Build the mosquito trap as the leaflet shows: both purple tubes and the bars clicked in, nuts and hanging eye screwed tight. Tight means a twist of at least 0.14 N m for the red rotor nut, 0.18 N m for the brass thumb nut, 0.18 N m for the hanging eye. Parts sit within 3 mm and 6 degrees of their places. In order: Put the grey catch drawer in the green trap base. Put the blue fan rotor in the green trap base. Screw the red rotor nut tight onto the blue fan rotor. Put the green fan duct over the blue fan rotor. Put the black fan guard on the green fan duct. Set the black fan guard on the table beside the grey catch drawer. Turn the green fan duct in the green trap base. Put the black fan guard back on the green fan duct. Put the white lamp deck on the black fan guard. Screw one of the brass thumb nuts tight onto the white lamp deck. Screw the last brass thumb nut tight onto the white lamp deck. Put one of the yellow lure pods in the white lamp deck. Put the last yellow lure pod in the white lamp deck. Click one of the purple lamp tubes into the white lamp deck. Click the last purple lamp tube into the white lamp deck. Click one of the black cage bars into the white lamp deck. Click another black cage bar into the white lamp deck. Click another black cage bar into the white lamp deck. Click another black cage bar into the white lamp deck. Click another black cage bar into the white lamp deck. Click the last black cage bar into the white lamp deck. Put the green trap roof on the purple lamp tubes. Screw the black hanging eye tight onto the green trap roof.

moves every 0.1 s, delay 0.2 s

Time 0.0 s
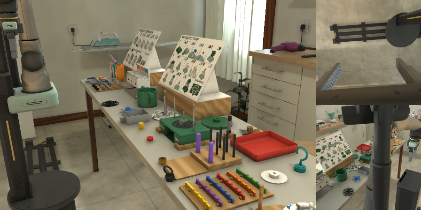C518 R358544550500600500459500591110e336471636

hold
B500498500
B500493500
B500487500
B500480500
B499473500
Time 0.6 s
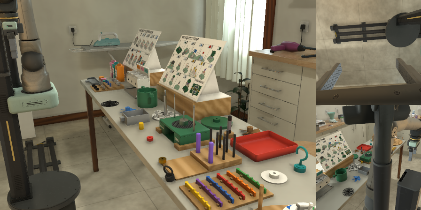C518 R359544548500600500459500591110e337471635

B499466500
B500461500
B499455499
B499450499
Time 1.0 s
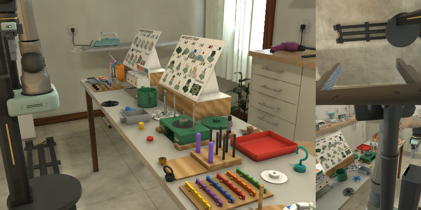C518 R364544536500600500459500591110e341471625

B499446500
B499442500
B499438500
B499435500
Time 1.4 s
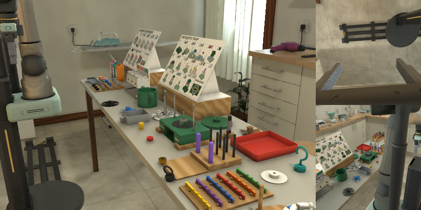C518 R374544512500600500460500591110e352471599

B499433499
B499430499
B499429500
B499428500
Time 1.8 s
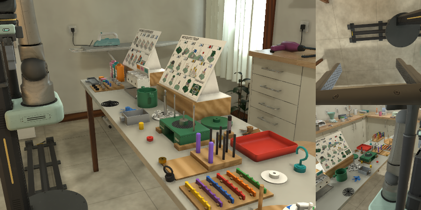C518 R385544485500600500460500592110e363471571

B499428500
B499429499
B499431499
B499433500
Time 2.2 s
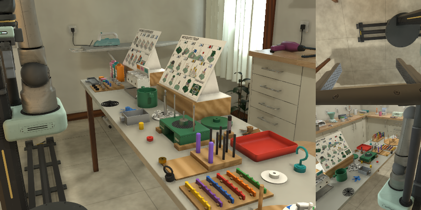C518 R398544455500600500460500592110e376471542

B500435500
B499438500
B499442500
B500446499
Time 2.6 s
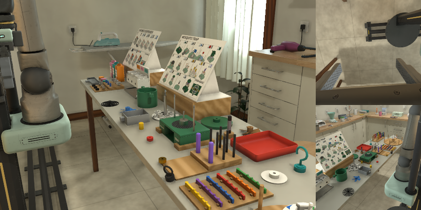C518 R409544428500600500460500592110e387471515

B499451499
B499456500
B500461500
B500467500
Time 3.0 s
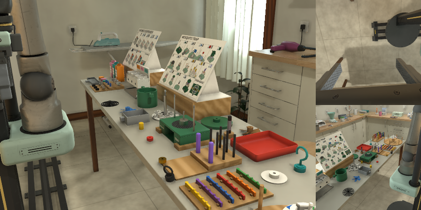C518 R417544408500600500460500592110e396471495

B500474500
B500480500
B499486500
B500493500
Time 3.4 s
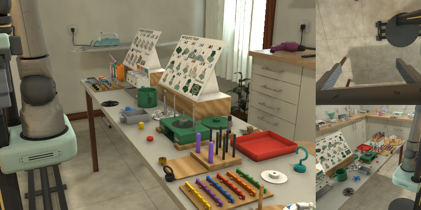C518 R422544398500600500460500592110e400471485

hold
hold
hold
hold
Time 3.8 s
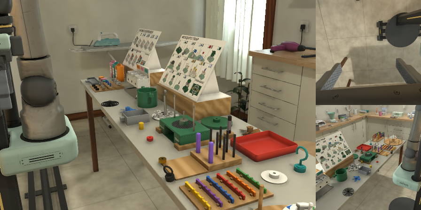C518 R423544395500600500460500592110e401471482

hold
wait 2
R500499500
R500495500e500495500
R500488500e500488500
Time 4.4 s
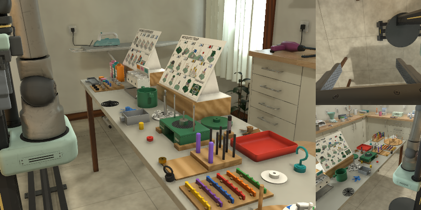C518 R423544395500600500460500592110e401471482

R500481500e500482500
R500476500e500480501
R500476500e500480500
R500479500e500480500
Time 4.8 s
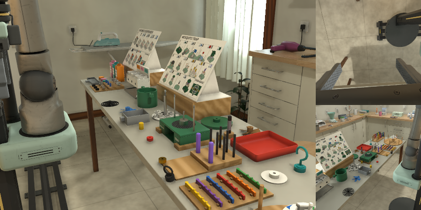C518 R423536395500600500460500592110e401464482

R500480500e500480500
R500480500e500480500
R500481500e500480500
R500481500e500480500
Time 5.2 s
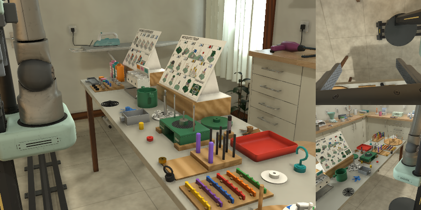C518 R423527395500600500460500592110e401456482

R500482500e500480500
R500486500e500480499
R500493500e500487499
hold
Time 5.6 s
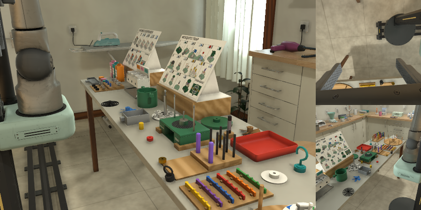C518 R423519395500600500460500592110e401449482

R500500500
hold
hold
R503502505
R507505512
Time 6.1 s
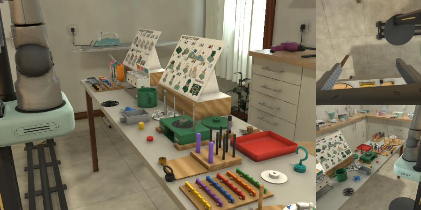C518 R423519395500600500460500592110e401446482

R514510524
R520514534
R525518543500500499500
R528520548
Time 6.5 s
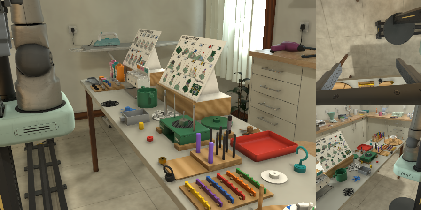C518 R426521401500600500460500592110e401445486

R529521550501500499500
R529522550
R529522550501500499500
R530521551
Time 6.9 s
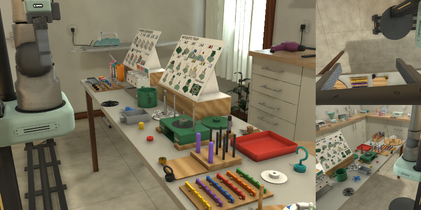C518 R439531424501600500460500592110e399444502

R530521550e498502518
R529522550501500499500e499501514
R529522550e499501509
R530521550
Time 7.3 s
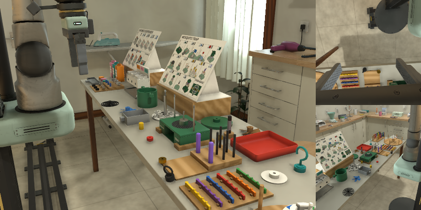C518 R452541446502600500460500592110e397445509

R530521550501500499500
R530522550501500498500
R530522550
R530521550
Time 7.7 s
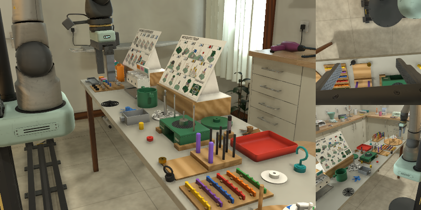C518 R465551469503600501460500592110e398445509

R530522550501500499500
R530522550
R531521550
R532521550501499498500
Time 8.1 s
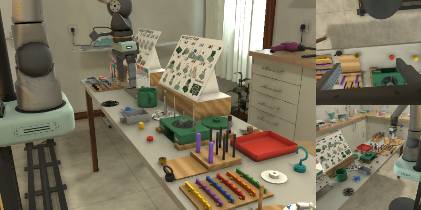C518 R476559489504600501461500592110e404444501

R532522551
R530522550501500499500
R527520545
R523517538501500499500e540516502
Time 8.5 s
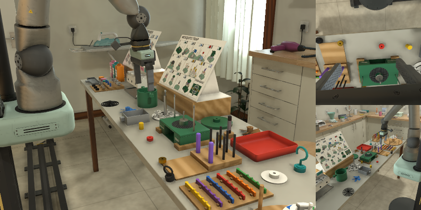C518 R489569511505600502460500592110e424448487

R517512526e528512503
R511507515500500499500e516507503
R504503507
hold
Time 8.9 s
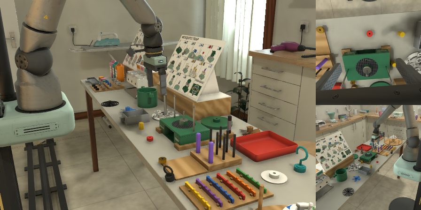C518 R499577528505600503460500592110e443456488

hold
hold
R499506499500501500494
R496515498500501500477
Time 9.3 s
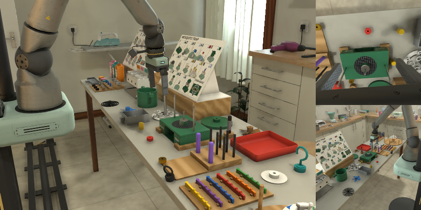C518 R499577529506600502460500592110e443456489

R492528497500502501500
R488540496499503502478
R485551495499504502500
R483557495499504502483
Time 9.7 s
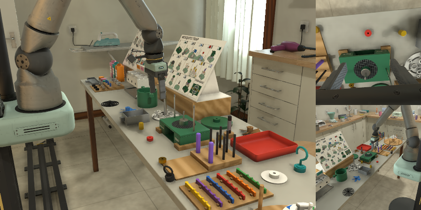C518 R498584529505600502462500592087e447458489

R484553495499504503500
R486545495499503502494
R491531496500502501500e518517515
R494519498500501501500e511512508
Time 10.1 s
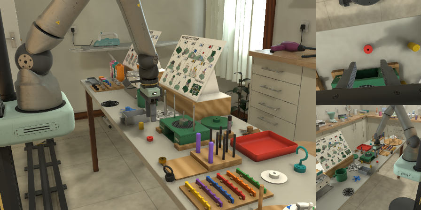C518 R490610526501600500468500595042e464470499

R497509498e505505505
R499502500e501501503
Re500500501
hold
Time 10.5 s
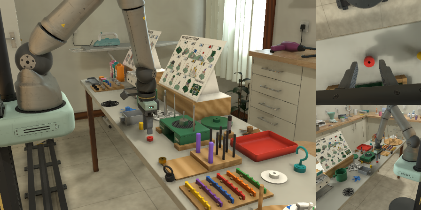C518 R488617525500600500469500595042e467474502

R500500500
R501504501
R503509501
R504515502
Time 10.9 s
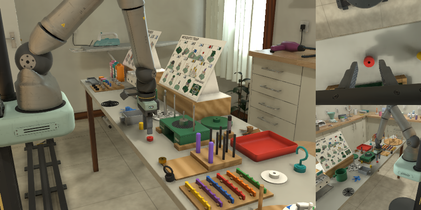C518 R488617525500600500469500595042e467474502

R505519502500499499500
R503517501
R501512501
hold
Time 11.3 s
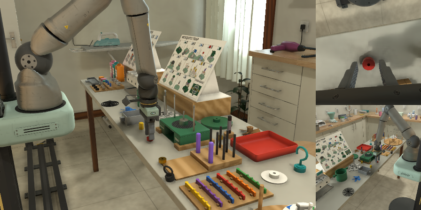C518 R490625526500600500468500595042e472480507

R500502500
hold
hold
R500500500499500500460
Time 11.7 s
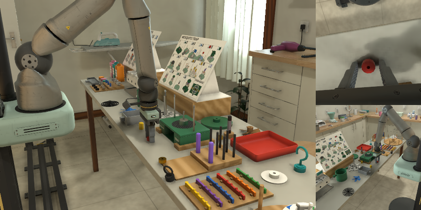C518 R490627526501600500468500595042e472481509

R500499500499500500460
R500499500500500500466
R500500500
R500500500
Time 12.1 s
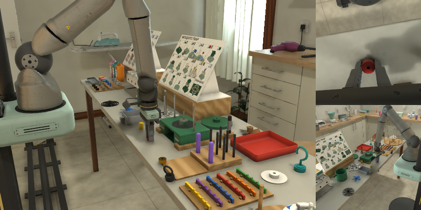C518 R490627526501600499468501595025e472481510

R500494501
R500488503500499500500e495492488
R499485516500497500500e494492493
R499487528500495500500e494494504
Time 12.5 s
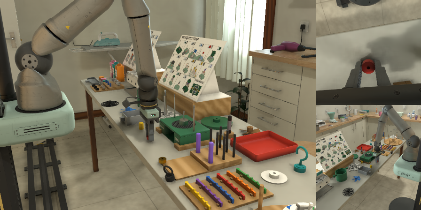C518 R490624527501600500468501595025e471479507

R499500527500495500500e501503513
R499513517501496500500e507511517
R500516507e507512515
R500512503
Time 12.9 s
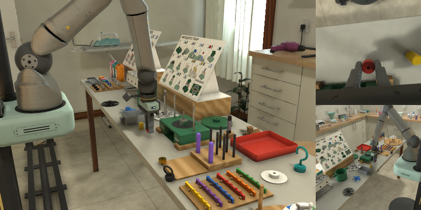C518 R489624536501600500462500592025e471480511

R500506500
hold
hold
hold
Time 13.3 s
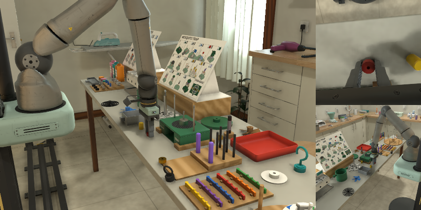C518 R489627537501600501461500592025e472482514

R500500500500500500514
hold
hold
hold
hold
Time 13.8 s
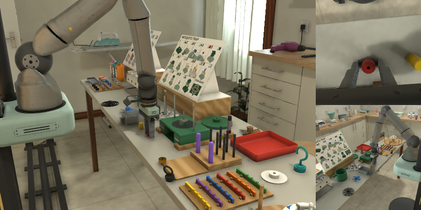C518 R489627537501600501461500592039e472482514

hold
R500495500
R499487501
R497476503500500501500
R492469508499500501503
R480475521499500502500
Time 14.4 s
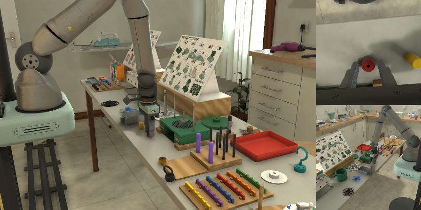C518 R489623537501600500461500592039e470478510

R468485536499500504500
R463492542498500505500
R461494542498500505500e493500526
R461495543498500504500e494501526
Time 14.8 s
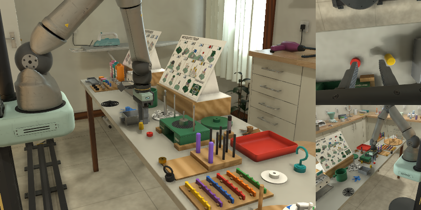C518 R481614546498600499461500592042e464473513

R462496541498500504504
R466497537499500504500
R472497531499500504500
R481498521
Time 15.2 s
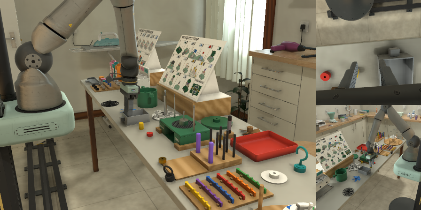C518 R461611567491599496461500592046e460473528

R489499512
R495499505500500501500
hold
hold
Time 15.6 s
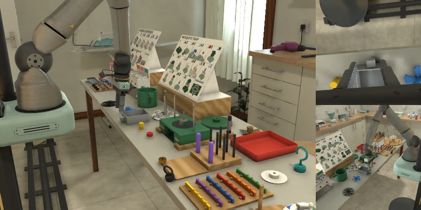C518 R454610575488599494461500592046e459474532

R500500500
R500501501
R501506501
R502513501
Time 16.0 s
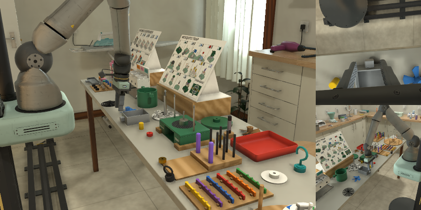C518 R454610575487599494461500592046e459474532

R504523502
R505529502
R504525502
R502517501
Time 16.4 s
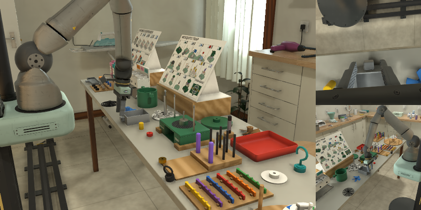C518 R455620576487599494461500592046e462481538

R500508500
hold
R500500500
hold
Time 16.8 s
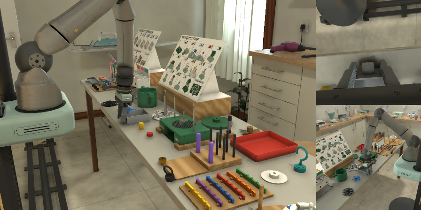C518 R456624576487599494461500592046e463484540

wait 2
R500500499501500500460
R500500500501500500460
R500500500500500500460
R500500500500500500477
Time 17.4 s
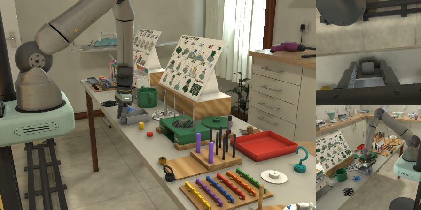C518 R456624576487599495461499592031e463484540

R500500500
hold
R500496500
R500489500
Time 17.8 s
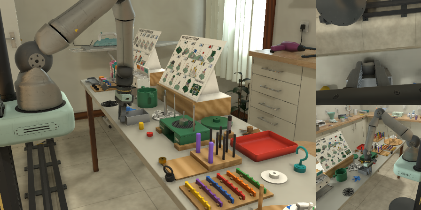C518 R456624576487599495461499592023e463484540

R501478497
R503466492e493477474
R507464480e493475464
R513472463e494477459
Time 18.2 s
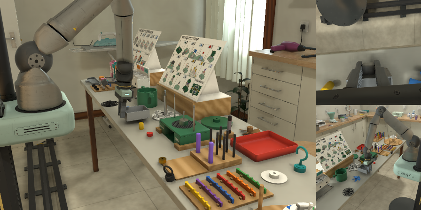C518 R456615574487599495461499592023e461477534

R517482449e496481456
R520489442e498486456
R521493440499500500500e498489457
R521494439
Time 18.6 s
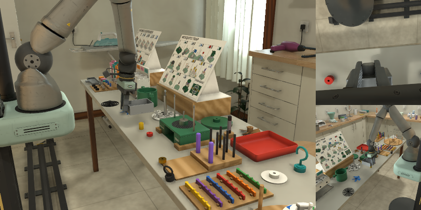C518 R462606557487599496461499592023e460470519

R521495439
R521496440
R519504448
R515518459
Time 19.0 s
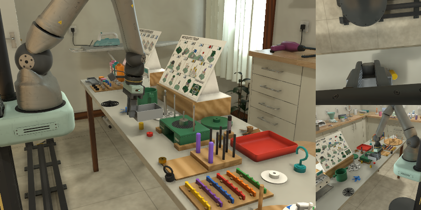C518 R473603527487599495461500592023e457465496

R510530474e521520492
R504535488e526524504
R501531497e523522512
R501523500
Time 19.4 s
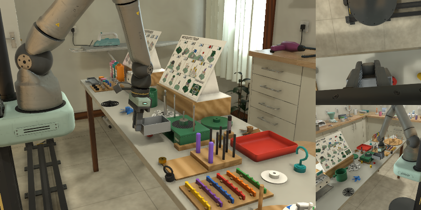C518 R478615515487599495461499592023e465473491

R500514500
hold
hold
hold
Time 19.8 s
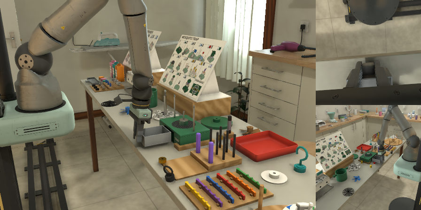C518 R478622515487599495461500592023e470477495

R504501502
R508502504
R511502505
R513500505
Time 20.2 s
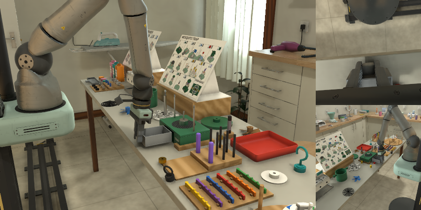C518 R479622516487599495461500592023e471478495

R517499507
R522500509
R526500511
R529499512
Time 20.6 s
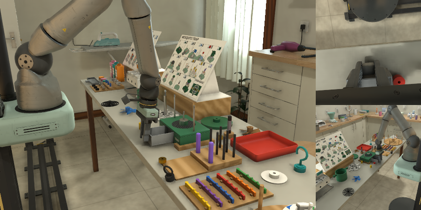C518 R486622518487599495461500592023e472480494

R530500512
R529500512
R523499509e506510499
R518499507e505508498
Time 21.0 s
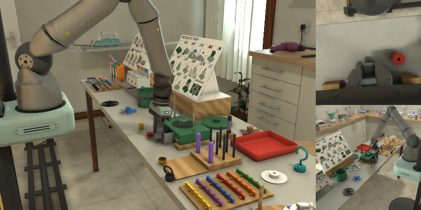C518 R500622524487599494461500592023e477486493

R513499505
R508499504
R504499502
hold
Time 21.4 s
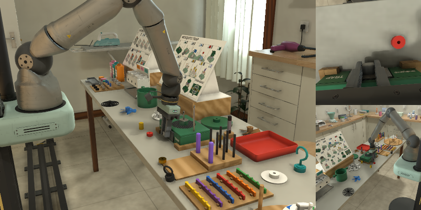C518 R505622526487599495461500592023e478489493

hold
R502499500500500500516
hold
R502500501
hold
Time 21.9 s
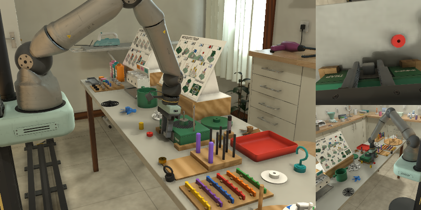C518 R505622526487599495461500592039e479489493

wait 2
R501493502
R501484502
R499470505
R493462511500500499500
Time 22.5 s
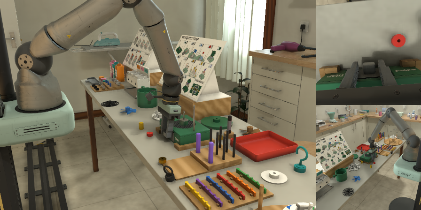C518 R506620527487599495461500592039e477487493

R484470528
R475485545500500499500e490487525
R471497555501500498500e495494533
R470503555501500497503e496498538
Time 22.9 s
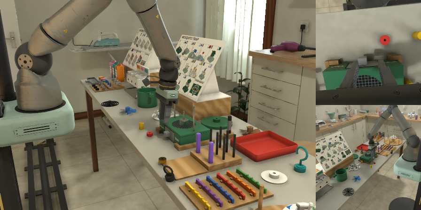C518 R501607536488599495461500592039e470477498

R470506555501499498500
R469507556501499498500
R470506555501500498500
R470506556501500498500
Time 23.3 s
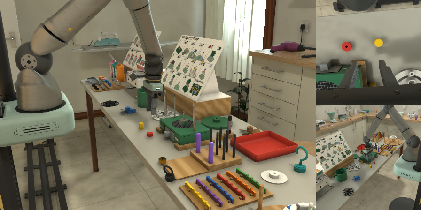C518 R487609560492600496460500592042e468477516

R470506555502500498500
R470506555502499497500e489509541
R470506555501499497500
R471506555501500498500
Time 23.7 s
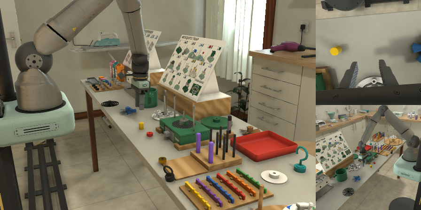C518 R475611581495600498460500592042e464479531

R473506550501500498500
R478505542502500498503
R484503530
R490501518501500499500
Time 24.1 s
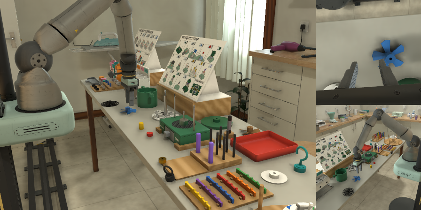C518 R461614607499600499460501592042e456486552

R496501508
hold
R500500500
hold
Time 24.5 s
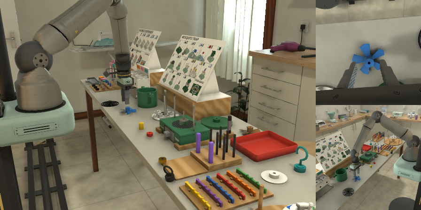C518 R457615614500600500460500592045e454487555

hold
hold
R502504500
R504509501
R505515502e507514504
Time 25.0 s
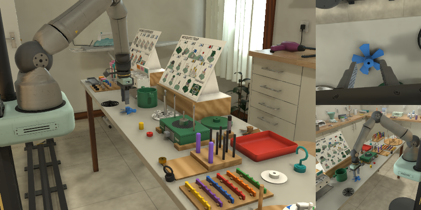C518 R457615614500600500460500592045e454487556

R505519503500499500500
R504518501
R502512501
R500505500
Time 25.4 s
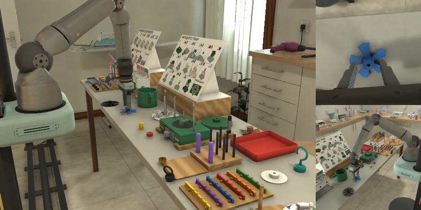C518 R459622615500600500459500591045e456492557

hold
hold
hold
R500500500500500500460
R500500500500500500460
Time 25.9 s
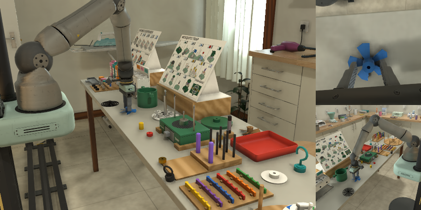C518 R459624615500600500459500591045e457494559

R500500500500500500460
R500500500500500500477
R500499500
R500494500
R500486500
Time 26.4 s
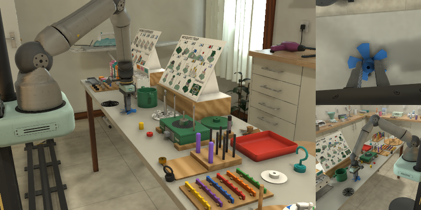C518 R459624615500600500459500591022e457494559

R502473497
R506463493
R514461482
R522464472
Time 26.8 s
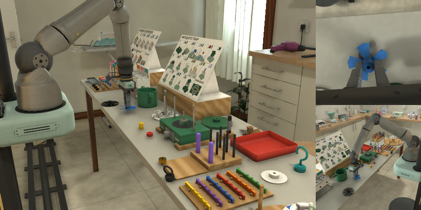C518 R460618614500600500459500591022e456490556

R530469462e509477459
R534474456e510480457
R536477454e507482457
R535477454500501500500
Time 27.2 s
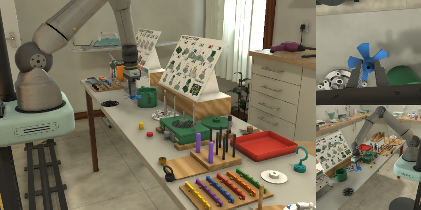C518 R471600601500600500459500591022e458476536

R536477454
R536476454
R536477455
R536477454e499492464
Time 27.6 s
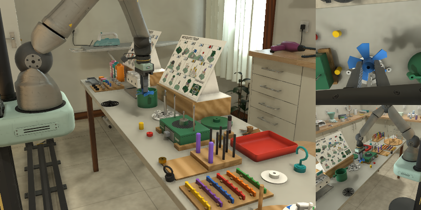C518 R487590580500600501460499592022e459469518

R536477454
R536476454
R536477455499501500500
R535479455
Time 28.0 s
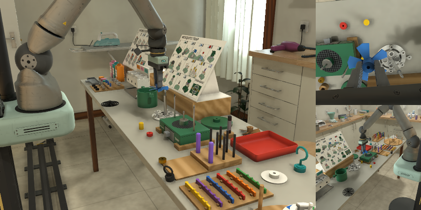C518 R501581562500600501460500592022e458466506

R534489457
R531501461500500500500e510510478
R523518472
R513530483
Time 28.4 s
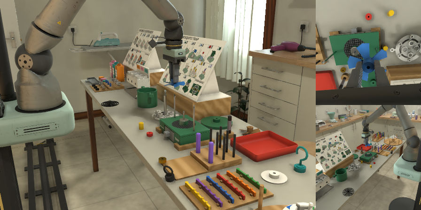C518 R519573541500600500461500592022e459466493

R506535493
R502535498
R500527500
R500518500
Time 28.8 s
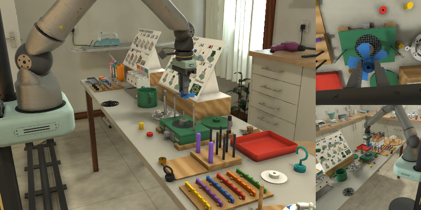C518 R524585534500600500461500592022e466473492

R500509500
hold
hold
hold
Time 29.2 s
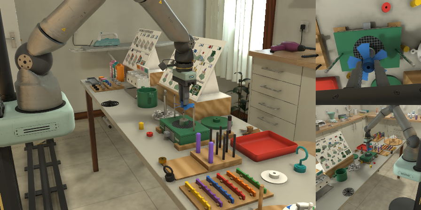C518 R524592534500600500461500592022e468476493

R500504500
R500509501
R500511501
R500509501
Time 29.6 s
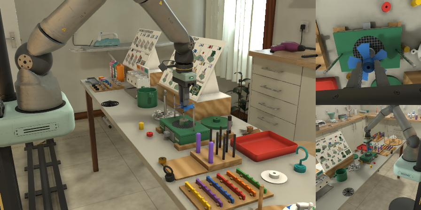C518 R524594534500600500461500592022e469476493

R500508500
R500508499
R500508499
R500506500
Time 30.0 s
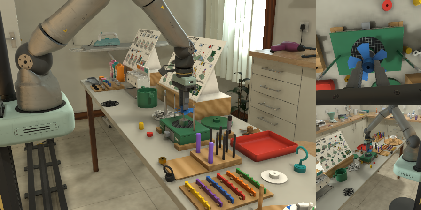C518 R524598534500600500461500592022e471478494

R500504501
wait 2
R500501501
R500498501
R500501501
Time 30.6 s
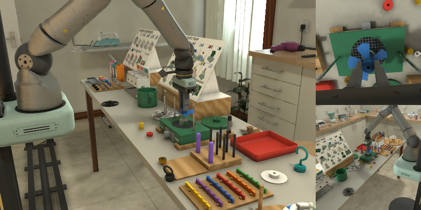C518 R524599534500600500461500592022e471479494

R500504500
R500504500
hold
hold
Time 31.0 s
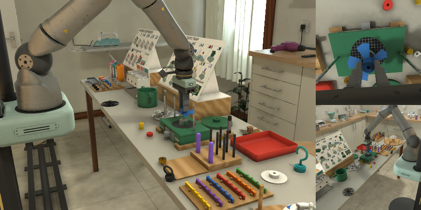C518 R524600535500600500461500592022e471479494

R500507500
R500513500
R500513501e507508498
R500510500e505507498
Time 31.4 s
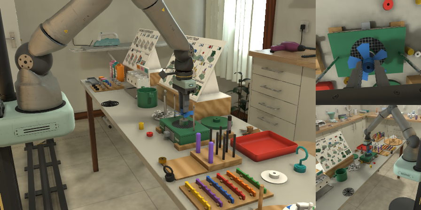C518 R524602535500600500461500592022e473481495

R500506500
hold
R500501500
hold
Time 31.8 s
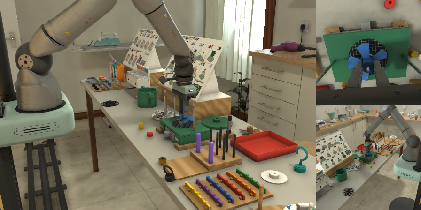C518 R524605535500600500461500592022e474483494

R500501500500500500514
hold
hold
hold
hold
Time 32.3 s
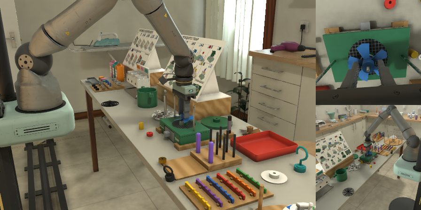C518 R524606535500600500461500592036e474483494

hold
R500493500
R499485500500499500500
R493477500500491500500
R484474501500480500503
R473487500500465500500
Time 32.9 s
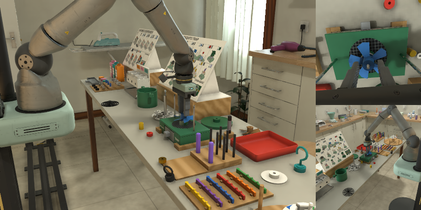C518 R523601535500600500458500591036e471479493

R465503501500453500500
R462512501500449500500e497499484
R461514501500449501500
R462517501500449501500
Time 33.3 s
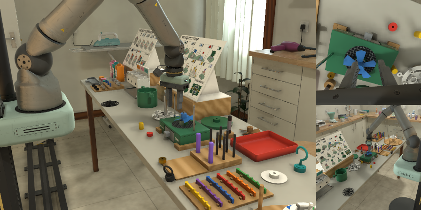C518 R511598535501600500415501553039e467475487

R464521501500450500503
R469529501500459500500
R478535501500471500500e517518506
R488529501500485500500e515517506
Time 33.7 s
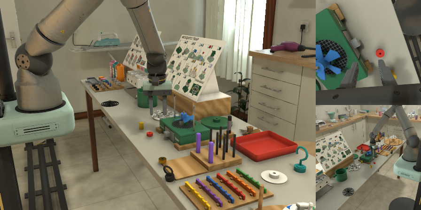C518 R494606535500600500402500480042e469478485

R496519500500495500500
R499509499
hold
R500500500
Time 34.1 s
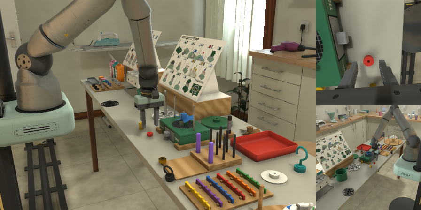C518 R490617535500600500408500461042e474483487

hold
hold
R500504501
R499509503
R499515504
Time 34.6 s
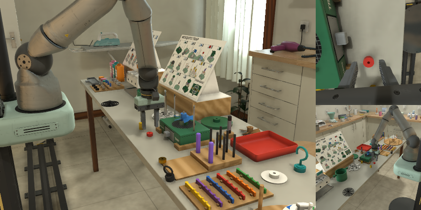C518 R490617535500600500408500461042e474483488

R499519504500501500500
R499517503
R499511502
R500505500
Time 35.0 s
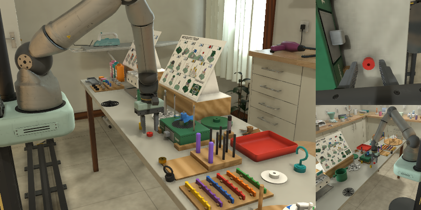C518 R489624537500600500408500462042e477487491

R500502500
hold
hold
R500500500500500500460
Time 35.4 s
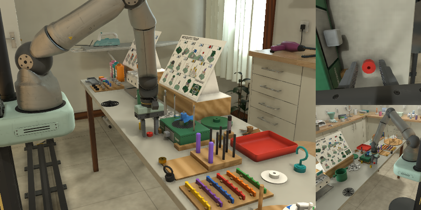C518 R489627537500600500408500462042e479489493

R500500500500500500460
R500500500500500500466
hold
R500499500
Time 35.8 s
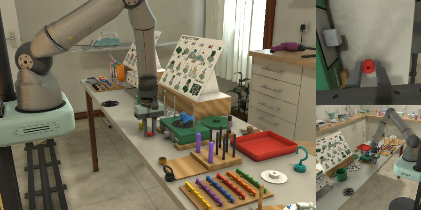C518 R489627537500600500408500462025e479489493

R500493500
R501484500500498500500
R506471499500491500500
R514461498500482500500e486485472
R524461498500467500500e490495465
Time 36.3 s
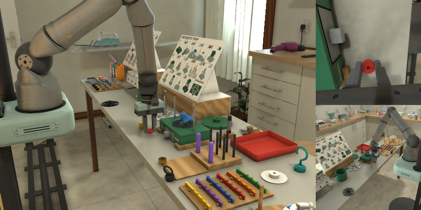C518 R490622537500600500409500459025e477487492

R533465497500455500500e495505465
R538468497500449501500e499511468
R540467496500446500500e501514472
R540467497500446500500e502516477
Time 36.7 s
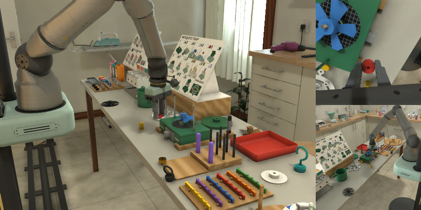C518 R501605536500600500444500417025e473484478

R539469497500447500500e504517482
R534481497500453500500e508519488
R527496497500463500500e510520494
R516508498500479500500e509517498
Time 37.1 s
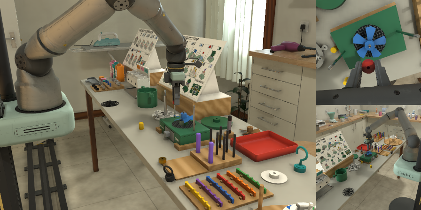C518 R520591535500600500528500404025e475492467

R506513500500492499500
R501510500
R500504500
hold
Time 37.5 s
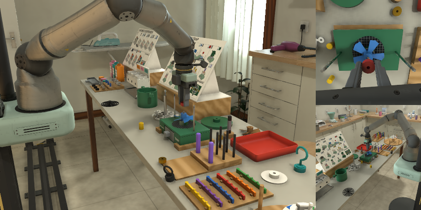C518 R524595535500600500546500411025e477498467

hold
R500505500
R500510500
R500511500
R500509500
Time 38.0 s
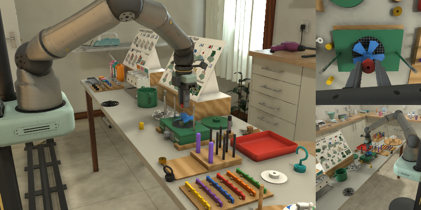C518 R524596534500600500546500411025e478499467

R500508500
R500507500
R500504500
hold
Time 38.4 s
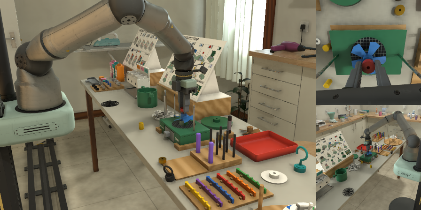C518 R524600534500600500546500411025e479500467

hold
R500502500500524501500
R500502500500547501500e499491509
R500502500500554500500
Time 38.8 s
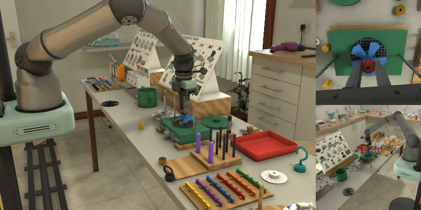C518 R524600535500600500533500406025e479499469

R500502500500555500500
R500502500500555500500e497487513
R500502500500555500500
R500502500500556500500
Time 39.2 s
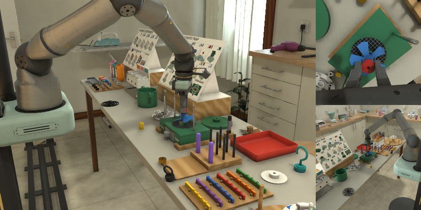C518 R524601535500600500453500412025e478493474

R500502500500556500500e496487516
R500502500500555500500
R500502500500555500500
R500502500500555500500
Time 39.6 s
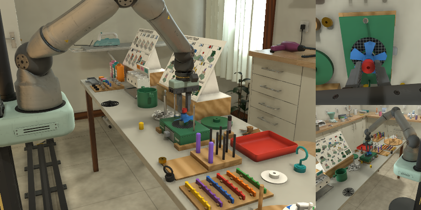C518 R524601534500600501403500476025e475487481

R500502500500555500500e496490518
R500502500500556500500
R500502500500556500500
R500502500500555501500
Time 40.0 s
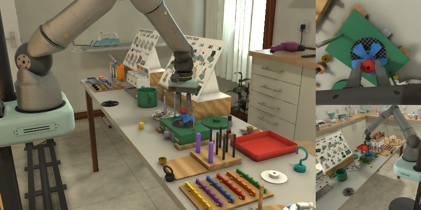C518 R524601534501600501411500547025e474483487

R500502500500555501500
R500502500500556500500e496494519
R500502500500556500500
R500501500500555500500
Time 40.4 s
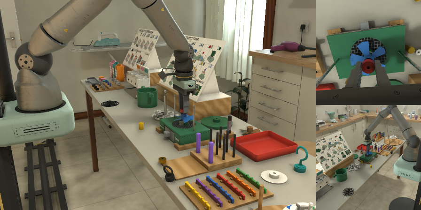C518 R524601534500600500486500599025e471478498

R500501500500555500500
R500501500500555500500
R500501500500555500500e496498519
R500501500500555500500
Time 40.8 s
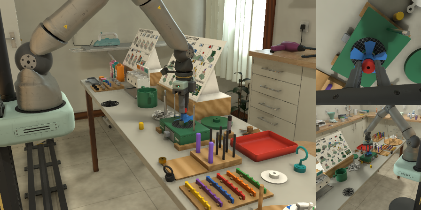C518 R524601534500600500556500583025e469476505

R500501500500555500500
R500501500500555500500
R500501500500554500500
R500501500500554500500e496501518
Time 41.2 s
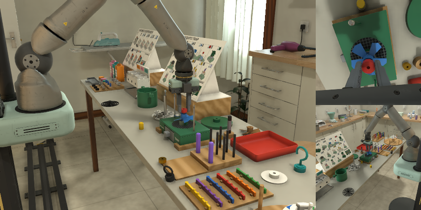C518 R524601534500600500600500504025e466475516

R500501500500555500500
R500501500500555500500
R500501500500554500500
R500502500500554500500e493506531
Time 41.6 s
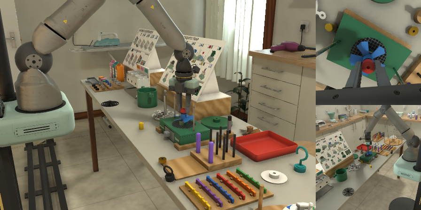C518 R524601534500600500570500428025e463475524

R500501500500550500500e490510540
R500501501500531500500
R500501501500511500500
hold
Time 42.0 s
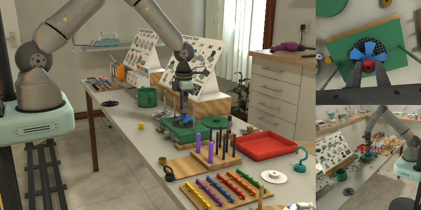C518 R524601534500600500512500401025e460477535

hold
R500501500500499500511
hold
hold
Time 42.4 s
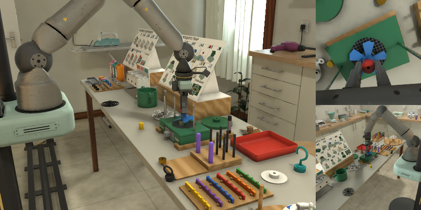C518 R524601534500600500507500400025e460478537

hold
hold
R501500500e499502505
R501500500500496500500e498503508
R500500501500478500500e500501501
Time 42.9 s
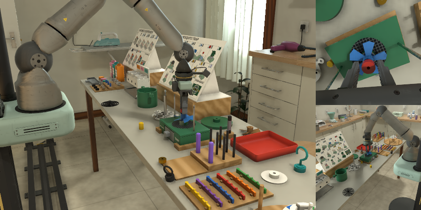C518 R524601534500600500507500400036e460479538

R500500500500459500500
R500500499500451500500
R500500500500449500500
R500500500500449500500
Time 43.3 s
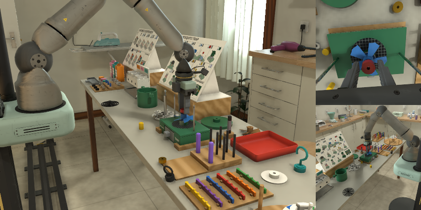C518 R524601534500600500556500417036e461478535

R500500500500449500500
R500499500500448500500
R500499500500449500500
R500500500500449500500
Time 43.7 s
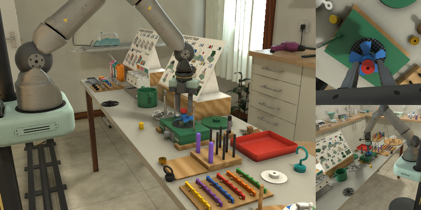C518 R524601534500600500596500472036e462476530

R500501500500449500500e507498478
R500500500500449500500
R500500499500449500500
R500500500500449501500
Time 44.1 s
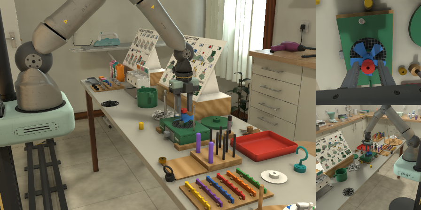C518 R524601534501600500582500557036e465475519

R500500500500449501500
R500500500500449500500
R500500500500449500500
R500501500500449500500
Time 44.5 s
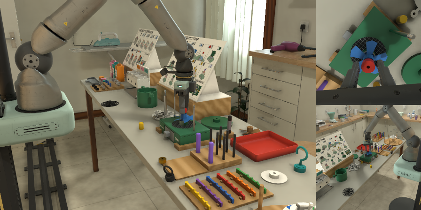C518 R524601534500600500518500598036e467475511

R500501500500450500500
R500500500500450500500
R500500500500449500500e505506477
R500500500500449500500
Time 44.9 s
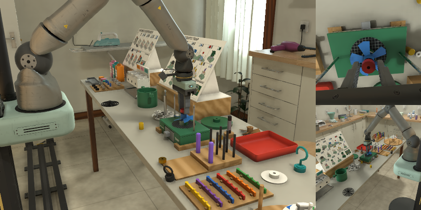C518 R524601535501600500452500588036e469476505

R500500500500449500500
R500500500500449500500
R500500500500449500500
R500500500500449500500
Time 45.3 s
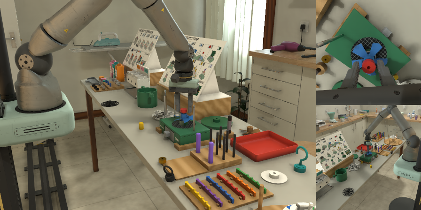C518 R524601535501600500404500528036e471479496

R500500500500449500500
R500501499500449500500
R500500500500449500500
R500500500500449500500e506513480
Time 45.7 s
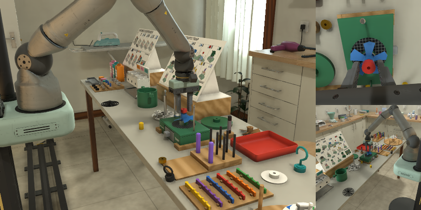C518 R524601534500600500417500444036e474484486

R500500500500449500500
R500501500500449500500
R500500501500453500500
R500500500500471500500
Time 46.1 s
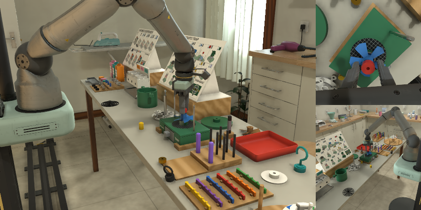C518 R524601534500600500472500404036e476488480

R500500500500490500500
hold
hold
R500500500500500500464
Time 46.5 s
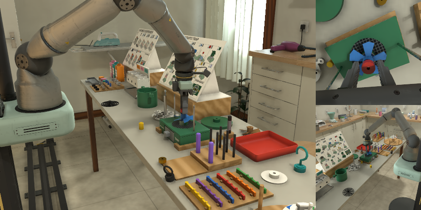C518 R524601535500600500508500400036e477491477

hold
hold
hold
R500500500500504500500
R500500500500522500500
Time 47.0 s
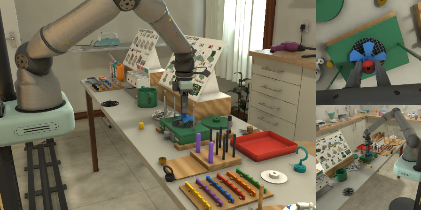C518 R524601535500600500508500400025e477491477

R500500500500541500500e497492510
R500500500500550500500
R500500500500551500500
R500500500500551500500
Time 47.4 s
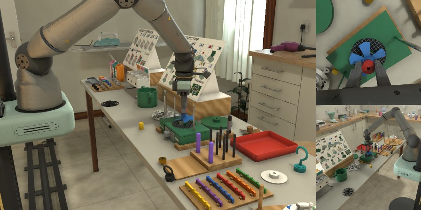C518 R524601534500600500466500406025e476488481

R500500501500551500500
R500500501500551500500
R500500501500551500500
R501500501500551500500e496492516
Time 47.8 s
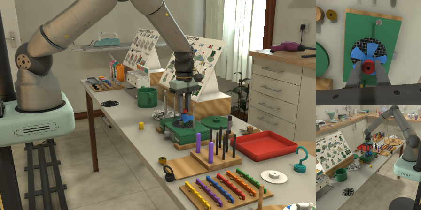C518 R524601534500600500409500458025e474482489

R501500501500551500500
R501500501500551500500
R501500501500551500500
R501500501500551500500
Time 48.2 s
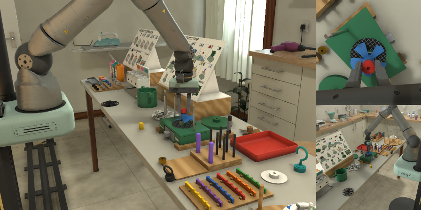C518 R524601534500600500403500525025e472480494

R502500501500551500500
R502500501500552499500
R502500500500552499500
R502500500500551500500e496498516
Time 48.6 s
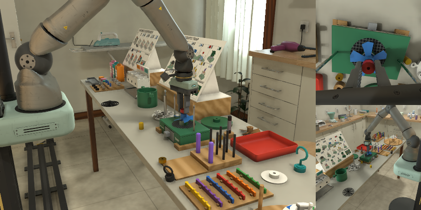C518 R524601534500600500457500590025e469476505

R502500500500551500500
R502500500500551500500
R502500500499551500500
R501500500499551500500
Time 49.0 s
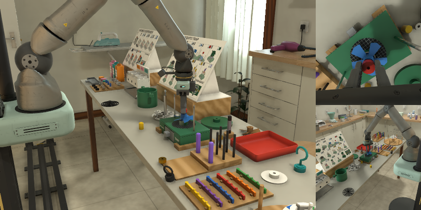C518 R524601535500600500534500594024e467475513

R501500499500551500500
R501500499500551500500
R501500500499551500500e496501517
R501500500499551500500
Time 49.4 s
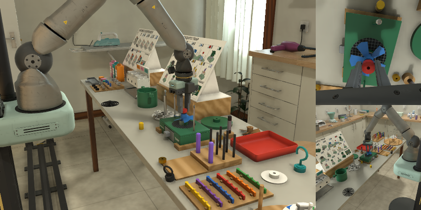C518 R524601534500600500591500542024e464475522

R500500500500551500500
R500500500500551500500
R500500500500551500500
R500499500500551500500
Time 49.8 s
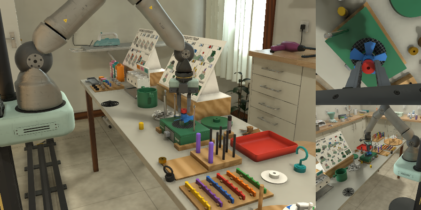C518 R524601534500600500594500466024e462476530

R500499501500551500500
R500499501500551500500
R500500500500548500500e494508522
R500499500500530500500
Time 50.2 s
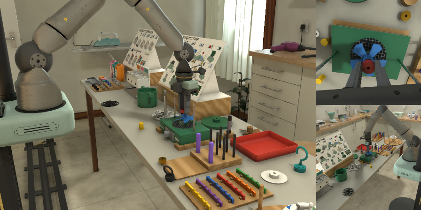C518 R524601534500600500543500409024e460479538

hold
hold
hold
hold
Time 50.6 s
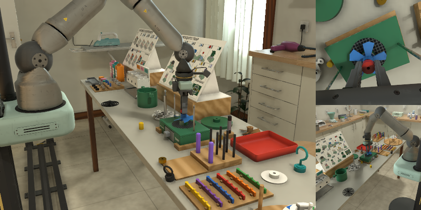C518 R524601534500600500508500400024e459480542

hold
hold
R500498500
hold
hold
R500498500500500500512
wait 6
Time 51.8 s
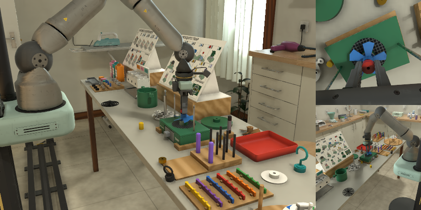C518 R524601534500600500508500400036e459480542

hold
R500501500500489500500
R500501500500468500500
R500500500500453500500
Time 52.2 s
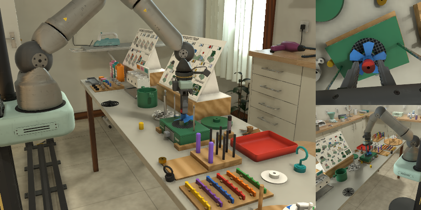C518 R524601534500600500510500401036e459480542

R499500500500449500500
R500500500500449500500
R500500500500449500500
R500500499500449500500
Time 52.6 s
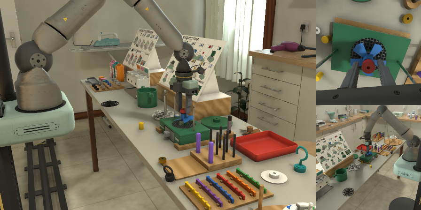C518 R524601535500600499578500437036e461477534

R500500499500449501500
R500499500500449501500
R500500500500449500500
R500500500500449500500
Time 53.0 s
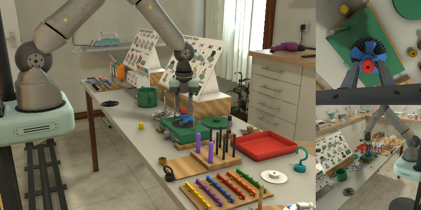C518 R524601534500600499599500511036e463476526

R500500500500449500500
R500500500501449500500
R500500500500449500500
R500500500500449500500
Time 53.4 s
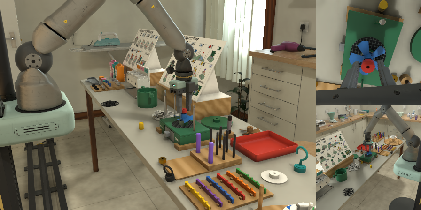C518 R524601535501600499570500571036e465475521

R500500501500449501500
R500500499500449501500
R500500500500449500500
R500500500500449500500
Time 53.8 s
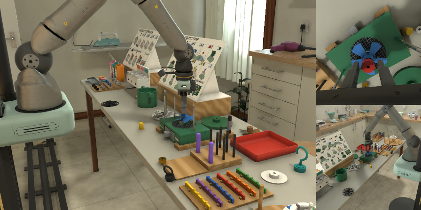C518 R524601534500600500489500599036e468475510

R500500500500449500500e506505478
R500500500500450500500
R500500500500449500500
R500501501500449500500
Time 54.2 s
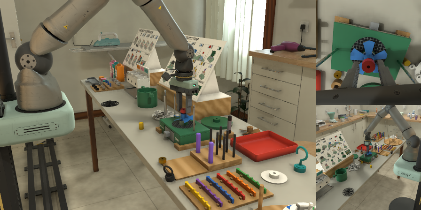C518 R524601534500600500422500563036e470477501

R500501500500449500500
R500500499500449500500
R500500500500449500500
R500500500500449500500
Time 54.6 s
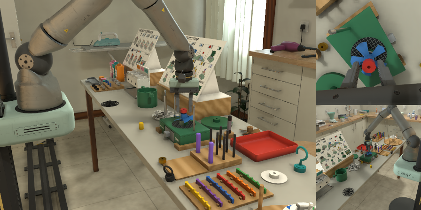C518 R524601534500600500401500489036e472480494

R500500500500449500500
R500500500500449500500e505512479
R500500500500449500500
R500500499500449500500
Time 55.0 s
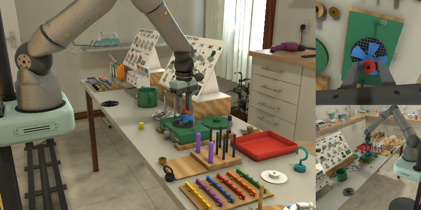C518 R524601535500600500430500428036e474483488

R500500500500449500500
R500500500500461500500
R500500500500482500500
R500500500
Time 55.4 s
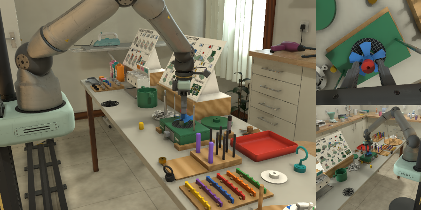C518 R524601534500600500504500400036e476489479

R500500500500500500500
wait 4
R500501500
hold
hold
hold
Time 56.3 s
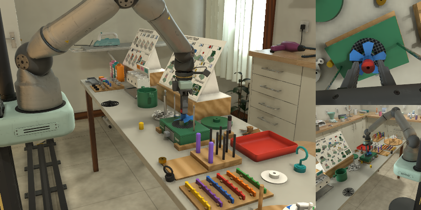C518 R524601534500600500507500400036e476489479

R500500500500500500464
hold
hold
hold
R500500500500511500500
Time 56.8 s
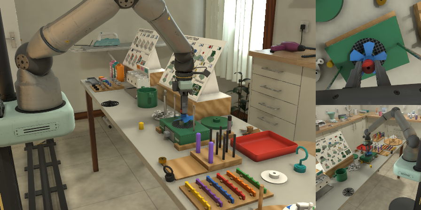C518 R524601534500600500507500400024e476489479

R500500500500532500500
R500500500500547500500
R500500501500551500500e497490514
R500500501500551500500
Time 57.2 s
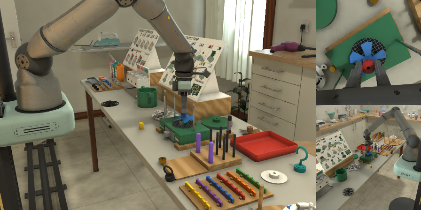C518 R524601534500600500485500401024e476488481

R500500501500551500500
R500500501500551500500
R500500501500551500500
R501500501500551500500
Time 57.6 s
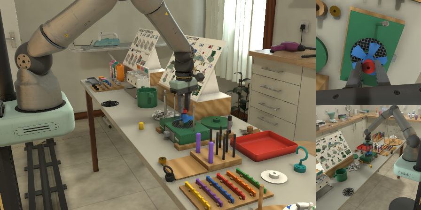C518 R524601534500600500420500441024e474483488

R501500501500552500500
R501500501500552500500
R501500501500551500500
R501500501500551499500
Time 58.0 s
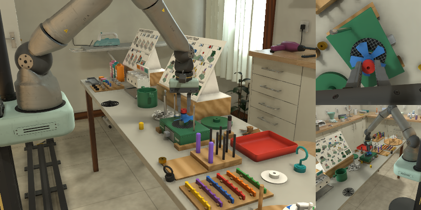C518 R524601534500600500403500525024e471478498

R501500501500551499500
R502500501500551500500e496497516
R502500501500551500500
R502500500500551499500
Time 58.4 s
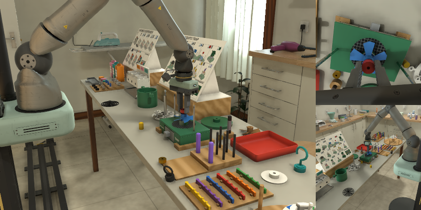C518 R524601534500600500449500586024e469476506

R502500500500551499500
R502500500500551500500
R502500500500551500500
R502500500500552499500
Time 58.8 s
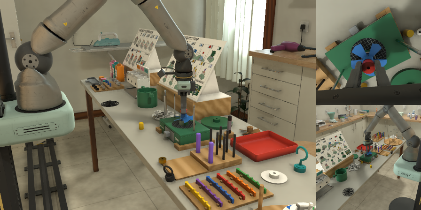C518 R524601535500600500524500597024e467475515

R502500500500551500500
R502500500500551500500
R501500499499551500500
R501500499499551500500e495502516
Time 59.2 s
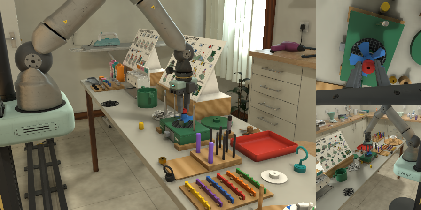C518 R524601535500600500580500559024e465475521

R501500499500552500500
R501500499500551500500
R500500500500551500500
R500500500500551500500
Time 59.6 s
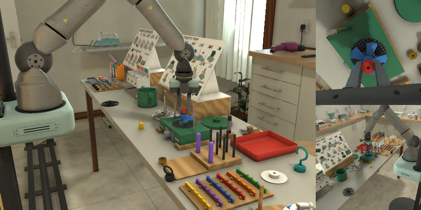C518 R524601534500600500597500475024e462477531

R500500500500551501500
R500500501500551501500
R500500501500551500500
R500499501500539500500
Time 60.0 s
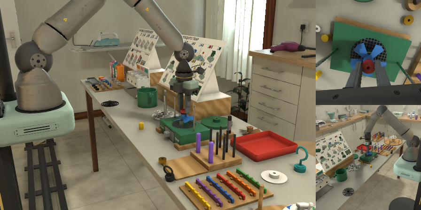C518 R524601534500600500551500414024e460479539

R500499501500518500500
R500499500500505500500
hold
hold
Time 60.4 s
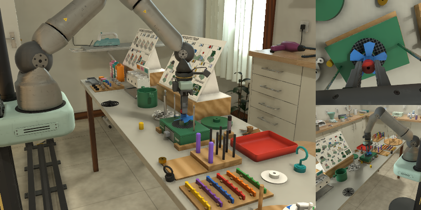C518 R524601534500600500508500400024e458481543

R500499500500499500512
hold
hold
hold
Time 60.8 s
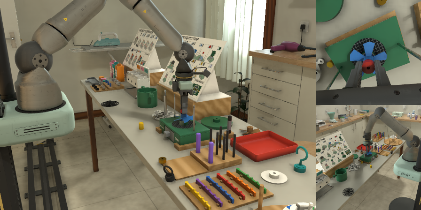C518 R524601535500600500508500400036e458481543

R500501500500489500500
R500501500500468500500
R500500500500453500500
R500499500500449500500
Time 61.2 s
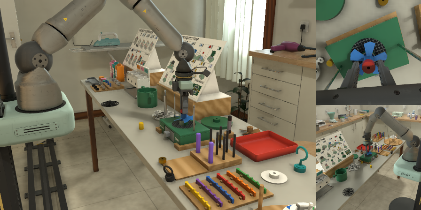C518 R524601535500600500521500402036e459480541

R500500500500449500500
R500500500500449500500
R499500500500449500500
R500500500500449500500
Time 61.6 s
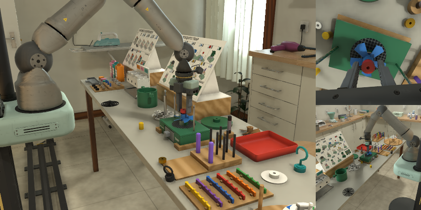C518 R524601535500600500584500445036e461477533

R500500500500449501500
R500500500500449501500
R500500500500449500500
R500500500500449500500
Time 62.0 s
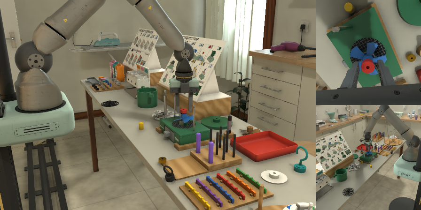C518 R524601535500600499599500511036e463476528

R500500500500449500500
R500500500500449500500
R500500499500449500500
R500500500500450500500
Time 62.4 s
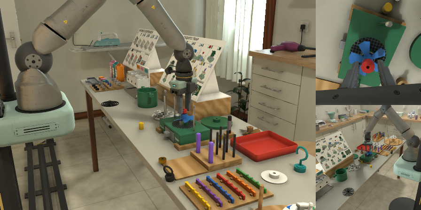C518 R524601535500600499562500578036e465475520

R500500500500449501500
R500500500500449501500
R500500500500449500500
R500500500500449500500e506504478
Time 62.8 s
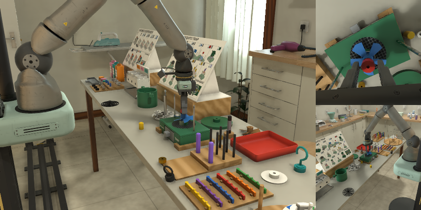C518 R524601535500600500479500598036e468476510

R500500500500449500500
R500500499500449500500
R499500500500449500500
R500501500500449500500
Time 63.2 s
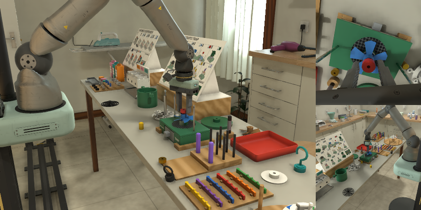C518 R524601534500600500416500555036e470477501

R500501500500449500500
R500500501500449500500
R500500500500449500500
R500500500500449500500
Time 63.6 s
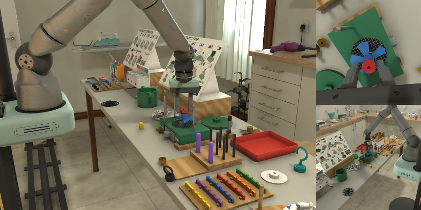C518 R524601535500600500401500489036e472480495

R500500500500449500500
R500500500500449500500e506513479
R500500500500449501500
R500500499500449500500
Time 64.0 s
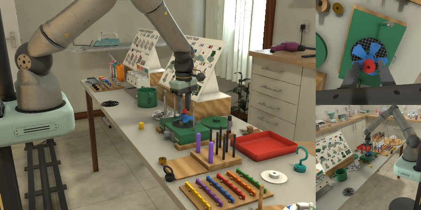C518 R524601535500600500438500422036e474483487

R500500500500461500500
R500500500500482500500
hold
hold
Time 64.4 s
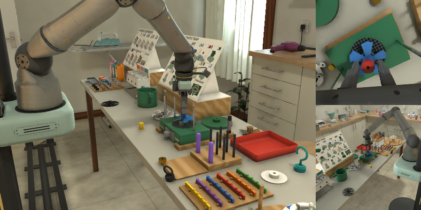C518 R524601534500600500507500400036e476489479

R500500500500500500464
hold
hold
hold
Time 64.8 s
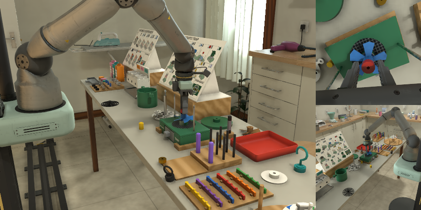C518 R524601535500600500508500400025e476489479

R500500500500504500500
R500500500500522500500
R500500500500541500500
R500500500500549500500
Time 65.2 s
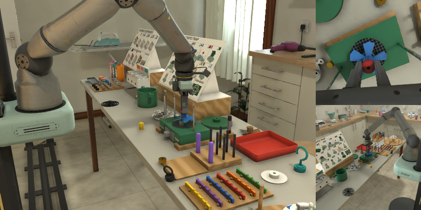C518 R524601534500600500501500400024e476488480

R500500500500551500500
R500500501500552500500
R500500501500551500500
R500500501500551500500e496492516
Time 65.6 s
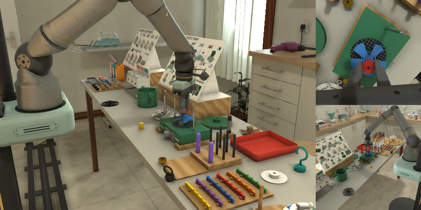C518 R524601534500600500432500426024e474483488

R500500501500551500500
R501500501500551500500
R501500501500551500500
R501500501500551500500
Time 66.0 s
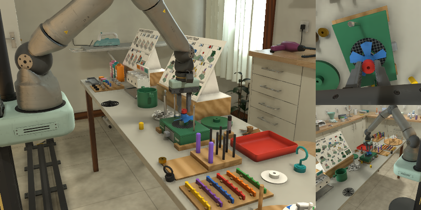C518 R524601534500600500400500495024e472479496

R501500501500551500500
R502500501500551500500
R502500501500552500500
R502500501500551500500
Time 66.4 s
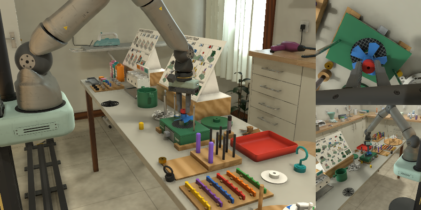C518 R524601534500600500426500567024e469476505

R502500501500551499500
R502500500500551499500
R502500500500551500500e496499516
R502500500500551500500
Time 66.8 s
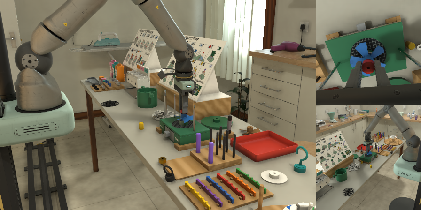C518 R524601534500600500486500599024e467475511

R502500500500552500500
R502500500500552500500
R501500499500551500500
R501500499500551500500
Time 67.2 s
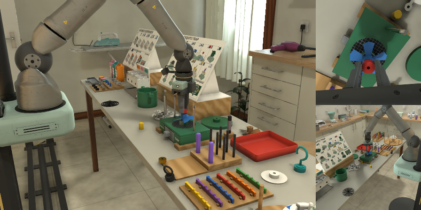C518 R524601535500600500568500574024e465475521

R501500500500551500500
R501500500500551500500
R501500500500551500500e495504516
R500499500500551500500
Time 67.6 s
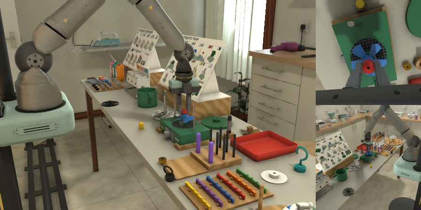C518 R524601534500600500600500504024e462476530

R500499500500551500500
R500499500500551501500
R500499500500551501500
R500499500500552500500
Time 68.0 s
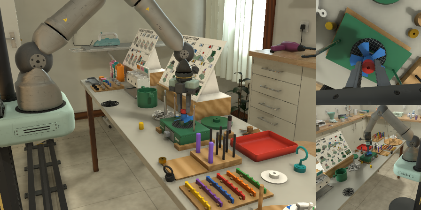C518 R524601534500600500574500433024e460479537

R500499500500549500500
R499500500500531500500
R500500501500511500500
hold
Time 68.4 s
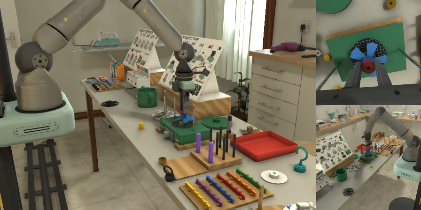C518 R524601534500600500517500402027e458481543

hold
R499500501500500500510
hold
hold
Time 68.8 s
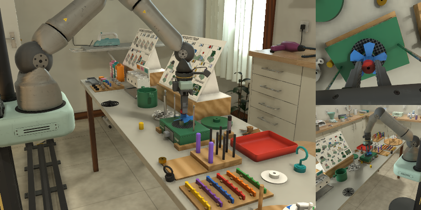C518 R524601534500600500508500400026e458481544

hold
R500500499500497500500
R500500499500478500500
R500500500500459500500
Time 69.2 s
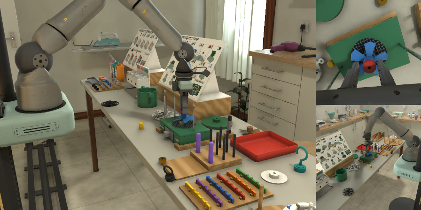C518 R524601535500600500508500400036e458481544

R500500500500450500500
R500500500500449500500e507492479
R500500500500449500500
R501499500500449500500
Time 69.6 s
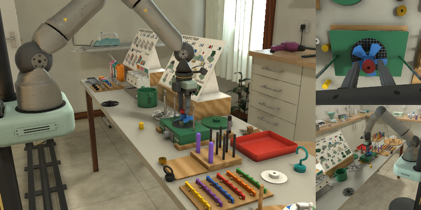C518 R524601535500600500564500423036e460478537

R500500500500449500500
R500500500500449500500
R500500500500449500500
R500500500500449500500
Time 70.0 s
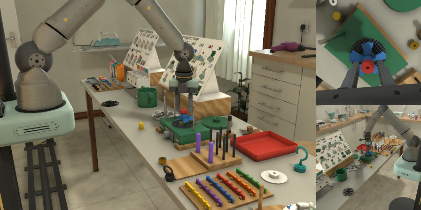C518 R524601535500600500598500481036e462476531

R500500499500449500500
R500500500500453500500
R500500500500471501500
R500500500500490501464
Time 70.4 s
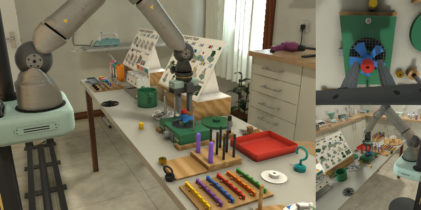C518 R524601534501600500577500564036e465475521

hold
hold
hold
R500500501500504500500
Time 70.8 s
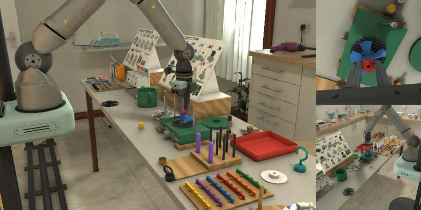C518 R524601534500600500565500576026e465475520

R500500501500523500500
R500500501500541499500
R500500501500531499500
R501500501500512500500
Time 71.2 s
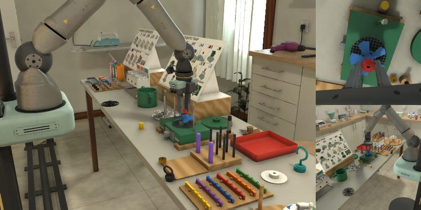C518 R524601534500600500581500559025e465475522

hold
hold
R501500500500502500513
hold
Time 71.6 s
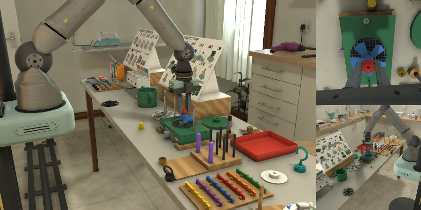C518 R524601534500600499590500544025e464475525

hold
hold
hold
hold
R500494500
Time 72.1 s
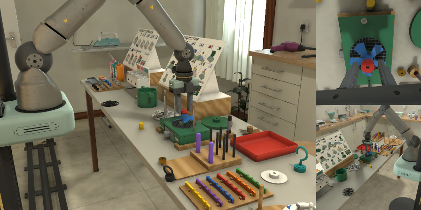C518 R524601535500600499590500543038e464475525

R500486500e494492494
R499473502
R498463506500498500500
R493460520500495500500
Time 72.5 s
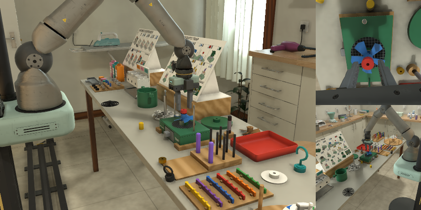C518 R524595535500600499590500543038e461472523

R489465534500492500497
R485481547500489500500
R482497554500487500500
R481507557500486500500
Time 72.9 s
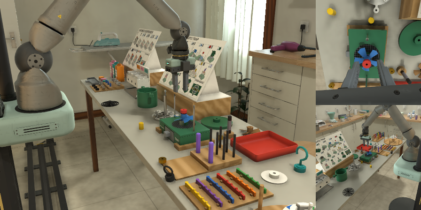C518 R520581545501600500586500551035e453466524

R481510556500487500500
R482510556500487500500
R482510556500487501497
R481510557501486501500
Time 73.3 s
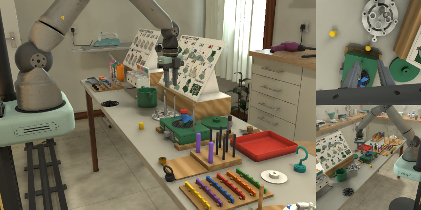C518 R511584573501600499572500569035e450469537

R481510556501486500500
R481510556500487499500
R482510556500487500500
R482510556501487500500
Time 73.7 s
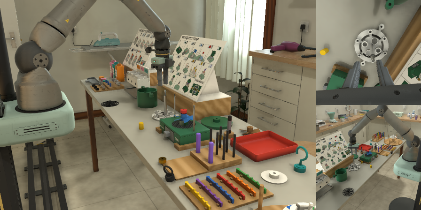C518 R502588598500600499556500583032e449476549

R482510556501487500497
R481510556500486500497
R481510556500486500500
R481510556501487500500
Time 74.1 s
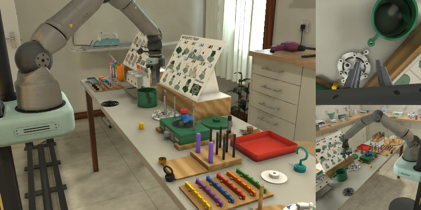C518 R494593623500600499538501593029e447487562

R482510555501487500500
R484509549500488500500
R486507541500490499500
R491505529501493499500
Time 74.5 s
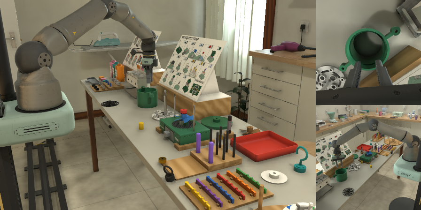C518 R486597644500600500521501598029e445499571

R495503517501496500500
R498501507
R499501502
hold
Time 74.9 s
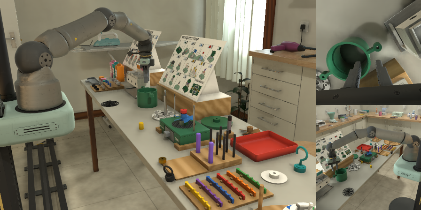C518 R482599655500600500512500599029e443513578

hold
R502505500
R504512499
R507521499
R507526499
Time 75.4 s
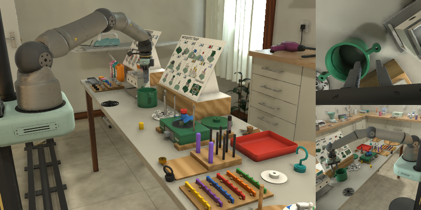C518 R483600655500600500512500599029e443515579

R504524500
R501516500
R500507500
hold
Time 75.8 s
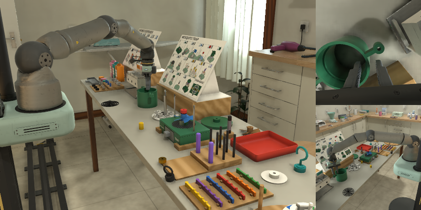C518 R485610655500600500512500599029e445522580

hold
R500500500500501500471
hold
R500500500500500500500
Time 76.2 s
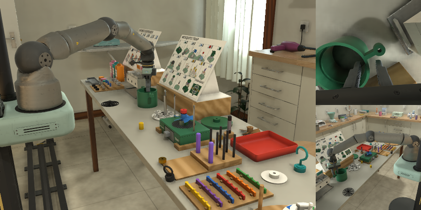C518 R485611655500600500512500599027e445522580

hold
R500499500
R500494500
R500486500
R500474500
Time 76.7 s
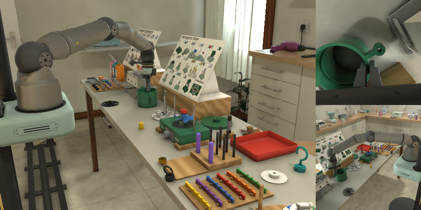C518 R485611655500600500512500599005e445522580

R500466500
R500461499
R501460497
R503459491
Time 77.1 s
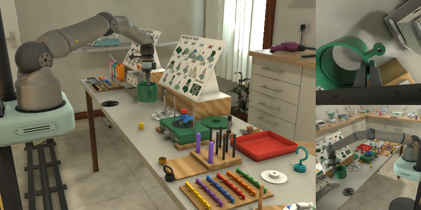C518 R485601655500600500512499599005e444516579

R505459485
R509462474500499500500e505462478
R513468464
R516476455499499501500
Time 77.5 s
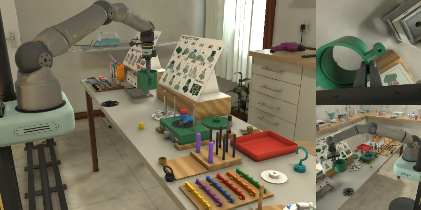C518 R487581650500600501512499599005e444499571

R517484449
R519490445499498500500
R520492443
R520492443500499500500
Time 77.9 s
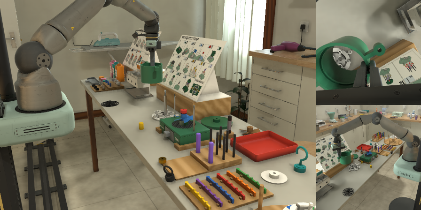C518 R495572630500600500510500599005e447482557

R520493443500499500500
R520493443499499500500
R520493444499499501500
R520493444499499501500
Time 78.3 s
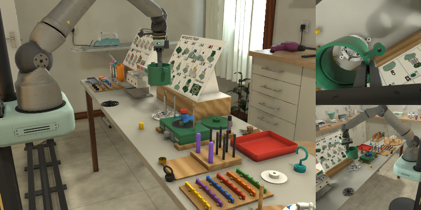C518 R503569608501600501508499600005e448473545

R520493443499498500500
R520493443
R520493443499499500500
R520493443
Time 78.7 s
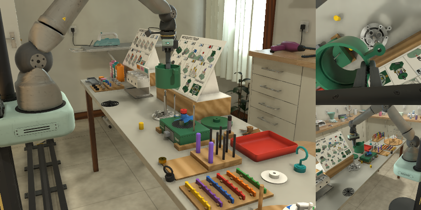C518 R513566580500600500506500600005e449465529

R519494445500499500500
R517504452500499500500
R513515463499499500500
R507526480
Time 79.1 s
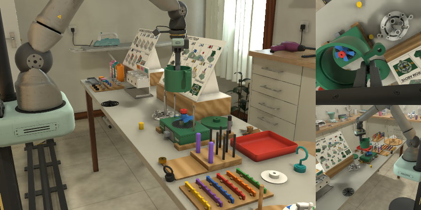C518 R521564558500600500504500600005e449463521

R503531493
R500534499
R500533500500500500500
R500525500
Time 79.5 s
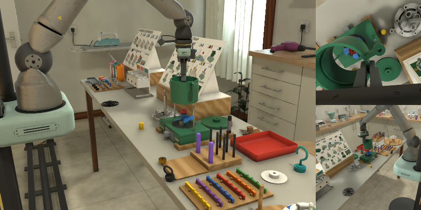C518 R525576547500600500503500600005e456467519

R500516500
R499507500
R500502500
hold
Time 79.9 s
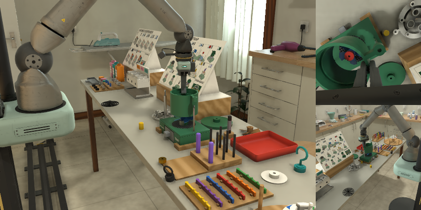C518 R525585547500600500503500600005e459470520

hold
R496500499500492500500
R493501498500484500500
R489501496499476500500
R486502496499469500500e499495486
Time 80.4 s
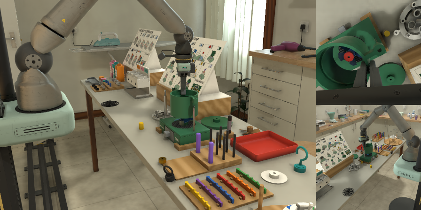C518 R523586547500600500495500600005e459470519

R485503495500467500500e499495484
R487503495500469500500
R491505498500479500500
R495507499500490500500
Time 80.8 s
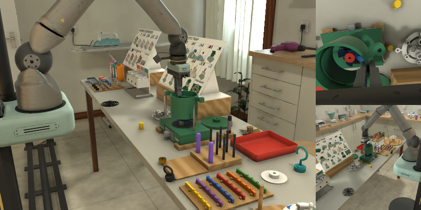C518 R518588545500600500451500587005e459467513

R498508499
R500507500
R500507500499500500500
R500506500
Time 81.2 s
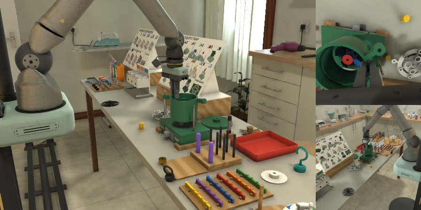C518 R516591545500600500439500579005e460468513

hold
hold
hold
R500505500
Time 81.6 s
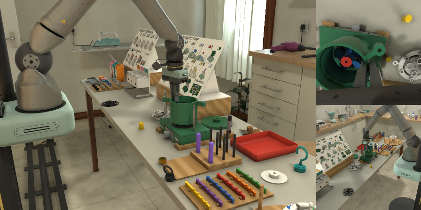C518 R516593545500600500439500579005e461469513

R500511500
R501512500
R500509500
hold
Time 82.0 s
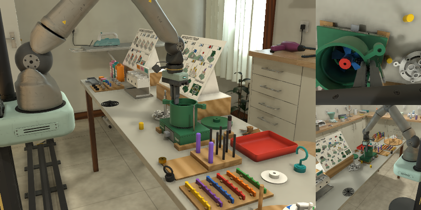C518 R516597545500600500439500579005e463471514

R500501500
hold
hold
R500502500500500500516
hold
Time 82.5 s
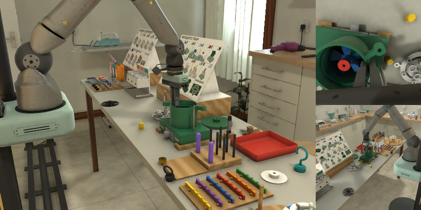C518 R516597545500600500439500579005e463472514

hold
hold
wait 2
R500493500
R500484500
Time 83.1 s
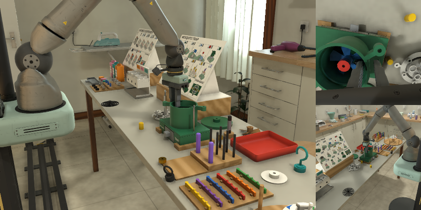C518 R516598545500600500439500579021e463472515

R497472503
R492465510
R480475525
R468492539500499500503
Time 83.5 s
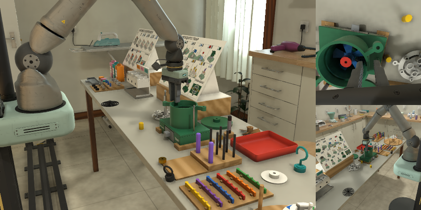C518 R515591545500600500439500579021e459468514

R462506546
R462512547500500500503
R463515547
R462516547
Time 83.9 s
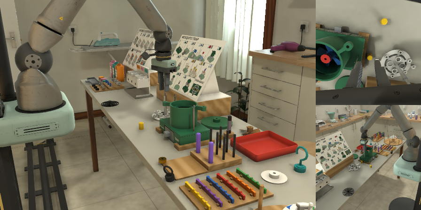C518 R503586560501600500438501579024e452464520

R462516547
R462516547500499500503
R462515547
R462515546
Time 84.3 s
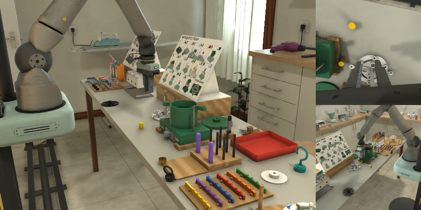C518 R484593583501600500438501579029e447467537

R462516547
R462516547501500501503
R462516547
R463516547
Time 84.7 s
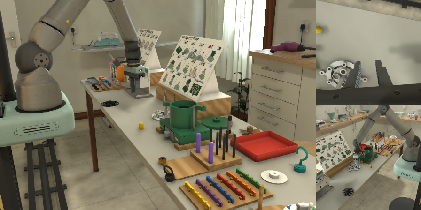C518 R467600604500600499438501578032e441474552

R462516547
R462515546500500500503
R462515546e483525530
R463516546
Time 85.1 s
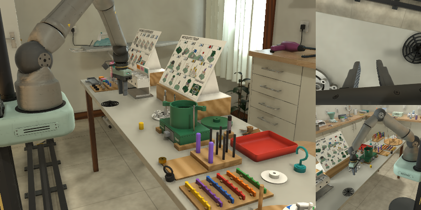C518 R450607624500600500438500578035e433483567

R467514542501499500500
R471512535
R480508524
R488505515
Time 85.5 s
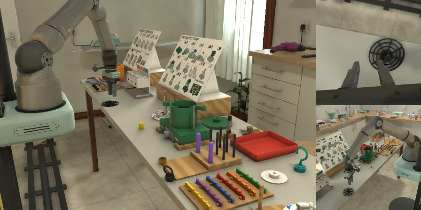C518 R434614643500600500437500578035e426495578

R495502507
hold
hold
hold
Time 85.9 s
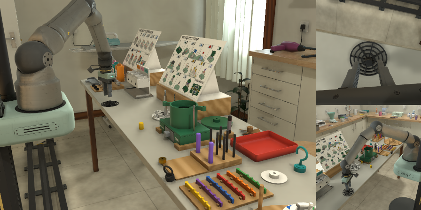C518 R429616649500600500437500578035e423498581

R501504501
R503510502
R505519502500500499500
R506523503
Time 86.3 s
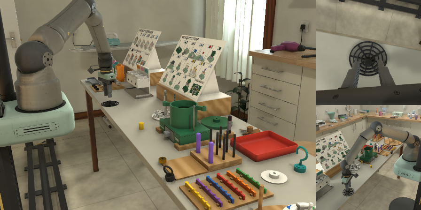C518 R430617649500600500437500578035e424498581

R503521502
R501514501
R500506500
R500502500
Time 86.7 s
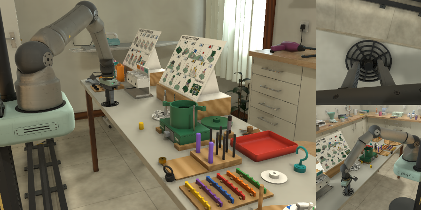C518 R431626650501600500437500578035e424505584

hold
hold
R500500500500500500465
hold
hold
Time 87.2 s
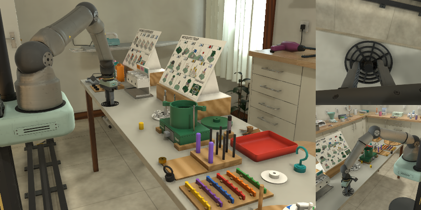C518 R431627650501600500437500578026e424506584

hold
R500497500
R500491500
R501480498
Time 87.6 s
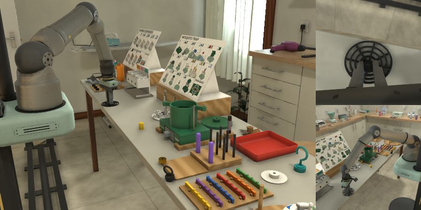C518 R431626650501600500437500578016e424506584

R503468495
R510463487
R520465475
R529472464
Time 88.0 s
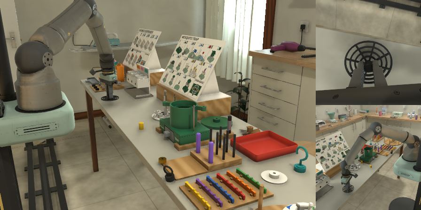C518 R433614647501600501437500578016e425496579

R534479457
R536484454
R537485453
R537485452
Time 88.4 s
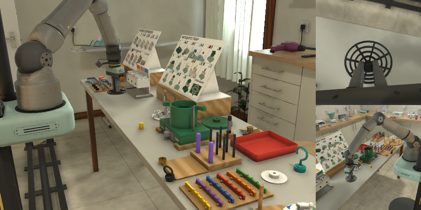C518 R448604630501600501437500578016e432482566

R537484452
R537484452499501500500
R537485453e517484465
R537485453e516486464
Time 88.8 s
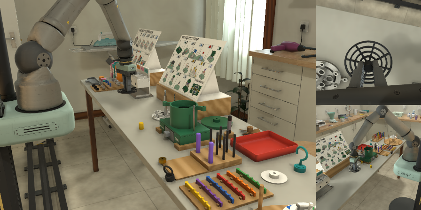C518 R465597609501600500438500578016e440472552

R538485452e512487466
R537485453
R537485453
R537485452
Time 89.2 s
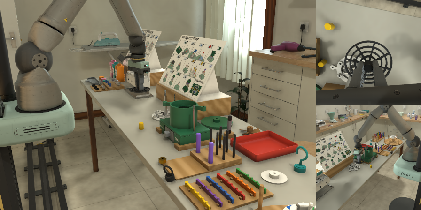C518 R479591590501600500438500578016e445467540

R537485452
R538485453
R537485453500501500500
R537485452
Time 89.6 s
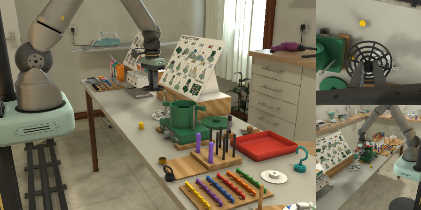C518 R496584570501600500438500578016e448463526

R537484452
R537486453
R537488454
R530500462
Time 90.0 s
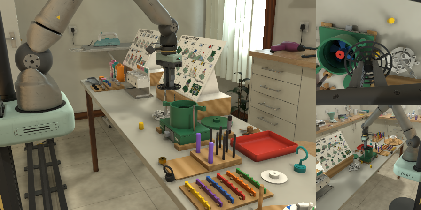C518 R513578549501600500438500579016e451462514

R518518476
R509526490
R503522497
R500513499
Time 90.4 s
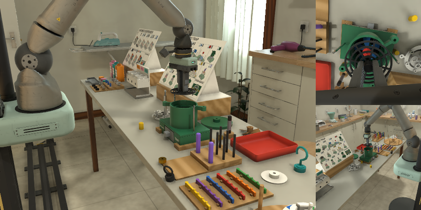C518 R523581535500600500438500579016e457465508

hold
R500501501
hold
hold
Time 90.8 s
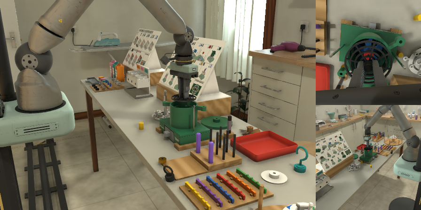C518 R524586534501600500438500579016e460468508

R500505500
R500510500
R500513500
R500513501
R500511501
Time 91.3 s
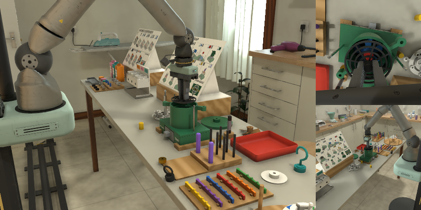C518 R524588534501600500438500579016e461469508

R500507500
R500504500
hold
R500500500
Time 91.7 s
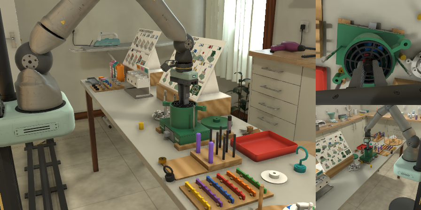C518 R524593535501600500438500579016e464471509

hold
R500501500
R500505500
R500509500
R500510500
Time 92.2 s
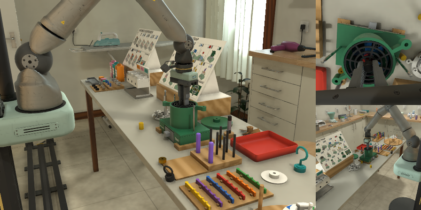C518 R524593535501600500438500579016e464472509

R500508500
R500505499
hold
hold
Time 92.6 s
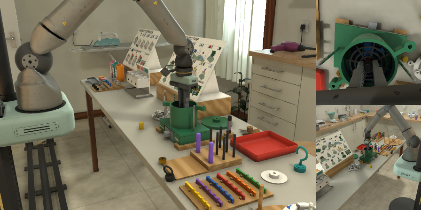C518 R524597535501600500438500579016e466473510

hold
R500502500500500500514
hold
hold
hold
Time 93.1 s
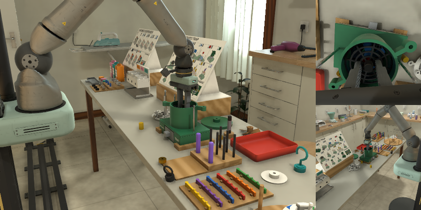C518 R524597535501600500439500579030e466473510

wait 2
R500495499
R500487500
R499474502
R498463506500501500500
R494461520500503500500
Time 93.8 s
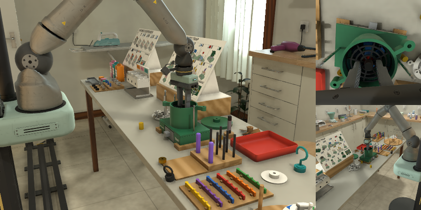C518 R524593535501600500439500579030e463470509

R489468536500504500503
R485485548500505500500
R483502554500507501500
R482512556500507501500
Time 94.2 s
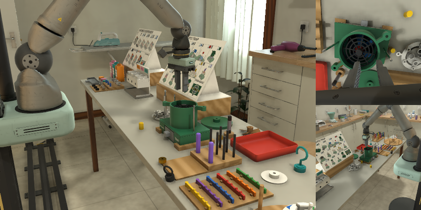C518 R520578546501600500442500582033e455465515

R482515556500507500500
R483515555500507500500
R484515554500507500503
R485513548500506500500e502514527
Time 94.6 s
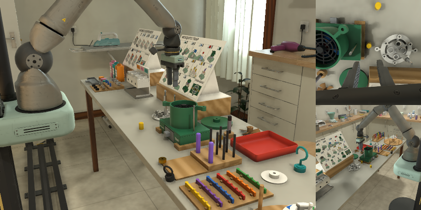C518 R512583570500600500452500588033e455470529

R486510540500505500500
R491507528501503500500
R495505517501502500500
R498502507
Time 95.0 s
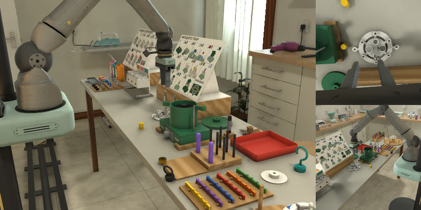C518 R506588588500600499459501591036e456474538

hold
hold
R500500500
R500501500
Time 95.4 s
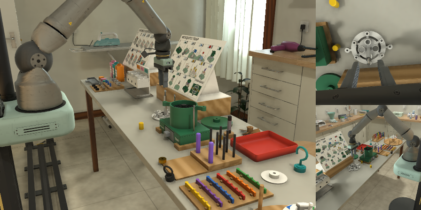C518 R505589593500600500461500592036e455476540

R502505501
R504510501
R505517501
R504523501
R502525501
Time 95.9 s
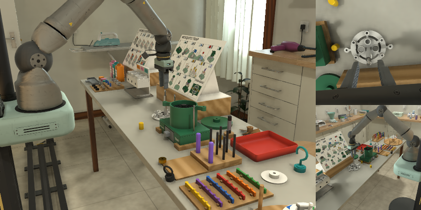C518 R506592593500600500461500592036e457479542

R501524500
R501523500
R500523500
R500518500
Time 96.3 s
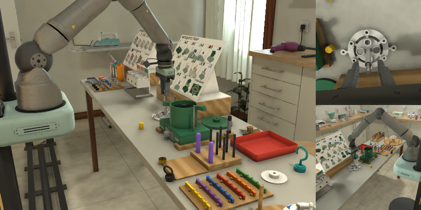C518 R507603593500600500461500592036e461485545

R500512500
R500506500
hold
R500500500
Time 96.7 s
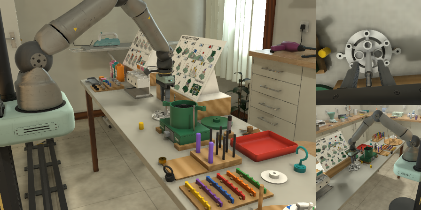C518 R507610594500600500461500592036e463488546

hold
R500500500500500500464
hold
hold
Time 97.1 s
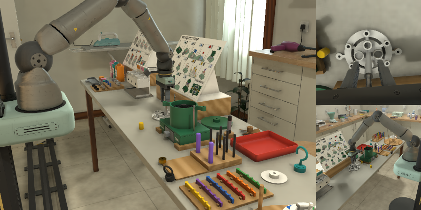C518 R507610594500600500461500592022e463488546

hold
R500499500
R500493500
R500485500
R500474500
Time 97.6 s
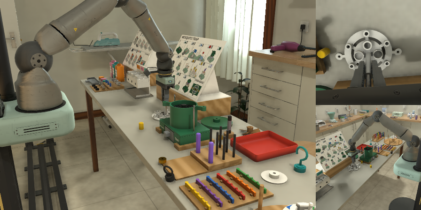C518 R507609593500600500461500592013e462487546

R500464500
R500459499
R501458497
R503457491
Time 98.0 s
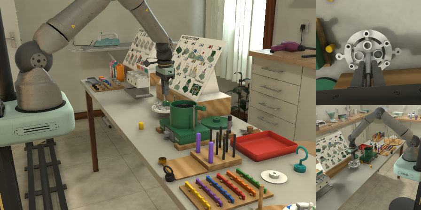C518 R507595593500600500461500592013e458479542

R504456485
R506458477
R509461468
R511466458
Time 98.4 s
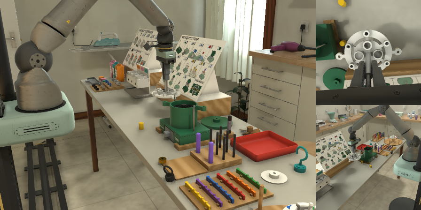C518 R509576587500600500461500592013e452470534

R513470451
R515474447
R516476444
R516477444
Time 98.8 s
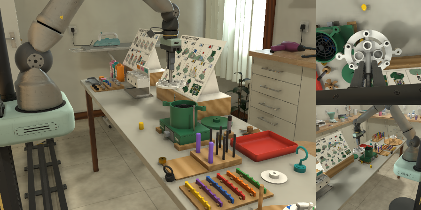C518 R515563566500600500461500592013e448462521

R515479445
R514489449
R512503456
R508519472
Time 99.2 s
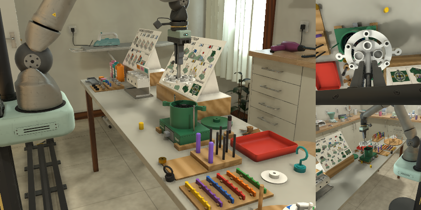C518 R521555542500600501461500592013e446458511

R503529487
R501527497
R500518499
R500508500
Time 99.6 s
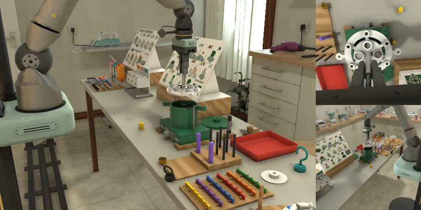C518 R524565534500600500461500592013e450460509

hold
hold
hold
R500505500
R499510500
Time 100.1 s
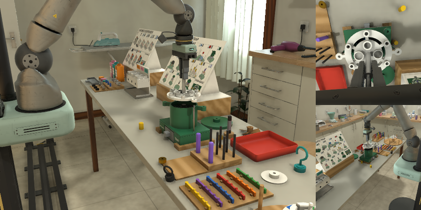C518 R524567534500600500461500592013e451461510

R499511500
R500509500
R500509500
R500509500
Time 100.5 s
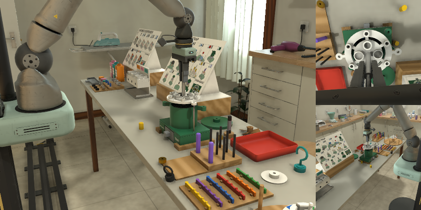C518 R524571534500600500461500592013e452462510

R500508500
R500508500
hold
hold
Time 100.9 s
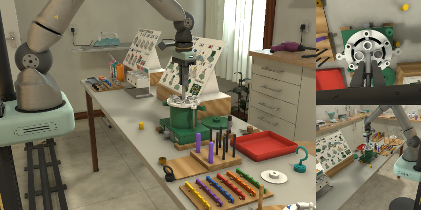C518 R524574534500600501461499592013e454463510

hold
R500502502
R499498502
R499500502
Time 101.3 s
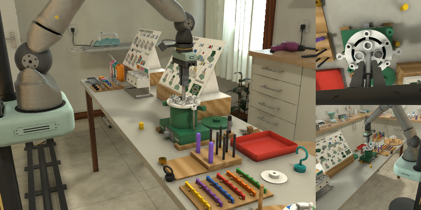C518 R524574534500600502461498592014e454463510

R500503501
R500506501
R500507501
hold
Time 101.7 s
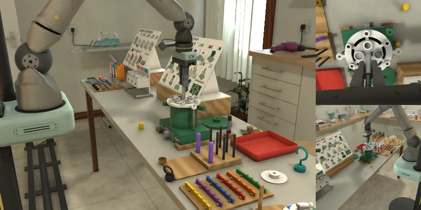C518 R524574534500600501461499592013e454463510

hold
R499502502
R499498502
R499500502
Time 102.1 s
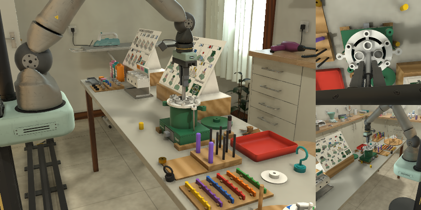C518 R524574534500600501461499592014e454463510

R500503502
R500506501
R500507501
R499507502
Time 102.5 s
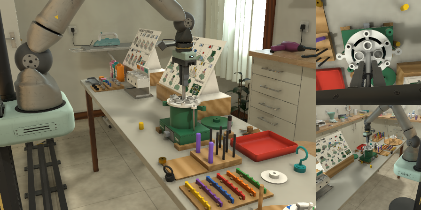C518 R524574534500600501461499592013e454463510

hold
hold
hold
R500501500501500500514
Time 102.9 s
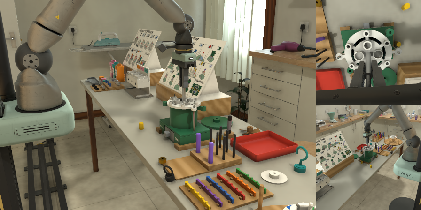C518 R524575535500600500461500592013e454463511

hold
hold
R500500500
hold
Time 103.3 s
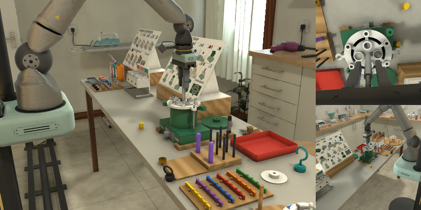C518 R524576535500600501461500592027e454464511

hold
R500500500500500500473
hold
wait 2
R500497500
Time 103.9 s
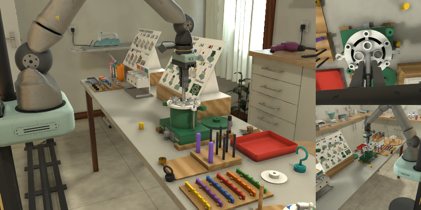C518 R524576535500600501461500592014e454463511

R500491500
R500484500
R500479500
R498476505
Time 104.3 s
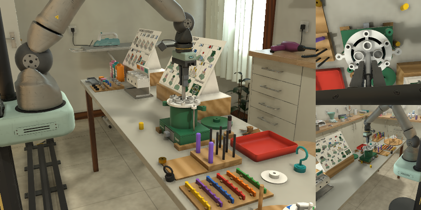C518 R524572535500600501461500592013e453462510

R494475513
R489481528
R483493543
R478502554
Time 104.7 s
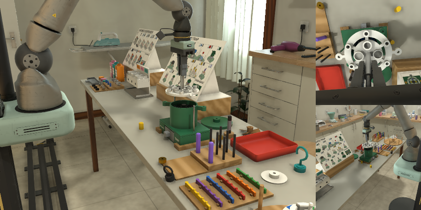C518 R521562541500600501461499592013e448459512

R476505557e498503519
R477505557
R477505556
R478509554
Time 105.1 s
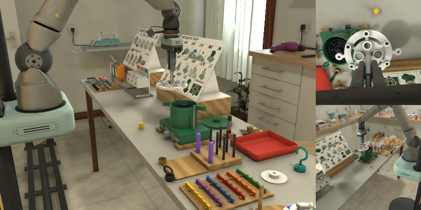C518 R512564562500600500461500592013e446459518

R479514550
R483521542
R487528533
R491533523
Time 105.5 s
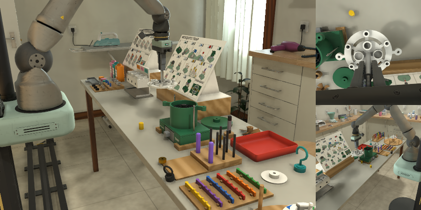C518 R502570587500600500461500592013e447465532

R494535514
R497535507
R499535502
R500535500
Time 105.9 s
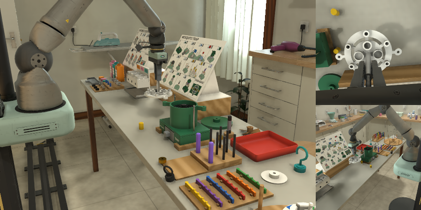C518 R499586594500600501461500592013e451472540

R500535500
R500534500
R500532500
R500527500
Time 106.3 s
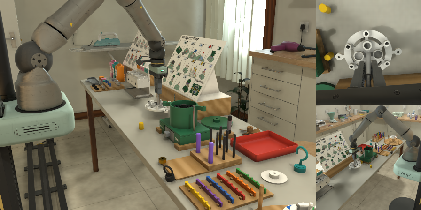C518 R499602594500600501461500592013e456480545

R500519500
R499510500
hold
hold
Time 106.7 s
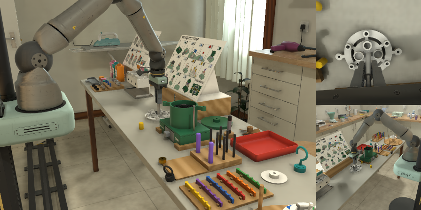C518 R499610594500600501461500592013e459484547

hold
R500500500500500500514
hold
hold
hold
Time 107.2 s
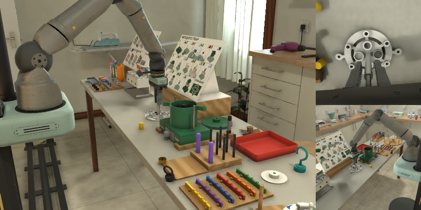C518 R499611594500600501461500592027e459485548

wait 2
R500494500
R500486500
R500472500
R500460499
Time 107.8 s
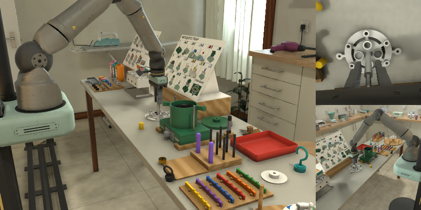C518 R498608594500600501461500592027e458483547

R501450496
R504446490499500501500
R509452476499500502500
R514464462499499504503
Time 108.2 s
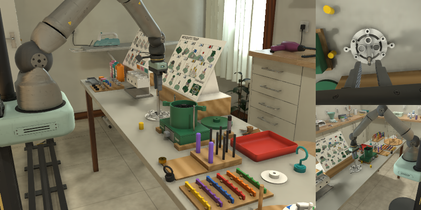C518 R499587592500600500461500592027e452472540

R518482451498499505500
R520499446498500504500
R521508444498500504500
R521510443498500505504
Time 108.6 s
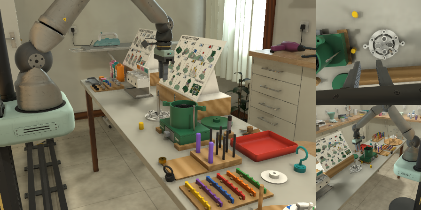C518 R507578572495600498460500592030e452467527

R521512444498500505500
R520512445498499504500e517508477
R518510451498499503500e515508479
R515508458498500503500e513508483
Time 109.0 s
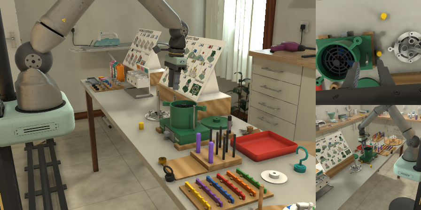C518 R516583548488599495460499591034e460469518

R511505471498500502500
R507503482499500501500
R503502492
hold
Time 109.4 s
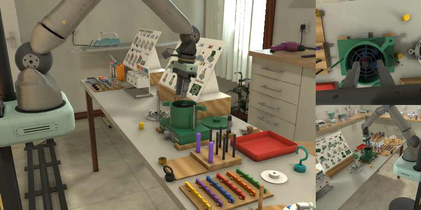C518 R521585535485599493459500591034e463472513

hold
hold
R501504501
R503510502
R504519502
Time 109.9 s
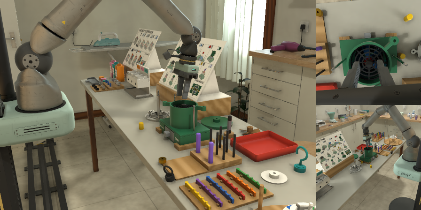C518 R522586534485599493460500591034e464472512

R504524502
R503521502
R501514501
R500506500500500500500
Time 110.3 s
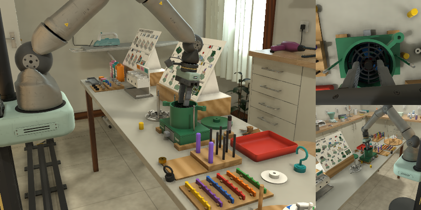C518 R523595534484599493460500591034e469478514

R500502500
hold
hold
R500500500500500500466
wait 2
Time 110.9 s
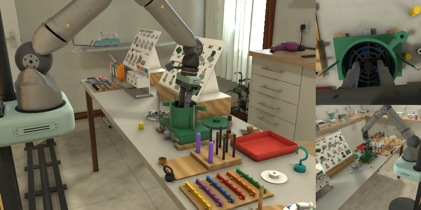C518 R523597534484599493460500591034e470479514

hold
R500497500
R500492500
R500486500
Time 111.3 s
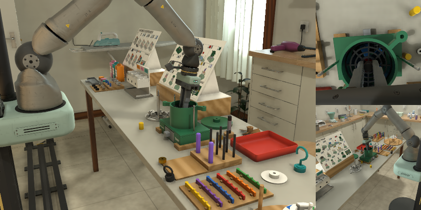C518 R523596534484599493460500591016e470479514

R500481500
R492480500
R478482499
R463486498
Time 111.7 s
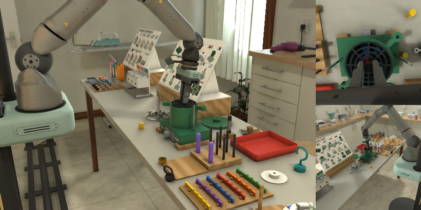C518 R522589534484599493460500591016e466474513

R450491497500501501500
R445498496
R447505496500501500500
R455515497
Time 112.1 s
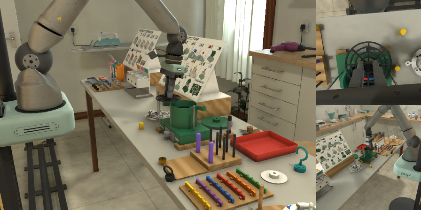C518 R505585533484599493460500592016e456465512

R466525498
R479532499
R488535499
R494535500
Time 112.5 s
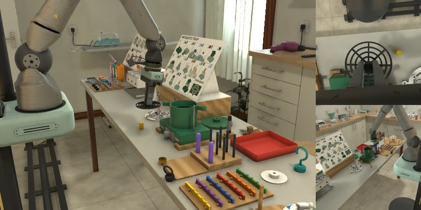C518 R487595532484599493461500592016e451462513

R498534500
R500534500
R501534500
R501533500
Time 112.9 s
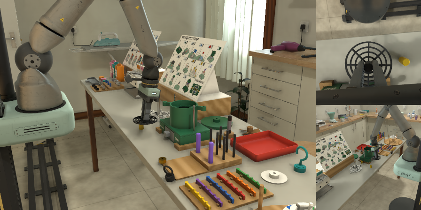C518 R485610532484598493461500592016e461470517

R500531500
R500526500
R500518500
R500509500
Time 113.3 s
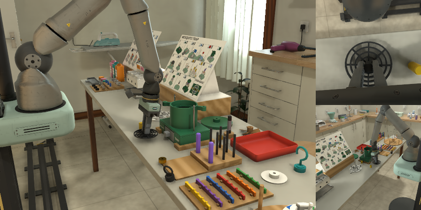C518 R485624532484598493461500592016e469480521

R500503500
hold
hold
R500501500500500500514
hold
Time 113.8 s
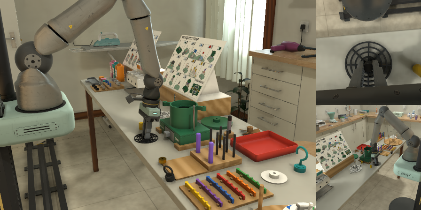C518 R485626532484599493461500592016e471482522

hold
hold
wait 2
R500495500
R500488500
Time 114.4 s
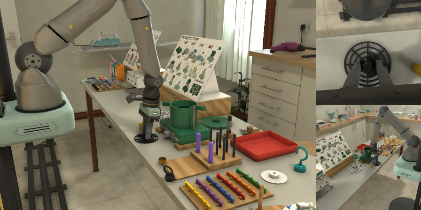C518 R485626532484599493461500592030e471482522

R500476500
R500464500
R502454501
R505448502500499499500
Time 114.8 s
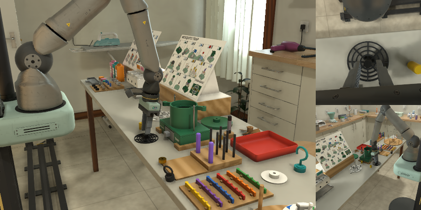C518 R485619532484599493461500592030e467478520

R514448506501496498500
R525452510502493497500
R537463514503490495500
R545473518503488493497
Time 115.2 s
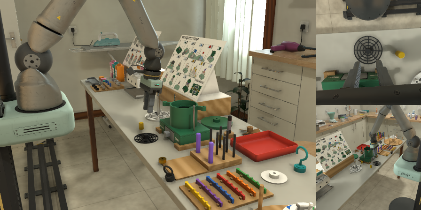C518 R491594534488599494456500590030e452462513

R544484517503488494500
R539491515504490495500
R527496510503493496500
R516498507502495497500
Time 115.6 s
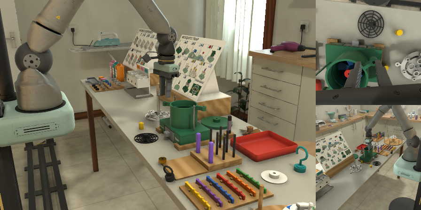C518 R510585542497600498441500581027e454463513

R507499504
hold
hold
R501506501e504503498
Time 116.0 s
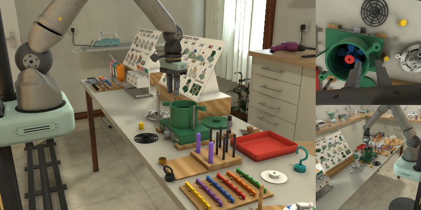C518 R514585544500600500438500578027e455465513

R503512502
R504521502
R504526503500500499500
R503523502
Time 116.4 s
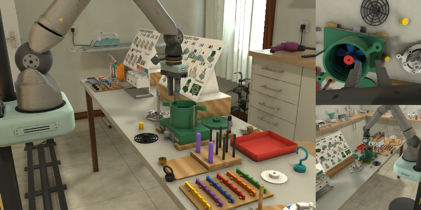C518 R515590544500600500438500578027e459468513

R501515501
R500507500
hold
hold
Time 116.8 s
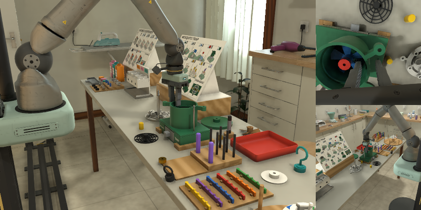C518 R516597545501600500438500578027e462471515

hold
R499500501500500500473
hold
R500500500
hold
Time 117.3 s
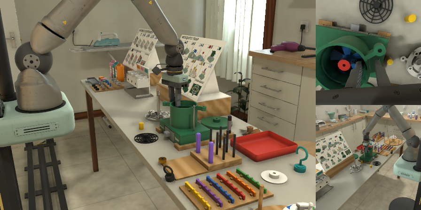C518 R516597545501600500438500578010e462471515

R500497500
R500492500
R500486500
R500480500
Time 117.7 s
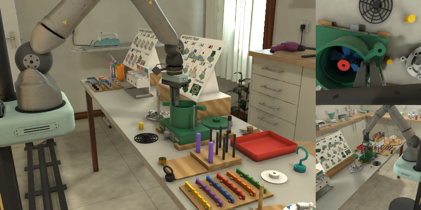C518 R516597545500600500438500578005e462471515

R502478500500505500500
R506481501500513500500
R509488503500519500500
R511495504499524500500
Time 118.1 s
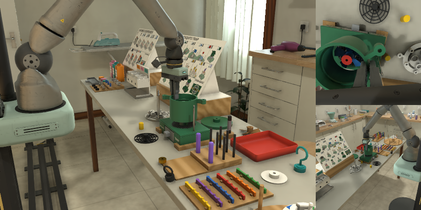C518 R516588545500600500442500582005e458467514

R512498503499528500500
R512499504500528499500
R511499503500525499500
R509499503500520499500
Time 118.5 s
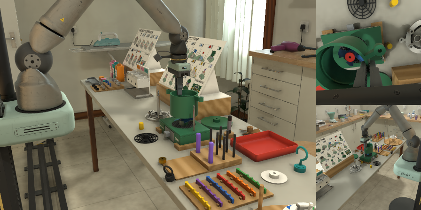C518 R521586547500600500477501597005e458469519

R506499502500513500500
hold
hold
hold
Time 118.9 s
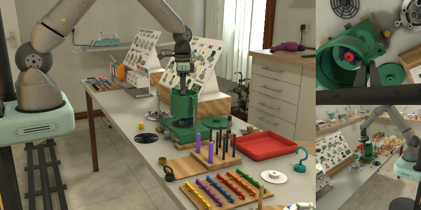C518 R524586548501600500503500600005e459470521

hold
R500504500499501500500
R500508499
R500509499
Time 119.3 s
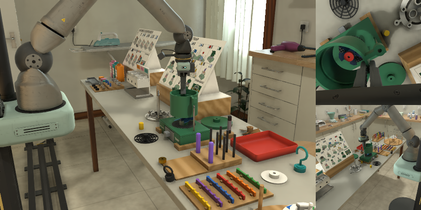C518 R524586548501600499504501600005e459470521

R500508499
R500507500
R500507500500500500500
R499506500
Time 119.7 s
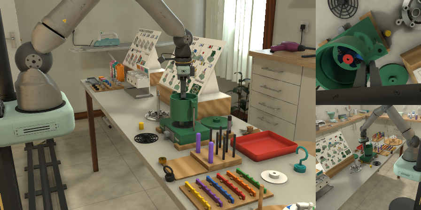C518 R524590547501600499504501600005e461471522

R500505500
R500503500
hold
hold
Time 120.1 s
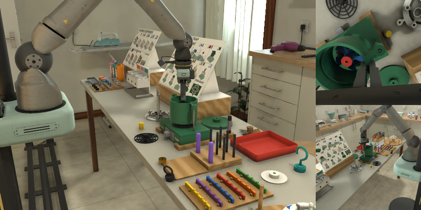C518 R524593547501600499504501600005e462473522

hold
R500505500
R500510500
R500512500
R500509500
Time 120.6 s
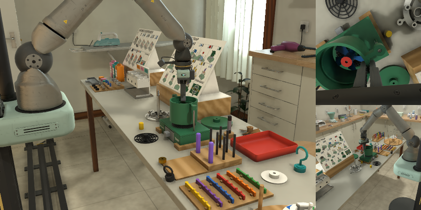C518 R524594547501600499504501600005e463474523

R500504500
R500501499
hold
hold
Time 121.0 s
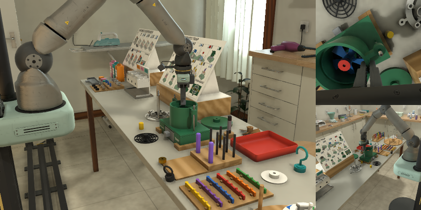C518 R524597547501600499504501600005e464475523

R500501500500500500516
hold
hold
hold
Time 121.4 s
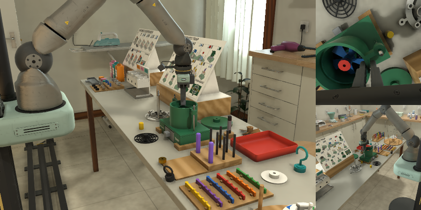C518 R524597547501600500504500600021e464475523

hold
hold
R500493500
R499484500
R494472498
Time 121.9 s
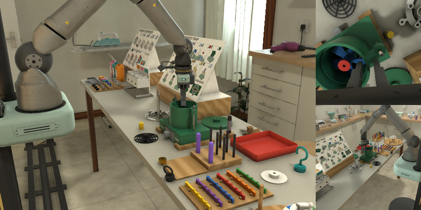C518 R524596547500600500504500600021e464475523

R486465495500501502506
R467479488500502505500
R450501482501502507506
R443516479501503507500
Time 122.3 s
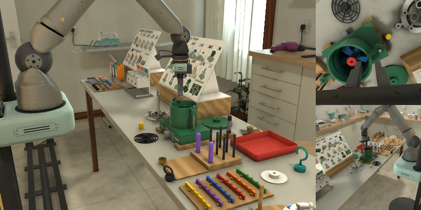C518 R520585546499600500505500600027e458469520

R443523479500503507503
R448533482500502507500
R456540484501502506500
R470544488501502505500
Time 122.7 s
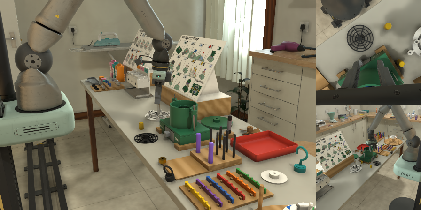C518 R492595536488599501509500600035e452463516

R482543494
R492533498
R498520499
R500509500500500500500
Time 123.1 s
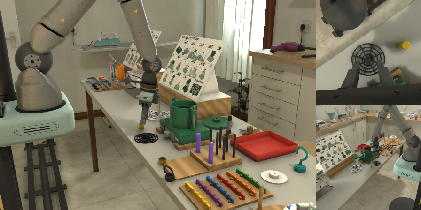C518 R483612532483599502511500599035e460469516

hold
hold
hold
R502505499
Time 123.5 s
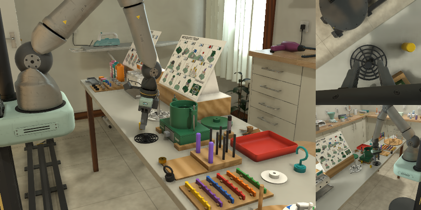C518 R483615532483599502511500599035e464473517

R504511499
R505519498
R505523498
R504521499
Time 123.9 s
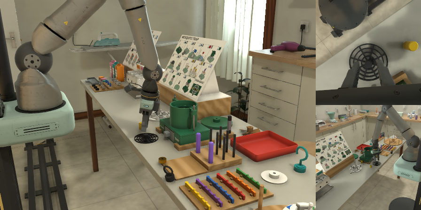C518 R485620532483598502511500599035e467477518

R501514500
R500506500
hold
R500501500
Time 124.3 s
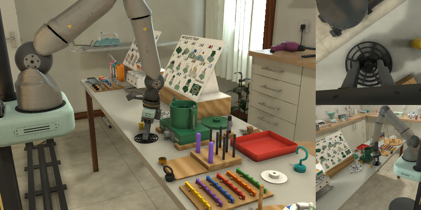C518 R485626531483598502511500599035e471482518

hold
R500501500500500500465
hold
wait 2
R500500500
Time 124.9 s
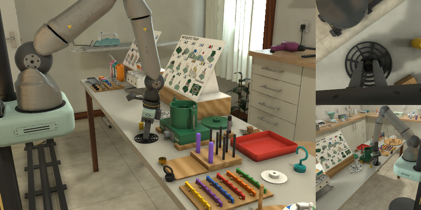C518 R486626531483599502511500599016e471482518

R500494500
R500485500
R500473500e484480493
R499464500e478474491
R499460500
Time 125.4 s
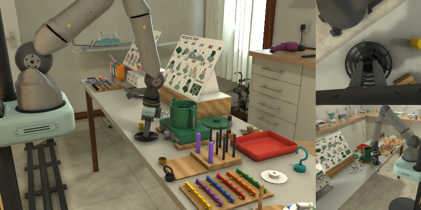C518 R486623531483599502511500599016e469479518

R500459500
R502459500
R505458500
R513457501
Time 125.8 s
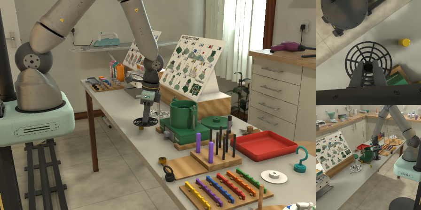C518 R486604531483599502511500599016e455465513

R522458502
R536464503
R548472503
R556481503500501500500
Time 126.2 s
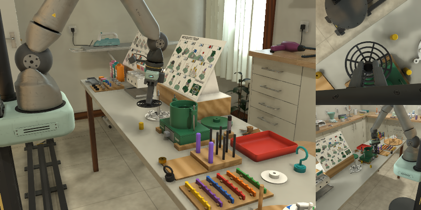C518 R493585532483599502511500599016e448459511

R558490504
R549503504500501500500
R534514502
R517517501
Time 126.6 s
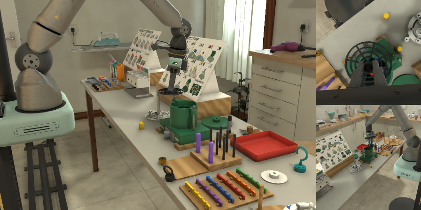C518 R517578534483598502512500599016e459468512

R505516500
R500510500
hold
hold
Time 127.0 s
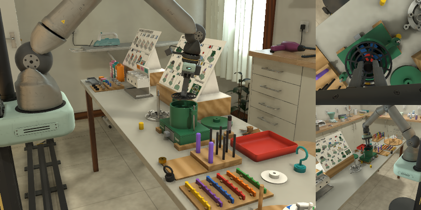C518 R523585534483598502512500599016e464473513

R500505500
R500510500
R500513500
R499514500
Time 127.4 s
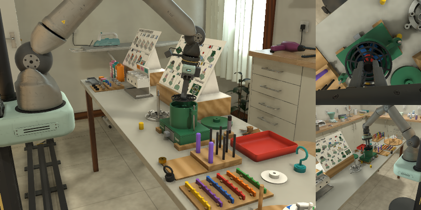C518 R524587534483598502512500599016e465474513

R500512500500500499500
R500508500
hold
R500501500
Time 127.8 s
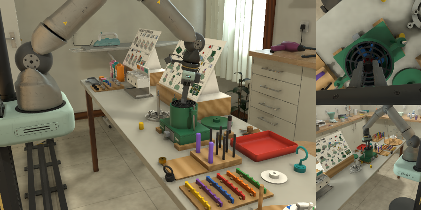C518 R523592534483599502512500599016e467476514

hold
hold
R500505500
R500510500
R500511500
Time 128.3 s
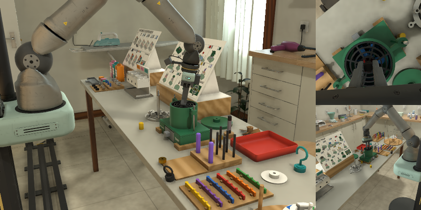C518 R523592534484599502512500599016e467476514

R500508500
R500504500
hold
hold
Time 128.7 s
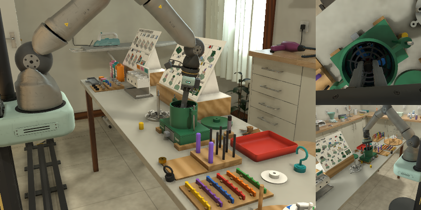C518 R523597534484599502512500599016e469478514

R500502500500500500514
hold
hold
hold
hold
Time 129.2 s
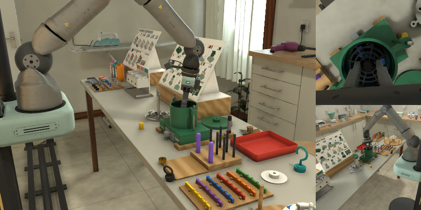C518 R523597534484599502512500599031e469478514

hold
R500495500
R499487500
R498474503500499500500
R496465509500498499500
R490470525500494498500
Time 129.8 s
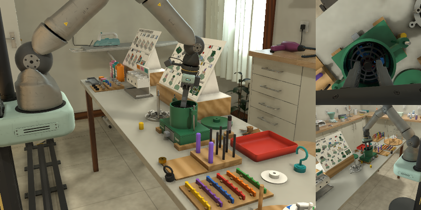C518 R523593534483599502512500599030e468476514

R482482541499490497503
R478496551499487496500
R476505554500486496500
R477509554501486496500
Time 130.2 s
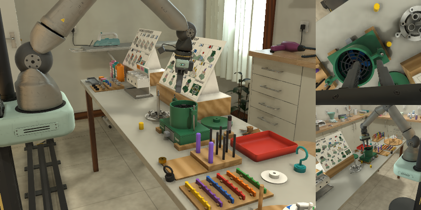C518 R516582551488599499498500600033e458469520

R477509553501487496500
R476509554501487496500e493504523
R477509553501487495503e494506523
R480508547501488496500
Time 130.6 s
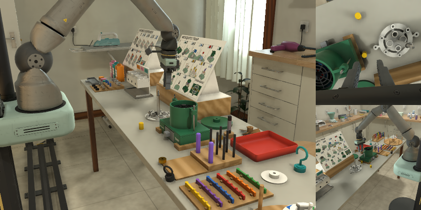C518 R505586574494600499478500597033e454470531

R483506540501490497500
R488504528501493498500
R492503517501496498500
R497501507501498499500
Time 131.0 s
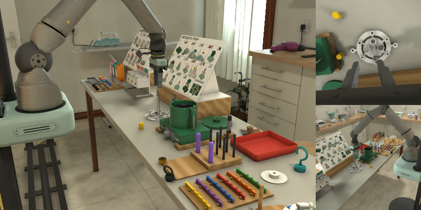C518 R498589592499600499463500593036e452473540

hold
hold
hold
R501505501
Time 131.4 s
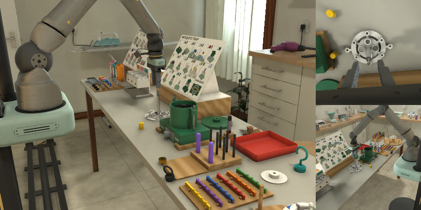C518 R497589594500600500461500592036e451473540

R503510501
R504518502
R504523501
R502525501
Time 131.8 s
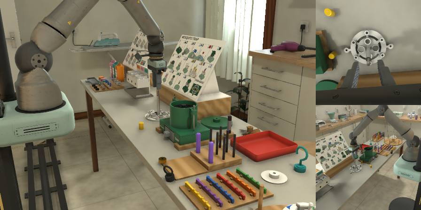C518 R498592594500600500461500592036e452474541

R501524500
R500523500
R500522500
R500518500
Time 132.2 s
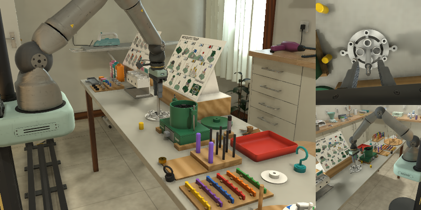C518 R498604594500600500461500592036e457481546

R500513500
R500506500
R500502500
hold
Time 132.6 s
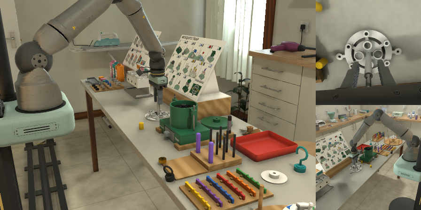C518 R498610594500600500461500592036e459485547

hold
R500500500499500500464
hold
hold
hold
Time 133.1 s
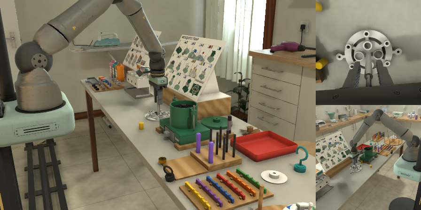C518 R498610594500600499461501592013e459485548

R500499500
R500493500
R500485500
R500473500
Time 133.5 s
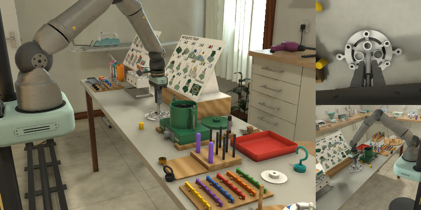C518 R499609594500600499461501592013e458484548

R500463500
R500458499
R501457496
R504456491
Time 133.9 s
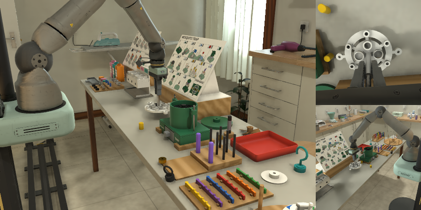C518 R498595594500600499461501592013e454476543

R507455484
R511457475
R514461466
R517467457
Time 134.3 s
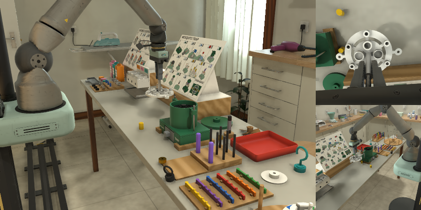C518 R502575587501600500461501592013e448467534

R520472450
R522476447
R522478445500500500500
R523477445
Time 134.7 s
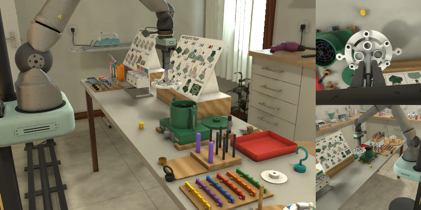C518 R510563566500600500461500592013e445460521

R523479445
R521489449500500500500
R518501456
R512518472
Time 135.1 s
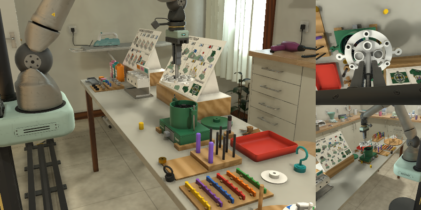C518 R520555542500600500461500592013e444457511

R506530487
R501528496
R500518499
R500508500
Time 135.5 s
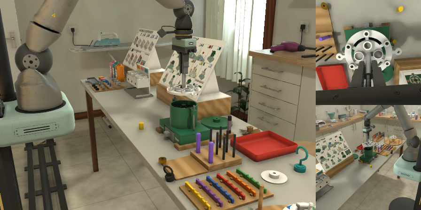C518 R524564535500600500461500592013e448459509

R500503501
hold
R499499500
R500500500
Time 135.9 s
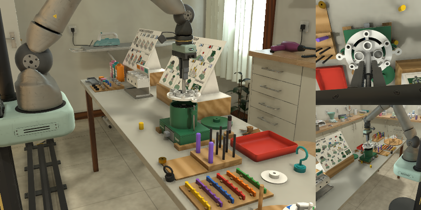C518 R524567535500600500461500592013e451461510

R500504500
R500509500
R499511499
R500510500
R500509500
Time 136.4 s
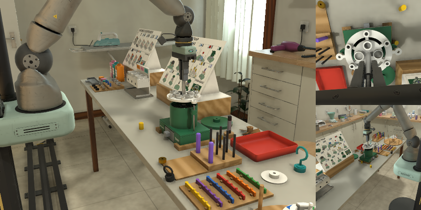C518 R524570534500600500461500592013e452462510

R500509500
R500508500
R500507500
hold
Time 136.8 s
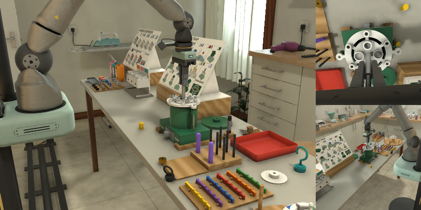C518 R524574534500600500461500592013e454463511

R500501500
hold
hold
R500501500500500500514
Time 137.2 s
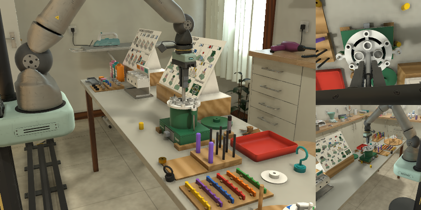C518 R524575534500600500461500592013e454464511

hold
hold
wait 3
R500494500
R500486500
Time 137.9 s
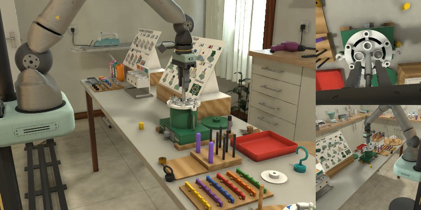C518 R524576534500600500461500592027e454464511

R500473500
R502462503500497500503
R509460511500485500500
R519467520500473500503
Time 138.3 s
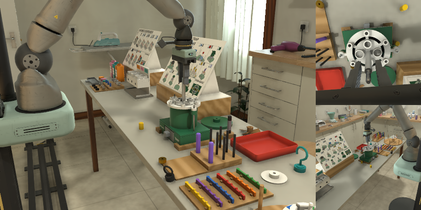C518 R524569534500600500461500592027e451461510

R527493527500462500500e524517501
R530519532500455500504e538529504
R531536531500453500500
R530541527500453500500
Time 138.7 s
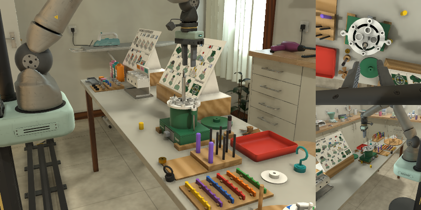C518 R532558544500600500424500565038e458467511

R528544517500452500500
R526546507500451499504
R523545495500450499500
R521544486500450499500
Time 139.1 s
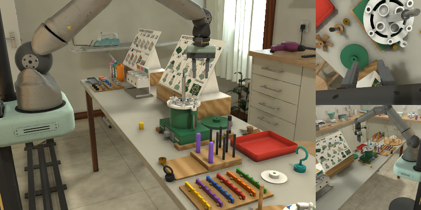C518 R545576554499600500400499498042e474484512

R519545478501451500500
R517545471501451500500
R515543464500452499500
R513541461500454499500
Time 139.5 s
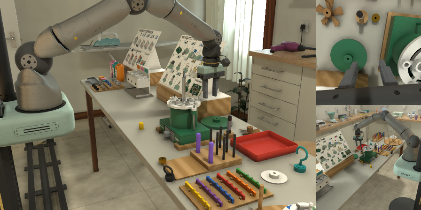C518 R553593549499600500423499436041e482496507

R511536463500459500500
R509530468500466500500
R506520478500477499500
R503512487500486500500
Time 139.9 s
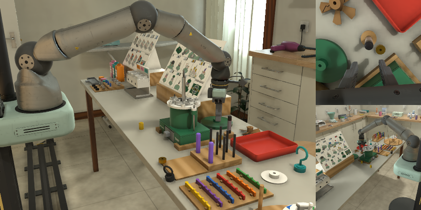C518 R560613531500600500487500401041e489512494

R501506494500493500500
hold
hold
hold
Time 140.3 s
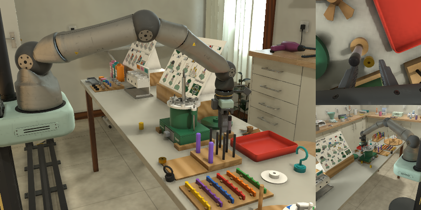C518 R561618526500600500506500400041e490515491

R499504500
R497508500500499500500
R495516500
R495520499500499500500
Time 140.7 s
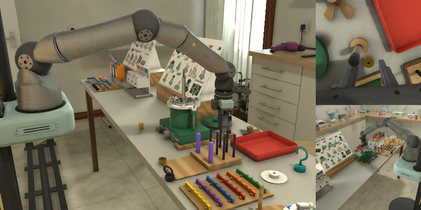C518 R561619526500600500506500400041e490515491

R496518500
R499512500
R500505500
R500502500
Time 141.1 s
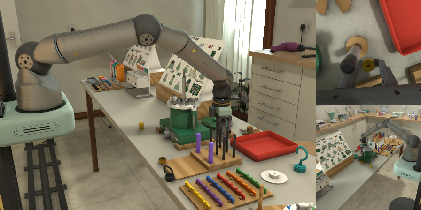C518 R559626525500600500508500400041e491519491

hold
hold
R500500500501500500460
hold
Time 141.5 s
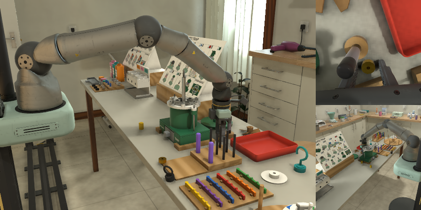C518 R559627525500600500508500400041e491519491

R500500500500500500500
hold
R500499500
R500494500
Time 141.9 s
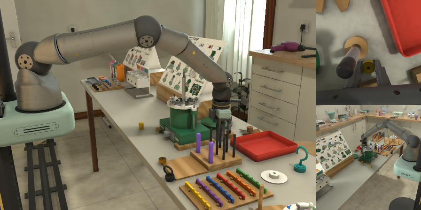C518 R559627525500600500508500400025e491519491

R500487500
R500476501500501500500
R499466503500503500500
R496461508500506500500
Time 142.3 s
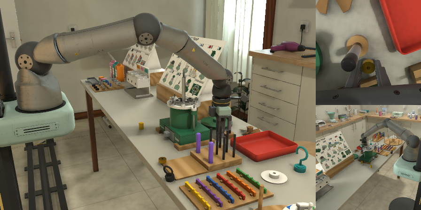C518 R559621526500600500507500400025e490515491

R494459514500511500500
R490460523500519501500
R487462530500527501500
R483466538500534500500e489473523
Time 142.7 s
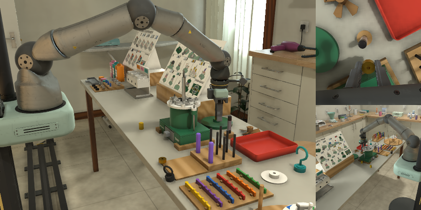C518 R556603532500600501489501401025e486502494

R478469541500539500500
R470469537500543501500
R462469529500546501500
R456469519500546501500
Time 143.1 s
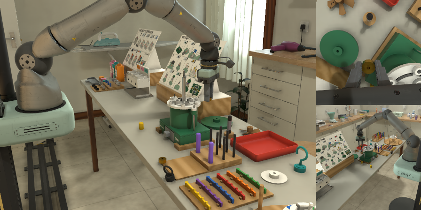C518 R546589548500600500436501423025e478489504

R452471510500544501500
R450474503500542501500
R452480500499538501500
R466501499499526501500
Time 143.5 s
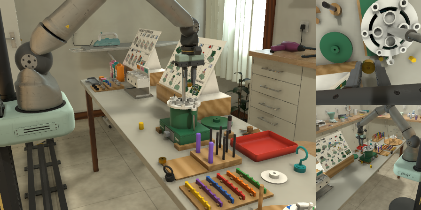C518 R528578554500600500404501473025e467474509

R483521499500514501500
R494525499500506501500
R498516500
R500507500
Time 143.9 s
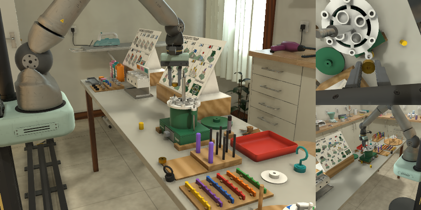C518 R516581553499600500400499507025e458467512

R501503500
hold
hold
R501504500
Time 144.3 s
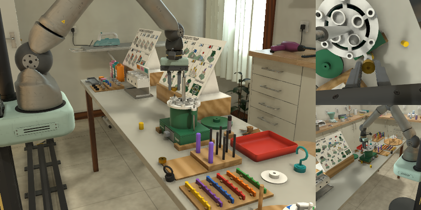C518 R516583553499600500400499507025e459467512

R501509499501500499500
R501510499
R500509499
R500509500
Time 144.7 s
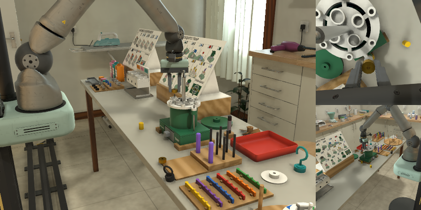C518 R516586553500600501400500507025e460469512

R500508500
hold
hold
R500502500500522500500
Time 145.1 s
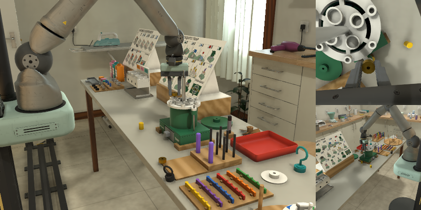C518 R516589553500600501400500507025e461470513

R500502500500545500500
R500502500500553500500
R500502500500553500500
R500502500500553500500
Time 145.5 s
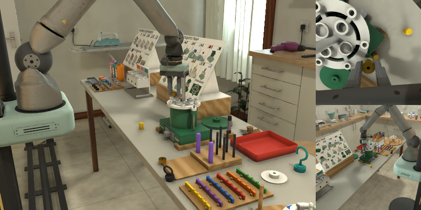C518 R516589553500600501412500548025e460469516

R501502500500554500500
R501502500500554500500
R501502499500554500500
R501501499500553500500
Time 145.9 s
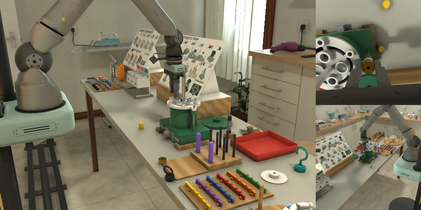C518 R516589553501600500484500599025e456468525

R500501499500553500500
R500501499500553500500
R500501499500554501500
R500501499500553500500
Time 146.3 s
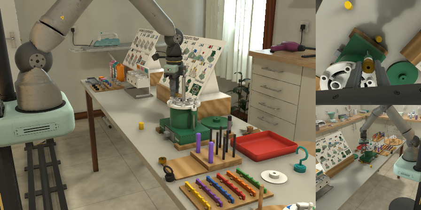C518 R516589553501600500552500586024e453469531

R500501499500553500500
R500501499500553500500
R500501500500553500500
R500501500500553500500
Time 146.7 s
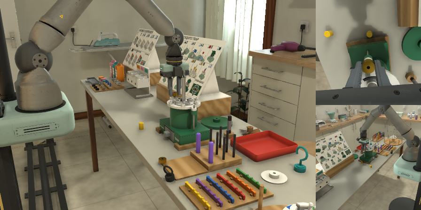C518 R516589553500600500599500512024e449470540

R500501500500553500500
R500501500500553500500
R500501500500553500500
R500501500500553500500
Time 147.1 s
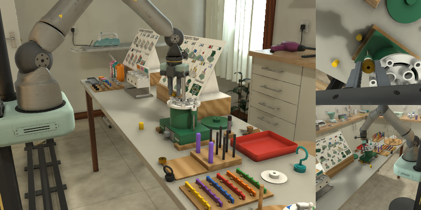C518 R516589553500600500583500445024e446472546

R500501500500549500500
R500501500500530500500
R500501500500510500500
hold
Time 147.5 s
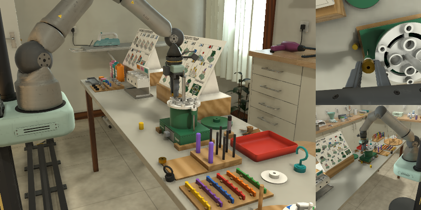C518 R516589553500600500522500402024e443477554

hold
R500501500501500500512
hold
hold
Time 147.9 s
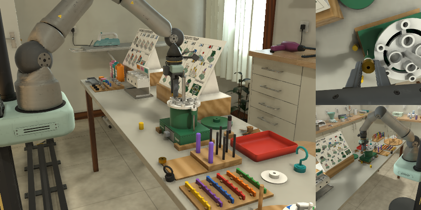C518 R516589553500600500520500402036e443477554

hold
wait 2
R500500500500488500500
R500500500499467500500
R500500500499453500500
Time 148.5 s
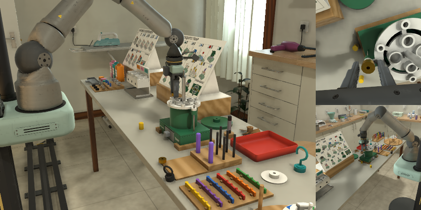C518 R516589553500600500523500403036e443476554

R500500500500449500500
R500499500501449500500
R500500500500449500500
R500500500500449500500
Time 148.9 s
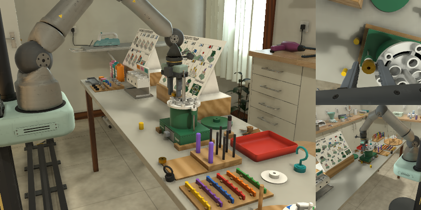C518 R516589553500600500580500440036e446473547

R500500500500449500500
R501500499500449500500
R500500500500449500500
R500500500500449500500
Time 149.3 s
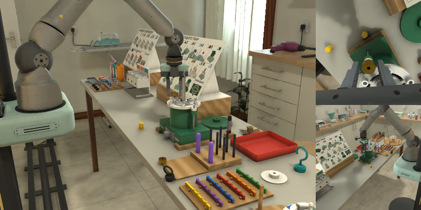C518 R516589553500600500600500504036e449471541

R500500500500449500500
R500500500500449500500
R500500500500450500500
R500500500500449500500
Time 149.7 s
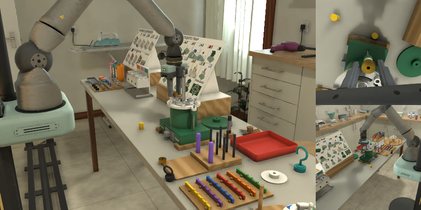C518 R516589553501600500567500574036e452469534

R500500500500449501500
R500500500500449500500
R500500500500449500500e508500481
R500500500500449500500
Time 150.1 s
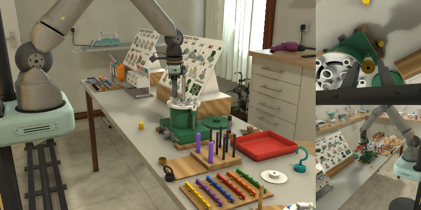C518 R516589553500600500486500599036e456469525

R500500499500449500500
R499500500500460500500
R500500500500482500500
R500500500500496500464
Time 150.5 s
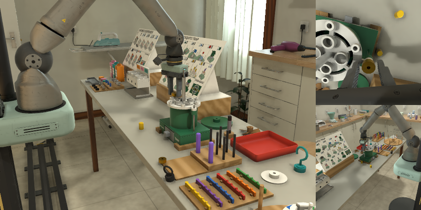C518 R516589553500600500421500562036e459469518

R500500500
hold
hold
R500500500500512500500
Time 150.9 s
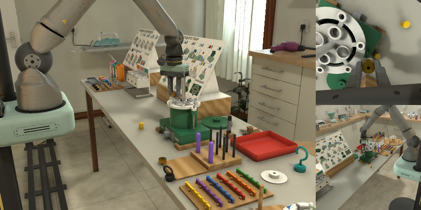C518 R516589553500600500416500554024e459469518

R500500500500533500500
R500500500500547500500
R500500500500551500500
R500500500500551500500
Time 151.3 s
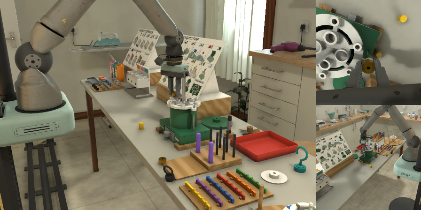C518 R516589553500600500431500573024e458469520

R500500500500551500500
R500500500500551500500
R500500500500551500500
R500500500500551500500
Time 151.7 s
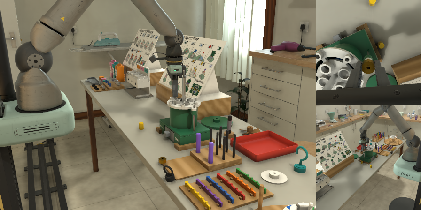C518 R516589553501600500512500599024e454469529

R500500500500551500500
R500500500500551500500
R500500500500551500500
R500500500500551500500
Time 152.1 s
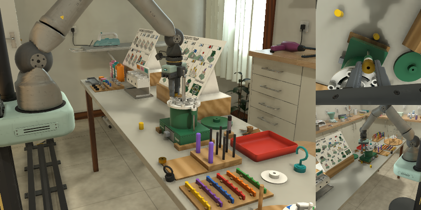C518 R516589553500600500579500562024e451470536

R500500500500551500500
R500500500500551500500
R500500500500551500500
R500500500500551500500
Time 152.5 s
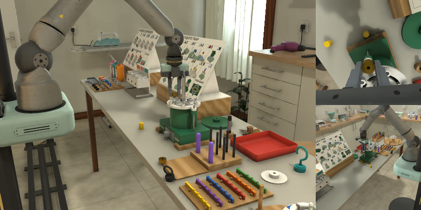C518 R516589553500600500599500488024e448472544

R500500500500551500500
R500500500500551500500
R500500500500551500500
R500500500500540500500
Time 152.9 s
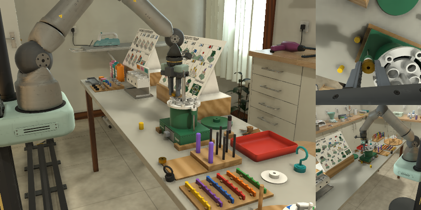C518 R516589553500600500562500421024e445475551

R500500500500519500500
hold
hold
R500500500500500500512
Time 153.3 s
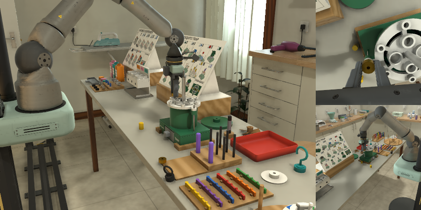C518 R516589553500600500520500402024e443477554

hold
hold
hold
R500500500500496500500
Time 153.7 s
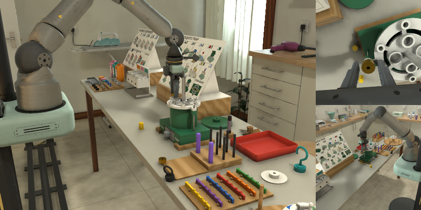C518 R516589553500600500520500402036e443477554

R500500500500478500500
R500500500500459500500
R500500500500450500500
R500500500501449500500
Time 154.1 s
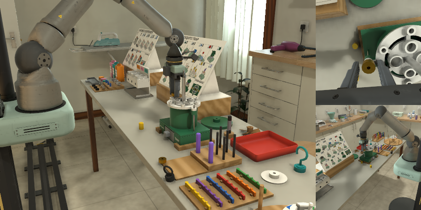C518 R516589553500600500551500414036e445475551

R500500500500449500500
R500499500500449500500
R500500500500449500500
R500500499500449500500
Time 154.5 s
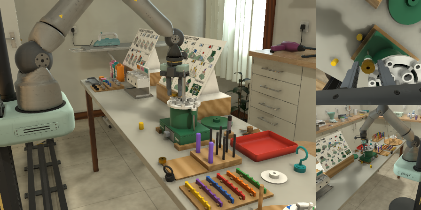C518 R516589553500600499594500466036e447473546

R500500500500449500500
R500500500500449500500
R500500500500449500500
R500499500500449500500
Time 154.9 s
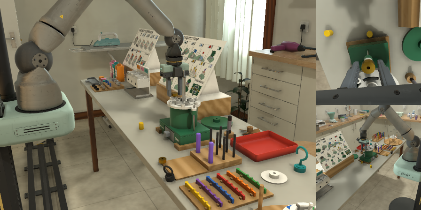C518 R516589553501600499586500551036e451470537

R500500500500449501500
R500500500500449501500
R500500500500449500500
R499500500500449500500
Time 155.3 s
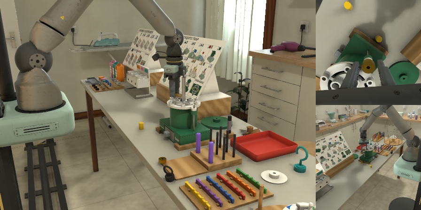C518 R516589553500600500534500594036e453469531

R500500500500449500500
R500500500500449500500
R500500500500449500500
R500500500500453500500
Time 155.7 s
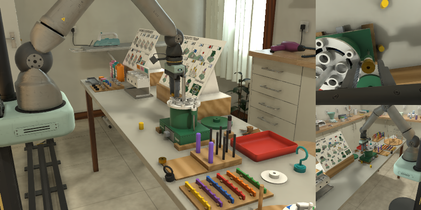C518 R516589553501600500449500586036e457469523

R500500500500471500500
R500500500500490500464
hold
hold
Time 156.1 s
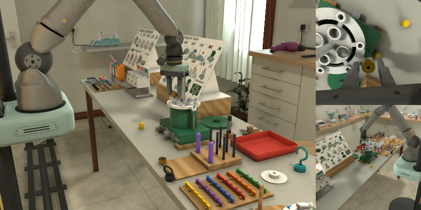C518 R516589553501600500416500555025e459469519

hold
R500501500500504500500
R500501500500522500500
R500501500500541500500
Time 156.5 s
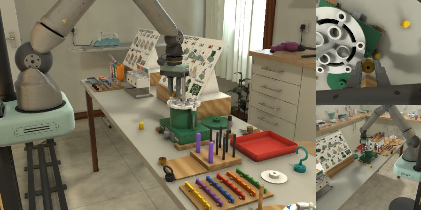C518 R516589553501600500417500555024e459469519

R500501500500550500500
R500501500500552500500
R500501500500551500500e495500512
R500500500500551500500
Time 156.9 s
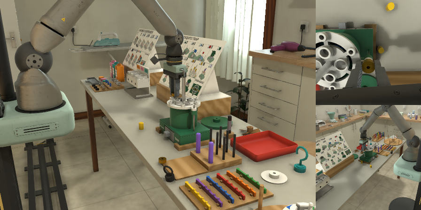C518 R516589553501600500473500596024e456469525

R500500500500552500500
R500500500500551500500
R500500500500551500500
R500500500500551500500
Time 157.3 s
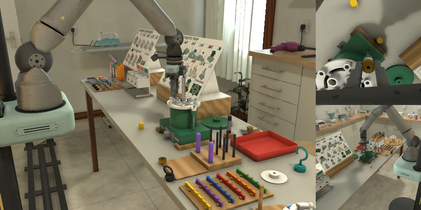C518 R516589553500600500541500591024e454469529

R500500500500551500500
R500500500500551500500
R500500500500551500500
R500500500500551500500
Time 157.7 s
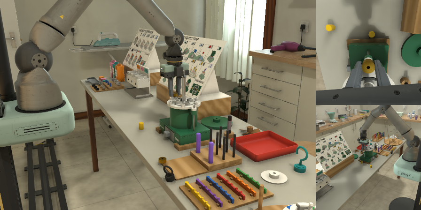C518 R516589553500600500596500527024e450470538

R500500501500551500500
R500500501500552500500
R500500500500551500500
R500500500500551500500
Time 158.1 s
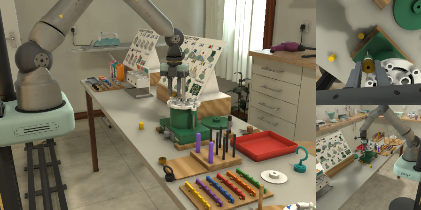C518 R516589553500600500587500451024e447473546

R500500500500551500500
R500500500500548500500
R500500500500529500500
R500500500500510500500
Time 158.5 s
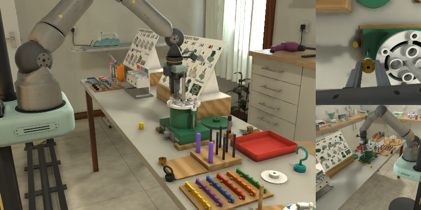C518 R516589553500600500529500404024e444476553

hold
hold
R500500500500500500512
hold
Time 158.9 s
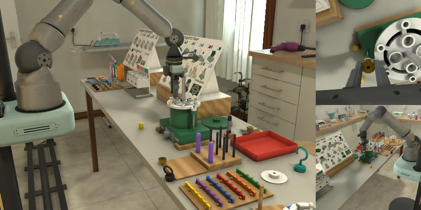C518 R516589553500600500520500402024e443476554

hold
hold
R500500500500496500500
R500500500500478500500
R500500500500459500500
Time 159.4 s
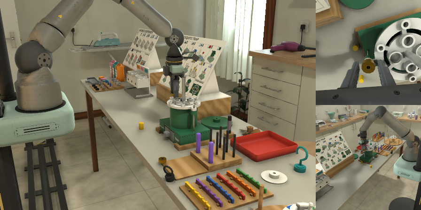C518 R516589553500600500520500402036e443476554

R500500500500450500500
R500500500500448500500
R500500500500449500500
R501499500501449500500
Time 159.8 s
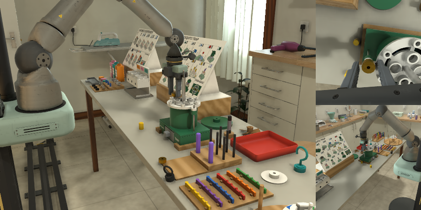C518 R516589553500600500574500432036e446473547

R500500500500449500500
R500500500500449500500
R500500500500449500500
R500500499500449500500
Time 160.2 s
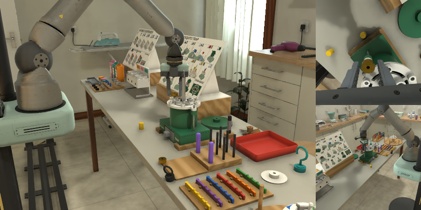C518 R516589553500600499600500504036e449471540

R500500500500449500500
R500500500500449500500
R500500500500449500500
R500500500500449501500
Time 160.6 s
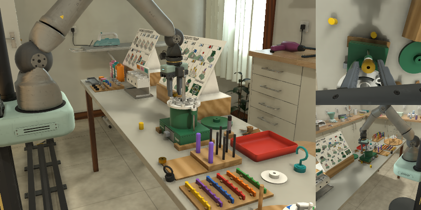C518 R516589553501600500568500574036e452469533

R500500500500449501500
R500500500500449500500
R500500500500449500500
R500500500500449500500
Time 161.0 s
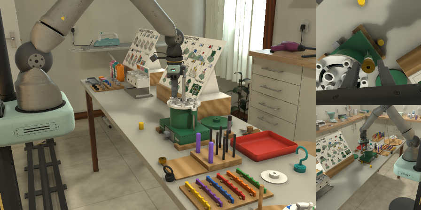C518 R516589553500600500496500600036e456469526

R500500500500449500500
R499500500500453500500
R500500500500471500500
R500500500500490500464
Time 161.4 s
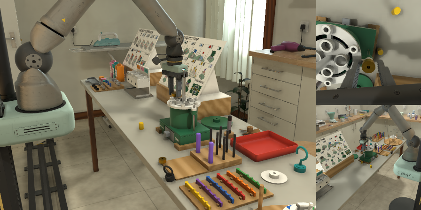C518 R516589553501600500433500574036e458469521

hold
hold
hold
R500500500500504500500
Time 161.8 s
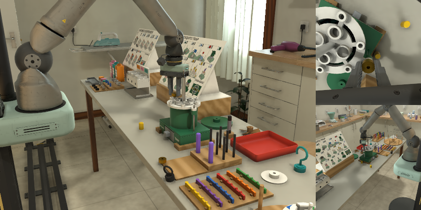C518 R516589553500600500416500555024e459469518

R500500500500522500500
R500500500500541500500
R500500500500550500500
R500500500500551500500
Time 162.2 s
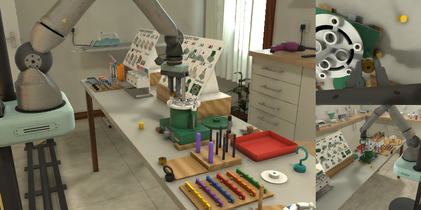C518 R516589553500600500438500579024e458469521

R500500500500551500500
R500500500500551500500
R500500500500551500500
R500500500500551500500
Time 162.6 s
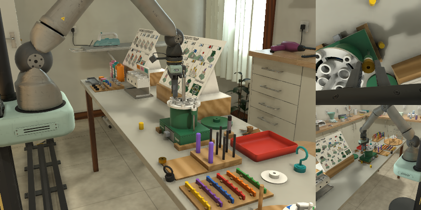C518 R516589553500600500512500599024e454469528

R500500500500551500500
R500500500500551500500
R500500500500551500500
R500500500500551500500
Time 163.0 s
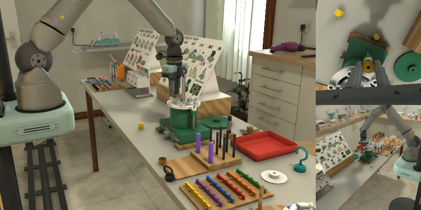C518 R516589553500600500572500569024e452469534

R500500500500552500500
R500500500500552500500
R500500500500551500500
R500500500500551500500
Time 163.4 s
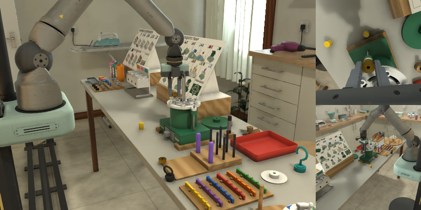C518 R516589553500600500600500497024e449471541

R500500500500551500500
R500500500500551500500
R500500500500551500500
R500500500500547500500
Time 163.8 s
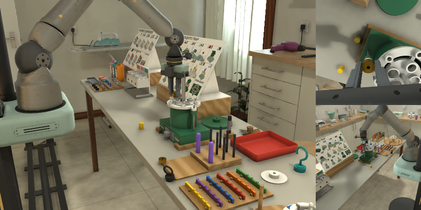C518 R516589553500600500569500428024e446474548

R500500500500529500500
R500500500500510500500
hold
R500500500500500500500
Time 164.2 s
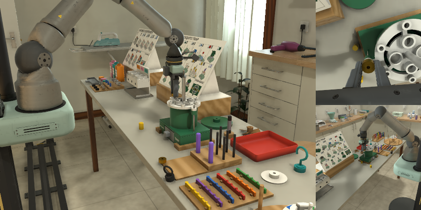C518 R516589553500600500521500402024e443477554

R500500500500500500512
hold
hold
hold
R500500500500496500500
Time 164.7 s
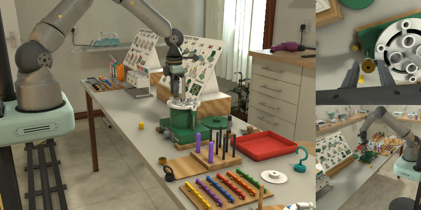C518 R516589553500600500520500402036e443477554

R500500500500478500500
R500500500500459500500
R500500500500451500500
R500500500500449500500
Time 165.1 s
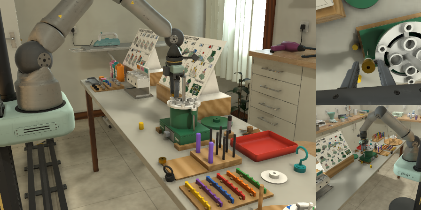C518 R516589553500600500542500409036e444475551

R500500500500449500500
R500499500500449500500
R500499500500449500500
R500500500500449500500
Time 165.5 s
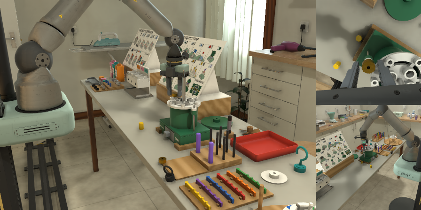C518 R516589553500600500590500456036e447473546

R500500500500449500500
R500500500500449500500
R500500500500449500500
R500500500500449500500
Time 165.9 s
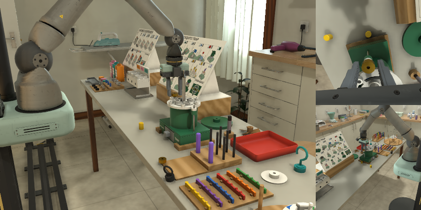C518 R516589553500600500591500542036e451470537

R500500500500449500500
R500500500500449500500
R500500500500449501500
R500500499500449500500
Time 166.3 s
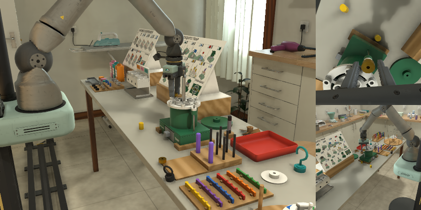C518 R516589553501600500543500590036e453469532

R500500500500449500500
R500500500500449500500
R500500500500449500500
R500500500500453500500e508502482
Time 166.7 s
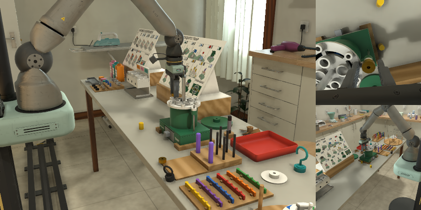C518 R516589553500600500458500591036e457469523

R500500500500471500500
R500500500500490500464
hold
hold
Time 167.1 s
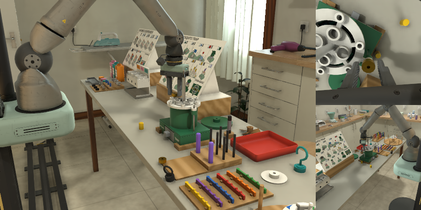C518 R516589553500600500416500555031e459469518

hold
R500500500500504500500
R500501500500522500500
R500501500500541500500
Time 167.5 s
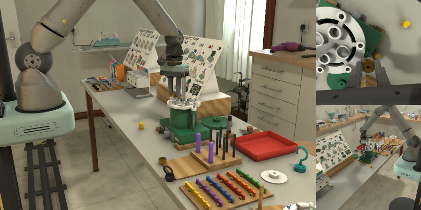C518 R516589553500600500417500556024e459469518

R500501500500550500500
R500500500500551500500
R500500500500552500500
R500500500500551500500
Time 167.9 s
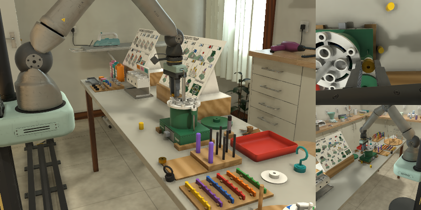C518 R516589553501600500464500593024e457469523

R500500500500551500500
R500500500500551500500
R500500500500552500500
R500500500500551500500
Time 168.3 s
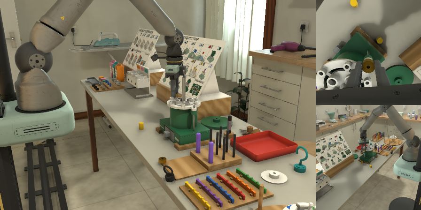C518 R516589553500600500549500587024e453469532

R500500500500551500500
R500500500500551500500
R500500500500551500500
R500500501500551500500
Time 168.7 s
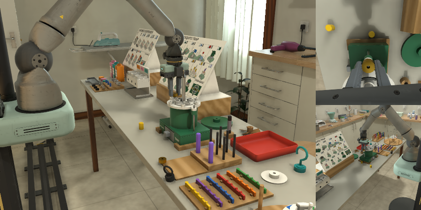C518 R516589553500600500596500527024e450470539

R500500501500551500500
R500500501500551500500
R500500500500551500500
R500500500500551500500
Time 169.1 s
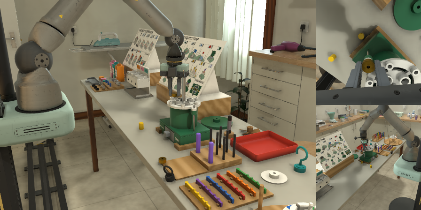C518 R516589553500600500587500451024e447473546

R500500500500552500500
R500500500500548500500
R500500500500529500500
R500500500500510500500
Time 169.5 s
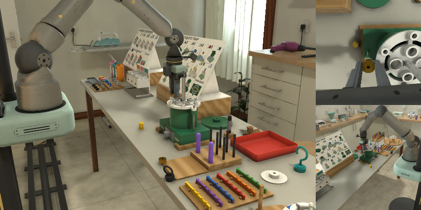C518 R516589553500600500537500407024e444475552

hold
hold
R500500500500500500512
hold
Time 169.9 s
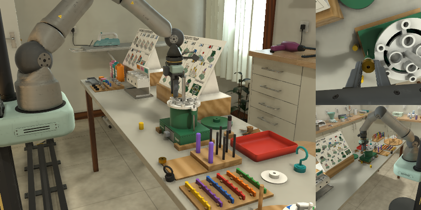C518 R516589553500600500520500402024e443477554

hold
hold
R500500500500488500500
R500500500500467500500
R500500500500453500500
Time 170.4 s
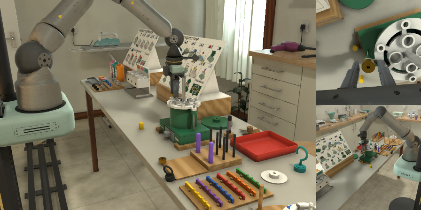C518 R516589553500600500520500402036e443477554

R500500500500449500500
R500500500500449500500
R500500500500449500500
R500499500500449500500
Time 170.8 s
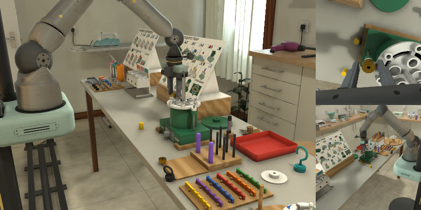C518 R516589553500600500580500440036e446473547

R500500500500449500500
R501500499500449500500
R500500499500449500500
R500500500500449500500
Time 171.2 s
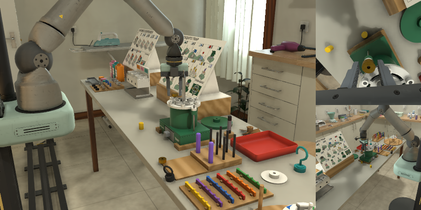C518 R516589553500600500599500514036e449471539

R500500500500449500500
R500500500500449501500
R500500500500449501500
R500500500500449500500
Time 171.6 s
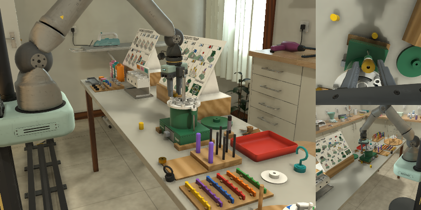C518 R516589553501600500560500580036e453469532

R500500500500449500500
R500500500500449500500
R500500500500449500500
R500500500500449500500
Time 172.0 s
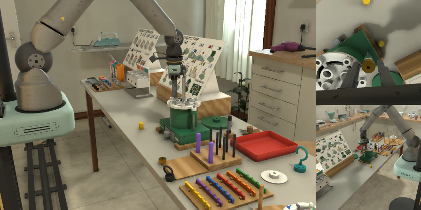C518 R516589553500600500496500600036e455469527

R500500500500449500500
R500500500500461500500
R499500500500482500500
R499500500500496500464
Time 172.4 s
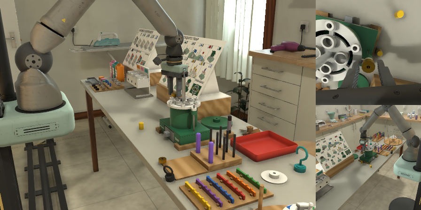C518 R516589553501600500422500562036e459469519

R500500500
hold
hold
R500500500500512500500
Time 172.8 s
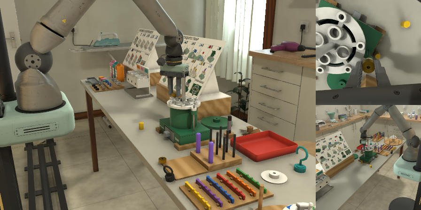C518 R516589553501600500416500555024e459469519

R500500500500532500500
R500500500500546501500
R500500500500551500500
R500500500500552500500
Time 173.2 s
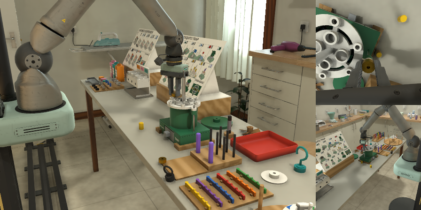C518 R516589553501600500438500579024e457469522

R500500500500551500500
R500500500500551500500
R500500500500551500500
R500500500500551500500
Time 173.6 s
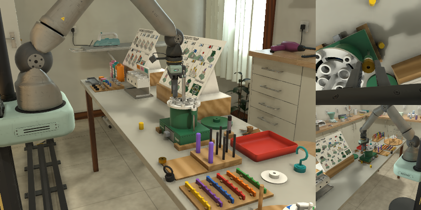C518 R516589553500600500502500600024e455469528

R500500500500551500500
R500500500500551500500
R500500500500551500500
R500500500500551500500
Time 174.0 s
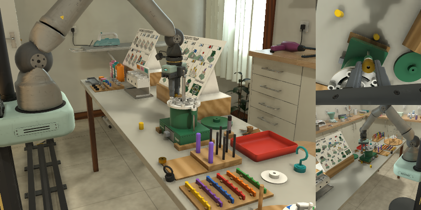C518 R516589553500600500579500562024e451470537

R500500500500551500500
R500500500500551500500e494504513
R500500500500551500500
R500500500500551500500
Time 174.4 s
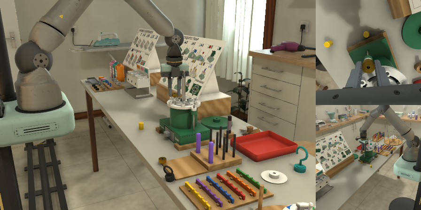C518 R516589553500600500599500488024e448472543

R500500500500551500500
R500500500500551500500
R500500500500552500500
R500500500500540500500
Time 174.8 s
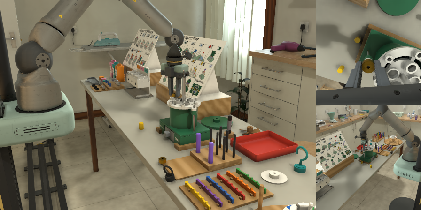C518 R516589553500600500562500422024e445475550

R500500500500518500500
R500500500500504500500
hold
hold
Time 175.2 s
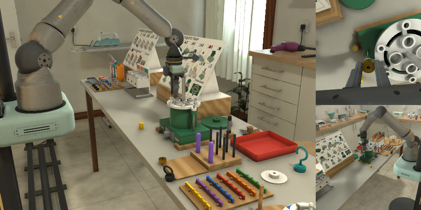C518 R516589553500600500520500402024e443477554

R500500500500500500512
hold
hold
hold
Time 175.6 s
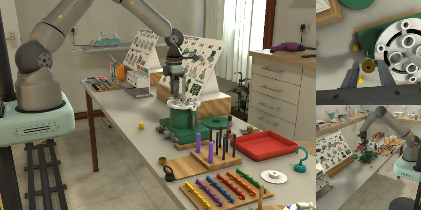C518 R516589553500600500520500402036e443477554

R500500500500488500500
R500500500500467500500
R500499499500453500500
R500499500500449500500
R500500500500449500500
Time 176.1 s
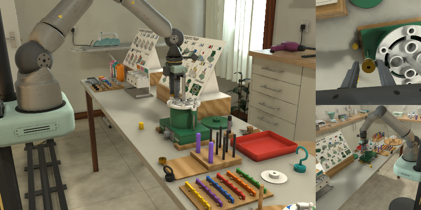C518 R516589553500600500551500414036e445474550

R500500500500449500500
R500500500500449500500
R500500500500449500500
R501500500500449500500
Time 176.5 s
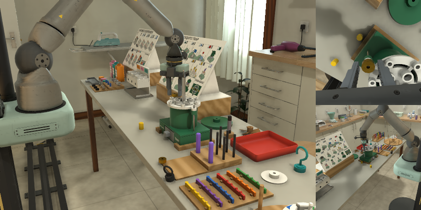C518 R516589553500600500597500475036e448472543

R500500500500449500500
R500500500500449500500
R500500500500449500500
R500500500500449500500
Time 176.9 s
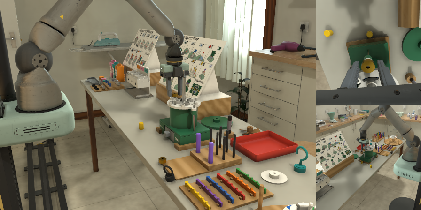C518 R516589553500600500586500551036e451470536

R500500500500449500500
R500500499500449500500
R500500500500450501500
R500500500500449500500
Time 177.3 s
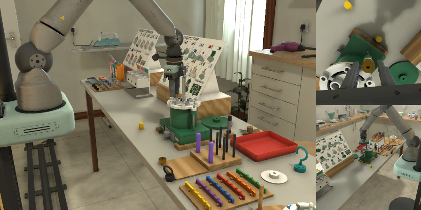C518 R516589553501600500534500594036e453469530

R500500500500449500500
R499500500500449500500
R500500500500449500500
R500500500500461500500
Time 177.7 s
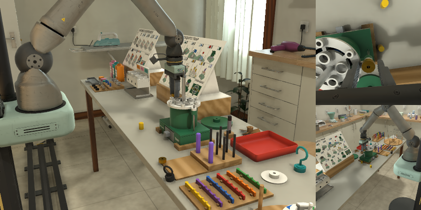C518 R516589553500600500449500586036e458469521

R500500500500482500500
R500500500500496500464
hold
hold
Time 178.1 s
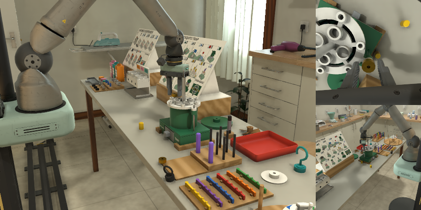C518 R516589553500600500416500555036e459469518

R500500500500500500500
R500500500500511500500
R500500500500531500500
R500500500500545500500
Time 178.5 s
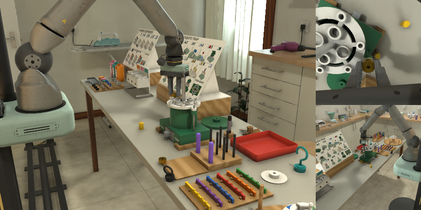C518 R516589553500600500416500555024e459469518

R500500500500549500500
R500500500500549500500
R500500500500549500500
R500500500500549500500
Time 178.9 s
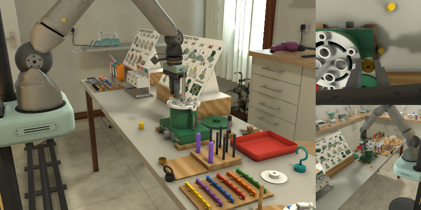C518 R516589553501600500470500596024e456469525

R500500500500549500500
R500500500500549500500
R500500500500549500500
R500500500500549500500
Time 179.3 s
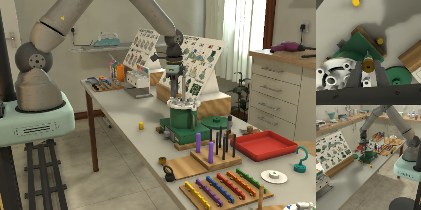C518 R516589553500600500544500590024e453469532

R500500500500549500500
R500500500500549500500
R500500500500549500500
R500500500500539500500
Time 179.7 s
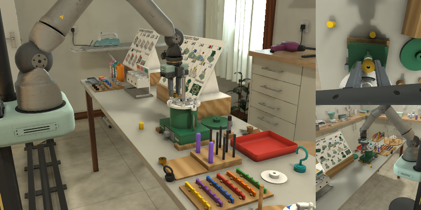C518 R516589553500600500593500537024e450471539

R500500500500519500500
R500500500500506500500
hold
hold
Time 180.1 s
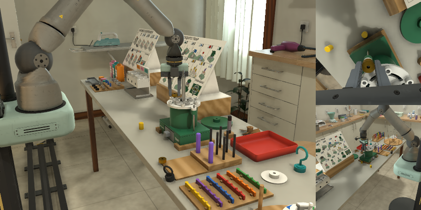C518 R516589553500600500600500495024e448471542

R500500500500502500514
hold
hold
hold
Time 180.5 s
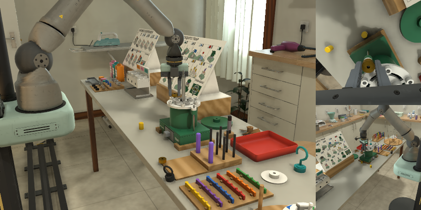C518 R516589553500600500600500494038e448471542

hold
hold
R500493500
R500485500
R498472498500499500500
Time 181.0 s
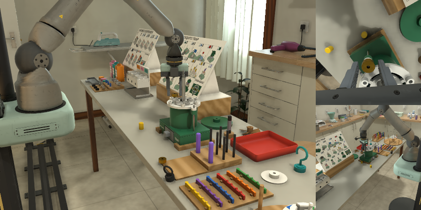C518 R516589553500600500600500493038e448471542

R495464494500496500500
R485469480500488500500
R474484466500480500503
R469506458500476500500
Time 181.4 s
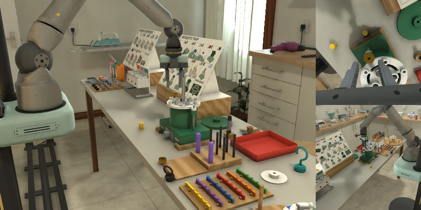C518 R514576551501600500600499498038e441463536

R469523457500475501500
R474531456500475501500
R478533454500475500500
R484533452500474500500
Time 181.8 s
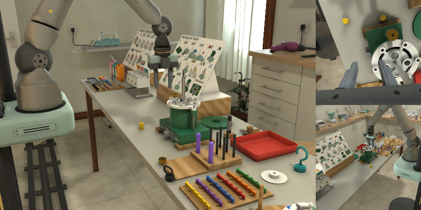C518 R501581533500600500594500534041e439458525

R490533450499474500500
R495533448499474500500
R499533449500474500500
R503532449500475500500
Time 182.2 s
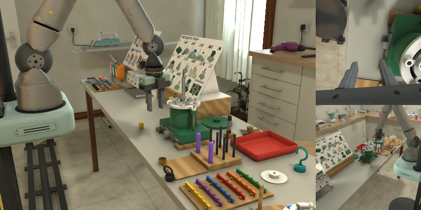C518 R495596511500600500574500567041e449461513

R506531450500476500500
R507527455500478500500
R508523461500481500500
R506516473500487500500
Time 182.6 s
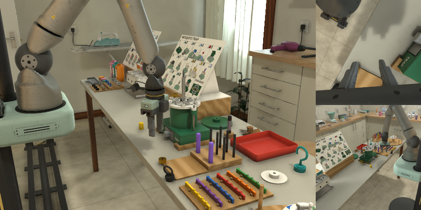C518 R497608492500600500548500588041e460467500

R503509484500493500500
R502504493
R500501498499499500500
hold
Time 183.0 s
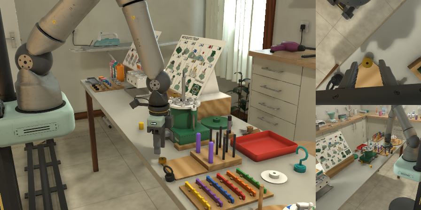C518 R499616479500600501528500596041e466473488

R500500501
hold
R502504500
R503509499
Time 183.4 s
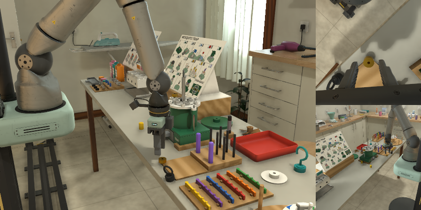C518 R500616478500600500527500596041e466474488

R504515499501501499500
R504519499
R503517499
R501512500
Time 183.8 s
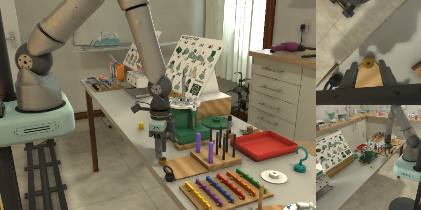C518 R501620478500600500528500596041e469477487

R500506500
hold
hold
hold
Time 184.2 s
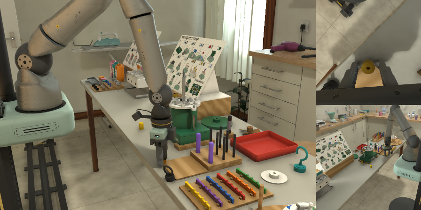C518 R501626478500600501528499596041e472481485

R500499500500500500460
hold
R500500500
hold
R500496500
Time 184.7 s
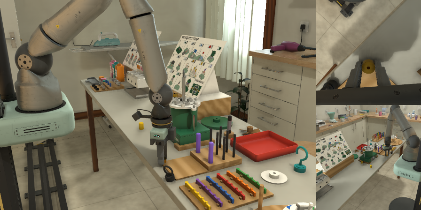C518 R501625478501600500528499596025e472481486

R500490500
R502481503500492500500
R506474508500478500500
R510472512500464500500
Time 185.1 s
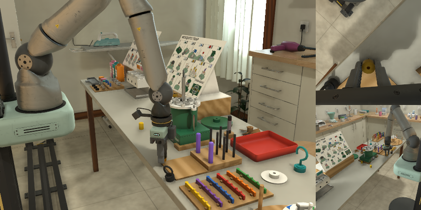C518 R501622478501600501526499596025e469478486

R513475516500454500500
R515478517500449500500
R516479518500447500500e492493490
R515480518500447500500e493495488
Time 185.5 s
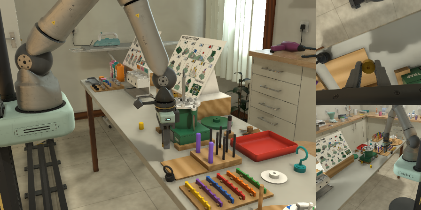C518 R505612483500600501478499598025e464472486

R515480518500448500500e493496489
R515479518500448500500e494498489
R515479518500447500500e495499489
R515479518500447500500e497501488
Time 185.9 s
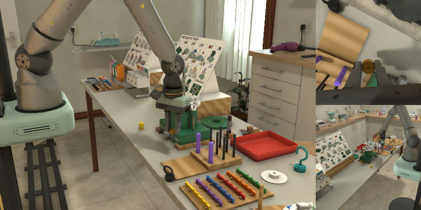C518 R513602492500600500409499542025e460470481

R515479518500447500500
R515479518500448500500
R515480518501448500500
R515480518501447500500
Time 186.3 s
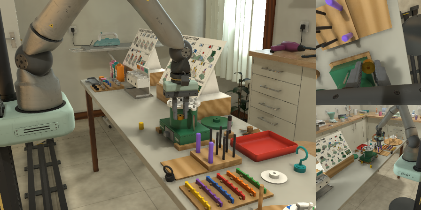C518 R519592500499600500407499463025e460470476

R515480518500447500500
R514480519500447500500
R515479518500447500500
R514486516500452500500
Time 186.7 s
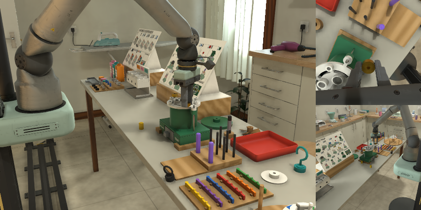C518 R526583508499600499463499407025e461474472

R512499514500460500500
R507510510501473500500
R503515504501488500500
R500512501
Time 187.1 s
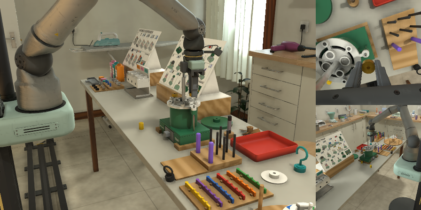C518 R531579515500600499524499403025e465478470

R500506500
R500501500
hold
hold
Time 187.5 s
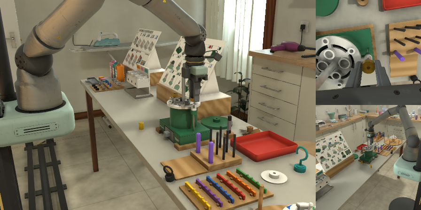C518 R532583516500600500534500406025e467481469

R499504500
R499509499499500500500
R500511499
R500510500
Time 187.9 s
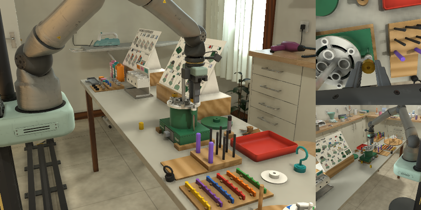C518 R532585516500600499534499406025e468482470

R500508500
R500507500
hold
hold
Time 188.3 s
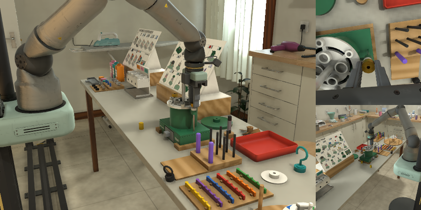C518 R532589515500600499534499406024e469484470

R500503500500521499500
R500503500500542499500
R500503500500549500500e499493513
R500503500500550500500
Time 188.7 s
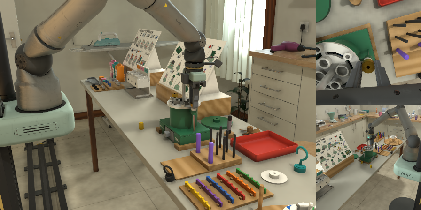C518 R532589516500600499513499401024e469483471

R500503500500551500500
R500502500500551500500
R500502500500550500500
R500502500500550500500
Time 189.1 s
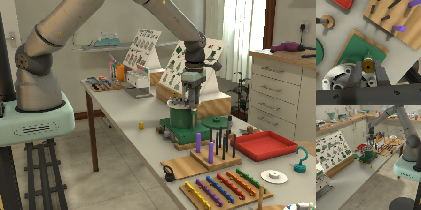C518 R532589516499600500434499425024e468478479

R499502500500551500500
R499502500500551500500
R499502500500550500500
R499502500500551500500
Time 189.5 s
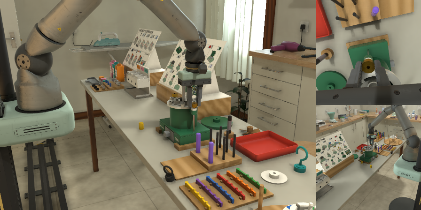C518 R532589516499600500402499482024e467475485

R499502500500551500500
R499502500500550500500
R499502500500550500500
R499502500500551500500e498498514
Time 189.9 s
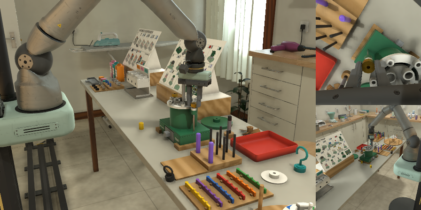C518 R532589516500600501422499562024e465472495

R499502500500551500500
R499502500500550500500
R499502500500550500500
R499502500500551500500
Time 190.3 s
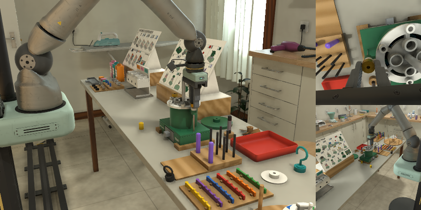C518 R532589516500600501477499597024e465472499

R499502501500551500500
R499502501500547500500
R499502501500529500500
R499502501500511500500
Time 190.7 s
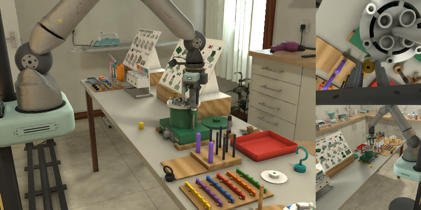C518 R532589515501600500557499582024e463471509

hold
hold
R499502501501500500512
hold
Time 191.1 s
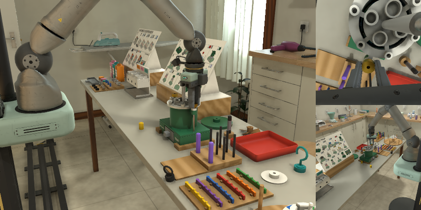C518 R532589515501600500564499576024e463471510

hold
hold
hold
hold
R500499500500496500500
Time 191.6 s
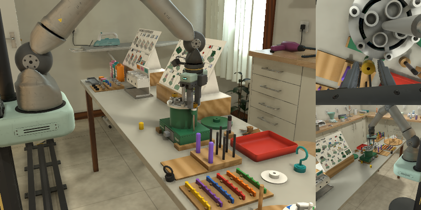C518 R532590516501600501564499576036e463471510

R500499500500478500500
R500499499500459500500
R500500499500450500500
R500500500500449500500
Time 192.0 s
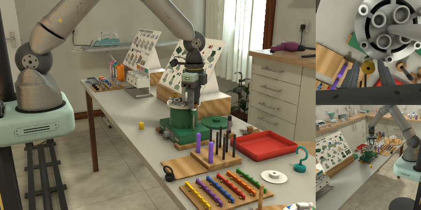C518 R532589516501600501536499593036e464471506

R500500501500449500500
R500500500500449500500
R500500500500449500500
R500500500500449500500
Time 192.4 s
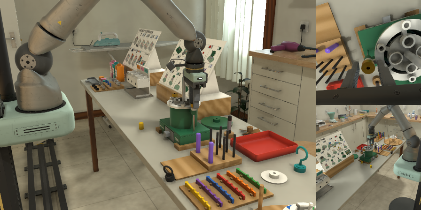C518 R532589516500600501469499595036e464471501

R500500500500449500500e503504480
R500500500500449500500
R500501499500449500500
R500501500500449500500
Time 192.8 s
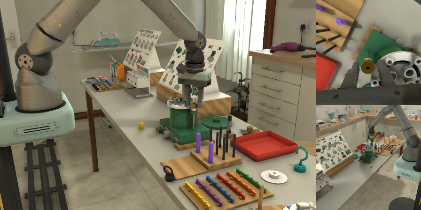C518 R532589515499600500407499536036e466473491

R500500500500449500500
R500500500500449500500
R500500500500449500500
R500500500500449500500
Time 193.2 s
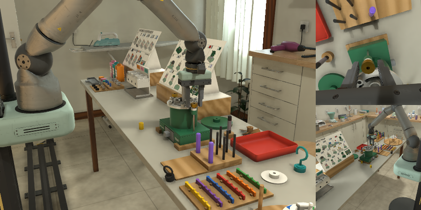C518 R532589516499600500409499460036e467476484

R500500500501449500500
R500500500501449500500
R500500499500449500500e503511481
R500501500500453500500
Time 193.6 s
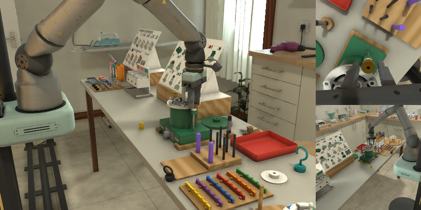C518 R532589515499600500455499411036e468478478

R500501500500471500500
R500500500500490500464
hold
hold
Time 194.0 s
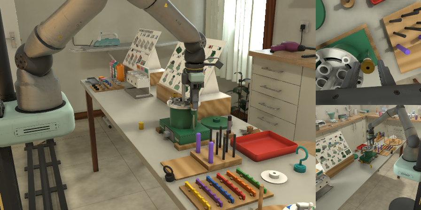C518 R532589515500600499509499400025e469482472

hold
R500500500500504500500
R500500500500522500500
R500500500500541500500
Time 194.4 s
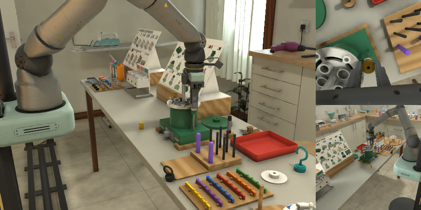C518 R532589515500600499507499400024e469482472

R500500500500550500500
R500500500500551500500
R500500500500551500500
R500500500500552500500
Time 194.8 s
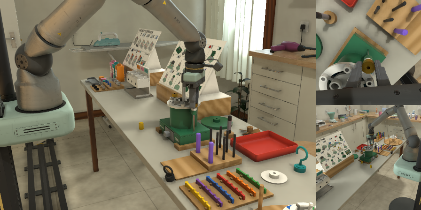C518 R532589516499600500441499419024e468478479

R500500500500551500500
R500500500500551500500
R499500500500551500500e498494514
R499500500500551500500
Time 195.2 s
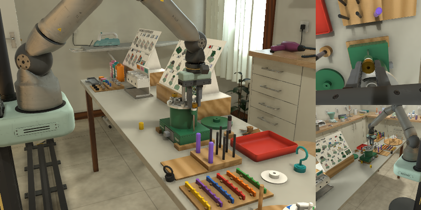C518 R532589516499600500401499485024e467475486

R500500500500551500500
R500500500500551500500
R500500500500551500500
R500500500500551500500
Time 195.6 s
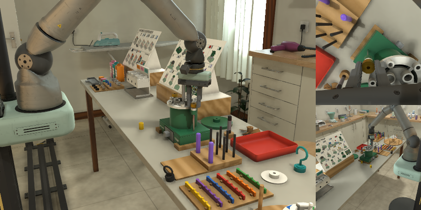C518 R532589515500600501419499559024e466473493

R500500500500552500500
R500500500500551500500
R500500500500551500500
R500500500500551500500
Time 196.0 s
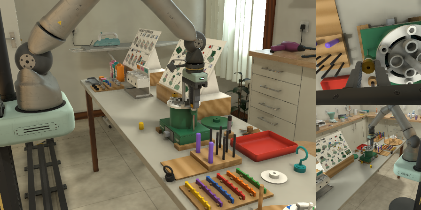C518 R532589515500600501485499599024e465471501

R500500501500551500500
R500500501500548500500
R500499501500529500500
R500499501500510500500
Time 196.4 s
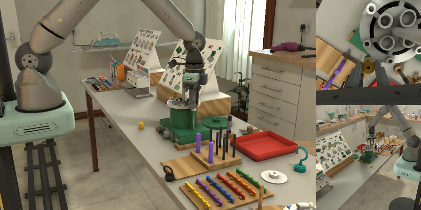C518 R532589515501600500550499586024e464471508

hold
hold
R500499500500499500512
hold
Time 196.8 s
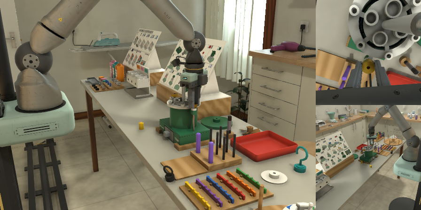C518 R532589515501600500565499576024e463471510

R500500500
hold
R500500500500497500500
R499500500500478500500
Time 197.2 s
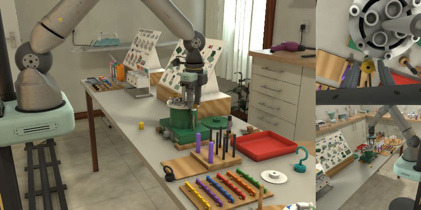C518 R532589516501600500564499577036e463471510

R499500500500459500500
R500500499500451500500e503501478
R500500500500449500500
R500500500500449500500
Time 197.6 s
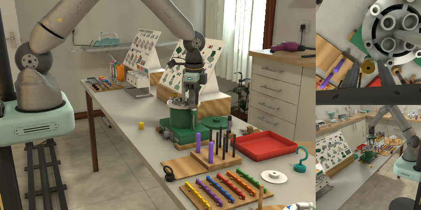C518 R532589516501600501527499596036e464471507

R500500500500448500500
R500500500500449500500
R500500500500449500500
R500500500500449500500
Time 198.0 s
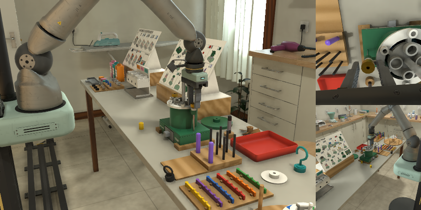C518 R532589516500600501443499582036e465472496

R500500499500449500500
R500500500500449500500
R500500500500449500500
R500500500500449500500
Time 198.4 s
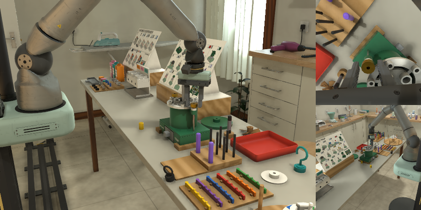C518 R532589516499600501402499517036e466474489

R500500500500449500500
R500501500500449500500
R500500499500449500500
R500500500500449500500e503510481
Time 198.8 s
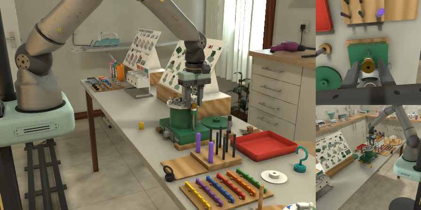C518 R532589516499600500418499443036e468477482

R500500500500449500500
R500501500500449500500
R500500500500452500500
R500500500500471500500
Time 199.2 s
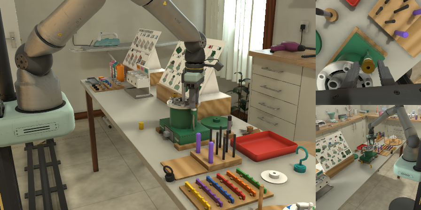C518 R532589515499600499483499402036e469481474

R500500500500490500464
hold
hold
hold
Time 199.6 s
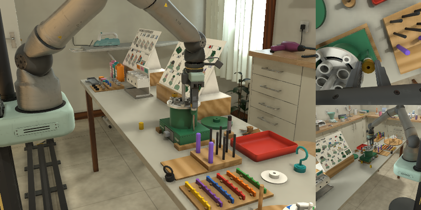C518 R532589515500600499510499400024e469482472

R500500500500504500500
R500500500500522500500
R500501500500542500500
R500500500500550500500
R500500500500551500500
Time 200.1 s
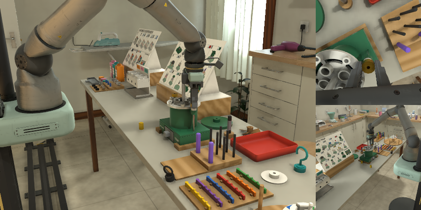C518 R532589515499600499486499401024e469480475

R500500500500551500500
R500500500500551500500e498493514
R500500500500551500500
R500500500500552500500
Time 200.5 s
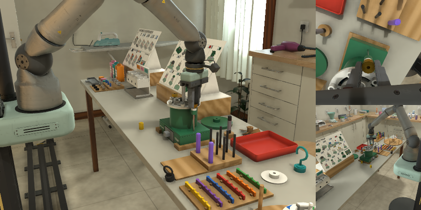C518 R532589516499600500420499440024e468477482

R500500500500551500500
R500500500500551500500
R500500500500551500500
R500500500500551500500
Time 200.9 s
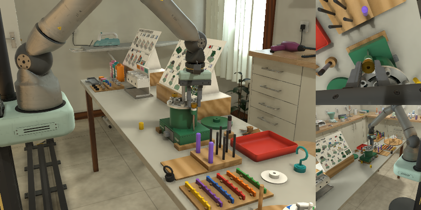C518 R532589516499600501401499514024e466474489

R500500500500551500500
R500500500500551500500
R500500500500552500500
R500500500500551500500
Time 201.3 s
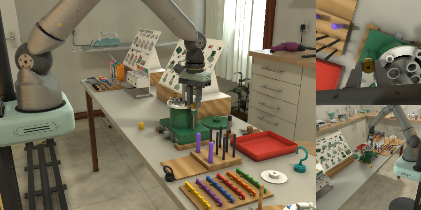C518 R532589516500600501440499580024e465472497

R500500500500551500500
R500500500500551500500e498499515
R500500500500551500500
R500500500500548500500
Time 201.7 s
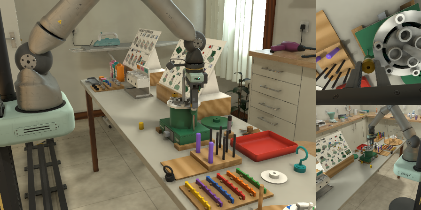C518 R532589515501600501504499600024e464471503

R500500500500530500500
hold
hold
hold
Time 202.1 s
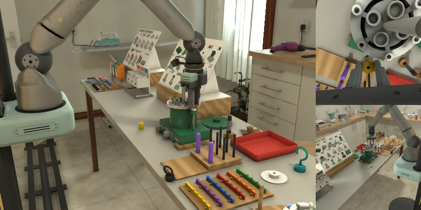C518 R532589515501600500564499577024e463471510

R500500500500500500512
hold
hold
hold
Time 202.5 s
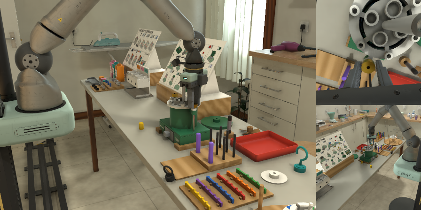C518 R532589515501600500564499576036e463471510

R500500500500488500500
R500500500500467500500
R500500500500453500500
R500500500500449500500
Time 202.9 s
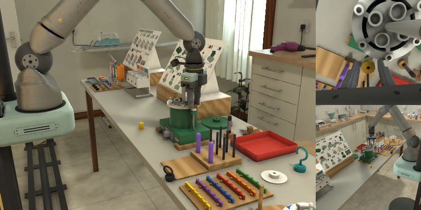C518 R532589515501600501545499589036e464471507

R500500500500449500500
R500500500500449500500
R500500500500449500500
R500500500500449500500
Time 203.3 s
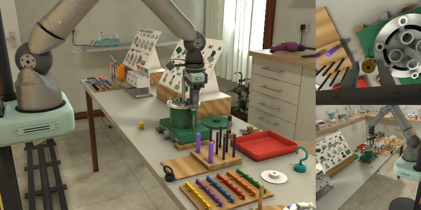C518 R532589515501600501479499598036e464471501

R500500500500449500500
R500500500500449500500
R500500500500449500500e503506480
R499500500500449500500
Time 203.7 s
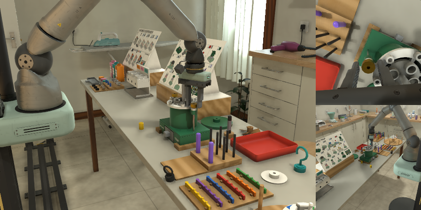C518 R532589515499600501411499545036e466473492

R500500500500449500500
R500500500500449500500
R500501500500449500500
R500500500500449500500
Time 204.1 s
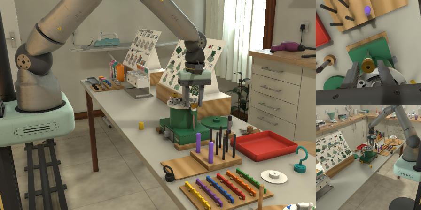C518 R532589516499600500405499469036e467476484

R500500500500449500500
R500500499500449500500
R500500500500448500500
R500500500500449500500e503511481
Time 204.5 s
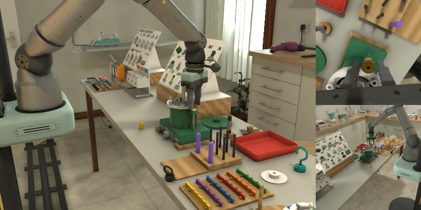C518 R532589515499600499455499411036e468479477

R500500500500461500500
R500501500501482500500
R500500501501495500464
R500500500500500500500
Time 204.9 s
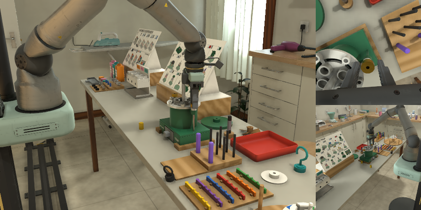C518 R532589515500600499509499400036e469483471

hold
hold
R500500500500512500500
R500500500500533500500
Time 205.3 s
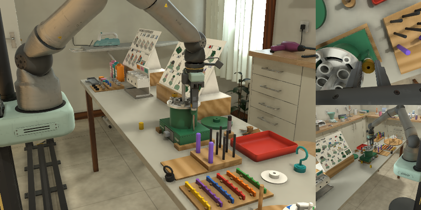C518 R532589515500600499509499400024e469483471

R500500500500547500500
R500500500500551500500
R500500500500551500500
R500500500500551500500
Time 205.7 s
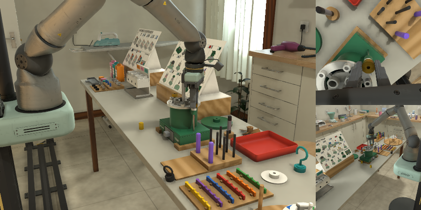C518 R532589515499600500449500414024e468479477

R500500500500551500500
R500500500500551500500
R500500500500551500500
R500500500500551500500
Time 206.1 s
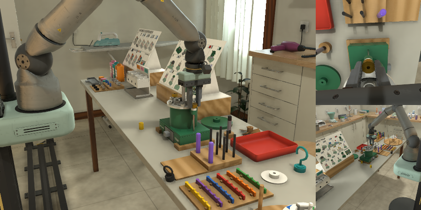C518 R532589515499600500406500466024e467476483

R500500500500551501500
R500500500500551501500e498496514
R500500500500551501500
R500500500500551501500
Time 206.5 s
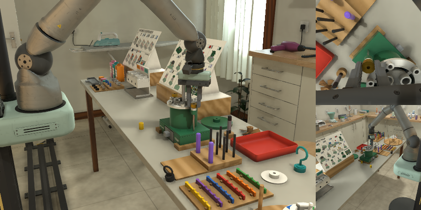C518 R532589515500600501414499551024e466473492

R500500500500551501500
R500500500500551501500
R500500500500551500500
R500500500500551500500
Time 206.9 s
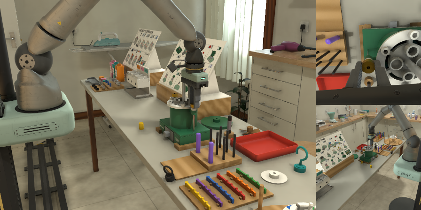C518 R532589515500600501466499594024e465472498

R500500500500551500500
R500500500500551500500
R500500500500539500500
R500500500501519500500
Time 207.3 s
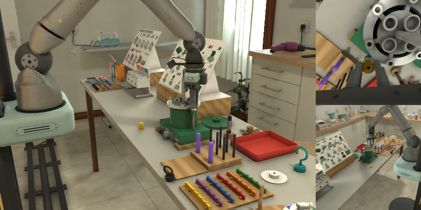C518 R532589515501600500542499591024e464471506

hold
hold
R500499500500499500512
hold
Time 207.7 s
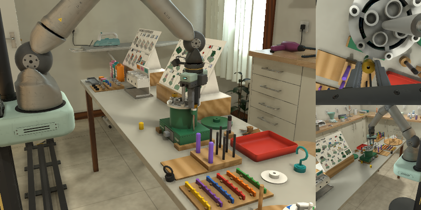C518 R532589515501600500565499576024e463471510

hold
hold
R500501501501497500500
R500501501500478500500
R500500500500459500500
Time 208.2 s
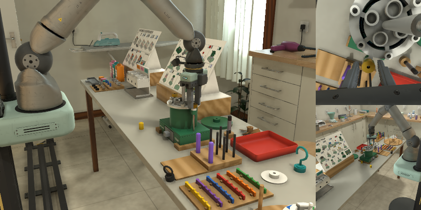C518 R532589515501600500564499577036e463471510

R500500499500451500500e503501478
R500500499500449500500
R500500500500448500500
R500500501500449500500
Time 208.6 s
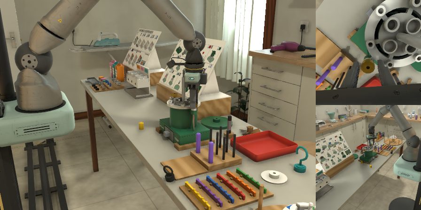C518 R532589516501600501518499598036e464471504

R500500500500449500500
R500500499500449500500
R500500500500449500500
R500500500500449500500
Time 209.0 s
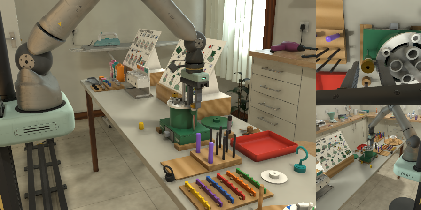C518 R532589516500600501435499576036e466472494

R500500500500449500500
R500500500500449500500
R500500500500449500500
R500500500500449500500
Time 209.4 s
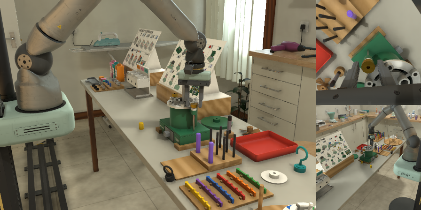C518 R532589516499600501402499518036e466474489

R500500500500449500500
R500500500500449500500
R500501500500449500500e503510480
R500500499500449500500
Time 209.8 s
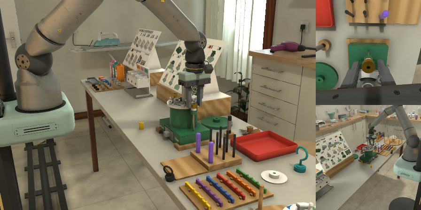C518 R532589516499600500424499435036e468478480

R500500499500449500500
R500500500500452500500
R500501500500470500500
R500500500500490500464
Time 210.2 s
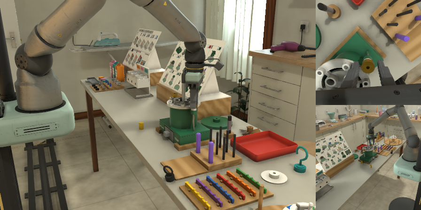C518 R532589515500600499492499400036e469482472

hold
hold
hold
R500500500500504500500
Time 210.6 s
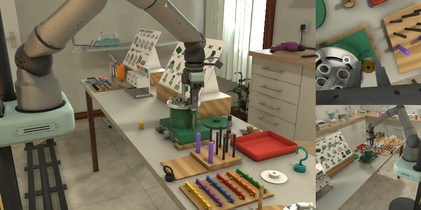C518 R532589515500600499510499400024e469482471

R500500500500522500500
R500500500500542500500
R500500500500550500500
R500500500500551500500
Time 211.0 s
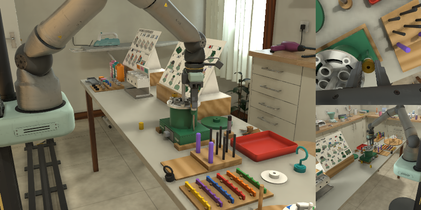C518 R532589515500600499486499401024e469480475

R500500500500551500500
R500500500500551500500
R500500500500551500500
R500500500500551500500e497494514
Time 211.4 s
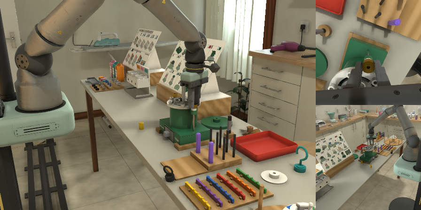C518 R532589515499600500420499440024e468477482

R500500500500551500500
R500500500500551500500
R500500500500551500500
R500500500500551500500
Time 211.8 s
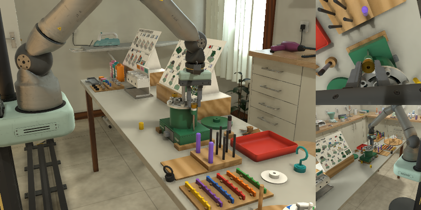C518 R532589515499600501401499514024e466474489

R500500500500551500500
R500500500500551500500
R500500500500551500500
R500500500500551500500
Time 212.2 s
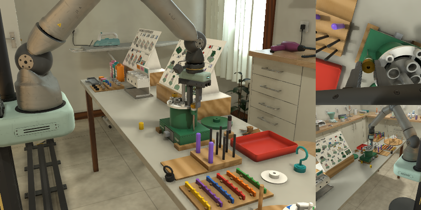C518 R532589515500600501440499580024e465472497

R500500500500551501500
R500500500500551501500
R500500500500551500500
R500500500500548500500e498499513
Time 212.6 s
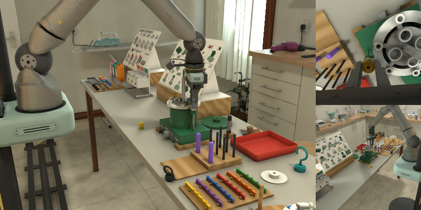C518 R532589515501600501504499600024e464471503

R500499500500530500500
R500499500500510500500
hold
hold
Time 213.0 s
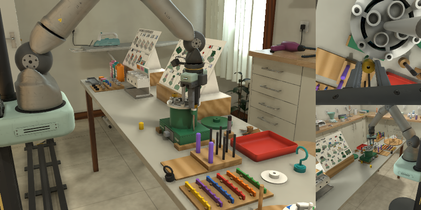C518 R532589515501600500564499577024e463471509

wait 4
R500499501500500500512
hold
hold
hold
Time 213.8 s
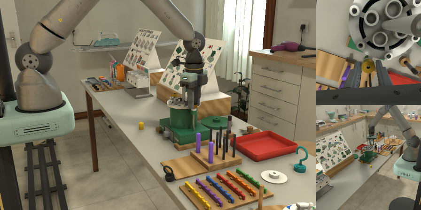C518 R532589516501600500564499577036e463471509

R500500499500488500500
R500500500500467500500
R500500500500454500500
R500500500500450500500
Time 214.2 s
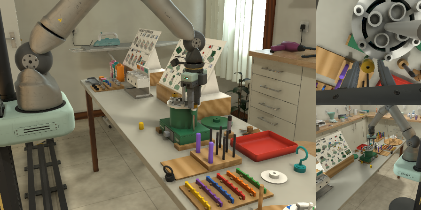C518 R532589516501600501545499589036e463471507

R499500500500449500500
R499500499500449500500
R500500500500448500500
R500500500500448500500
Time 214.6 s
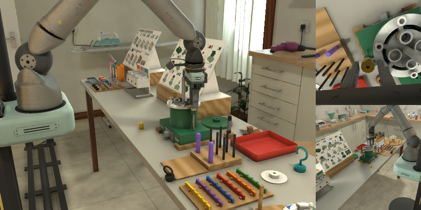C518 R532589516501600501479499598036e464471501

R500500500500449500500
R500500500500449500500
R500500500500449500500
R500500500500449500500
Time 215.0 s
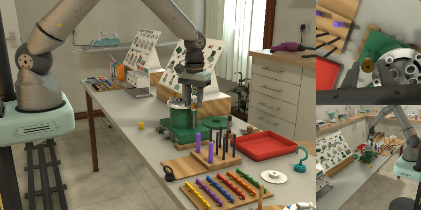C518 R532589516499600501411499545036e466473492

R500500499500449500500
R500500499500449500500e503507481
R500500500500449500500
R500500500500449500500
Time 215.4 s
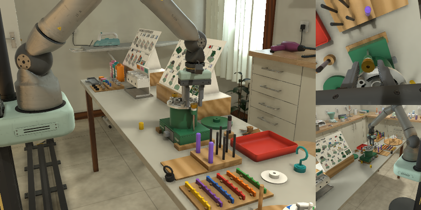C518 R531589515499600500405499469036e467476484

R500501500500449500500
R500501500500449500500
R500500500500449500500
R500500500500449500500e502511481
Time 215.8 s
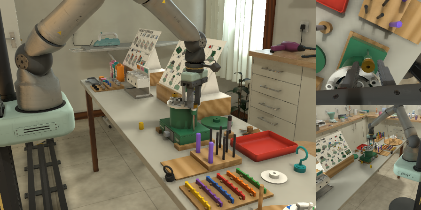C518 R532589515499600499447499415036e468478478

R500500500500461500500
R500500500500482500500
R500500500501496500464
hold
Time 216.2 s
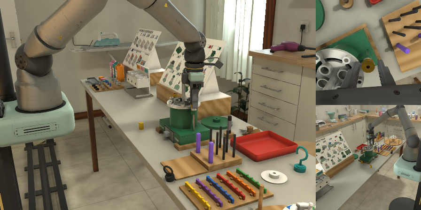C518 R532589516500600499509499400036e469482471

hold
R500500500
R500500500500512500500
R500500500500533500500
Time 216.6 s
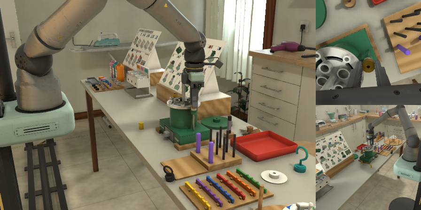C518 R532589515500600499509499400024e469483471

R500500500500547500500
R500500500500551500500
R500500500500552500500
R500500500500552500500
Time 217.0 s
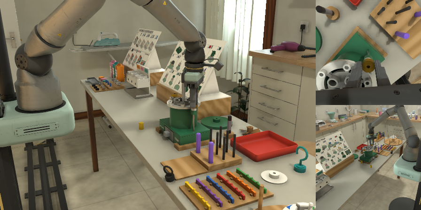C518 R532589516499600500450500414024e468479477

R500500500499551500500
R500500500499551500500
R500500500500552501500
R500500500500552501500
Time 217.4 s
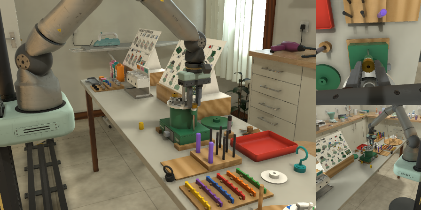C518 R532589516500600500403500474024e467475485

R499500500500551501500e498495514
R499500500500552500500
R499500500500552501500
R500500500500552501500
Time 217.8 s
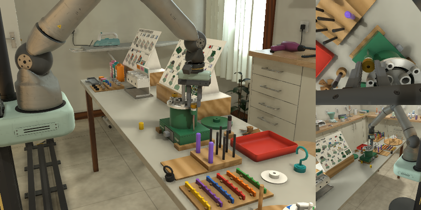C518 R532589516500600501414500550024e466473492

R500500500500552501500
R500500500500552501500
R500500500500551501500
R500500500500552500500
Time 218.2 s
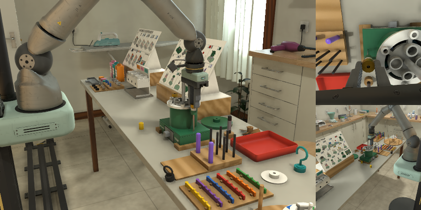C518 R532589515500600501474499597024e465471500

R500500501500552500500
R500500501500552500500
R500500501500540500500
R500500501500520500500
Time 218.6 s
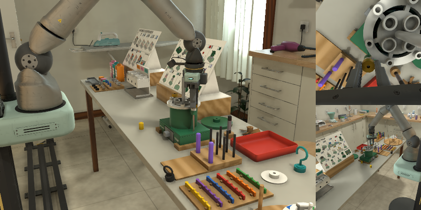C518 R532589515501600501550499587024e463471508

hold
hold
R500500501500500500512
hold
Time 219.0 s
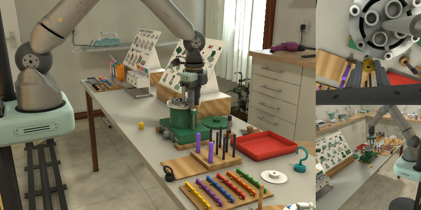C518 R532589515501600500564499577024e463471510

hold
hold
R500500500500496500500
R500500500500478500500
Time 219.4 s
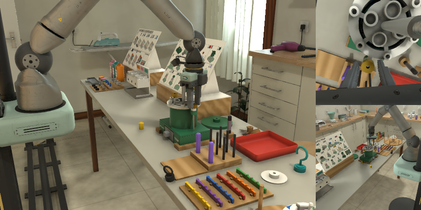C518 R532589516501600500564499577036e463471510

R500500499500459500500e502500481
R500500499500450500500
R500500500500449500500
R499500501500449500500
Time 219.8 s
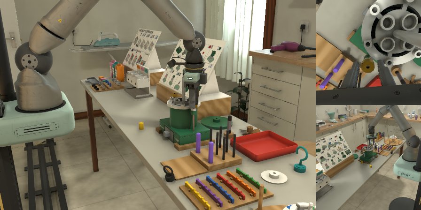C518 R532589515501600501517499598036e464471504

R500500500500449500500
R500500499500449500500
R500500500500449500500
R500500500500449500500
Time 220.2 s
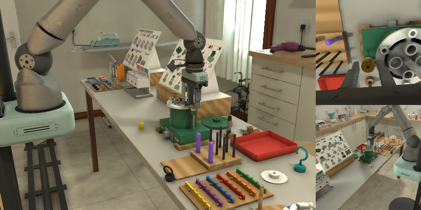C518 R532589516500600501443499582036e465472496

R500500500500449500500
R500500500500449500500
R500500500500449500500
R500500500500449500500
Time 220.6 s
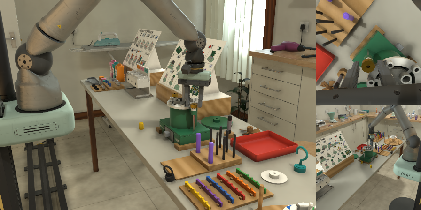C518 R532589516499600501402499518036e466474489

R500500500500449500500
R500500500500449500500e503509480
R500500499500452500500
R500500499500471500500
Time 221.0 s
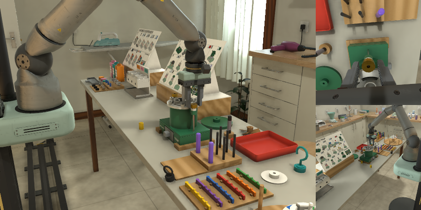C518 R532589516499600500413499451036e467476483

R500500501500490500464
hold
hold
hold
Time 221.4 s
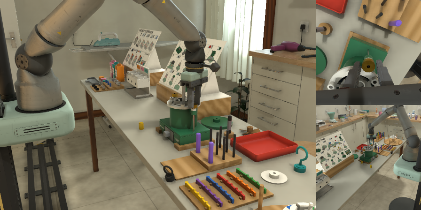C518 R532589516499600499436499423024e468478478

R500500500500504500500
R500500500500519500500
R500500500500535500500
R500500500500542500500
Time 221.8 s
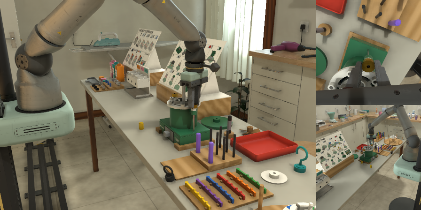C518 R532589516499600500427499431024e468478479

R500500500500543500500
R500500500500543500500
R500500500499544500500
R500500500499544500500
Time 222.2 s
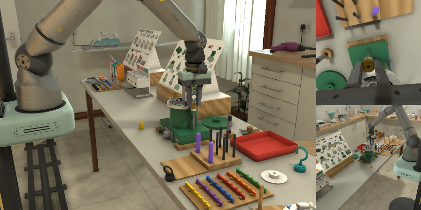C518 R532589516499600501401499487024e467475485

R500500500500541500500
R500500500500526500500
hold
hold
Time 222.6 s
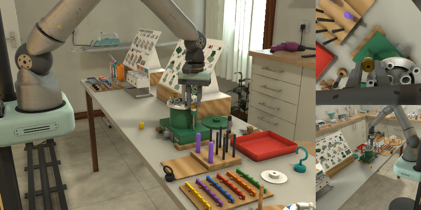C518 R532589516500600501407499538024e466473490

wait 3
R500501500
hold
hold
R499501500500524500500
R500501500500544500500
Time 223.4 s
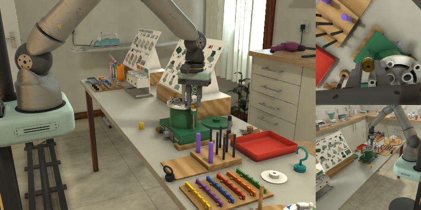C518 R532589516500600501409499541024e466473491

R500501500500532501500
R499501500500512501500
R499501500500503500500
hold
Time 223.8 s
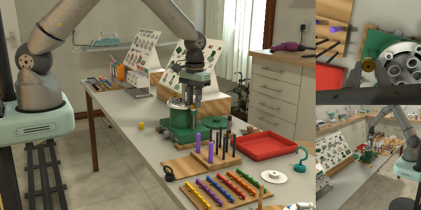C518 R532589516500600501433499574026e465472495

hold
R499501500500500500512
hold
R500500500
hold
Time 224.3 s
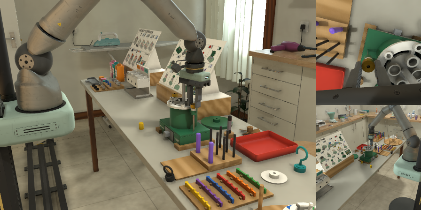C518 R531589516500600501434499575038e465472495

hold
hold
R500494500
R500486500500501500500
R497473501500503500500
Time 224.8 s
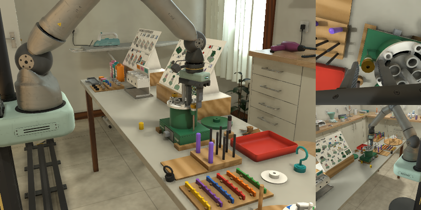C518 R532589516500600501434499575038e465472496

R491465503501506500500
R474470510502516498500
R457482517502527495500
R448493520502534494500
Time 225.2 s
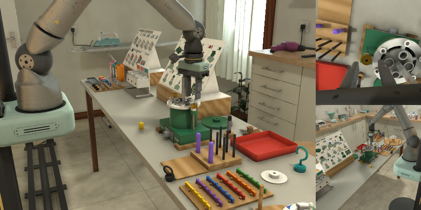C518 R529577517501600502440499580038e455463497

R448502521502536494500
R457507524501538494500
R466508529500539493500
R479507533499538493500
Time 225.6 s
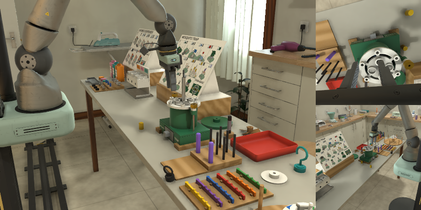C518 R509575524510599502480500598038e440454503

R494507537498538494500
R506508540497538494500e507512541
R517509544496538494500e515520547
R524512546496537495500
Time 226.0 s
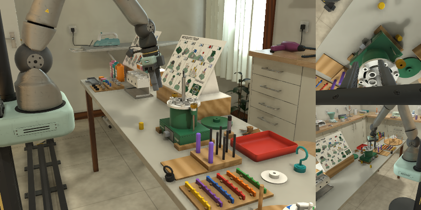C518 R500578540519598490544500590038e434455522

R527522544496533496500
R524534538496528496500
R516545527497520497500
R509552516498512499500
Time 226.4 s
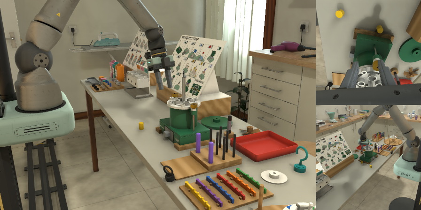C518 R510586560517595474584500555038e444470545

R505550506499506499500
R502544502
R500530500
R500517500
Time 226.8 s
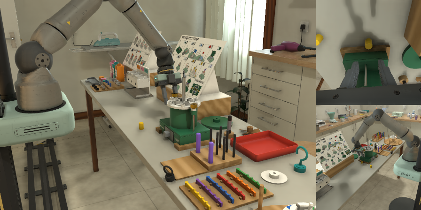C518 R513607566514594468592500540038e452487557

R500507500
hold
hold
R500501499
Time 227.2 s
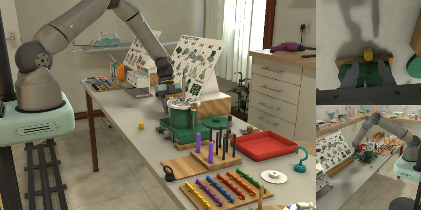C518 R513614566514594468592500540038e453490558

R501504499
R501508497
R502515496
R502520496501500500500
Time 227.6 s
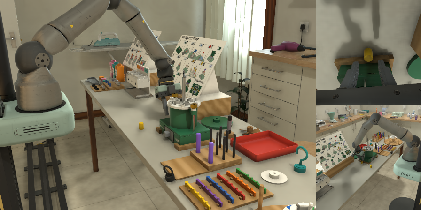C518 R514615566514594468591500540038e453490559

R502518498
R501511499
R500505500
hold
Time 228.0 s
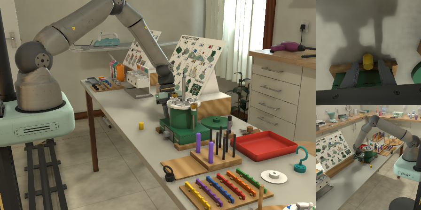C518 R514623564514594469591500540038e456496560

hold
R500500500500500500462
hold
hold
hold
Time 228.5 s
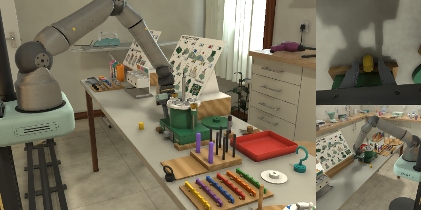C518 R514623564514594469591500540026e456496560

R500499500
R500493500
R500485499
R499473499
R500463500e492474486
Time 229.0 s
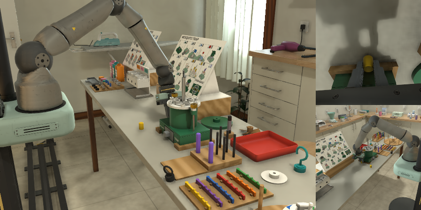C518 R515621564514594469591500540019e456494559

R500457498
R501454496
R502451495
R502449492
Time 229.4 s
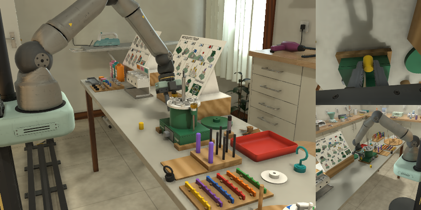C518 R514605564514594469591499540019e451481553

R503446489
R504444487
R504442484
R505440482
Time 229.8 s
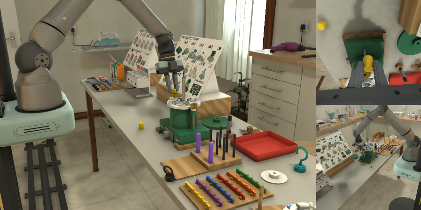C518 R515584560514594469591499540019e445471546

R505439481
R505439481500501501500
R505440481
R506442480499501500500
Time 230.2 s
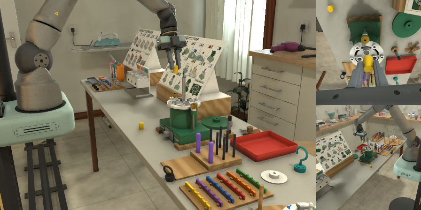C518 R518555552514594470591499540019e436459532

R506452479
R506467479
R504498485
R502525493
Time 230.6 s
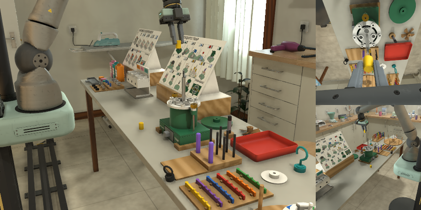C518 R520532543514594469592500539019e432454525

R501538498
R501538499
R500537500
R500537501
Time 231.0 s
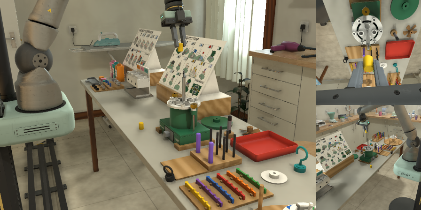C518 R521542540513594468592500539019e435456527

R499537501
R500536500
R500536500e513509506
R500536500
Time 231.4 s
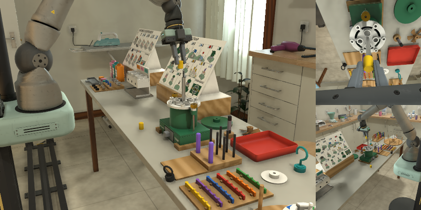C518 R521556540513594468592500539019e438459530

R500536500
R500535500
R500528500
R500518500
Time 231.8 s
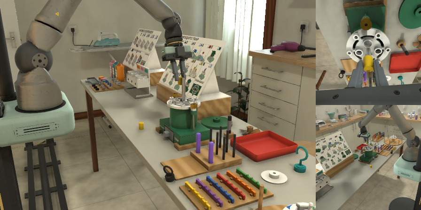C518 R521574540513594469592500539019e446465535

R500508500
R500503500
hold
hold
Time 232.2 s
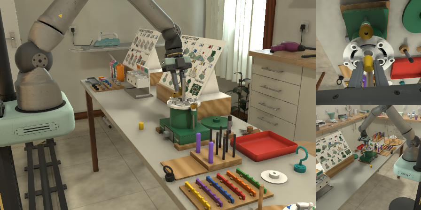C518 R521581540514594469592500539019e448467536

R500504500
R500508500
R500510500
R500509500
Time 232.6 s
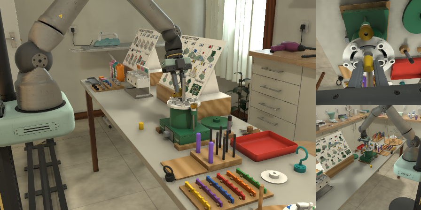C518 R521582540514594469592500539019e448468537

R500508500
R500507500
R500504500
hold
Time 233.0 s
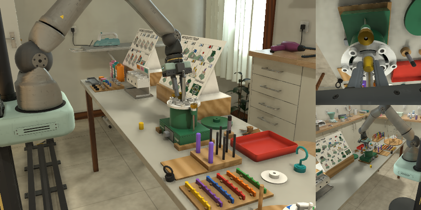C518 R521587540514594469592500539019e450470538

hold
R500501500500500500512
hold
hold
hold
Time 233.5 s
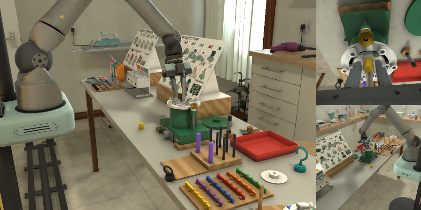C518 R521587540514594469592500539031e450470538

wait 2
R500494500
R500487500
R497476501501500500500
R492470504503500501503
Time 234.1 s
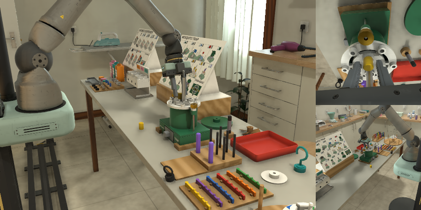C518 R521584540514594469592500539031e449469538

R476484511508500503500
R460507518513500506500
R454523521515500507500
R455531521515499506503
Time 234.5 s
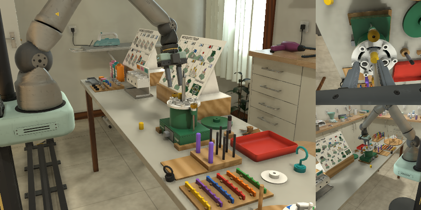C518 R511578544509598480592500539034e442462531

R454535521515499506500
R455535521515500507500
R458537519514500507500
R463540517512500506500
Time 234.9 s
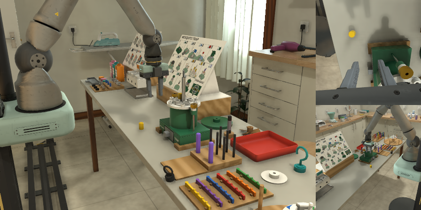C518 R491593553500600502592500540037e444461527

R473540512509500504500
R485537507506500502503
R493528503
R498518501
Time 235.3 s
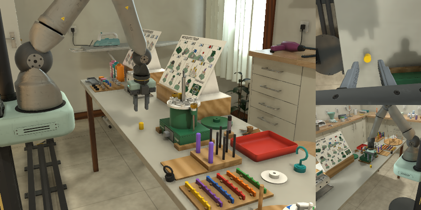C518 R479610559494599515592500540041e456469525

R500508500
hold
hold
hold
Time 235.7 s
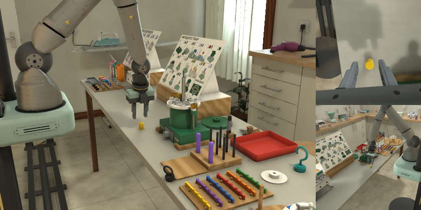C518 R478615559493599516592500540040e460472526

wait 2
R501504499
R502509498
R502516497
R502520496500499500500
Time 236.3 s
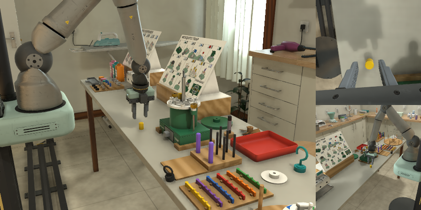C518 R479616558493599516592500540040e461474526

R502517497
R501511499
R500506500
hold
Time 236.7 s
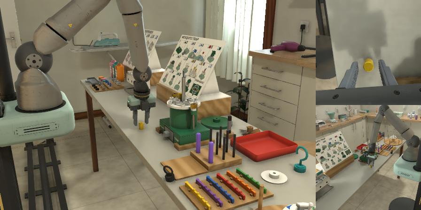C518 R479623557493598516591500541040e467479526

hold
hold
R500500500500500500460
hold
hold
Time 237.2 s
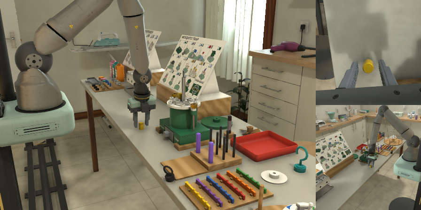C518 R479624557493598516591500541040e467480526

hold
R500496500
R500490500
R501479499500501500500
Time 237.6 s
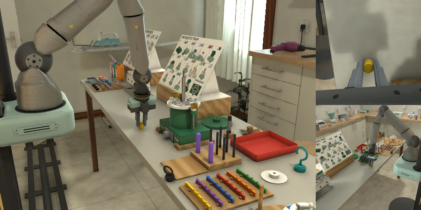C518 R479624557493598516591500541020e467480526

R503466498e479475489
R507457495500502501500
R514452491500505501500
R521450487500507500500
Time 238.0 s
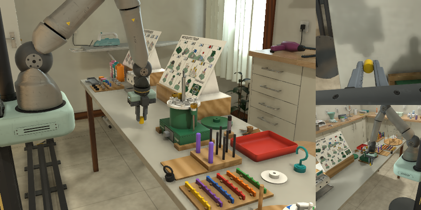C518 R480612557494598516592499540020e458469522

R528450483500509500500
R532450481500511500500
R533450479500511500500
R533450479500511500500
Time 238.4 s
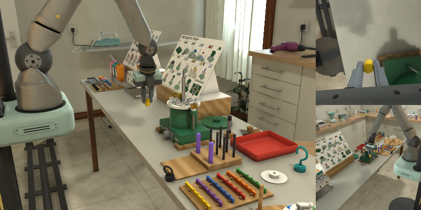C518 R491590550495598517596500528020e445458514

R533451480500511500500
R534450480499511500500
R533450479499511500500
R534453479500511500500
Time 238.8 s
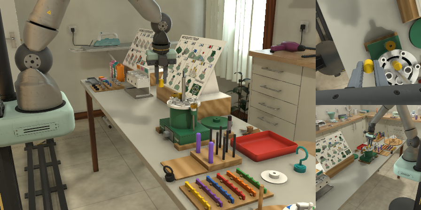C518 R506568541499598518599499511020e438454509

R535458479500511500500
R531479481500510500500
R524509485500508500500
R516530491500505500500
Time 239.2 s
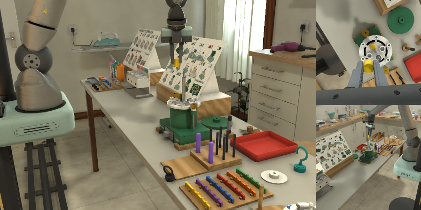C518 R519549533501599517600500497020e438453508

R508536496e518510498
R502537499500501499500
R500537500
R499537501
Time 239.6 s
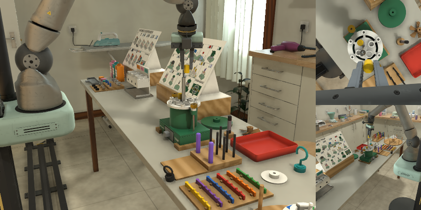C518 R526560529502599517599500488020e448459507

R499536500
R500531500
R500523500
R500513500
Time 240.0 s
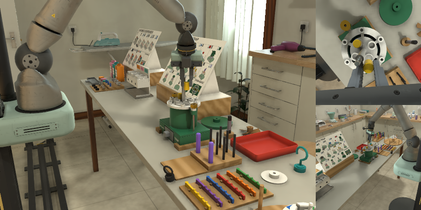C518 R526577529502598517599500488020e455464508

R500505500
hold
hold
R500504499
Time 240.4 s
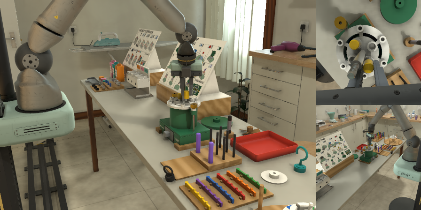C518 R526582529503598517599499488020e456465509

R500509499
R500510500
R500509500
R500508500
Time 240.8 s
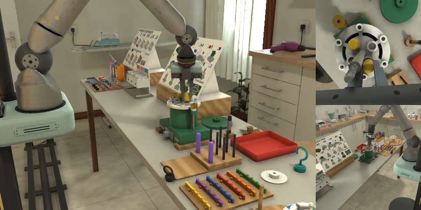C518 R526585529502598517599500488020e458466509

R500507500
hold
hold
hold
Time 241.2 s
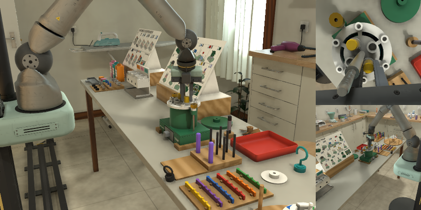C518 R526587529503598517599499488020e459467509

hold
R500501500500500501512
hold
hold
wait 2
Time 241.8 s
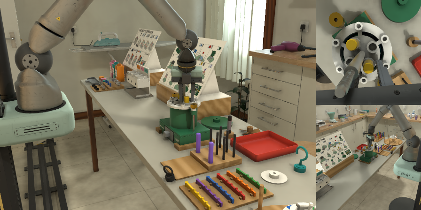C518 R526587529502598517599500488032e460468509

hold
R500493500
R500485498
R501477489498496500500
R503475476497490500500
R505491457495483500500
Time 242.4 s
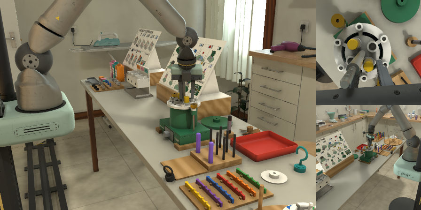C518 R526584528502598517599500488032e458466509

R507510442493478500503
R509522438492476499500e516512477
R508526441492476498500e517514476
R506532454494482498500
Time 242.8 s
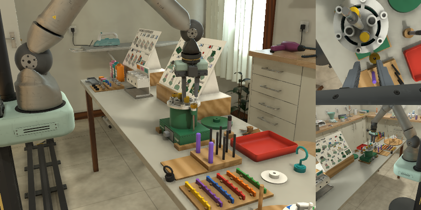C518 R529582508499600508599500516035e460467500

R504537471496488499500
R502531486
R501520495499498500500
R500509499
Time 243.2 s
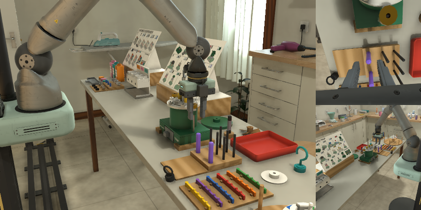C518 R531594491500600501592500539035e466473494

hold
hold
R500505499
R501511497
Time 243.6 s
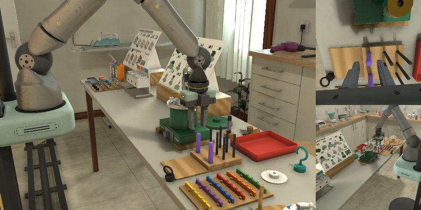C518 R532599489500600500591500541035e469476494

R502517496500501499500
R502521497
R501519498
R501513499
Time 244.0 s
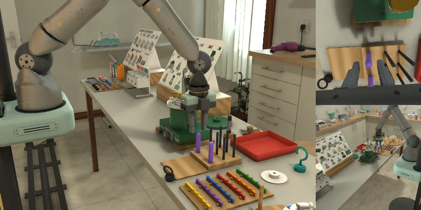C518 R532604488500600500592500540035e471478493

R500506500
R500502500
hold
hold
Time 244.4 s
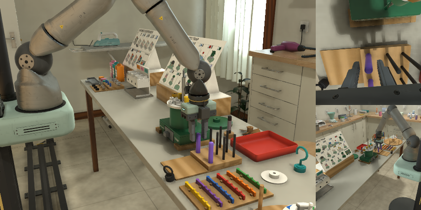C518 R532610488501600500592499540035e474482493

R500500500500500500465
hold
hold
hold
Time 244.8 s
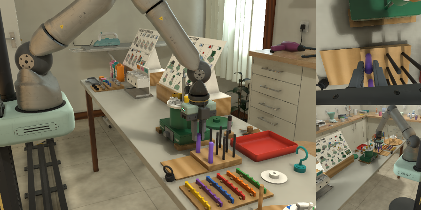C518 R532610488501600500592499540014e474482493

R500496500
R500490500
R500480501
R500469501500499500500
R498461505500496500500
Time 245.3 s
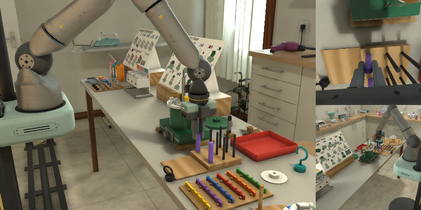C518 R532607488501600500592499540014e472479493

R496457512500492500500
R492456522500486501500
R489457532500479501500
R487459539500473500500
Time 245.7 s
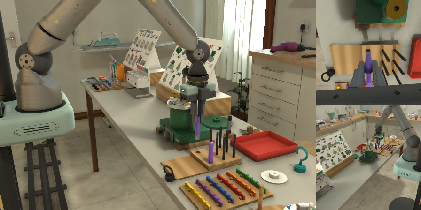C518 R532592491501600500589499546014e465472495

R485460544500470500500
R485460545500470501500
R484461545500470501500
R485467545500470500500e479488505
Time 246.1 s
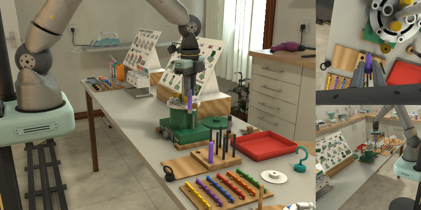C518 R526573507501600500565499576014e452461499

R485477544500470500500
R489495534500477501500
R494517520500487501500
R498528507501495500500
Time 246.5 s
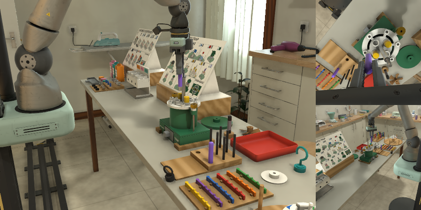C518 R518559528501600500520500598014e443456503

R500524501
R500513500
R500505500
hold
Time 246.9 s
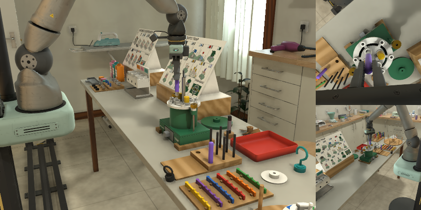C518 R517568532500600501512499599014e448458504

hold
R500500500
R500502500
R500506500499500500500
R500509500
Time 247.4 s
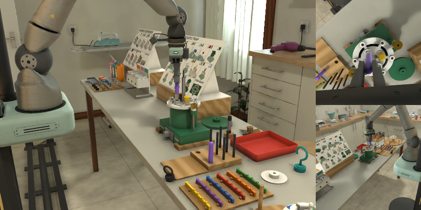C518 R517569532500600501512499599014e448458504

R500509500
R500508500
R500508500
R500508500
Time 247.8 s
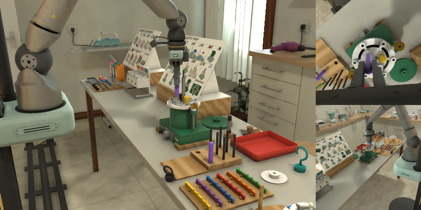C518 R517572532500600500512500599014e449459505

R500508500
R500510500
R500512500
R500513499
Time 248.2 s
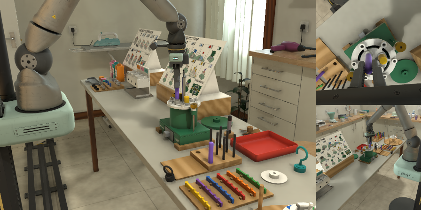C518 R517575532501600500512500599014e451460505

hold
hold
R499509500
R499505500
R500501500
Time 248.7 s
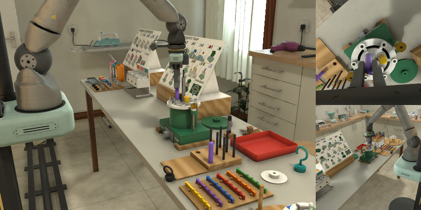C518 R517575532501600500512500599014e451460505

R500498499
R499497499
hold
hold
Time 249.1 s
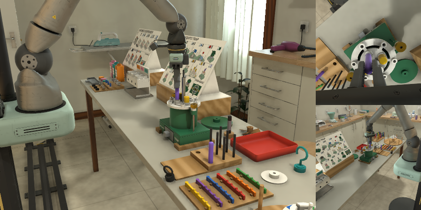C518 R517575532501600500512500599014e450460505

R500497500
R500497500500500501514
hold
hold
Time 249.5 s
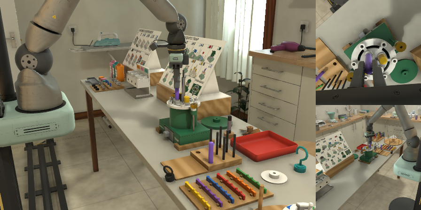C518 R517575532500600500512500599019e450460505

hold
hold
hold
R500494500
R500484500
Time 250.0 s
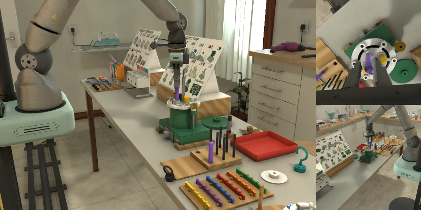C518 R517574532500600500512500599028e450460505

R500469499
R502459495
R506462480
R512476464500500500503
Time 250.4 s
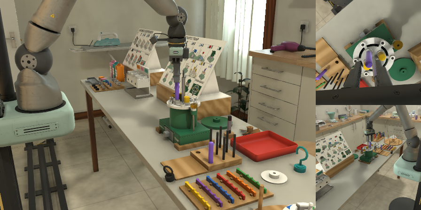C518 R517564531500600500512500599028e444456504

R515503455
R516527452
R516540452500499500500e525516479
R516542453
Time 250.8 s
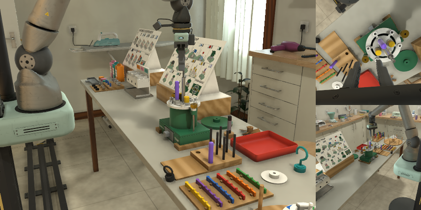C518 R522559515500600500512500599031e446457498

R516541454
R515541454499500500503
R515542453
R515541454
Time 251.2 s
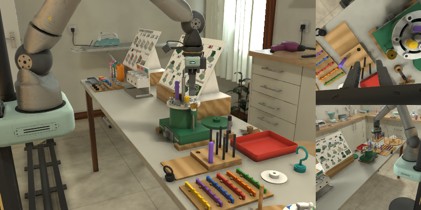C518 R529575497500600500511500599031e455464490

R514537458500499499500
R512532464
R508522475
R505513485
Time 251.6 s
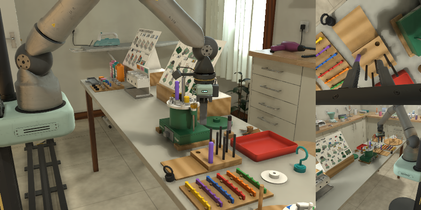C518 R536594475500600500511500599034e468478479

R502506493
hold
hold
hold
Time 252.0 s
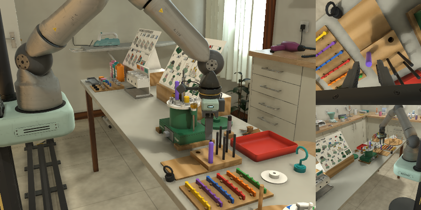C518 R538600469500600500511500599034e470482476

R502504500
R504510500
R505517500
R504522500
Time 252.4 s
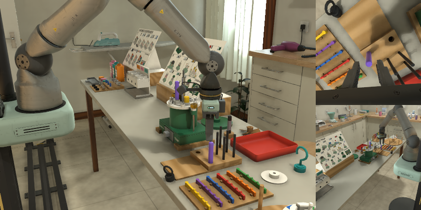C518 R539601469500600500511500599034e471482476

R503519500
R501513500
R500506500
hold
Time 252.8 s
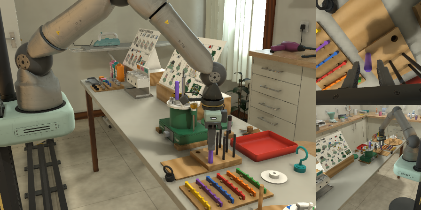C518 R540609470500600500511500599034e475488476

hold
hold
R500500500500500500466
hold
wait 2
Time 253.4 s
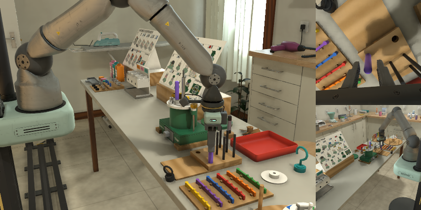C518 R540610470500600500511500599023e475488476

R500497500
R500491500
R500480500
R500469501
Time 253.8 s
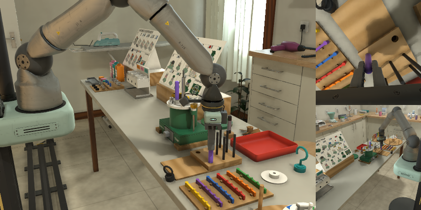C518 R540608470500600500511500599014e474487476

R502462507e486481502
R505459516e488482507
R510462528
R514469542
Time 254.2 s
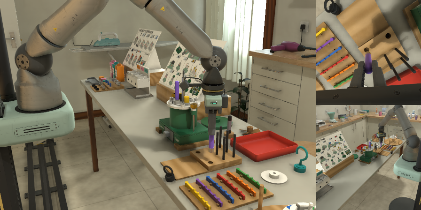C518 R541592473501600500511500599014e469479478

R516474550
R514476554500501500500
R508476556
R500476556
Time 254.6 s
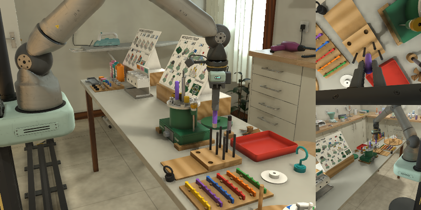C518 R547580494500600500511500599014e469476489

R490476555
R480477552
R473477550
R469477548
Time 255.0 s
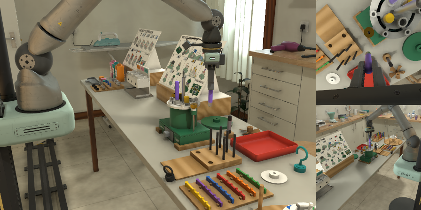C518 R543569518501600500512500599014e464470500

R472487541500501500500
R479502529
R488513517
R495515507
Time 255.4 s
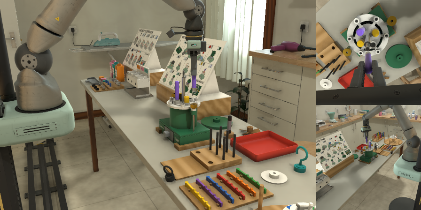C518 R531564535501600499512500599014e455464507

R499512501
hold
hold
hold
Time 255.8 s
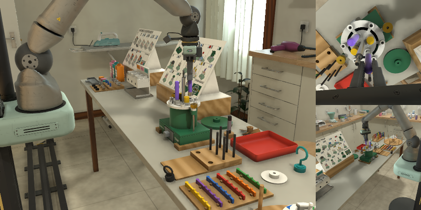C518 R530569537501600500512500599014e457465508

hold
R499504500
R499508501500500501500
R500509501
R500509500
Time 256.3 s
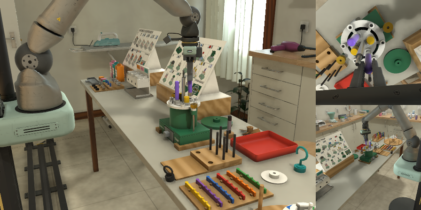C518 R530570537501600500512500599014e457466509

R500508499e504503496
R500508500
R500508500
R500509500
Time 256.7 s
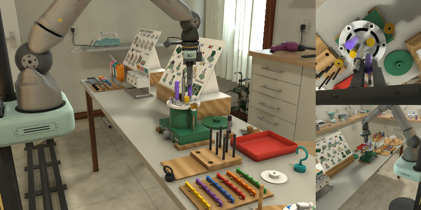C518 R530574537500600500513500599014e459467508

R500512500
R500513500
hold
R500514500
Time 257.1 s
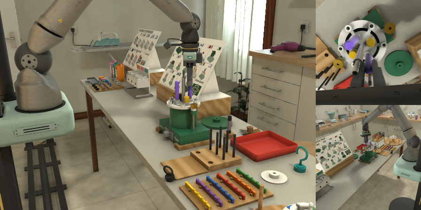C518 R530574537500600500513500599014e460467508

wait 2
R500509500
R500505500
R500501500
R500498500
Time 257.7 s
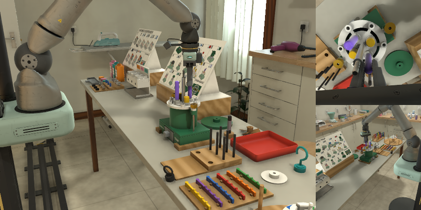C518 R530574537500600500513500599014e459467508

R500497500
hold
hold
R500497500500500500514
hold
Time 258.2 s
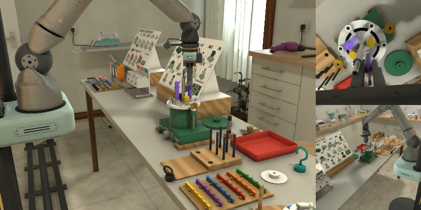C518 R530574537500600500513500599014e459467508

hold
hold
hold
hold
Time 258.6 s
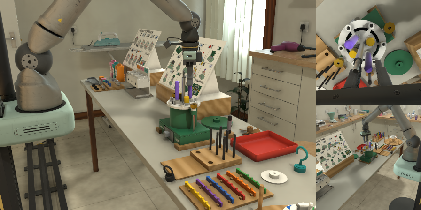C518 R530574537501600500513500599028e459467508

R499493500
R500485499
R503478490500501500500
R506477477500503500500
R510493460500507500500
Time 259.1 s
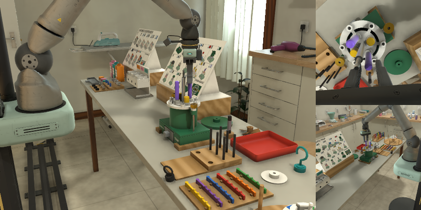C518 R530569537501600500513500599028e456465507

R514513448500509501500
R516524443500509501500
R515526443500509500500
R514532448500509499500
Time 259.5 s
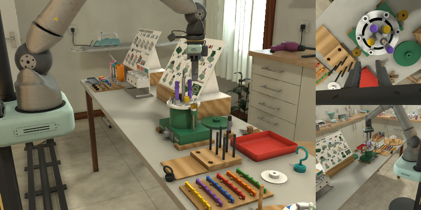C518 R535569518500600500523500597028e459467499

R513540455500507500497
R509544468500505500500
R504543483
R502533493
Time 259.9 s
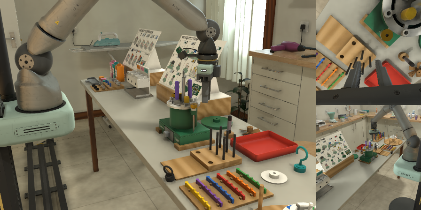C518 R541584496500600500535500594025e468476492

R501521497
R500509499
R499503501500501500500
hold
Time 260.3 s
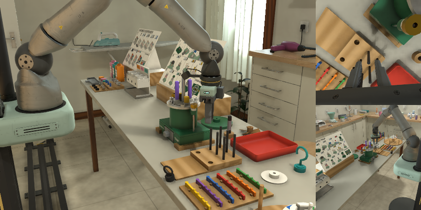C518 R542596493500600500535500594025e472480491

hold
R502504499e502503496
R504510499
R505518498
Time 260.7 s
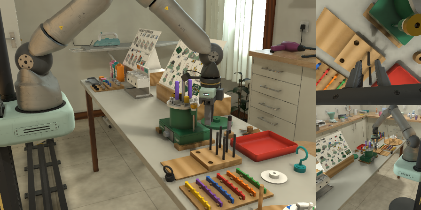C518 R542597493500600500536500593025e473481491

R504522499
R502519499
R501513500
R501506500499500499500
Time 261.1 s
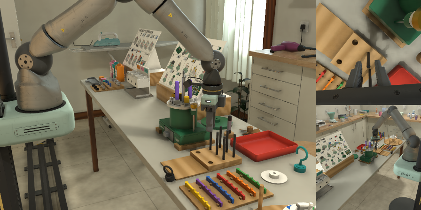C518 R544605493500600500536500593025e477487490

hold
hold
hold
R500500500500500500475
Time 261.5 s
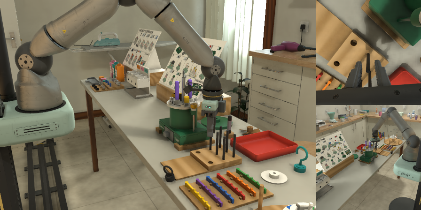C518 R544608493500600499536500593025e477488491

hold
hold
hold
hold
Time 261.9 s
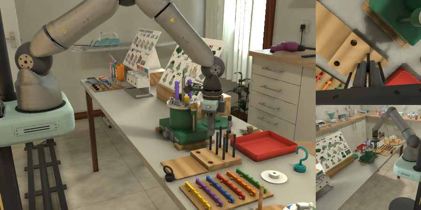C518 R544608493501600499536500593007e477488491

R500495500
R499487500
R499476500
R498467500
R490462502
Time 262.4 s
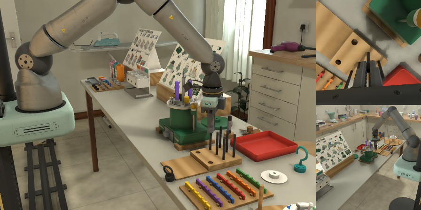C518 R544602493501600499536500593007e475484491

R480462503
R467467505
R455474507
R448478509
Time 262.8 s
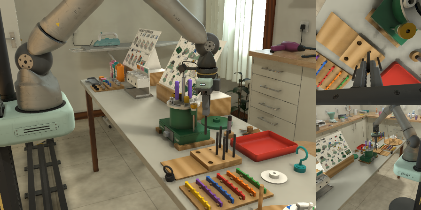C518 R535586494501600499536500593007e464471492

R447480511
R450479518
R456477528
R470476540500501501500
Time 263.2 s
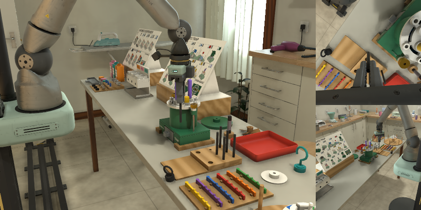C518 R515578498501600499536500593007e450460494

R487476549
R502478553e494497512
R511480554
R516482554
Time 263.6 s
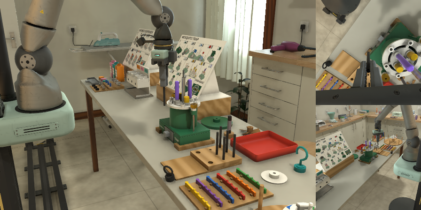C518 R505566519501600499537501593007e435452501

R516485551
R512499538
R508512525
R504517512
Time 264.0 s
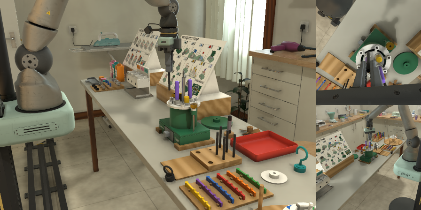C518 R511560538500600499537501593007e439454506

R501514503
R500508500
hold
hold
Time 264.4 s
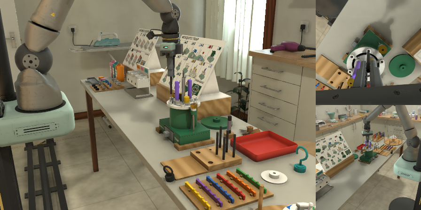C518 R512567543500600499537500593007e445457510

hold
R500504499
R500508499
R500509500
R500508500
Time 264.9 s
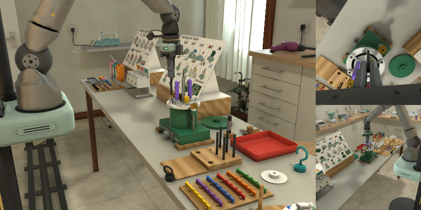C518 R512568543500600499537500593007e446458510

R500508500
R500509500
R500508500
R500508500
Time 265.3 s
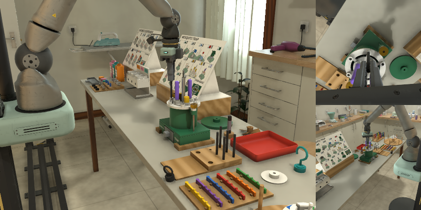C518 R512572543500600500537500593007e447459511

R500510499500501500500
R500513499
R500513499500500500500
hold
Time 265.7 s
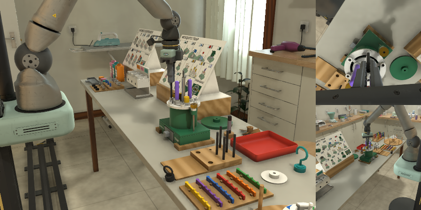C518 R512572543501600500538500593007e448459511

hold
R500508500
R500505500
R500501500
R500498499
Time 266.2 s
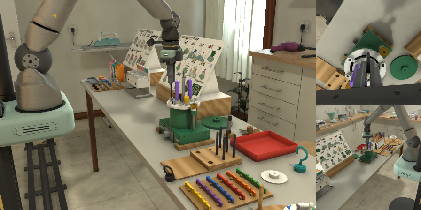C518 R512573543501600500537500593007e448459511

R500497500
hold
hold
R500497500500500500514
hold
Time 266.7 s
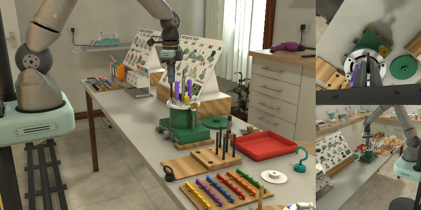C518 R512573543501600499537500593007e447459511

hold
hold
hold
hold
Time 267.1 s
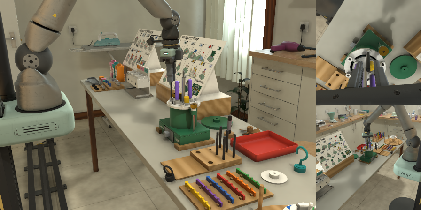C518 R512572543501600499537500593021e447459511

R499494500
R500486499
R501474498
R504465495
R513463485
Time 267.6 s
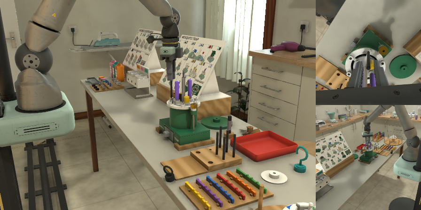C518 R512569543501600499537500593021e445458510

R523468473500500501503
R532486462
R536504457
R537514456500499500500
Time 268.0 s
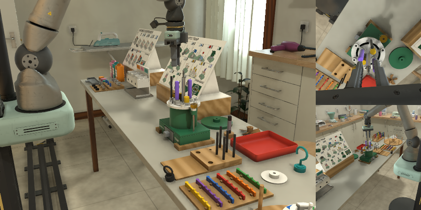C518 R518554536501600500538500593024e442455507

R537516456e529519482
R536519457
R535523458500500500503
R531531464
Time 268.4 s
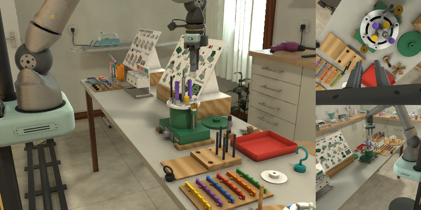C518 R536558515500600500537500593024e457464498

R526540469
R519549478500499499500
R512554486
R506550494
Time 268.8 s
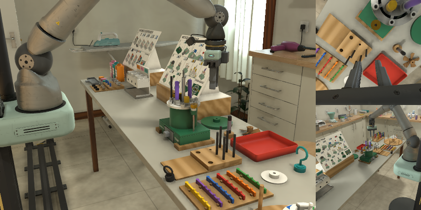C518 R549574500500600500537500593027e470477493

R501542499
R499530501
R500518501
R500508500500500500500
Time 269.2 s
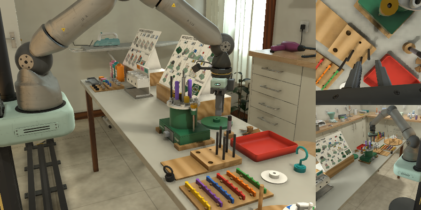C518 R551594497500600500536500593027e476486492

hold
hold
hold
R502504500
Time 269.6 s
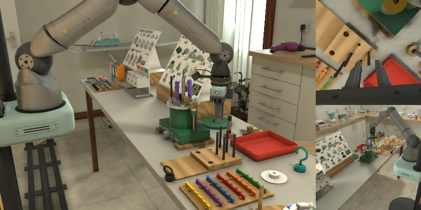C518 R551597497500600500536500593027e477487492

R504510499
R505518499
R504522499
R502519499
R501513499
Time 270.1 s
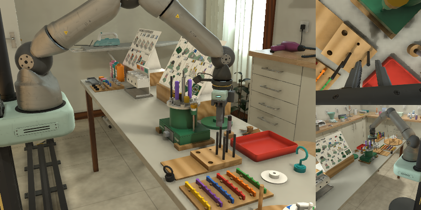C518 R553603497500600500536500593027e480492492

R500507500
R500502500
hold
hold
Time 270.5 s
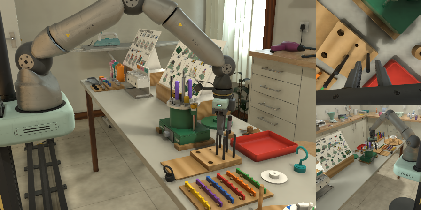C518 R553608497500600500536500593027e482494492

R500500500500500500473
hold
hold
hold
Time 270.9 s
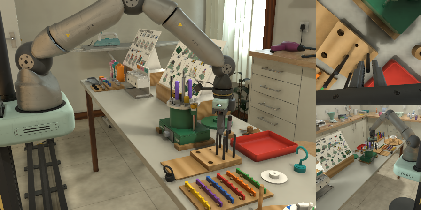C518 R553608497500600500536500593007e481494492

R500499500
R500494500
R500487500
R500476500
R500467500e489483496
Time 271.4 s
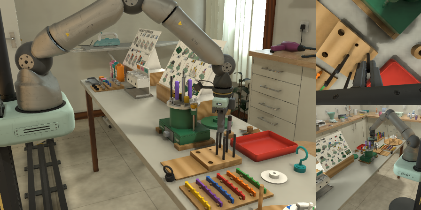C518 R553606497500600500536500593007e481493492

R499462500
R499462500
R499461503
R497459506
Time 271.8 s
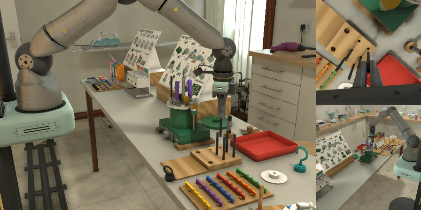C518 R553589497500600500536500593007e475484492

R494458511
R491459517
R488460524
R484462531
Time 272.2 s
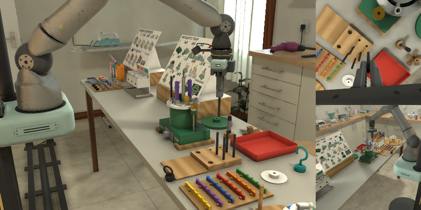C518 R551573500501600500536500593007e470478493

R480466538500501500500
R477469543
R476471546
R476473547
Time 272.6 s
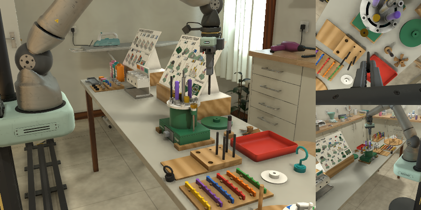C518 R542555517501600500537500593007e458466501

R476476547
R476482545
R479498540
R483514533e498499508
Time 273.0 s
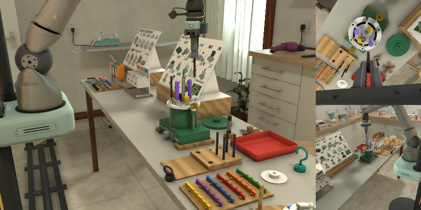C518 R531545538501600500537500593007e449460508

R489526522500501500500
R494532511
R497535505
R499533502
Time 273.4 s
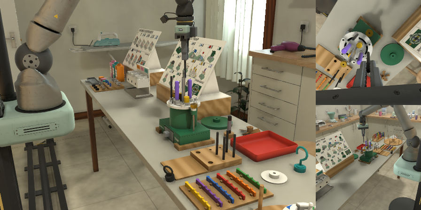C518 R526553548501600499538500593007e449460511

R500525500
R500516500
R500508500
hold
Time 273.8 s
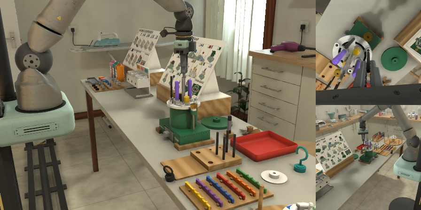C518 R525566549501600500538500593007e454464513

hold
hold
R500504500
R500508499501500501500
R500509499
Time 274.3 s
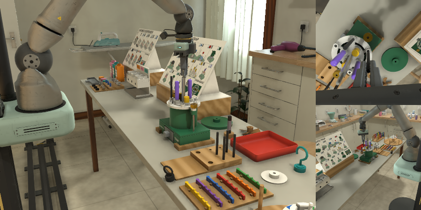C518 R525567549501600500538500593007e454464513

R500508500
R500508501
R500509500
R500508500
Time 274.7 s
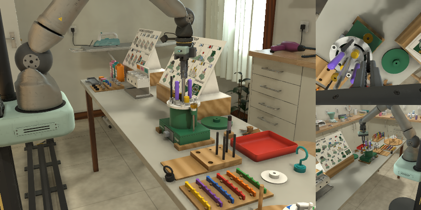C518 R525571548500600500538500593007e456465514

R500508500
R500510500
R500513500
hold
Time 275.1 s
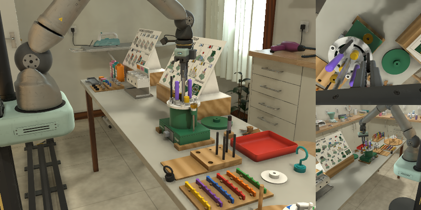C518 R525572548500600500538500593007e457466514

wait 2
R500509500
R500505500
R500501500
R500498500
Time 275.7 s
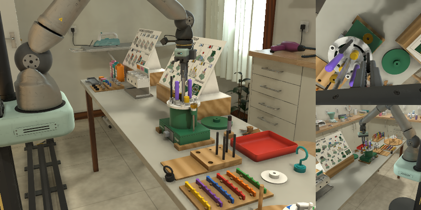C518 R525572548500600500538500593007e457466514

R500497500
hold
hold
R500497500500500500514
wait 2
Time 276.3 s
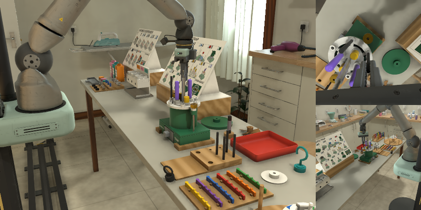C518 R525572548500600500538500593007e456466514

hold
hold
hold
R499495500
R500487500
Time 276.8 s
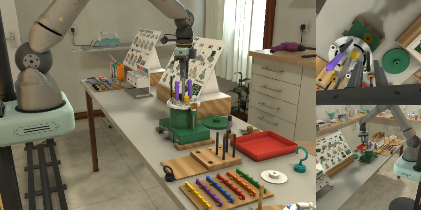C518 R525572548500600500538500593021e456466514

R500474498
R502465494
R506465480
R511474464
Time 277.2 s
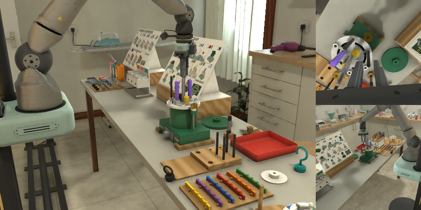C518 R525563548500600500538500593021e452462512

R514495453
R516513450500499500503
R517522449e515509478
R516524448
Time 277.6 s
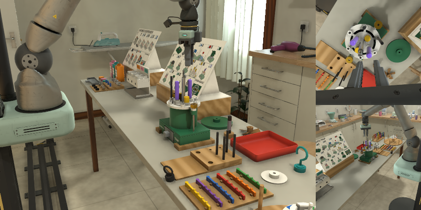C518 R531556531500600500537500593023e452461505

R516524448
R516525450
R516526450
R515529451500500500503
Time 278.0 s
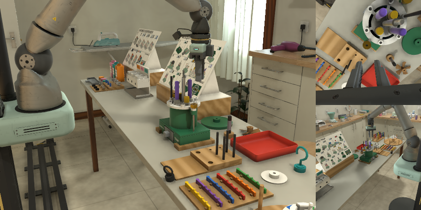C518 R537565512500600500537500593024e458465498

R513536458
R511542466
R507543477499499500500
R504538488
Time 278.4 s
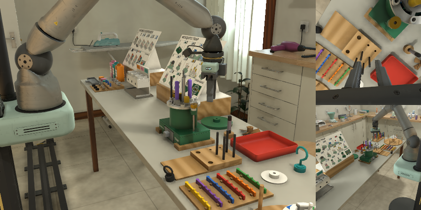C518 R544581489500600501537499593027e469477487

R501528496500500499500
R500518499
R500508500
R500502501
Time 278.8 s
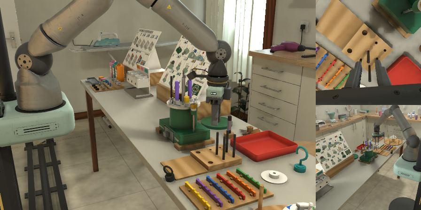C518 R546596484500600500536500593027e474483485

hold
hold
R502504499
R504510498
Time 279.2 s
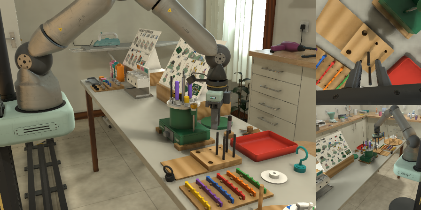C518 R546597484500600500536500593027e474483486

R504518498
R504522499
R503519499499500500500
R501513499
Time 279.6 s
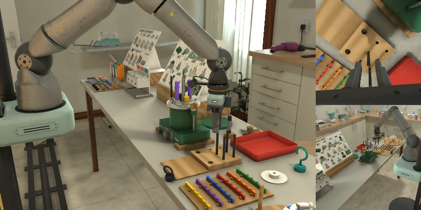C518 R547603484500600500536500593027e477488485

R500506500
R500502500
hold
hold
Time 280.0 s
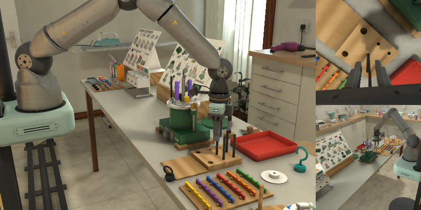C518 R548608484500600500536500593027e479491486

R500500500500500500473
hold
hold
hold
R500496500
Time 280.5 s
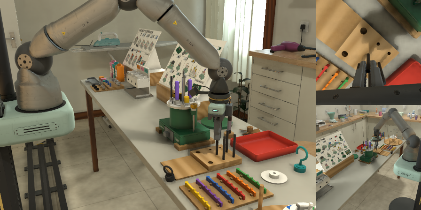C518 R548608484500600500536500593007e479491486

R500489500
R499479500e492488496
R498468501e487482497
R496459505501499500500
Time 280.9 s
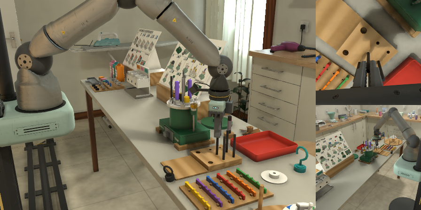C518 R548604484500600499536500593007e478489486

R491455512500498500500
R483454521500497500500
R475457531500495501500
R470459537500494501500
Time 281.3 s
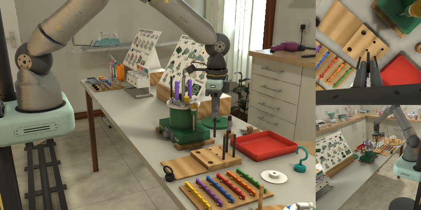C518 R544584489501600500533500594007e467475488

R469461539500494501500
R468461540500494501500
R468461540500494500500
R467462540500494500500
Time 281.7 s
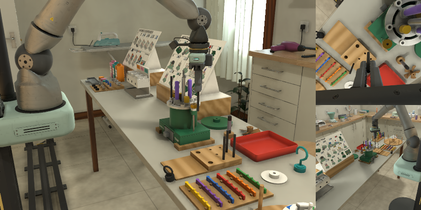C518 R530566505500600500525500597007e452461495

R467464540500494501500
R470478538500494501500
R474500532500495501500
R482520523501496500500
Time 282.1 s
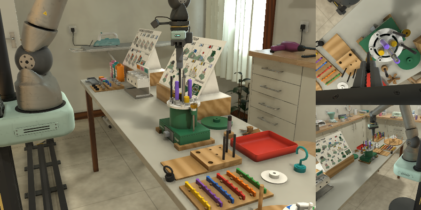C518 R516552522501600499516501599007e437453501

R492531512501498500500
R497531504
R500524501
R500514500
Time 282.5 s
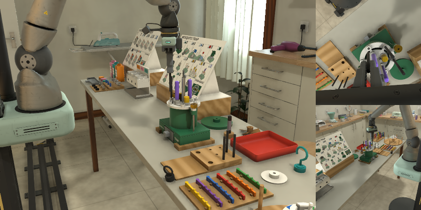C518 R510563529500600500512500599007e440454503

R500506500
hold
hold
R500504500
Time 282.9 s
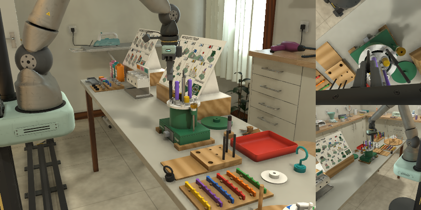C518 R510567529500600500512500599007e442455503

R500508500
R500509500
R500508500e506503497
R500508500
R500509500
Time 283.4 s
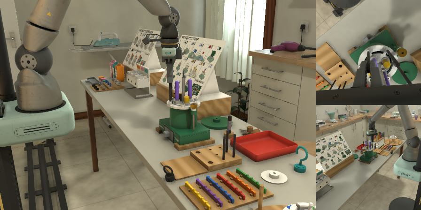C518 R510570529500600500512500599007e444456503

R500508500
R500508500
R500511500
R500512500
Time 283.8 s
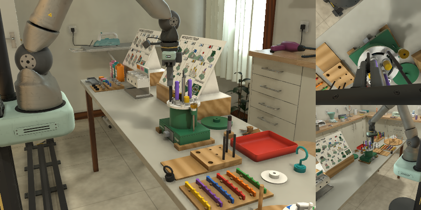C518 R510572529501600500512500599007e445457503

R500513500
hold
hold
R499508500
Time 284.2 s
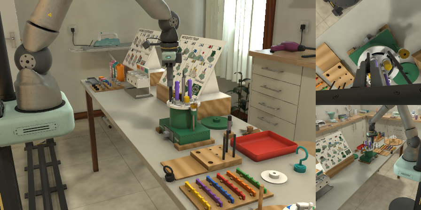C518 R511573529501600500512500599007e445457503

R499504500
R499501500
R499498500
R499497500
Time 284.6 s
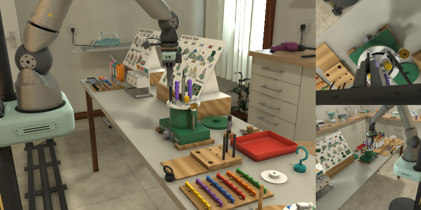C518 R510573529501600500512500599007e445457503

hold
hold
R500497500500500501514
hold
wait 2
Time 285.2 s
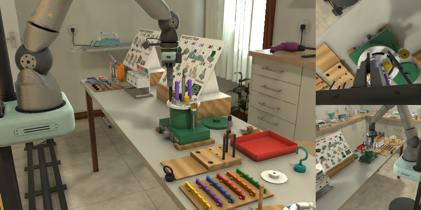C518 R511572529501600500512500599021e444456503

hold
hold
R500493500
R500485500
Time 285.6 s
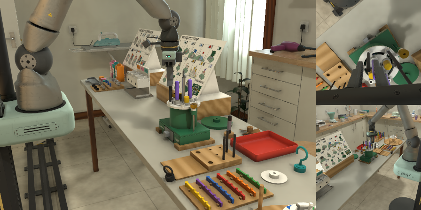C518 R510572529500600500512500599021e445456503

R504473496500501500500
R510468490500502500500
R523488478500503500500
R535515468500505500503
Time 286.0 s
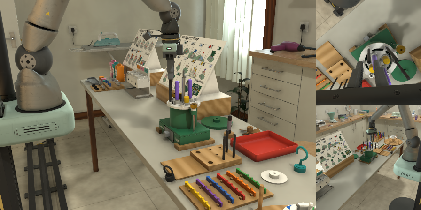C518 R512563528500600500513500599021e441455502

R540532464500506501500
R538536464500506500500
R538537465500506499500
R538537465500506499500
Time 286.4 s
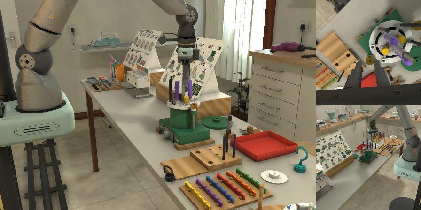C518 R526570514500600500521500598024e450460499

R538537465500506500500
R537536465500506500503e534538483
R534533469500506499500e529537484
R529528473500505499500e523533487
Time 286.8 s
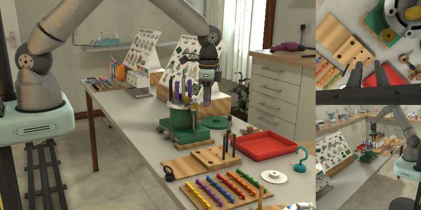C518 R543586499499600500530500596024e467474493

R521520481499503499500e516525492
R513513489499502499500
R505506496
hold
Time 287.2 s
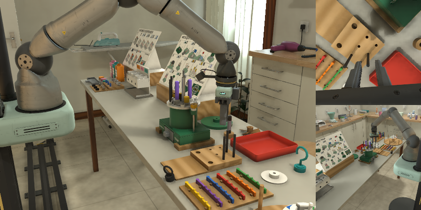C518 R555597488500600500536500593027e478490487

hold
hold
R502504499
R504510499
R505517498
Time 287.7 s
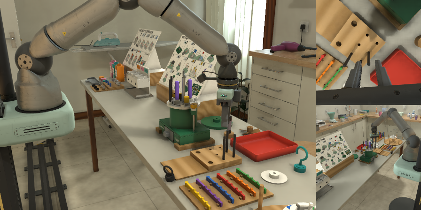C518 R555597488500600500536500593027e479491487

R504521498501500500500
R502520499
R501514500
hold
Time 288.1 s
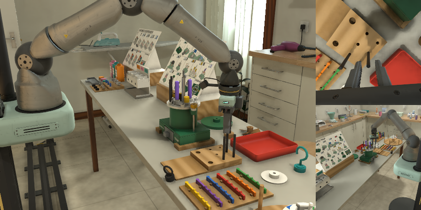C518 R557605487500600501536500593027e482497486

R500502500
hold
R500500500
R500499500500500500473
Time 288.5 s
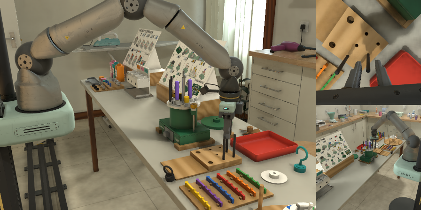C518 R557608487500600501536499593027e483498486

R500500500
hold
hold
R500499500
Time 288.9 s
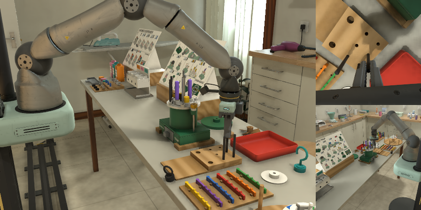C518 R557608487500600501536499593007e483498486

R500494500
R500486500
R500474501
R499465502
R498459505500499500500
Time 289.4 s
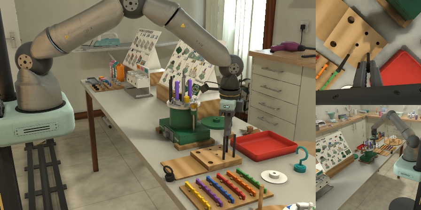C518 R557603487500600501536499593007e481494487

R496457510
R492457519500497500500
R489459528500496501500
R486462537500495501500
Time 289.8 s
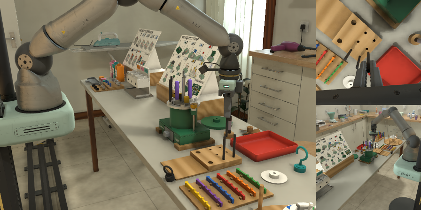C518 R556585491501600501535499594007e474483489

R484466545500494500500
R482468548500494500500
R481469549500493500500
R481469550500493501500
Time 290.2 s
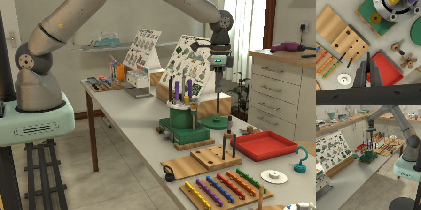C518 R550571506501600501528499596007e468475495

R480471550500493501500e485487515
R482483547500494500500e489491513
R484496542501495500500
R490514528501496500500
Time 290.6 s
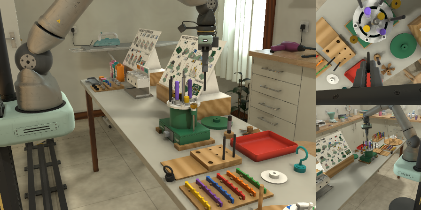C518 R541557527500600500518500598007e460467503

R496528512
R500527502
R500518500
R500508500500500500500
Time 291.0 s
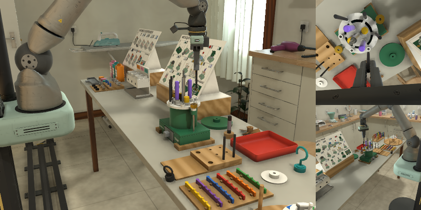C518 R537562540500600501512499599007e459467507

R500503500
hold
hold
R500504500
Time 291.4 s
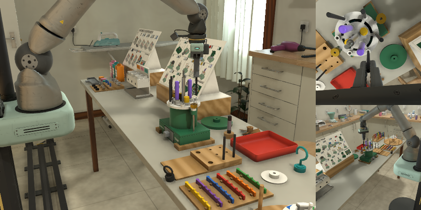C518 R536567540500600501512499599007e461469508

R500508500499500500500
R500509500
R500509500
R500508499
R500508500
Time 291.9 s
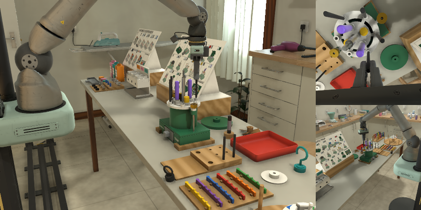C518 R537570540500600500512500599007e462470509

R500508500
R500509500
R500512500
R500513500
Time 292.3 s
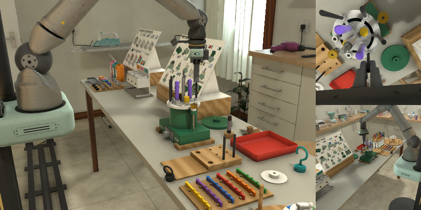C518 R537572540500600500512500599007e463471509

R500514500
R500514500500500501500
hold
hold
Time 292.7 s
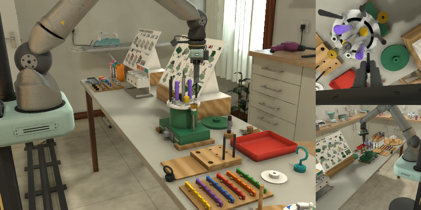C518 R537572540501600500512500599007e463471509

R499509500
R499505500
R499501500
R500497500
hold
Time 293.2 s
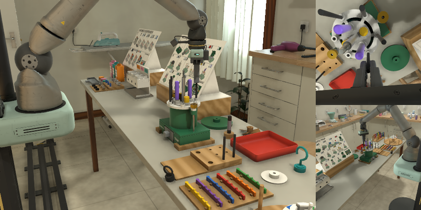C518 R537572540501600500512500599007e463471509

hold
R499496500500500501514
hold
R500497500
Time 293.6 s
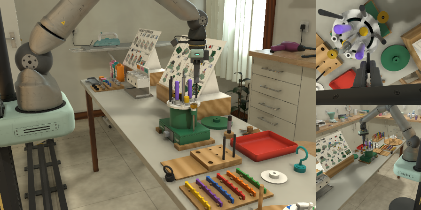C518 R537572540500600500512500599007e463471509

hold
hold
hold
R499495500
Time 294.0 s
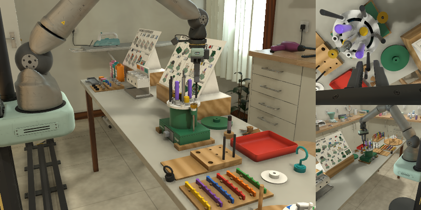C518 R537571540500600500512500599021e463471509

R500487499
R500475497
R502469491
R505483474
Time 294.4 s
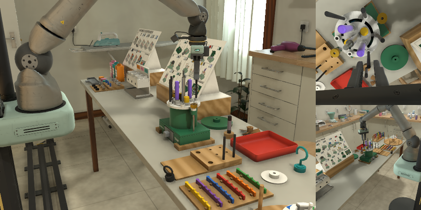C518 R537565539499600500512500599021e461469508

R508504457500500500503
R510521451
R509529451
R509532452e513512476
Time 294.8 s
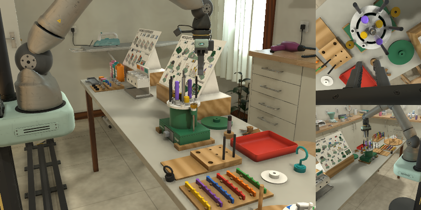C518 R540565523500600500512500599024e461468502

R509533452
R509532451500499499500
R509532452
R509532452
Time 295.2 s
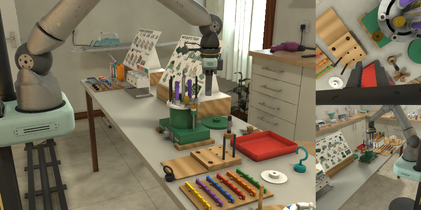C518 R544579502500600500511500599024e467474491

R510531453500500500503
R508527458
R506523465
R504516476
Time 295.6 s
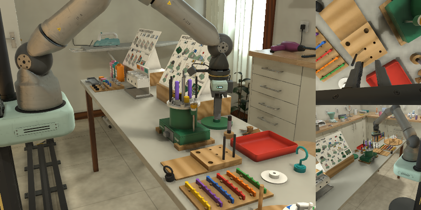C518 R548592482500600501511500599027e473483482

R503509486
R502504494
hold
R500500500
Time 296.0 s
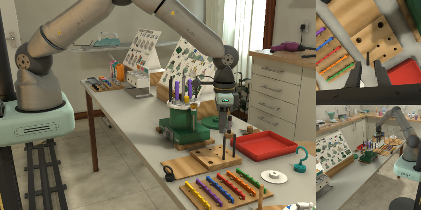C518 R550597475500600500511500599027e475488478

hold
R500501500
R502505500
R504509500
R504516500500499500500
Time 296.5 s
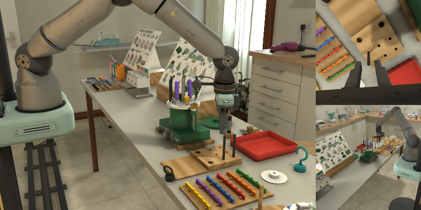C518 R550598474500600500511500599027e476488478

R504521499
R503520499
R501514500
R500506500
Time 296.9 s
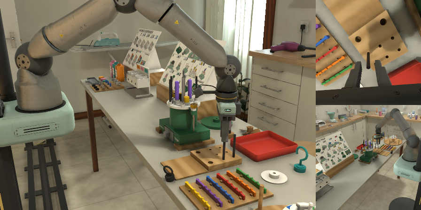C518 R552606474500600500510500599027e479494478

hold
hold
hold
R500500500499500500473
hold
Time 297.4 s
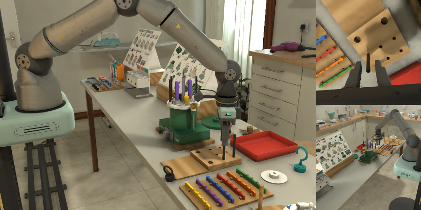C518 R552608474500600500510500599027e479495478

hold
hold
R500497500
R500490500
R499480500
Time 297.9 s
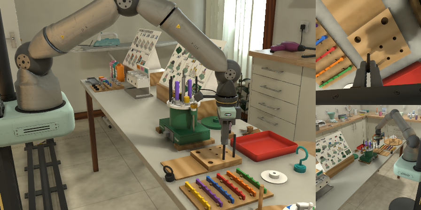C518 R552608474500600499510501599007e479494478

R499469501
R496461505
R492457512e482473504
R486458523501501500500
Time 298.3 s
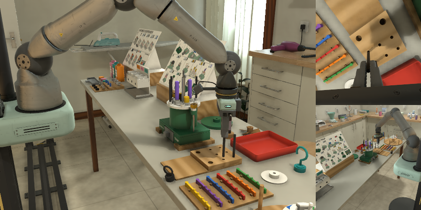C518 R552597475500600499510501599007e475487479

R479462533
R474465541
R472466545
R472467545
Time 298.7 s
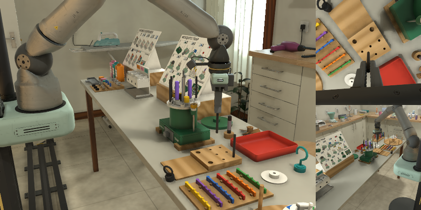C518 R545581484501600500511500599007e467476483

R471468545
R471468545
R472469544500501501500
R476483537
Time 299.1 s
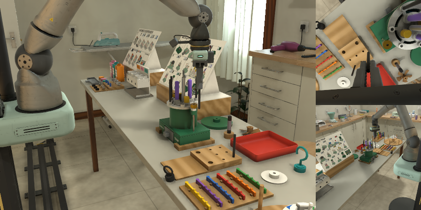C518 R533566503501600500511500599007e454463492

R484508525
R493522513501500500500
R498521505
R499512501
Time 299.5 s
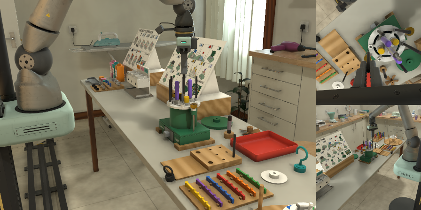C518 R522562520500600500512500599007e447458499

R500506500
hold
hold
hold
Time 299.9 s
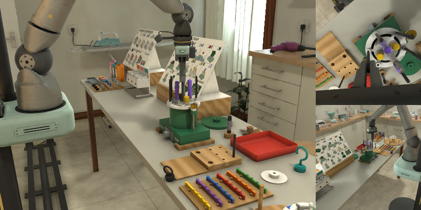C518 R522567520500600501512499599007e448459499

R500504500
R500508499
R500509499
R500508500
R500508501
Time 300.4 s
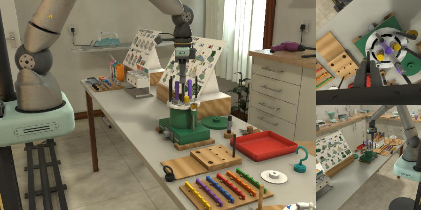C518 R522569520500600501512499599007e450459499

R500508500
R500508500
R500508500
R500511500
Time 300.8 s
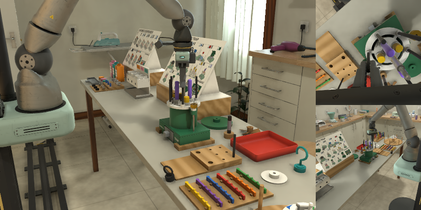C518 R522572520500600501512499599007e451460499

R500512500
R500513500
Re506505497
R500512500500500501500
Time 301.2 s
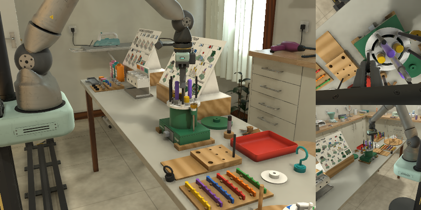C518 R522572520501600500512500599007e451461500

hold
R499511500
R499508500
R499504500
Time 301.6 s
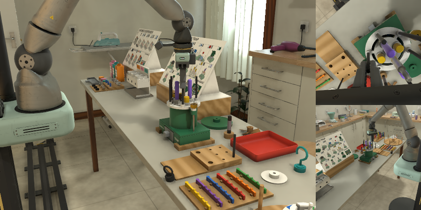C518 R522572520501600500512500599007e452461499

R500501500
R499498500
R499497500
hold
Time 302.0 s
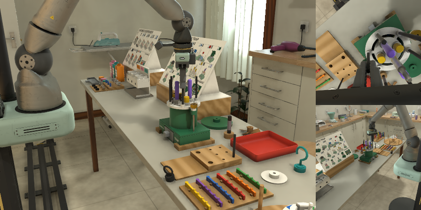C518 R522572520501600500512500599007e451461499

hold
R500497500500500501514
hold
hold
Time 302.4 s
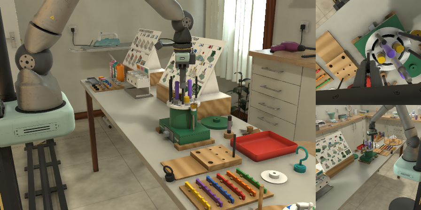C518 R522572520501600500512500599020e451460499

hold
hold
hold
R500494500
R500486499
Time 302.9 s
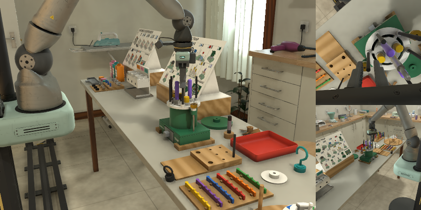C518 R522572520500600500512500599021e451460499

R502474496
R507469491
R519487479
R529513467500500500503
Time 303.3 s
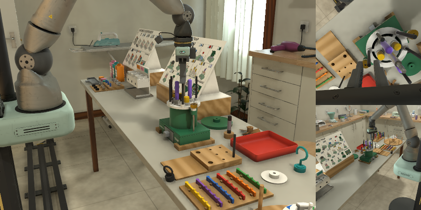C518 R522565519500600500512500599021e448459499

R534531462
R532536463
R532537464
R532538464500499500500e532533480
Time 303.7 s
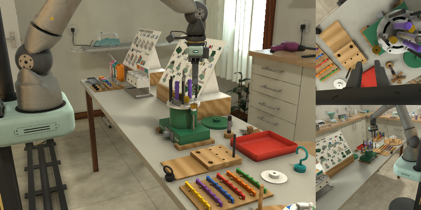C518 R533567507500600500512500599024e456464494

R531538464
R531537464500500499503
R528533468
R524528473
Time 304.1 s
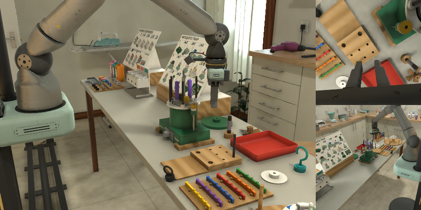C518 R547584491499600500511500599024e470479486

R517520482
R510512489
R504505494
hold
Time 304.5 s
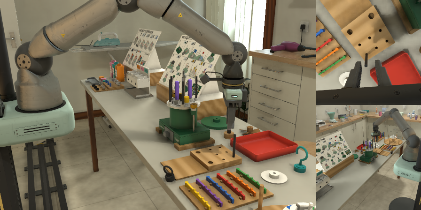C518 R558596480500600500511500599027e479493481

R500500500500499500500
hold
hold
R502504500
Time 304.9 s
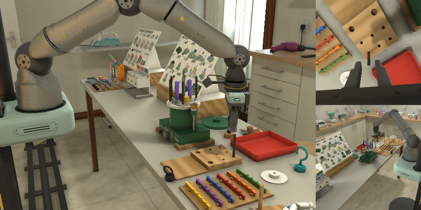C518 R559597478500600500511500599027e480494480

R504510500
R505518500
R505522500499500499500
R503519500
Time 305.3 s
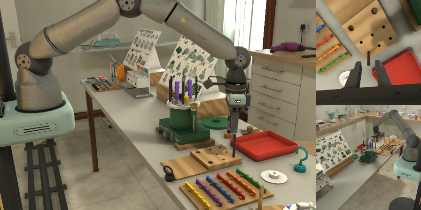C518 R560600478500600500511500599027e482498480

R501513500500500500500
hold
R500502500
hold
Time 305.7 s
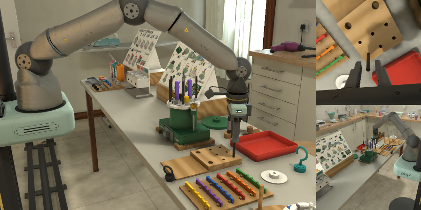C518 R561608478500600500511500599027e484502481

hold
R500500500500500500473
hold
hold
hold
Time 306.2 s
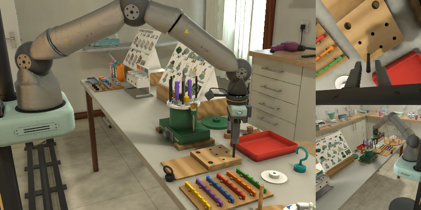C518 R561608478500600500511500599009e484502481

R500499500
R500494500
R500486500
R500475501
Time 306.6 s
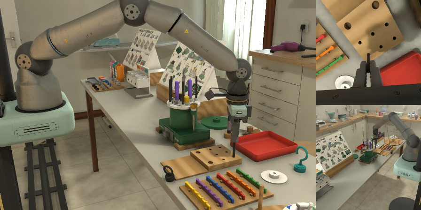C518 R561607478500600500511500599007e483501481

R499467502
R496461508
R491459516
R485461527
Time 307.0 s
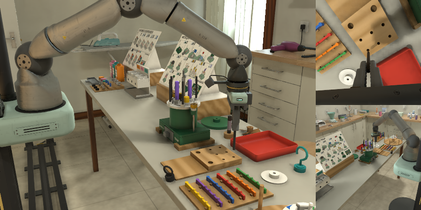C518 R560593480500600500511500599007e480493482

R480466537500501500500e480468514
R477469543
R476470545
R475471546
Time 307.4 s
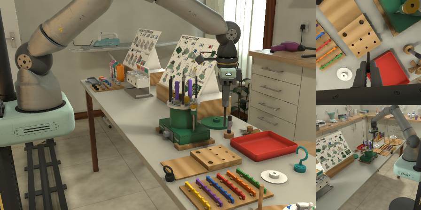C518 R552577495501600500511500599007e470479488

R475472546
R475472546
R477475544500501501500
R482489534
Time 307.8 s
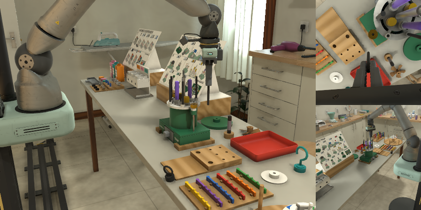C518 R541565515501600500511500599007e460467497

R488506522
R494514511
R498513504
R500508500
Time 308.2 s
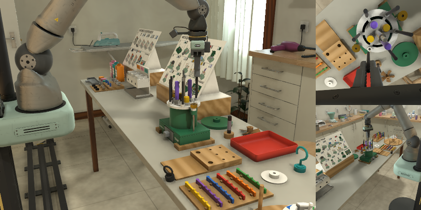C518 R535564526500600499512501599007e457465502

hold
hold
R500504499
R500508500501500499500
R500509500
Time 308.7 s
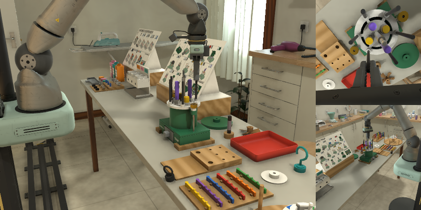C518 R535567526500600500512500599007e458466502

R500508500
R500509500
R500509500
R500511500
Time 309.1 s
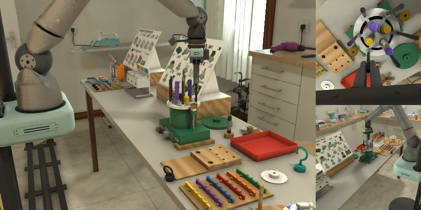C518 R535570526501600500512500599007e459467502

R500508500
R500510500
R501512500
hold
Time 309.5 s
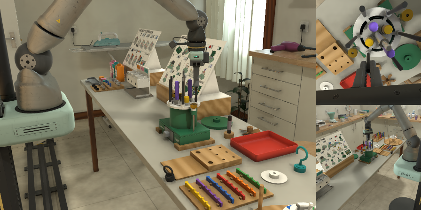C518 R535572526501600500512500599007e460467502

R500512500
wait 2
R500508500
R500505500
R500501500
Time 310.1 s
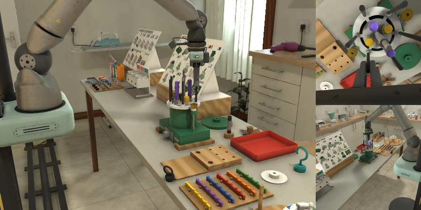C518 R535572526501600500512500599007e460468502

R500497500
hold
hold
R500497500500500501514
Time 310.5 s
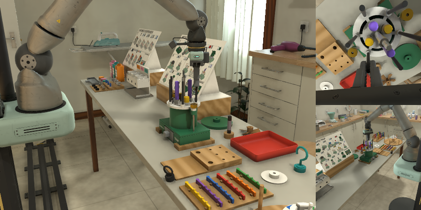C518 R535572526501600500512500599007e460467502

hold
R499498500
hold
hold
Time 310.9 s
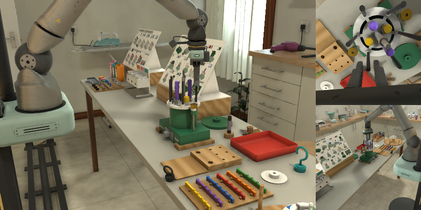C518 R535571526501600500512500599021e460467502

hold
R500495500
R500486500
R502474503
R506468509500500500509
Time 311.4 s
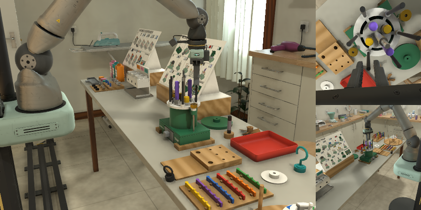C518 R535570526500600500512500599021e459467502

R515486524e509508507
R524510538500499500507
R529527544
R527532543500500500507
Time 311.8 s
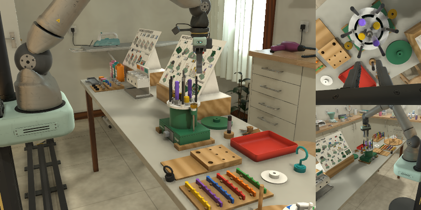C518 R541563535500600500512500599037e462470506

R526535542
R527538541500499500506
R525541538
R522545534500500499503
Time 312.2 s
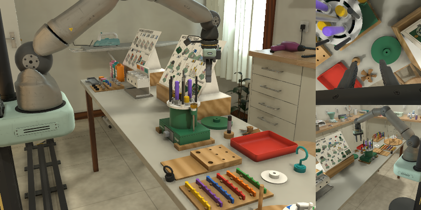C518 R553577554500600500511500599050e476488518

R518551527
R513554521
R509551513
R505544506
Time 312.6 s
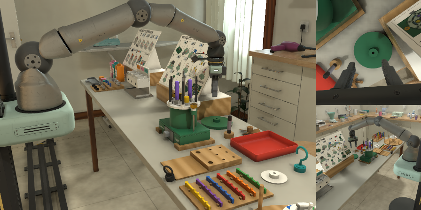C518 R560599567500600500511500599053e484511528

R502532502
R500520500
R500509500
hold
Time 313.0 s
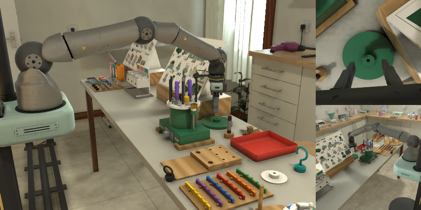C518 R561613568500600500511500599053e486522530

hold
R502503499
R503509499
R504517499
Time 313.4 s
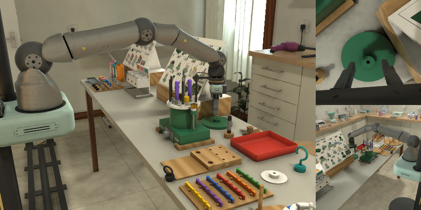C518 R562614568500600500511500599053e486522531

R504522499
R504519499
R502513500
hold
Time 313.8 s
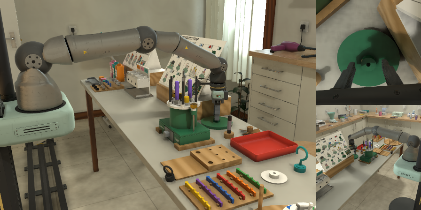C518 R563622568500600500511500599053e487531531

R500502500
hold
hold
R500500500500500500460
R500500500500500500460
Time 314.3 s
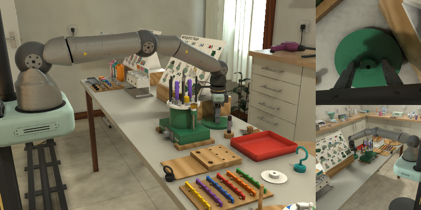C518 R564624568500600500511500599053e487533531

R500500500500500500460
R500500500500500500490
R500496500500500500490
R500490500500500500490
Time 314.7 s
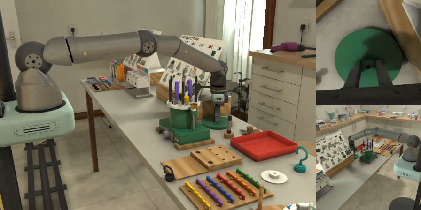C518 R564624568500600500511500599029e487533531

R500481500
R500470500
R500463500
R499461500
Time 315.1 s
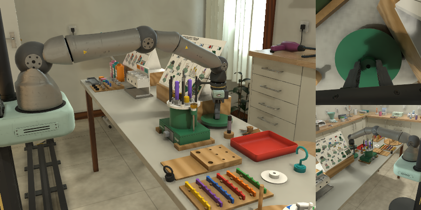C518 R564616568501600500511500599030e487526531

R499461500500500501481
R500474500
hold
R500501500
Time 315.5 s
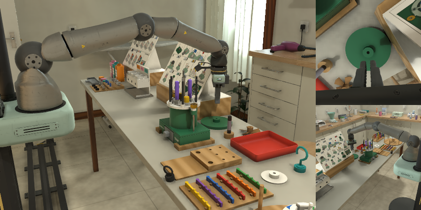C518 R564600568500600500511500599000e485517530

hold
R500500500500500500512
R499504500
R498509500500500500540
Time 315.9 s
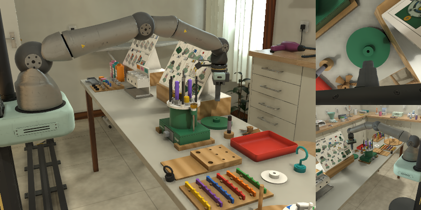C518 R564601568500600500511500599000e485517530

R497518500500500500530
R496528500500500500514
R495528500
R496520500
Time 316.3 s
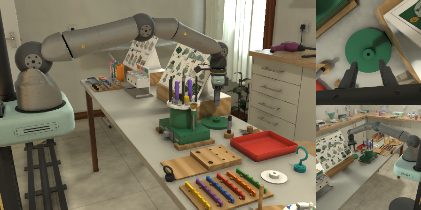C518 R562608568500600500511500599054e486520530

R498511500
hold
hold
hold
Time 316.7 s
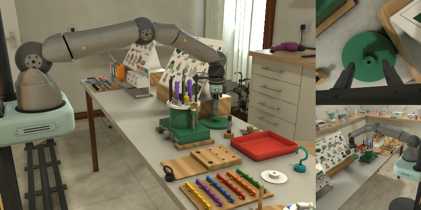C518 R561614568500600500511500599054e486522531

hold
R501504500
R503509500
R505517500
R505521500500499499500
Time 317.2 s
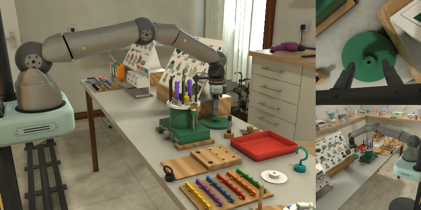C518 R561615568500600500511500599054e486524531

R503519500
R501512500
R500506500
R501501500
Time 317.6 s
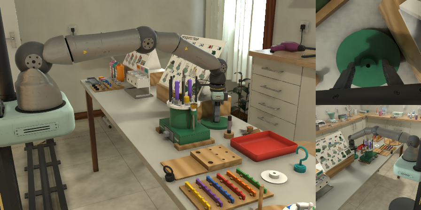C518 R563622568501600500510500599054e487530531

hold
hold
R500500500500500500460
R500500500500500500460
R500500500500500500460
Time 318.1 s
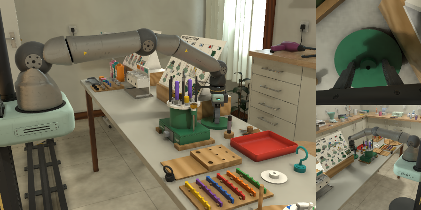C518 R563624568501600500510500599054e487531532

R500500500500500500490
R500499500500500500490
R500494500500500500490
R500486500
R500475500
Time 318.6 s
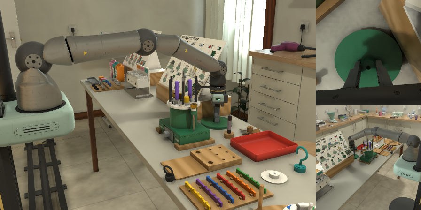C518 R563624568501600500510500599029e487531532

R500466500
R500461499
R499461499
R500460500
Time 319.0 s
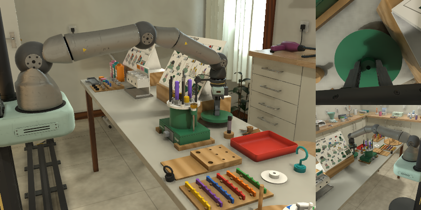C518 R563612568501600500510500599029e486521531

R500460500
R499460500
R497460499
R495458496
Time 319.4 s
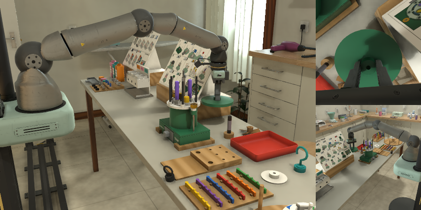C518 R563594568501600500510500599029e483511530

R492457492
R486456488
R480457485
R474458479500501501500e477453479
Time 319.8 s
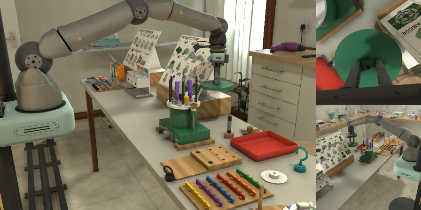C518 R560576565501600500510500599029e478497526

R469461474e472452475
R465463471
R461465469500500500500
R460466468
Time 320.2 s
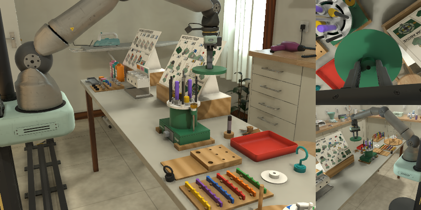C518 R548558555501600500511500599029e466475516

R460468468
R463479470500501501500
R467493473
R479513482
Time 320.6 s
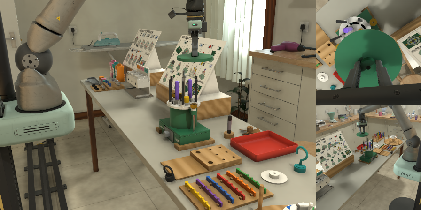C518 R533545543501600500511499599029e452461509

R491527492
R498527498
R499517500
R499508500
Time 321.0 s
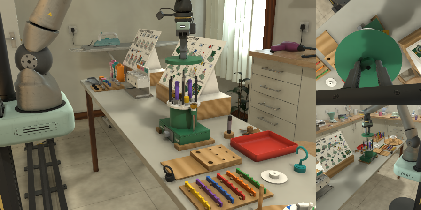C518 R523551534500600500512499599029e445457506

hold
hold
hold
R501503500
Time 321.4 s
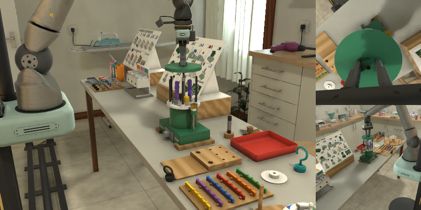C518 R523554534501600501512499599029e445457506

R501508500499500499500
R501509500
R501508500
R500508500
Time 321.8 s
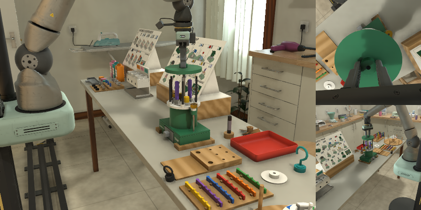C518 R523556534501600500512500599029e446458506

R500508500
R500507500
R500506500
hold
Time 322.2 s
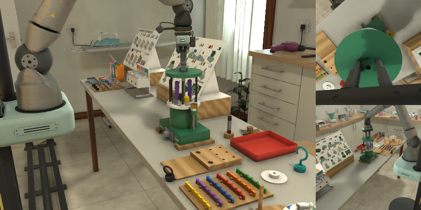C518 R524560534501600500512500599029e448459506

hold
hold
R500504500
R500508500
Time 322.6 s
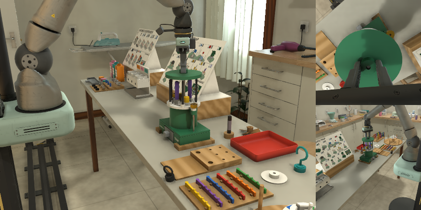C518 R523561534501600500512500599029e448459507

R500508500
R500506500
R499504500
hold
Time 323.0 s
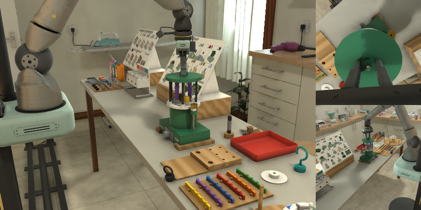C518 R524564534501600500512500599029e449460507

hold
hold
R500501500500500500514
hold
hold
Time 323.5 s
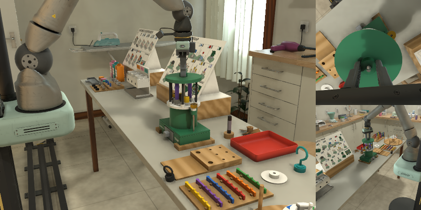C518 R523564534502600500512500599037e449460507

hold
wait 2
R500493500
R500485500
R499473496501501500500
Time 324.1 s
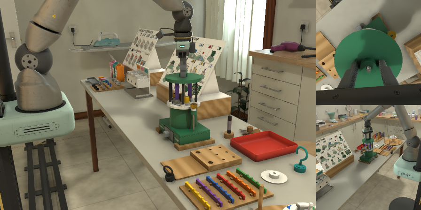C518 R523563534502600500512500599043e449459507

R498466489501502500500
R493480470502505499500
R489501453503507498500
R487516445504508497500
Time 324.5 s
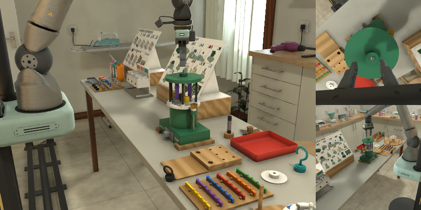C518 R523552531502600501514499599043e444456505

R487522446504509496503
R487525446503509496500
R487525446503508497500
R487525446503508497500
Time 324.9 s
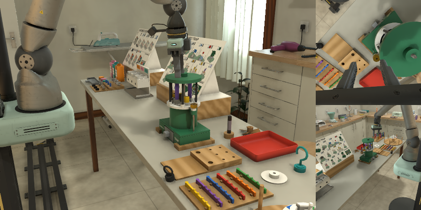C518 R517561504508599507528491596046e437452496

R487525446503509496500e500503475
R487525446503509496500
R488526446503508496500
R489530450502508496500
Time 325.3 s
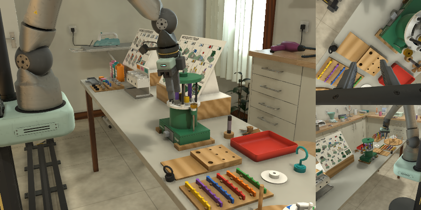C518 R511572480515598510540485590046e437453485

R489536453502507497500
R491543461502506497500
R493549470501505497500
R495549482
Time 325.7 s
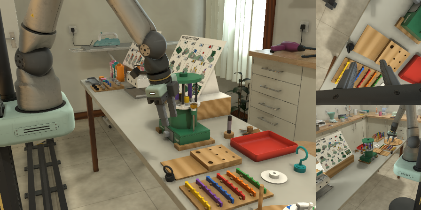C518 R507588459521597512548479585046e442460470

R498544491
R500531496
R500519499
R500509501
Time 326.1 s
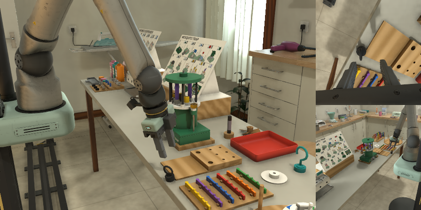C518 R506607454522597512550478584046e450471458

R500503501500501500500
hold
hold
R502504498500502502500
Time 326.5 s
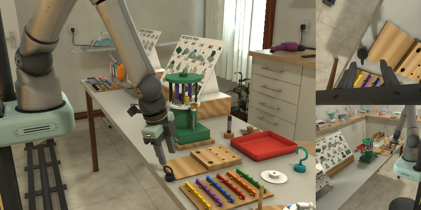C518 R506609454523597512551478583046e451472457

R504510496500505503500
R504517497500504502500
R501523499
R500525499
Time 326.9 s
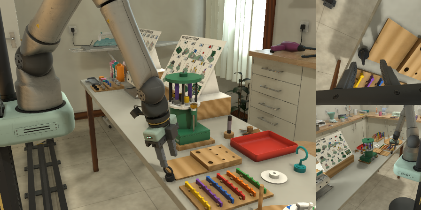C518 R507614453520597511555480581046e455476457

R500524500
R500519500500500500500
R500514500
R500508500
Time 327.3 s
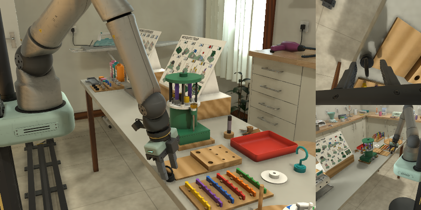C518 R507624453520597511555480581046e460483453

hold
hold
hold
R500500500500500500460
R500500500500500500460
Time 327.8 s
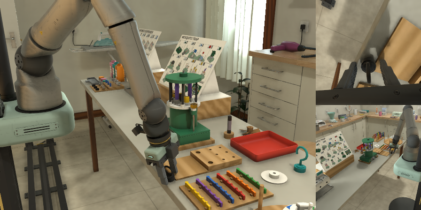C518 R507626453520597511555480581046e461485452

R500500500500500500471
hold
R500496500
R500490500
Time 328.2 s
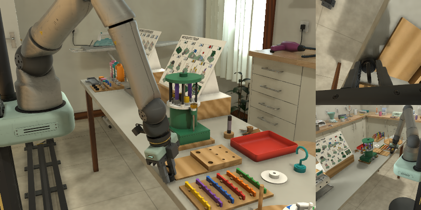C518 R507626453520597511555480581029e461485452

R500479503500496501500
R501466509500489501500
R503460518499476501500
R504461528499460502500
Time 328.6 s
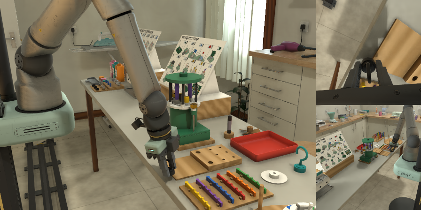C518 R507617455519597512549480585029e457478456

R506464535498451502500
R506466535497448502500
R505466535497448501500
R505466535498448501500
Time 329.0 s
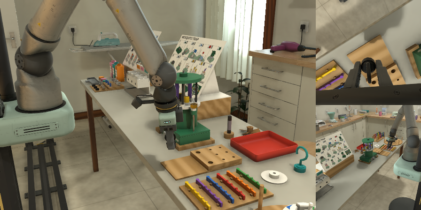C518 R509602467508598517493483598029e453471463

R506466534498448500500
R507467534498448499500
R508467534498448499500
R507467533498448498500
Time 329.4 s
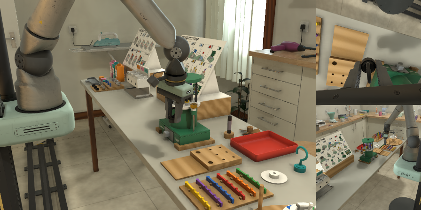C518 R512585484493599513418487556029e450464471

R508467533498448498500
R508466534499448498500e496496507
R509467534500448497500e497497505
R508467533500448497500e497496505
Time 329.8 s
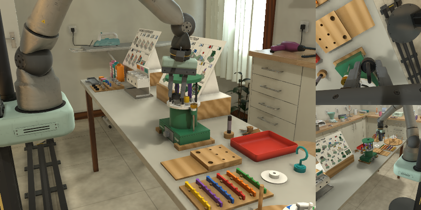C518 R515570499490599503402491480029e448462476

R509466535501448497500
R509467535501448498500
R509467535502448498500
R509467536502447498500
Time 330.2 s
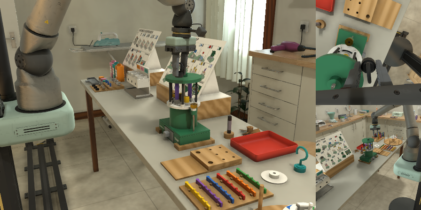C518 R518555514495600497447495416029e447461478

R509471535503448499500
R509480534503449499500
R507498528502458499500
R504520517501475500500
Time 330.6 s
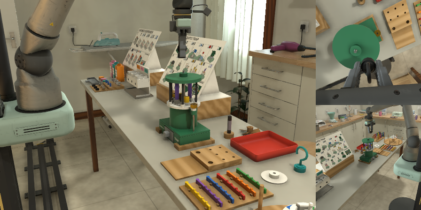C518 R522542530499600498523498403029e452463479

R502528507501489500500e515514494
R501524502
R499514501
hold
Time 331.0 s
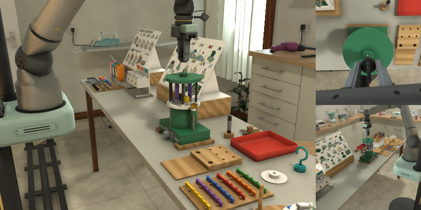C518 R523551534499600499546499411029e457468478

R500501500
hold
hold
R500504500
R500509500
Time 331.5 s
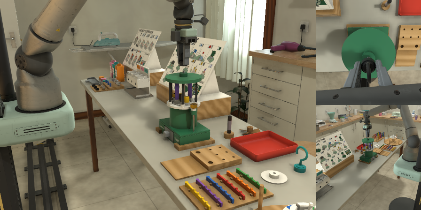C518 R523553534500600499546499411029e458469477

R500511500
R500510500
R500509499
R500507500
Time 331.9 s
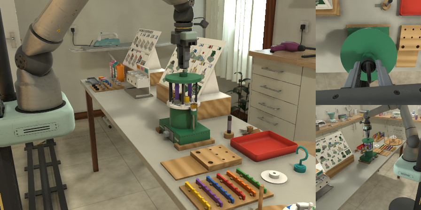C518 R523556535500600499546500411029e459470477

R500505500
hold
hold
R499502500500523500500
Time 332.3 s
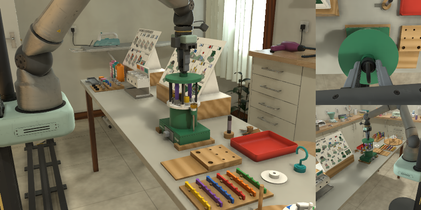C518 R523559534500600499546499411029e460471477

R499502500501546500500
R499502500501554500500
R500502500500555501500
R500502500500555501500
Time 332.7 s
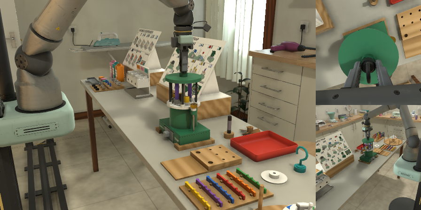C518 R523559534500600500503500400029e459468480

R500502500500555500500
R500502500500556500500
R500502500500556500500
R500502500500555500500
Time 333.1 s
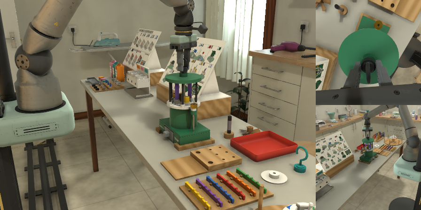C518 R523559534500600500421500438029e454463489

R500501500500555500500e495496512
R500501500500555500500
R500501500500556500500
R500501500500556500500
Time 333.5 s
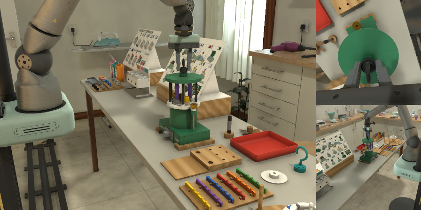C518 R523559534500600501401500517029e452461495

R500501500500555500500
R500501500500554500500
R500501500500554500500
R500501500500555500500
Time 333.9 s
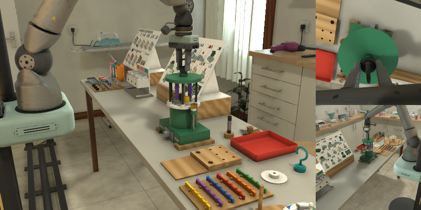C518 R523559534500600500447500585029e449460501

R500501500500555500500
R500501500500555500500
R500501500500554500500e498499509
R500501500500554500500
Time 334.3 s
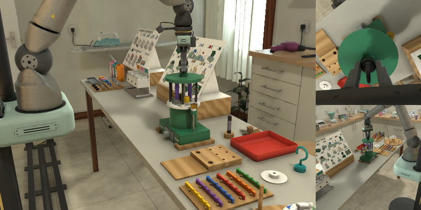C518 R523559534501600500527500596029e448459507

R500501500500555500500
R500501500500555500500
R500501500500555500500
R500501500500555500500
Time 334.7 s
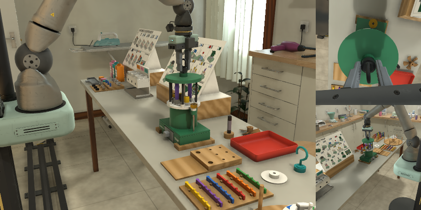C518 R523559534500600500590500544029e446458512

R500501500500554500500
R500501500500554500500
R500501500500555500500
R500501500500555500500e498501508
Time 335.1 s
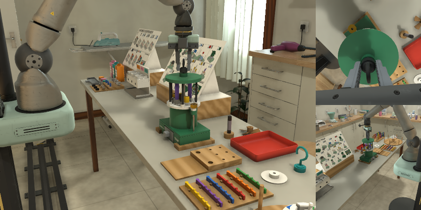C518 R523559534500600499593500463029e445459517

R500501500500552500500
R500501500500541500500
R500501500500528500500
R499501500500523500500e497502514
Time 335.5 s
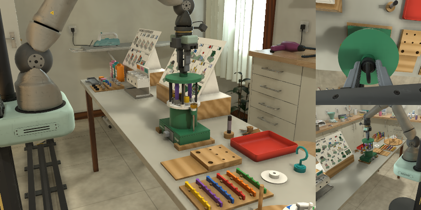C518 R523559534500600499548500412029e444459520

R499502500500522500500e494507531
R499501500500520500500e493512542
R500501500500512500500e495510531
hold
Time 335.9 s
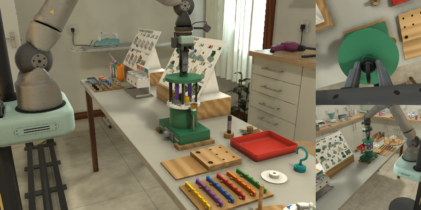C518 R523559534500600500511500401029e442462532

R500500500
hold
R500500500500500500516
hold
hold
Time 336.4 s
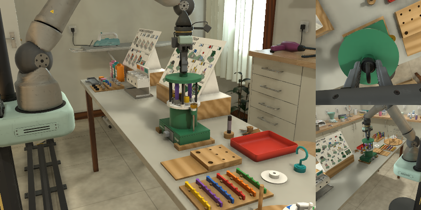C518 R523559534500600500507500400029e441463535

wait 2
R500501500
R500502500500496500500e500503506
R500501500500477500500e500501503
R500500501500457500500
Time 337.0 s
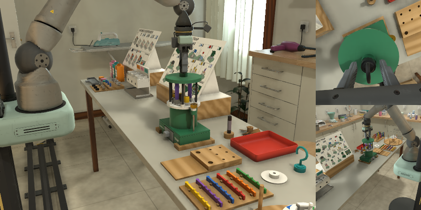C518 R523559534500600500508500400045e441464536

R500500499500449500500
R500500499500448500500
R500500500500447500500e504495481
R500500500500447500500
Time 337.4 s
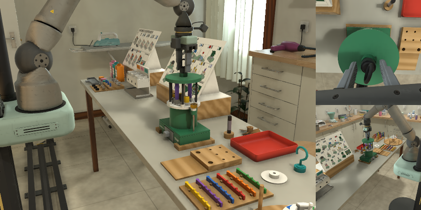C518 R523560534500600499566500425045e442462532

R500500500500447500500
R500500501500447500500
R500500500500447500500
R500500500500447501500
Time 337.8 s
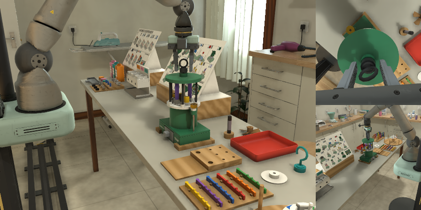C518 R523560534500600499599500486045e443460526

R500500500500447501500
R501500500500448500500
R500500500500447500500
R500500500500447500500
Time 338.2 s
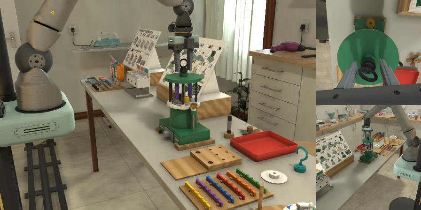C518 R524560534500600499572500570045e445459519

R500500500500447500500
R500500500500447500500
R500500500500447500500
R500500500500447501500
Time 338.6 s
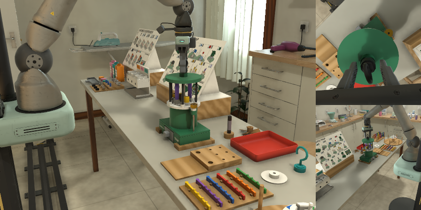C518 R524560534501600500499500600045e446459514

R500500500500448501500
R500500500500448500500
R500500500500447500500
R500500500500447500500
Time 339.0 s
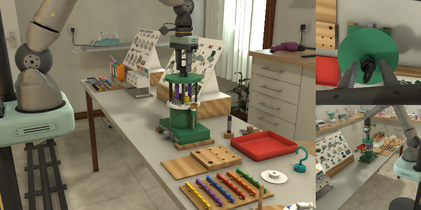C518 R524560534500600500427500568045e447459510

R500500500500447500500
R499500500500447500500
R500500500500447500500
R500500500500447500500
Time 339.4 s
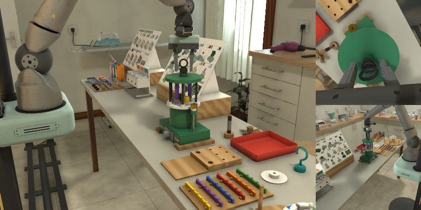C518 R524560534500600500400500504045e448459506

R500500500500447500500
R500500500500447500500
R500501500500447501500
R500500499500448501500
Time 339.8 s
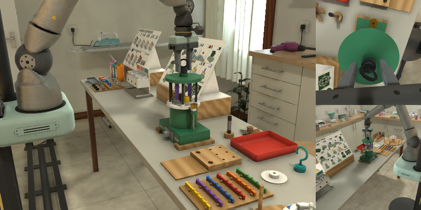C518 R523560534500600500429500430045e450460501

R500500500501447500500
R500500500501451500500
R500500500500470500500
R500500500500490500500
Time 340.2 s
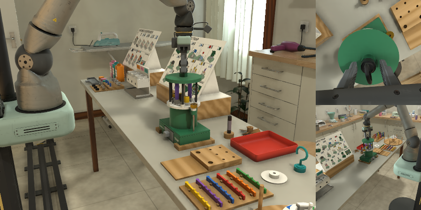C518 R523560534499600500511500401045e453462494

hold
hold
R500500500500500500460
R500500500500500500460
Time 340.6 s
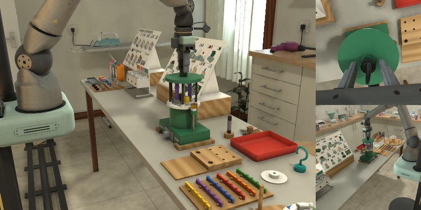C518 R523560534499600500528500404045e453462494

R500500500500500500460
hold
R500500500500504500500
R500500500500523500500
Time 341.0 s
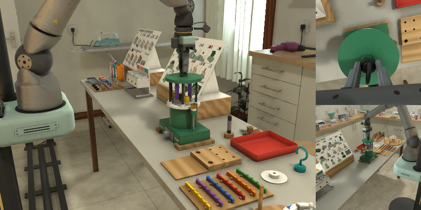C518 R523560534499600500528500404028e453462493

R500500500500543500500
R500500500500551500500
R500500500500552500500
R500500500500553500500
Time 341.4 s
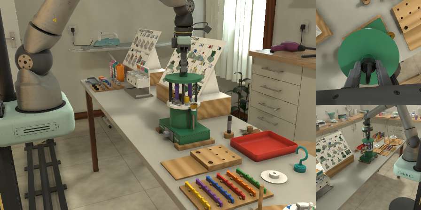C518 R523560534499600500475500403028e452461497

R500500500500553500500
R500500500499553500500
R500500500499553500500
R500500500500553500500
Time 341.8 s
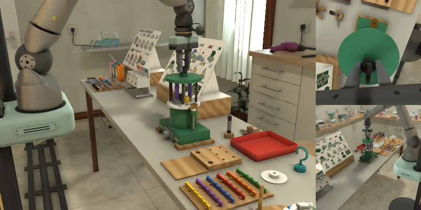C518 R523560534500600500413500451028e450460503

R500500500500553500500
R500500500500553500500
R500500500500553500500
R500499500500553500500
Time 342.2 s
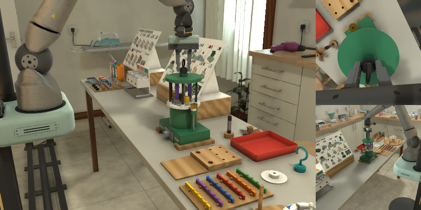C518 R523560534500600500405500530028e448459508

R500499500500553500500
R500499500500553500500
R500499500500553500500
R500499500500553500500
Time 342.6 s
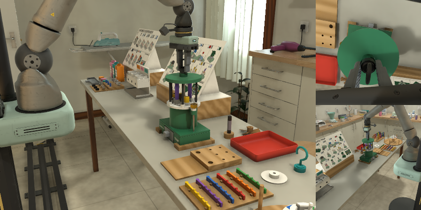C518 R524560534500600500456500590028e446459513

R500499500500553500500
R500499500500553500500
R500499500500553500500
R500499500500553500500
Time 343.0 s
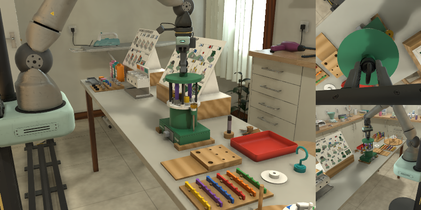C518 R524560534500600500525500597028e445459516

R500499500500553500500
R500499500500553500500
R500499500500553500500
R500499500500553500500
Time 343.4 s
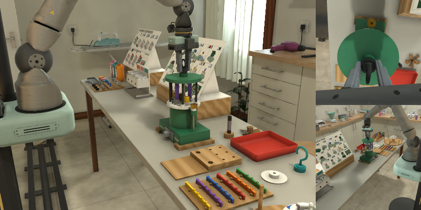C518 R524560534500600499592500539028e444460523

R500499500500553500500
R500499500500553500500
R500499500500553500500
R500499500500553500500
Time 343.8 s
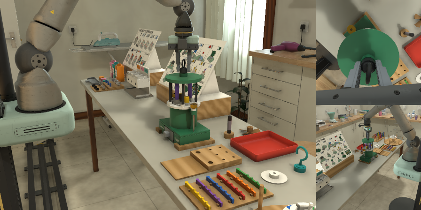C518 R523560534500600499592500460028e443461528

R500499500500553500500
R500499500500553500500
R500499500500549500500
R500499500500530500500e498505513
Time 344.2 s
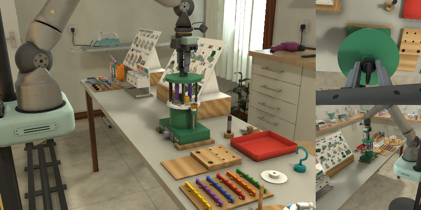C518 R523560534500600500544500410028e442462533

R500499500500511500500
hold
hold
hold
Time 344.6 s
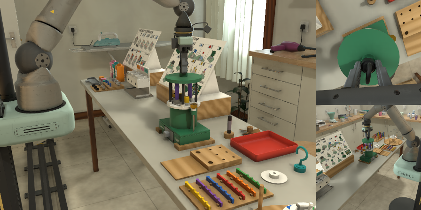C518 R523560534500600500507500400028e441464538

hold
R500498500
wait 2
R500498500500500500517
hold
R500498500
hold
R500500500500488500500
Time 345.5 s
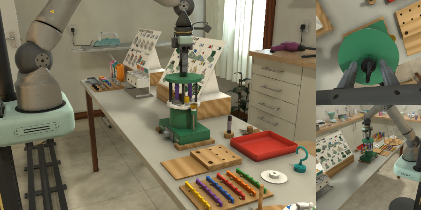C518 R524559534500600500507500400045e441464538

R500500500500466500500
R500500499500452500500
R500500500500448500500
R500500500500447500500
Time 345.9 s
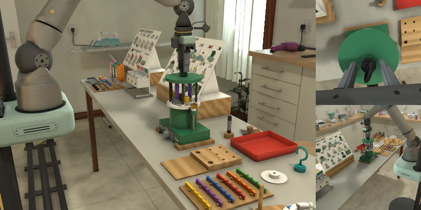C518 R524559534500600500549500413045e442463534

R500500500500447500500
R500500500500447500500
R500500500500448500500
R500500500500448500500
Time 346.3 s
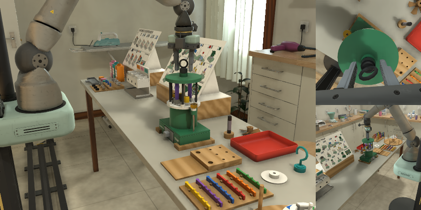C518 R524559534500600499594500466045e442461529

R500500500500447500500
R500500500500447501500
R500500500500448501500
R500500500500448500500
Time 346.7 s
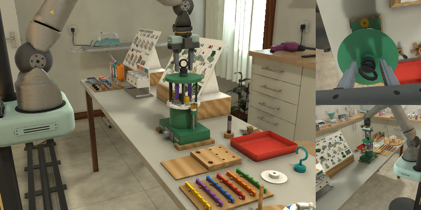C518 R524559534500600499585500553045e444459522

R500500500500447500500
R500500500500447500500
R500500500500448500500
R500500500500448500500
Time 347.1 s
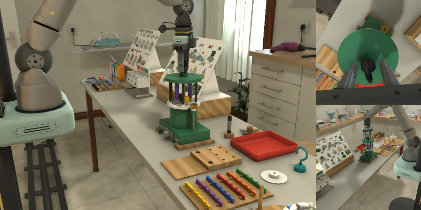C518 R524559534501600500520500598045e445459517

R500500500500448501500
R500500500500447501500
R500500500500447500500
R500500500500447500500
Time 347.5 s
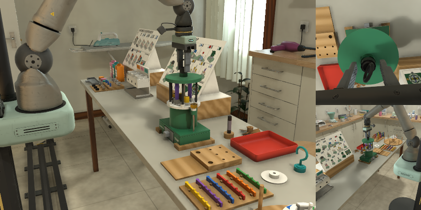C518 R524559534500600500453500588045e446459513

R500500500500448500500
R500500500500448500500
R500500500500447500500
R500500500500447500500
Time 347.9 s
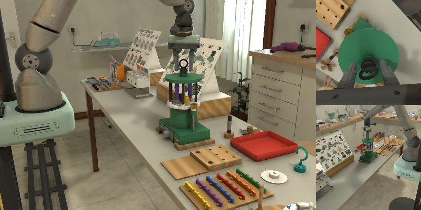C518 R524559534500600500401500517045e448459508

R500500500500447500500
R500500500500448500500
R500500500500448500500
R500500500500447501500
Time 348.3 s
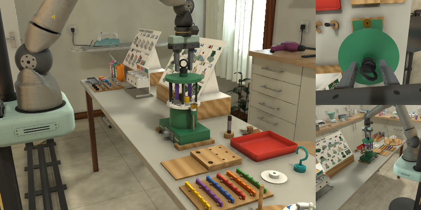C518 R524559534500600500420500440045e449460503

R499500499500447501500
R500500500501448500500
R500500500501448500500
R500500500500459500500
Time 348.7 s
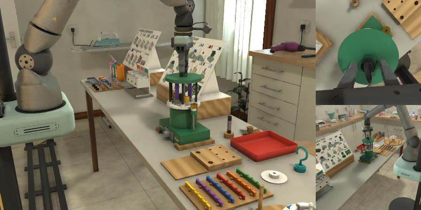C518 R523559534499600500478499403045e451460499

R500500500500480500500
hold
hold
hold
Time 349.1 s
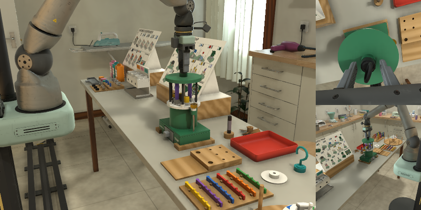C518 R523559534499600500525500403045e452462495

hold
R500501500
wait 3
R500500500500500500460
R500500500500500500460
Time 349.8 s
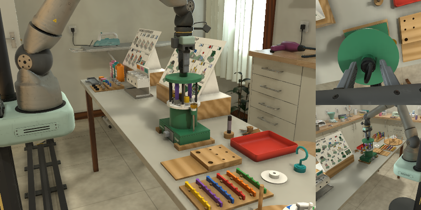C518 R523560534499600500525500403045e453462495

R500500500500500500466
hold
R500500500500512500500
R500500500500534500500
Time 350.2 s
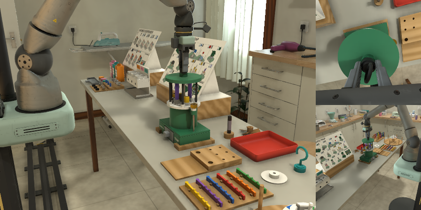C518 R523560534499600500525500403027e453462495

R500500500500548500500
R500500500500552500500
R500500500500552500500
R500500500500553500500
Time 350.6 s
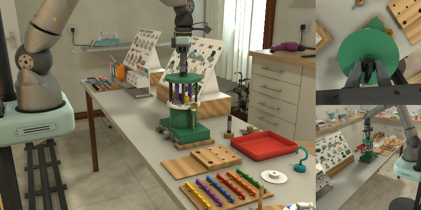C518 R523560534499600500462500407027e451460499

R500500500500553500500
R500500500500553500500
R500500500500553500500
R500500500500552500500
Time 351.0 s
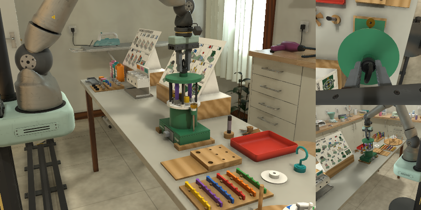C518 R523560534500600501407500463027e449459504

R500500500500552500500
R500500500500553500500
R500500500500553500500
R500500500500553500500
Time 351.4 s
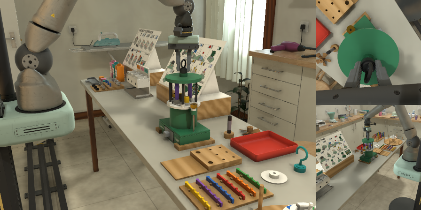C518 R524560534500600501405500532027e448459508

R500500500500553500500
R500500500500552500500
R500500500500552500500
R500500500500553500500
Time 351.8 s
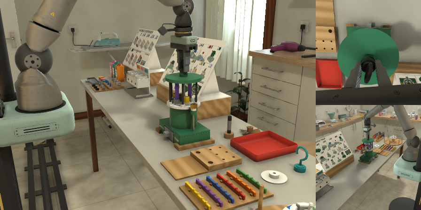C518 R524560534501600500467500594027e446459514

R500499500500553500500
R500499500500553500500
R500499500500552500500
R500499500500552500500
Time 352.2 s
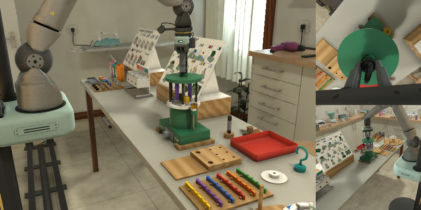C518 R524560534501600500537500593027e445459518

R500499500500553500500
R500499500500553500500
R500499500500553500500
R500499500500553500500
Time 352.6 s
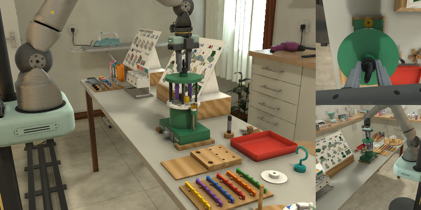C518 R524560534500600499596500529027e443460524

R500499500500552500500
R500499500500552500500
R500499500500553500500
R500499500500553500500
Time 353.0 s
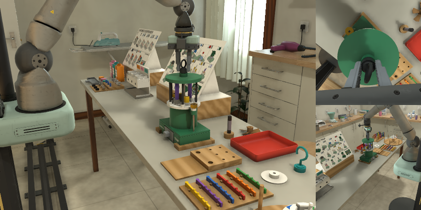C518 R523560534500600499587500451027e442461530

R500499500500553500500
R500499500500553500500
R500499500500540500500e497507517
R500499500500519500500
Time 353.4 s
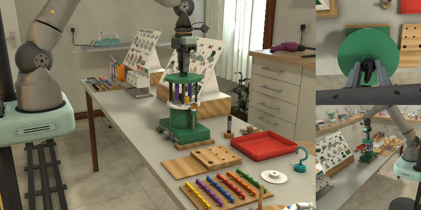C518 R523560534499600500524500403027e441464536

hold
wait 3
R500498500
hold
hold
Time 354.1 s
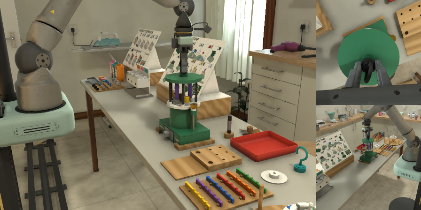C518 R523560534499600500508500400027e441465539

R500498500500500500518
hold
hold
hold
R500500500500488500500
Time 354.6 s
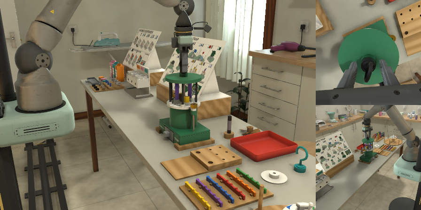C518 R523559534499600500507500400045e441465539

R500500500500467500500
R500500500500454500500
R500500500500449500500
R500500500500448500500
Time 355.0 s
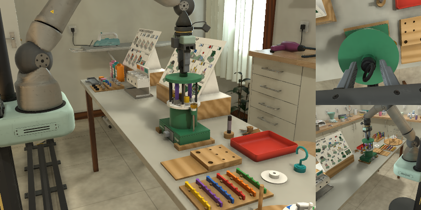C518 R524559534500600500548500412045e441463535

R500500499500449500500
R500500500500449500500
R500500500500449500500
R500500500500449500500
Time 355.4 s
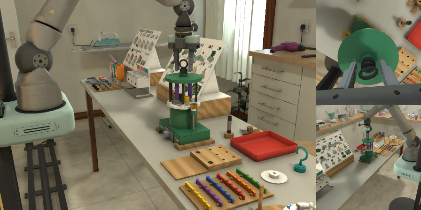C518 R524559534500600499593500463045e442461530

R500500500500449500500
R500500500500449500500
R500500500500449501500
R500500500500449501500
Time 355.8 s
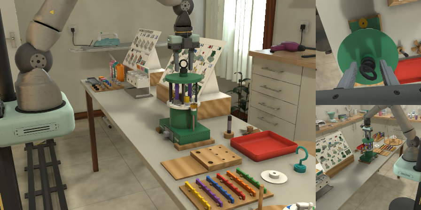C518 R524559534501600499592500539045e443460525

R500500500500449500500
R500500500500449500500
R500500500500449500500
R500500500500449500500
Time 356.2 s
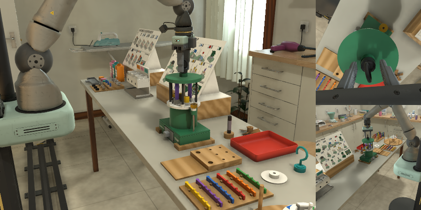C518 R524559534501600500528500596045e445459518

R500500500500449500500
R500500500500449501500
R500500500500449501500
R500500500500449500500
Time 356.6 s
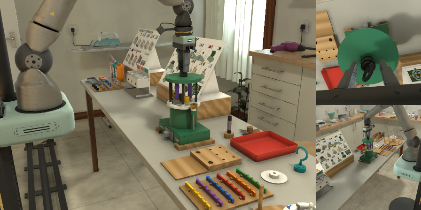C518 R524559534500600500452500588045e446459513

R500500500500449500500
R500500500500449500500
R500500500500449500500
R500500500500449500500
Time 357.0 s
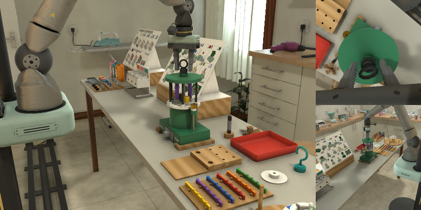C518 R524559534500600500407500537045e447459510

R500500500500448500500
R500500499500448500500
R499500499500449500500
R500500500500449500500
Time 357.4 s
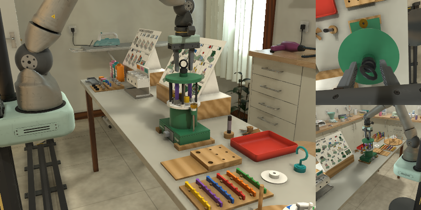C518 R524559534500600500408500461045e449459505

R500500500500449501500
R500500500500449501500
R500501500501449500500
R500500500501461500500
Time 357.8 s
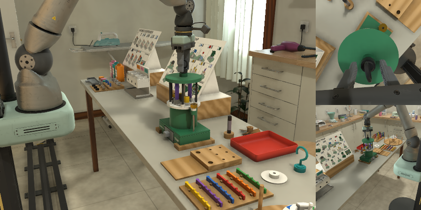C518 R523559534499600499463499407045e450460500

R500500500500482500500
hold
hold
R500500500500500500500
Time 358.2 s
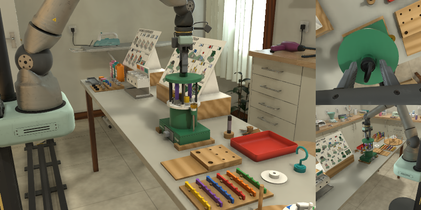C518 R523559534499600500508500400045e452461497

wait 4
R500501500
hold
hold
hold
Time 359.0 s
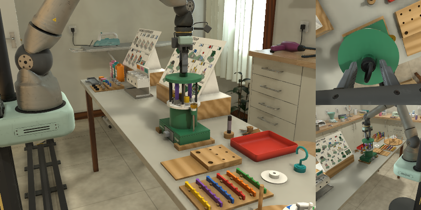C518 R523560534499600500508500400045e452461497

R500500500500500500460
R500500500500500500460
R500500500500500500460
hold
R500500500500512500500
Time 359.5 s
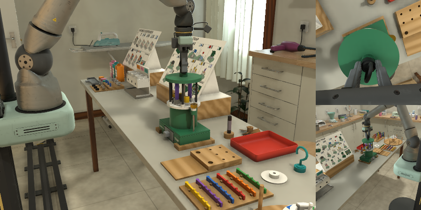C518 R523560534499600500508500400027e452461497

R500500500500533500500
R500500500500547500500
R500500500500550500500
R500500500500551500500
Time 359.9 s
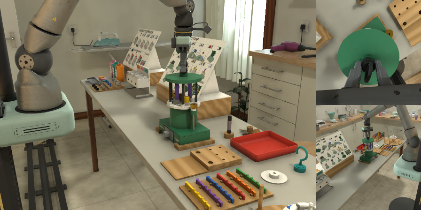C518 R523560534499600500475500403027e451461498

R500500500500551500500
R500500500500551500500
R500500500500552500500
R500500500500552500500
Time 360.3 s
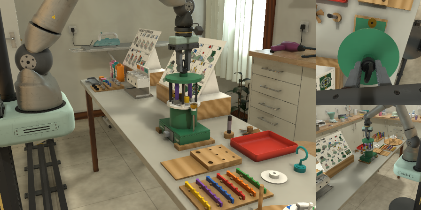C518 R523560534500600501410500457027e449459504

R500500500500551500500
R500500500500551500500
R500499500500551500500
R500499500500551500500
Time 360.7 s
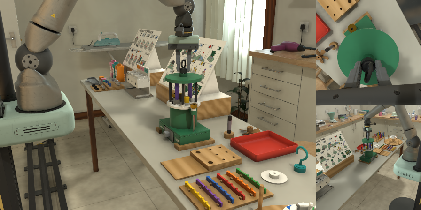C518 R524560534500600501403500525027e448459508

R500499500500551500500
R500499500500551500500
R500499500500552500500
R500499500500552500500
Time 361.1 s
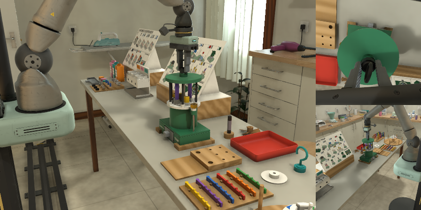C518 R524560534501600500457500590027e446459514

R500499500500551500500
R500499500500551500500
R500499500500551500500
R500499500500551500500
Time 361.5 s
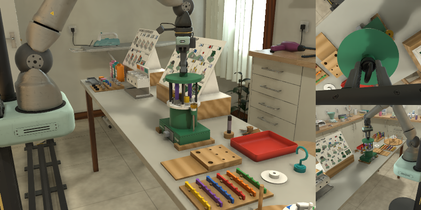C518 R524560534501600500534500594027e445459518

R500499500500551500500
R500499500500551500500
R500499500500551500500
R500499500500551500500
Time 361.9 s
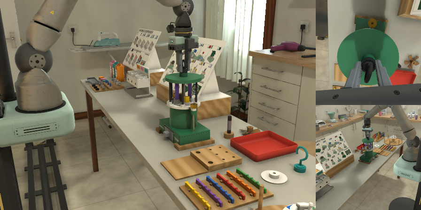C518 R524560534501600499590500543027e443460524

R500499500500552500500
R500499500500552500500
R500499500500551500500
R500499500500551500500
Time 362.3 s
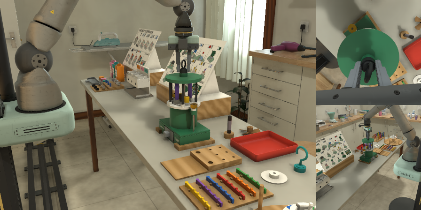C518 R523560534500600499594500466027e442461529

R500499500500551500500e497505517
R500499500500552500500
R500499500500552500500
R500499500500541500500e497507517
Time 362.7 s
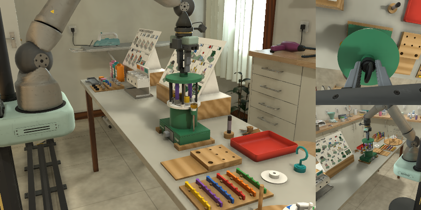C518 R524560534499600500544500410027e442463536

R499499500500521500500
hold
hold
hold
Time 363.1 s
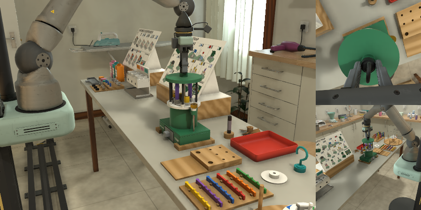C518 R524560534500600500509500400028e441465540

hold
R500499500500501500519
hold
hold
hold
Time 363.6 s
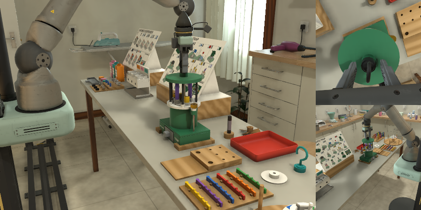C518 R524560534500600500508500400047e441465540

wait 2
R500494500
R500486500
R499475500e492498504
R499466500500499500500e489496504
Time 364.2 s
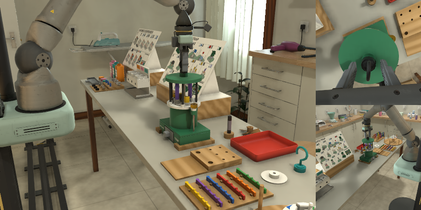C518 R524558534500600500508500400047e441465540

R494463500500493500500
R488463496500486500500
R477471493500474500500
R468480491500462501500
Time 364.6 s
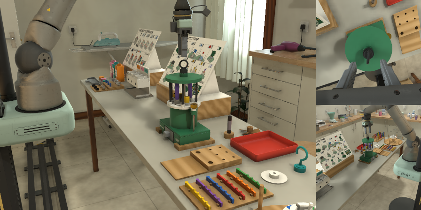C518 R521541533500600500519500402047e433460537

R464485490500458501500
R466488490499460500500
R474491493499469500500
R484494496500480501500
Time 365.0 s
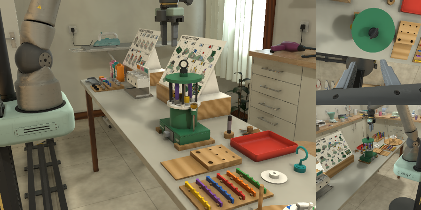C518 R508534530500600500565500424047e423452526

R493498498500490501500
hold
hold
hold
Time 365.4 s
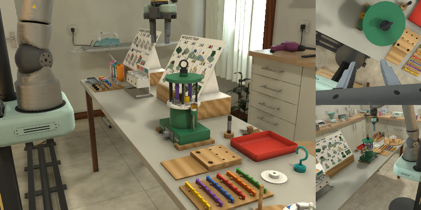C518 R502532528500600499583500444047e416448517

hold
hold
hold
hold
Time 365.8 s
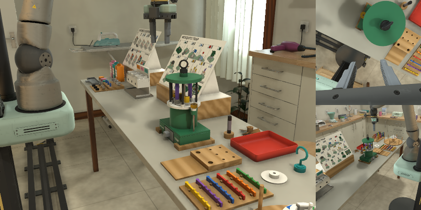C518 R502532528500600499583500444047e416448517

hold
hold
hold
hold
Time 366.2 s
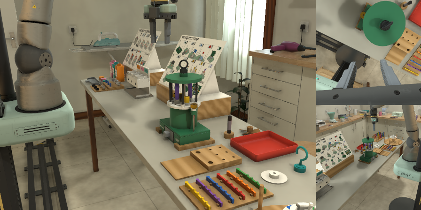C518 R502532528500600499583500444047e416448517

done
